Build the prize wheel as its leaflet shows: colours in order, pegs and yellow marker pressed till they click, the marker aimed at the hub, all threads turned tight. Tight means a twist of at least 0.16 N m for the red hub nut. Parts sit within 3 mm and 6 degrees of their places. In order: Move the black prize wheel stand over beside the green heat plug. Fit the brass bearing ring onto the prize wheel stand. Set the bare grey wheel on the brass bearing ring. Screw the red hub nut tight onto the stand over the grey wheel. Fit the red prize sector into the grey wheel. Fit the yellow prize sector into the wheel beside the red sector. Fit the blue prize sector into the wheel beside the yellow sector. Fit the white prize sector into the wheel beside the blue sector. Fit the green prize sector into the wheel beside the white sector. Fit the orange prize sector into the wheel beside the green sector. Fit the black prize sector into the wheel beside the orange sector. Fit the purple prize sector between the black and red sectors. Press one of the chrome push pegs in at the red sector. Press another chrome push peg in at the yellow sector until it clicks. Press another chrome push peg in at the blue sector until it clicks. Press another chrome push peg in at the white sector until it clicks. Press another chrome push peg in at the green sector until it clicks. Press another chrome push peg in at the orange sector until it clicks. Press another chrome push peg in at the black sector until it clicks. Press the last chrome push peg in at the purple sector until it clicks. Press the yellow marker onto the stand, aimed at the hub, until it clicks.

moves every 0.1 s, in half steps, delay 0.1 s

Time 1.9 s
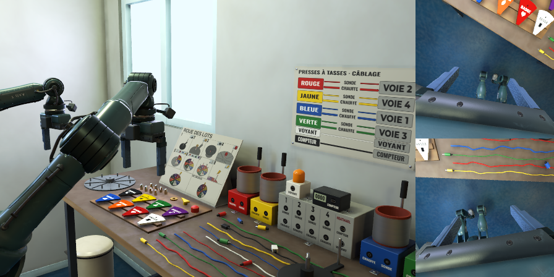C511 R462572493499600500582500443110e451538422 L374578576499600501582501443110e312542539

hold
R500494500 L500494500
R500482500e500482500 L500482500e500482500
R500466500e500464500 L500466500e499464501
R500454500e500456500 L500454500e500456500
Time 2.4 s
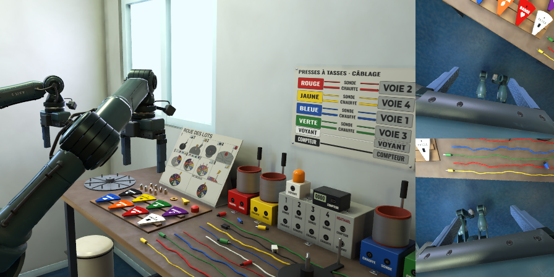C511 R462569493499600499582500443110e451537423 L375575576499600501582501443110e312541539

R500448500e497456503 L500448500e504456498
R500454500e497458503 L500454500e503458497
R500458500e500460500 L500460500e500460500
R500462500e501462499 L500462500e499460501
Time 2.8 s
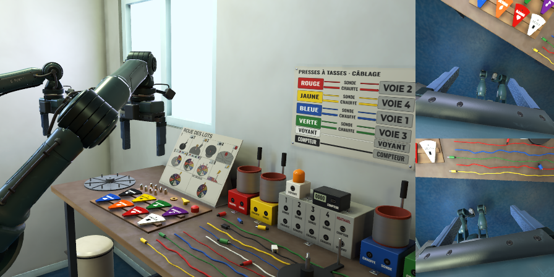C511 R462558493499600500582500443110e451527423 L374565576499600501582501443110e312531539

R500466500e501460499 L500464500e499460501
R500476500e504466496 L500476500e495466503
hold
hold
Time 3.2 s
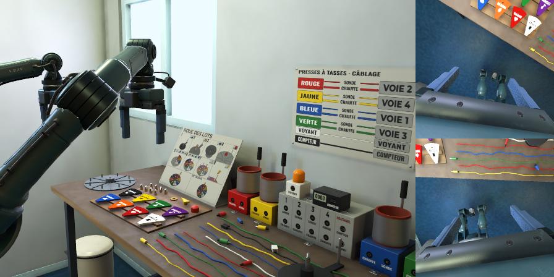C511 R462552493499600500582500443110e451519422 L374558576500600501582501443110e312522539

hold
hold
hold
B501500499
R500500500 B508499496
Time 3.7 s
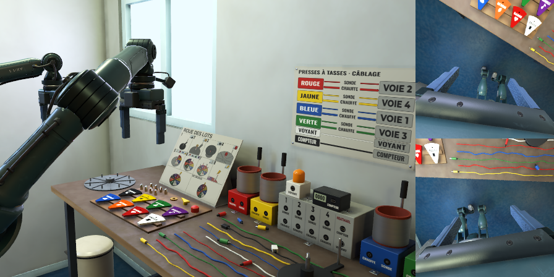C511 R462552493499600500582500443110e451518422 L374558576499600501582501443110e312522539

B519498490
B532496483
B542495476
B550493472
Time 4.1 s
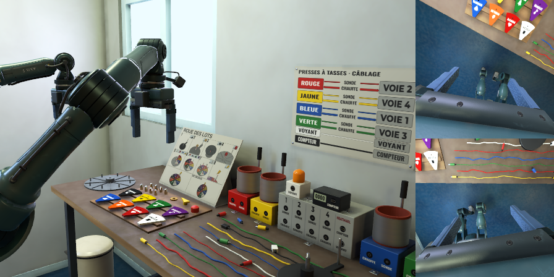C511 R471552496500600500580500440110e456518425 L386558582500600501580501440110e320522546

B557492469
B561492467
B562492465
B562491465
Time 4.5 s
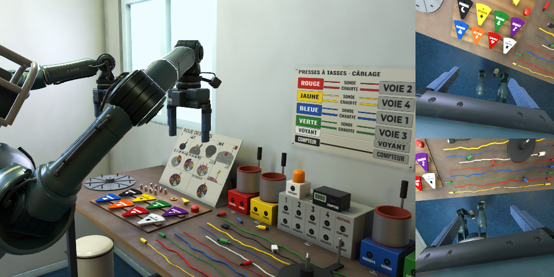C511 R494552502499600500574500432110e471518432 L418558596500600501574501432110e347522565

B560491467
B554492470
B547494474
B537496480
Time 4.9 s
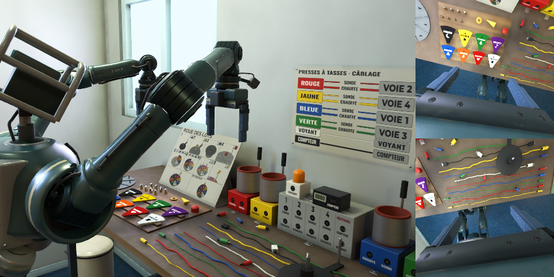C511 R518552506499600500566500425110e489518438 L452559606499600501566501425110e379522584

B527497485
B515498491
hold
hold
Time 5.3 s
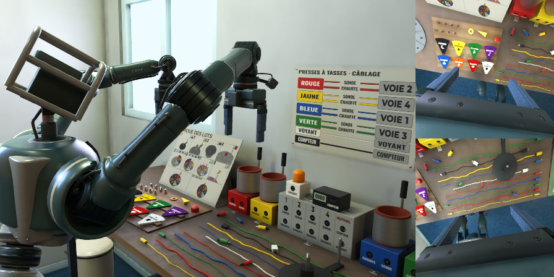C511 R527552506499600500563500423110e497518441 L465559610499600501563501423110e394522591

hold
hold
hold
hold
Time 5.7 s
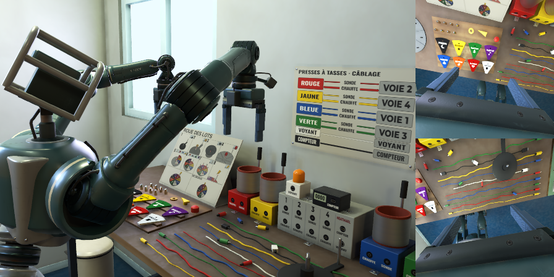C511 R527552506499600500564500423110e497518441 L464558609500600501564501423110e394522591

hold
E495505
E475523
E449546
E431562
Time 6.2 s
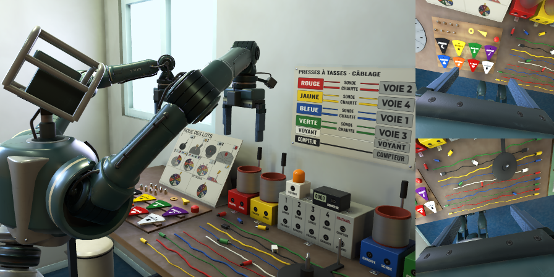C511 R527552506499600500564500423110e497518441 L464558609500600501564501423110e394522591

E436558
E458537
hold
hold
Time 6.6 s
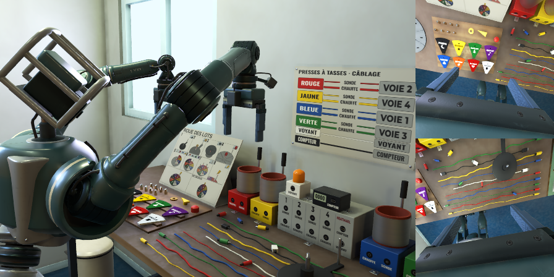C511 R527552506499600500564500423110e497518441 L464558609500600501564501423110e394522591

hold
hold
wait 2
R506510499500506500500
R513520496500514500500e513514494
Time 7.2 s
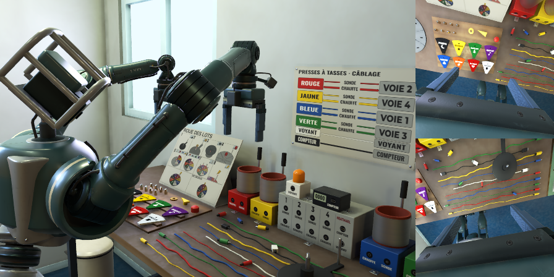C511 R527552506499600500564500423110e497518441 L464558609500600501564501423110e394522591

R525538491500526500500e524524489
R536556489500536500460e524528487
R548576486500548500460e532540486
R556588485500558500460e534546484
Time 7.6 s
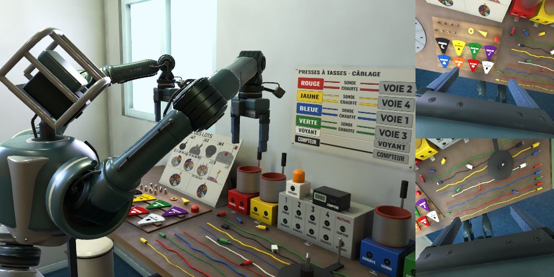C511 R532560505499600500548500412107e501523439 L464558609500600501564501423110e394522591

R563594484500564500460e536550487
R563596482500564500467e536556489
R561594484500562498500e534560490
R563596482500564498500e531560494
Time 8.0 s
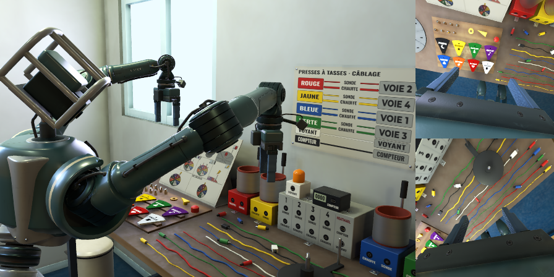C511 R544580501499600499504500400071e509534436 L464558609500600501564501423110e394522591

R563596482502566498500e527554497
R561594484502564498500e524554501
R561594484500562500500
R559590483500560500500
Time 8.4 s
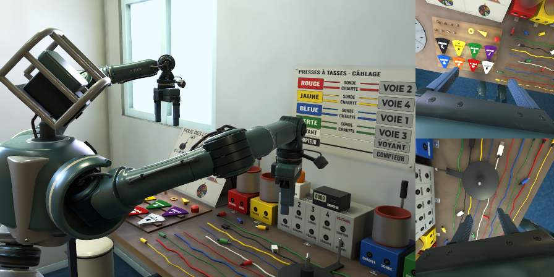C511 R558602497500600500456500410056e515547436 L464558609500600501564501423110e394522591

R550578486500552498500e516544514
R540562489500542498500
R527544491500530498500
R517526496500516498500
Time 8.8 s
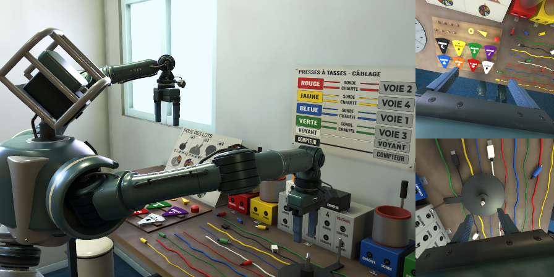C511 R569619494500600500424500435056e518556440 L464558609500600501564501423110e394522591

R508512497500508500500
R502502500
hold
hold
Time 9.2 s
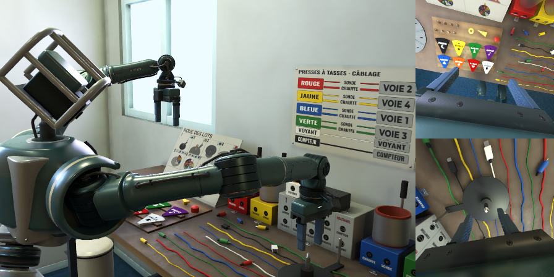C511 R572623493500600500419500441056e519558441 L464558609500600501564501423110e394522591

hold
hold
R500512498
R500524498
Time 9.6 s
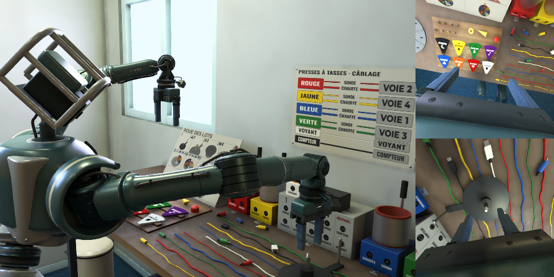C511 R571623493500600500419500441056e519557441 L464558609500600501564501423110e394522591

R498538498
R498546500
R498550500
R498550498
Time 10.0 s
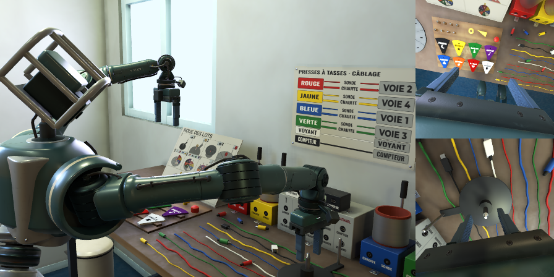C511 R571632493500600500419500441056e520561441 L464558609500600501564501423110e394522591

R500548498
R500544500
R500534500
R500524500
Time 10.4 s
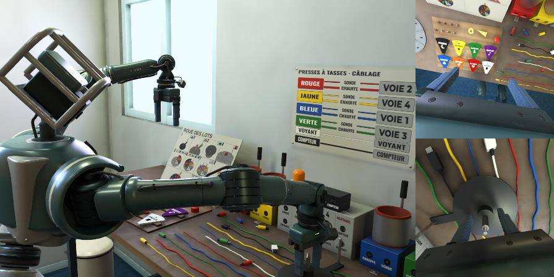C511 R571642493500600500419500441056e520565441 L464558609500600501564501423110e394522591

R500512500
hold
hold
R500500500500500500460
R500500500500500500460
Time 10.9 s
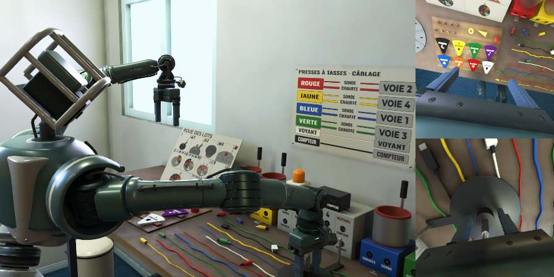C511 R571644493500600500419500441056e521567442 L464558609500600501564501423110e394522591

R500500500500500500460
R500500500500500500460
R502500500502500500464
hold
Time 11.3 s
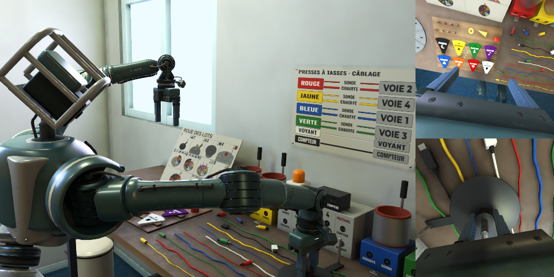C511 R571644492500600500419500441036e521567442 L464558609500600501564501423110e394522591

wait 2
R502490502
R500476502
R491454509
R475432519
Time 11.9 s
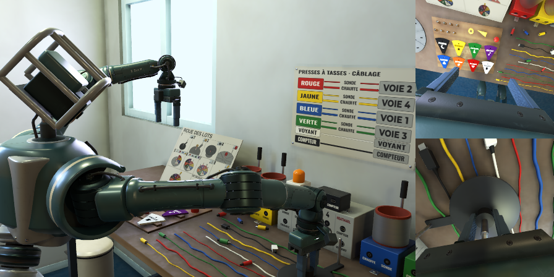C511 R571644492500600500419500441036e520566441 L465559609499600501564501423110e394522591

R450434540502500496500e493460491
R429444551e495462495
R418464556e496474501
R420474556e497480508
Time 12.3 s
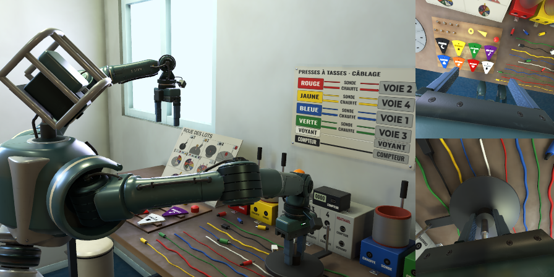C511 R560636499499600499419499441036e519560440 L465558609499600501564501423110e394522591

R418480554e498482514
R420478554e499482522
R416478556e499482526
R416480556e498480534
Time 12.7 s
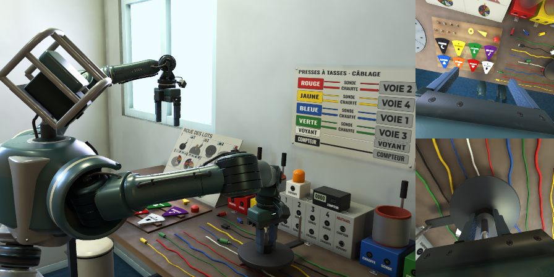C511 R543634511499600499419499442036e519557443 L465558609499600501564501423110e394522591

R418480554e497480540
R418480554e496482544
R418482554e494482550
R418482554e491482553
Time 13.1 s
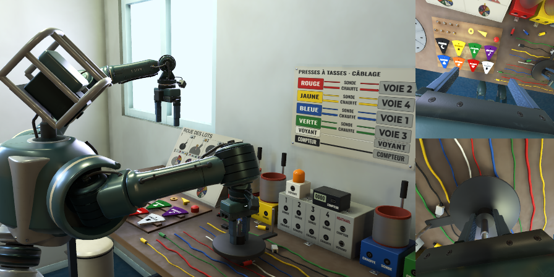C511 R524633523499600499419499442036e519554452 L465558609499600501564501423110e394522591

R416482554e489484557
R418480554e486484561
R416482554502498498500e482484564
R421484550e478484564
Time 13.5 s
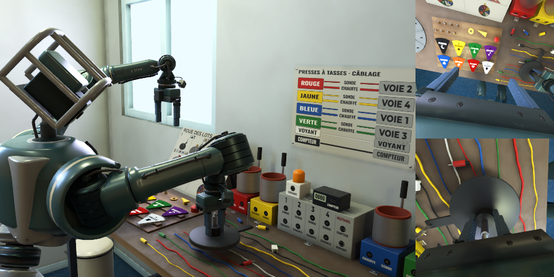C511 R506632535499600499419499441036e516551465 L465558609499600501564501423110e394522591

R430490543502500498500e478492558
R445496537e482498548
R469504520e490504531
R491506505e496506514
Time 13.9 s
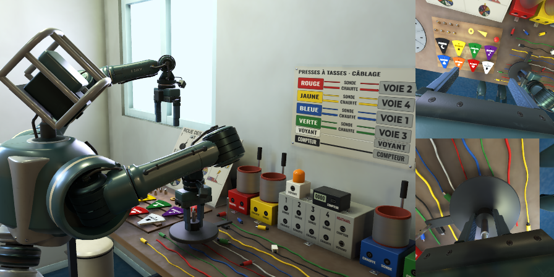C511 R491633544500600500419500441036e512551478 L464558610500600501564501423110e394522591

R502500498e500502502
Re498496500
hold
hold
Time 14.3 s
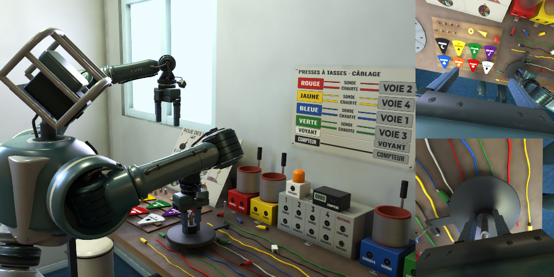C511 R490636545500600500419500441036e512552479 L465558609500600501564501423110e394522591

hold
hold
R498484498
hold
R498484500
R498484500
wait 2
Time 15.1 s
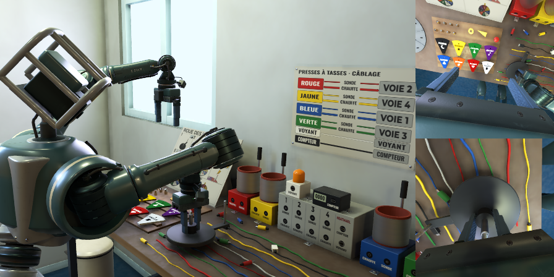C511 R490636545500600500419500441036e512552479 L465558610500600501564501423110e394522591

R500494500
R500502500
R498508500
R498506500
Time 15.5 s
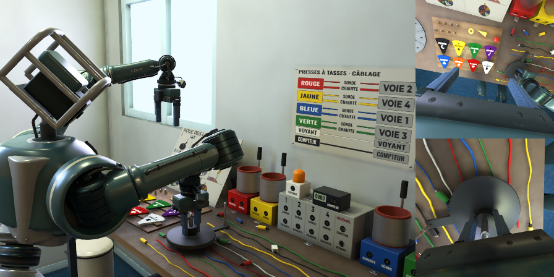C511 R490638545500600500419500441036e512553480 L465558609500600501564501423110e394522591

R498502500
R500498500502500498500
R498498500
R498500498e497500506
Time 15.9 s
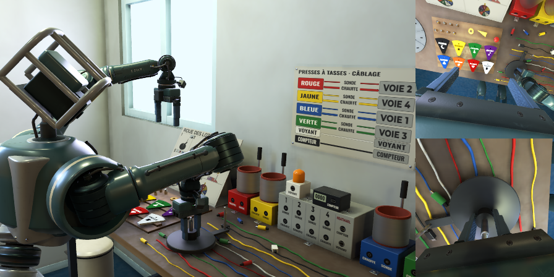C511 R490642545500600501419501441036e512555480 L465558609500600501564501423110e394522591

R498498500e497500506
R500496500e497500506
Re498498504
hold
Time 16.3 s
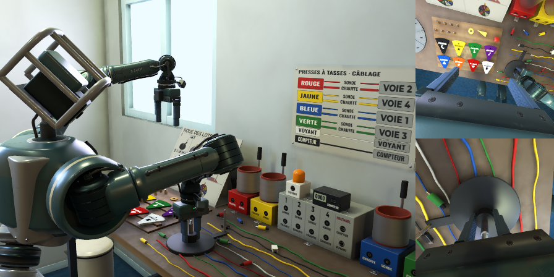C511 R490644545500600500419499441036e512556481 L464558609500600501564501423110e394522591

hold
R498486500500500498500
hold
hold
R500486500
R498486500
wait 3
R498498500500500500520
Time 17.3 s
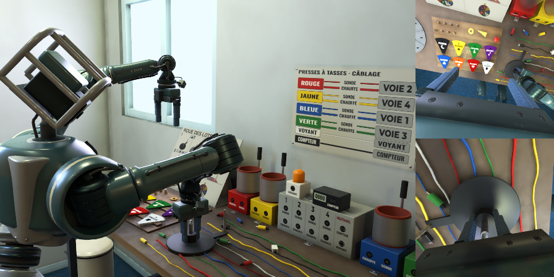C511 R489644545500600500419499441036e512556481 L465558609500600501564501423110e394522591

hold
hold
hold
hold
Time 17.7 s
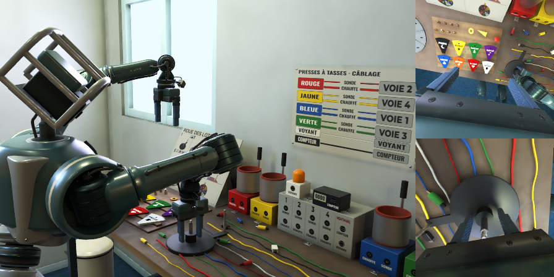C511 R489643545500600500419500441056e512556481 L464558609500600501564501423110e394522591

hold
R500502498
hold
hold
hold
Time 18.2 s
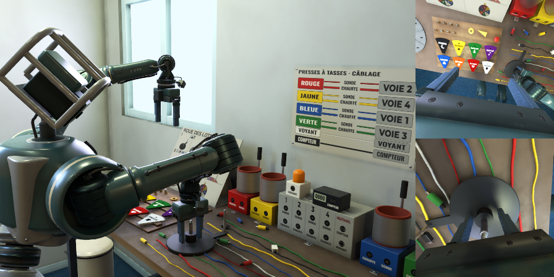C511 R489644545500600500419500441056e512556481 L464558609500600501564501423110e394522591

hold
R502500500502500498500
R502500502
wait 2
R500500500
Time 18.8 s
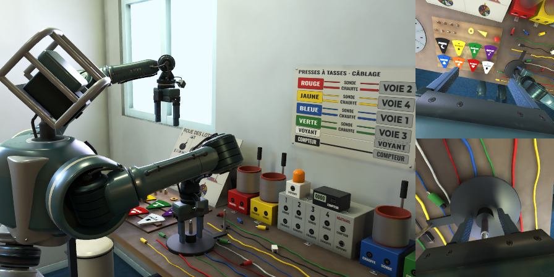C511 R490644545500600501419501441056e512556481 L464558609500600501564501423110e394522591

hold
R500496500
R500486500
R500464500
R500442498
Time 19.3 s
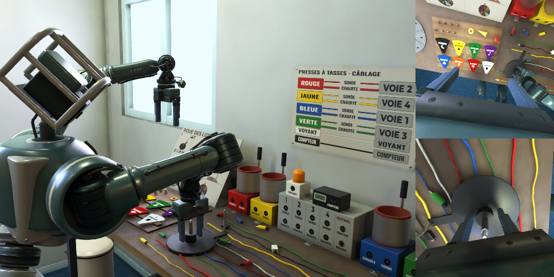C511 R490641545500600501419501441056e512555481 L464558609500600501564501423110e394522591

R500424498
R504416497
R530428488
R564448472
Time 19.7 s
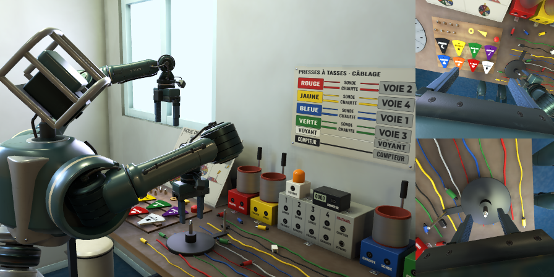C511 R491625544501600501419501441056e512548476 L464558609500600501564501423110e394522591

R588466461e514492441
R598474458
R592478462
R579482466
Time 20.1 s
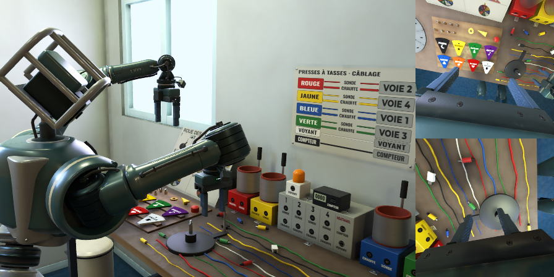C511 R510617536500600501419501441056e515546464 L464558609500600501564501423110e394522591

R560486474
R539492483
R519496492
hold
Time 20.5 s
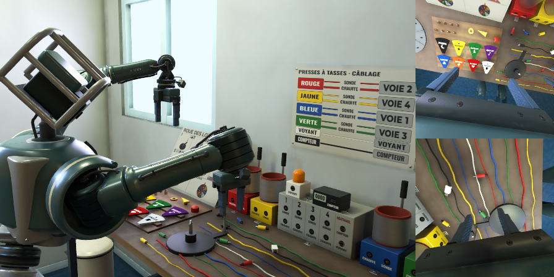C511 R522615531500600501419501441056e516548457 L464558609500600501564501423110e394522591

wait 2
R500500500
hold
B500502500
B500504501
B501507502
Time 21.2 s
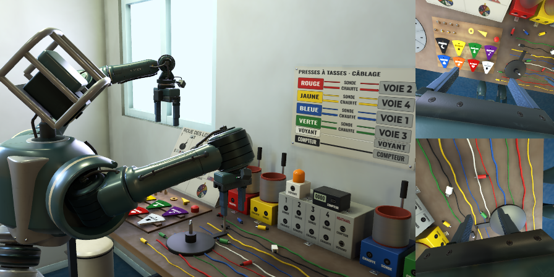C511 R522615531501600501419501441056e516548457 L464558609500600501564501423110e394522591

B501510502
B501512503
B502515504
B502517504
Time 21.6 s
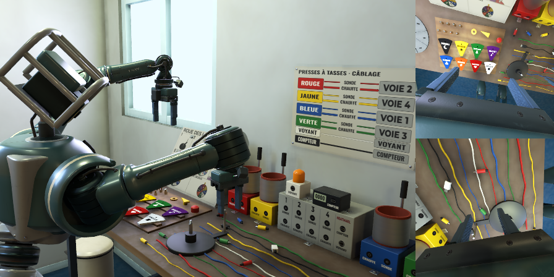C511 R519615536501600501420501441056e514548461 L461558613500600501564501423110e391522595

B502520504
B502522505
B503525506
B503526506
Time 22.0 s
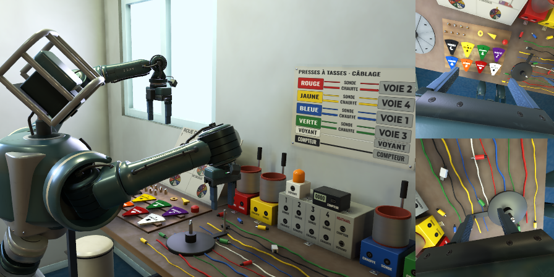C511 R514615545501600501420501440056e510548470 L454558621500600501565501424110e384522602

B503528506
B503530507
B503532507
B503534508
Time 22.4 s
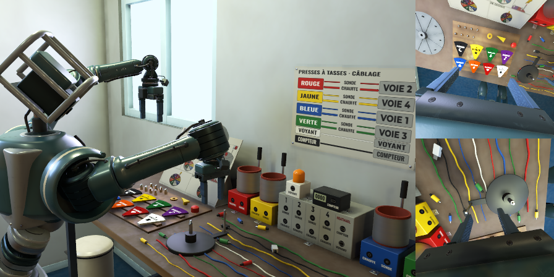C511 R506615557501600501422501438056e503548483 L445558633500600501567501425110e375522612

B504535508
B504536508
B504537508
B504538509
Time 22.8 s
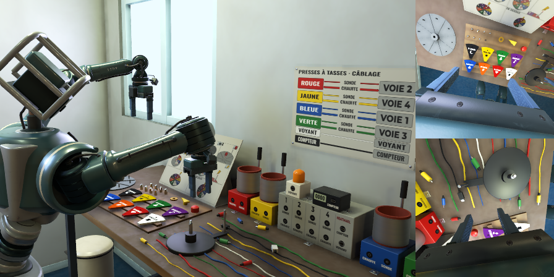C511 R496615573501600501423501436056e495548498 L433558647500600501568501427110e364522624

B504538509
B504539509
B504540509
B504539509
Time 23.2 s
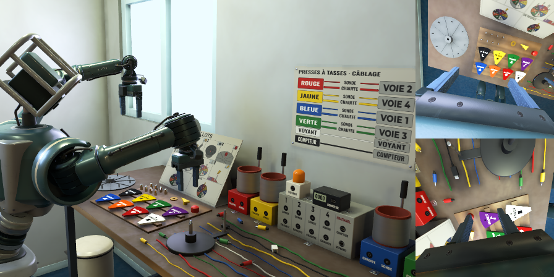C511 R484615590500600501425501434056e485548515 L419558662500600501570501429110e350522638

B503538509
B503539509
B504539508
B504538508
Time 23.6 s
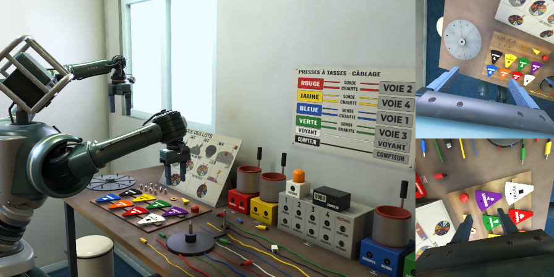C511 R471615606500600501427501432056e474548532 L404558677500600501572501431110e336522650

B504536508
B504535508
B503534508
B503533508
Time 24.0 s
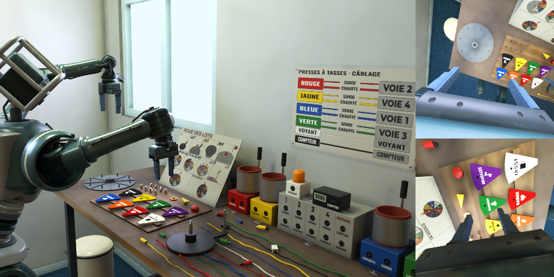C511 R459615622501600501429501430056e464548548 L390558691500600501574501433110e323522663

B503531507
B503529507
B503527506
B503526506
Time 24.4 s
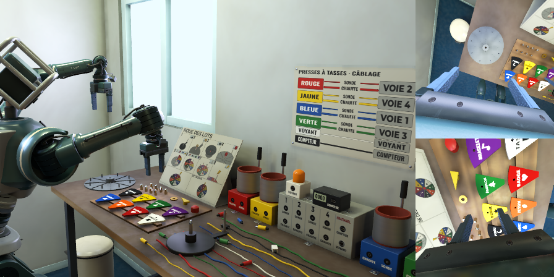C511 R448615635500600501430501428056e454548561 L377558702500600501576501435110e311522673

B503524505
B502521505
B502519504
B502516504
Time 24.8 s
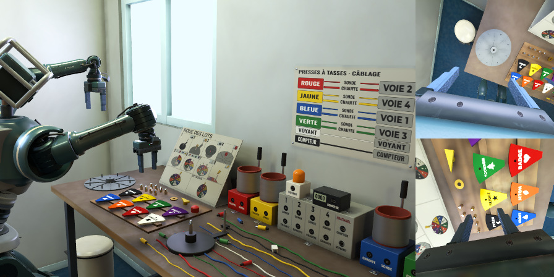C511 R439615645501600501431501427056e447548571 L368558711500600501577501436110e302522680

B501514503
B501511503
B501509502
B501506501
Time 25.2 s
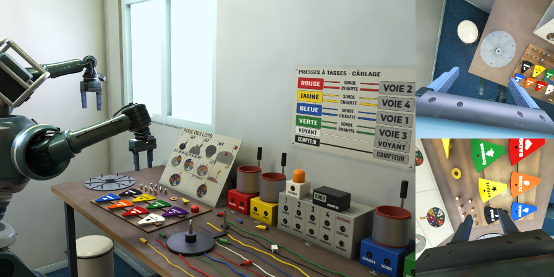C511 R434615651501600501432501427056e443548576 L362558716500600501577501437110e297522684

B500503501
hold
hold
hold
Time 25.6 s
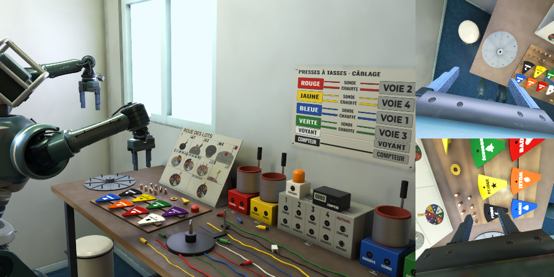C511 R433615652500600501432501426056e441548578 L360558717500600501578501437110e295522685

hold
R511508498500494500500
R525516494500488500500
R547530491500476500500
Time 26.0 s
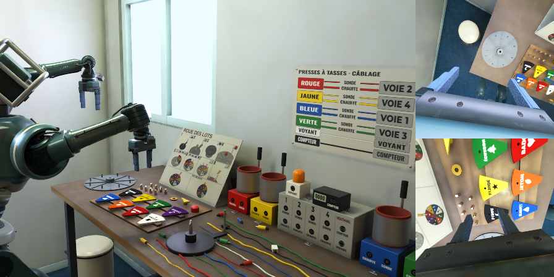C511 R434616652500600501435501424056e442548578 L360558717500600501578501437110e295522685

R570544488498464499490
R588558483498456499500
R598564480500452500500
R591560482500454500500
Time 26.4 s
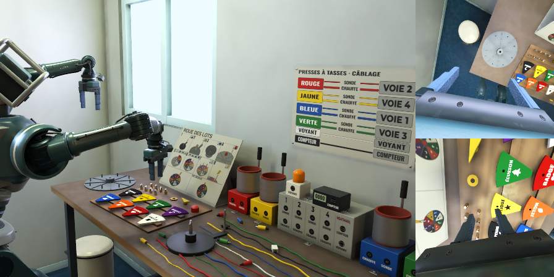C511 R450626649500600500458500409046e445555575 L360558717500600501578501437110e295522685

R579550485498458499500
R554534489498470499500
R534522495501482498500
R515508499
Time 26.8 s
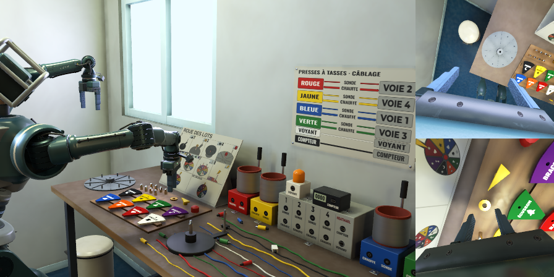C511 R465636646500600500484499401046e446564575 L360558717500600501578501437110e295522685

R504502499500498500500
hold
hold
R498510499
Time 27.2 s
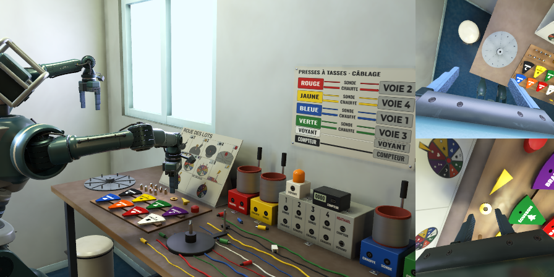C511 R467637646500600500486500401046e446565575 L360558717500600501578501437110e295522685

R499522497
R501532496e500508500
R501536498e499506504
R498532499e499510502
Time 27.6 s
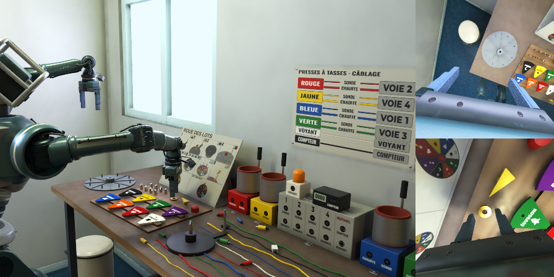C511 R467642645500600500486500401046e447566576 L360558717500600501578501437110e295522685

R500522500
R500512500
hold
R500500500
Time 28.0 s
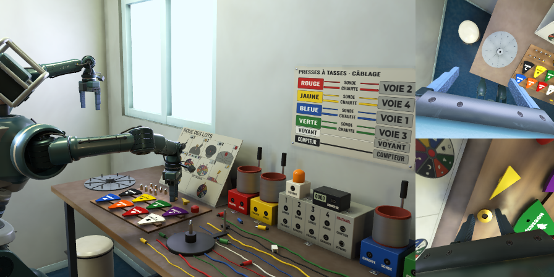C511 R466646645500600500486500401046e447568577 L360558717499600501578501437110e295522685

R500500500500500500480
hold
hold
hold
hold
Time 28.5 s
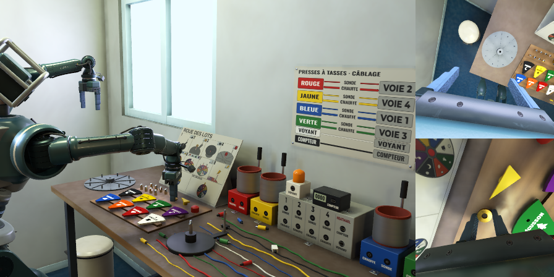C511 R466646645500600500486500401031e447568577 L360558717500600501578501437110e295522685

hold
R501500498500500500494
hold
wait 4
R500486500
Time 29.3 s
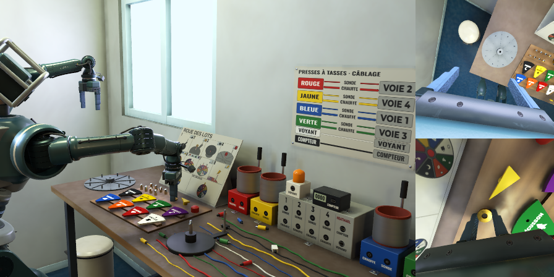C511 R466646645500600500486500401031e447568576 L360558717500600501578501437110e295522685

R502470494
R507452473500498500500
R513444443500496500500
R521456412500494500500
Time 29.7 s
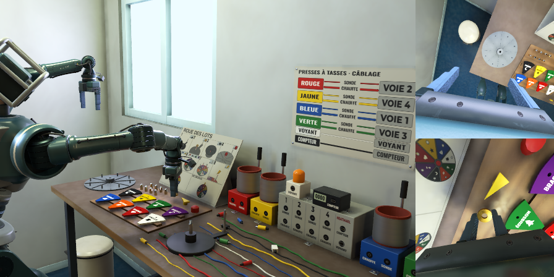C511 R468639641500600500487500401031e447565573 L360558717500600501578501437110e295522685

R529472391500494500500
R529482385500494500500
R529482385499492502500
R529482383499492502500e484508399
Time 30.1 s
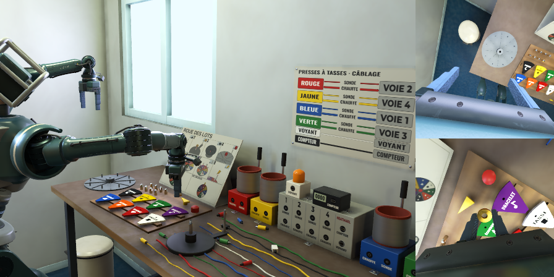C511 R474632617500600501492501400031e448563550 L360558717500600501578501437110e295522685

R528482381498494499500e478512404
R527482383498494499500e472518408
R529482385499492502500
R530482381499492502500
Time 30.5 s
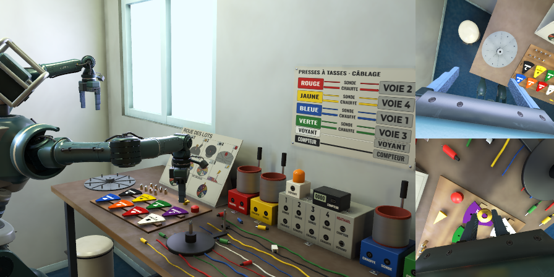C511 R480628591500600501497501400031e444566528 L360558717500600501578501437110e295522685

R529482383498494499500
R529480383498494499500
R529480385498492499500
R528482393500494500500
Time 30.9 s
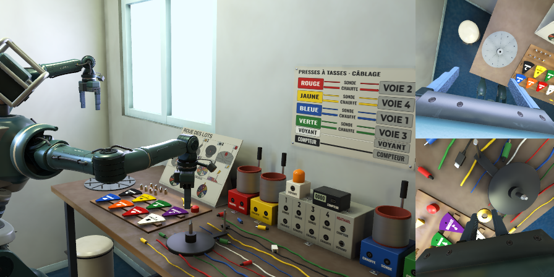C511 R487624565500600501503501400031e436573513 L360558717500600501578501437110e295522685

R524486405500494500500
R517490432
R512492460498498499500
R506496483
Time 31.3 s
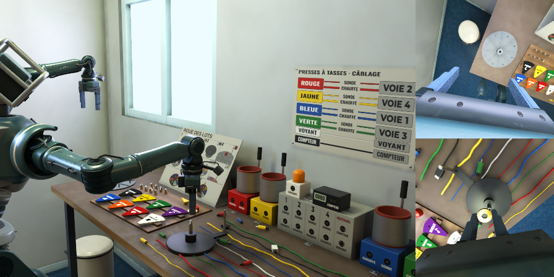C511 R491621547500600501507501400031e430578506 L360558717500600501578501437110e295522685

hold
hold
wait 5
R496508499
R492516497
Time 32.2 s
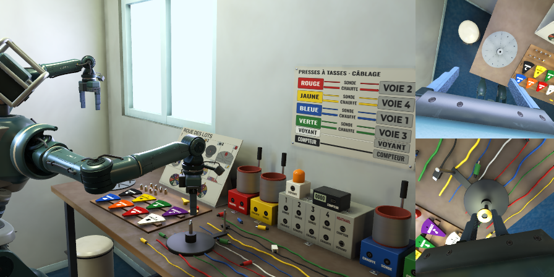C511 R492620546500600500507500400031e430578505 L360558717500600501578501437110e295522685

R491522497e495514496
R492524497
R494526498
R496526499
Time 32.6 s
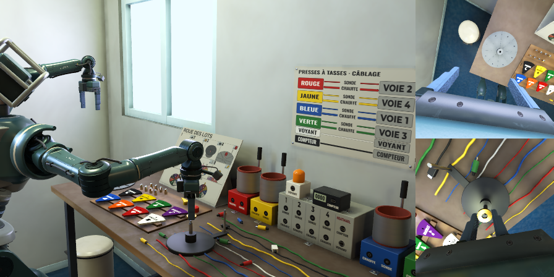C511 R490625546500600501507501400031e428580504 L360558717500600501578501437110e295522685

R500518500
R502514501
R500512500
R500508500
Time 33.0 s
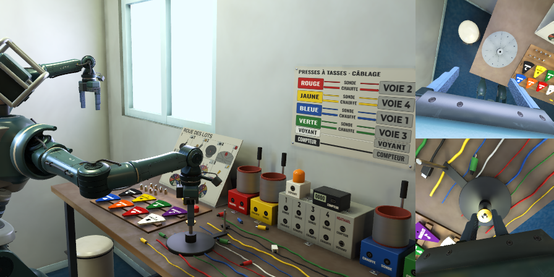C511 R490629545500600501507501400031e428580503 L360558717500600501578501437110e295522685

hold
R500502500
hold
hold
R500510500
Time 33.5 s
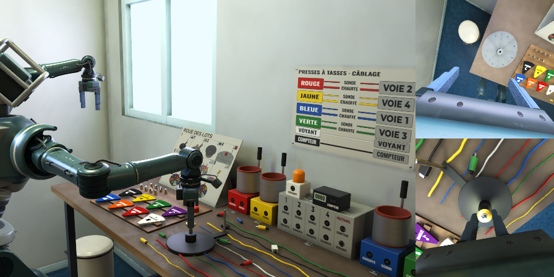C511 R490631545500600500507501400031e428580503 L360558717500600501578501437110e295522685

R500520500
R500526500
R502526501
R502522501
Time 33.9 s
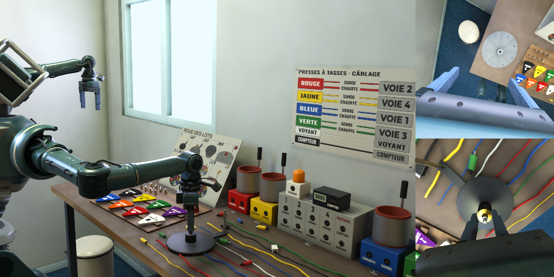C511 R490634545500600501507501400031e428580503 L360558717500600501578501437110e295522685

R499514502498500499500
R499508502
hold
hold
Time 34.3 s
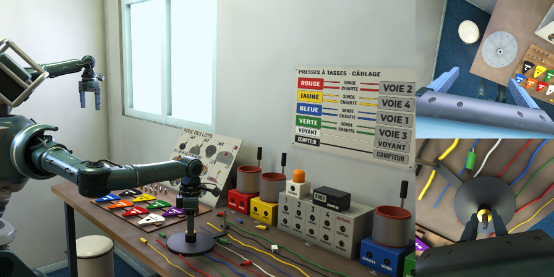C511 R489638545500600499507499400031e428580503 L360558717500600501578501437110e295522685

R502502501502500501515
hold
R500500500
hold
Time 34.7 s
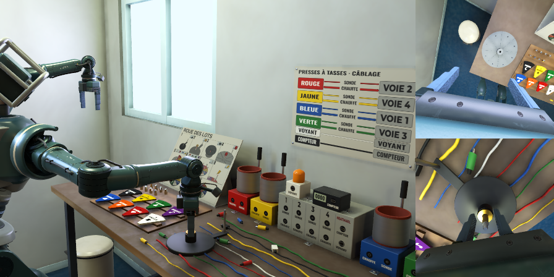C511 R490638546500600500507500400045e428580503 L360558717500600501578501437110e295522685

hold
hold
R500486500
R500466500
R497440501
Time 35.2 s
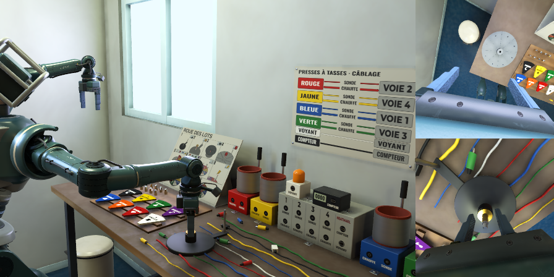C511 R490637546500600500507500400046e428580503 L360558717499600501578501437110e295522685

R492424510500498500514
R470446545500492500500
R447478581501488498500
R437500599501486498500e510496514
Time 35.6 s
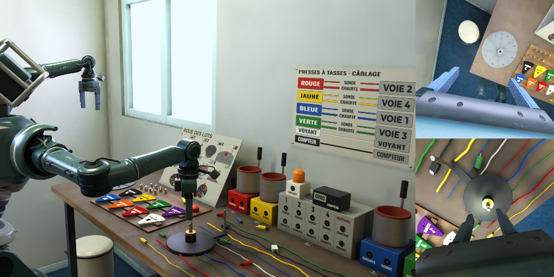C511 R487624550500600501510501400054e428579504 L360558717500600501578501437110e295522685

R435506605503486499500e517492518
R432508606505484498500
R431512603503484497500
R432512606503484499500
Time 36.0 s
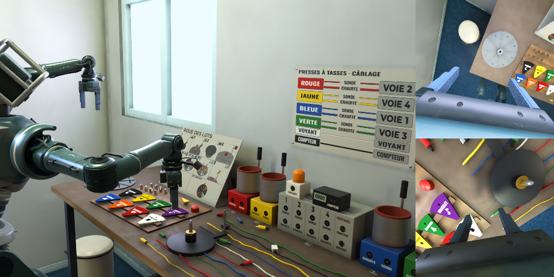C511 R472624572502600502521502402060e432577508 L360558717499600501578501437110e295522685

R432510606503486499500
R433510604505486498500
R433510604505484498500e536460574
R432510606503484497500e536456586
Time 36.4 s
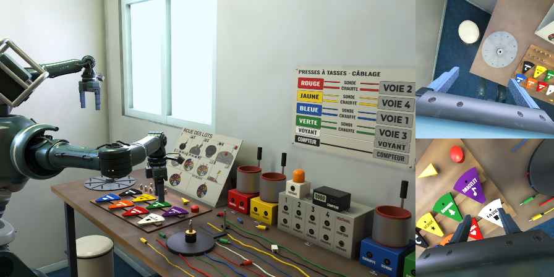C511 R457626595504600504532503405060e440570519 L360558717499600501578501437110e295522685

R434508606503484497500e532458599
R433510604503486499500e525466606
R433510604503486497500e518470610
R432510606503484497500e509474615
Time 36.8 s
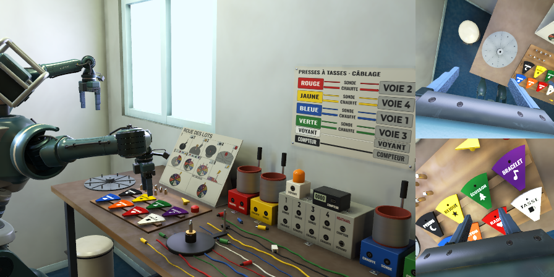C511 R442629618506600506543503410060e446561541 L360558717499600501578501437110e295522685

R434508606503484497500
R435508605503486497500
R434508602503486497500
R433508604503484497500
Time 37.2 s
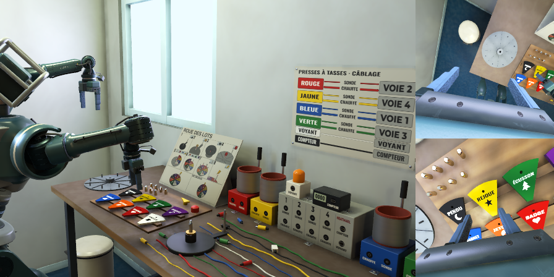C511 R427631641507599508553503415060e446556568 L360558717499600501578501437110e295522685

R432510606504484495500e461498614
R432510606504484495500e452500610
R432508606503484497500
R435508603501486496500
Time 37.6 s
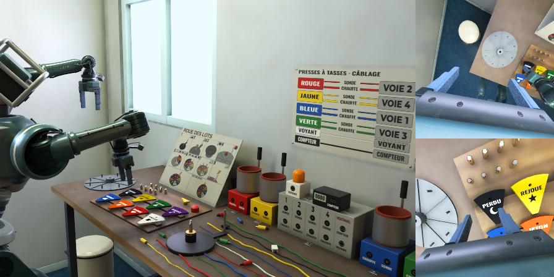C511 R412633664510599511563503422060e438556593 L360558717499600501578501437110e295522685

R435508605501486496500
R435508605504484495500
R435508603504484495500
R441508594502486494500
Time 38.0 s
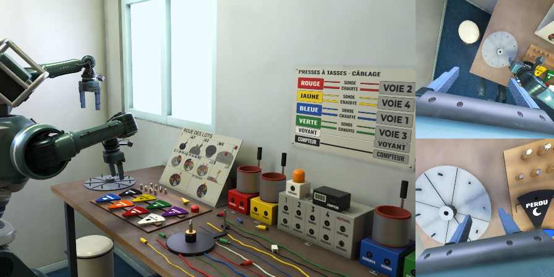C511 R397635687511599513571501430060e422561614 L360558717499600501578501437110e295522685

R449506582501488496500
R465504560503492497500
R481502538503494499500
R494500519
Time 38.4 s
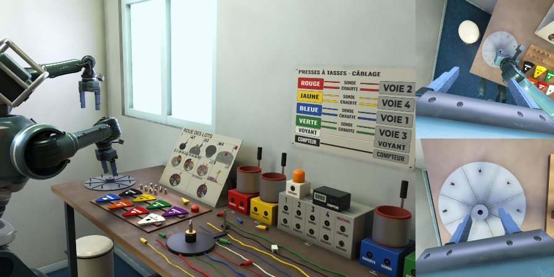C511 R385637704512598515577500436060e404568627 L360558717500600501578501437110e295522685

R498500506
hold
R502500501
R502502501
R503510499
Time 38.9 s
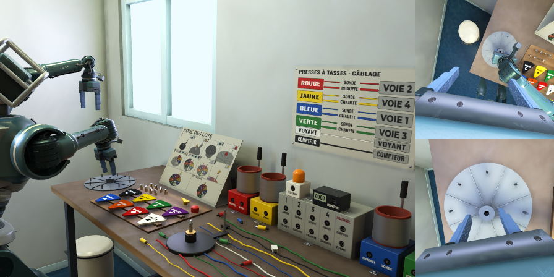C511 R384637706512598516578500437060e401569628 L360558717500600501578501437110e295522685

R503518497
R503526497
R501532498
R500530500
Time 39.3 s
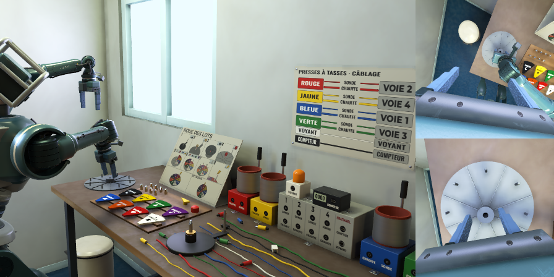C511 R384640706512598516578500437060e402571628 L360558717500600501578501437110e295522685

R500520500
R500510500
hold
hold
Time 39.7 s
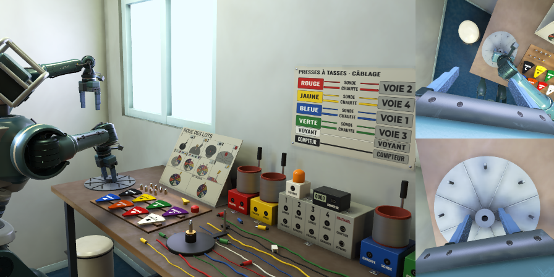C511 R384645706512598516578500437060e401573628 L360558717500600501578501437110e295522685

R500500500501500498460
R500500500501500498460
R500500500500500500460
R500498500500500500460
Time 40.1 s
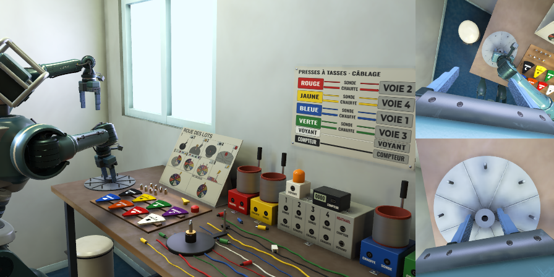C511 R384645706513598516578500437050e401573628 L360558717500600501578501437110e295522685

R500500500500500500460
hold
hold
hold
R500484500
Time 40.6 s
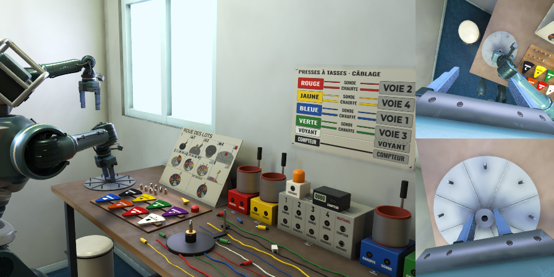C511 R384645706513598516578500437038e401573628 L360558717500600501578501437110e295522685

R503468497
R513446481500504500500
R525434458500508500500
R543450436499510502500e570446454
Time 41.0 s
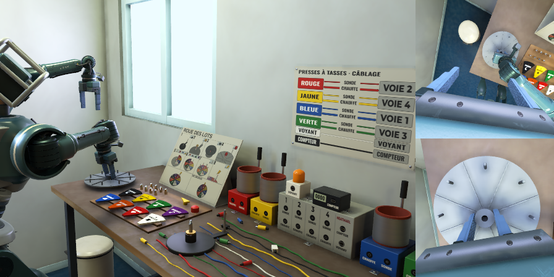C511 R385639704513598516577500437038e404569627 L360558717500600501578501437110e295522685

R552474421499512502500e579458442
R560486411498512499500e577464435
R561488409498514499500e573470430
R558488410499514502500e566472425
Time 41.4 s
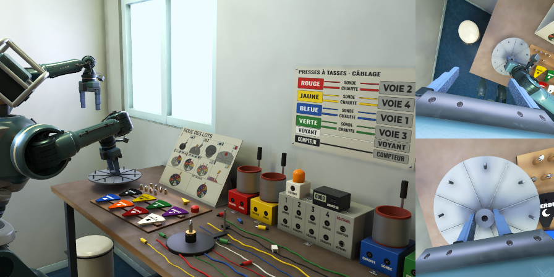C511 R396632688514598514572500430038e421559615 L360558717499600501578501437110e295522685

R558490410499514502500
R560490411498514499500
R561490409498514499500
R558490410498514499500
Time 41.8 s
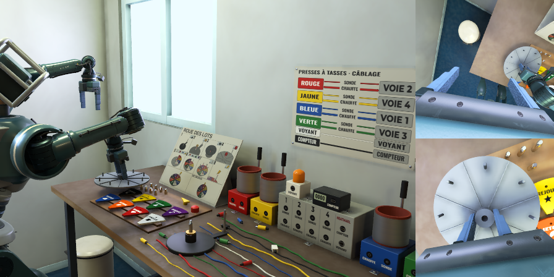C511 R409629669515598513564500423038e434554598 L360558717500600501578501437110e295522685

R560490411498514499500
R557490412499512502500
R558490410499512502500e525494401
R557488412498514499500
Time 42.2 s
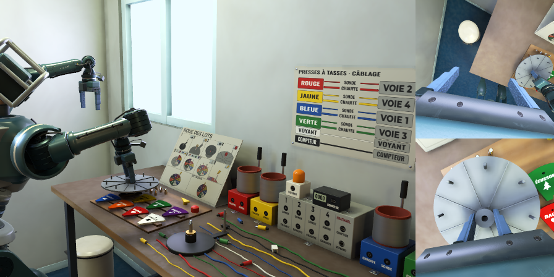C511 R422628649515598511556500417038e444553577 L360558717500600501578501437110e295522685

R557488412498514499500
R560490411498514499500
R557490412500514500500
R557488412500514500500
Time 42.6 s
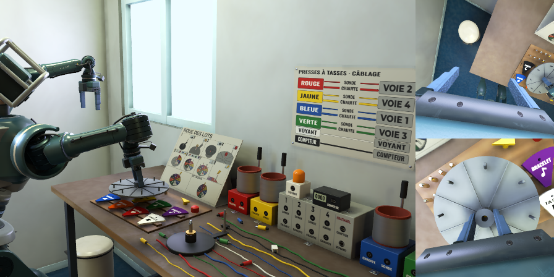C511 R435626629516598509547500412038e447554554 L360558717500600501578501437110e295522685

R557488414498512499500
R557490412498512499500
R557490412499514497500
R558490410501514498500
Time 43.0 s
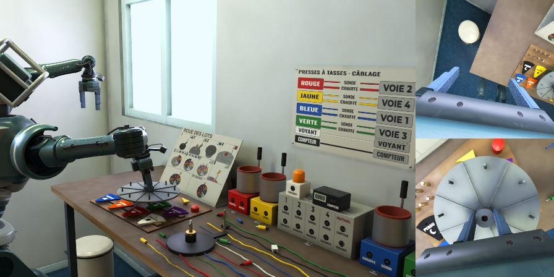C511 R448624610517598507539500408038e444562532 L360558717500600501578501437110e295522685

R557488414500514500500
R560488411498514499500
R559488412499514497500
R557488412501514498500
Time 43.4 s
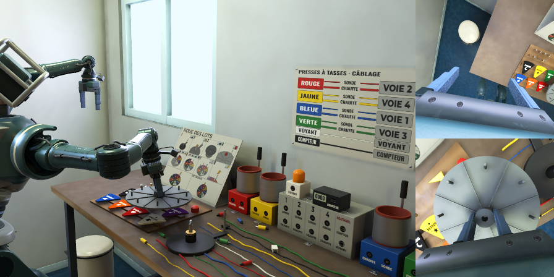C511 R460622590518598505529499404038e437572514 L360558717500600501578501437110e295522685

R557488412500514500500e462544457
R557488414500514500500
R559488414501514498500
R557490412499512497500
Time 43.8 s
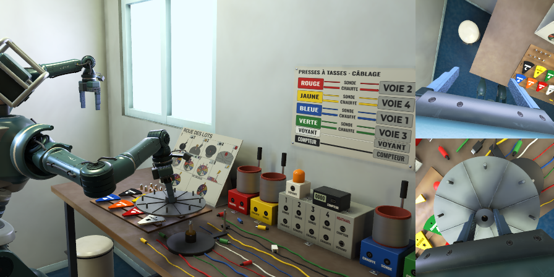C511 R473620571519598504518500402038e429581504 L360558717500600501578501437110e295522685

R557488412499512497500
R556490417499512497500e488514492
R550494428499512497500e493512496
R532508456500508500500
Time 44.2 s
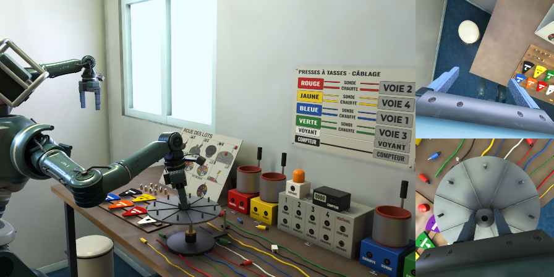C511 R486618551520598501509500400038e424586500 L360558717500600501578501437110e295522685

R515518482
R503512497
hold
hold
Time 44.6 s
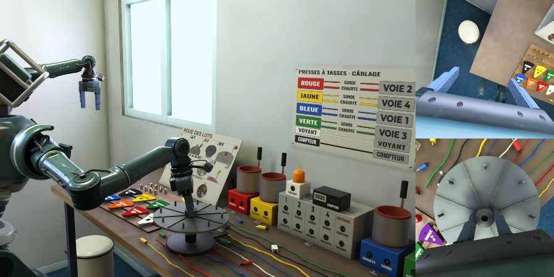C511 R490621545520598501505500400038e423587500 L361558717499600501578501437110e295522685

hold
hold
hold
R500496500
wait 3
R500502500
R500506500
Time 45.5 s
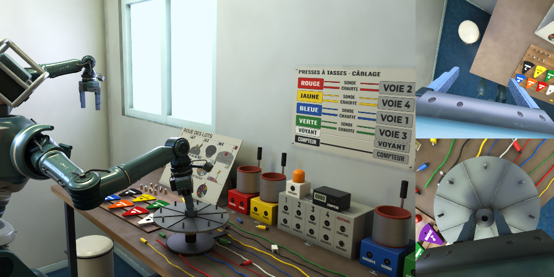C511 R491621545520598501506500400038e423586500 L360558717499600501578501437110e295522685

R498508499
R497508501
R499508502
R500508500
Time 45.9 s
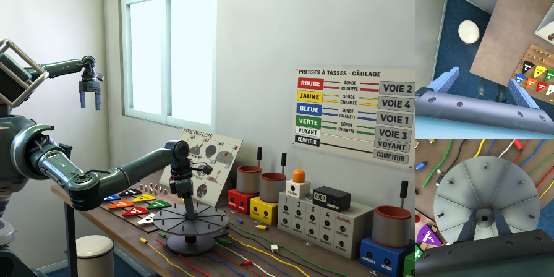C511 R490623545520598501506500400038e423587499 L360558717499600501578501437110e295522685

R498508499
R498508499
R500508500
R500508500
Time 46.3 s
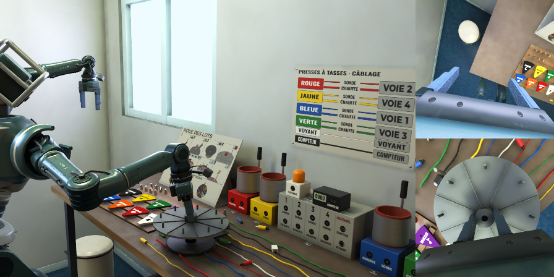C511 R490626545520598501506500400038e422587499 L360558717499600501578501437110e295522685

R500508500
R500508500
R500508500
R500508500
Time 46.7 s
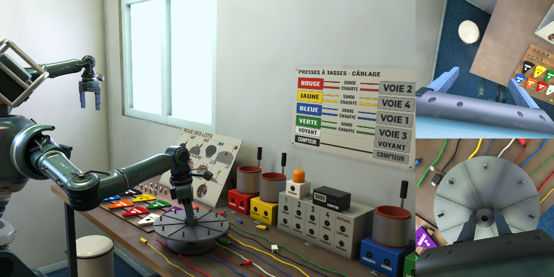C511 R490628545520598501506500400038e422587499 L360558717499600501578501437110e295522685

R500508500
R500508500
R500508500
R500508500e499510502
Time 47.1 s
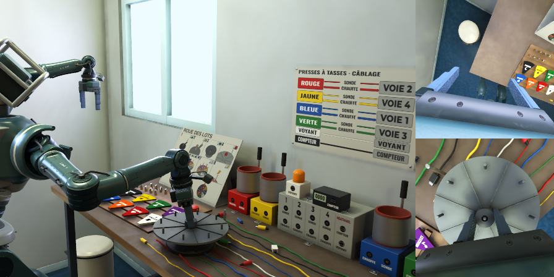C511 R490630545520598501506500400038e422587498 L360558717499600501578501437110e295522685

R500508500e499510502
R500506500e498504499
R500506500499500497500e497498497
R500506500e500500500
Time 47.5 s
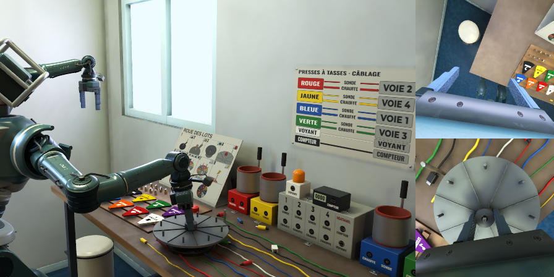C511 R490633545521598501506500400038e421588499 L360558717499600501578501437110e295522685

hold
hold
R500498500
hold
hold
R501500498
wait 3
R501502498500502500517
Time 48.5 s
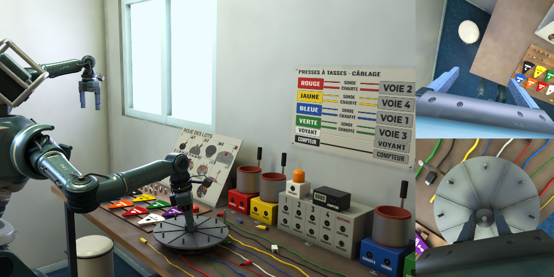C511 R490633545521598501506499400038e421588498 L360558717500600501578501437110e295522685

hold
R501502498500500500500
hold
hold
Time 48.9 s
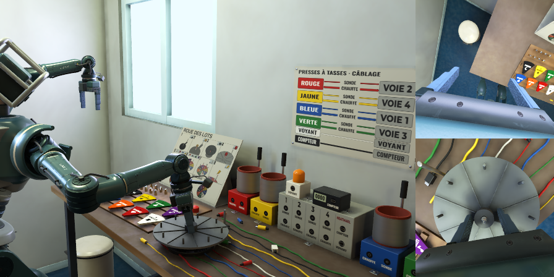C511 R491634545521598501505500400055e421588498 L360558717500600501578501437110e295522685

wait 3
R500488500
R499470502
R499450515499502502500
R500440532501504503500
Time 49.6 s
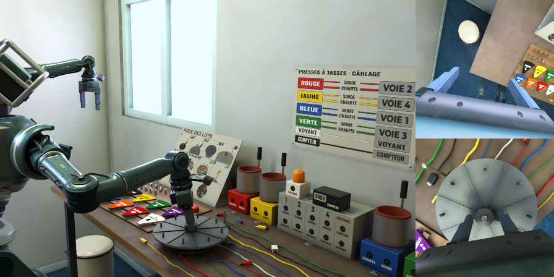C511 R490631545521598501505500400055e421588498 L360558717500600501578501437110e295522685

R501466566502510505500
R500498599501514509500
R501514614501516511500
R501518616502516511488
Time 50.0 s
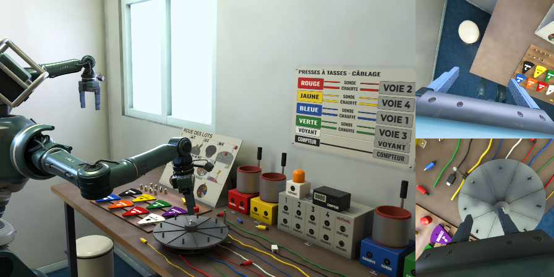C511 R490623559517599500498501400055e430579505 L360558717500600501578501437110e295522685

R501520616503516510500
R501522614503516510500
R499526614503516510500
R499528614503516510500
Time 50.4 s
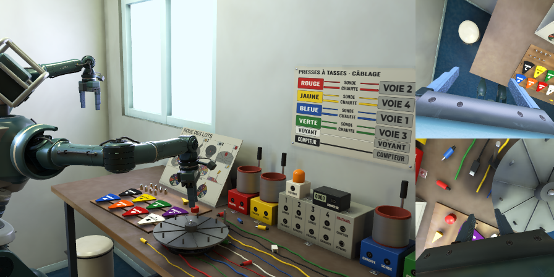C511 R490628584509600499486501401043e442567524 L360558717499600501578501437110e295522685

R501526602503514510500
R502522587502512507500
R500516561501508504500
R500510538501504503500e504496539
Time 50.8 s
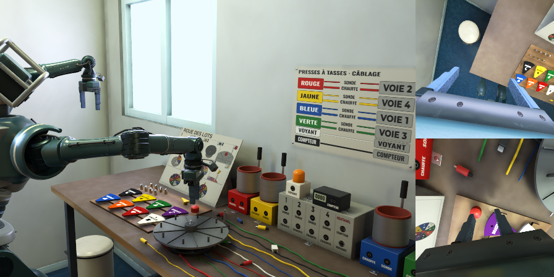C511 R490634607502600500474500403043e448564546 L360558717499600501578501437110e295522685

R501504517
hold
hold
hold
hold
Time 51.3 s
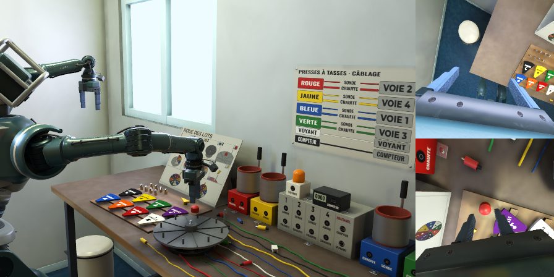C511 R490635612500600500473500404043e448564552 L360558717500600501578501437110e295522685

R501510498500502500500
R501524498
R501538498500502500500
R500542500500502500500
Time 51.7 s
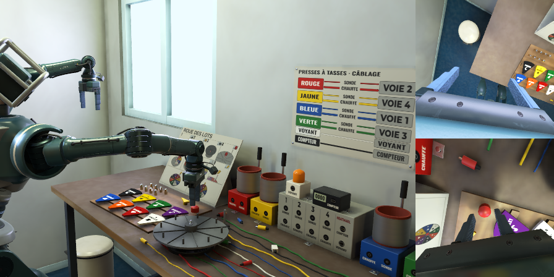C511 R490639612500600500472500404043e449565552 L360558717500600501578501437110e295522685

R500536500500502500500
R500524500
R500512500
hold
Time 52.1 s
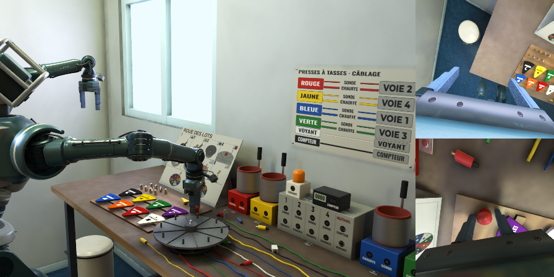C511 R490646612500600500471500404043e449568553 L360558717500600501578501437110e295522685

hold
R500500500500500500482
hold
hold
hold
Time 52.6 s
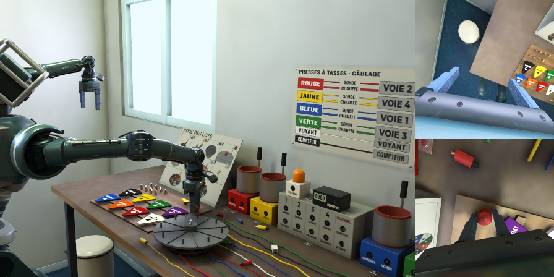C511 R490646612500600500471500404031e449568553 L360558717500600501578501437110e295522685

hold
R500500500500500500493
R500500500500500500504
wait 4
R500488500
R499472496
R501452479500496500500
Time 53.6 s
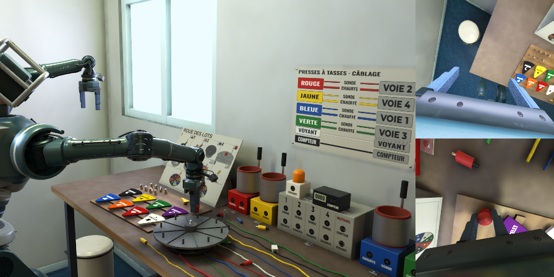C511 R490644612500600500471500404031e449567553 L360558717499600501578501437110e295522685

R502438458500492500500
R504444427500486500500
R504458402500482500500
R503468391499480502500
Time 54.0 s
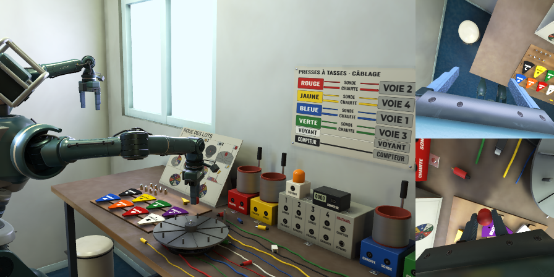C511 R491632600501600500478501402031e447564542 L360558717500600501578501437110e295522685

R503470391499480502500
R504474389500478500500
R504478387498478499500
R504482389498478499500
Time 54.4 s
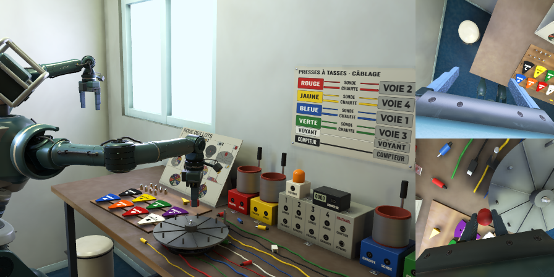C511 R492626575501600501495501400031e441568522 L360558717500600501578501437110e295522685

R503484391497480501500
R502486401499482502500
R502488414500484500500
R502492439498488499500
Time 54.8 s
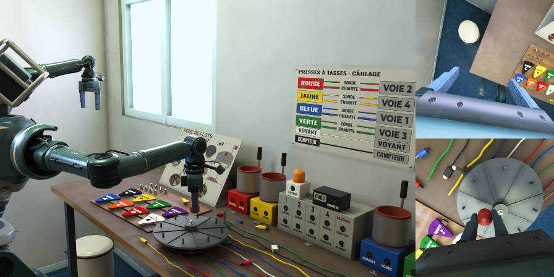C511 R493622553500600501509501400031e433575509 L360558717500600501578501437110e295522685

R501496465498492499500
R501498484
hold
hold
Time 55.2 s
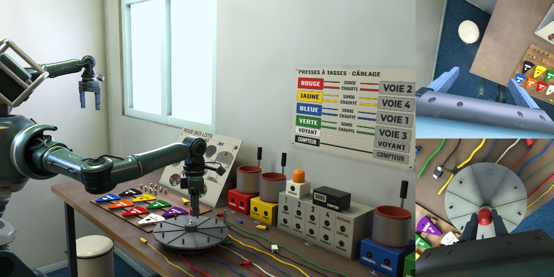C511 R493621546501600500515500401031e430578506 L360558717500600501578501437110e295522685

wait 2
R496504501e496508499
R490510499e495514496
R487514500
R487516500
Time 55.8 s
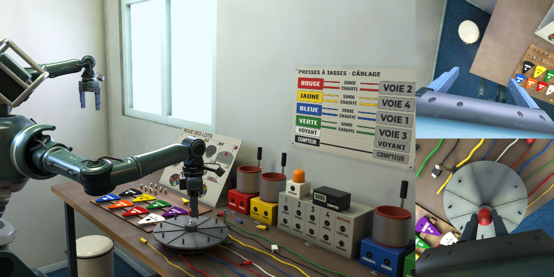C511 R492622545501600500514500401031e429579505 L360558717499600501578501437110e295522685

R491516497
R496514499
R500512500
R500510500
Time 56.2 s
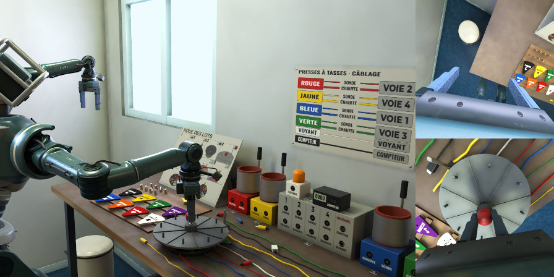C511 R490626545501600500514500401031e428581504 L360558717499600501578501437110e295522686

R500508500
R500508500
hold
hold
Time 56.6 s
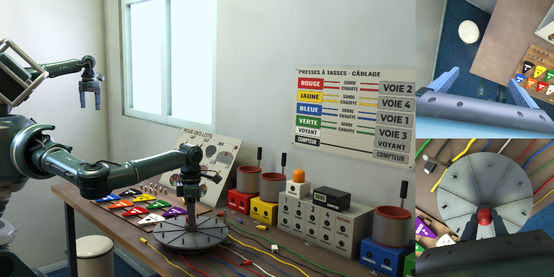C511 R490628545500600500514500401031e428581503 L360558717500600501578501437110e295522686

hold
R500502500500532500500
R500502500500566500500
R503502499500588500500
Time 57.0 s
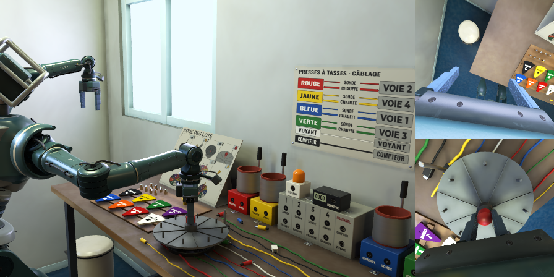C511 R490628545501600500497500400031e428581503 L360558717500600501578501437110e295522686

R503502499500602500500e498504499
R503502499500610500500
R502502501500612500500
R501502498500612500500
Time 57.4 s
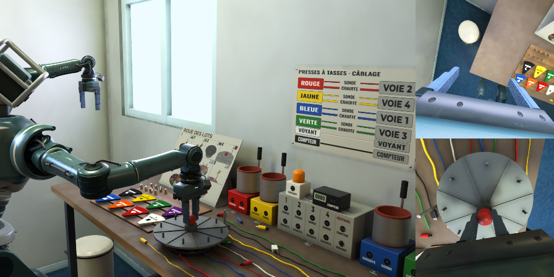C511 R490628545501600499428500431031e428581504 L360558717500600501578501437110e295522685

R501502498500612500500e499508502
R503502499500610500500
R502502501500612500500
R503502499500612500500
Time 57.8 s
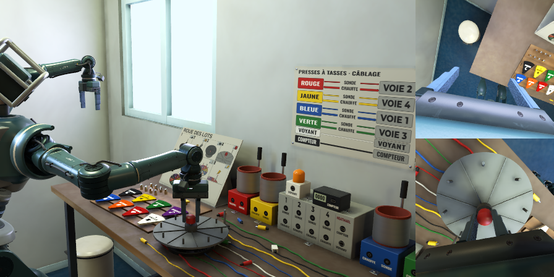C511 R490628545500600499400500509031e428581504 L360558717500600501578501437110e295522685

R503502499501610498500
R503502499500612500500
R503502499500612500500e499506502
R503502499500614500500
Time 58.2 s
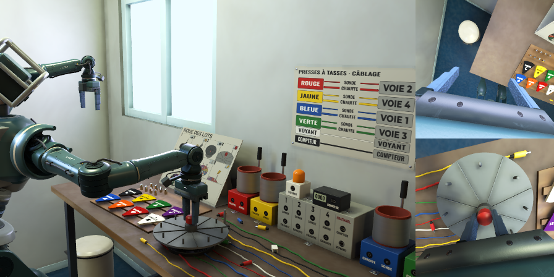C511 R490628545499600499440501580031e428580504 L360558717500600501578501437110e295522685

R503502499500612500500
R503502499500610500500
R503502499500612500500
R503502499500612500500e498504499
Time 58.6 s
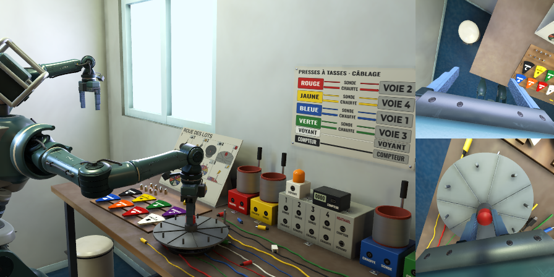C511 R490628545499600499521501598031e428580504 L360558717500600501578501437110e295522685

R503502499500612500500
R503502499500614500500
R503502499500612500500e498504499
R503502499500610500500
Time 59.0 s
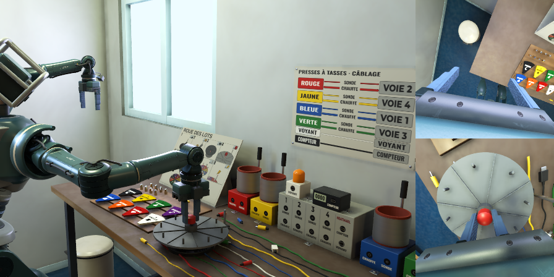C511 R490628545499600500588501548031e428581504 L360558717500600501578501437110e295522685

R503502499500608500500
R501502498500598500500
R501502498500576500500e498506499
R501502498500544500500
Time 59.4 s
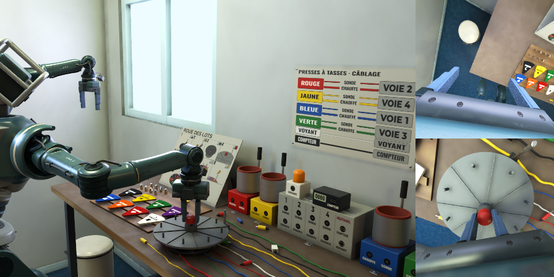C511 R490628545499600501597501474031e428581504 L360558717500600501578501437110e295522685

R501502498500514500500
hold
hold
R501502498500500500512
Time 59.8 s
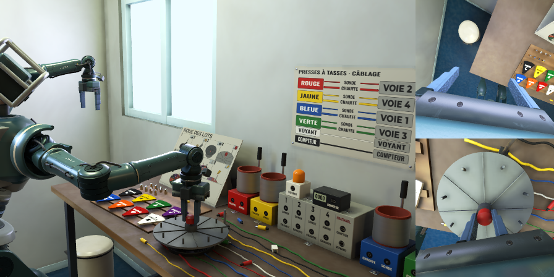C511 R490628545499600501593501462031e428582504 L360558717500600501578501437110e295522685

hold
R500502500500498500500
hold
R499498502500482500500
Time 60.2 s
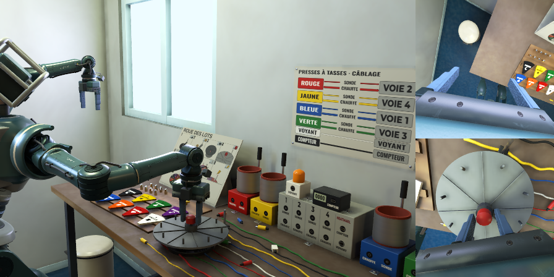C511 R490628545499600501593501463043e428582504 L360558717500600501578501437110e295522685

R500498500500454500500
R500500500500426500500
R500502500500402500500
R500500500500392500500e501502503
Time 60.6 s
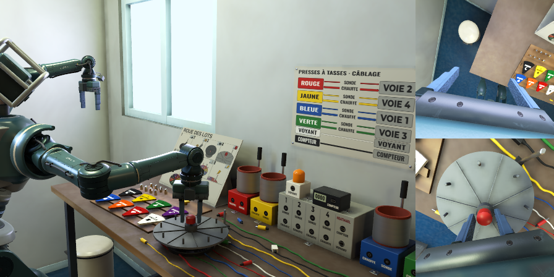C511 R490628545499600501600501504043e428581504 L360558717500600501578501437110e295522685

R502500501500390500500
R502500501501388498500
R500500500501386498500
R498500499500388500500e498504499
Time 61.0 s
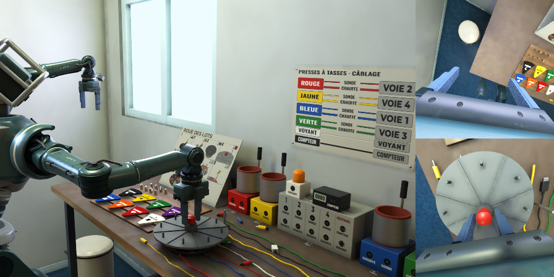C511 R490628545499600500563500577043e428581504 L360558717499600501578501437110e295522685

R500500500498388499500
R500500500498390499500
R500500500500390500500
R500500500500390500500e498504499
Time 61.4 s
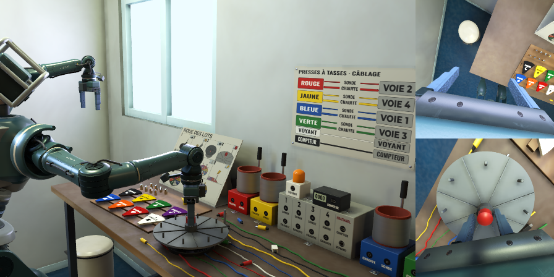C511 R490628545499600499483501599043e428581504 L360558717500600501578501437110e295522685

R500500500500390500500
R500500500500388500500
R500500500500388500500
R500500500500386500500e498504499
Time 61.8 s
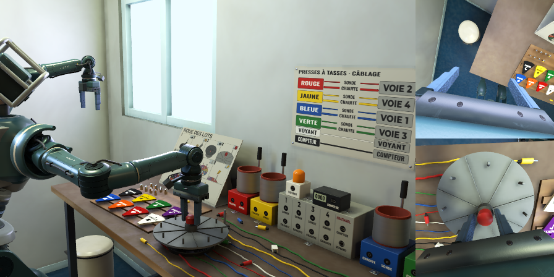C511 R490628545500600499415501553043e428581504 L360558717500600501578501437110e295522685

R500500500500388500500
R500500500500390500500
R500500500500388500500
R500500500500388500500e498504499
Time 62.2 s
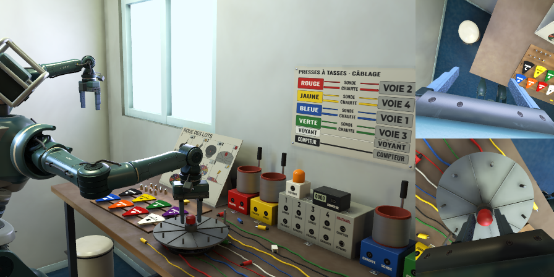C511 R490628545501600499404500470043e428581503 L360558717499600501578501437110e295522685

R500500500500390500500
R500500500500390500500
R500500500500388500500e498502499
R502500501500396500500
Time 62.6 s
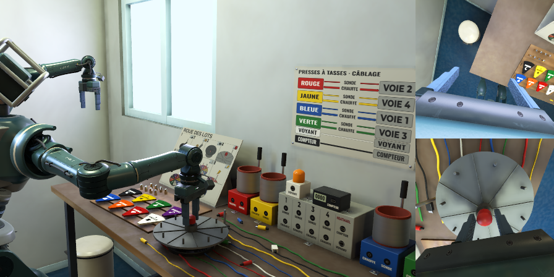C511 R490628545501600500458500409043e428581503 L360558717500600501578501437110e295522685

R500500500500412500500
R500500500500440500500
R500500500500472500500
hold
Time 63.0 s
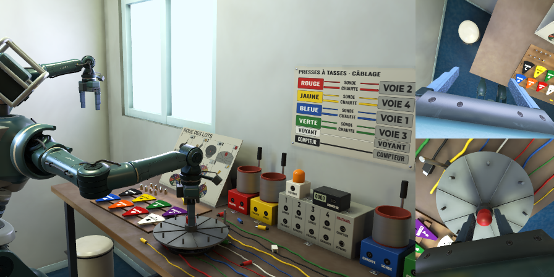C511 R490628545500600501514501401043e428581503 L360558717500600501578501437110e295522686

hold
R500500500500500500480
hold
hold
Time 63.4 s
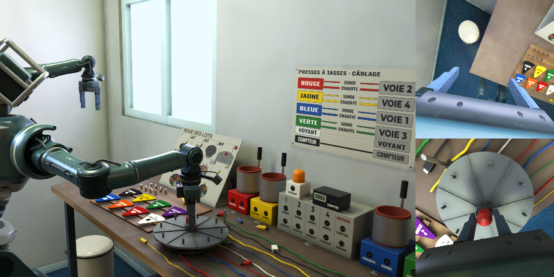C511 R490628545500600501515501401034e428581503 L360558717500600501578501437110e295522685

hold
R500500500500506500500
R500500500500532500500
R500500500500562500500e498506499
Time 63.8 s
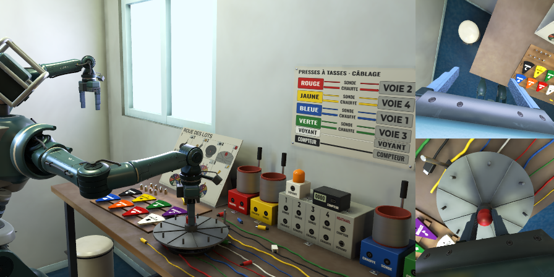C511 R490628545500600501510501400031e428580503 L360558717500600501578501437110e295522685

R500500500500588500500
R500500500500604500500
R500500500500610500500
R500500500500612500500e501504503
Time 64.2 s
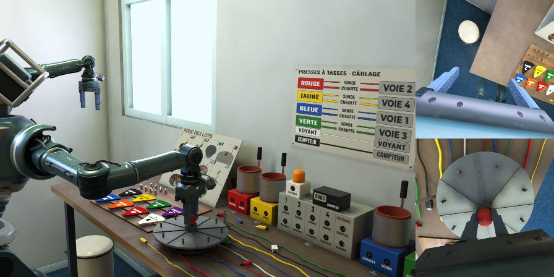C511 R490628545501600500444501417031e428581503 L360558717500600501578501437110e295522685

R500500500500610500500
R500500500500612500500
R499500502500614500500
R499500502500614500500e501502503
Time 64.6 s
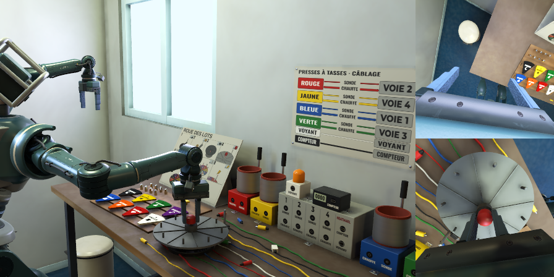C511 R490628545501600499401501487031e428581503 L360558717500600501578501437110e295522685

R499500502500612500500
R500500500500612500500
R502500501502610501500
R502500501502612501500e501504503
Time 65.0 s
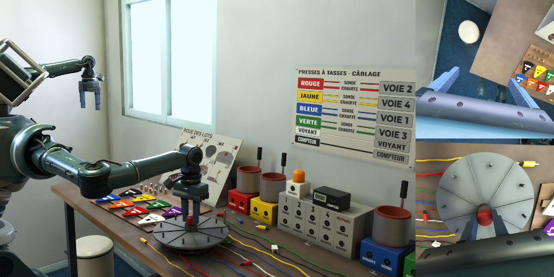C511 R490628545500600499425501566031e428581504 L360558717500600501578501437110e295522685

R502500501500614500500
R502500501500612500500
R502500501501612498500
R502500501501612498500e498506499
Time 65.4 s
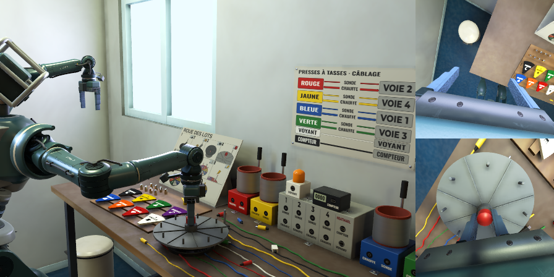C511 R489628545499600499500501600031e428581504 L360558717500600501578501437110e295522686

R502500501500612500500
R502500501500610500500
R502500501501612498500
R503500499501612498500e498506499
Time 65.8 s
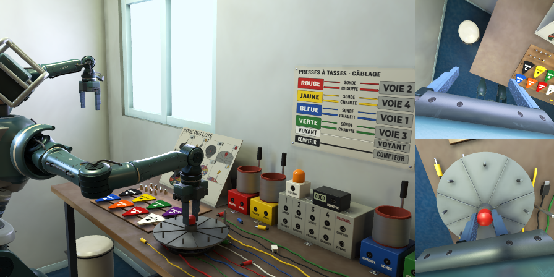C511 R490628545499600500575501566031e428581504 L360558717500600501578501437110e295522685

R503500499501610498500
R503500499501610498500
R501500498501596498500
R501500498501578498500e500506500
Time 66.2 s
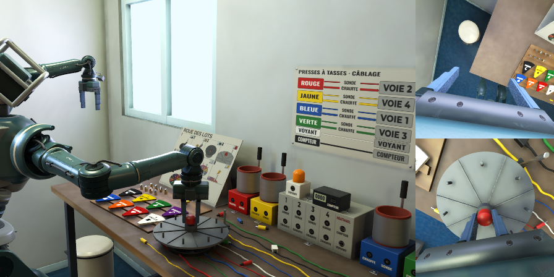C511 R490629545499600500599501490031e428581504 L360558717500600501578501437110e295522685

R501500498500544500500
R501500498500516500500
hold
hold
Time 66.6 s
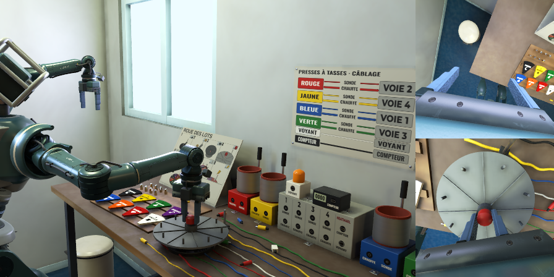C511 R490629545499600501593501462031e428582504 L360558717500600501578501437110e295522685

R501500498501498498512
hold
hold
hold
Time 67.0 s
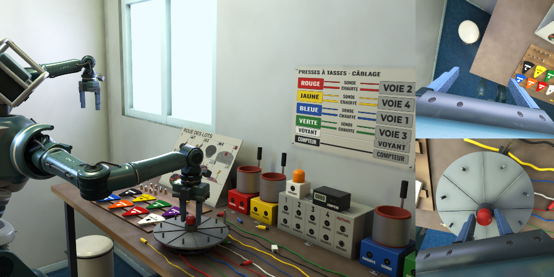C511 R490629545500600501593501463043e428582504 L360558717500600501578501437110e295522685

R500500500498494499500
R500500500498468499500
R499500502500438500500
R500500500500414500500
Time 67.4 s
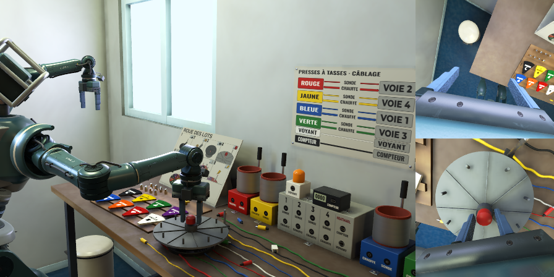C511 R490628545500600500598500479043e428582504 L360558717500600501578501437110e295522685

R500500500500398500500e503502503
R500500500500390500500
R500500500500388500500
R500500500498386499500
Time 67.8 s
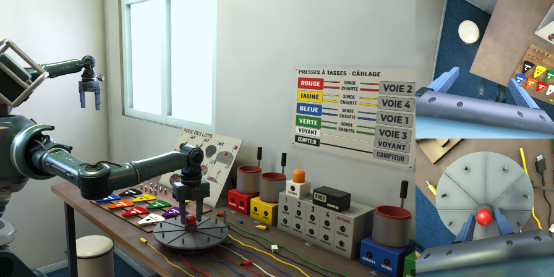C511 R490629545499600500585500553043e428581504 L360558717500600501578501437110e295522685

R500500500498388499500e501502503
R500500500500388500500
R500500500500390500500
R500500500500388500500
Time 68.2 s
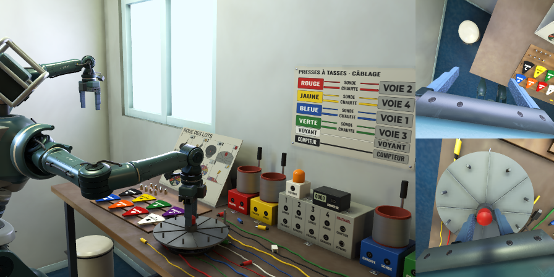C511 R490629545499600499516501599043e428581504 L360558717499600501578501437110e295522685

R499500502500386500500e500500500
R500500500500388500500
R500500500500390500500
R500500500500390500500e498504499
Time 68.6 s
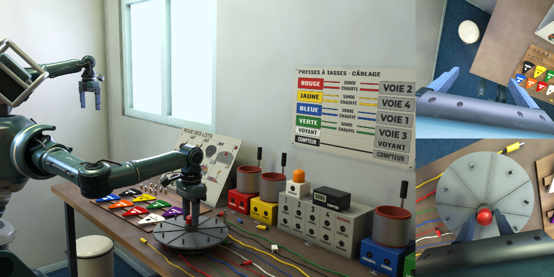C511 R490628545500600499436501577043e428581504 L360558717500600501578501437110e295522685

R500500500500390500500
R500500500500388500500
R500500500500388500500
R500500500500388500500e496506499
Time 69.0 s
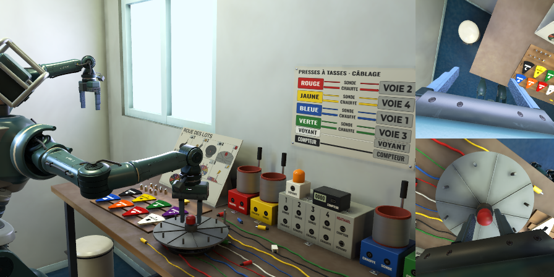C511 R490629545500600499400500503043e428581504 L360558717500600501578501437110e295522685

R500500500500386500500
R500500500500388500500
R500502500500388500500
R500500500500390500500e498504499
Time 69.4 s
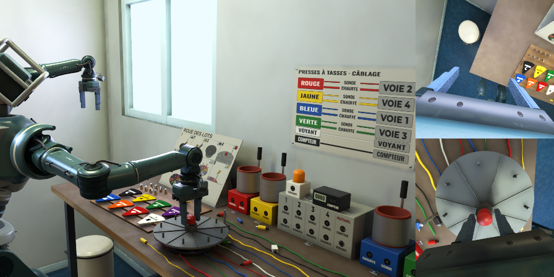C511 R490629545501600500432500426043e428581503 L360558717499600501578501437110e295522685

R500500500500390500500
R500500500500404500500
R500500500500426500500
R500500500500458500500
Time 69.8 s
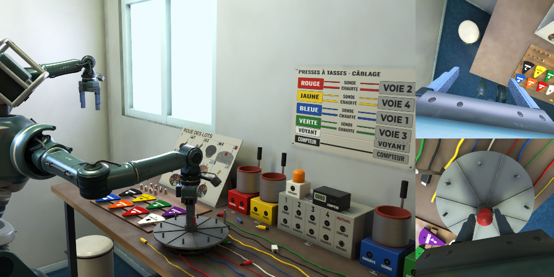C511 R490629545500600500502500400043e428581503 L360558717500600501578501437110e295522685

R500500500500484500500
R500500500
hold
R500500500500502500479
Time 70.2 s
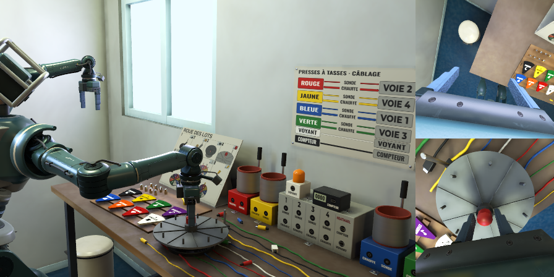C511 R490629545500600501515501401043e428581503 L360558717500600501578501437110e295522685

hold
hold
R500500500
R500500500500504500500
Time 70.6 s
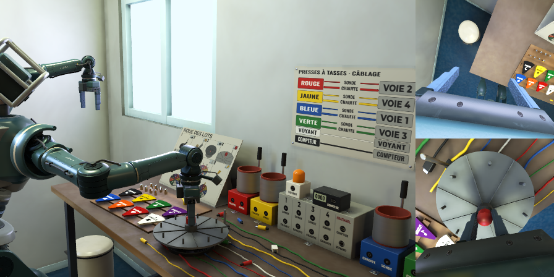C511 R490629545500600501514501401031e428581503 L360558717500600501578501437110e295522685

R500500500500530500500
R500500500500562500500e498504499
R500500500500588500500
R500500500500604500500
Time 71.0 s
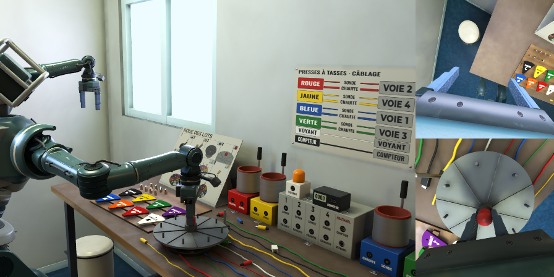C511 R490629545500600500482500402031e428581503 L360558717500600501578501437110e295522685

R500500500500612500500e501506503
R500500500500610500500
R500500500500612500500
R500500500500612500500
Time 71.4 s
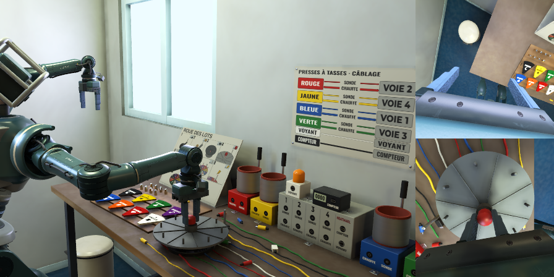C511 R490629545501600500415500447031e428581503 L360558717500600501578501437110e295522685

R500500500500612500500
R500500500500612500500e501504503
R500500500500612500500
R500500500500612500500
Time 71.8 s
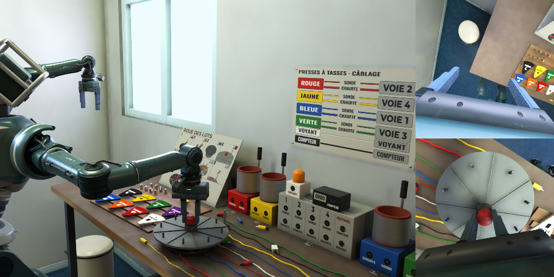C511 R490629545500600499404501530031e428581504 L360558717500600501578501437110e295522685

R500500500500612500500
R502500501500612500500
R502500501500610500500e501502503
R502500501500612500500
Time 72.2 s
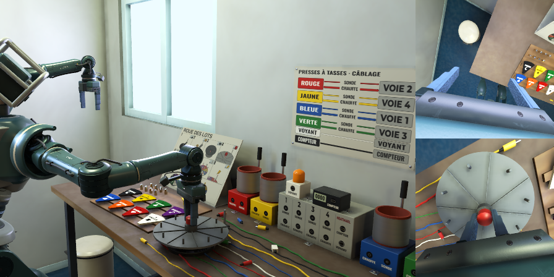C511 R490629545499600499458501591031e428580504 L360558717500600501578501437110e295522685

R502500501500614500500
R502500501501614498500e498504499
R502500501501612498500
R502500501500612500500
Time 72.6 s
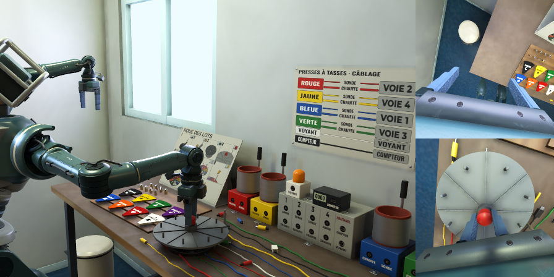C511 R490629545499600499542501591031e428581504 L360558717500600501578501437110e295522685

R502500501500610500500
R502500501501612498500e498506499
R502500501501614498500
R502500501500610500500
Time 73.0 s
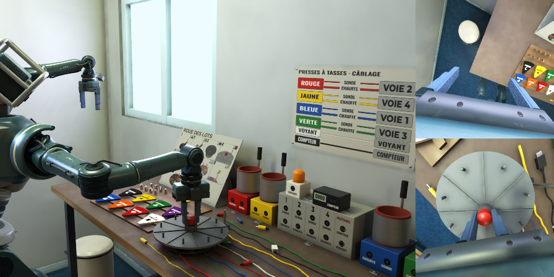C511 R490629545499600500596501529031e428581504 L360558717500600501578501437110e295522685

R503500499501596498500
R503500499501574498500e498508499
R503500499500544500500
hold
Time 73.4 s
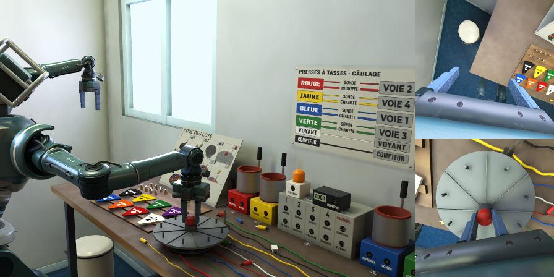C511 R490629545499600501594501465031e428581504 L360558717500600501578501437110e295522685

hold
hold
R501500498501500498512
hold
hold
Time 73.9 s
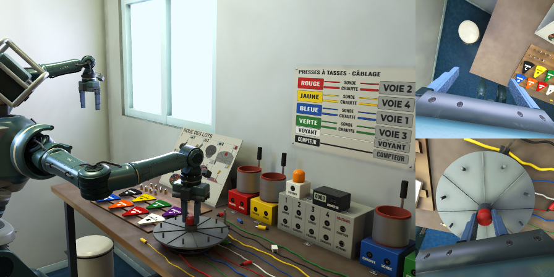C511 R490629545499600501593501462031e428582504 L360558717500600501578501437110e295522685

R500500500
R499500502500482500500
R499500502500452500500
R500500500500426500500
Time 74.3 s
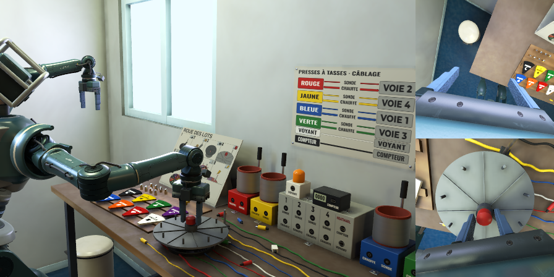C511 R490629545500600501595501468043e428582504 L360558717500600501578501437110e295522685

R501500498498404499500
R500500500498392499500e501502503
R499500502500388500500
R500500500500388500500
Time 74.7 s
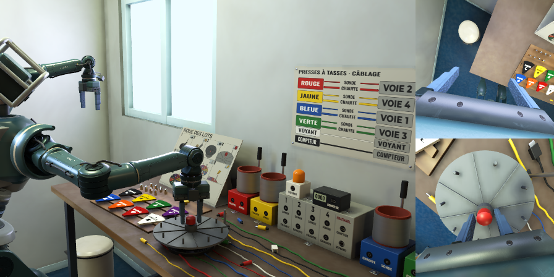C511 R490629545499600500594501534043e428581504 L360558717500600501578501437110e295522685

R500500500500388500500
R500500500500388500500e503502503
R500500500500388500500
R500500500500388500500
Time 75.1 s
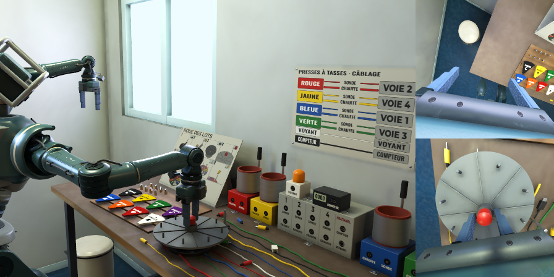C511 R490629545499600500536501593043e428581504 L360558717500600501578501437110e295522685

R500500500500386500500
R500500500500388500500e498504499
R500500500500388500500
R500500500500388500500
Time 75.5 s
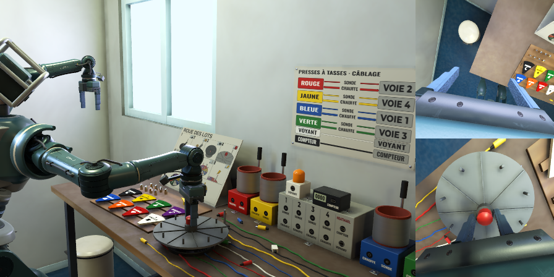C511 R490629545499600499454501589043e428581504 L360558717500600501578501437110e295522685

R500500500500388500500
R500500500501388498500
R500500500501388498500e498506499
R500500500500388500500
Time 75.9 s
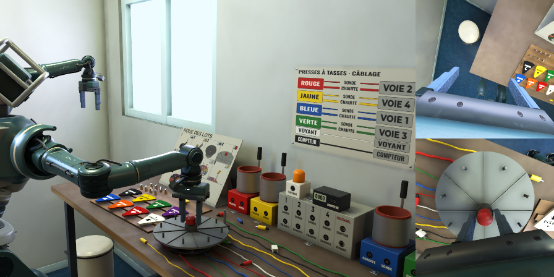C511 R490629545500600499403501524043e428580504 L360558717500600501578501437110e295522685

R502500501500388500500
R500502500498388499500e500502500
R500500500500388500500
R500500500500388500500
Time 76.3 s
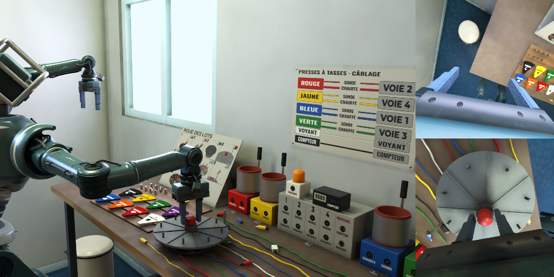C511 R490629545501600500418501442043e428581503 L360558717500600501578501437110e295522686

R500500500500390500500
R500500500500398500500e501506503
R500500500500412500500
R500500500500440500500
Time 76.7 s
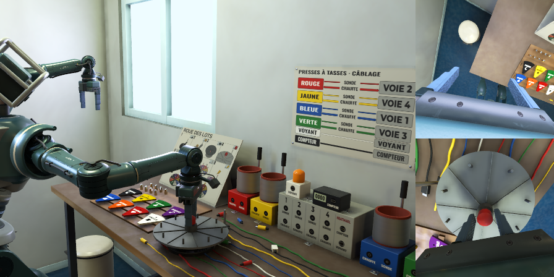C511 R490629545501600501487501401043e428581503 L360558717500600501578501437110e295522685

R500500500498474499500
hold
R500500500
hold
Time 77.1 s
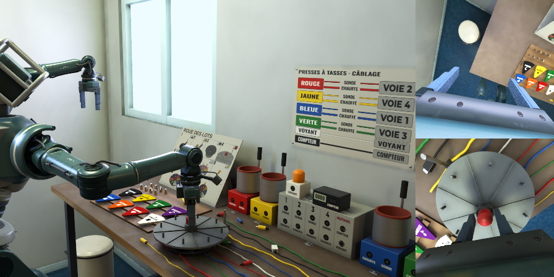C511 R490629545501600500515500401043e428581503 L360558717500600501578501437110e295522685

R500500500500500500480
R500500500
hold
hold
hold
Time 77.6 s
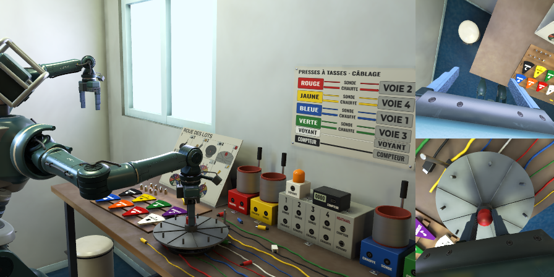C511 R490629545501600500515500401031e428581503 L360558717500600501578501437110e295522685

hold
R500500500500518500500
R500500500500548500490
R500500500500576500500
R498500499502596501500
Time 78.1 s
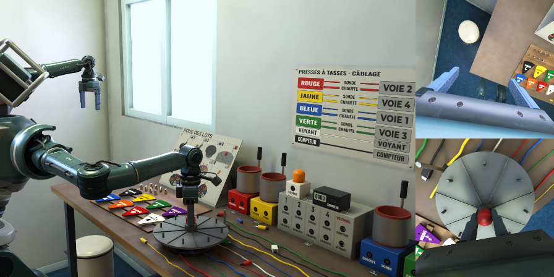C511 R490629545501600500498500400030e428581503 L360558717500600501578501437110e295522685

R498500499502606501500e498506499
R500500500500612500500
R500500500502612501500
R500500500502612501500
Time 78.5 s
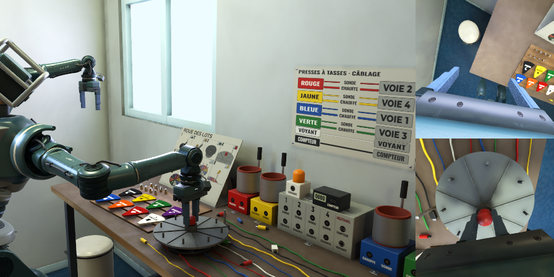C511 R490629545501600499428500430030e428581503 L360558717500600501578501437110e295522685

R500500500500612500500e501504503
R500500500500612500500
R500500500501612498500
R500500500500612500500
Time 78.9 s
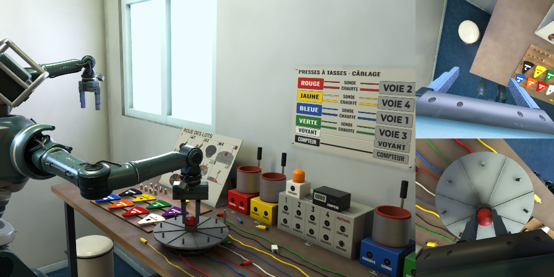C511 R490629545500600499400500509030e428581504 L360558717500600501578501437110e295522685

R502500501500612500500e501502503
R502500501500612500500
R502500501500610500500
R502500501500612500500
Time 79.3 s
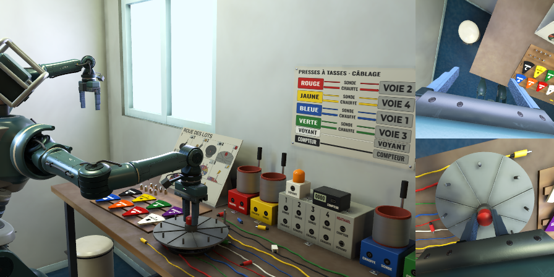C511 R489629545499600499441500580030e428581504 L360558717500600501578501437110e295522685

R502500501500612500500e501504503
R502500501500612500500
R503500499500610500500
R503500499500610500500
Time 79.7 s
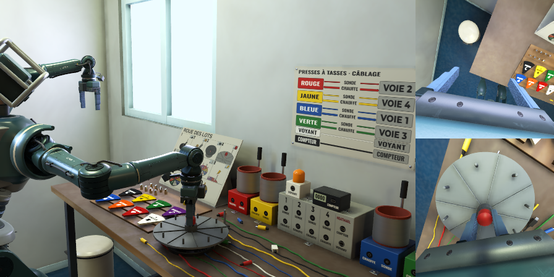C511 R489629545499600499522501598030e428581504 L360558717500600501578501437110e295522685

R503500499500612500500e498502499
R503500499500612500500
R503500499500614500500
R503500499500614500500e498504499
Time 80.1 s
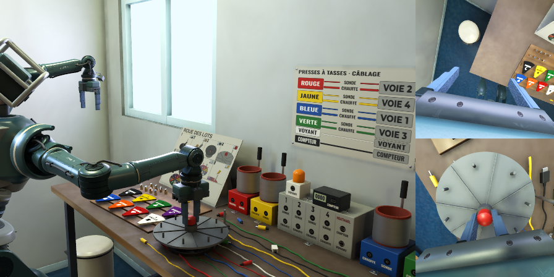C511 R490629545499600500587501549030e428581504 L360558717500600501578501437110e295522685

R501500498500604500500
R501500498500588500500
R501500498500560500500
R501500498500526500500
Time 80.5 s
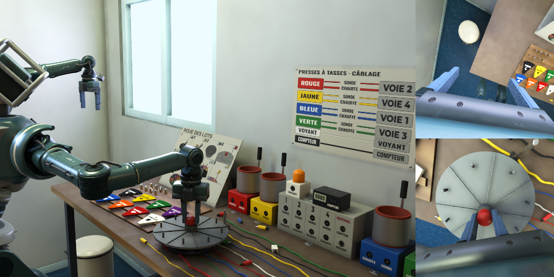C511 R490629545499600501597501474030e428581504 L360558717499600501578501437110e295522685

hold
hold
R501500498500500500513
hold
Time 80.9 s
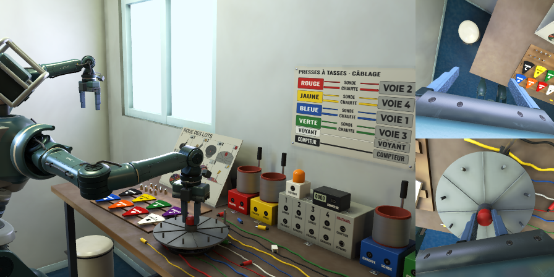C511 R490629545499600501593501463030e428581504 L360558717500600501578501437110e295522685

hold
hold
R500500500500494500500
R500500500500468500500
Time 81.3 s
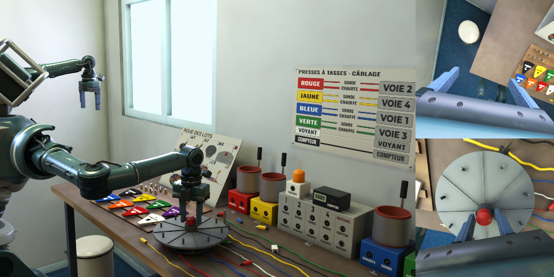C511 R490629545499600501593501462043e428581504 L360558717500600501578501437110e295522685

R500500500500438500500e501506503
R500500500500412500500
R500500500498396499500
R500500500498390499500
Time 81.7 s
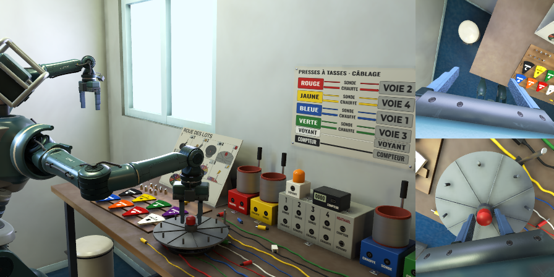C511 R490629545499600501600501504043e428582504 L360558717500600501578501437110e295522685

R500500500500390500500
R500500500500388500500e501504503
R500500500500388500500
R500500500500388500500
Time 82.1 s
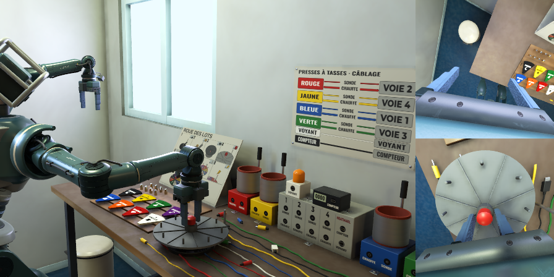C511 R490629545499600499564501577043e428581504 L360558717500600501578501437110e295522685

R500500500500390500500
R499498502500388500500
R500500500500386500500e498504499
R500500500500388500500
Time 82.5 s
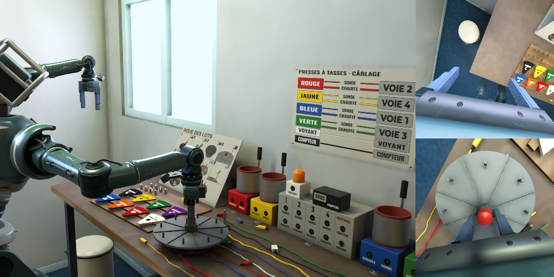C511 R490629545499600499483501599043e428580504 L360558717499600501578501437110e295522685

R500500500500390500500
R500500500500390500500
R500500500500388500500e498506499
R500500500500388500500
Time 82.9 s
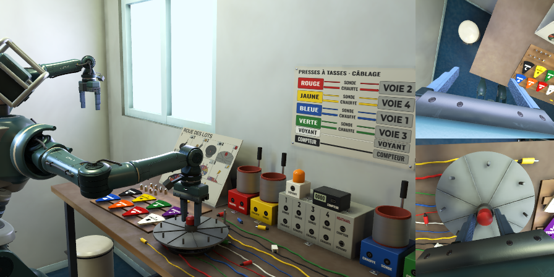C511 R490629545500600499415501553043e428580504 L360558717500600501578501437110e295522685

R500500500500388500500
R500500500500390500500
R500500500500390500500e498502499
R500500500500388500500
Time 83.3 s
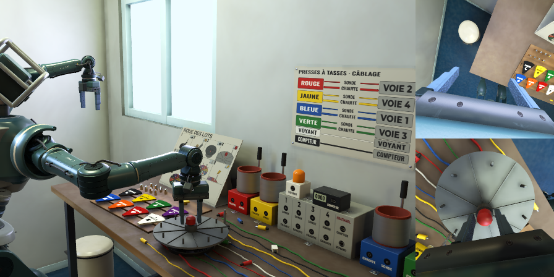C511 R490629545501600499404501471043e428581503 L360558717500600501578501437110e295522685

R500500500500390500500
R500502500500390500500e498504499
R500500500500390500500
R501500498500404500500
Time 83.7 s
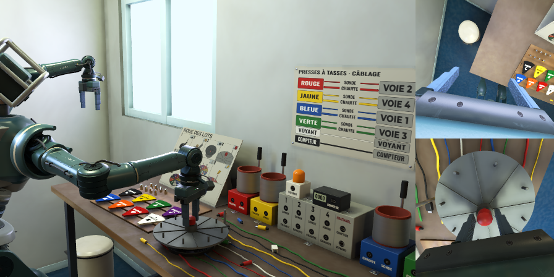C511 R490629545501600500459501409043e428581503 L360558717500600501578501437110e295522685

R500500500500422500500
R500500500500456500500
hold
hold
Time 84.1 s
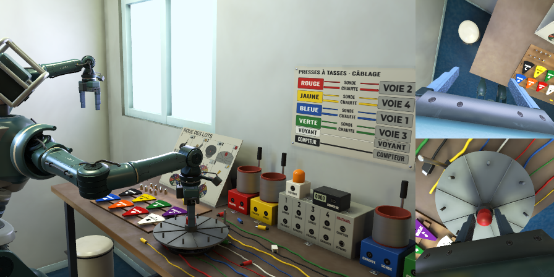C511 R490629545500600501514501401043e428581503 L360558717500600501578501437110e295522685

R500500500500500500479
hold
hold
hold
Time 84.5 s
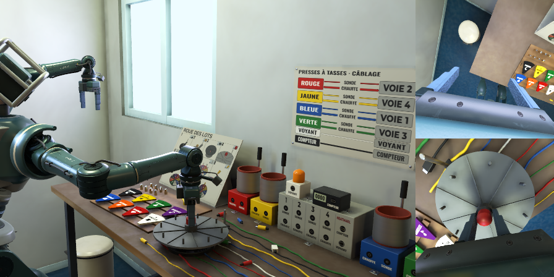C511 R490629545500600501515501401032e428581503 L360558717500600501578501437110e295522685

R500500500498506499500
R500500500498530499500
R500500500500560500500e498504499
R500500500500584500500
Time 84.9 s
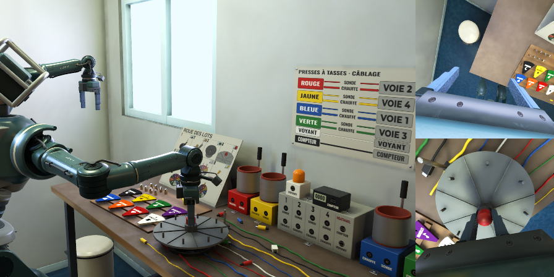C511 R490629545501600501505501400031e428580503 L360558717500600501578501437110e295522685

R500500500499600502500
R500500500500608500500e501504503
R500500500500610500500
R500500500500610500500
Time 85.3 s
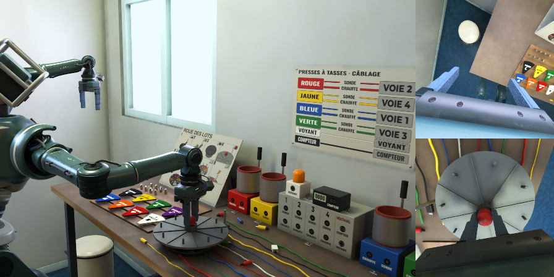C511 R490629545501600500438500422031e428581503 L360558717500600501578501437110e295522685

R500500500500612500500
R500500500500610500500e501504503
R499500502500608500500
R499500502502610501500
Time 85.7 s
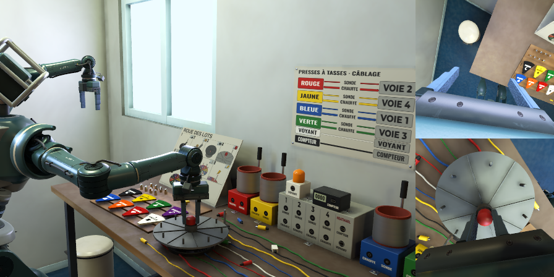C511 R490629545501600499400501494031e428581504 L360558717500600501578501437110e295522685

R500500500502610501500
R500500500500610500500
R502500501500610500500e501504503
R502500501500610500500
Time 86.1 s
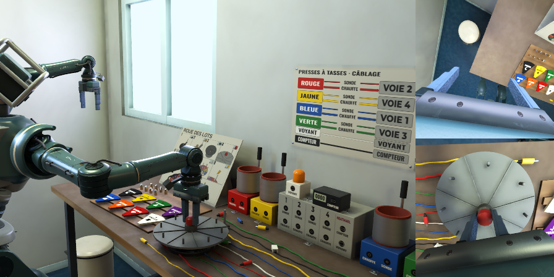C511 R490629545500600498428501570031e428580504 L360558717500600501578501437110e295522685

R502500501501606498500
R502500501501594498500
R502500501500576500500
R502500501500554500500
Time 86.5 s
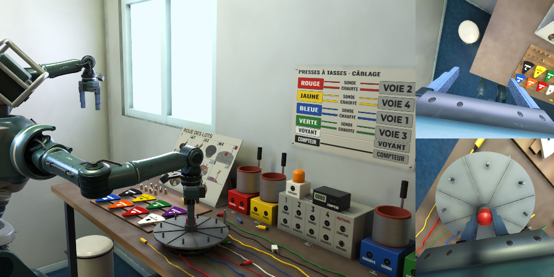C511 R489629545499600499498501600031e428581504 L360558717500600501578501437110e295522685

R502500501501536498500
R502500501501530498500
R502500501500528500500e499506502
R502500501500528500500
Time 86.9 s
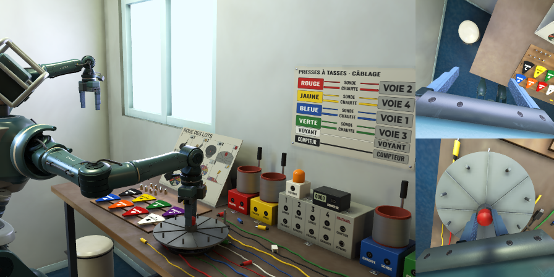C511 R489629545499600499531501595031e428580504 L360558717500600501578501437110e295522685

R502500501501530498500
R502500501501530498500
R502500501500528500500
R502500501500520500500
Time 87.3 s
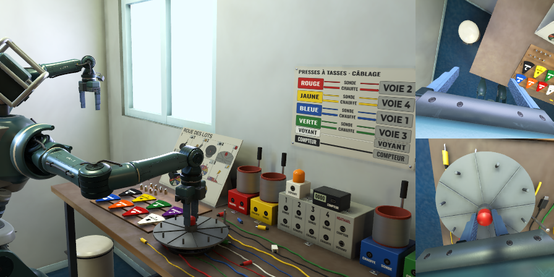C511 R489629545499600499551501586031e428581504 L360558717499600501578501437110e295522685

R502500501501514498500
R502500501501512498500
R500500500500496500500
R500500500500490500500
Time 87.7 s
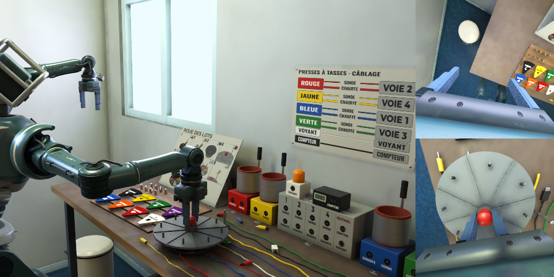C511 R490629545499600499561501579031e428581504 L360558717500600501578501437110e295522685

hold
hold
hold
R500500500500498500513
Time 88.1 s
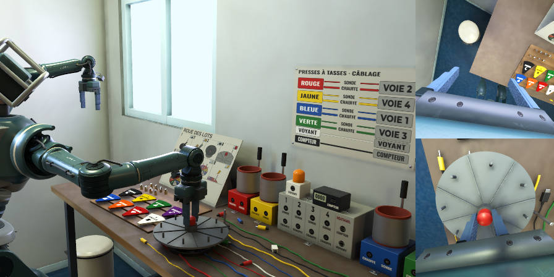C511 R489629545499600499559502581031e428581504 L360558717500600501578501437110e295522685

hold
hold
hold
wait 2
R500486500
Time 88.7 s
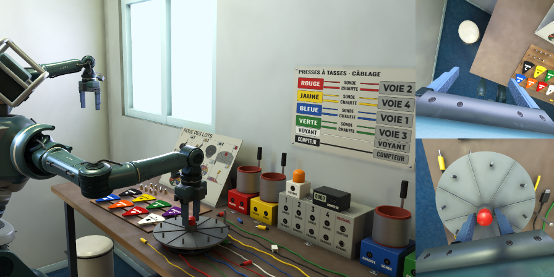C511 R490629545499600499558502581044e428581504 L360558717500600501578501437110e295522685

R497468503
R483450518
R466442537
R443454563
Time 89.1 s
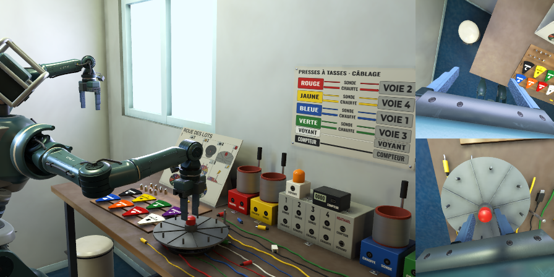C511 R488623547499600499558501582044e429580504 L360558717499600501578501437110e295522685

R424476580
R422486581
R430488575
R450492555
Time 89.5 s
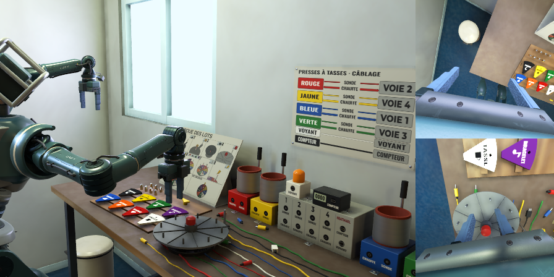C511 R473616562499600499558502582044e430579505 L360558717499600501578501437110e295522685

R468496533
R484498516
hold
hold
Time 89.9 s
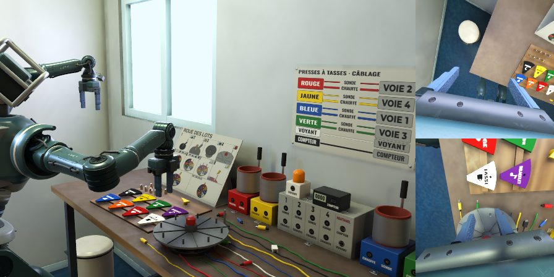C511 R465614571499600499558502581044e431577507 L360558717499600501578501437110e295522685

hold
B503498496
B511491483
B520482466
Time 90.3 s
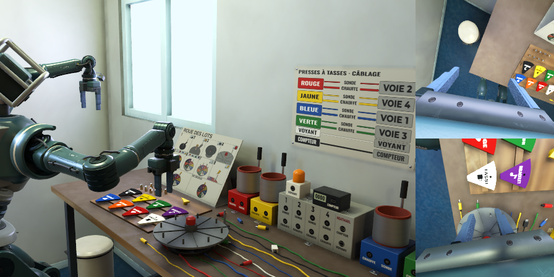C511 R466614570499600499559501581044e432577507 L362558717500600501577501436110e296522686

B528475454
B531473450
B529475454
B522481464
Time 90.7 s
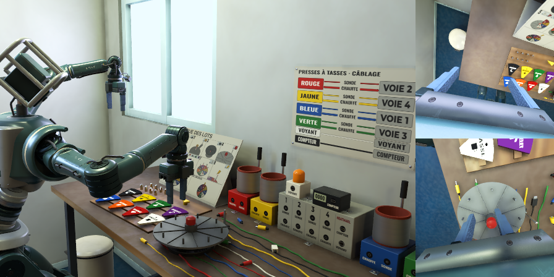C511 R479614552498600499569502572044e436577495 L397558712500600501567501426110e323522690

B511490481
hold
hold
hold
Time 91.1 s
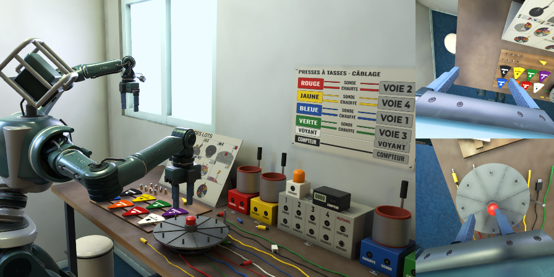C511 R483614545498600500573501568044e437577489 L409558709500600501564501423110e339522691

hold
hold
hold
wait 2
R493504509500494500540
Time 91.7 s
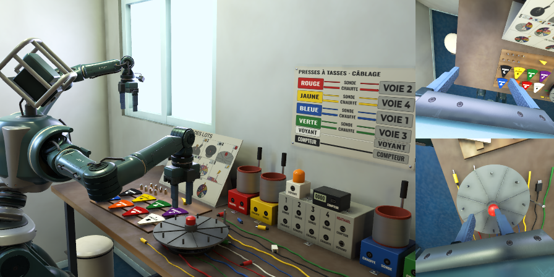C511 R483614545498600499573502569044e437577489 L409558709500600501564501423110e338522691

R483508524500488500540
R468512544500476500540
R455518563500466500532
R443524579500458500500
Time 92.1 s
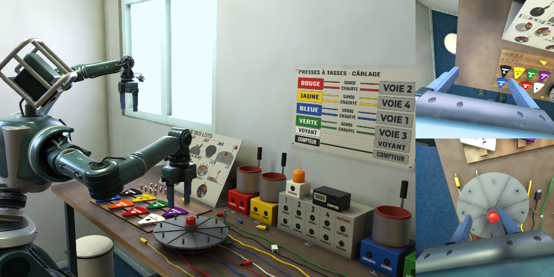C511 R479616550498600499565501576063e438576490 L409558709500600501564501423110e338522691

R434528588502450498500
R429530594502448498500
R429530596502448500500
R431528596502448500500e553456573
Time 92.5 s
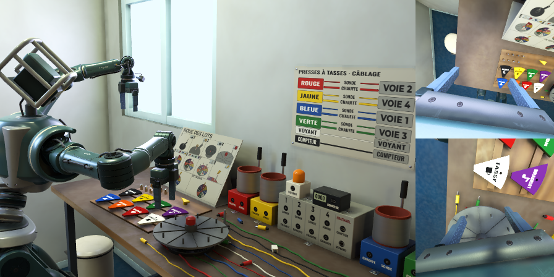C511 R465622569500600499534501594086e445571497 L409558709500600501564501423110e338522691

R431528596500446500500
R431528596500448500500
R431530596502448500500
R438526587502454500500
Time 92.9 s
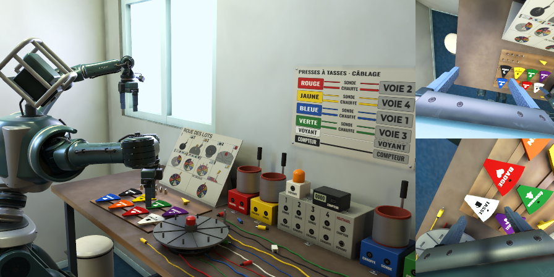C511 R449628590500600499495501600086e458562517 L409558709500600501564501423110e338522691

R448520572502462500500
R465514552502472498500e513490570
R480508532502482498500
R490504515
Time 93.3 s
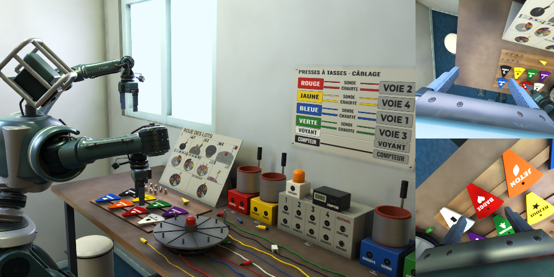C511 R437633605500600499466501594086e464559537 L409558709500600501564501423110e338522691

hold
hold
hold
R500510500
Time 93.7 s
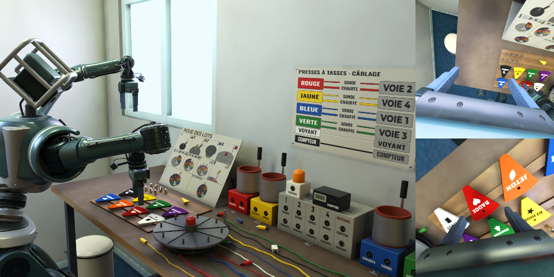C511 R436634607500600500463500593086e464559540 L409558709500600501564501423110e338522691

R500522500
R500532498
R500536498
R500530498
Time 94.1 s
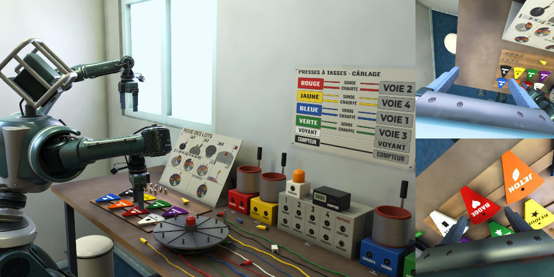C511 R436639606500600500463500593086e464561541 L409558709500600501564501423110e338522691

R500522500
hold
R500504500
R500500500
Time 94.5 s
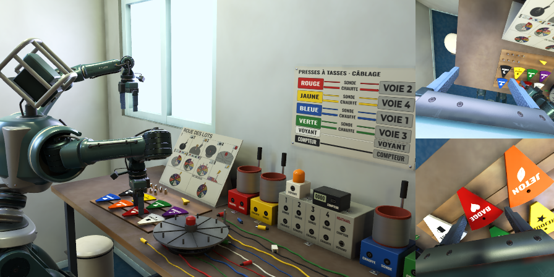C511 R436643606500600500463500593086e465563541 L409558709500600501564501423110e338522691

R500500500500500502490
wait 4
R500500500500500500495
hold
hold
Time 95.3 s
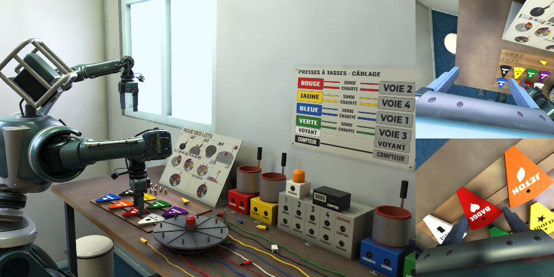C511 R436643606499600500463500593080e465564541 L409558709500600501564501423110e338522691

R500484500
R507468495
R531458480500502500500
R557456463500504500500e485484431
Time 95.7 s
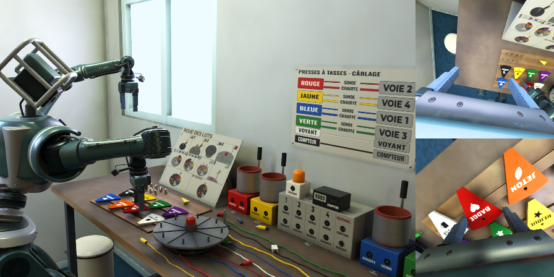C511 R437638605499600500463500593080e464562540 L409558709500600501564501423110e338522691

R581458448500506500500
R595466438500506500500
R599472436500506500500
R601472437498506500500
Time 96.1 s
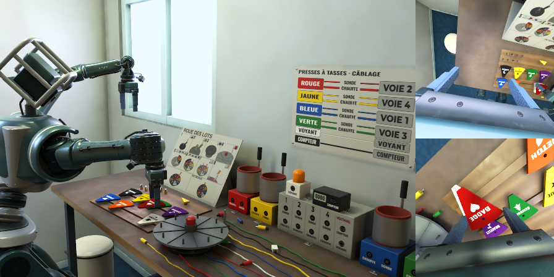C511 R456630594499600501467499594080e460562522 L409558709500600501564501423110e338522691

R601474435498508500500
R601478435498508500500
R601480435498506498500e484506472
R603482435500506498500e488498482
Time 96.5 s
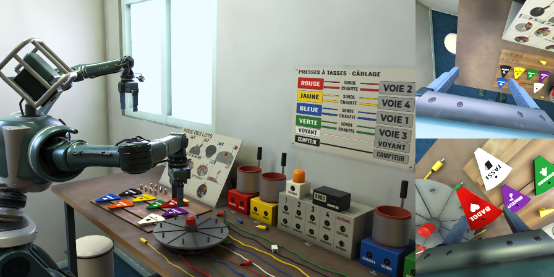C511 R478625580499600500472499596080e454565510 L409558709500600501564501423110e338522691

R603486435500506500500
R603490437498506500500
R592504443498506498500
R574520455498506498500
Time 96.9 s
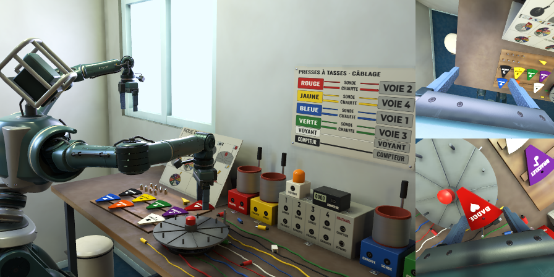C511 R501622565498600500476499597080e453565508 L409558709500600501564501423110e338522691

R546530474
R517532492
R502520500500500498500
hold
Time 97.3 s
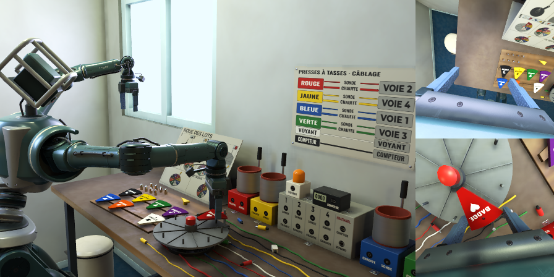C511 R509628560499600500478500598080e455566510 L409558709500600501564501423110e338522691

R500500502
hold
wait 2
R498504498
R498508498502500502500
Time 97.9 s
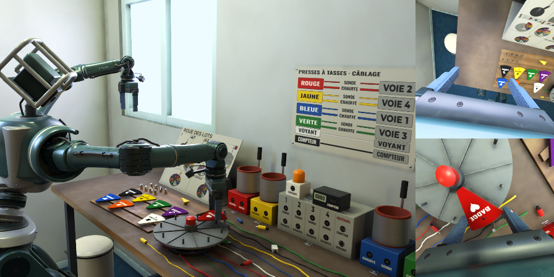C511 R509628561499600500478500598080e455567510 L409558709500600501564501423110e338522691

R498510498
R500510498
R500514500
R500516500
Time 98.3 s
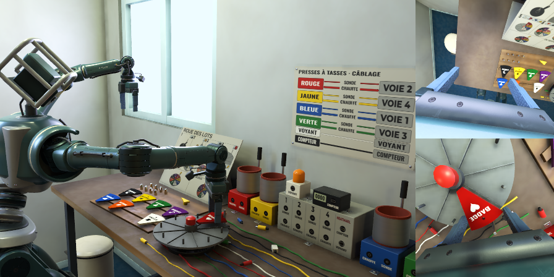C511 R509631560498600501479499598080e454567509 L409558709500600501564501423110e338522691

R500516500
R500514500
R500508500
hold
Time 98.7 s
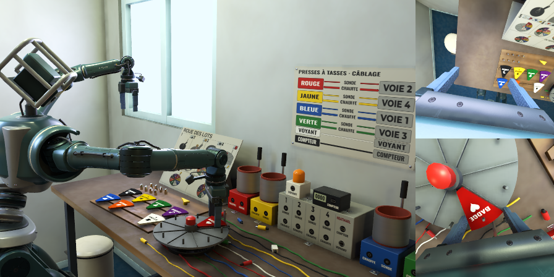C511 R509634560498600501479499598080e455568510 L409558709500600501564501423110e338522691

hold
R500500500500500500510
R500500500500500500506
hold
hold
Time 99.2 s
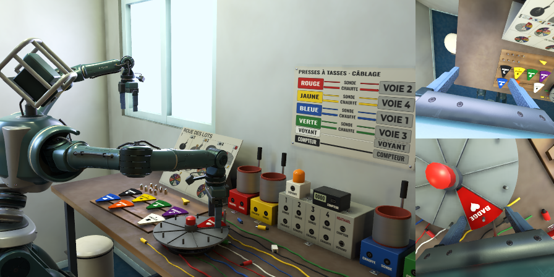C511 R509634560498600501479499598086e455568510 L409558709500600501564501423110e338522691

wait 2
R500488500
R498470502
R488450513500496500500
R476440527500490500500
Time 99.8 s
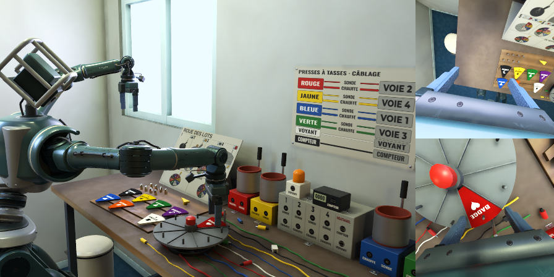C511 R509631560498600501479499598086e455567509 L409558709500600501564501423110e338522691

R455462555500482500500e501482506
R435492578500474498500e508482517
R428508589500470498500
R426512589500470500500
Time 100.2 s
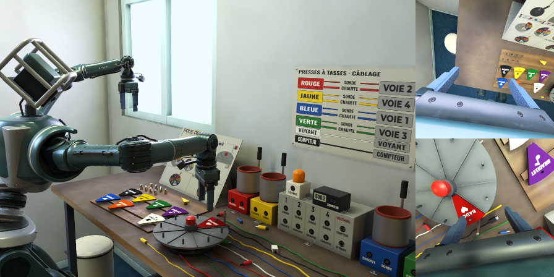C511 R499623571499600501466499594086e455564511 L409558709500600501564501423110e338522691

R426514589500470500500
R426514591500470500500
R426514589500472500500
R426514589500472500500e521484567
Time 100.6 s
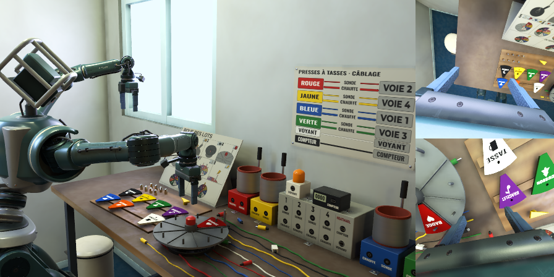C511 R483626591500600500445500584086e459562520 L409558709500600501564501423110e338522691

R426514587500470500500e518482575
R424514589500470500500e515484583
R426514589500470500500
R426512591502470500500
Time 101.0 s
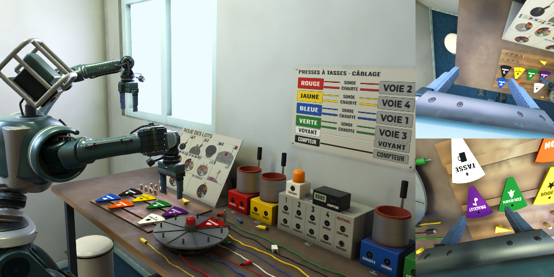C511 R466629610500600500428500569086e463559537 L409558709500600501564501423110e338522691

R426512591502470500500
R428512587500472500500
R435512578500474500500
R443510567500478500500e486500579
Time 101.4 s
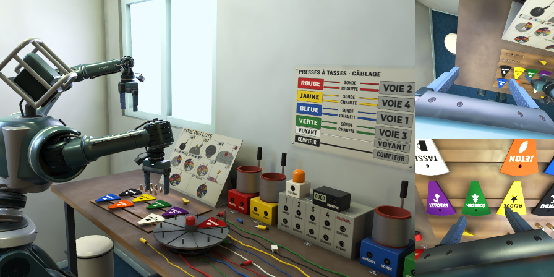C511 R449632630500600500414500551086e464559559 L409558709500600501564501423110e338522691

R460508547500484500500e487498555
R476504529502490500500
R490502513
hold
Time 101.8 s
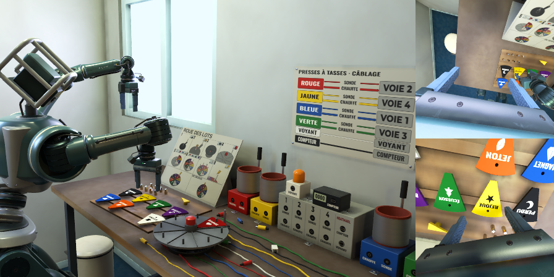C511 R440634641500600500408500539086e461559572 L409558709500600501564501423110e338522691

R500500500500500500500
hold
hold
R502510498
R502522498
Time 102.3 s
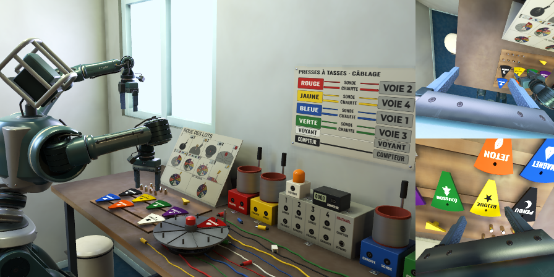C511 R439634642500600500408500539086e461559572 L409558709500600501564501423110e338522691

R502532498
R500538498
R500532498498500500500
R500522500
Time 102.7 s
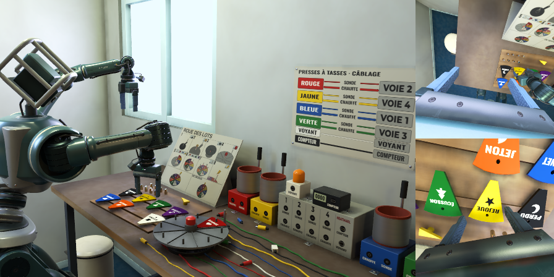C511 R440641641500600500408500539086e461562573 L409558709500600501564501423110e338522691

hold
hold
R500500500500500500490
hold
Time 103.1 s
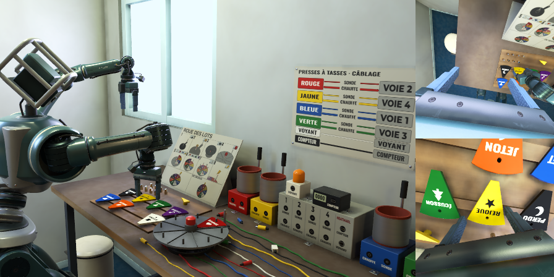C511 R440643641500600499408500539085e461564574 L409558709500600501564501423110e338522691

hold
hold
R500500498500500500495
hold
R500500500
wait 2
R500486500
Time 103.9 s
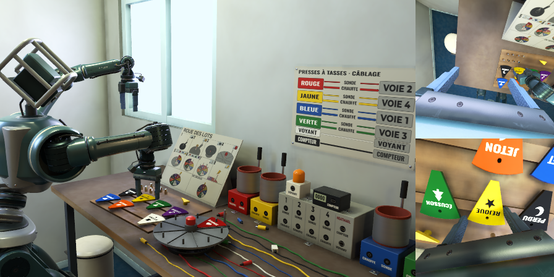C511 R440643641500600499408500539080e461564574 L409558709500600501564501423110e338522691

R505470495500502500500
R522460471502508500500
R540458443500514502500
R557464419500520502500
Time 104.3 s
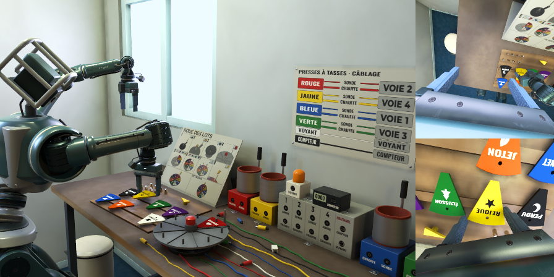C511 R442638639500600500409500542080e462561569 L409558709500600501564501423110e338522691

R567474408500526500500e510486394
R569480402498528500500e502490391
R570480400498526500500e494498392
R570480400498526500500e487504395
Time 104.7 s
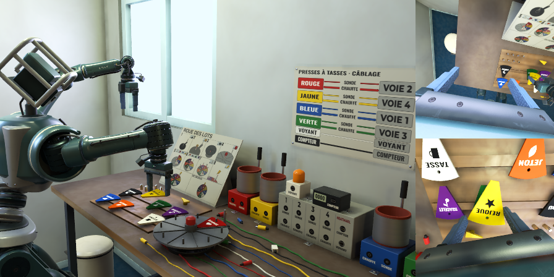C511 R456631619499600500418499558080e464558547 L409558709500600501564501423110e338522691

R572476400500526500500e481508401
R571478402500526500500e476510408
R570480400498526500500
R570478400498526500500
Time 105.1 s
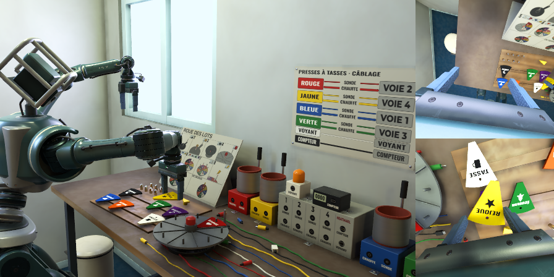C511 R471626597499600500431499573080e460560524 L409558709500600501564501423110e338522691

R569478402498526500500
R571480402498526500500
R571482402500526500500
R572488400500528500500
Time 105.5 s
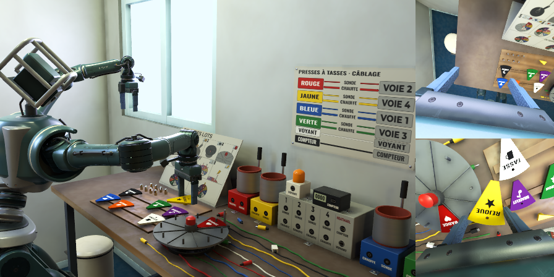C511 R487622575499600500447500585080e454565509 L409558709500600501564501423110e338522691

R572494398498528498500
R572498400498526498500
R569502404498526500500
R559518419498522500500
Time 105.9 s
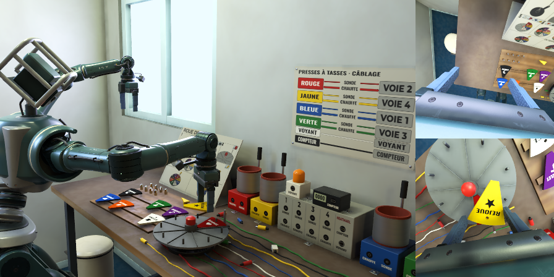C511 R503620553499600500466500594080e449568502 L409558709500600501564501423110e338522691

R546534438500516498500e498498500
R526538467500510498500e504500503
R509532491e502502502
R502520500e500502500
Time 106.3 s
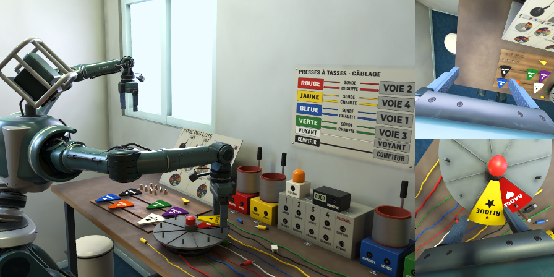C511 R513626539499600500479500598080e449569501 L409558709500600501564501423110e338522691

hold
hold
hold
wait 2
R500500502
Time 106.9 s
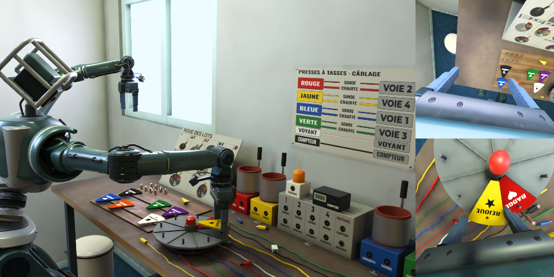C511 R513628539500600500479500598080e449569501 L409558709500600501564501423110e338522691

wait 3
R498504500498498502500
R498506500496498503500
R498508500
R498510500
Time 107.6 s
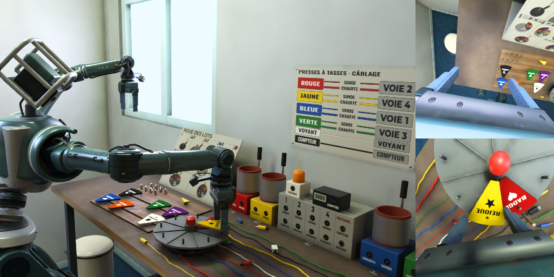C511 R513629540498600498478501598080e450569502 L409558709500600501564501423110e338522691

R500514500
R500516500
R500514500
R500512500
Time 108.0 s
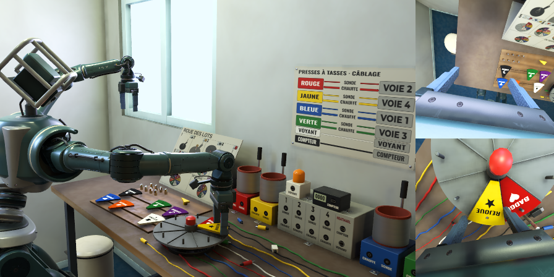C511 R513632539498600498478502598080e450569502 L409558709500600501564501423110e338522691

R500508500
hold
hold
R500500500500500500510
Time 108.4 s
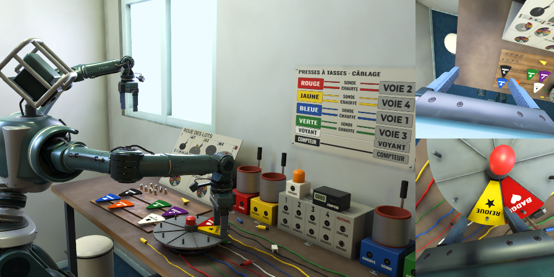C511 R513634539498600498478502598080e450570502 L409558709500600501564501423110e338522691

R500500500500500500506
hold
hold
hold
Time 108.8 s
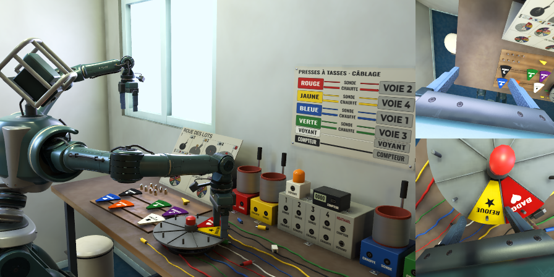C511 R513634539498600498478502598086e450570502 L409558709500600501564501423110e338522691

hold
R500484500
R497466504500498500500
R484448514500488500500
R468438528500474500500
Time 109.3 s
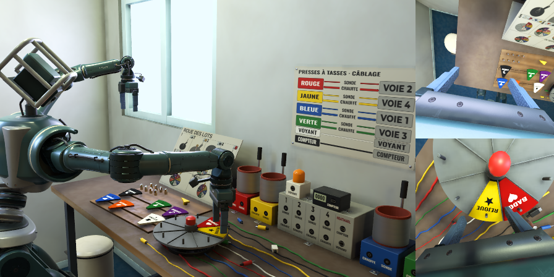C511 R512629540498600498476502597086e450569502 L409558709500600501564501423110e338522691

R445456551502452500500
R422482572502434502500
R412496583500426502500
R410502585502424502500
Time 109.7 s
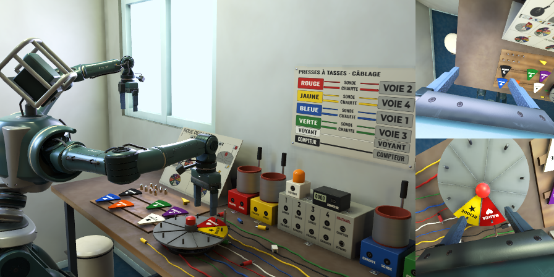C511 R499621553499600498440501580086e448569500 L409558709500600501564501423110e338522691

R408504587502422502500
R408508587502422502500e515482522
R410512585502424502500
R408514587502422502500
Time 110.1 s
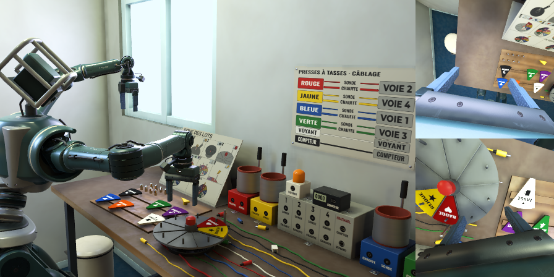C511 R478622571499600498406500533086e450567502 L409558709500600501564501423110e338522691

R410516585502424502500
R410514585502424502500e534472565
R408516587502422502500e536472581
R410514587502424500500e534476591
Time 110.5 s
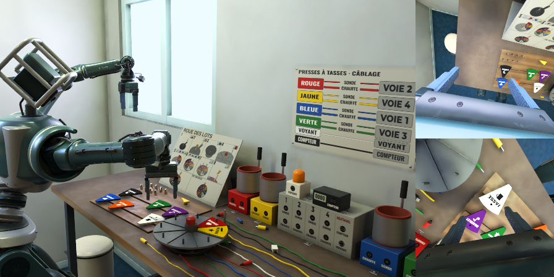C511 R458625590499600498403499475086e456562514 L409558709500600501564501423110e338522691

R408514587502424500500e531478605
R408514585502424502500e523480614
R410514585502424502500e514486623
R408516587502422500500e507494628
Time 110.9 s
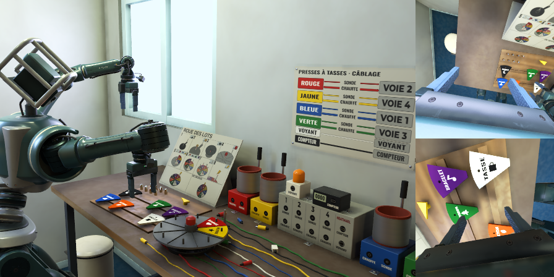C511 R438628608500600499434499425086e463557537 L409558709500600501564501423110e338522691

R410514587502424500500e495498630
R410514587500424502500e485502631
R410514585500426502500e473508628
R415514582502428500500e465512616
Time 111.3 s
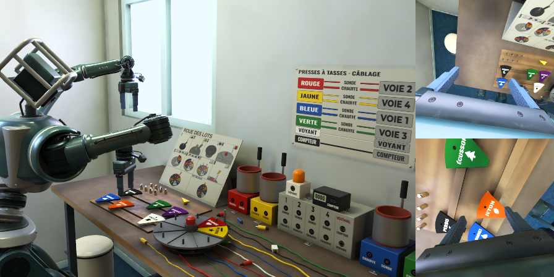C511 R418631627500600499487499401086e462556566 L409558709500600501564501423110e338522691

R426512571502436500500
R438508558502448500500
R458506541502466500500
R475504525502478500500
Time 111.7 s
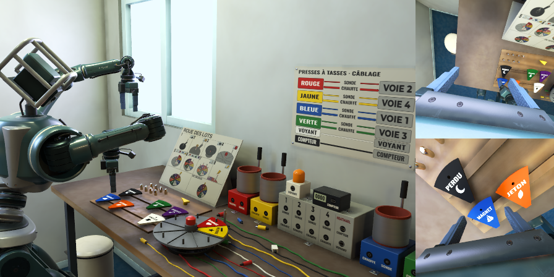C511 R402633641500600500531500405086e454559588 L409558709500600501564501423110e338522691

R489502511
R497500504500498500500
hold
hold
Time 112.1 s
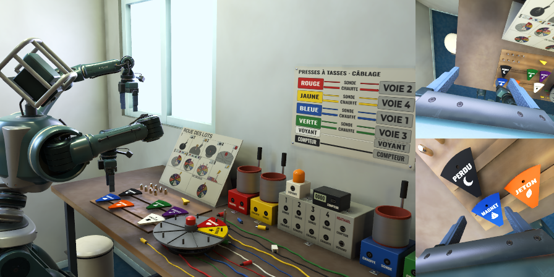C511 R400633644500600500538500407086e451560592 L409558709500600501564501423110e338522691

R500510498
R503522496
R503534496
R502538498
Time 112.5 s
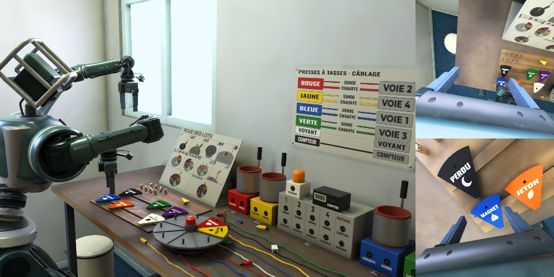C511 R400637643500600500537500407086e452561592 L409558709500600501564501423110e338522691

R500532500
R500522500
hold
R500502500
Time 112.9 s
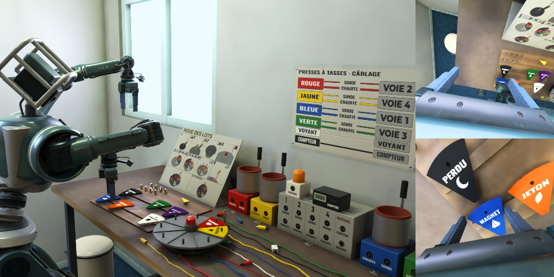C511 R400643643500600500537500407086e452565593 L409558709500600501564501423110e338522691

R500500500500498500490
hold
hold
hold
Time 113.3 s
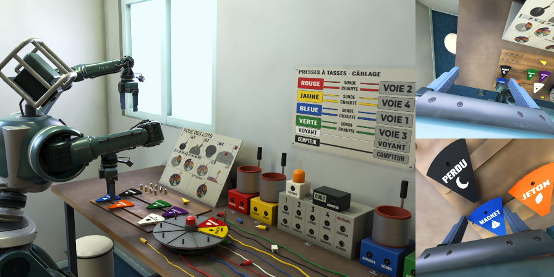C511 R400643643500600500538500408080e452565593 L409558709500600501564501423110e338522691

hold
R500500500500500500495
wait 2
R500486498500502500500
R505470493500504500500
R526460471500512500500
R547460448500522500500e533468432
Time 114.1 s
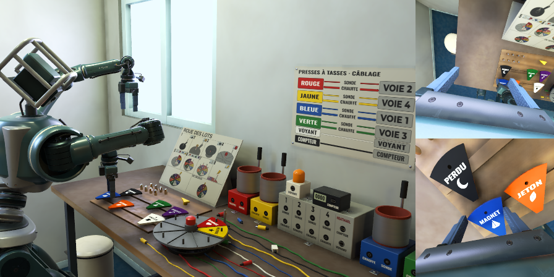C511 R402639642500600500536500407080e452563592 L409558709500600501564501423110e338522691

R566468424500532500500e541470402
R578478411498538500500e542482382
R583482406498540500500e535490369
R583482406498540500500e524494364
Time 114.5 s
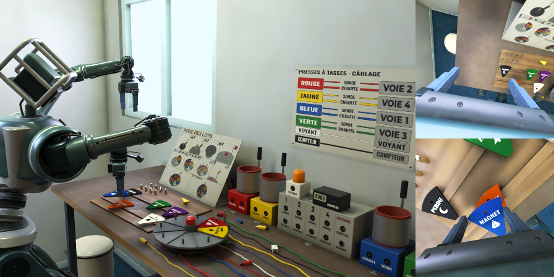C511 R417632625500600500511500401080e461558571 L409558709500600501564501423110e338522691

R581482406498538500500e510500360
R583484406498538500500e496504360
R583484408500540500500
R583482404500540500500
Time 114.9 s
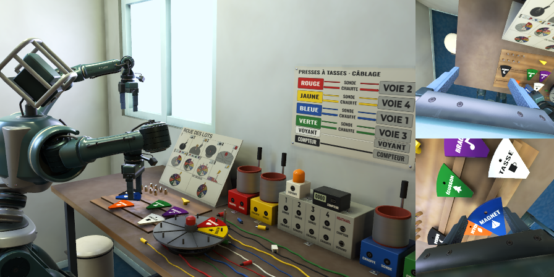C511 R435628604500600500481500402080e464557540 L409558709500600501564501423110e338522691

R585482404498540500500
R585482406498540500500
R583482406498540500500
R583482406498540498500
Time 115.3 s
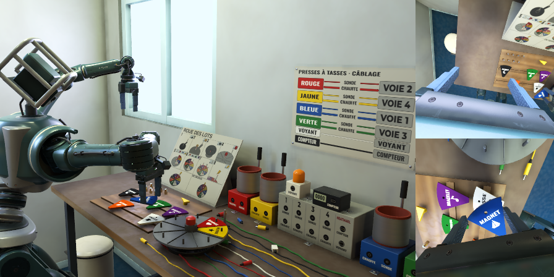C511 R453624584499600500452500412080e455564511 L409558709500600501564501423110e338522691

R585482406498540498500
R585484404498540500500
R585488404498540500500
R587492404498540500500
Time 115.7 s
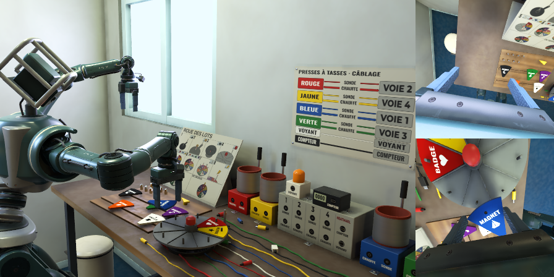C511 R471621563499600500428500431080e444572495 L409558709500600501564501423110e338522691

R587496405498540500500
R585498404498540500500
R585500404498540498500
R583504408498538498500
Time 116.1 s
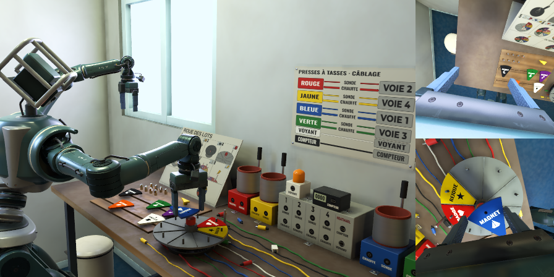C511 R490620542499600500410499456080e438575490 L409558709500600501564501423110e338522691

R573516421498534498500
R556532439498526500500
R533538466498514500500
R514534488
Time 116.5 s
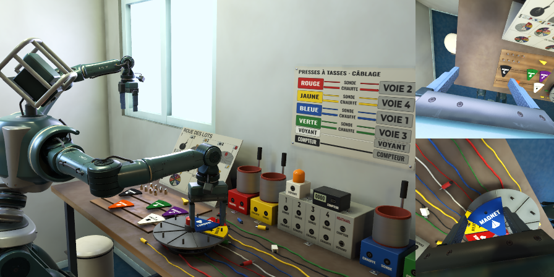C511 R504625527499600500403499477080e439575490 L409558709500600501564501423110e338522691

R504520499
hold
hold
hold
R500504502498500500500
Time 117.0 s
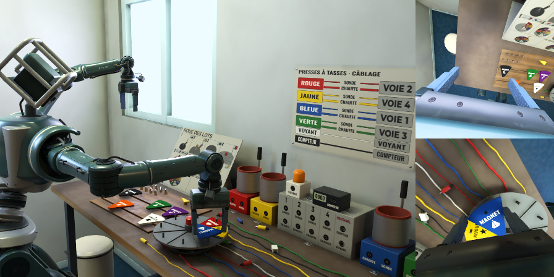C511 R505628526500600499402499478080e439575491 L409558709500600501564501423110e338522691

R500506502
R500508502498500498500
R500510502
R498514500
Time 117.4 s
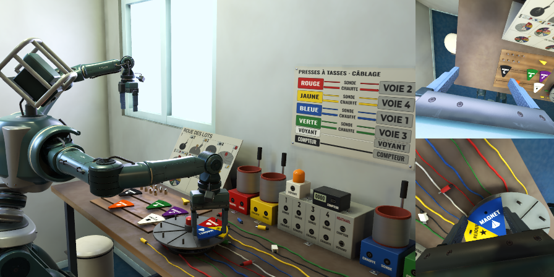C511 R505630526501600498402500478080e439575491 L409558709500600501564501423110e338522691

R500514500
R500514500
R500514500
hold
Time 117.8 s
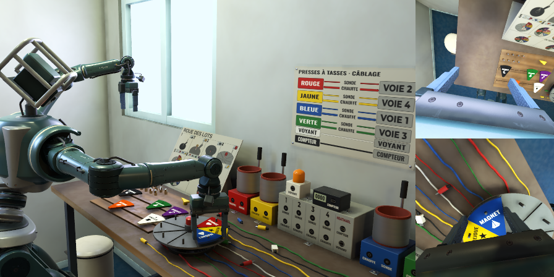C511 R505633526501600498402500478080e439575491 L409558709500600501564501423110e338522691

hold
hold
R500500500500500502510
R500500500500500502506
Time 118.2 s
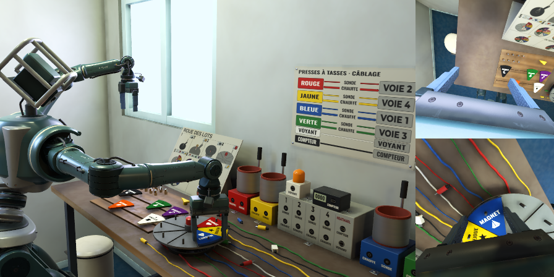C511 R505633526501600498402500478080e439575491 L409558709500600501564501423110e338522691

R500500500500500500500
hold
hold
hold
R500486500
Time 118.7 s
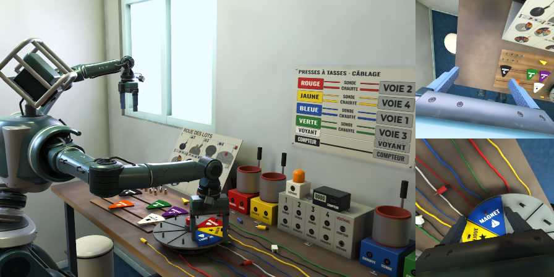C511 R505633526500600498402500478086e439575491 L409558709500600501564501423110e338522691

R498470502500498500500
R488448515500490500500
R476438531500476500500
R454454557500454500500
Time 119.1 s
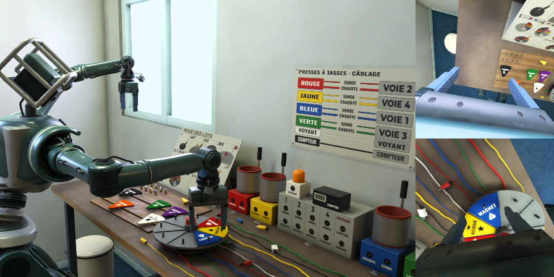C511 R503625529500600498404500472086e439575490 L409558709500600501564501423110e338522691

R435480578500436502500
R428496589500428502500
R425502593500426502500
R425504595502426502500
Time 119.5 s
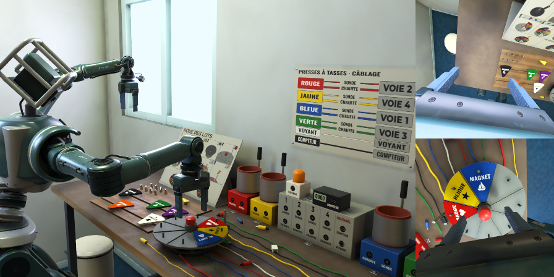C511 R489621546501600498428499430086e439574490 L409558709500600501564501423110e338522691

R425508595502426502500
R425518593500426502500
R425526593500426502500
R428532591502428502500e542482550 Le498500500
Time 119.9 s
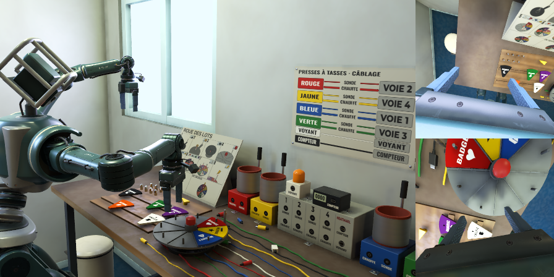C511 R472623566501600498477499403086e444573496 L409558709500600501564501423110e338522691

R430536588502432502500
R442536575502442500500
R452534558502454502500
R469522540502468500500
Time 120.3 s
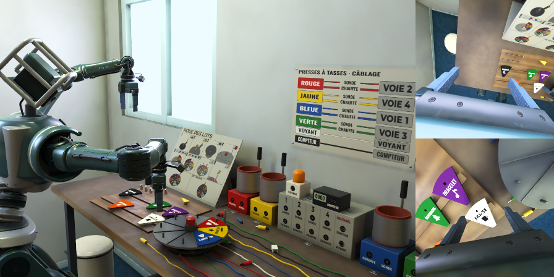C511 R457631584500600500525500403086e454570508 L409558709500600501564501423110e338522691

R481514524500480500500
R491506511
R497502504500498500500
hold
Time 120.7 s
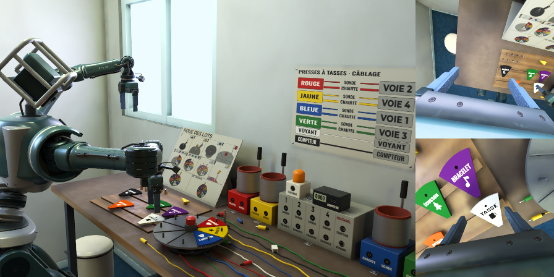C511 R453634589500600499538499407086e458570514 L409558709500600501564501423110e338522691

hold
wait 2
R502500498
hold
hold
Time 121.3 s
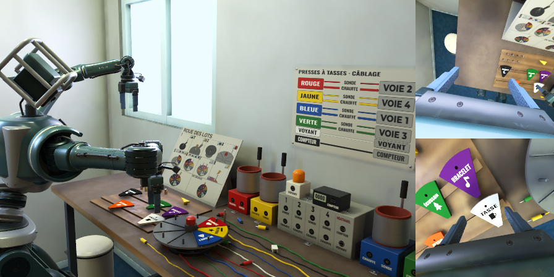C511 R454634588500600500538500407086e457570514 L409558709500600501564501423110e338522691

hold
R500510500
R500522500
R500532500
R498536498
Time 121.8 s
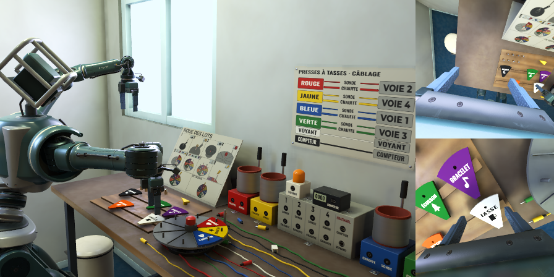C511 R454636588500600500538500407086e458570514 L409558709500600501564501423110e338522691

R498532498
R500522500
R500510500
R500502500
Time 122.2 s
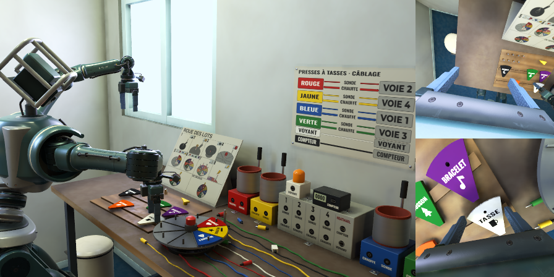C511 R454643588500600499538500407086e458572515 L409558709500600501564501423110e338522691

hold
R500500500500500500490
hold
hold
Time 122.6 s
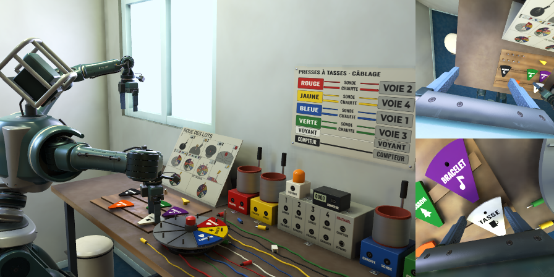C511 R454643588500600500538500407081e458572515 L409558709500600501564501423110e338522691

hold
R500500500500500500495
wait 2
R500486500
R503472496500504500500e497486496
R506454485500516500500
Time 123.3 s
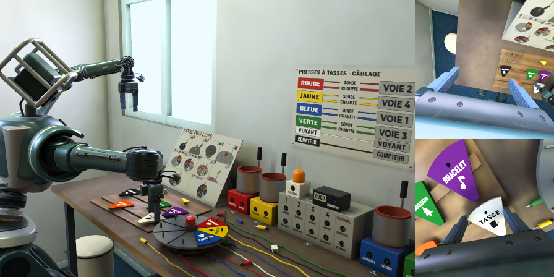C511 R454641588500600500537500407080e458572515 L409558709500600501564501423110e338522691

R514440472500530500500
R522440454500550500500
R528446439500566502500
R531460433500570502500
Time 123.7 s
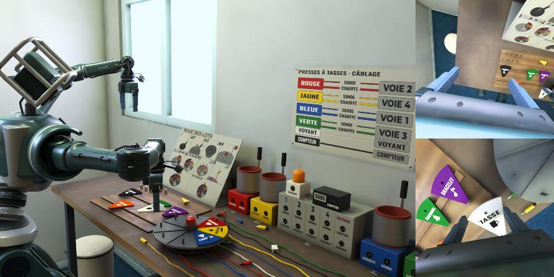C511 R458629580500600500509500400080e454570507 L409558709500600501564501423110e338521691

R533472432500572500500
R533480432498572500500
R533482434498572500500
R533486434500572500500e462520465
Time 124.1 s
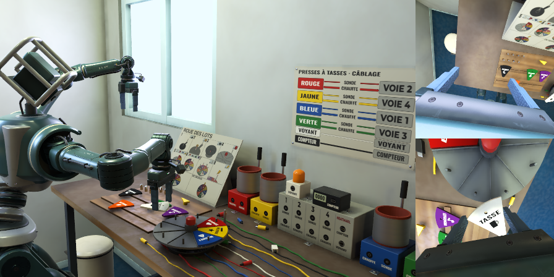C511 R465623565499600499455499411080e444572495 L409558709500600501564501423110e338521691

R533488434500572498500e460520467
R533490436498570500500e465516473
R533492434498570500500e469512478
R533498434500572500500e467518477
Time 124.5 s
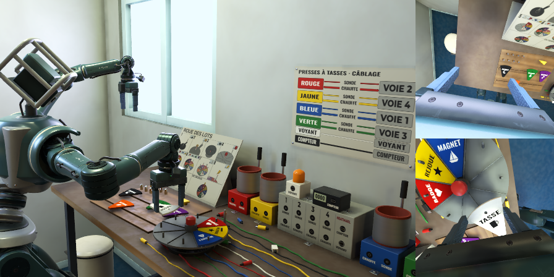C511 R472620551499600499415499448080e436576488 L409558709500600501564501423110e338522691

R533500434500572500500
R533500434498572500500
R531500433498570500500
R533500434498570498500
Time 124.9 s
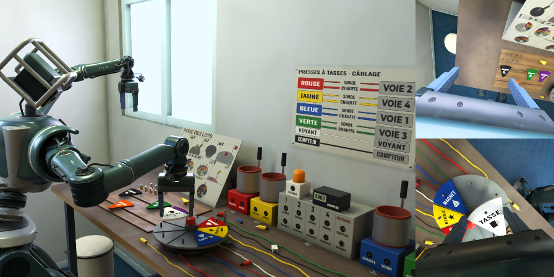C511 R480620536499600499400499501080e430579484 L409558709500600501564501423110e338522691

R530504437498568500500
R527520445500560500500
R522536458500546498500e487512494
R511538477498524498500
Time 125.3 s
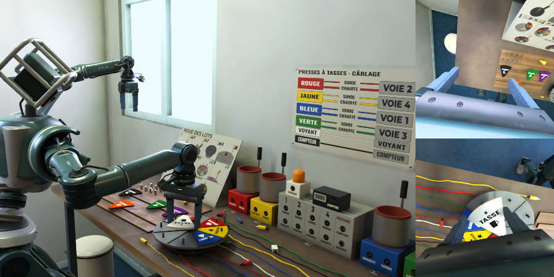C511 R486623523499600499412499548080e426579482 L409558709500600501564501423110e338522691

R505530493
R500518500500500500500
hold
hold
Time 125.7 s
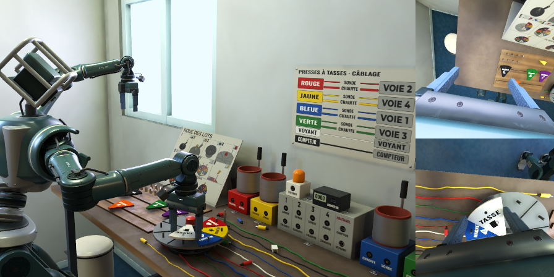C511 R487628521500600499415500553080e425581481 L409558709500600501564501423110e338522691

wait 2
R500502502
R500506502502500502500
R502508502
R502510500
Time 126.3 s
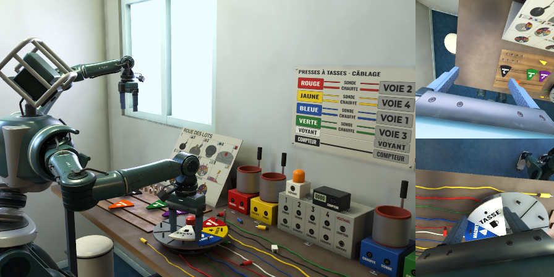C511 R487629521499600500415499553080e425580481 L409558709500600501564501423110e338522691

R500512500
R498514500
R500516500
R500514500
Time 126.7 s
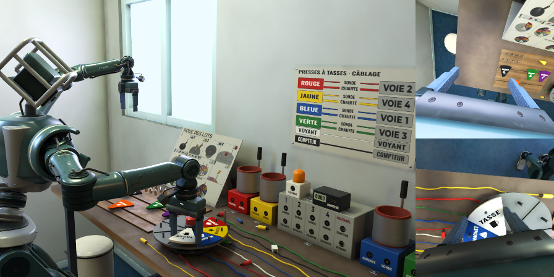C511 R487632521498600500415499553080e425580481 L409558709500600501564501423110e338522691

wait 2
R500500500
hold
R500500500500500500510
R500500500500500500506
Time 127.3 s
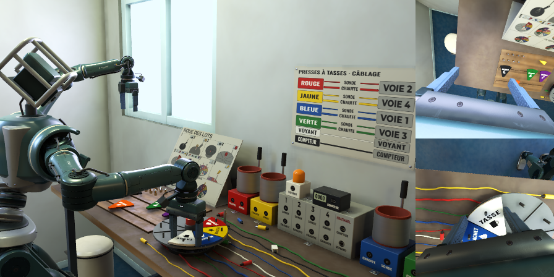C511 R487633521499600500415499553080e425580481 L409558709500600501564501423110e338522691

hold
hold
hold
hold
R500486500
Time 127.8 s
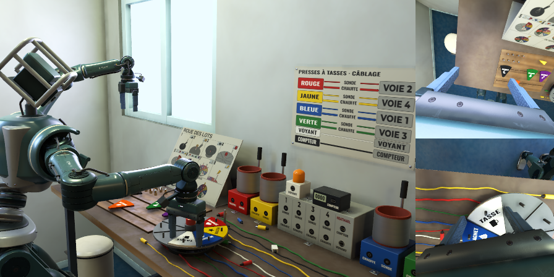C511 R487633521499600500415499553086e425580481 L409558709500600501564501423110e338522691

R500470502500498500500
R496450514500490500500
R490440531500478500500
R482456562500458500500
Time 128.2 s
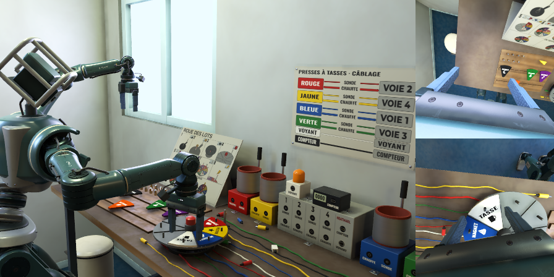C511 R487627523499600500414499550086e426580481 L409558709500600501564501423110e338522691

R474478587500440500500
R471494601500430500500
R468500603500430500500
R468502605502428500500
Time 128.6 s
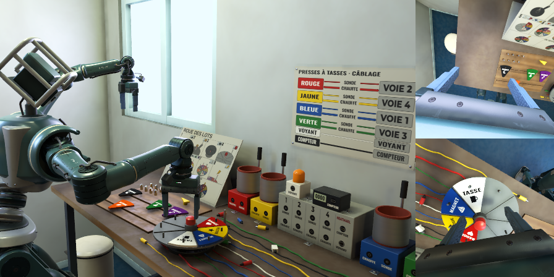C511 R482621540499600499401499511086e432577485 L409558709500600501564501423110e338522691

R470504605502428500500
R470508605502428500500
R470512603500428500500
R468516603500430500500e554476566
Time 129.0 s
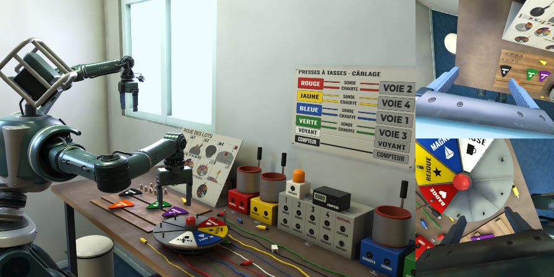C511 R474622563499600500410499457086e444572495 L409558709500600501564501423110e338522691

R468520603502430500500e553476573
R470518603502430498500e550480581
R470520603502430500500e547486589
R470520603500430500500e542488596
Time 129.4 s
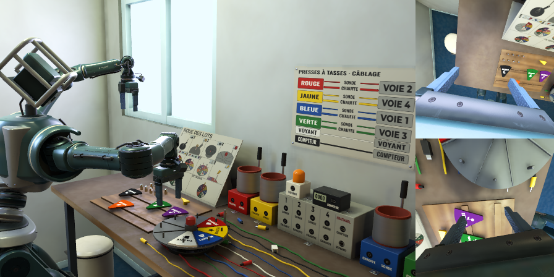C511 R467626586500600500445499416086e456567512 L409558709500600501564501423110e338522691

R470520603500430500500e535492599
R471520601500430500500e527496598
R471520597502432500500e519502601
R475516585502440498500e511504586
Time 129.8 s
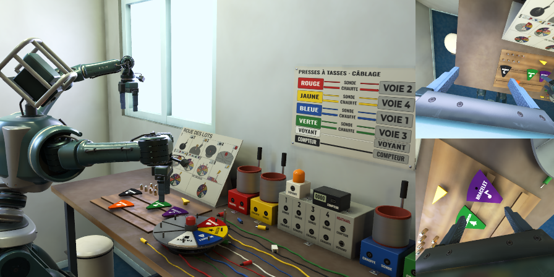C511 R461630609499600499497499400086e464566535 L409558709500600501564501423110e338522691

R479512570502452498500e505502571
R486508547500468500500
R492506527500480500500
R496502512
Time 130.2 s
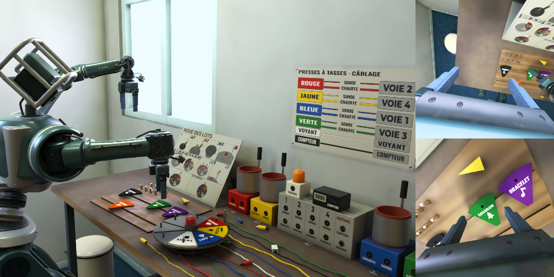C511 R456633624500600499534499406086e466566551 L409558709500600501564501423110e338522691

R499500504502498500500
R500500500
hold
hold
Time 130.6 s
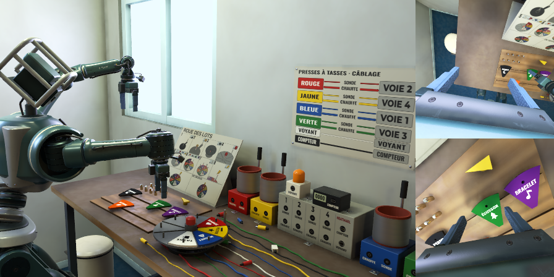C511 R455634626500600500538500407086e466566552 L409558709500600501564501423110e338522691

hold
R500510498
R501522496
R501534496
R502540498
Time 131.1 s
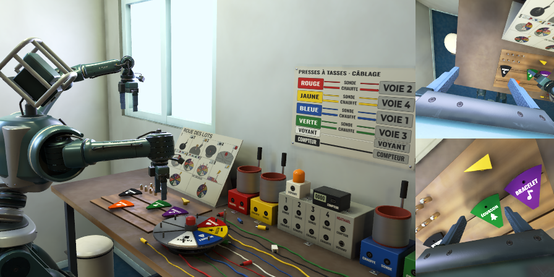C511 R455636625500600500537500407086e466568552 L409558709500600501564501423110e338522691

R500534500
R500524500
hold
hold
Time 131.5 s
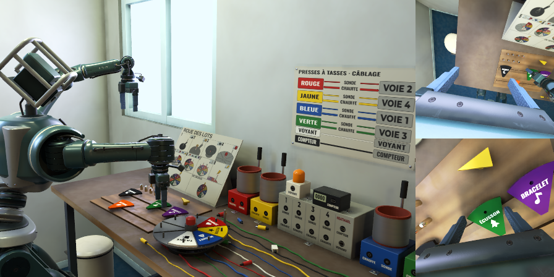C511 R455643625500600500537500407086e466571553 L409558709500600501564501423110e338522691

R500500500500500500490
hold
hold
hold
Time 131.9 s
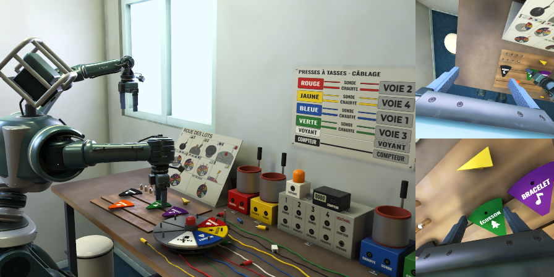C511 R455644625500600500537500407080e466571553 L409558709500600501564501423110e338522691

hold
R500500500500500500495
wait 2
R500486500
R501470494500506500500
R503460476500524500500
R508458457500542502500
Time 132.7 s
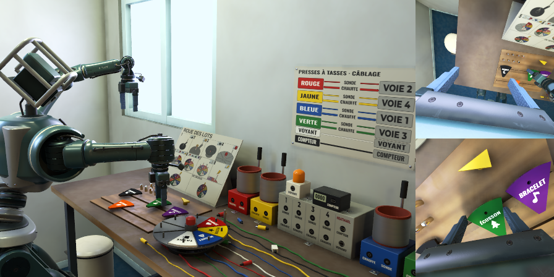C511 R455640624500600500536500407080e466570552 L409558709500600501564501423110e338522691

R510466439500560502500
R511478429500570500500e491488430
R512484427498574500500e488490424
R512484425500576502500e482496423
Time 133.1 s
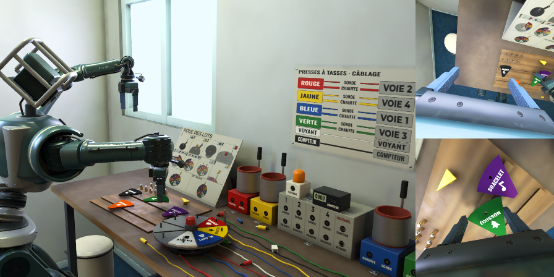C511 R458633612500600500494500400080e465567538 L409558709500600501564501423110e338522691

R512484425500576500500
R510484425498576500500
R512484425498576502500
R512484425500576502500
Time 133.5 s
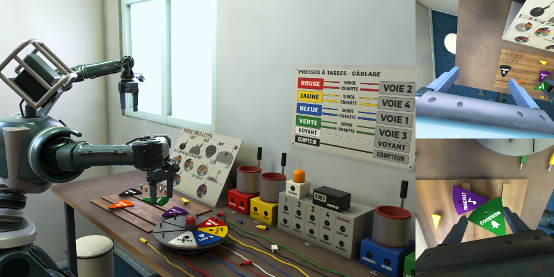C511 R460629595500600500440500420080e460567521 L409558709500600501564501423110e339523690

R512484425500574500500
R512484425498574500500
R512484425498576500500
R512484423498576500500
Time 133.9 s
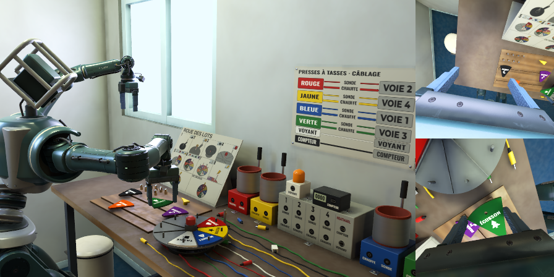C511 R463626579499600500406499466080e452570505 L409558709500600501564501423110e339523690

R512484425500574500500
R512484425500576500500
R512486425498576500500
R512488425498574500500
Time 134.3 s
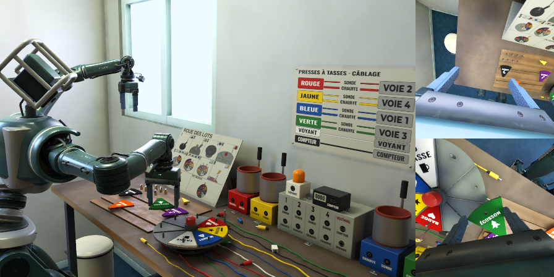C511 R466622562499600500403499524080e441574492 L409558709500600501564501423110e339523690

R512490425500574502500
R512494425500574502500
R512496425498576500500e453522474
R509502429498572500500e458526480
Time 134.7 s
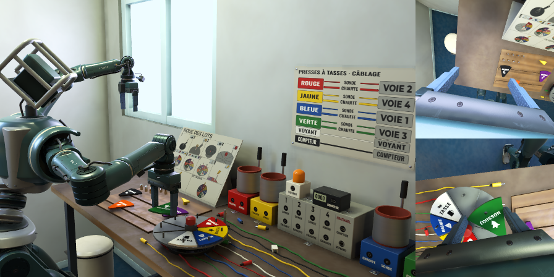C511 R469620545499600500432499574080e429578483 L409558709500600501564501423110e339523690

R510518437498564500500
R508536451498550500500
R506540472498528500500
R501532490
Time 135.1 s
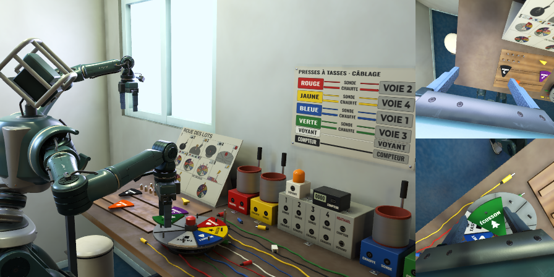C511 R471624531499600499474500597080e420583479 L409558709500600501564501423110e338522691

R500518500500500500500
hold
R500500500
hold
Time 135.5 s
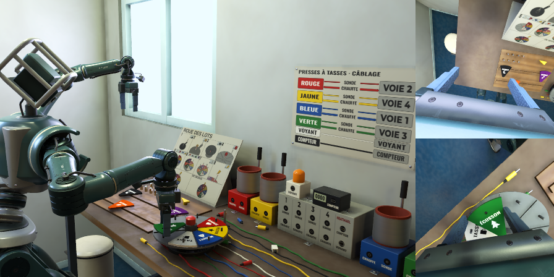C511 R471628530499600499478500598080e419582478 L409558709500600501564501423110e338522691

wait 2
R500504500
R502510500498498500500
R502514500
R500516500
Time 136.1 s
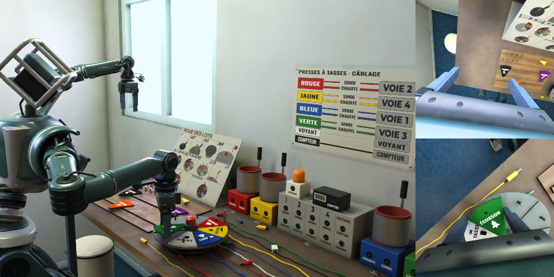C511 R471630530499600498477501597080e419582478 L409558709500600501564501423110e338522691

R500516500
R500516500
R500510500
R500504500
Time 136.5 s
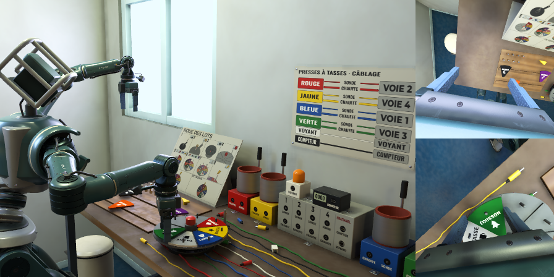C511 R471633530499600498477501597080e419582478 L409558709500600501564501423110e338522691

hold
hold
R500500500500500500510
R500500500500500500506
hold
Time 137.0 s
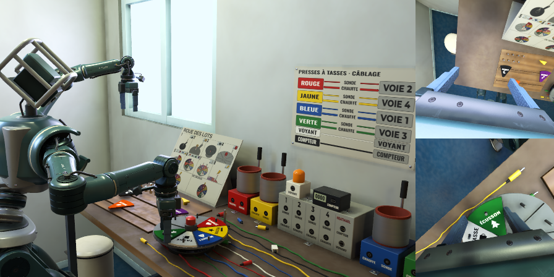C511 R471633530499600498477501597085e419582478 L409558709500600501564501423110e338522691

hold
hold
hold
R500486500
R499472504e504508503
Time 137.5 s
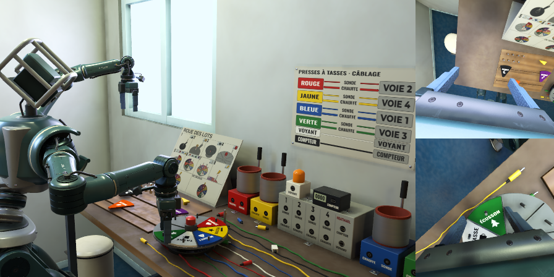C511 R471633530499600498477501597086e419582478 L409558709500600501564501423110e338522691

R492466527500498500500
R485466556
R477480584500496500500
R470498603
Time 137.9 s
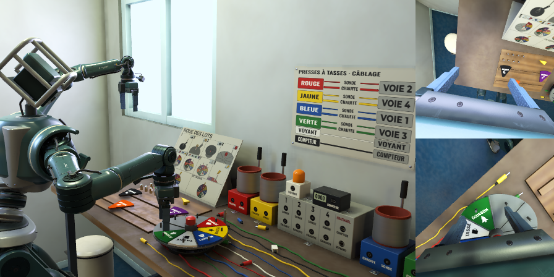C511 R469626539499600498476501597086e423581480 L409558709500600501564501423110e338522691

R464506608500496500500
R459506610502494500500
R455506609502494500500
R454508607502496500500
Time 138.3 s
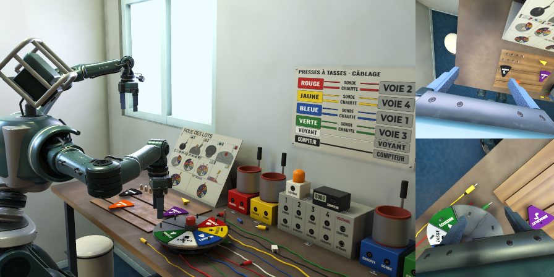C511 R460627563499600498472501596086e438575490 L409558709500600501564501423110e338522691

R452508603502496500500e570468582
R449508600502496500500e566464595
R445510600502496498500
R441510599502496498500
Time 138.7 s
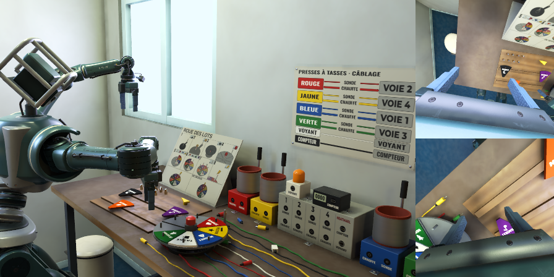C511 R449629585499600499469501595086e454568508 L409558709500600501564501423110e338522691

R439510597502494500500
R435512594
R431512594502496500500
R430510592502496500500e509490632
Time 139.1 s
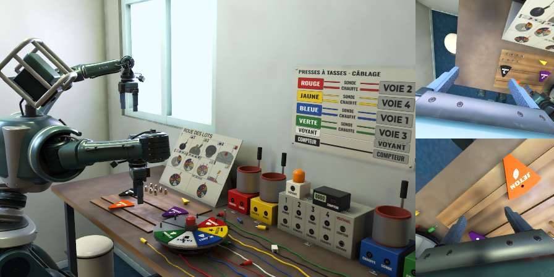C511 R435631606500600499466501594086e464564535 L409558709500600501564501423110e338522691

R433510582502496500500e499490619
R441508569502496500500
R455506551502496500500
R472504531
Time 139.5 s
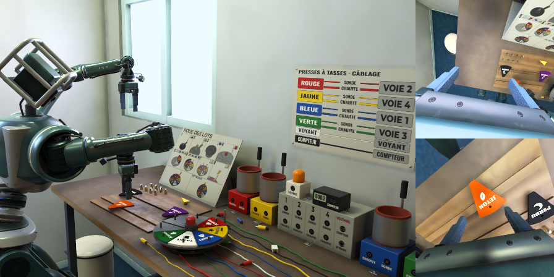C511 R421633622500600499463500593086e464563561 L409558709500600501564501423110e338522691

R488502513
hold
hold
R500510498
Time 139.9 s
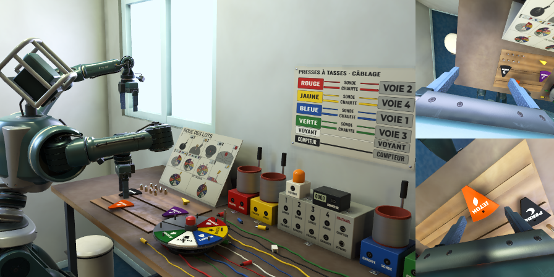C511 R418634625500600500463500593086e463563567 L409558709500600501564501423110e338522691

R500520498
R500532498
R500538498
R500532498
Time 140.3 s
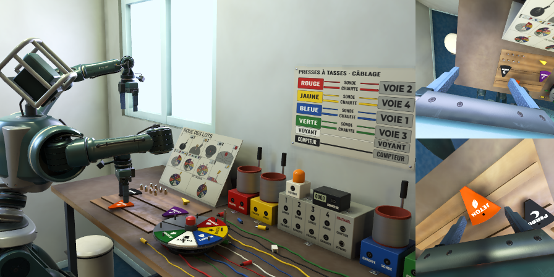C511 R418639625500600500463500593086e463565567 L409558709500600501564501423110e338522691

R500520500
R500510500
hold
hold
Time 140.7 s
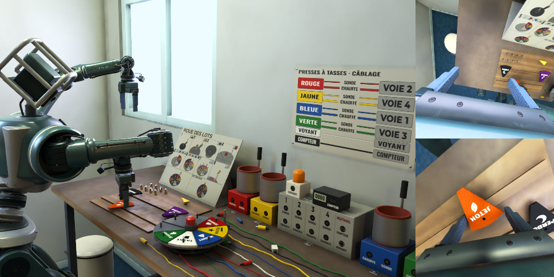C511 R418643625500600500463500593086e463568568 L409558709500600501564501423110e338522691

R500500500500500498490
hold
R500500500500500500500
hold
hold
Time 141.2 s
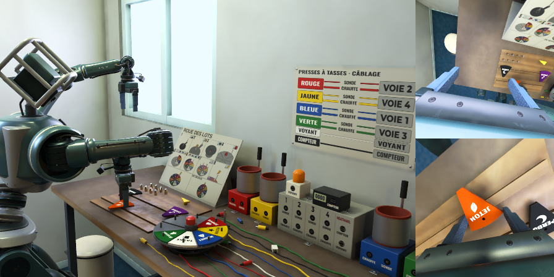C511 R418643624500600500463500593080e463568568 L409558709500600501564501423110e338522691

R500500500500500500495
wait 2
R500484498
R505468495500496500500
R518462474500478500500
R531462450500458500500
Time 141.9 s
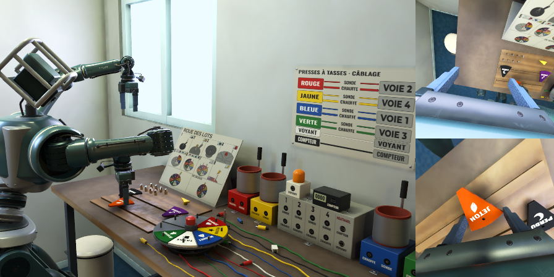C511 R419640624500600500462500592080e464566567 L409558709500600501564501423110e338522691

R546470425500440500500e508480396
R552480412498428502500
R557482407498424500500
R559484405498422500500
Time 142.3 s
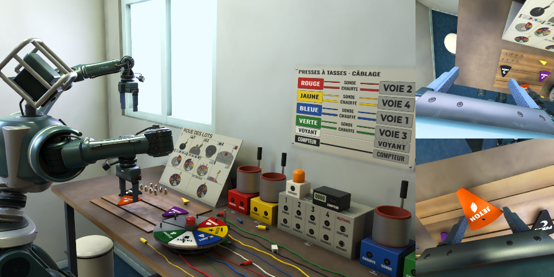C511 R428633609499600501427499568080e465563545 L409558709500600501564501423110e338522691

R557484405498420500500
R557484403498420500500
R557484405498422500500
R559484407498422500500
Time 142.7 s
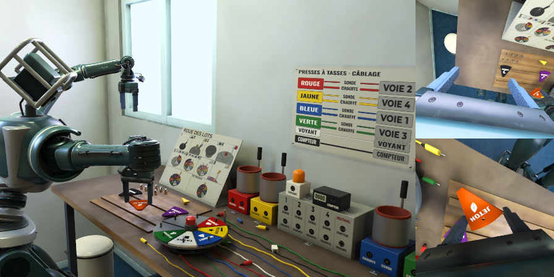C511 R441629588499600501401499515080e458567515 L409558709500600501564501423110e338522691

R561484405500422500500
R559484405500422500500
R559486405498420500500
R557488407498422500500
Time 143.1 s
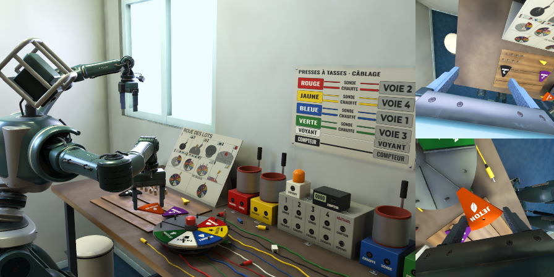C511 R453626567498600501410499457080e442574493 L409558709500600501564501423110e338522691

R551492416500430500500e445526460
R541500433500444500500e461524475
R525516461498466498500
R512526487
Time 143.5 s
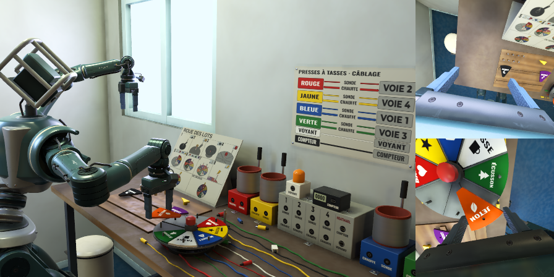C511 R464624549498600501442500418080e430579484 L409558709500600501564501423110e338522691

R504520499
R500508500500498500500
R500500500
hold
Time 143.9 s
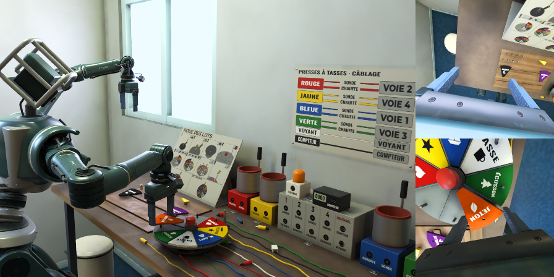C511 R466628548499600500447499415080e429579483 L409558709500600501564501423110e338522691

hold
hold
R502504502
R502508502
R502510500
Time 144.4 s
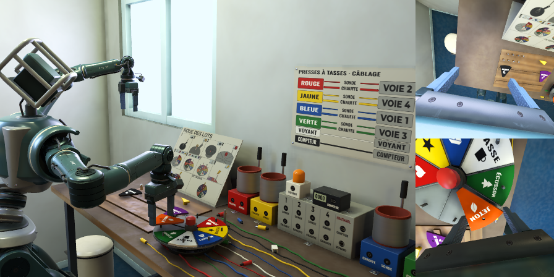C511 R466629548499600500448499415080e429579483 L409558709500600501564501423110e338522691

R500510500
R500512500
R500514500
R500516500
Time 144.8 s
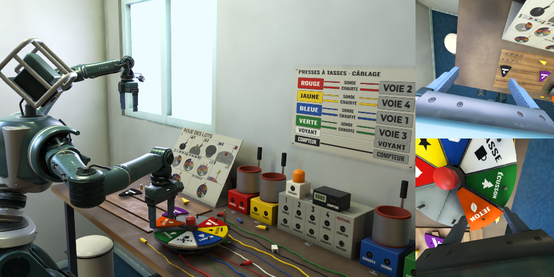C511 R466631548499600500448500415080e429579483 L409558709500600501564501423110e338522691

R500514500
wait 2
R500500500
hold
R500500500502500500510
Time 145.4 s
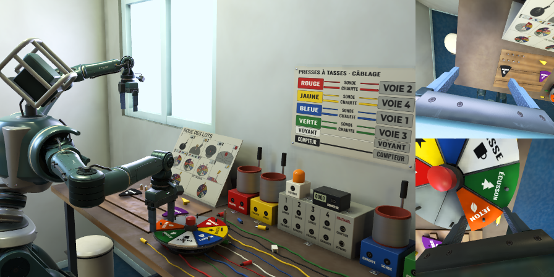C511 R466633548499600500447500415080e429579483 L409558709500600501564501423110e338522691

R500500500502500500506
hold
hold
hold
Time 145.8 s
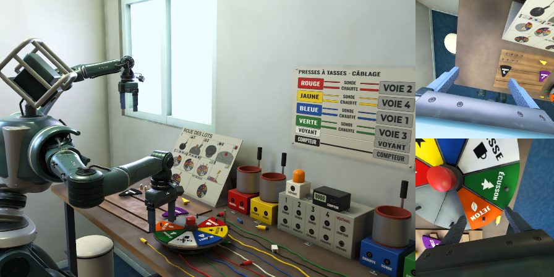C511 R466633548499600501447500415086e428579483 L409558709500600501564501423110e338522691

hold
R500484500
R497470506498502500500
R486466532498512500500
R476470563500522500500
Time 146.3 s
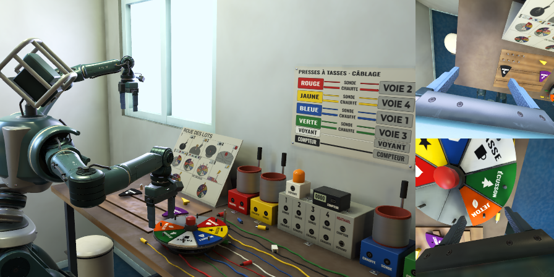C511 R465629549499600500446500416086e429579483 L409558709500600501564501423110e338522691

R466486592500532500500
R457502611500540500500
R454508617500544500500e584462586
R454508617500544500500e583458604
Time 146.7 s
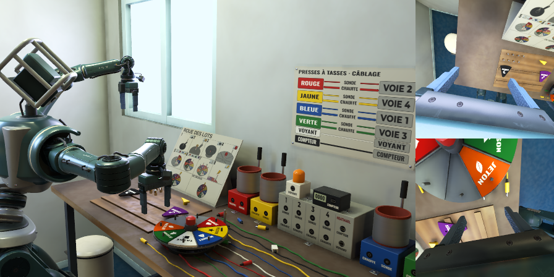C511 R457627570499600500426499433086e443574494 L409558709500600501564501423110e338522691

R456508617500542500500e576460615
R454510619502544500500e565464623
R454510619502544500500
R454508619502544500500
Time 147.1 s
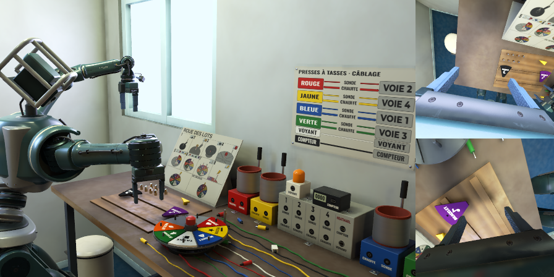C511 R447629596499600500408499460086e459565519 L409558709500600501564501423110e338522691

R454508619502544500500
R454508619502544500500
R454510617502542500500e497492635
R456510619502542500500e485494631
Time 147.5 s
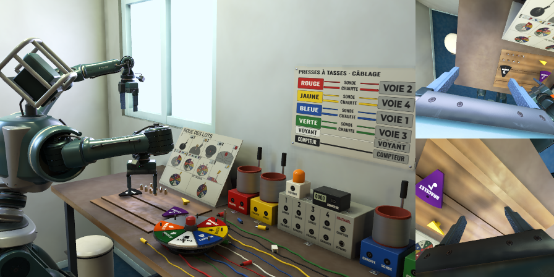C511 R437631622499600500400499492086e465562550 L409558709500600501564501423110e338522691

R456508617500544498500e473500628
R457508615500544498500e464504618
R460508608502540500500
R465506594502534500500
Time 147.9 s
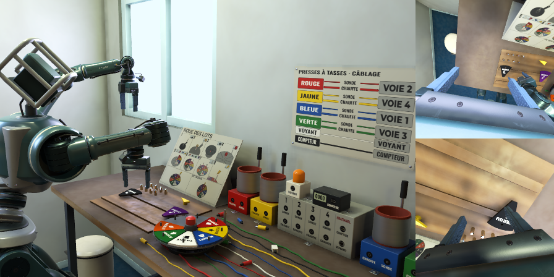C511 R426633647500600499403500524086e459561578 L409558709500600501564501423110e338522691

R479504566502524500500
R489502541502514500500
R496502518
R499500506502502498500
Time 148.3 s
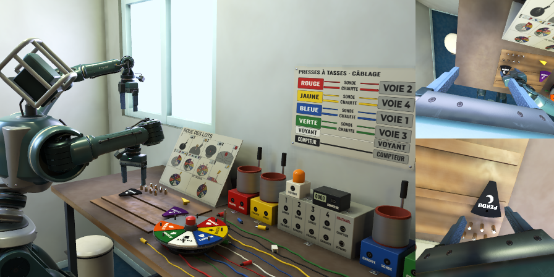C511 R422634660499600500408500539086e452563592 L409558709500600501564501423110e338522691

hold
R502500500500500500500
hold
hold
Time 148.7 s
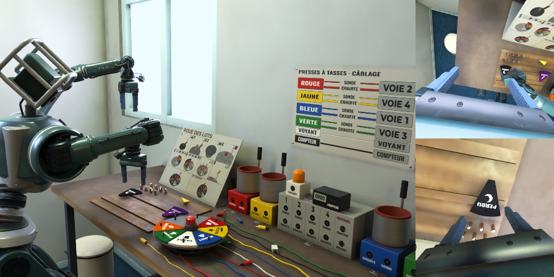C511 R422634660500600500408500540086e452563593 L409558709500600501564501423110e338522691

R500510498
R503522496
R502532498
R502538498
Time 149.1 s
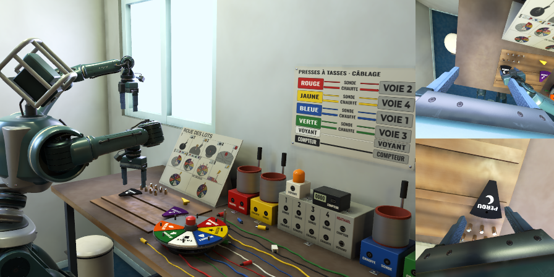C511 R422637660500600500408500539086e452565593 L409558709500600501564501423110e338522691

R502534498
R502522500
R500510500
hold
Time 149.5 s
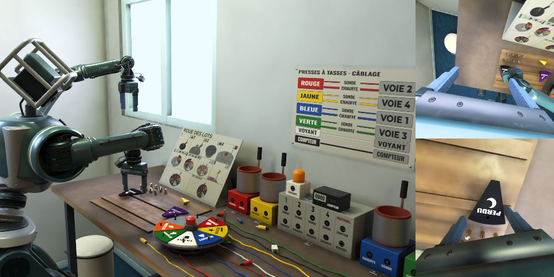C511 R422643659500600500408500539086e452568593 L409558709500600501564501423110e338522691

hold
R500500500500500500490
hold
hold
hold
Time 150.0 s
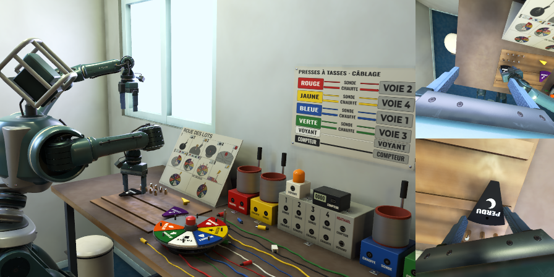C511 R422643659500600500408500539080e452569593 L409558709500600501564501423110e338522691

hold
R500500500500500500495
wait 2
R500486500
R503472494500498500500
R516462474500488500500
R529462449500478500500
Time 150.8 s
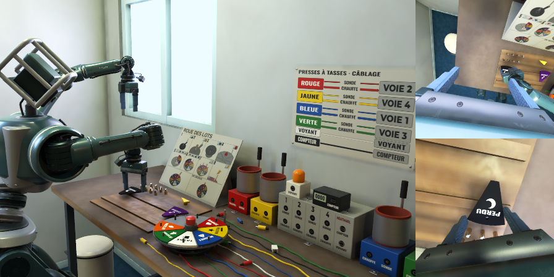C511 R423640659500600500408500539080e452567592 L409558709500600501564501423110e338522691

R544470423500468502500
R555480404498458502500
R560486399498456500500e534484394
R560486397500456500500
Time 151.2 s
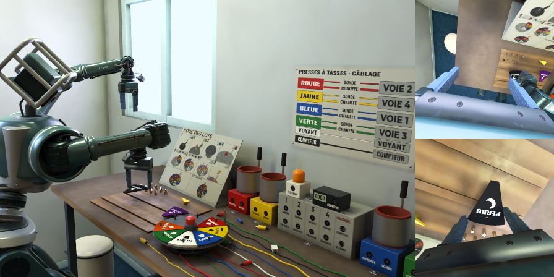C511 R432634643499600500401499516080e461563576 L409558709500600501564501423110e338522691

R558486399500456500500
R560488397498456500500
R560486399498456500500
R560486397498454500500
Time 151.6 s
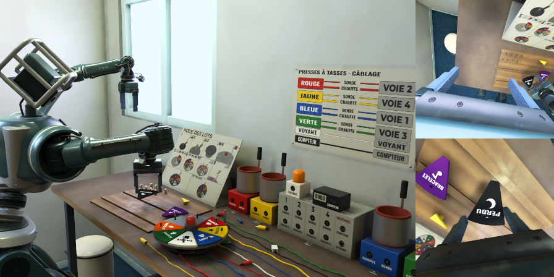C511 R445630621499600501402500482080e465562549 L409558709500600501564501423110e338522691

R560486397498454500500
R558486399500456500500e470508389
R558486399500456500500
R560486397498454500500
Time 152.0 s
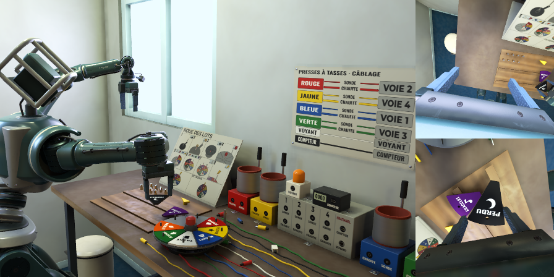C511 R458627598499600501413500450080e461564523 L409558709500600501564501423110e338522691

R560488399498456500500
R557488403498458500500
R550492412498462500500
R542502427500468498500
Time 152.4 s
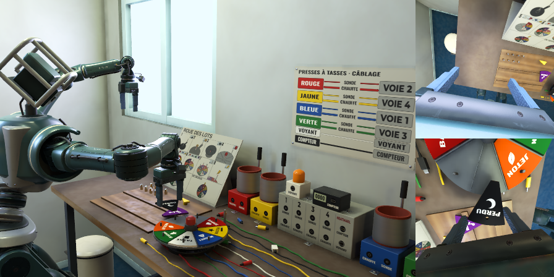C511 R471624576499600501434500425080e451569504 L409558709500600501564501423110e338522691

R526516459500480498500
R510524487
R502518500
hold
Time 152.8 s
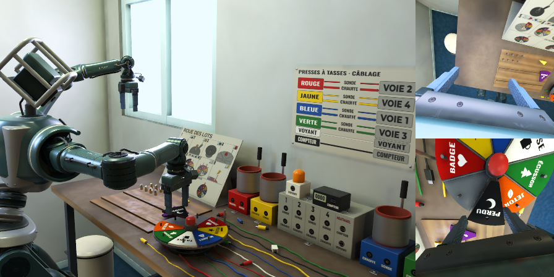C511 R477627566500600501447500415080e446572497 L409558709500600501564501423110e338522691

hold
hold
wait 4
R498500502
hold
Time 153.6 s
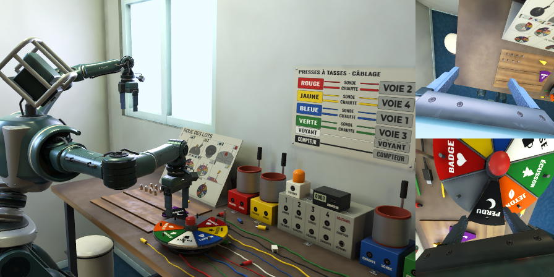C511 R477628566500600501447500415080e446572497 L409558709500600501564501423110e338522691

R500500500
hold
R500502498500500502500
R502506498498500502500
R502508498498500502500
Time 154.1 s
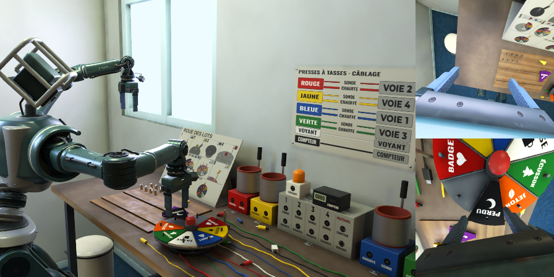C511 R477628566499600501447500415080e446572497 L409558709500600501564501423110e338522691

R502510500
R500512500
R500514500
R500516500
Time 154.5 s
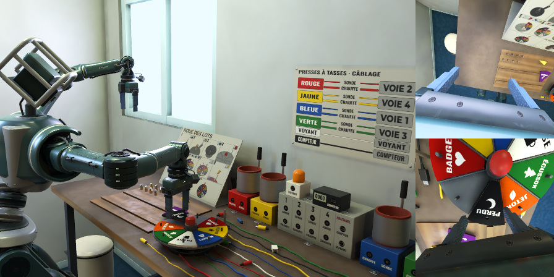C511 R477630566498600500447499415080e447572498 L409558709500600501564501423110e338522691

R500516500
R500512500
hold
hold
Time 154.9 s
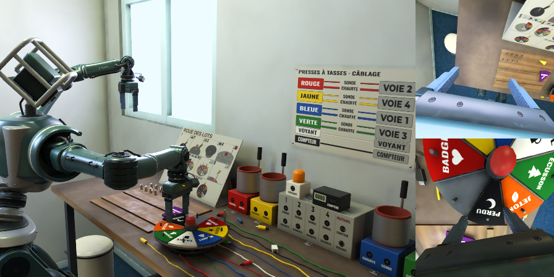C511 R477633566498600500447499415080e447572498 L409558709500600501564501423110e338522691

hold
R500500500500500500510
R500500500500500500506
hold
hold
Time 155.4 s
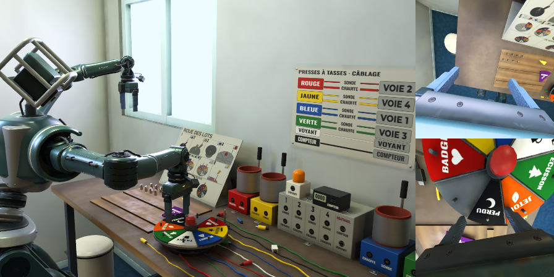C511 R477634566498600500447499415088e447572498 L409558709500600501564501423110e338522691

hold
hold
R500484500
R499470504500504500500
R499466522500524500500
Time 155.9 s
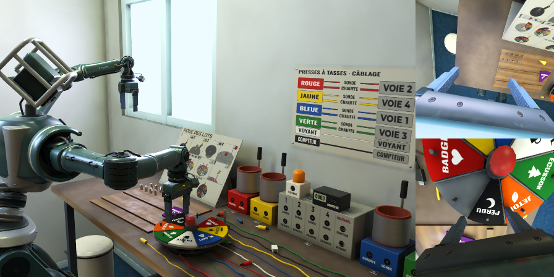C511 R477632566498600500447499415086e447572498 L409558709500600501564501423110e338522691

R498470544500546500500
R498484562500562500500e532478545
R497500570498572498500e537474555
R496508574500576498500
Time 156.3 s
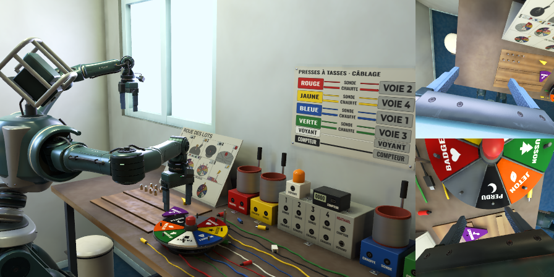C511 R477627574498600500424499435086e451569504 L409558709500600501564501423110e338522691

R496514576500578500500
R498518574500578500500
R496520574500578498500
R497520568502572498500
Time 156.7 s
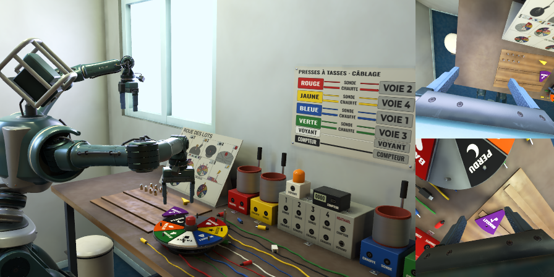C511 R476629591499600499401499488086e459566519 L409558709500600501564501423110e338522691

R498518558502562498500
R499512542500544498500
R499508526500528500500e507494527
R500504512502514500500
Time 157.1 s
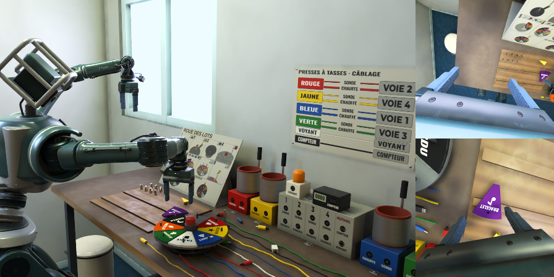C511 R475633604500600499406500534086e463566531 L409558709500600501564501423110e338522691

hold
R500500500
hold
R500500500
R500510498
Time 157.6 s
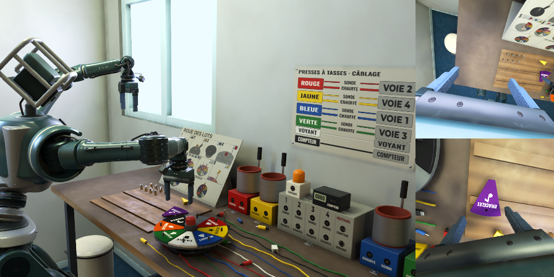C511 R475634605500600500408500540086e464565532 L409558709500600501564501423110e338522691

R500522498
R500532498
R500538498
R500534498
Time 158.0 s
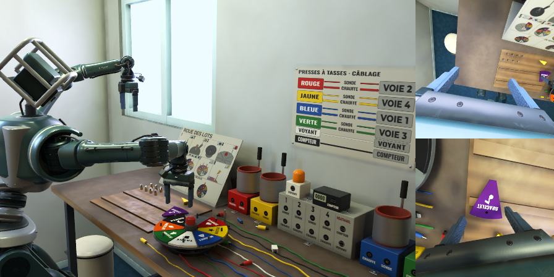C511 R475638605500600500408500539086e464567532 L409558709500600501564501423110e338522691

R500524498
R500512500
hold
hold
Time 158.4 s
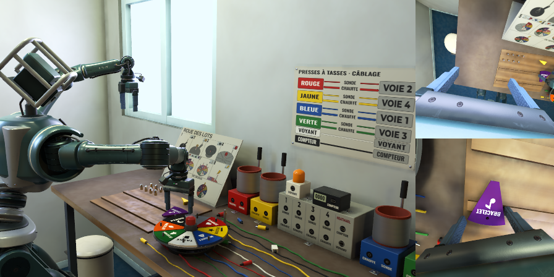C511 R475643605500600500408500539086e464569533 L409558709500600501564501423110e338522691

R500500500500500500490
hold
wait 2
R498500500500500500495
hold
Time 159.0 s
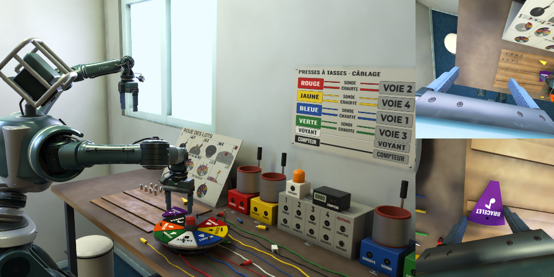C511 R475643605500600500408500539080e464569533 L409558709500600501564501423110e338522691

hold
hold
R502486498
R503468494500498500500
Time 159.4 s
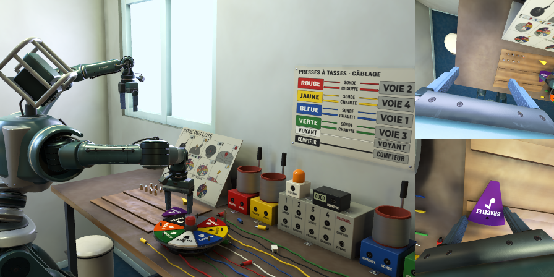C511 R475643605500600500408500539080e464569533 L409558709500600501564501423110e338522691

R511450477500488500500
R524438457500478500500
R539440432500466500500
R548448411498456502500
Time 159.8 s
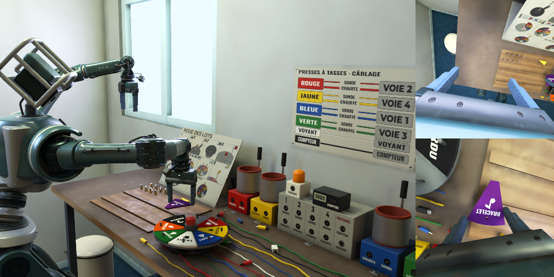C511 R479632598500600501404500528080e462566527 L409558709500600501564501423110e338522691

R556464398498450502500
R556478398500450500500e468506435
R548492409500456500500e472504450
R540502427498462500500
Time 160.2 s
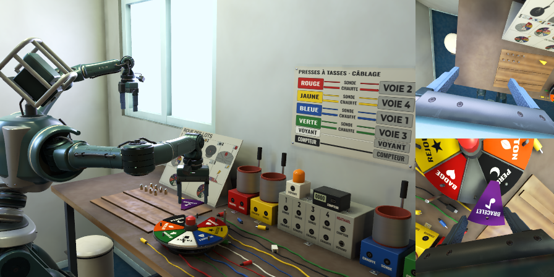C511 R491625576499600501400499492080e456567512 L409558709500600501564501423110e338522691

R524514459498478500500
R510524487500492500500
R502518498
hold
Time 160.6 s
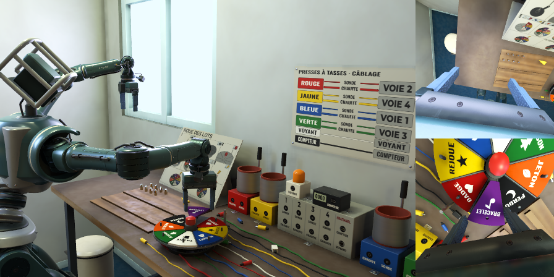C511 R495628569499600500402499478080e453569507 L409558709500600501564501423110e338522691

hold
R500504500
R500510498
R501512496
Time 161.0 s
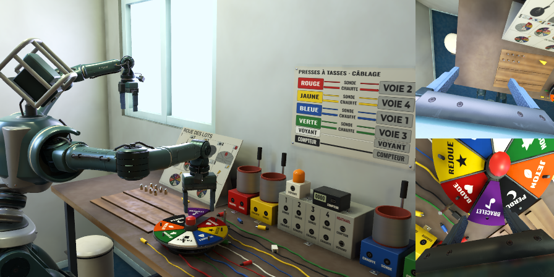C511 R495629568499600500402499478080e453569507 L409558709500600501564501423110e338522691

R500510498
R500512500
R500514500
R498516500
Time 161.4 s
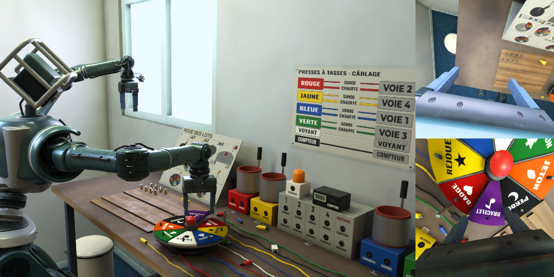C511 R495631568499600500402499478080e453569507 L409558709500600501564501423110e338522691

R498516498
R500508500
hold
hold
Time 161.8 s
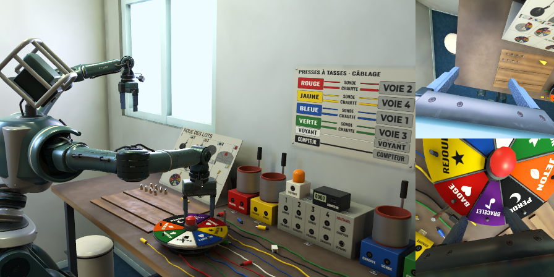C511 R495634568499600500402499478080e453570507 L409558709500600501564501423110e338522691

R500500500500500500510
R500500500500500500506
hold
hold
hold
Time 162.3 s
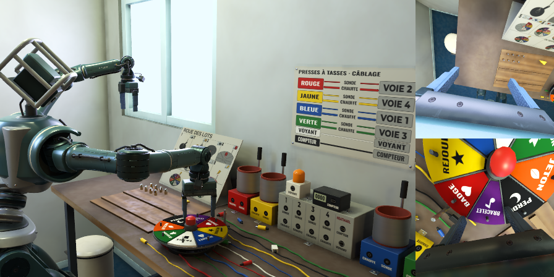C511 R495634568499600500402499478086e453570507 L409558709500600501564501423110e338522691

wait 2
R500486500
R497472504
R484466528
R468470558
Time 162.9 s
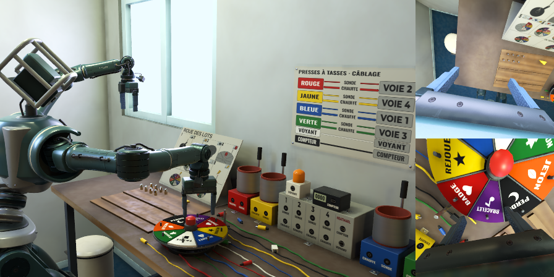C511 R495631568499600500402499478086e453570507 L409558709500600501564501423110e338522691

R455486585
R447502600500500500460e530482560
R444510606500500500460e531480571
R442510605500500500460
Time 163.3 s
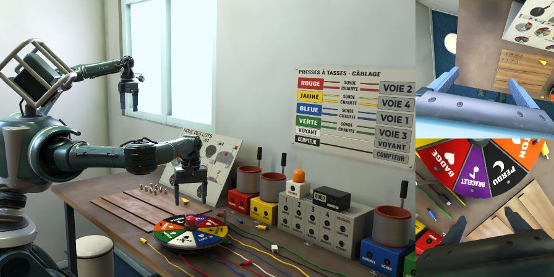C511 R486628585499600500402499478084e458566516 L409558709500600501564501423110e338522691

R440512607500500500460
R444512606502500500460
R444512606502500500467
R444510606e509490600
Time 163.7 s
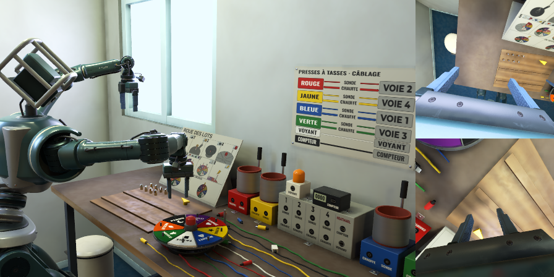C511 R473630609499600500402499478048e464564535 L409558709500600501564501423110e338522691

R442510605
R442510605500500498500
R442510605
R444510604
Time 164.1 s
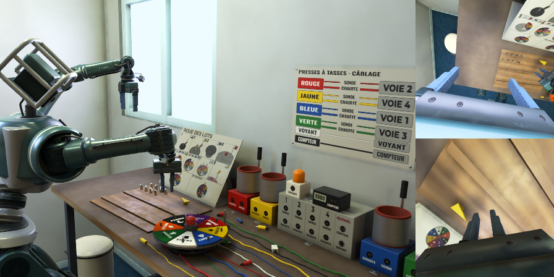C511 R460632632500600500402500478024e465563559 L409558709500600501564501423110e339522690

R447510596
R452508587
R468506560
R479504538
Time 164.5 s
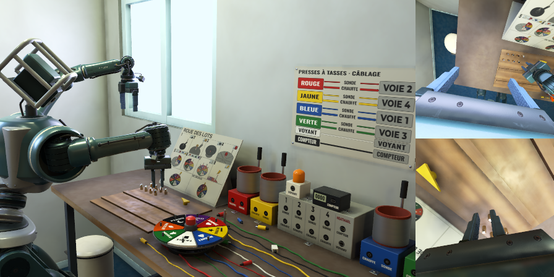C511 R448635654500600500402500478024e459566581 L409558709500600501564501423110e339522690

R492502517
hold
hold
hold
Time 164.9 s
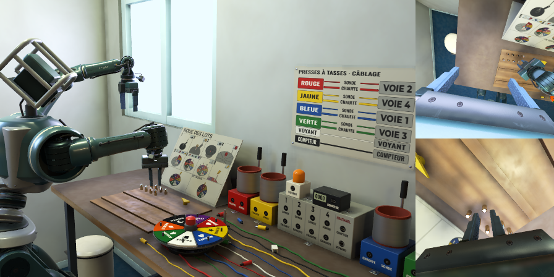C511 R445635659500600500402500478024e456566586 L409558709500600501564501423110e339522690

hold
R500510498
R500520498
R501530496
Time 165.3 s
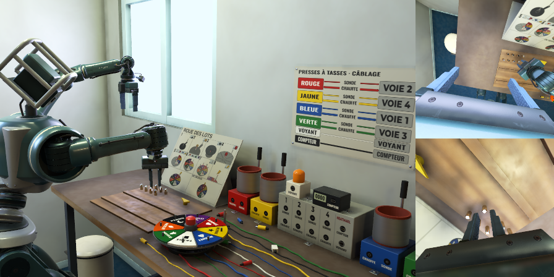C511 R445637658500600500402500478024e457567585 L409558709500600501564501423110e339522690

R502534498
R502530498
R500522500
R500512500
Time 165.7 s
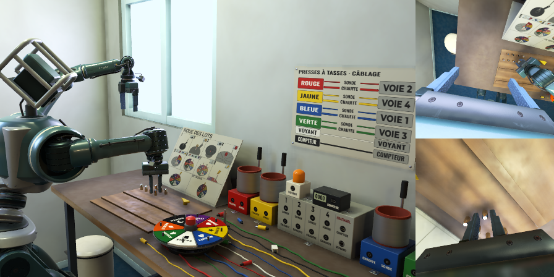C511 R446643658500600500402500478024e457570586 L409558709500600501564501423110e339522690

hold
hold
R500498500500500500476
hold
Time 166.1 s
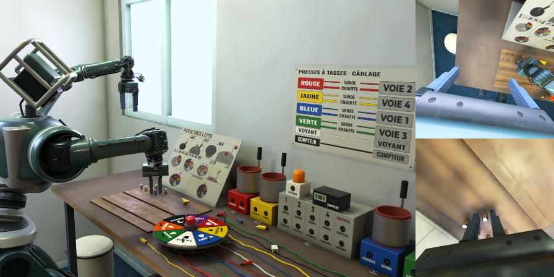C511 R446644658500600500402500478023e457571586 L409558709500600501564501423110e339522690

hold
hold
hold
hold
R500486500
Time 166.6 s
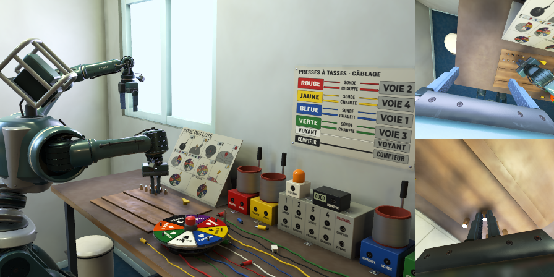C511 R446644658500600500402500478012e457571586 L409558709500600501564501423110e339522690

R503468494
R516452472
R535446446e521460446
R553458420e529470417
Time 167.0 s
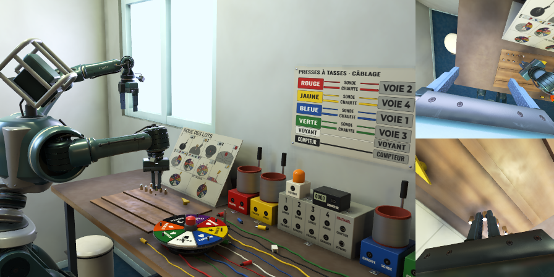C511 R448636654500600500402500478012e458568583 L409558709500600501564501423110e339522690

R563478401e529484401
R568488396498500502500
R570488396
R566488396
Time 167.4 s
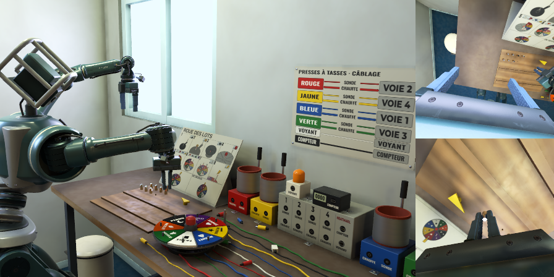C511 R462631633499600500402500478012e464563561 L409558709500600501564501423110e338522691

R566488396
R568486396498500500500
R570486396
R568486394e483500417
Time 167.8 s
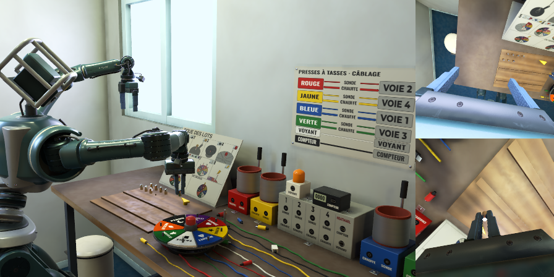C511 R477628609499600500402499478012e465564539 L409558709500600501564501423110e338522691

R568488396498500500500
R568488396
R568488396
R568486394498500500500
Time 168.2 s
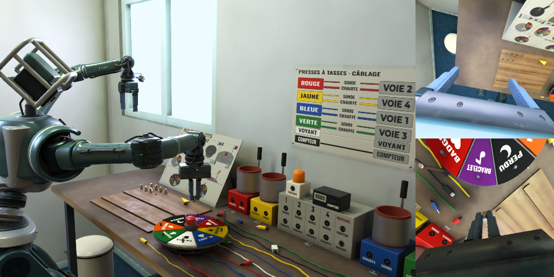C511 R493625586499600499402499478012e460565522 L409558709500600501564501423110e338522691

R568486396
R563490403
R556496414
R533512448
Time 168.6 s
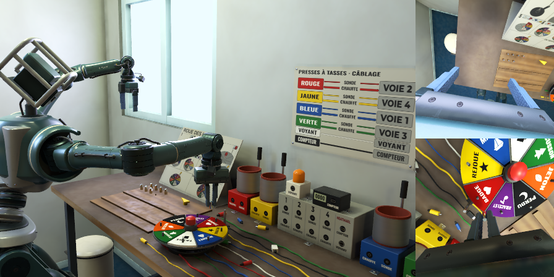C511 R507623564499600499402499478012e456567512 L409558709500600501564501423110e338522691

R513524481498500500500
R504520497
hold
hold
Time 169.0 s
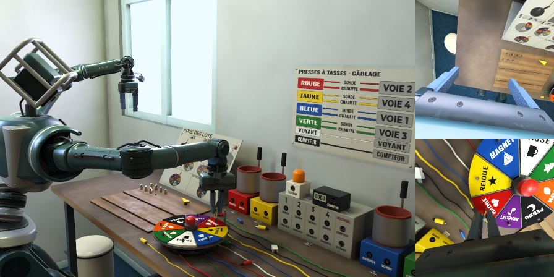C511 R510626559499600498402499478012e455569510 L409558709500600501564501423110e338522691

hold
R500504500
R500508500
R500510498
R500512500e503494504
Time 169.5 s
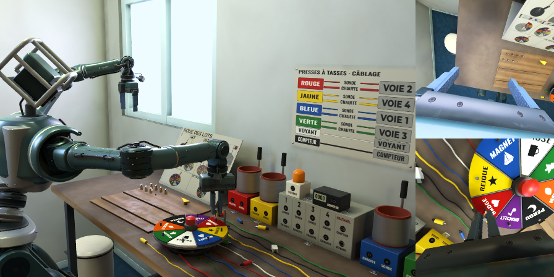C511 R510627559499600498402499478012e455569510 L409558709500600501564501423110e338522691

R500512500500500502500
R500510500
R500512500498500502500
R500512500498500502500
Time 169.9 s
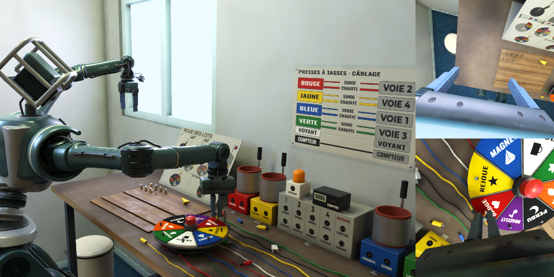C511 R510629559498600498402498478012e456568511 L409558709500600501564501423110e338522691

R500508500498500502500
hold
hold
R500510500
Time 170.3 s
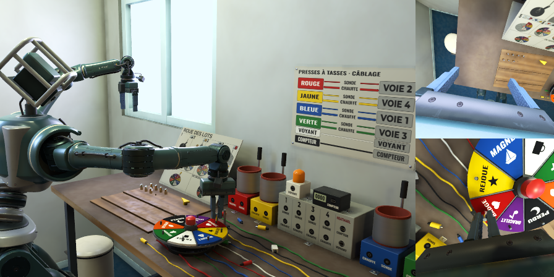C511 R510631559497600496402497478012e456568512 L409558709500600501564501423110e338522691

R500516500
R500520500
R500524500
R500528498
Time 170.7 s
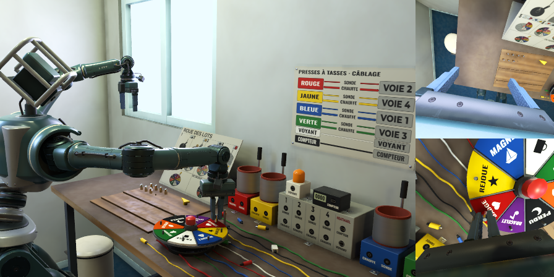C511 R510632559498600496402497478012e456569512 L408558709500600501564501423110e338522691

R500530498
R502526498
hold
hold
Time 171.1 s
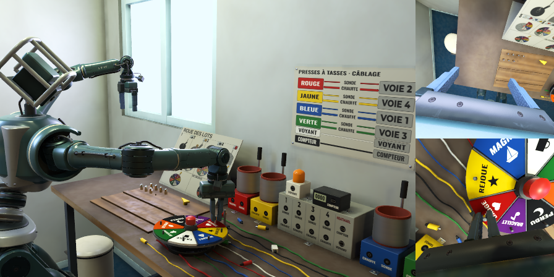C511 R510633560498600496402497478012e456569512 L408558709500600501564501423110e338522691

R502518498502500500500
R500510498503500496500
R500500498505500495500
R500492498505500495500
R500484498503500494500
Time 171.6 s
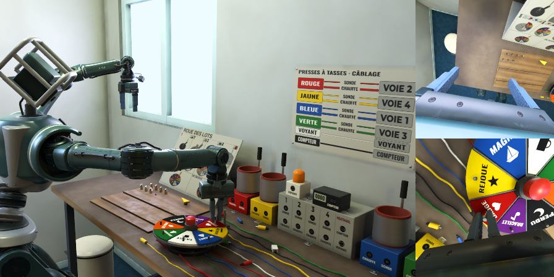C511 R510633559500600498402499478012e455569510 L409558709500600501564501423110e338522691

R500482500503500494500
R500490500
hold
hold
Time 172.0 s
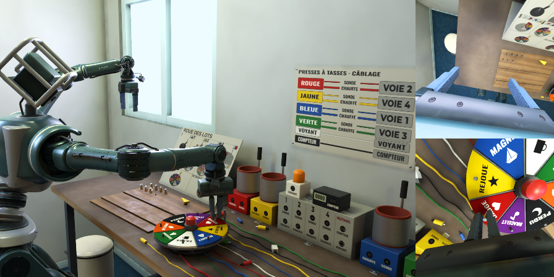C511 R510630559503600501402503478012e454569508 L409558709500600501564501423110e338522691

R500496500
R500494500
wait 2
R500500502
R500504502498498502500
R497508504497500504500
R498510502497500504512
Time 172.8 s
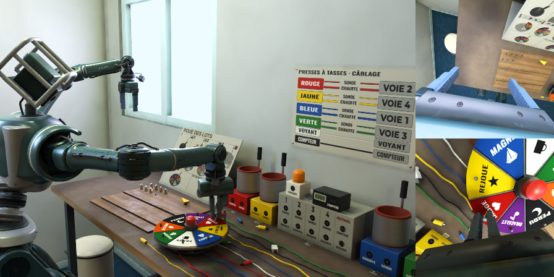C511 R510630559502600500403502478012e454569508 L409558709500600501564501423110e338522691

hold
R500502500
hold
hold
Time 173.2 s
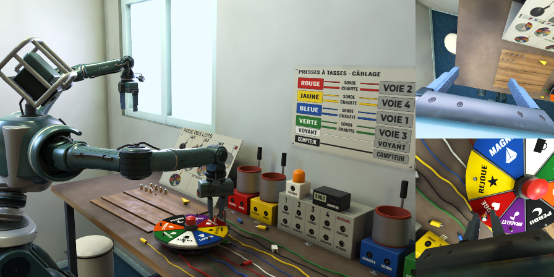C511 R510631560501600499403501478024e455569509 L409558709500600501564501423110e338522691

hold
R498486500
R497472504
R486462526
R473464555
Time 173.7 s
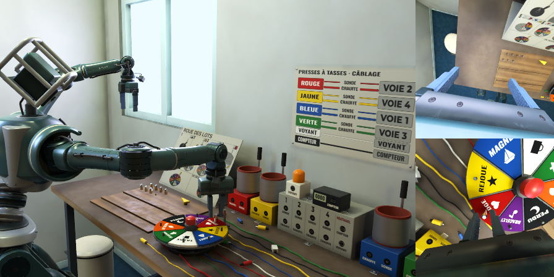C511 R510629560501600499402501478024e455569509 L409558709500600501564501423110e338522691

R457482581
R449500600e521484543
R446510606
R446512606
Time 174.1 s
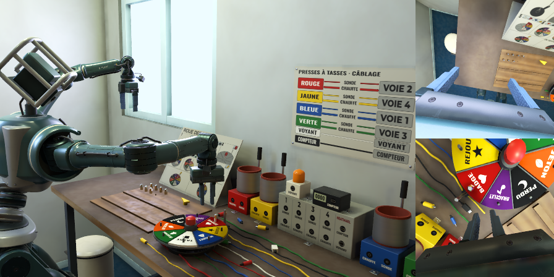C511 R501624577501600499403501478024e458566516 L409558709500600501564501423110e338522691

R443514610
R446514608
R446514606502500500500e518492579
R444514608e513488584
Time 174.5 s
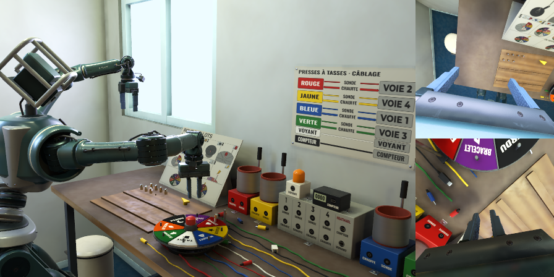C511 R489627600501600498402500478024e463565531 L409558709500600501564501423110e338522691

R444512608
R444514608
R445514610
R446514608502500500500
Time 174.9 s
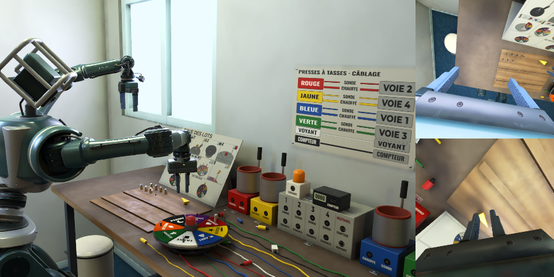C511 R476630624501600499402500478024e465563551 L409558709500600501564501423110e338522691

R444514606
R446512606
R451512596
R454512587
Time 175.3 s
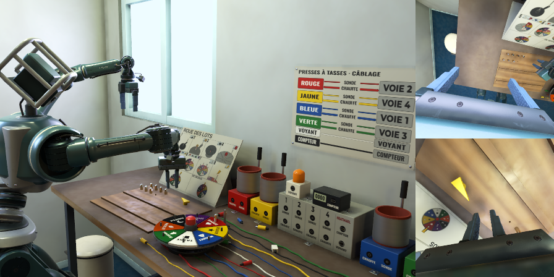C511 R464633648500600499402500478024e461566574 L409558709500600501564501423110e338522691

R468508562502500500500
R481504538
R492502515e492498515
Re497494506
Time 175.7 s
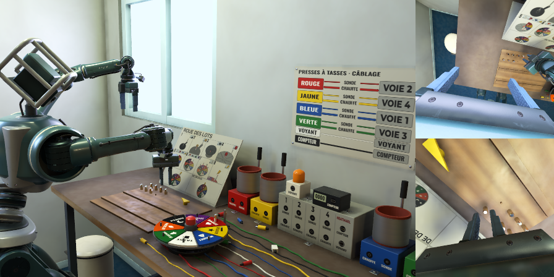C511 R456635662500600500402500478024e455568588 L409558709500600501564501423110e338522691

hold
hold
hold
hold
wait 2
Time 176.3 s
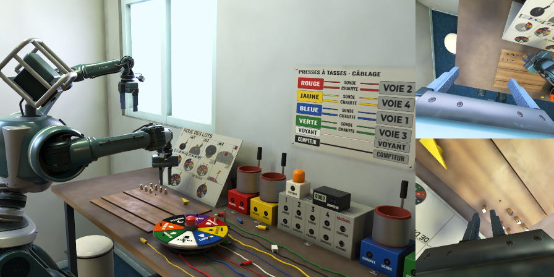C511 R456635663500600500402500478024e455567589 L409558709500600501564501423110e338522691

R502510498
R502520498
R502530498
R502534498
R500528498
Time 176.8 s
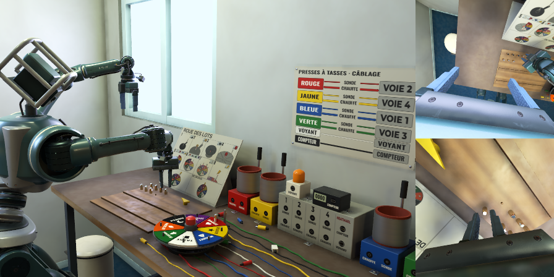C511 R456639662500600500402500478024e455569589 L409558709500600501564501423110e338522691

R500520500
R500510500
R500504500
hold
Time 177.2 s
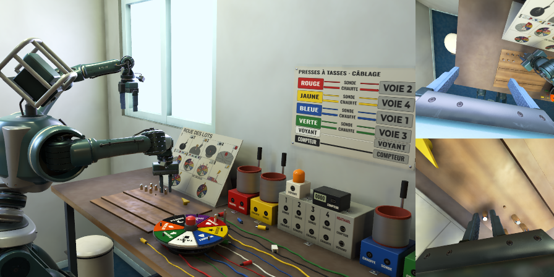C511 R456644662500600500402500478024e455572589 L409558709500600501564501423110e338522691

R500500500500500500476
hold
hold
hold
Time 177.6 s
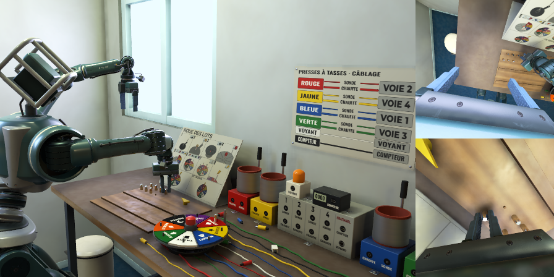C511 R456644662500600500402500478013e455572589 L409558709500600501564501423110e338522691

hold
hold
R500486500
R503470496
R511452477
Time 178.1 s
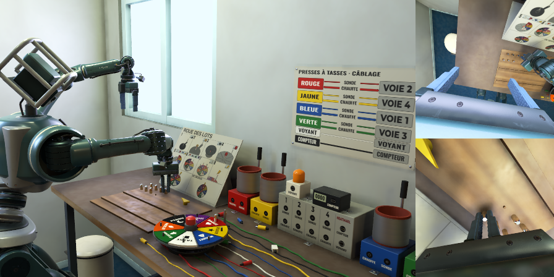C511 R456643662500600500402500478012e455571589 L409558709500600501564501423110e338522691

R522444452
R536456424
R545474403500500502500
R550484394
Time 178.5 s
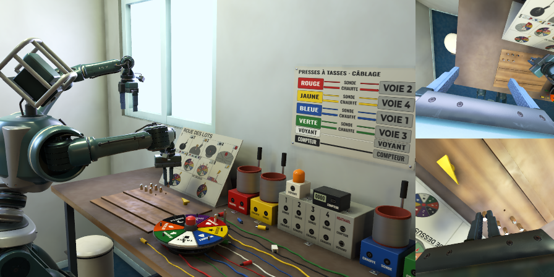C511 R461632652501600501402501478012e460565578 L409558709500600501564501423110e338522691

R550484394
R550484394498500502500e511488399
R550486396e504492406
R550486396e498496407
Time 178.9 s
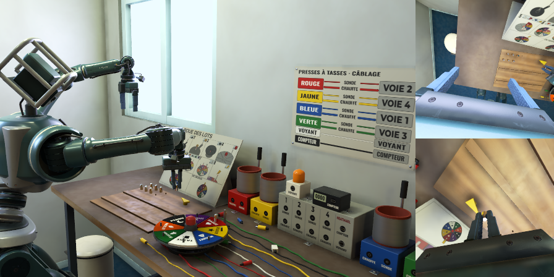C511 R472629629499600501402500478012e465563554 L409558709500600501564501423110e338522691

R550484394
R550484392
R550484394500500502500
R550484394
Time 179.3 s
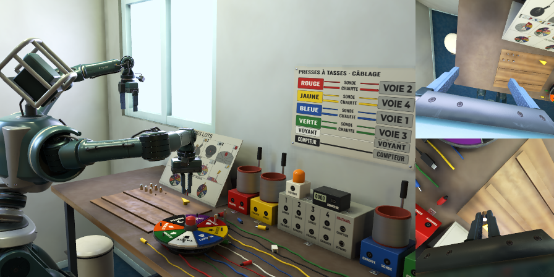C511 R484625605499600501402499478012e463563533 L409558709500600501564501423110e338522691

R550486394
R550488396
R550490394
R550494394e474506450
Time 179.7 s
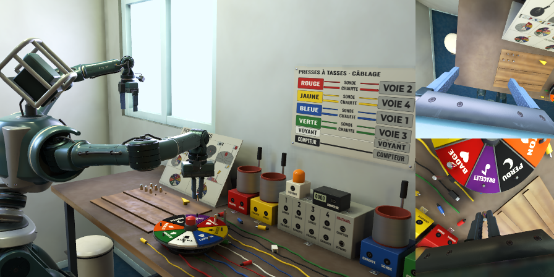C511 R495622582498600501403498478012e458566516 L409558709500600501564501423110e338522691

R550498394500500502500e477506459
R552500394e478510465
R550504396e483508474
R545506403
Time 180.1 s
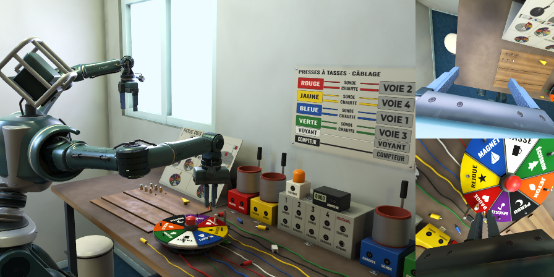C511 R506621558497600501403497478012e453568507 L409558709500600501564501423110e338522691

R537510420
R524520453
R510526483
R502518498
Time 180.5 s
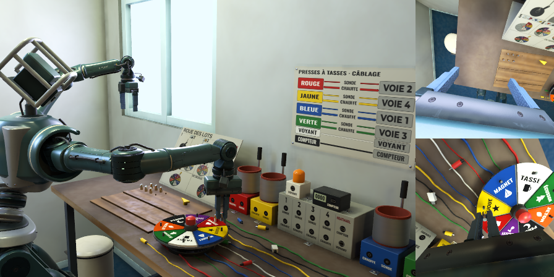C511 R514624541497600501403497478012e451569503 L409558709500600501564501423110e338522691

hold
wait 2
R500500500
hold
R500504500
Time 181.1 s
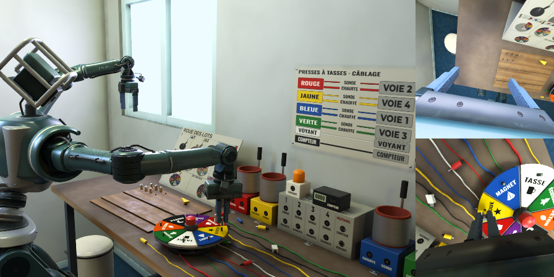C511 R515626541497600500403498478012e451570503 L409558709500600501564501423110e338522691

R500508502498500502500
R500512502
R500512500
R500510498
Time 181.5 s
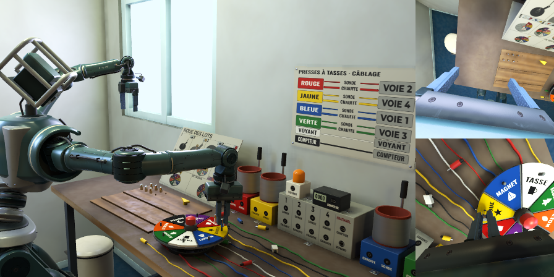C511 R515628541497600499403497478012e451570504 L409558709500600501564501423110e338522691

R498510500
R500512500502500502500
R500512500501500504500
R500508500
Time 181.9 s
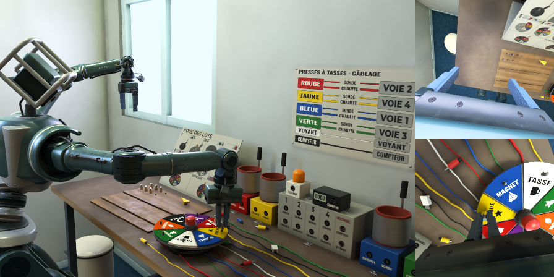C511 R514630541495600500403496478012e451570504 L409558709500600501564501423110e338522691

hold
hold
R500512500
R500518500
R500522498
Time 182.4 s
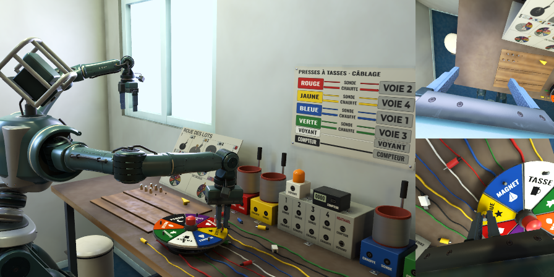C511 R514631541495600500403495478012e452571505 L409558709500600501564501423110e338522691

R500526498
R500530498
R500534498
R501534496
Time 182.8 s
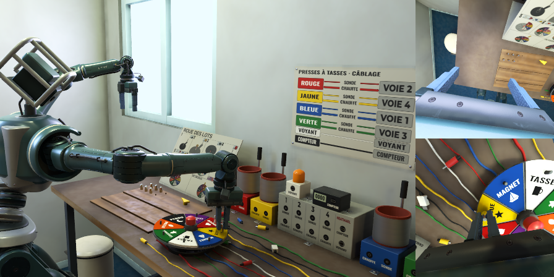C511 R514632541496600501403496478012e452571505 L408558709500600501564501423110e338522691

hold
hold
R501518496498500500500
R501510496496500497500
R499500496497500494500
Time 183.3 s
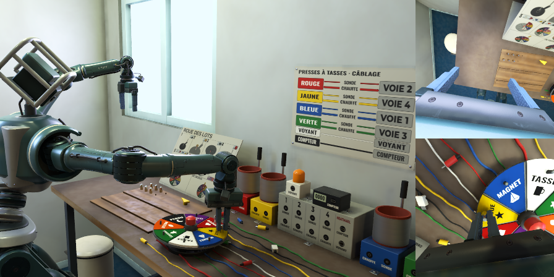C511 R514633541496600501403496478012e452571505 L408558709500600501564501423110e338522691

R499490496497500492500
R498484498499500494500
R500482500499500494500
R500488500
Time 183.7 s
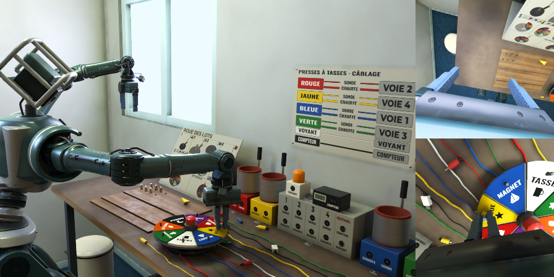C511 R514631541501600499403500478012e450571502 L409558709500600501564501423110e338522691

hold
hold
R502500502502500502500
R502504502501500504500
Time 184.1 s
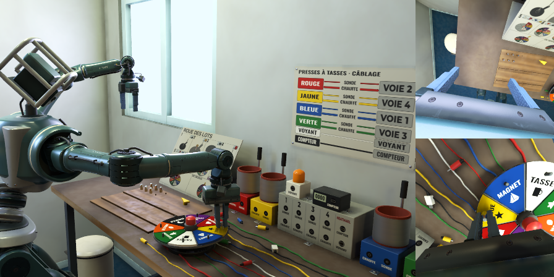C511 R514630541502600499402502478012e449571502 L409558709500600501564501423110e338522691

R502506502501500504500
R500508500499500504512
R500506500500500502500
hold
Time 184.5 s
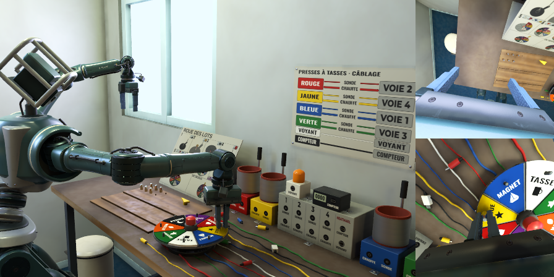C511 R514631541499600499403499478012e451571503 L409558709500600501564501423110e338522691

hold
hold
hold
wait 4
R498486500
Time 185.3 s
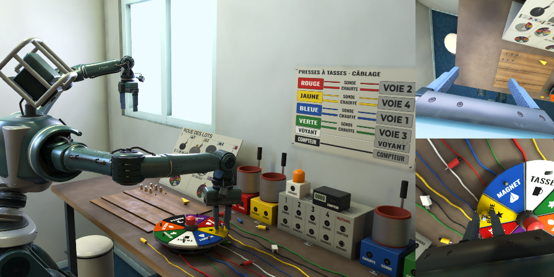C511 R514631541499600499403499478024e451571503 L409558709500600501564501423110e338522691

R495472505
R484462526
R469460552
R451476580
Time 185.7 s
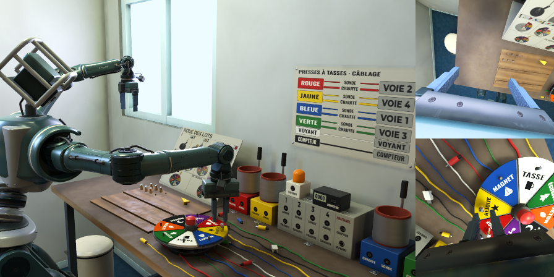C511 R512625545499600500402499478024e451570503 L409558709500600501564501423110e338522691

R441496599e510486517
R438504605500500500500
R438504605
R436506607
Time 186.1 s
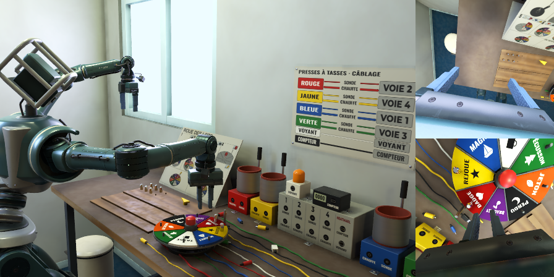C511 R499624566499600499402499478024e453568507 L409558709500600501564501423110e338522691

R438508605
R438510605
R436512607e528484566
R436514605
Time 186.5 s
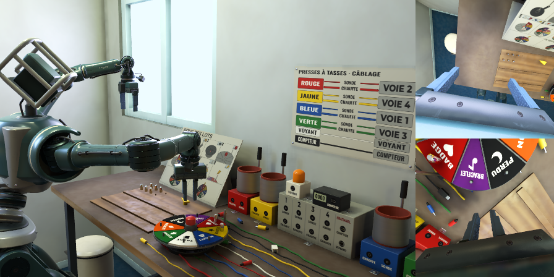C511 R485626590499600499403499478024e459566518 L409558709500600501564501423110e338522691

R438512603502500498500
R438512605
R438512605
R438514607e509492604
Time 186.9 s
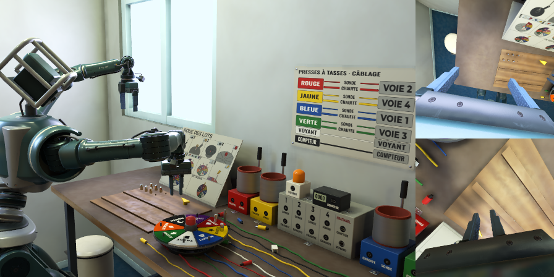C511 R470628613500600500403500478024e464564536 L409558709500600501564501423110e338522691

R438514605e500490605
R438512605
R436514603
R438514603
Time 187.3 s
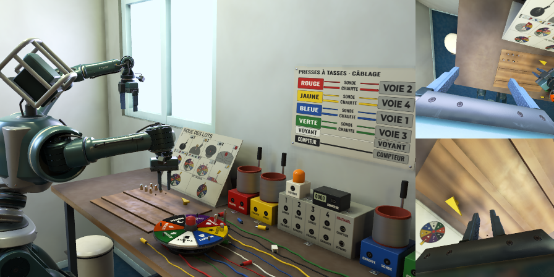C511 R456632636500600499402499478024e464562560 L409558709500600501564501423110e338522691

R438512605
R441512597
R449510584
R464506562
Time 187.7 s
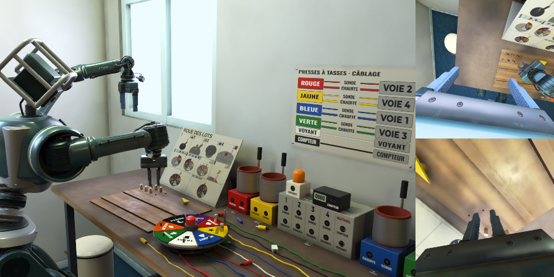C511 R443634658499600499403499478024e458565583 L409558709500600501564501423110e338522691

R479504536
R492502515
hold
R500500500
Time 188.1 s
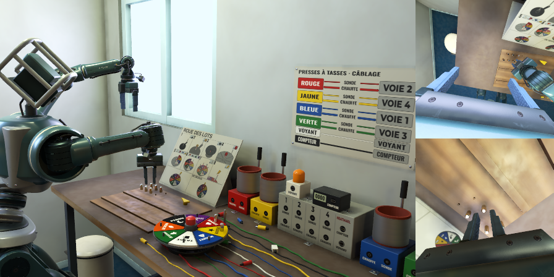C511 R439635665500600500402500478024e452567592 L409558709500600501564501423110e338522691

hold
R500502500
R502510498
R502520498
R502530498
R502536498
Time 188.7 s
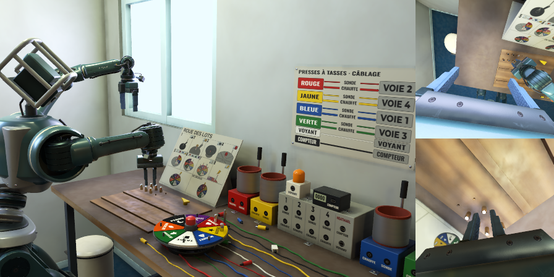C511 R439637665500600500402500478024e453568592 L409558709500600501564501423110e338522691

R502530498
R500520500
R500510500
R500504500
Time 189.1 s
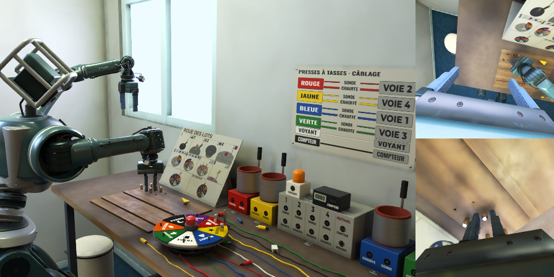C511 R439644664499600500403499478024e453571593 L409558709500600501564501423110e338522691

hold
R500500500500500498476
hold
R500498500500500500500
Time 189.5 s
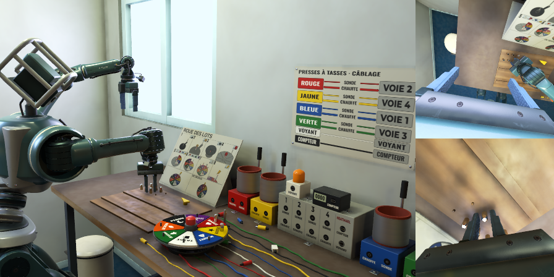C511 R439644664500600500402500478023e453572593 L409558709500600501564501423110e338522691

hold
hold
hold
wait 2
R500486500
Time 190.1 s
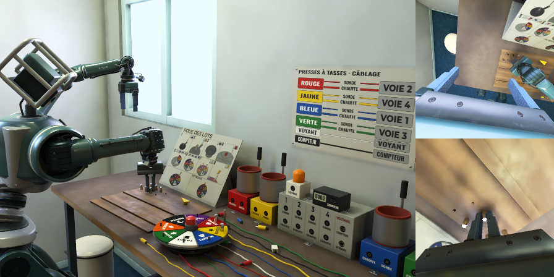C511 R439644664500600500402500478012e453571593 L409558709500600501564501423110e338522691

R503468496
R512452473
R523444447
R537456418e537462418
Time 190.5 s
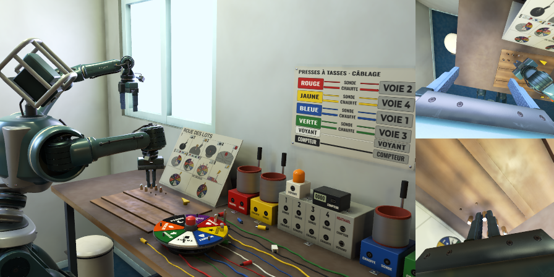C511 R441636660500600500403501478012e454568590 L409558709500600501564501423110e338522691

R547474399
R550484392
R551486388
R551484388
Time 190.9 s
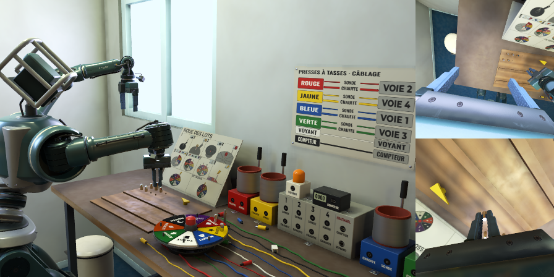C511 R451630639500600501402500478012e463562568 L409558709500600501564501423110e338522691

R553484386
R553484388
R551484390
R551484390e480502392
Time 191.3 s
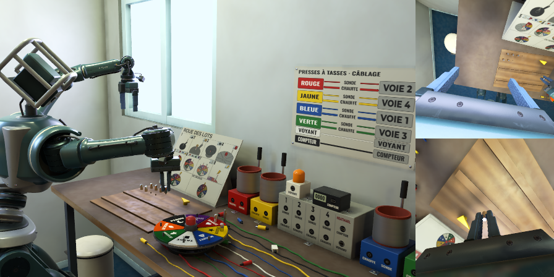C511 R463626614500600501402500478012e465562542 L409558709500600501564501423110e338522691

R551484390e472504393
R553484388
R553484388
R551484390
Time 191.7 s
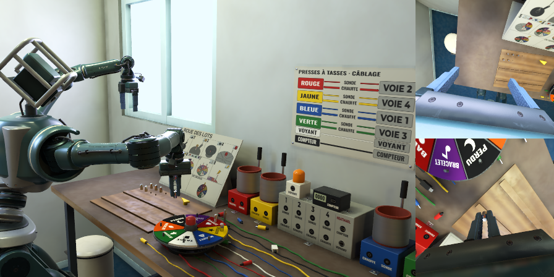C511 R474623589500600501403500478012e459564518 L409558709500600501564501423110e338522691

R551482388
R551484388
R553486390
R553490390
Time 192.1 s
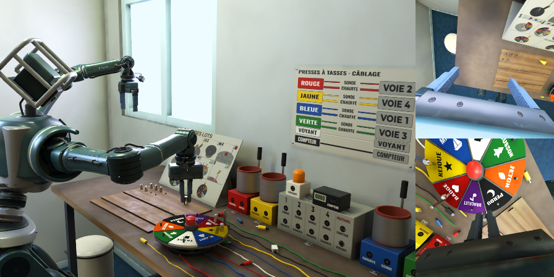C511 R486619565500600501403500478012e449569501 L409558709500600501564501423110e338522691

R551494388
R551502390
R551510390
R547520401
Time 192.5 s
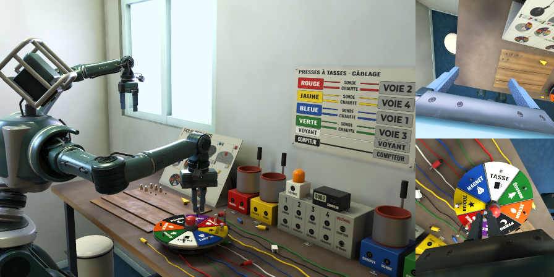C511 R497618540500600501402500478012e441573492 L409558709500600501564501423110e338522691

R539528414500500500500
R525532449
R511532481
R502520498
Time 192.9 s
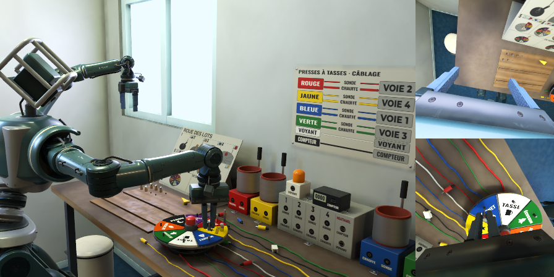C511 R504625525500600501402500478012e438575490 L409558709500600501564501423110e338522691

R500506502
hold
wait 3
R500504500
R500508500498500500500
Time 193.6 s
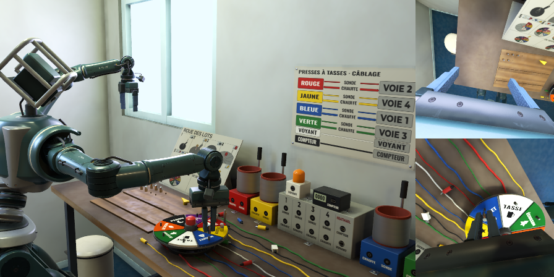C511 R504626525500600500402500478012e438575490 L409558709500600501564501423110e338522691

R500512500
R500512500500500500500
R500512500
R500510500502500500500
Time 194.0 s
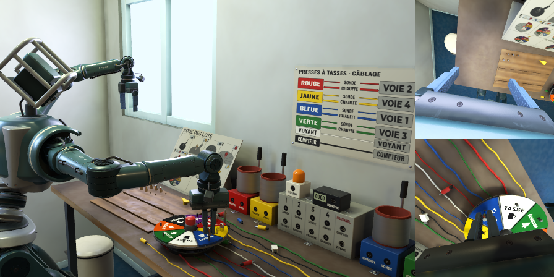C511 R504628525500600500403500478012e438575490 L409558709500600501564501423110e338522691

R500510500502500502500
R500512500504500503500
hold
hold
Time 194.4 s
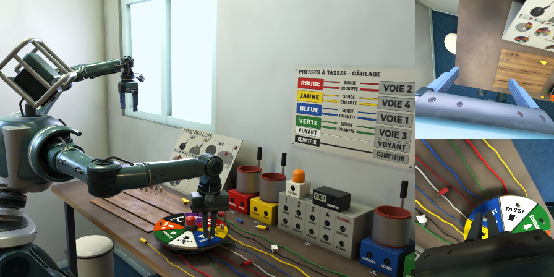C511 R504630525499600501402499478012e438575490 L409558709500600501564501423110e338522691

R500504500
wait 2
R500510500
R500516500
R498522500
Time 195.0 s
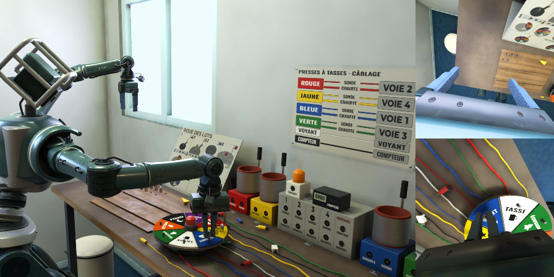C511 R505631525499600502402500478012e438575490 L409558709500600501564501423110e338522691

R498526498
R498530498
R498534498
hold
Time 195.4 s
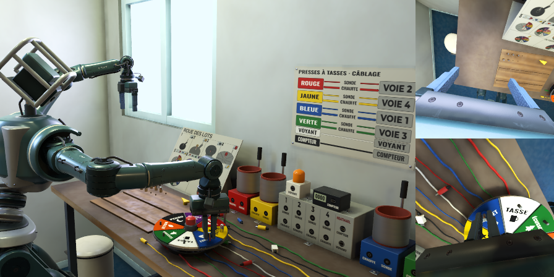C511 R505633525500600502402501478012e438575490 L408558709500600501564501423110e338522691

hold
R498518498498500502500
R498510498494500499500
R498500498492500499500
R498492500492500497500
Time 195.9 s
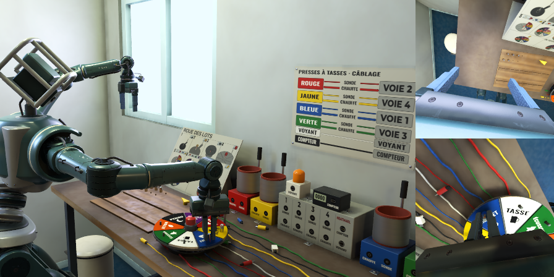C511 R505633525501600501403501478012e438575490 L408558709500600501564501423110e338522691

R498484500493500495500
R498482500
hold
R500496500500500500500
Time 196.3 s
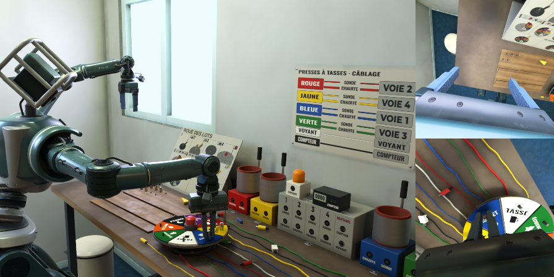C511 R504630525503600496403502478012e438575489 L409558709500600501564501423110e338522691

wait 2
R502502500
R502504500502500502500
R502508500504500503500
R500508500504500503512
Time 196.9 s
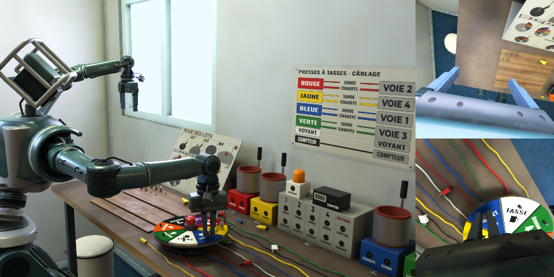C511 R504631525502600497403501478012e438575490 L409558709500600501564501423110e338522691

R500506500
hold
hold
hold
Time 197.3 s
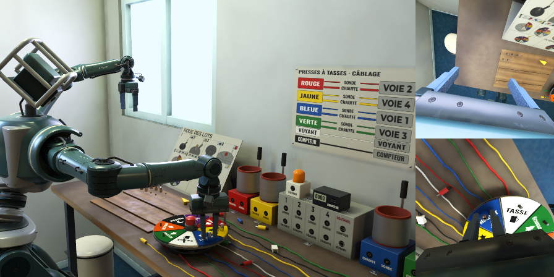C511 R504632525501600498403501478024e438575490 L409558709500600501564501423110e338522691

hold
R500486500
R497470504
R489456525
R481450552
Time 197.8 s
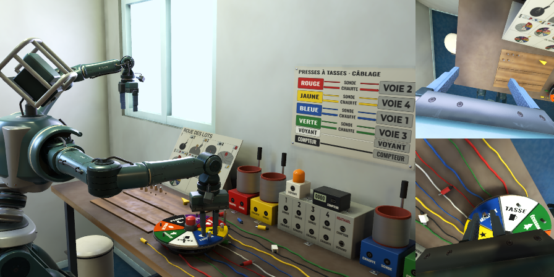C511 R504629525501600498403501478024e438575490 L409558709500600501564501423110e338522691

R471462583
R462484602
R457496611
R457502613
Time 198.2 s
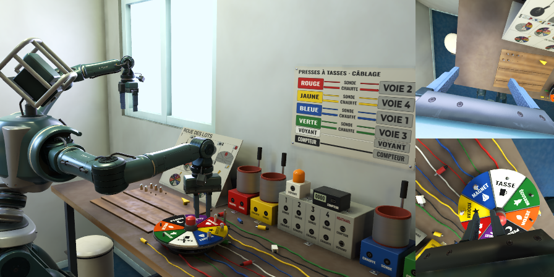C511 R498621542501600498403501478024e442573493 L409558709500600501564501423110e338522691

R459506614502500500500e536484545
R459510614e542482552
R459512612e543482560
R457516613
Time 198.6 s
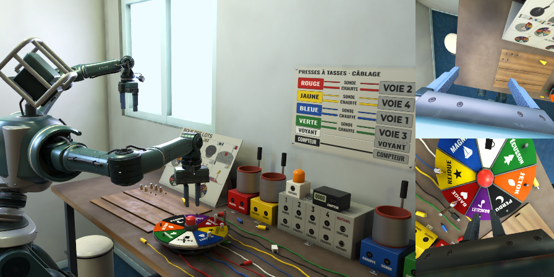C511 R489622567501600498403501478024e451570503 L409558709500600501564501423110e338522691

R459514610
R459514614
R459514614
R457514613
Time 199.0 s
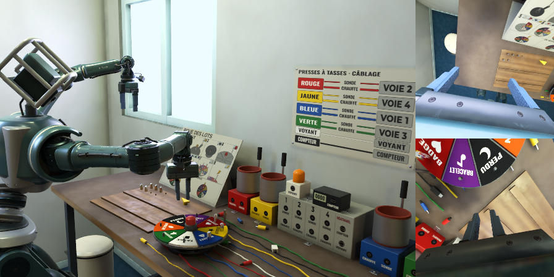C511 R479625592501600498403501478024e460568520 L409558709500600501564501423110e338522691

R457514609502500500500e522490596
R459512612
R459512610502500500500
R457514613
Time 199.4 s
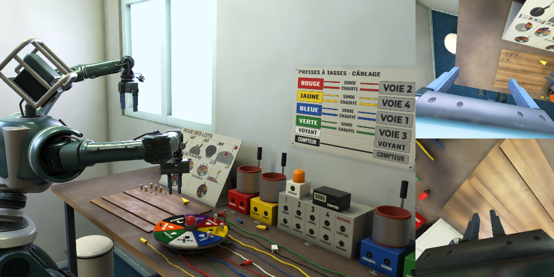C511 R470629616501600499402501478024e465566543 L409558709500600501564501423110e339522690

R459514612
R459512610
R457514611502500500500
R459514612
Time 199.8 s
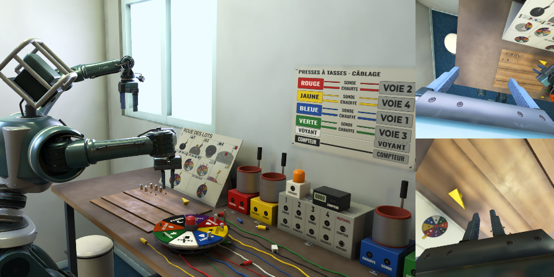C511 R460632641500600499402500478024e463568567 L409558709500600501564501423110e339522690

R462512602
R466510588
R478508562
R487506537
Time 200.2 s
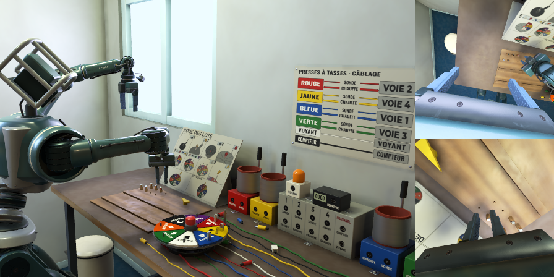C511 R451635664500600499402500478024e454571590 L409558709500600501564501423110e339522690

R496502518
hold
hold
hold
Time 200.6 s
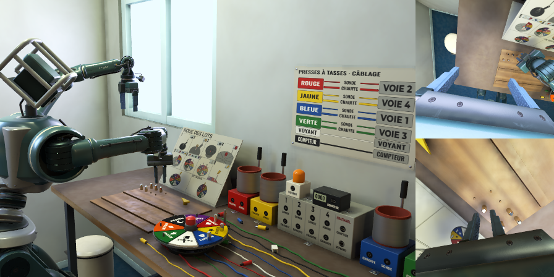C511 R449635669500600500402500478024e451572595 L409558709500600501564501423110e339522690

hold
R502508500
R502518500
R502530498
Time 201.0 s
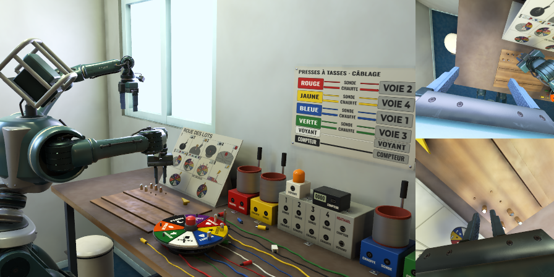C511 R450636669500600500402500478024e451572595 L409558709500600501564501423110e339522690

R502536498
R502530498
R500520500
R500510500
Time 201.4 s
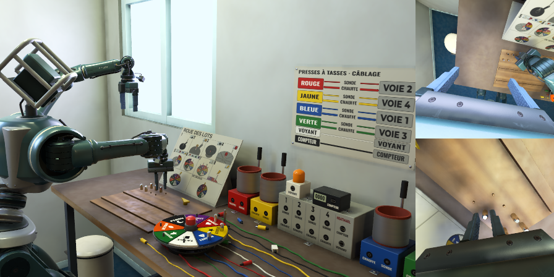C511 R450643669500600500402500478024e451575595 L409558709500600501564501423110e339522690

hold
R500500500
R500500500500500500476
hold
hold
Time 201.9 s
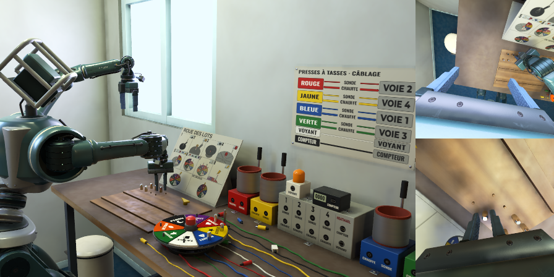C511 R450644669500600500402500478020e451576595 L409558709500600501564501423110e339522691

hold
hold
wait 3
R500484500
R501468496
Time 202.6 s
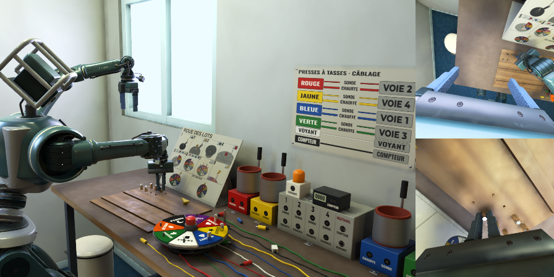C511 R450644669500600500402500478012e451576595 L409558709500600501564501423110e339522690

R506452472
R513446443e534458444
R521458414e543462417
R526474392e546476393
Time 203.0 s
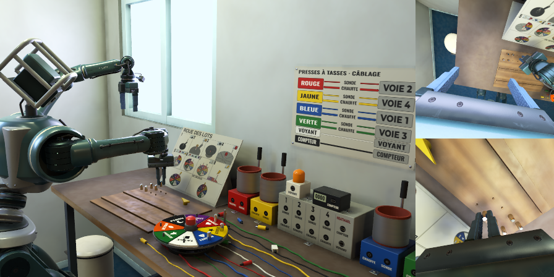C511 R452634663501600500402501478012e455570588 L409558709500600501564501423110e339522691

R528484381
R528486379
R528486381
R529486383
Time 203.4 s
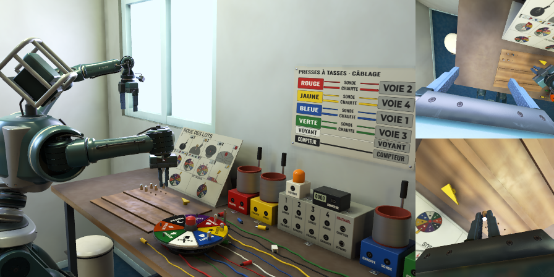C511 R457630638501600501402501478012e464566563 L409558709500600501564501423110e338522691

R530486379
R530486379500500500500
R530484381
R530484381
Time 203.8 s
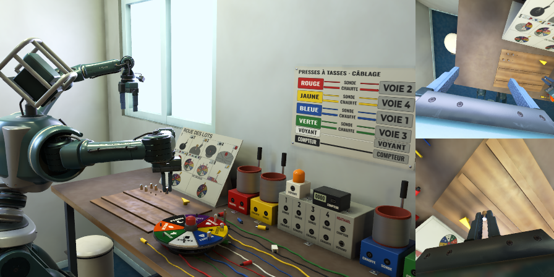C511 R464626612501600501402501478012e464566536 L409558709500600501564501423110e338522691

R528486381
R528486379
R527486383
R530484381
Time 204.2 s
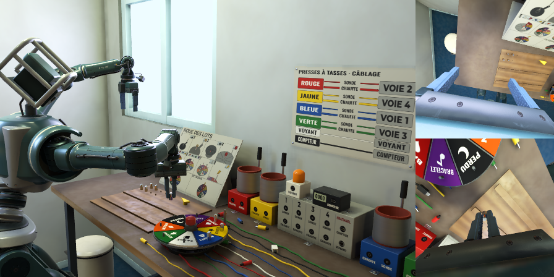C511 R470623586501600501402501478012e456569511 L409558709500600501564501423110e338522691

R530484381
R527486383
R528488381
R528490381
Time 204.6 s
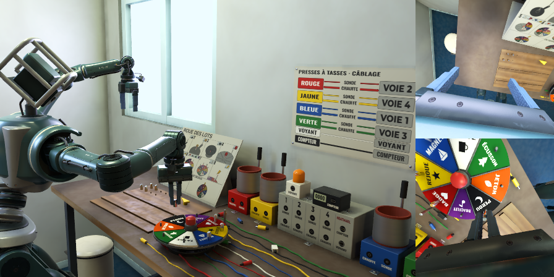C511 R476619560501600501402501478012e442573493 L409558709500600501564501423110e338522691

R528500381e439526458
R527510385500500500500e446528467
R526520394e453524474
R522524408
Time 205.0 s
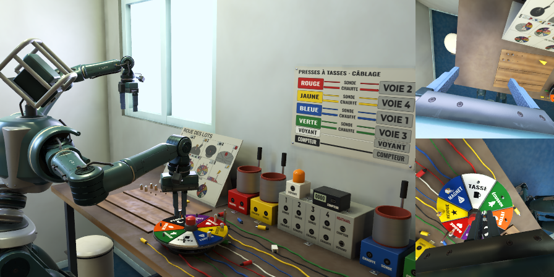C511 R483619534501600501402501478012e428579483 L409558709500600501564501423110e338522691

R513528445
R507528481
R503520496
hold
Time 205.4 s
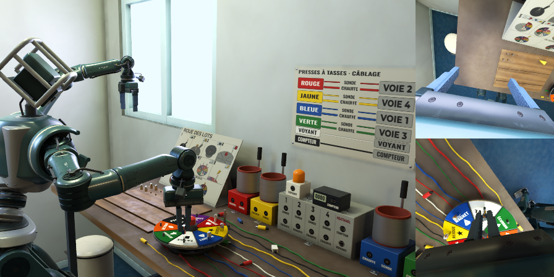C511 R486625520501600501402501478012e423580480 L409558709500600501564501423110e338522691

hold
hold
hold
R500504502
R500508502498500500500
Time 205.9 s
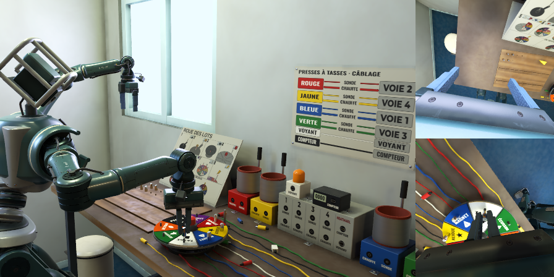C511 R486626520501600501402501478012e423580480 L409558709500600501564501423110e338522691

R500510502
R500510502
R500510500502500500500
R500512498
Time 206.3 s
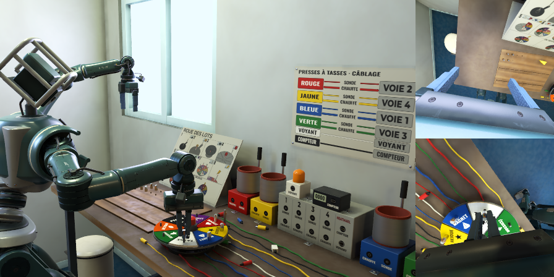C511 R486628521501600500402501478012e423580480 L409558709500600501564501423110e338522691

R500512498502500500500
R500510500504500499500
R500508500
hold
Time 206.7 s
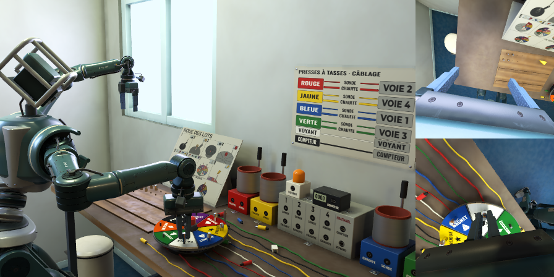C511 R486630521501600503402502478012e422580480 L409558709500600501564501423110e338522691

hold
R500508500
R500516500
R500520500
R500522500
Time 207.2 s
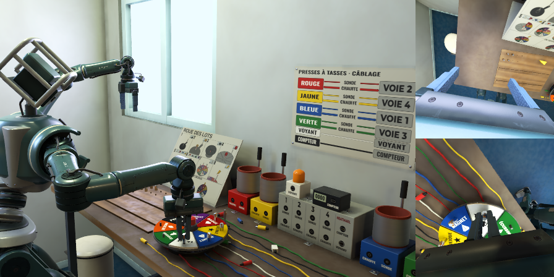C511 R486631521502600503402502478012e422580479 L409558709500600501564501423110e338522691

R500526500
R500524500
R500526500
hold
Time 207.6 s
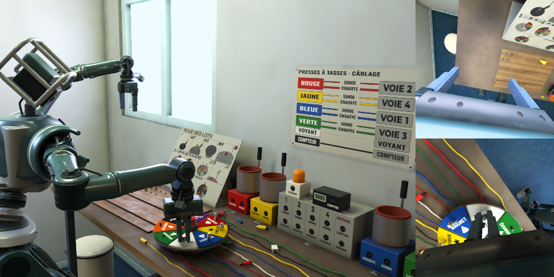C511 R486632521503600503403503478012e421580479 L408558709500600501564501423110e338522691

hold
R500518500497500504500
R500510500494500503500
R500500502492500503500
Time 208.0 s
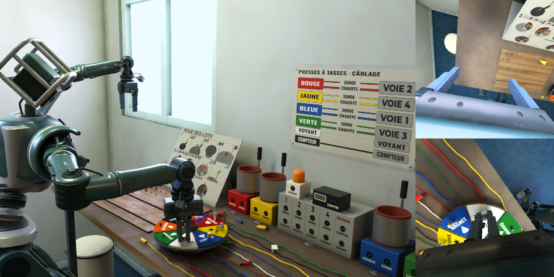C511 R486632521502600502402502478012e422580480 L408558709500600501564501423110e338522691

R500490502492500503500
R500484502494500501500
R500482502496500501500
hold
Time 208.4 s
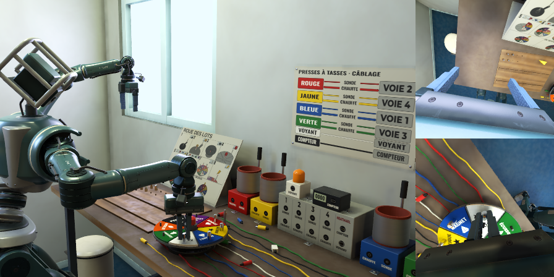C511 R486630521500600496402499478012e424579480 L409558709500600501564501423110e338522691

hold
R502496500
hold
hold
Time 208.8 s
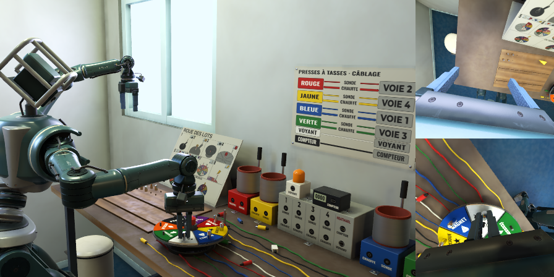C511 R486630521499600496402499478012e425579481 L409558709500600501564501423110e338522691

R500500500500500498500
R500504500502500498500
R498506500504500499500
R500508500504500501512
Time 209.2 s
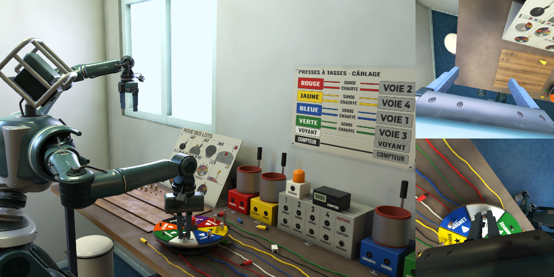C511 R486630521500600497402500478012e424579481 L409558709500600501564501423110e338522691

R500506502502500500500
hold
hold
hold
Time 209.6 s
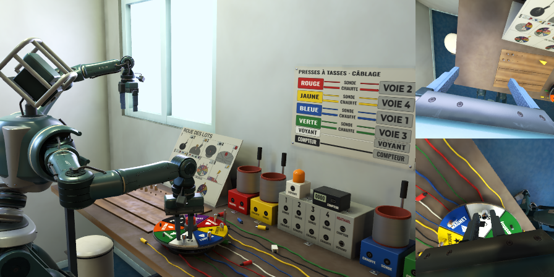C511 R486631521501600498402500478024e423579480 L409558709500600501564501423110e338522691

hold
R500486498e498510500
R497468504
R492458529
R484456560
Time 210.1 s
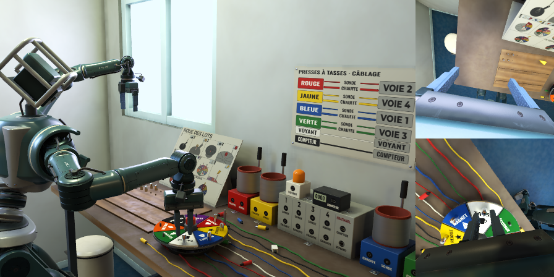C511 R485626522501600498402500478024e424580480 L409558709500600501564501423110e338522691

R476468592
R471486611
R468498621
R468506621
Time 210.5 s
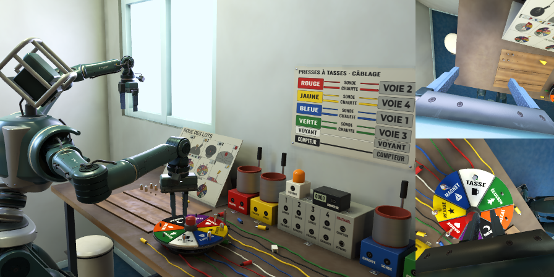C511 R480621543501600498402500478024e432577485 L409558709500600501564501423110e338522691

R468510621502500500500
R468512621
R468512621
R468514621e564474585
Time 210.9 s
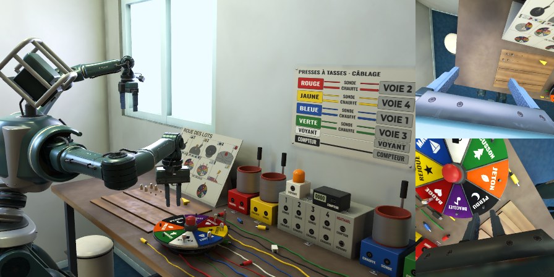C511 R473623569501600498402500478024e446572497 L409558709500600501564501423110e338522691

R468514621e560470597
R468512621
R468512619502500500500
R468512619
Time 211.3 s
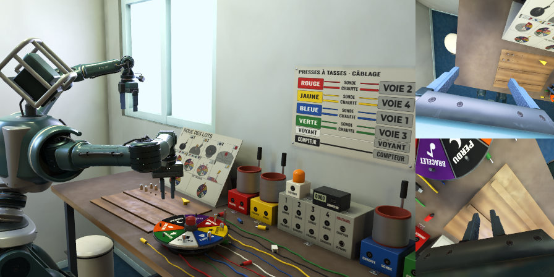C511 R465626596500600498402500478024e460567519 L409558709500600501564501423110e338522691

R468512621
R468514619
R471514617e505496618
R470512619
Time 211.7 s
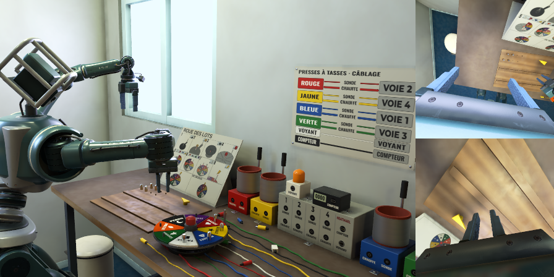C511 R458629622500600498402500478024e465566546 L409558709500600501564501423110e338522691

R468510621
R468512621502500500500
R470514619
R471512617
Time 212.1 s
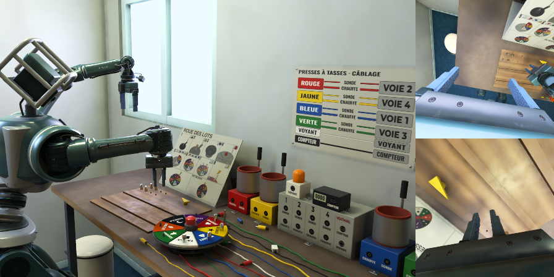C511 R451632649500600499402499478024e462567573 L409558709500600501564501423110e338522691

R471512611
R475510598
R483508570
R492504543
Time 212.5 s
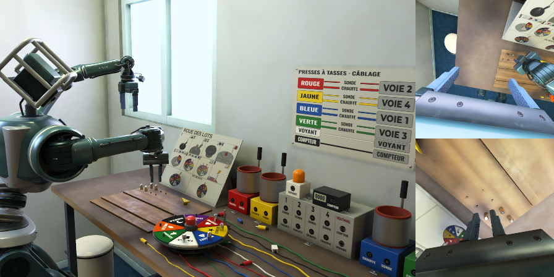C511 R444635672500600499402499478024e450571596 L409558709500600501564501423110e338522691

R499502520
hold
R502500500502500500500
hold
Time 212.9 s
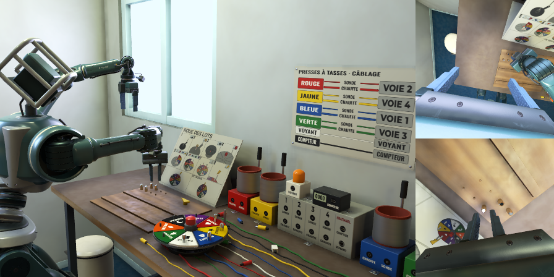C511 R443635676500600499402500478024e446572602 L409558709500600501564501423110e338522691

hold
R502508498
R502520498
R502530498
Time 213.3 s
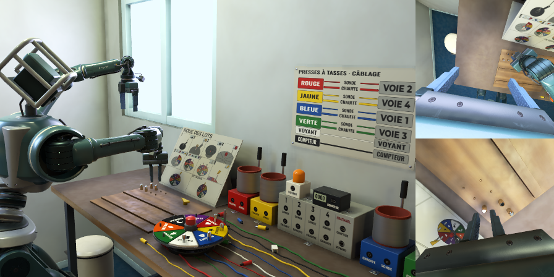C511 R443636675500600500402500478024e446572601 L409558709500600501564501423110e338522691

R502534498
R502530498
R502522498
R500510500
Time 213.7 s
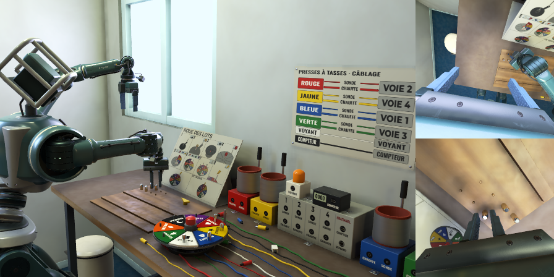C511 R444643675500600500402500478024e446576601 L409558709500600501564501423110e338522691

hold
hold
R500500500500500500476
hold
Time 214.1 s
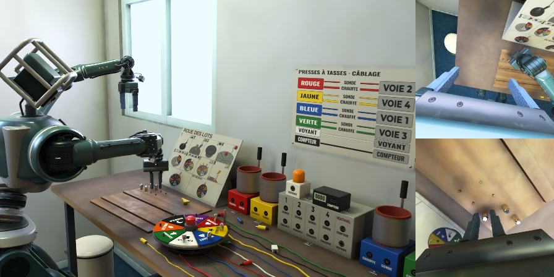C511 R444644675500600500402500478022e446576601 L409558709500600501564501423110e338522691

hold
hold
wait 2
R500486500
R501470496
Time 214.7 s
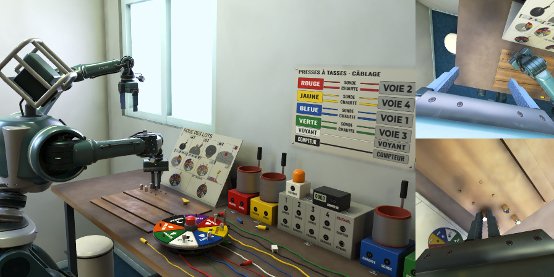C511 R444644675500600500402500478012e446576601 L409558709500600501564501423110e338522691

R505452476
R508446451
R515458417500500500500
R518478395
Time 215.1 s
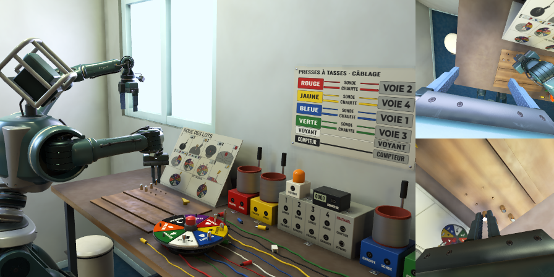C511 R445635670500600500402500478012e451571595 L409558709500600501564501423110e338522691

R521486384e550476394
R521488384
R519488384498500500500
R520490382
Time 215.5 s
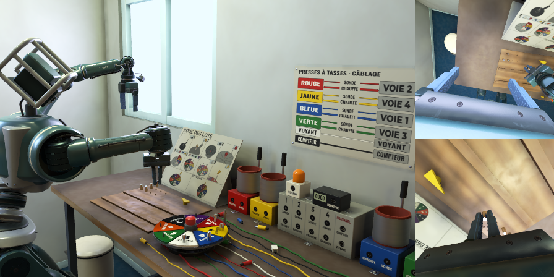C511 R449630646500600501402501478012e462566572 L409558709500600501564501423110e338522691

R520488382
R521488384
R521488384
R522488382
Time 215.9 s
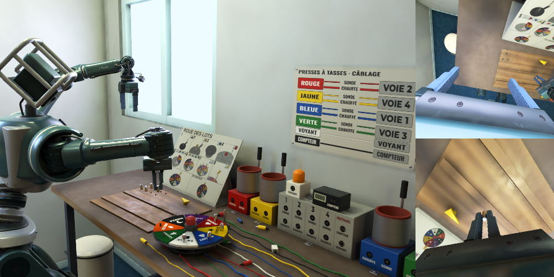C511 R454627620501600501402501478012e465565546 L409558709500600501564501423110e338522691

R522488382
R521488384
R522488382
R521488384
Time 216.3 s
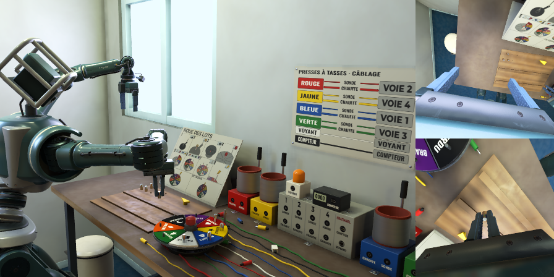C511 R458624594501600501402501478012e459567519 L409558709500600501564501423110e338522691

R521490384
R521492384
R519494384
R520496382
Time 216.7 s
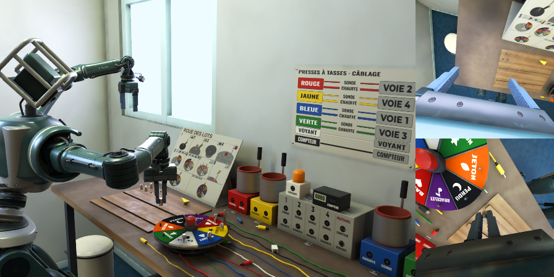C511 R463622569501600501402501478012e445572496 L409558709500600501564501423110e338522691

R521498384e413536438
R521500386498500498500
R518506395
R516510411
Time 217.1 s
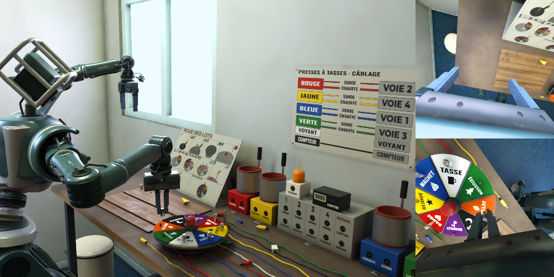C511 R467621543502600501402502478012e426580481 L409558709500600501564501423110e338522691

R511518447
R505524480
R501518496500500500500
R500506500
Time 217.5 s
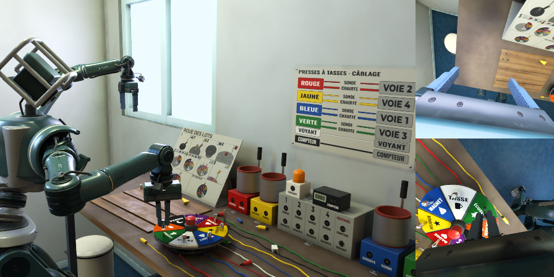C511 R470625530502600500402502478012e417582478 L409558709500600501564501423110e338522691

hold
hold
R500506500
R500512500
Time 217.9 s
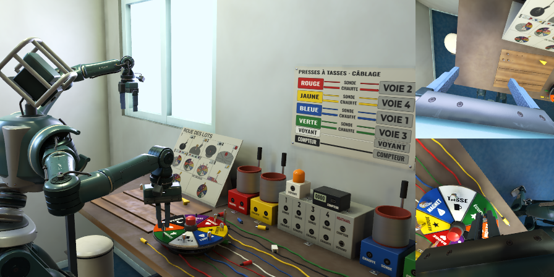C511 R470626530502600500402502478012e417582477 L409558709500600501564501423110e338522691

R500514500
R500514500500500498500
R500514500503500496500
R500514500
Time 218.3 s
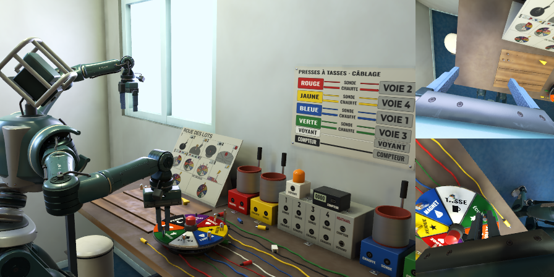C511 R469629530503600501403503478012e416582477 L409558709500600501564501423110e338522691

R500508500502500498500
hold
R502504500
hold
hold
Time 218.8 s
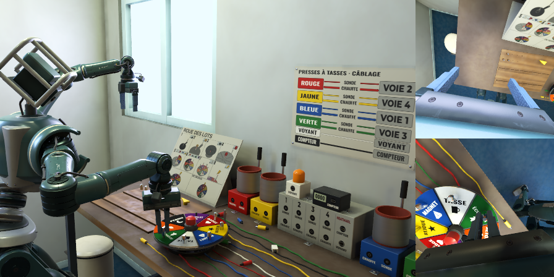C511 R469630530504600502403504478012e414582477 L409558709500600501564501423110e338522691

R500510500
R500516500e498506500
R502520500e502508502
R502524500
R502528500
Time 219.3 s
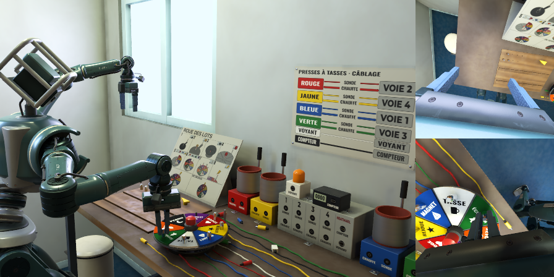C511 R469631530504600502403505478012e414583477 L408558709500600501564501423110e338522691

R500526500
hold
hold
hold
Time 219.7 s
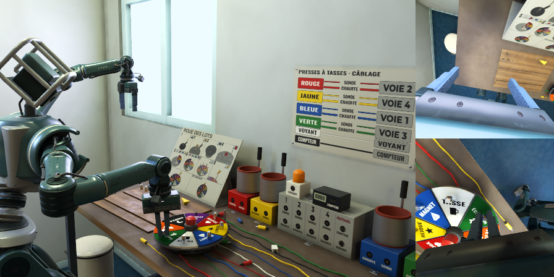C511 R469632530505600502403505478012e414583477 L408558709500600501564501423110e338522691

R502518498497500504500
R502510500497500506500
R502502500497500508500
R502492500495500507500
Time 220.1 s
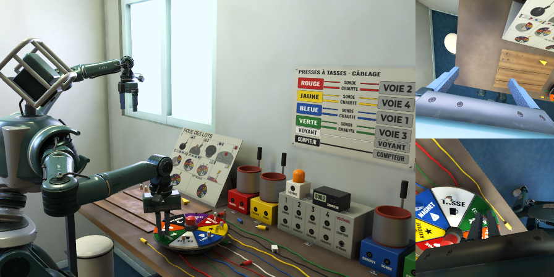C511 R469632530502600501403503478012e415583477 L409558709500600501564501423110e338522691

R502486500495500505500
R502484500496500503500
R502490502
hold
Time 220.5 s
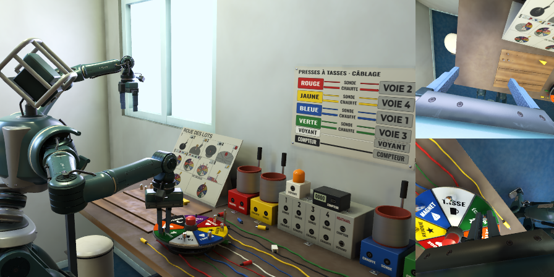C511 R470630530498600497403497478012e419581478 L409558709500600501564501423110e338522691

hold
R502496500
R502496500502500500500
hold
hold
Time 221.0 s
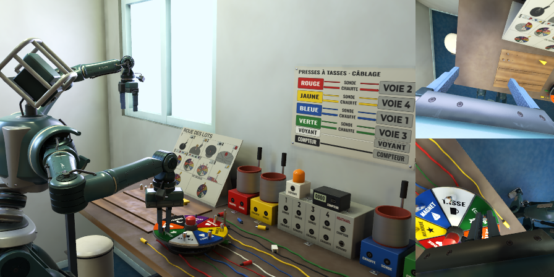C511 R470630530497600498403497478012e419581478 L409558709500600501564501423110e338522691

R500500502500500498500
R500504502503500496500
R500508502503500494500
R500510502503500496512
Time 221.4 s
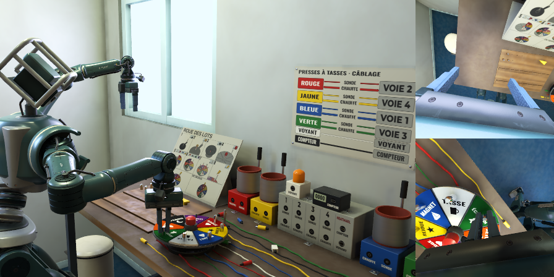C511 R470630530499600499403499478012e418581478 L409558709500600501564501423110e338522691

hold
R500504500
hold
hold
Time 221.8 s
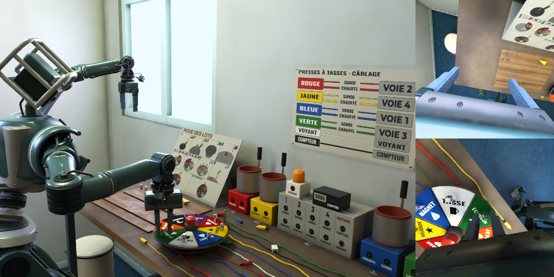C511 R470631531500600499403500478024e417581478 L409558709500600501564501423110e338522691

hold
R500484500
R497470504
R490462531
R484462562e544496520
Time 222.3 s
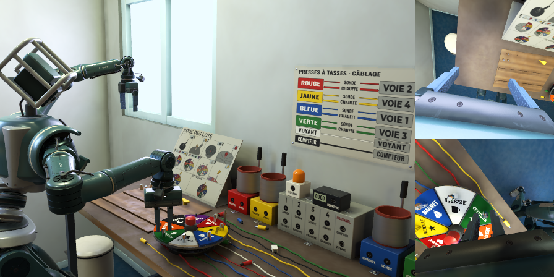C511 R469628531500600499403500478024e418581478 L409558709500600501564501423110e338522691

R478478592
R474498609
R470506619
R470508619
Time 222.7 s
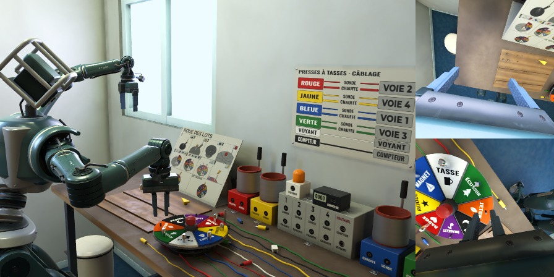C511 R465623550500600499403500478024e430578484 L409558709500600501564501423110e339522691

R468508621
R468510621e583462592
R470512619e577466603
R472510619e568470612
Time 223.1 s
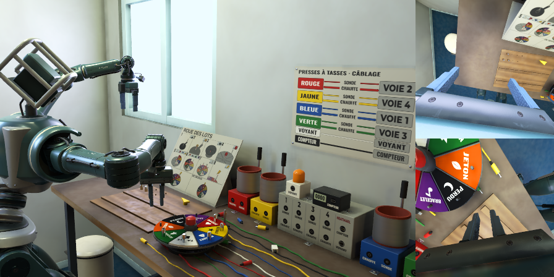C511 R457625576500600499403500478024e450570502 L409558709500600501564501423110e338522691

R470512621
R470512621
R470512619
R470512621
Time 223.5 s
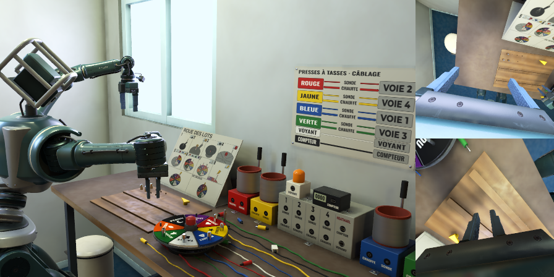C511 R451628602500600499403499478024e463565529 L409558709500600501564501423110e338522691

R472512619502500498500
R472512619e496494625
R472510619
R472510619
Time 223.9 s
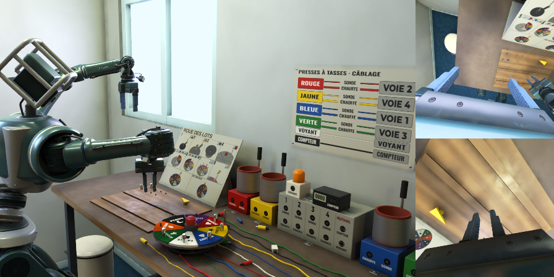C511 R444631629500600499403500478024e465565558 L409558709500600501564501423110e339522691

R472512619504500501500
R472512619
R476510610
R479508596
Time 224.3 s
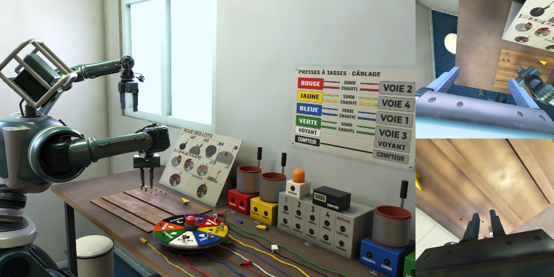C511 R437633655500600500402500478024e457567584 L409558709500600501564501423110e339522690

R484506573
R494504546
R501502520
hold
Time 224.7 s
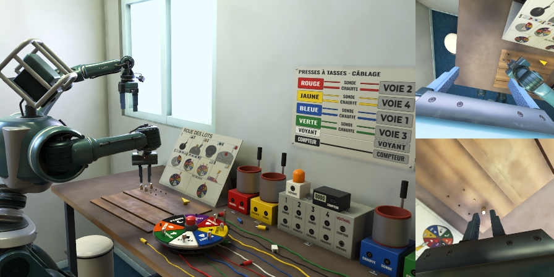C511 R432635671500600500403500478024e448570598 L409558709500600501564501423110e339522690

hold
hold
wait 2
R502498500
hold
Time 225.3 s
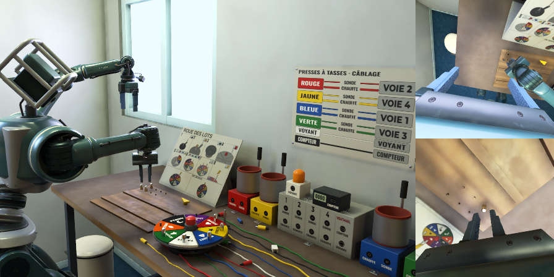C511 R433635672500600500403500478024e448570599 L409558709500600501564501423110e339522690

hold
hold
R502510498
R503522496
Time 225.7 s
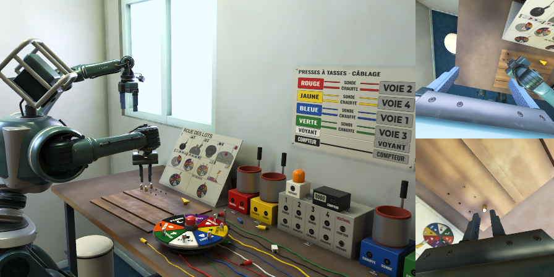C511 R433635672500600501403500478024e448570599 L409558709500600501564501423110e339522690

R501532496
R500534498
R502530500
R502522500
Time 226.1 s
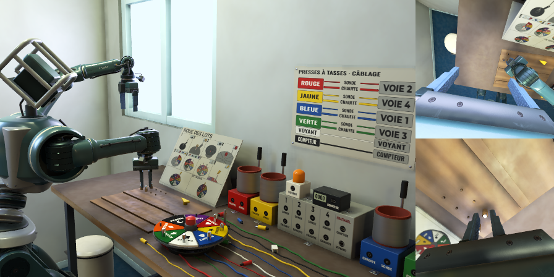C511 R433642671500600500403500478024e448573598 L409558709500600501564501423110e339522690

R500510500
hold
hold
R500500500500500500476
hold
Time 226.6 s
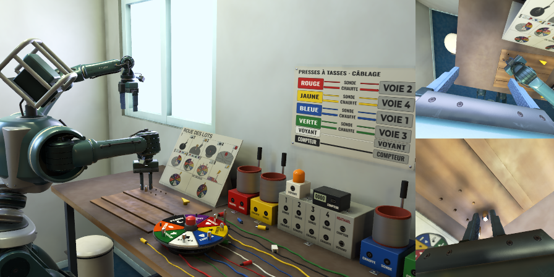C511 R433644671500600500403500478024e448575599 L409558709500600501564501423110e339522690

hold
hold
hold
hold
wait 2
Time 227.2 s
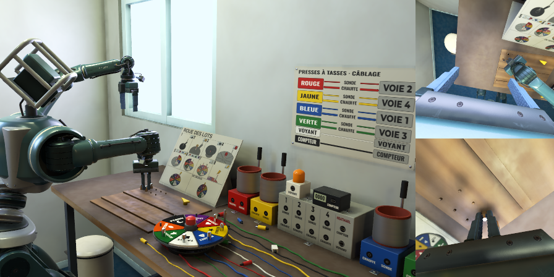C511 R433644671500600500403500478012e448575599 L409558709500600501564501423110e339522690

R500486500
R501470496
R508452473
R515444446
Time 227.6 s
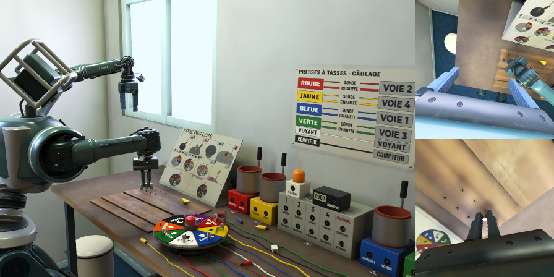C511 R433639670500600501403500478012e449573598 L409558709500600501564501423110e339522690

R523456414
R526478392
R529488383e544478395
R530488381496500499500e537482388
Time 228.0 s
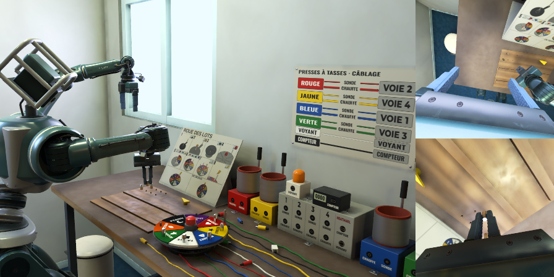C511 R439631650500600501403501478012e459567581 L409558709500600501564501423110e339522690

R529488383e527490389
R529488383e518492381
R530488381
R532488379
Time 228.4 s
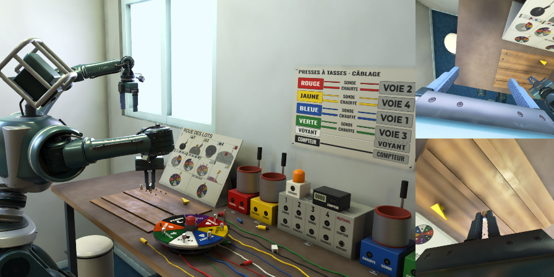C511 R445628624501600500403501478012e465564556 L409558709500600501564501423110e338522691

R532488381
R532488381
R529488383498500500500
R529488383
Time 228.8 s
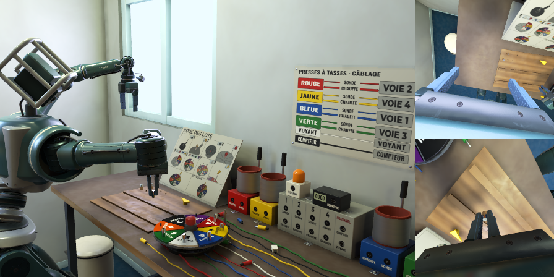C511 R452625598501600500402501478012e462565527 L409558709500600501564501423110e338522691

R532486381
R532488381498500500500
R529490383
R529492383
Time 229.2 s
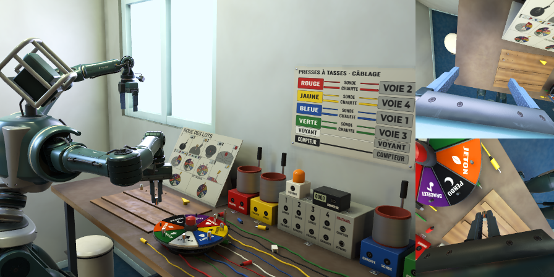C511 R459622572501600500402501478012e449571501 L409558709500600501564501423110e338522691

R528498391
R524506406e432532453
R516520440e457522472
R507526479
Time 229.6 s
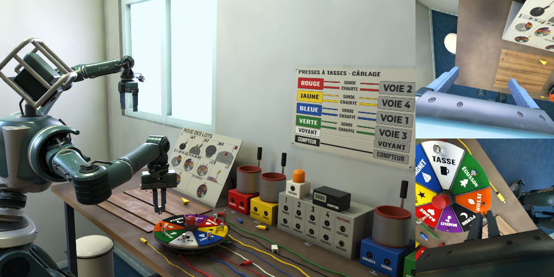C511 R464623550501600500402501478012e432578485 L409558709500600501564501423110e338522691

R503518496
hold
hold
hold
R502504500
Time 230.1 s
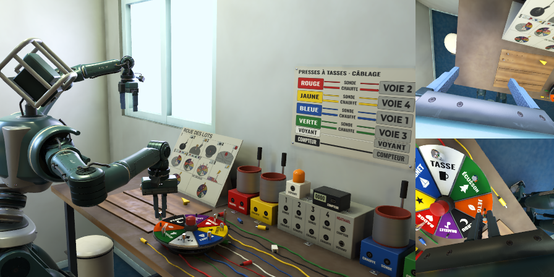C511 R465626549501600499403501478012e429578484 L409558709500600501564501423110e338522691

R502510500
R500512500
R500512500500500498500
R500512500
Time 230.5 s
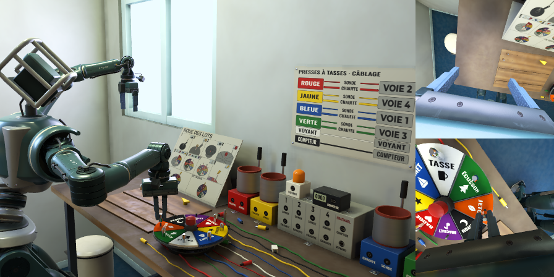C511 R465627549501600499403501478012e429578483 L409558709500600501564501423110e338522691

R500510500
R500512500498500498500
R500512500499500496500
hold
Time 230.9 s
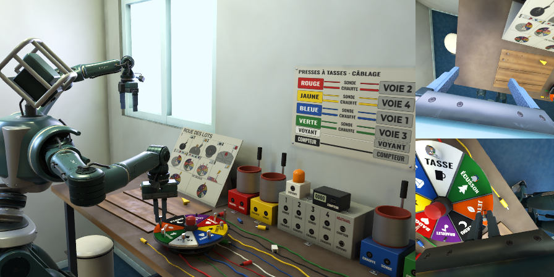C511 R465630549503600499403502478012e429578483 L409558709500600501564501423110e338522691

hold
R502510498
R502518498
R502522498
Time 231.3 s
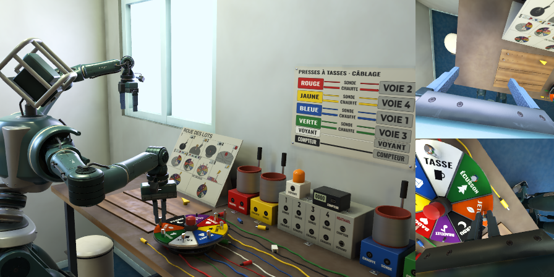C511 R465631549504600499403504478012e429578483 L409558709500600501564501423110e338522691

R502524498
R502530498
R502528498
hold
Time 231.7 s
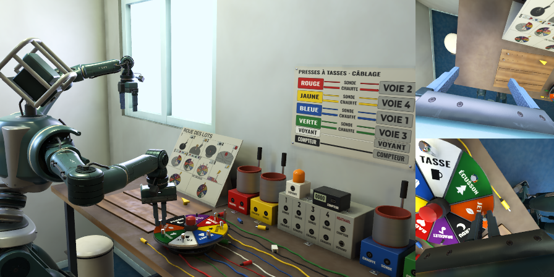C511 R465633549505600499403504478012e429578483 L408558709500600501564501423110e338522691

hold
R503520496499500504500
R503512496499500506500
R503502496499500508500
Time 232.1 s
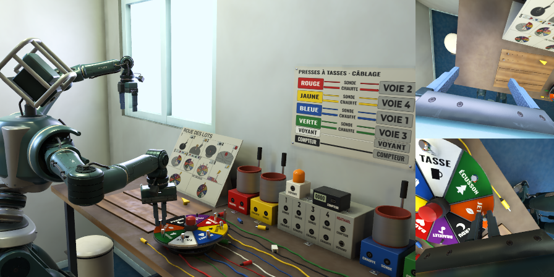C511 R465633550504600500403504478012e429578483 L408558709500600501564501423110e338522691

R503492496501500508500
R502486498501500508500
R502482498
R502490500500500502500
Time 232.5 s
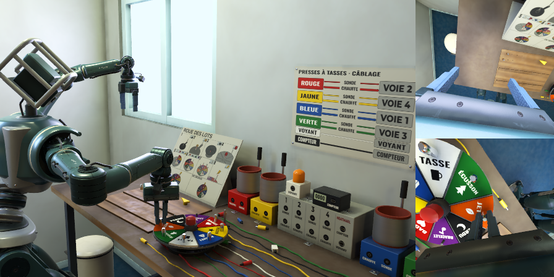C511 R465631549497600500403497477012e430578484 L409558709500600501564501423110e338522691

hold
R502498500
hold
hold
R502496500
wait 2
R502500500501502496500
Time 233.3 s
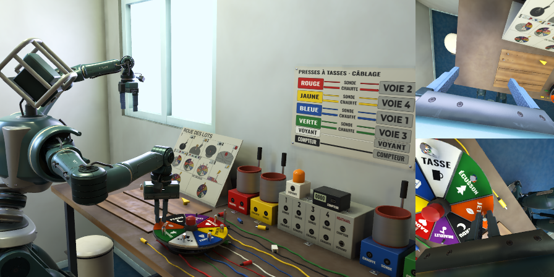C511 R465630549496600500403496477012e430578484 L409558709500600501564501423110e338522691

R502504500
R502508500499500496500
R502510500499500496512
hold
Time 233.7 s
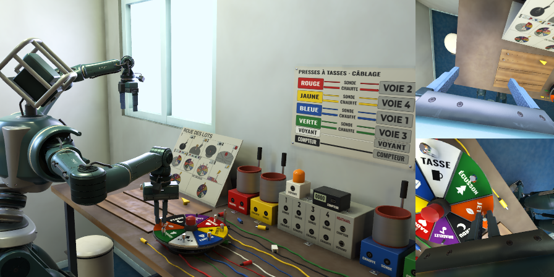C511 R465631549499600499402499478012e430578484 L409558709500600501564501423110e338522691

R502504500500500498500
R502502500
hold
hold
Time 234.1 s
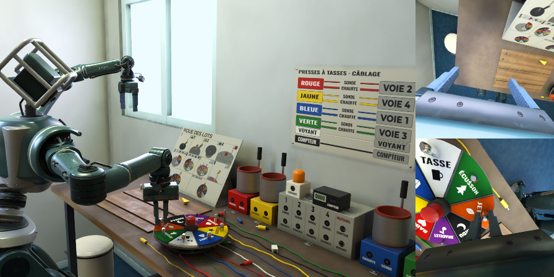C511 R465631549500600500402500478021e430578484 L409558709500600501564501423110e338522691

hold
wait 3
R498502500
hold
R498500500
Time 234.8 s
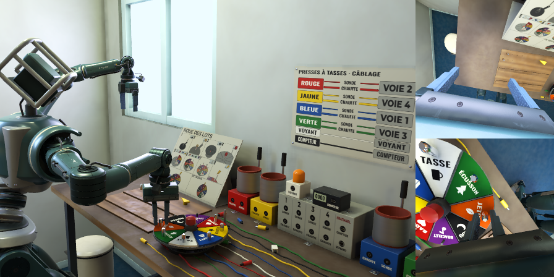C511 R465632549500600500402500478024e429578484 L409558709500600501564501423110e338522691

hold
hold
R500484500
R499470506
R494464533
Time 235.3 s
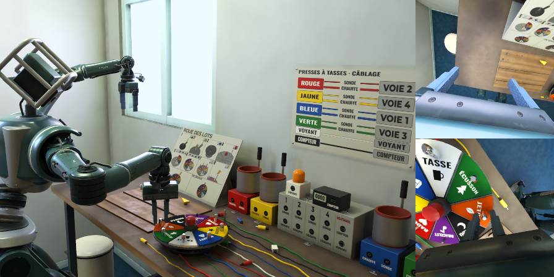C511 R465629549500600500402500478024e429578484 L409558709500600501564501423110e338522691

R487468567
R481484598
R477502614
R474510624e586464596
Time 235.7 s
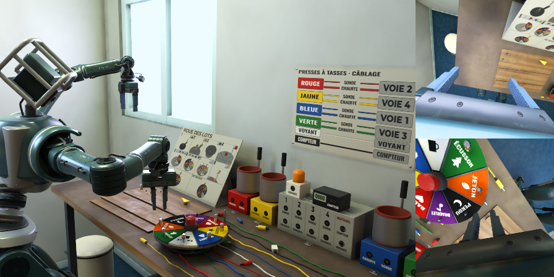C511 R461624566500600499402500478024e440574491 L409558709500600501564501423110e338522691

R474512624e579462607
R476512624e569468618
R476512622e556478624
R476510624e544480625
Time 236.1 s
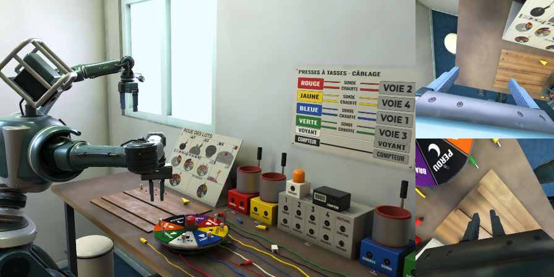C511 R456627593500600499402500478024e458567515 L409558709500600501564501423110e338522691

R474510624
R476510624
R475512626
R476512624
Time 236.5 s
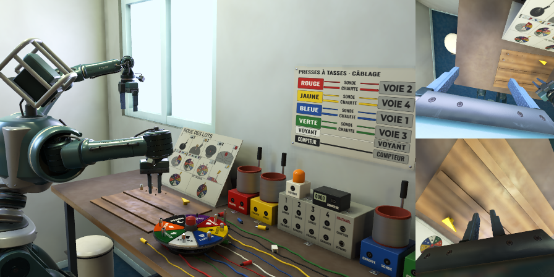C511 R450629620500600499402499478024e465564545 L409558709500600501564501423110e338522691

R476512622
R476510622
R476510624502500498500
R478510622e453508613
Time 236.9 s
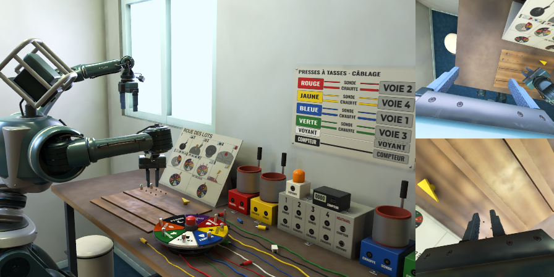C511 R444632648499600499402499478024e462566573 L409558709500600501564501423110e338522691

R478512622
R479510616
R483510601
R488506573
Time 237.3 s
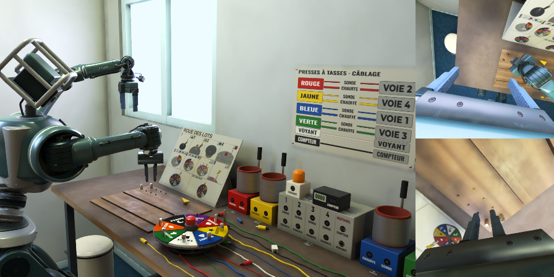C511 R438634673500600499402499478024e449569598 L409558709500600501564501423110e338522691

R494504546
R501500520
R503500506
R504500501502500500500
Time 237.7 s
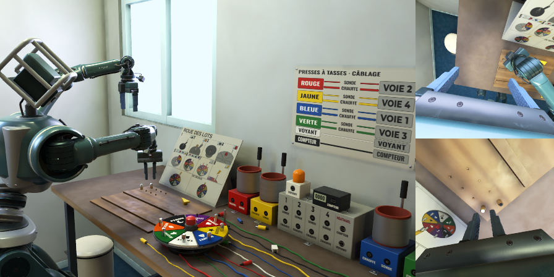C511 R436635682500600499402500478024e439572608 L409558709500600501564501423110e338522691

hold
hold
R502508500
R504520501
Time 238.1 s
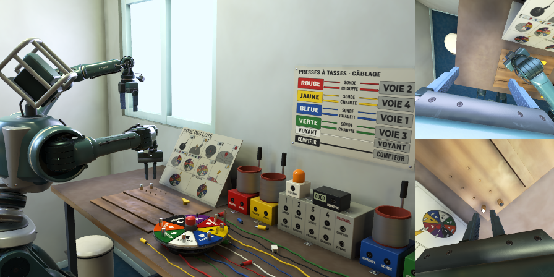C511 R437635682500600500402500478024e440572608 L409558709500600501564501423110e338522691

R504530499
R502534498
R502530498
R500522500
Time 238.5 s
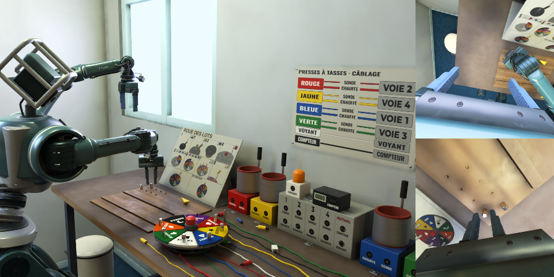C511 R437642682500600500402500478024e440575608 L409558709500600501564501423110e338522691

R500510500
hold
R500500500500500500476
hold
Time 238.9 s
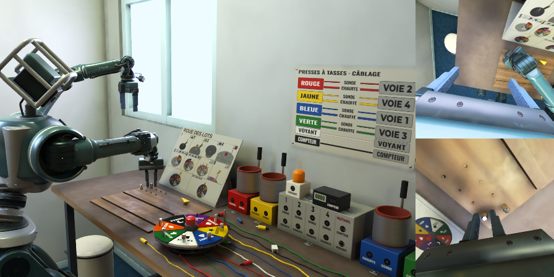C511 R437644682500600500402500478024e439576608 L409558709500600501564501423110e338522691

hold
hold
hold
hold
R500486500
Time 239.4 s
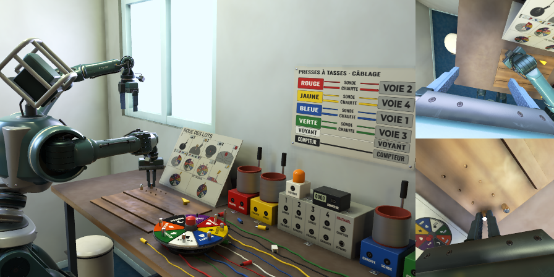C511 R437644682500600500402500478012e439576608 L409558709500600501564501423110e338522691

R503470496
R509452475
R515446449
R527458421
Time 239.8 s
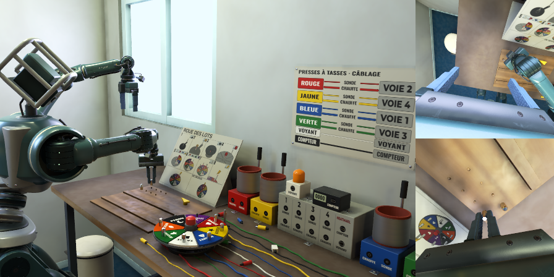C511 R438638680500600500402500478012e442573605 L409558709500600501564501423110e338522691

R534478397
R537486388
R535488386
R535488384
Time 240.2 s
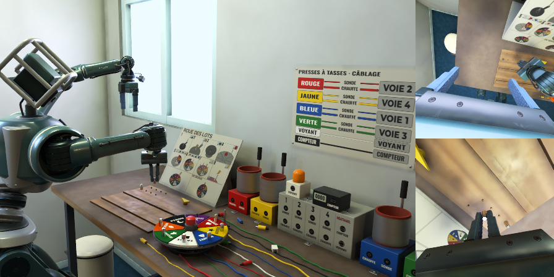C511 R445631659500600501402500478012e457567585 L409558709500600501564501423110e338522691

R537488386496500499500e533486389
R537488386e522484390
R537488386
R537490384498500502500
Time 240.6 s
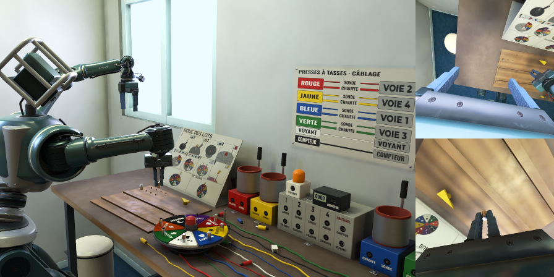C511 R453628634500600500402500478012e464563561 L409558709500600501564501423110e338522691

R537488384
R535488388
R537488386
R537486386
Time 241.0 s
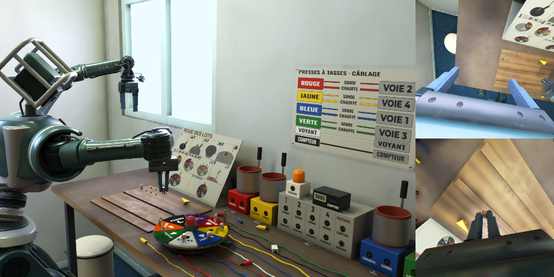C511 R461625609500600500402500478012e464564535 L409558709500600501564501423110e338522691

R537488388
R537488388
R535490388496500501500
R532498397
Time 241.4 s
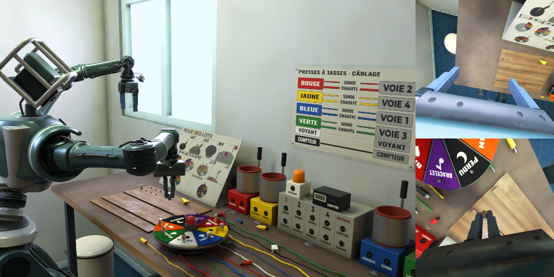C511 R469622584500600500402500478012e456568511 L409558709500600501564501423110e338522691

R527508415
R517518448
R507526481
R502518498
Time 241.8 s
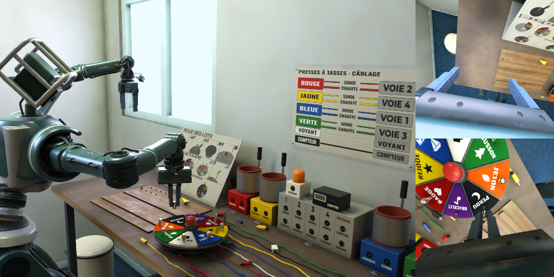C511 R475624566499600498402499478012e447572498 L409558709500600501564501423110e338522691

hold
R500500502
hold
hold
R502504500
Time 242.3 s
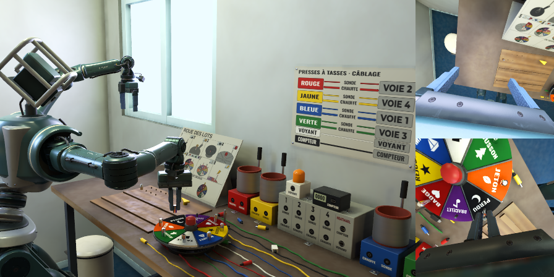C511 R475626566499600498402499478012e446572498 L409558709500600501564501423110e338522691

R502508500500500498500
R502512500
R500512500
R500510500498500500500
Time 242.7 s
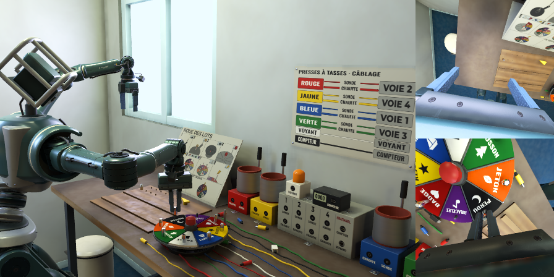C511 R475628566500600498402500478012e446572498 L409558709500600501564501423110e338522691

R500510500
R500512500498500498500
R500514500496500497500
hold
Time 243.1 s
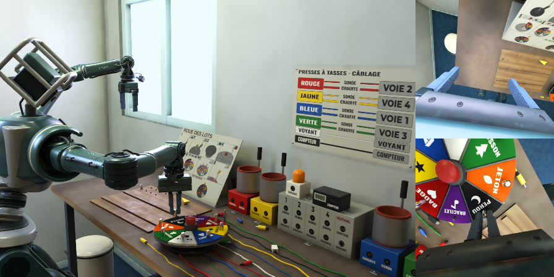C511 R475630566501600497402501478012e447572498 L409558709500600501564501423110e338522691

hold
hold
R500510498
R500518498
R500522498
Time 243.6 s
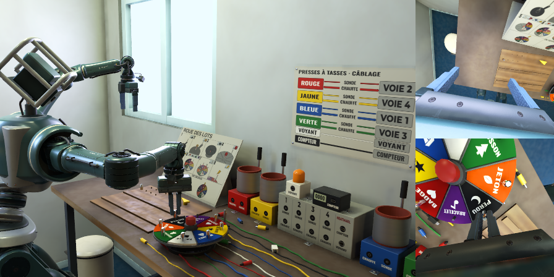C511 R475631566502600496403501478012e447572499 L409558709500600501564501423110e338522691

R500524498
R500530498
R501534496
hold
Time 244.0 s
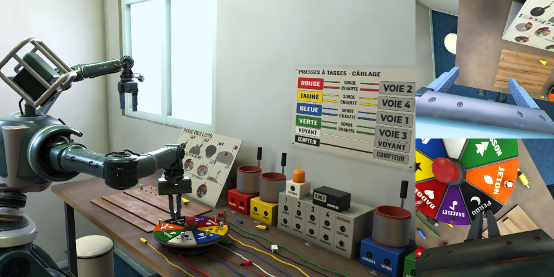C511 R475633566502600496402501478012e447573499 L408558709500600501564501423110e338522691

R499526496
hold
hold
R499520496501500504500
R499512496503500506500
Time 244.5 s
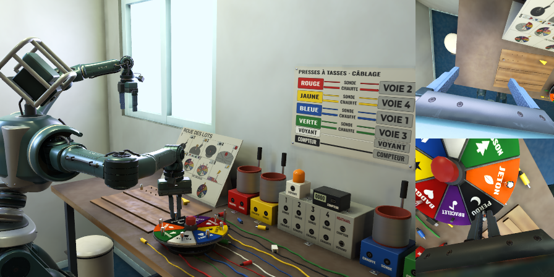C511 R475633566503600496403502478012e447573499 L408558709500600501564501423110e338522691

R499502496505500507500
R499492496505500507500
R501486496505500505500
R500484498506500503500
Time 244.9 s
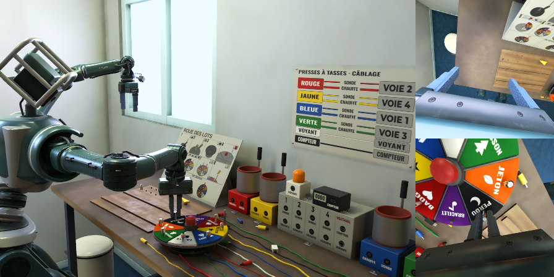C511 R475632566498600500403498478012e446573498 L409558709500600501564501423110e338522691

R500490498
R502494498
hold
hold
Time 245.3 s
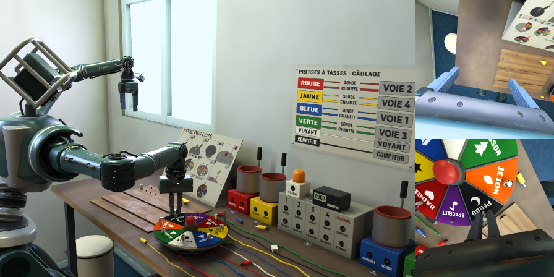C511 R475630566497600502403498478012e445573497 L409558709500600501564501423110e338522691

R500502498496500499500
R500506498496500497500
R500508498496500497500
R500508498496500497512
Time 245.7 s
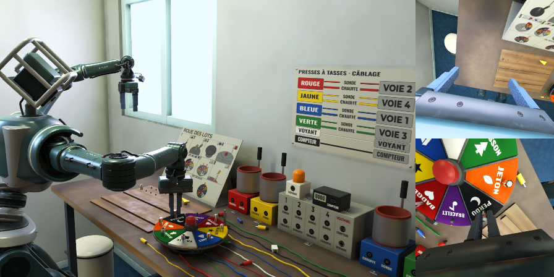C511 R475631566498600501403498478012e446573497 L409558709500600501564501423110e338522691

R500506498
hold
hold
hold
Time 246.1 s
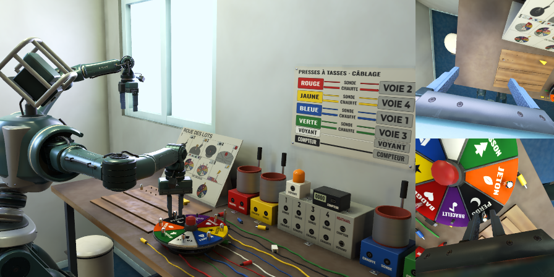C511 R475632565499600499403499478024e446573497 L409558709500600501564501423110e338522691

hold
R500486500
R497472504
R489464525
R480464548e526480532 Le500500498
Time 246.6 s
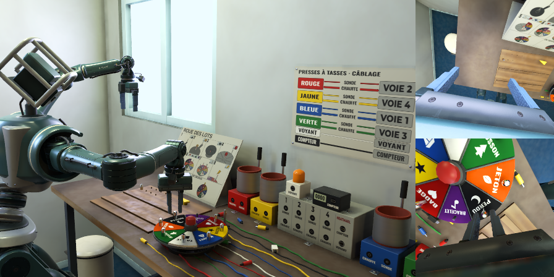C511 R474628566499600499403499478024e446573497 L409558709500600501564501423110e338522691

R470482577
R459500598
R454512605500500500500
R456512607
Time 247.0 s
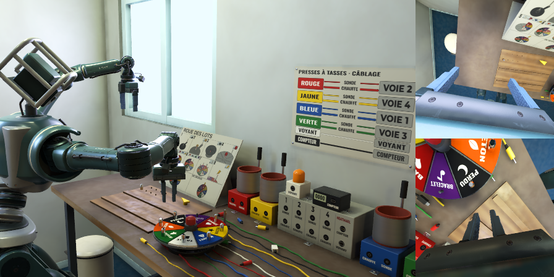C511 R467625584499600499403499478024e454568508 L409558709500600501564501423110e338522690

R455512609e541480602
R454512607
R454512607
R454512607502500498500
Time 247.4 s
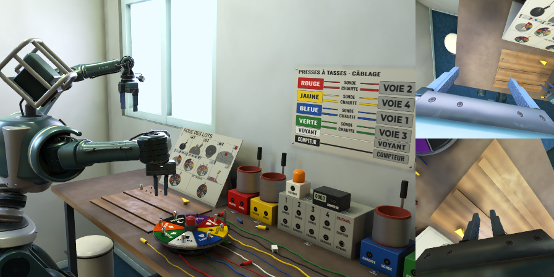C511 R457627608499600499403499478024e463564531 L409558709500600501564501423110e338522690

R454512607
R456510607e497494615
R456510605
R456510605
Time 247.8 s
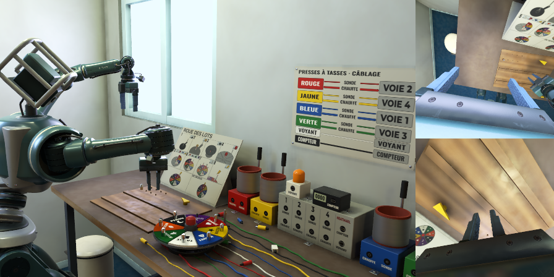C511 R447630632500600499403499478024e465564557 L409558709500600501564501423110e338522690

R456512605
R454512607
R454510605
R456510603
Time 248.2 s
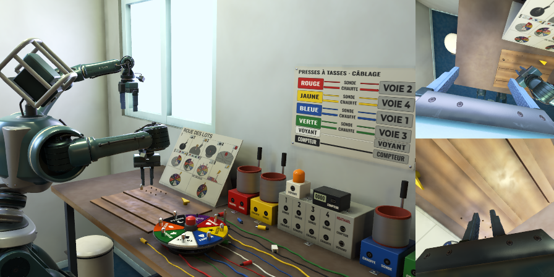C511 R436633655500600499402499478024e458566581 L409558709500600501564501423110e338522690

R461510596
R465508582
R476506559
R487504537
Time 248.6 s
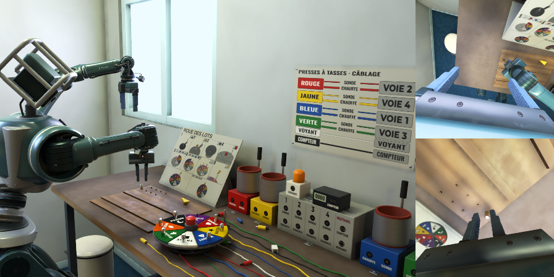C511 R427635675500600499403499478024e446569601 L409558709500600501564501423110e338522690

R496502516
R499500504
hold
R502500500502500500500
hold
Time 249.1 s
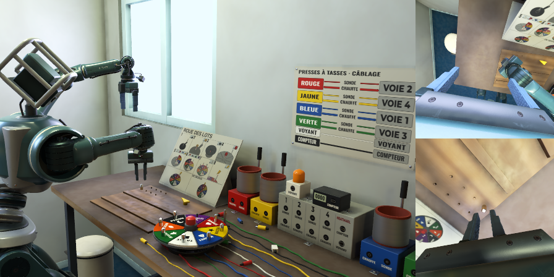C511 R426635678500600500403500478024e442570605 L409558709500600501564501423110e338522690

hold
R500510498
R502520498
R502530498
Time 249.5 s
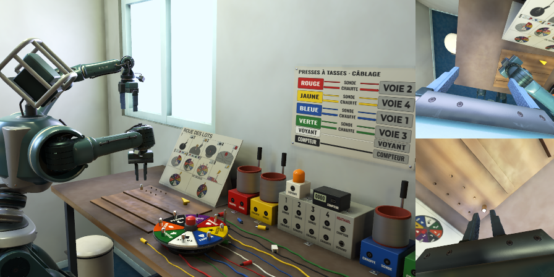C511 R426636678500600500403500478024e442571605 L409558709500600501564501423110e338522690

R502536498
R500532498
R500522500
hold
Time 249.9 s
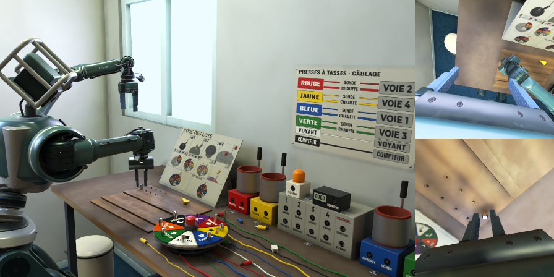C511 R427643677500600500403500478024e442574605 L409558709500600501564501423110e338522690

R500502500
R500500500500500500476
hold
hold
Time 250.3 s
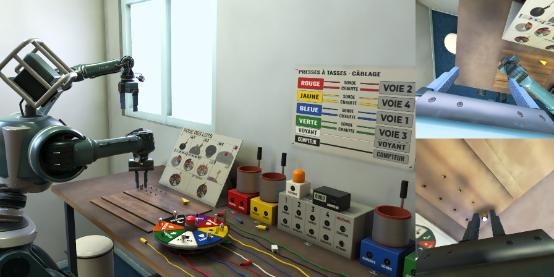C511 R427644677500600500403500478020e442575605 L409558709500600501564501423110e338522690

hold
hold
hold
R500486500
R503468496
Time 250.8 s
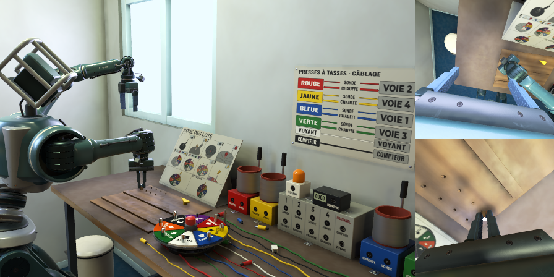C511 R427644677500600500403500478012e442575605 L409558709500600501564501423110e338522690

R515452476
R531444450
R548458424
R559478405498500500500e560472409
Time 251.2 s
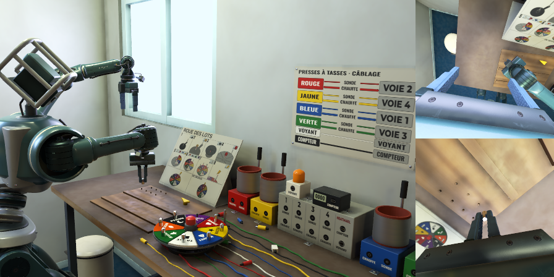C511 R430635672500600501403500478012e447569599 L409558709500600501564501423110e338522690

R562488397
R564488395
R564488395
R564488395
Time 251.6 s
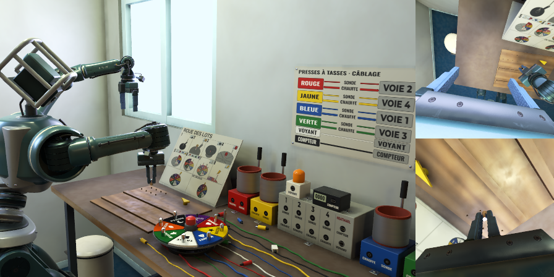C511 R444630650500600500403500478012e460565578 L409558709500600501564501423110e338522690

R564488395
R564488395
R566488396496500501500
R564488397e495494399
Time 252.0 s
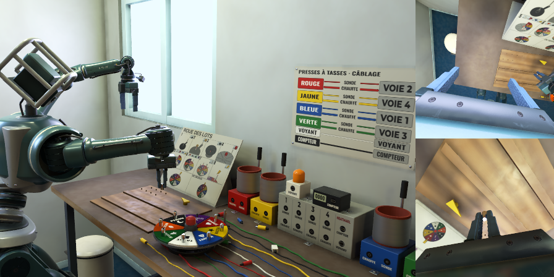C511 R458627627500600500403500478012e465564553 L409558709500600501564501423110e338522690

R564488397
R562486395
R564486395
R564486397
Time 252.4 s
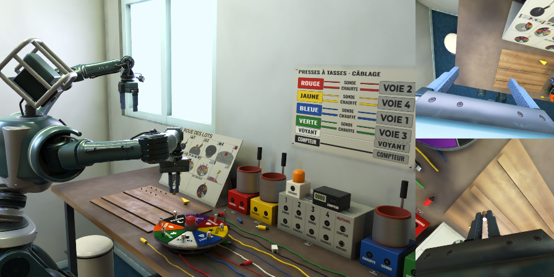C511 R472625604499600499403499478012e463564531 L409558709500600501564501423110e338522690

R564488397
R564490397
R559496403498502500500
R549506420
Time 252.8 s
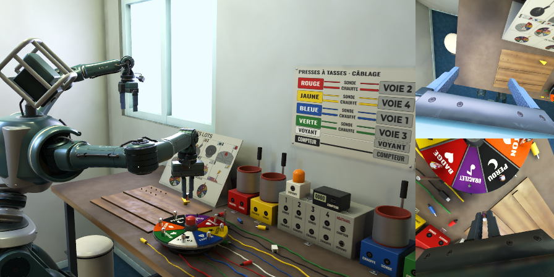C511 R486622582499600499403499478012e457568513 L409558709500600501564501423110e338522690

R531520450498500500500
R512526483e497498496
R502518498
hold
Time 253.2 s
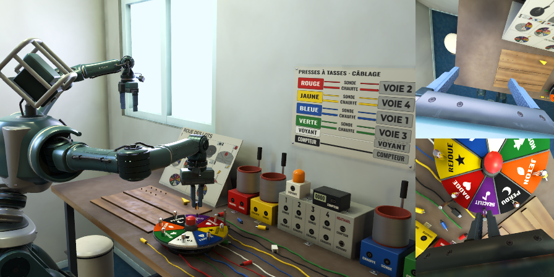C511 R494625570499600498402499478012e454569508 L409558709500600501564501423110e338522690

hold
hold
R500504500
R502508498
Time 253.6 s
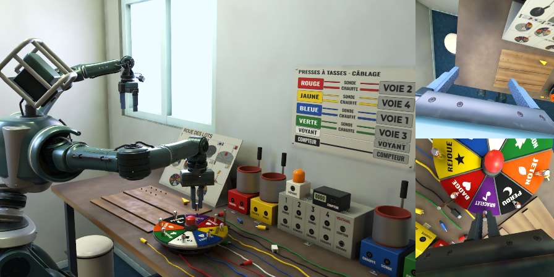C511 R494626570499600498402499478012e454569508 L409558709500600501564501423110e338522690

R502512498
R500512500
R500512500498500500500
R500512500
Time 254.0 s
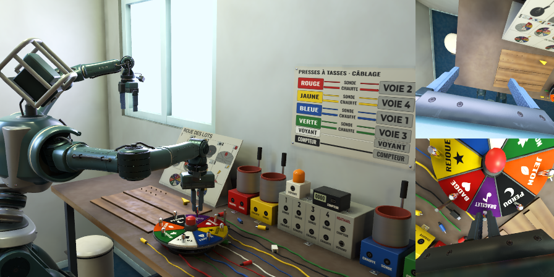C511 R494628570499600498402499478012e454569508 L409558709500600501564501423110e338522690

R500512500498500500500
R500512500496500501500
hold
hold
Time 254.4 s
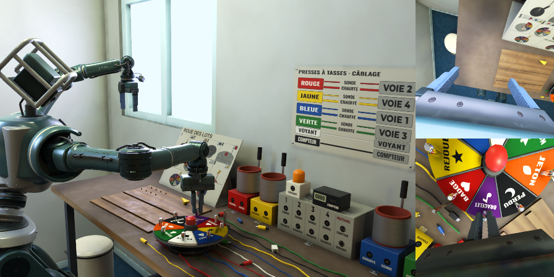C511 R494630570499600496402498478012e454570509 L409558709500600501564501423110e338522690

R500510498
R500518498
R500524498
R500526498
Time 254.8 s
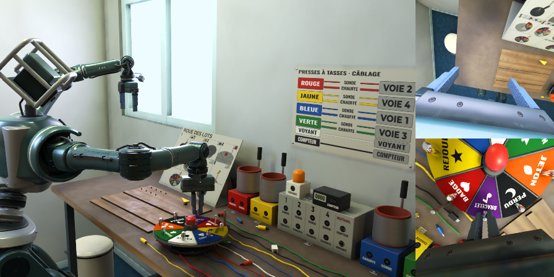C511 R494631570499600496402498478012e455570509 L408558709500600501564501423110e338522690

R500530500
R500534498
hold
hold
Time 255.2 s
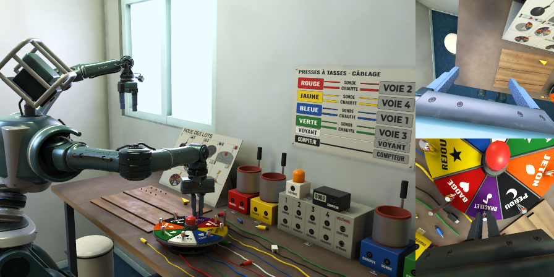C511 R494633570500600496402499478012e455570510 L408558709500600501564501423110e338522690

R498524500
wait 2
R498518498502500502500
R498510498504500501500
R498500498506500501500
R498492498508500501500
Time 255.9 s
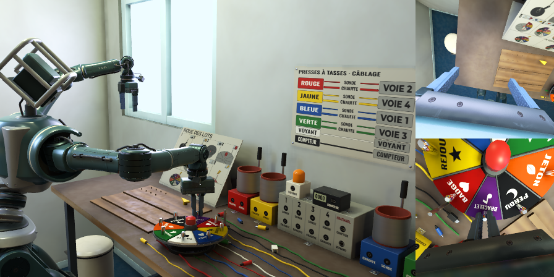C511 R494633570500600497402499478012e454570509 L408558709500600501564501423110e338522690

R500484498508500499500
R500484498506500499500
R500490498
hold
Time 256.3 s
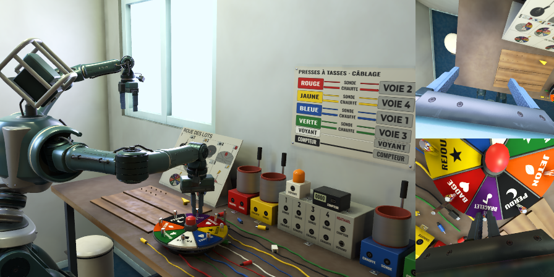C511 R494631570500600503402501478012e453571506 L409558709500600501564501423110e338522690

hold
R500500498496500499500
R498504498
R498508500494500501500
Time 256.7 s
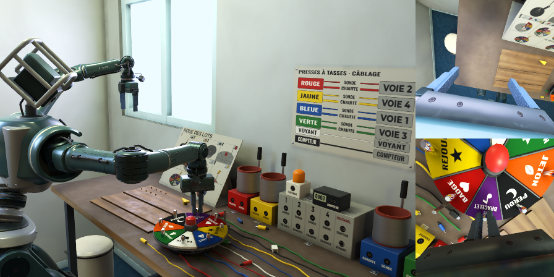C511 R494630570500600502403501478012e453571506 L409558709500600501564501423110e338522690

R498510500494500501512
hold
hold
hold
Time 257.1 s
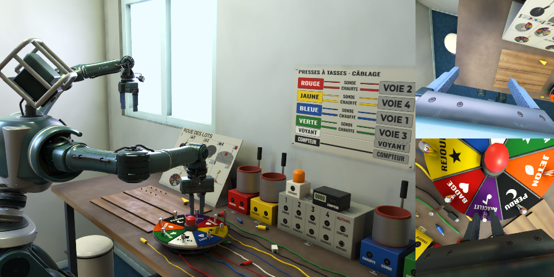C511 R494632570500600499403500478024e453571507 L409558709500600501564501423110e338522690

hold
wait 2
R500486500
R500470502500504500500
R496462516500522500500
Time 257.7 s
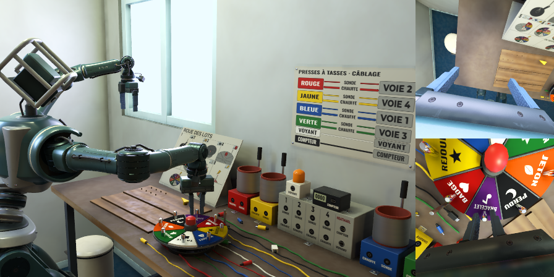C511 R494631570500600500403500478024e453570507 L409558709500600501564501423110e338522690

R492466533500542500506
R490482547500560500500
R487498555500572500500
R486508559500576500500e519486539
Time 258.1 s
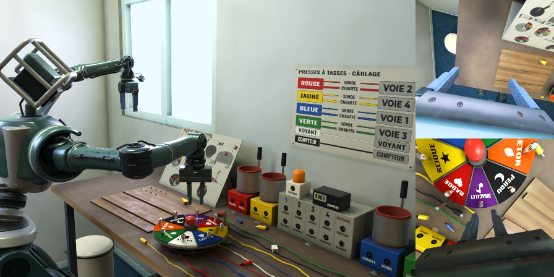C511 R492624576500600499400500507030e456568511 L409558709500600501564501423110e338522690

R486512561502578500500
R486512559502576500500
R485512556500578500500
R486512559500578500500
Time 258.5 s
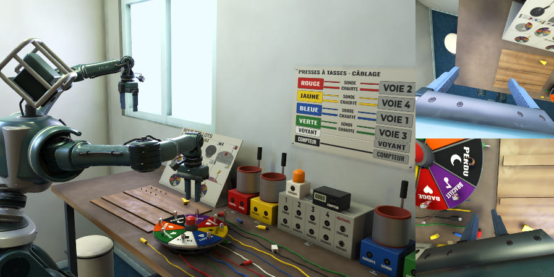C511 R489626589500600500420500560030e460567520 L409558709500600501564501423110e338522690

R486512559502578500500
R486512559502578500500
R486512559500576498500e512494550
R484512558500576500500e509488552
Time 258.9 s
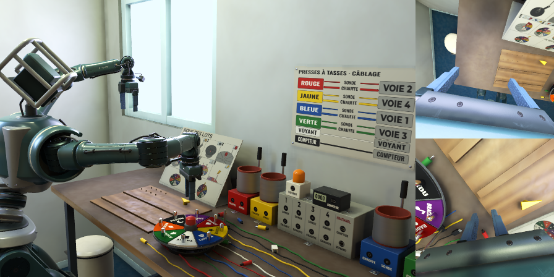C511 R486629602499600500468500595030e463566531 L409558709500600501564501423110e338522690

R487512557500576500500e507494551
R486512559500578500500
R486512559502578500500
R486510559502576498500
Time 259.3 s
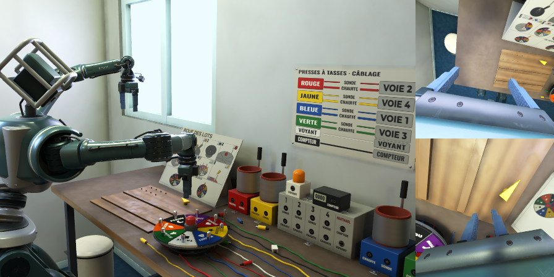C511 R482632615500600499526501597030e465565543 L409558709500600501564501423110e338522690

R487512557500576500500
R487512553500572500500
R488510549502566500500
R491506537502548500500
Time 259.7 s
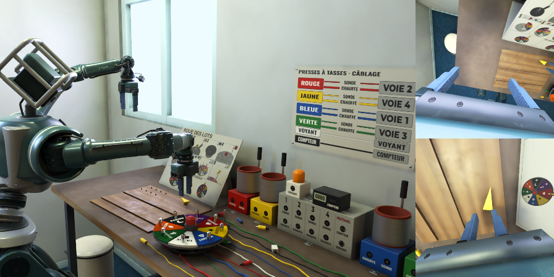C511 R479634628500600500574500567030e465566555 L409558709500600501564501423110e338522690

R495504524500530500500
R499502510500514500500
hold
R500500500
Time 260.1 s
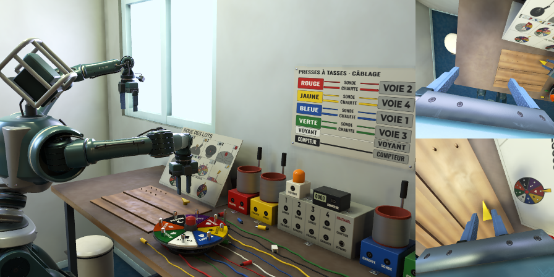C511 R478635633500600500589500546030e465567561 L409558709500600501564501423110e338522690

hold
R500502500
R500510498
R500522498
R502534498
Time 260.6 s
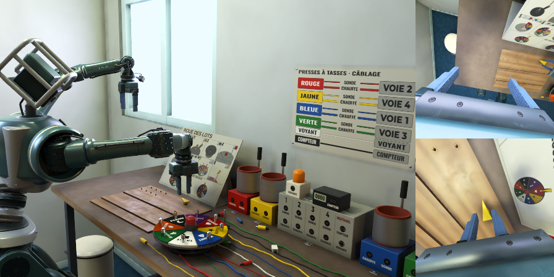C511 R478636633500600500589500546030e465567561 L409558709500600501564501423110e338522690

R502538498
R502532500
R500522500
R500510500
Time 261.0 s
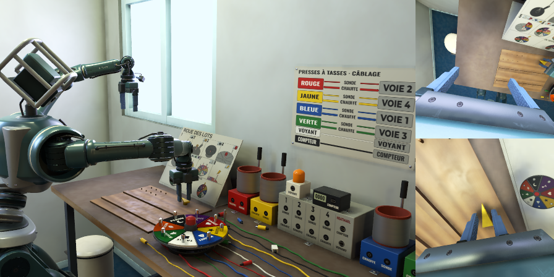C511 R478643633500600500589500546030e465571561 L409558709500600501564501423110e338522690

hold
hold
R500500500500500500470
hold
hold
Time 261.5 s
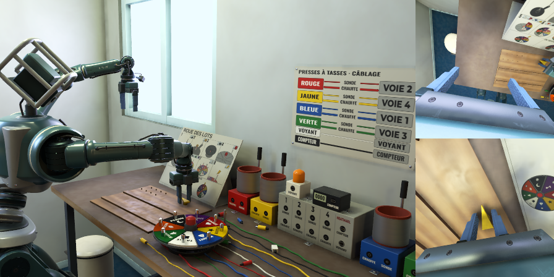C511 R478645633500600500589500546030e465571561 L409558709500600501564501423110e338522690

hold
hold
hold
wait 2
R500488500e499486496
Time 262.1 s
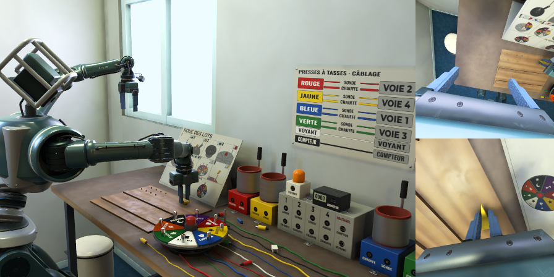C511 R478645633500600500589500546017e465571561 L409558709500600501564501423110e338522690

R501472496500496500500
R509454481500486500500
R517446462500474500500
R529454435500454500500
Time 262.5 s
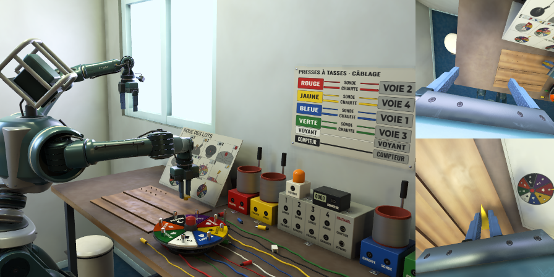C511 R480637630500600500585500553017e465568559 L409558709500600501564501423110e339522690

R539468414500438500500
R545478405500430500500
R545478401498428498500
R543476401498428498500
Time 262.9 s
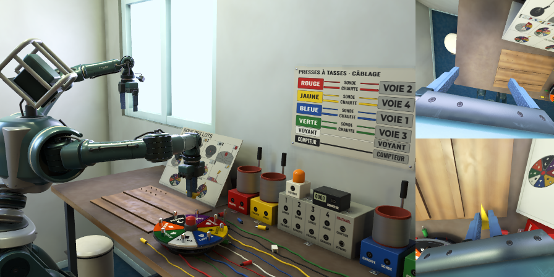C511 R488630611500600501551499586017e465566543 L409558709500600501564501423110e339522690

R543478403498428500500e485496429
R545478403498426500500e481498431
R545478403500428500500e478502435
R545480403500428500500e478506441
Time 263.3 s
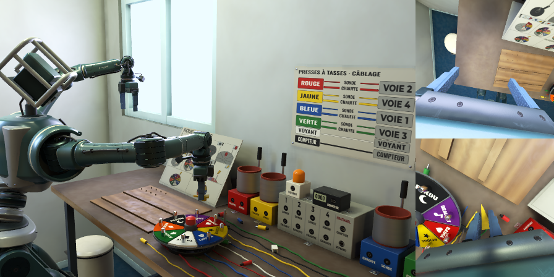C511 R498625590500600501499499600017e462565526 L409558709500600501564501423110e338522690

R543482405498430498500e478506449
R537486420498440498500e481502461
R529490435498450500500
R520494454498464500500
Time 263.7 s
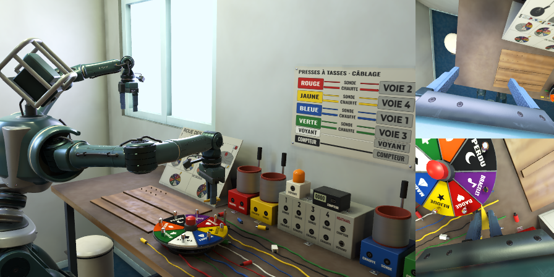C511 R507622571501600501453499588017e457566515 L409558709500600501564501423110e338522690

R512496473500480500500
R506498489500490500500
hold
hold
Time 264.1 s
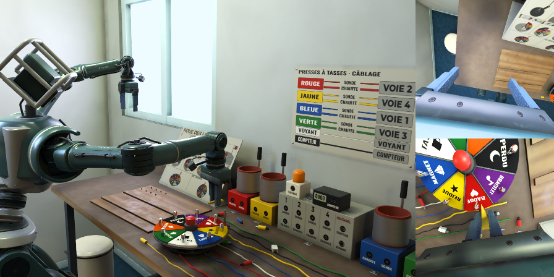C511 R509621565500600501440500580017e456567512 L409558709500600501564501423110e339522690

hold
R508500499
R517502496
R523502495
R523502497
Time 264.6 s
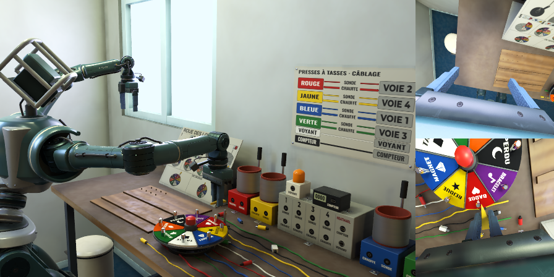C511 R512621565500600501440500580017e457567513 L409558709500600501564501423110e339522690

R518506498
R512510498
R506512497
R502510498
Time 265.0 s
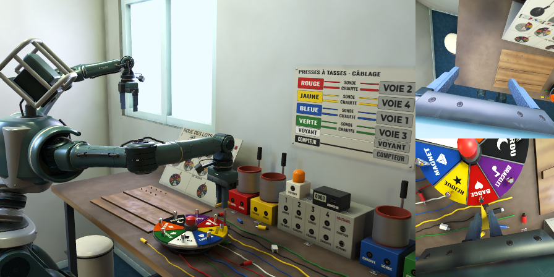C511 R515623564500600501441500580017e458567515 L409558709500600501564501423110e338522690

R502510500
R500510500
R500510500
R500508500
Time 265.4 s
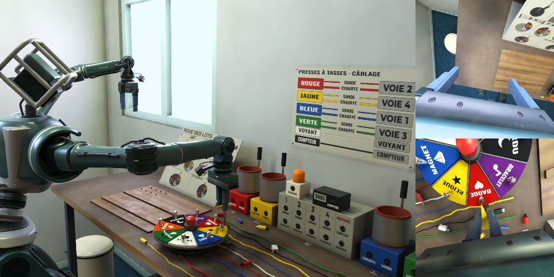C511 R516625564500600501440500580017e458568516 L409558709500600501564501423110e338522690

R500504500
hold
hold
R500506500
R500510500
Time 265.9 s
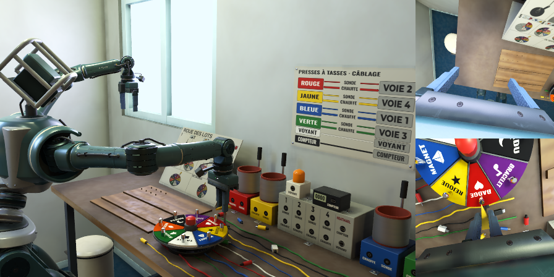C511 R516626564500600501440500580017e458568516 L409558709500600501564501423110e338522690

R500512500
R500514500
R500520500
R500524500
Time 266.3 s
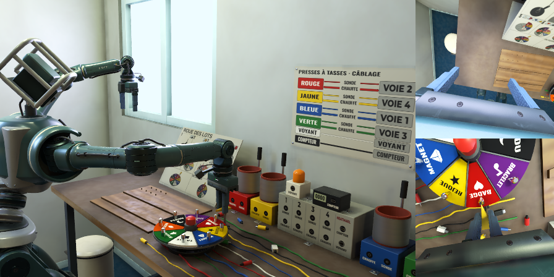C511 R516627564501600501441500580017e458568515 L408558709500600501564501423110e339522690

R500530500
R500534500
hold
hold
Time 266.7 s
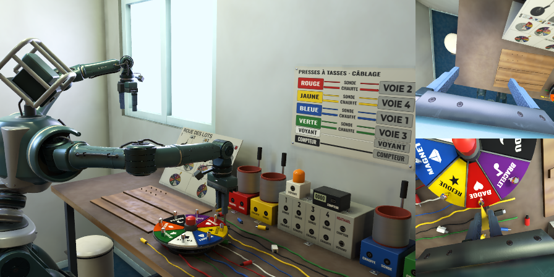C511 R515628564502600501441500581016e458569515 L408558709500600501564501423110e338522690

hold
R502522500
R502514500
R502504500
R502498500
R502496502
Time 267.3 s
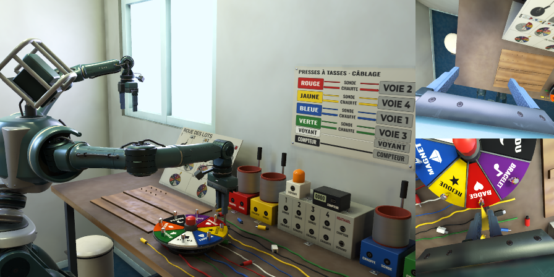C511 R515628564501600501441500580016e458569515 L408558709500600501564501423110e338522690

hold
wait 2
R502498502
R502500502500500500514
hold
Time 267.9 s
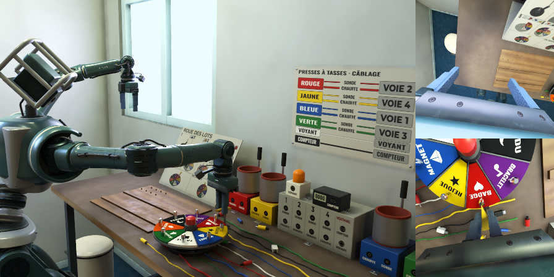C511 R515628564500600500441500580016e458569516 L409558709500600501564501423110e339522690

hold
hold
hold
hold
R500488500
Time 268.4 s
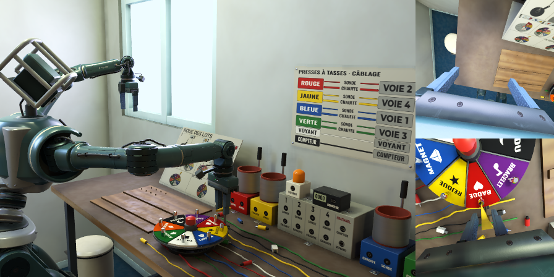C511 R516627564500600500441500580030e458569516 L409558709500600501564501423110e339522690

R498474502500500500540
R484456512500500500540
R466444528500500500540
R445450549500500500540
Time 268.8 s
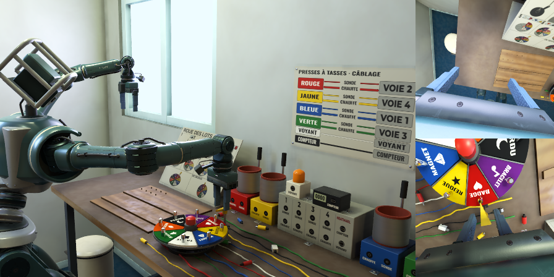C511 R514622565500600500440500580044e458567515 L409558709500600501564501423110e339522690

R429460567500500500540e499480504
R420466572500500500540
R420466572500500502539
R427468567500500502500
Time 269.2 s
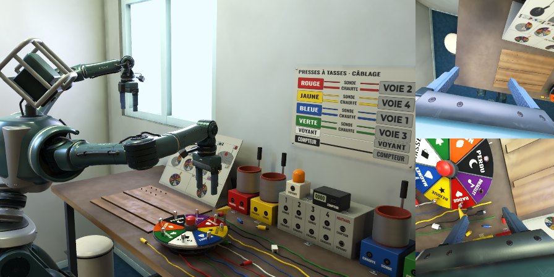C511 R500612578501600500440500580080e458563516 L409558709500600501564501423110e338522690

R438474556
R456482541
R473488525
R489494511
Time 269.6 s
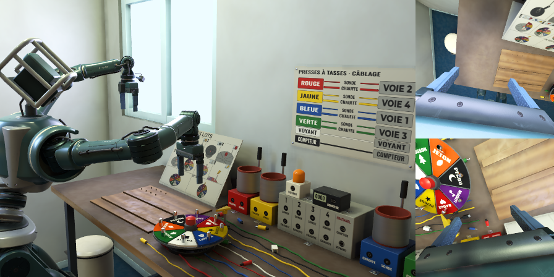C511 R486606591500600500440500580110e459561521 L409558709500600501564501423110e338522690

hold
hold
hold
hold
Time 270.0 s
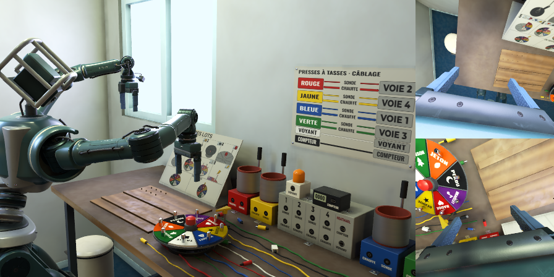C511 R484605592500600500440500580110e460560522 L409558709500600501564501423110e338522690

hold
hold
hold
hold
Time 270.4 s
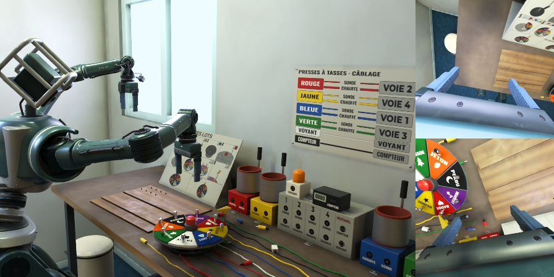C511 R484605592500600500440500580110e460560522 L409558709500600501564501423110e338522690

hold
hold
hold
hold
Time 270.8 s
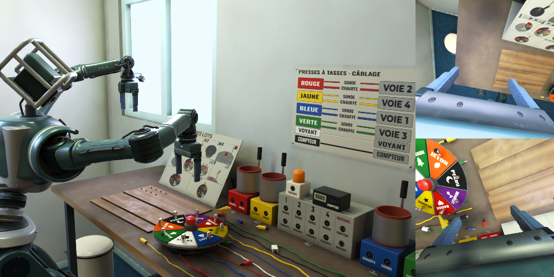C511 R484605592500600500440500580110e460560522 L409558709500600501564501423110e338522690

done
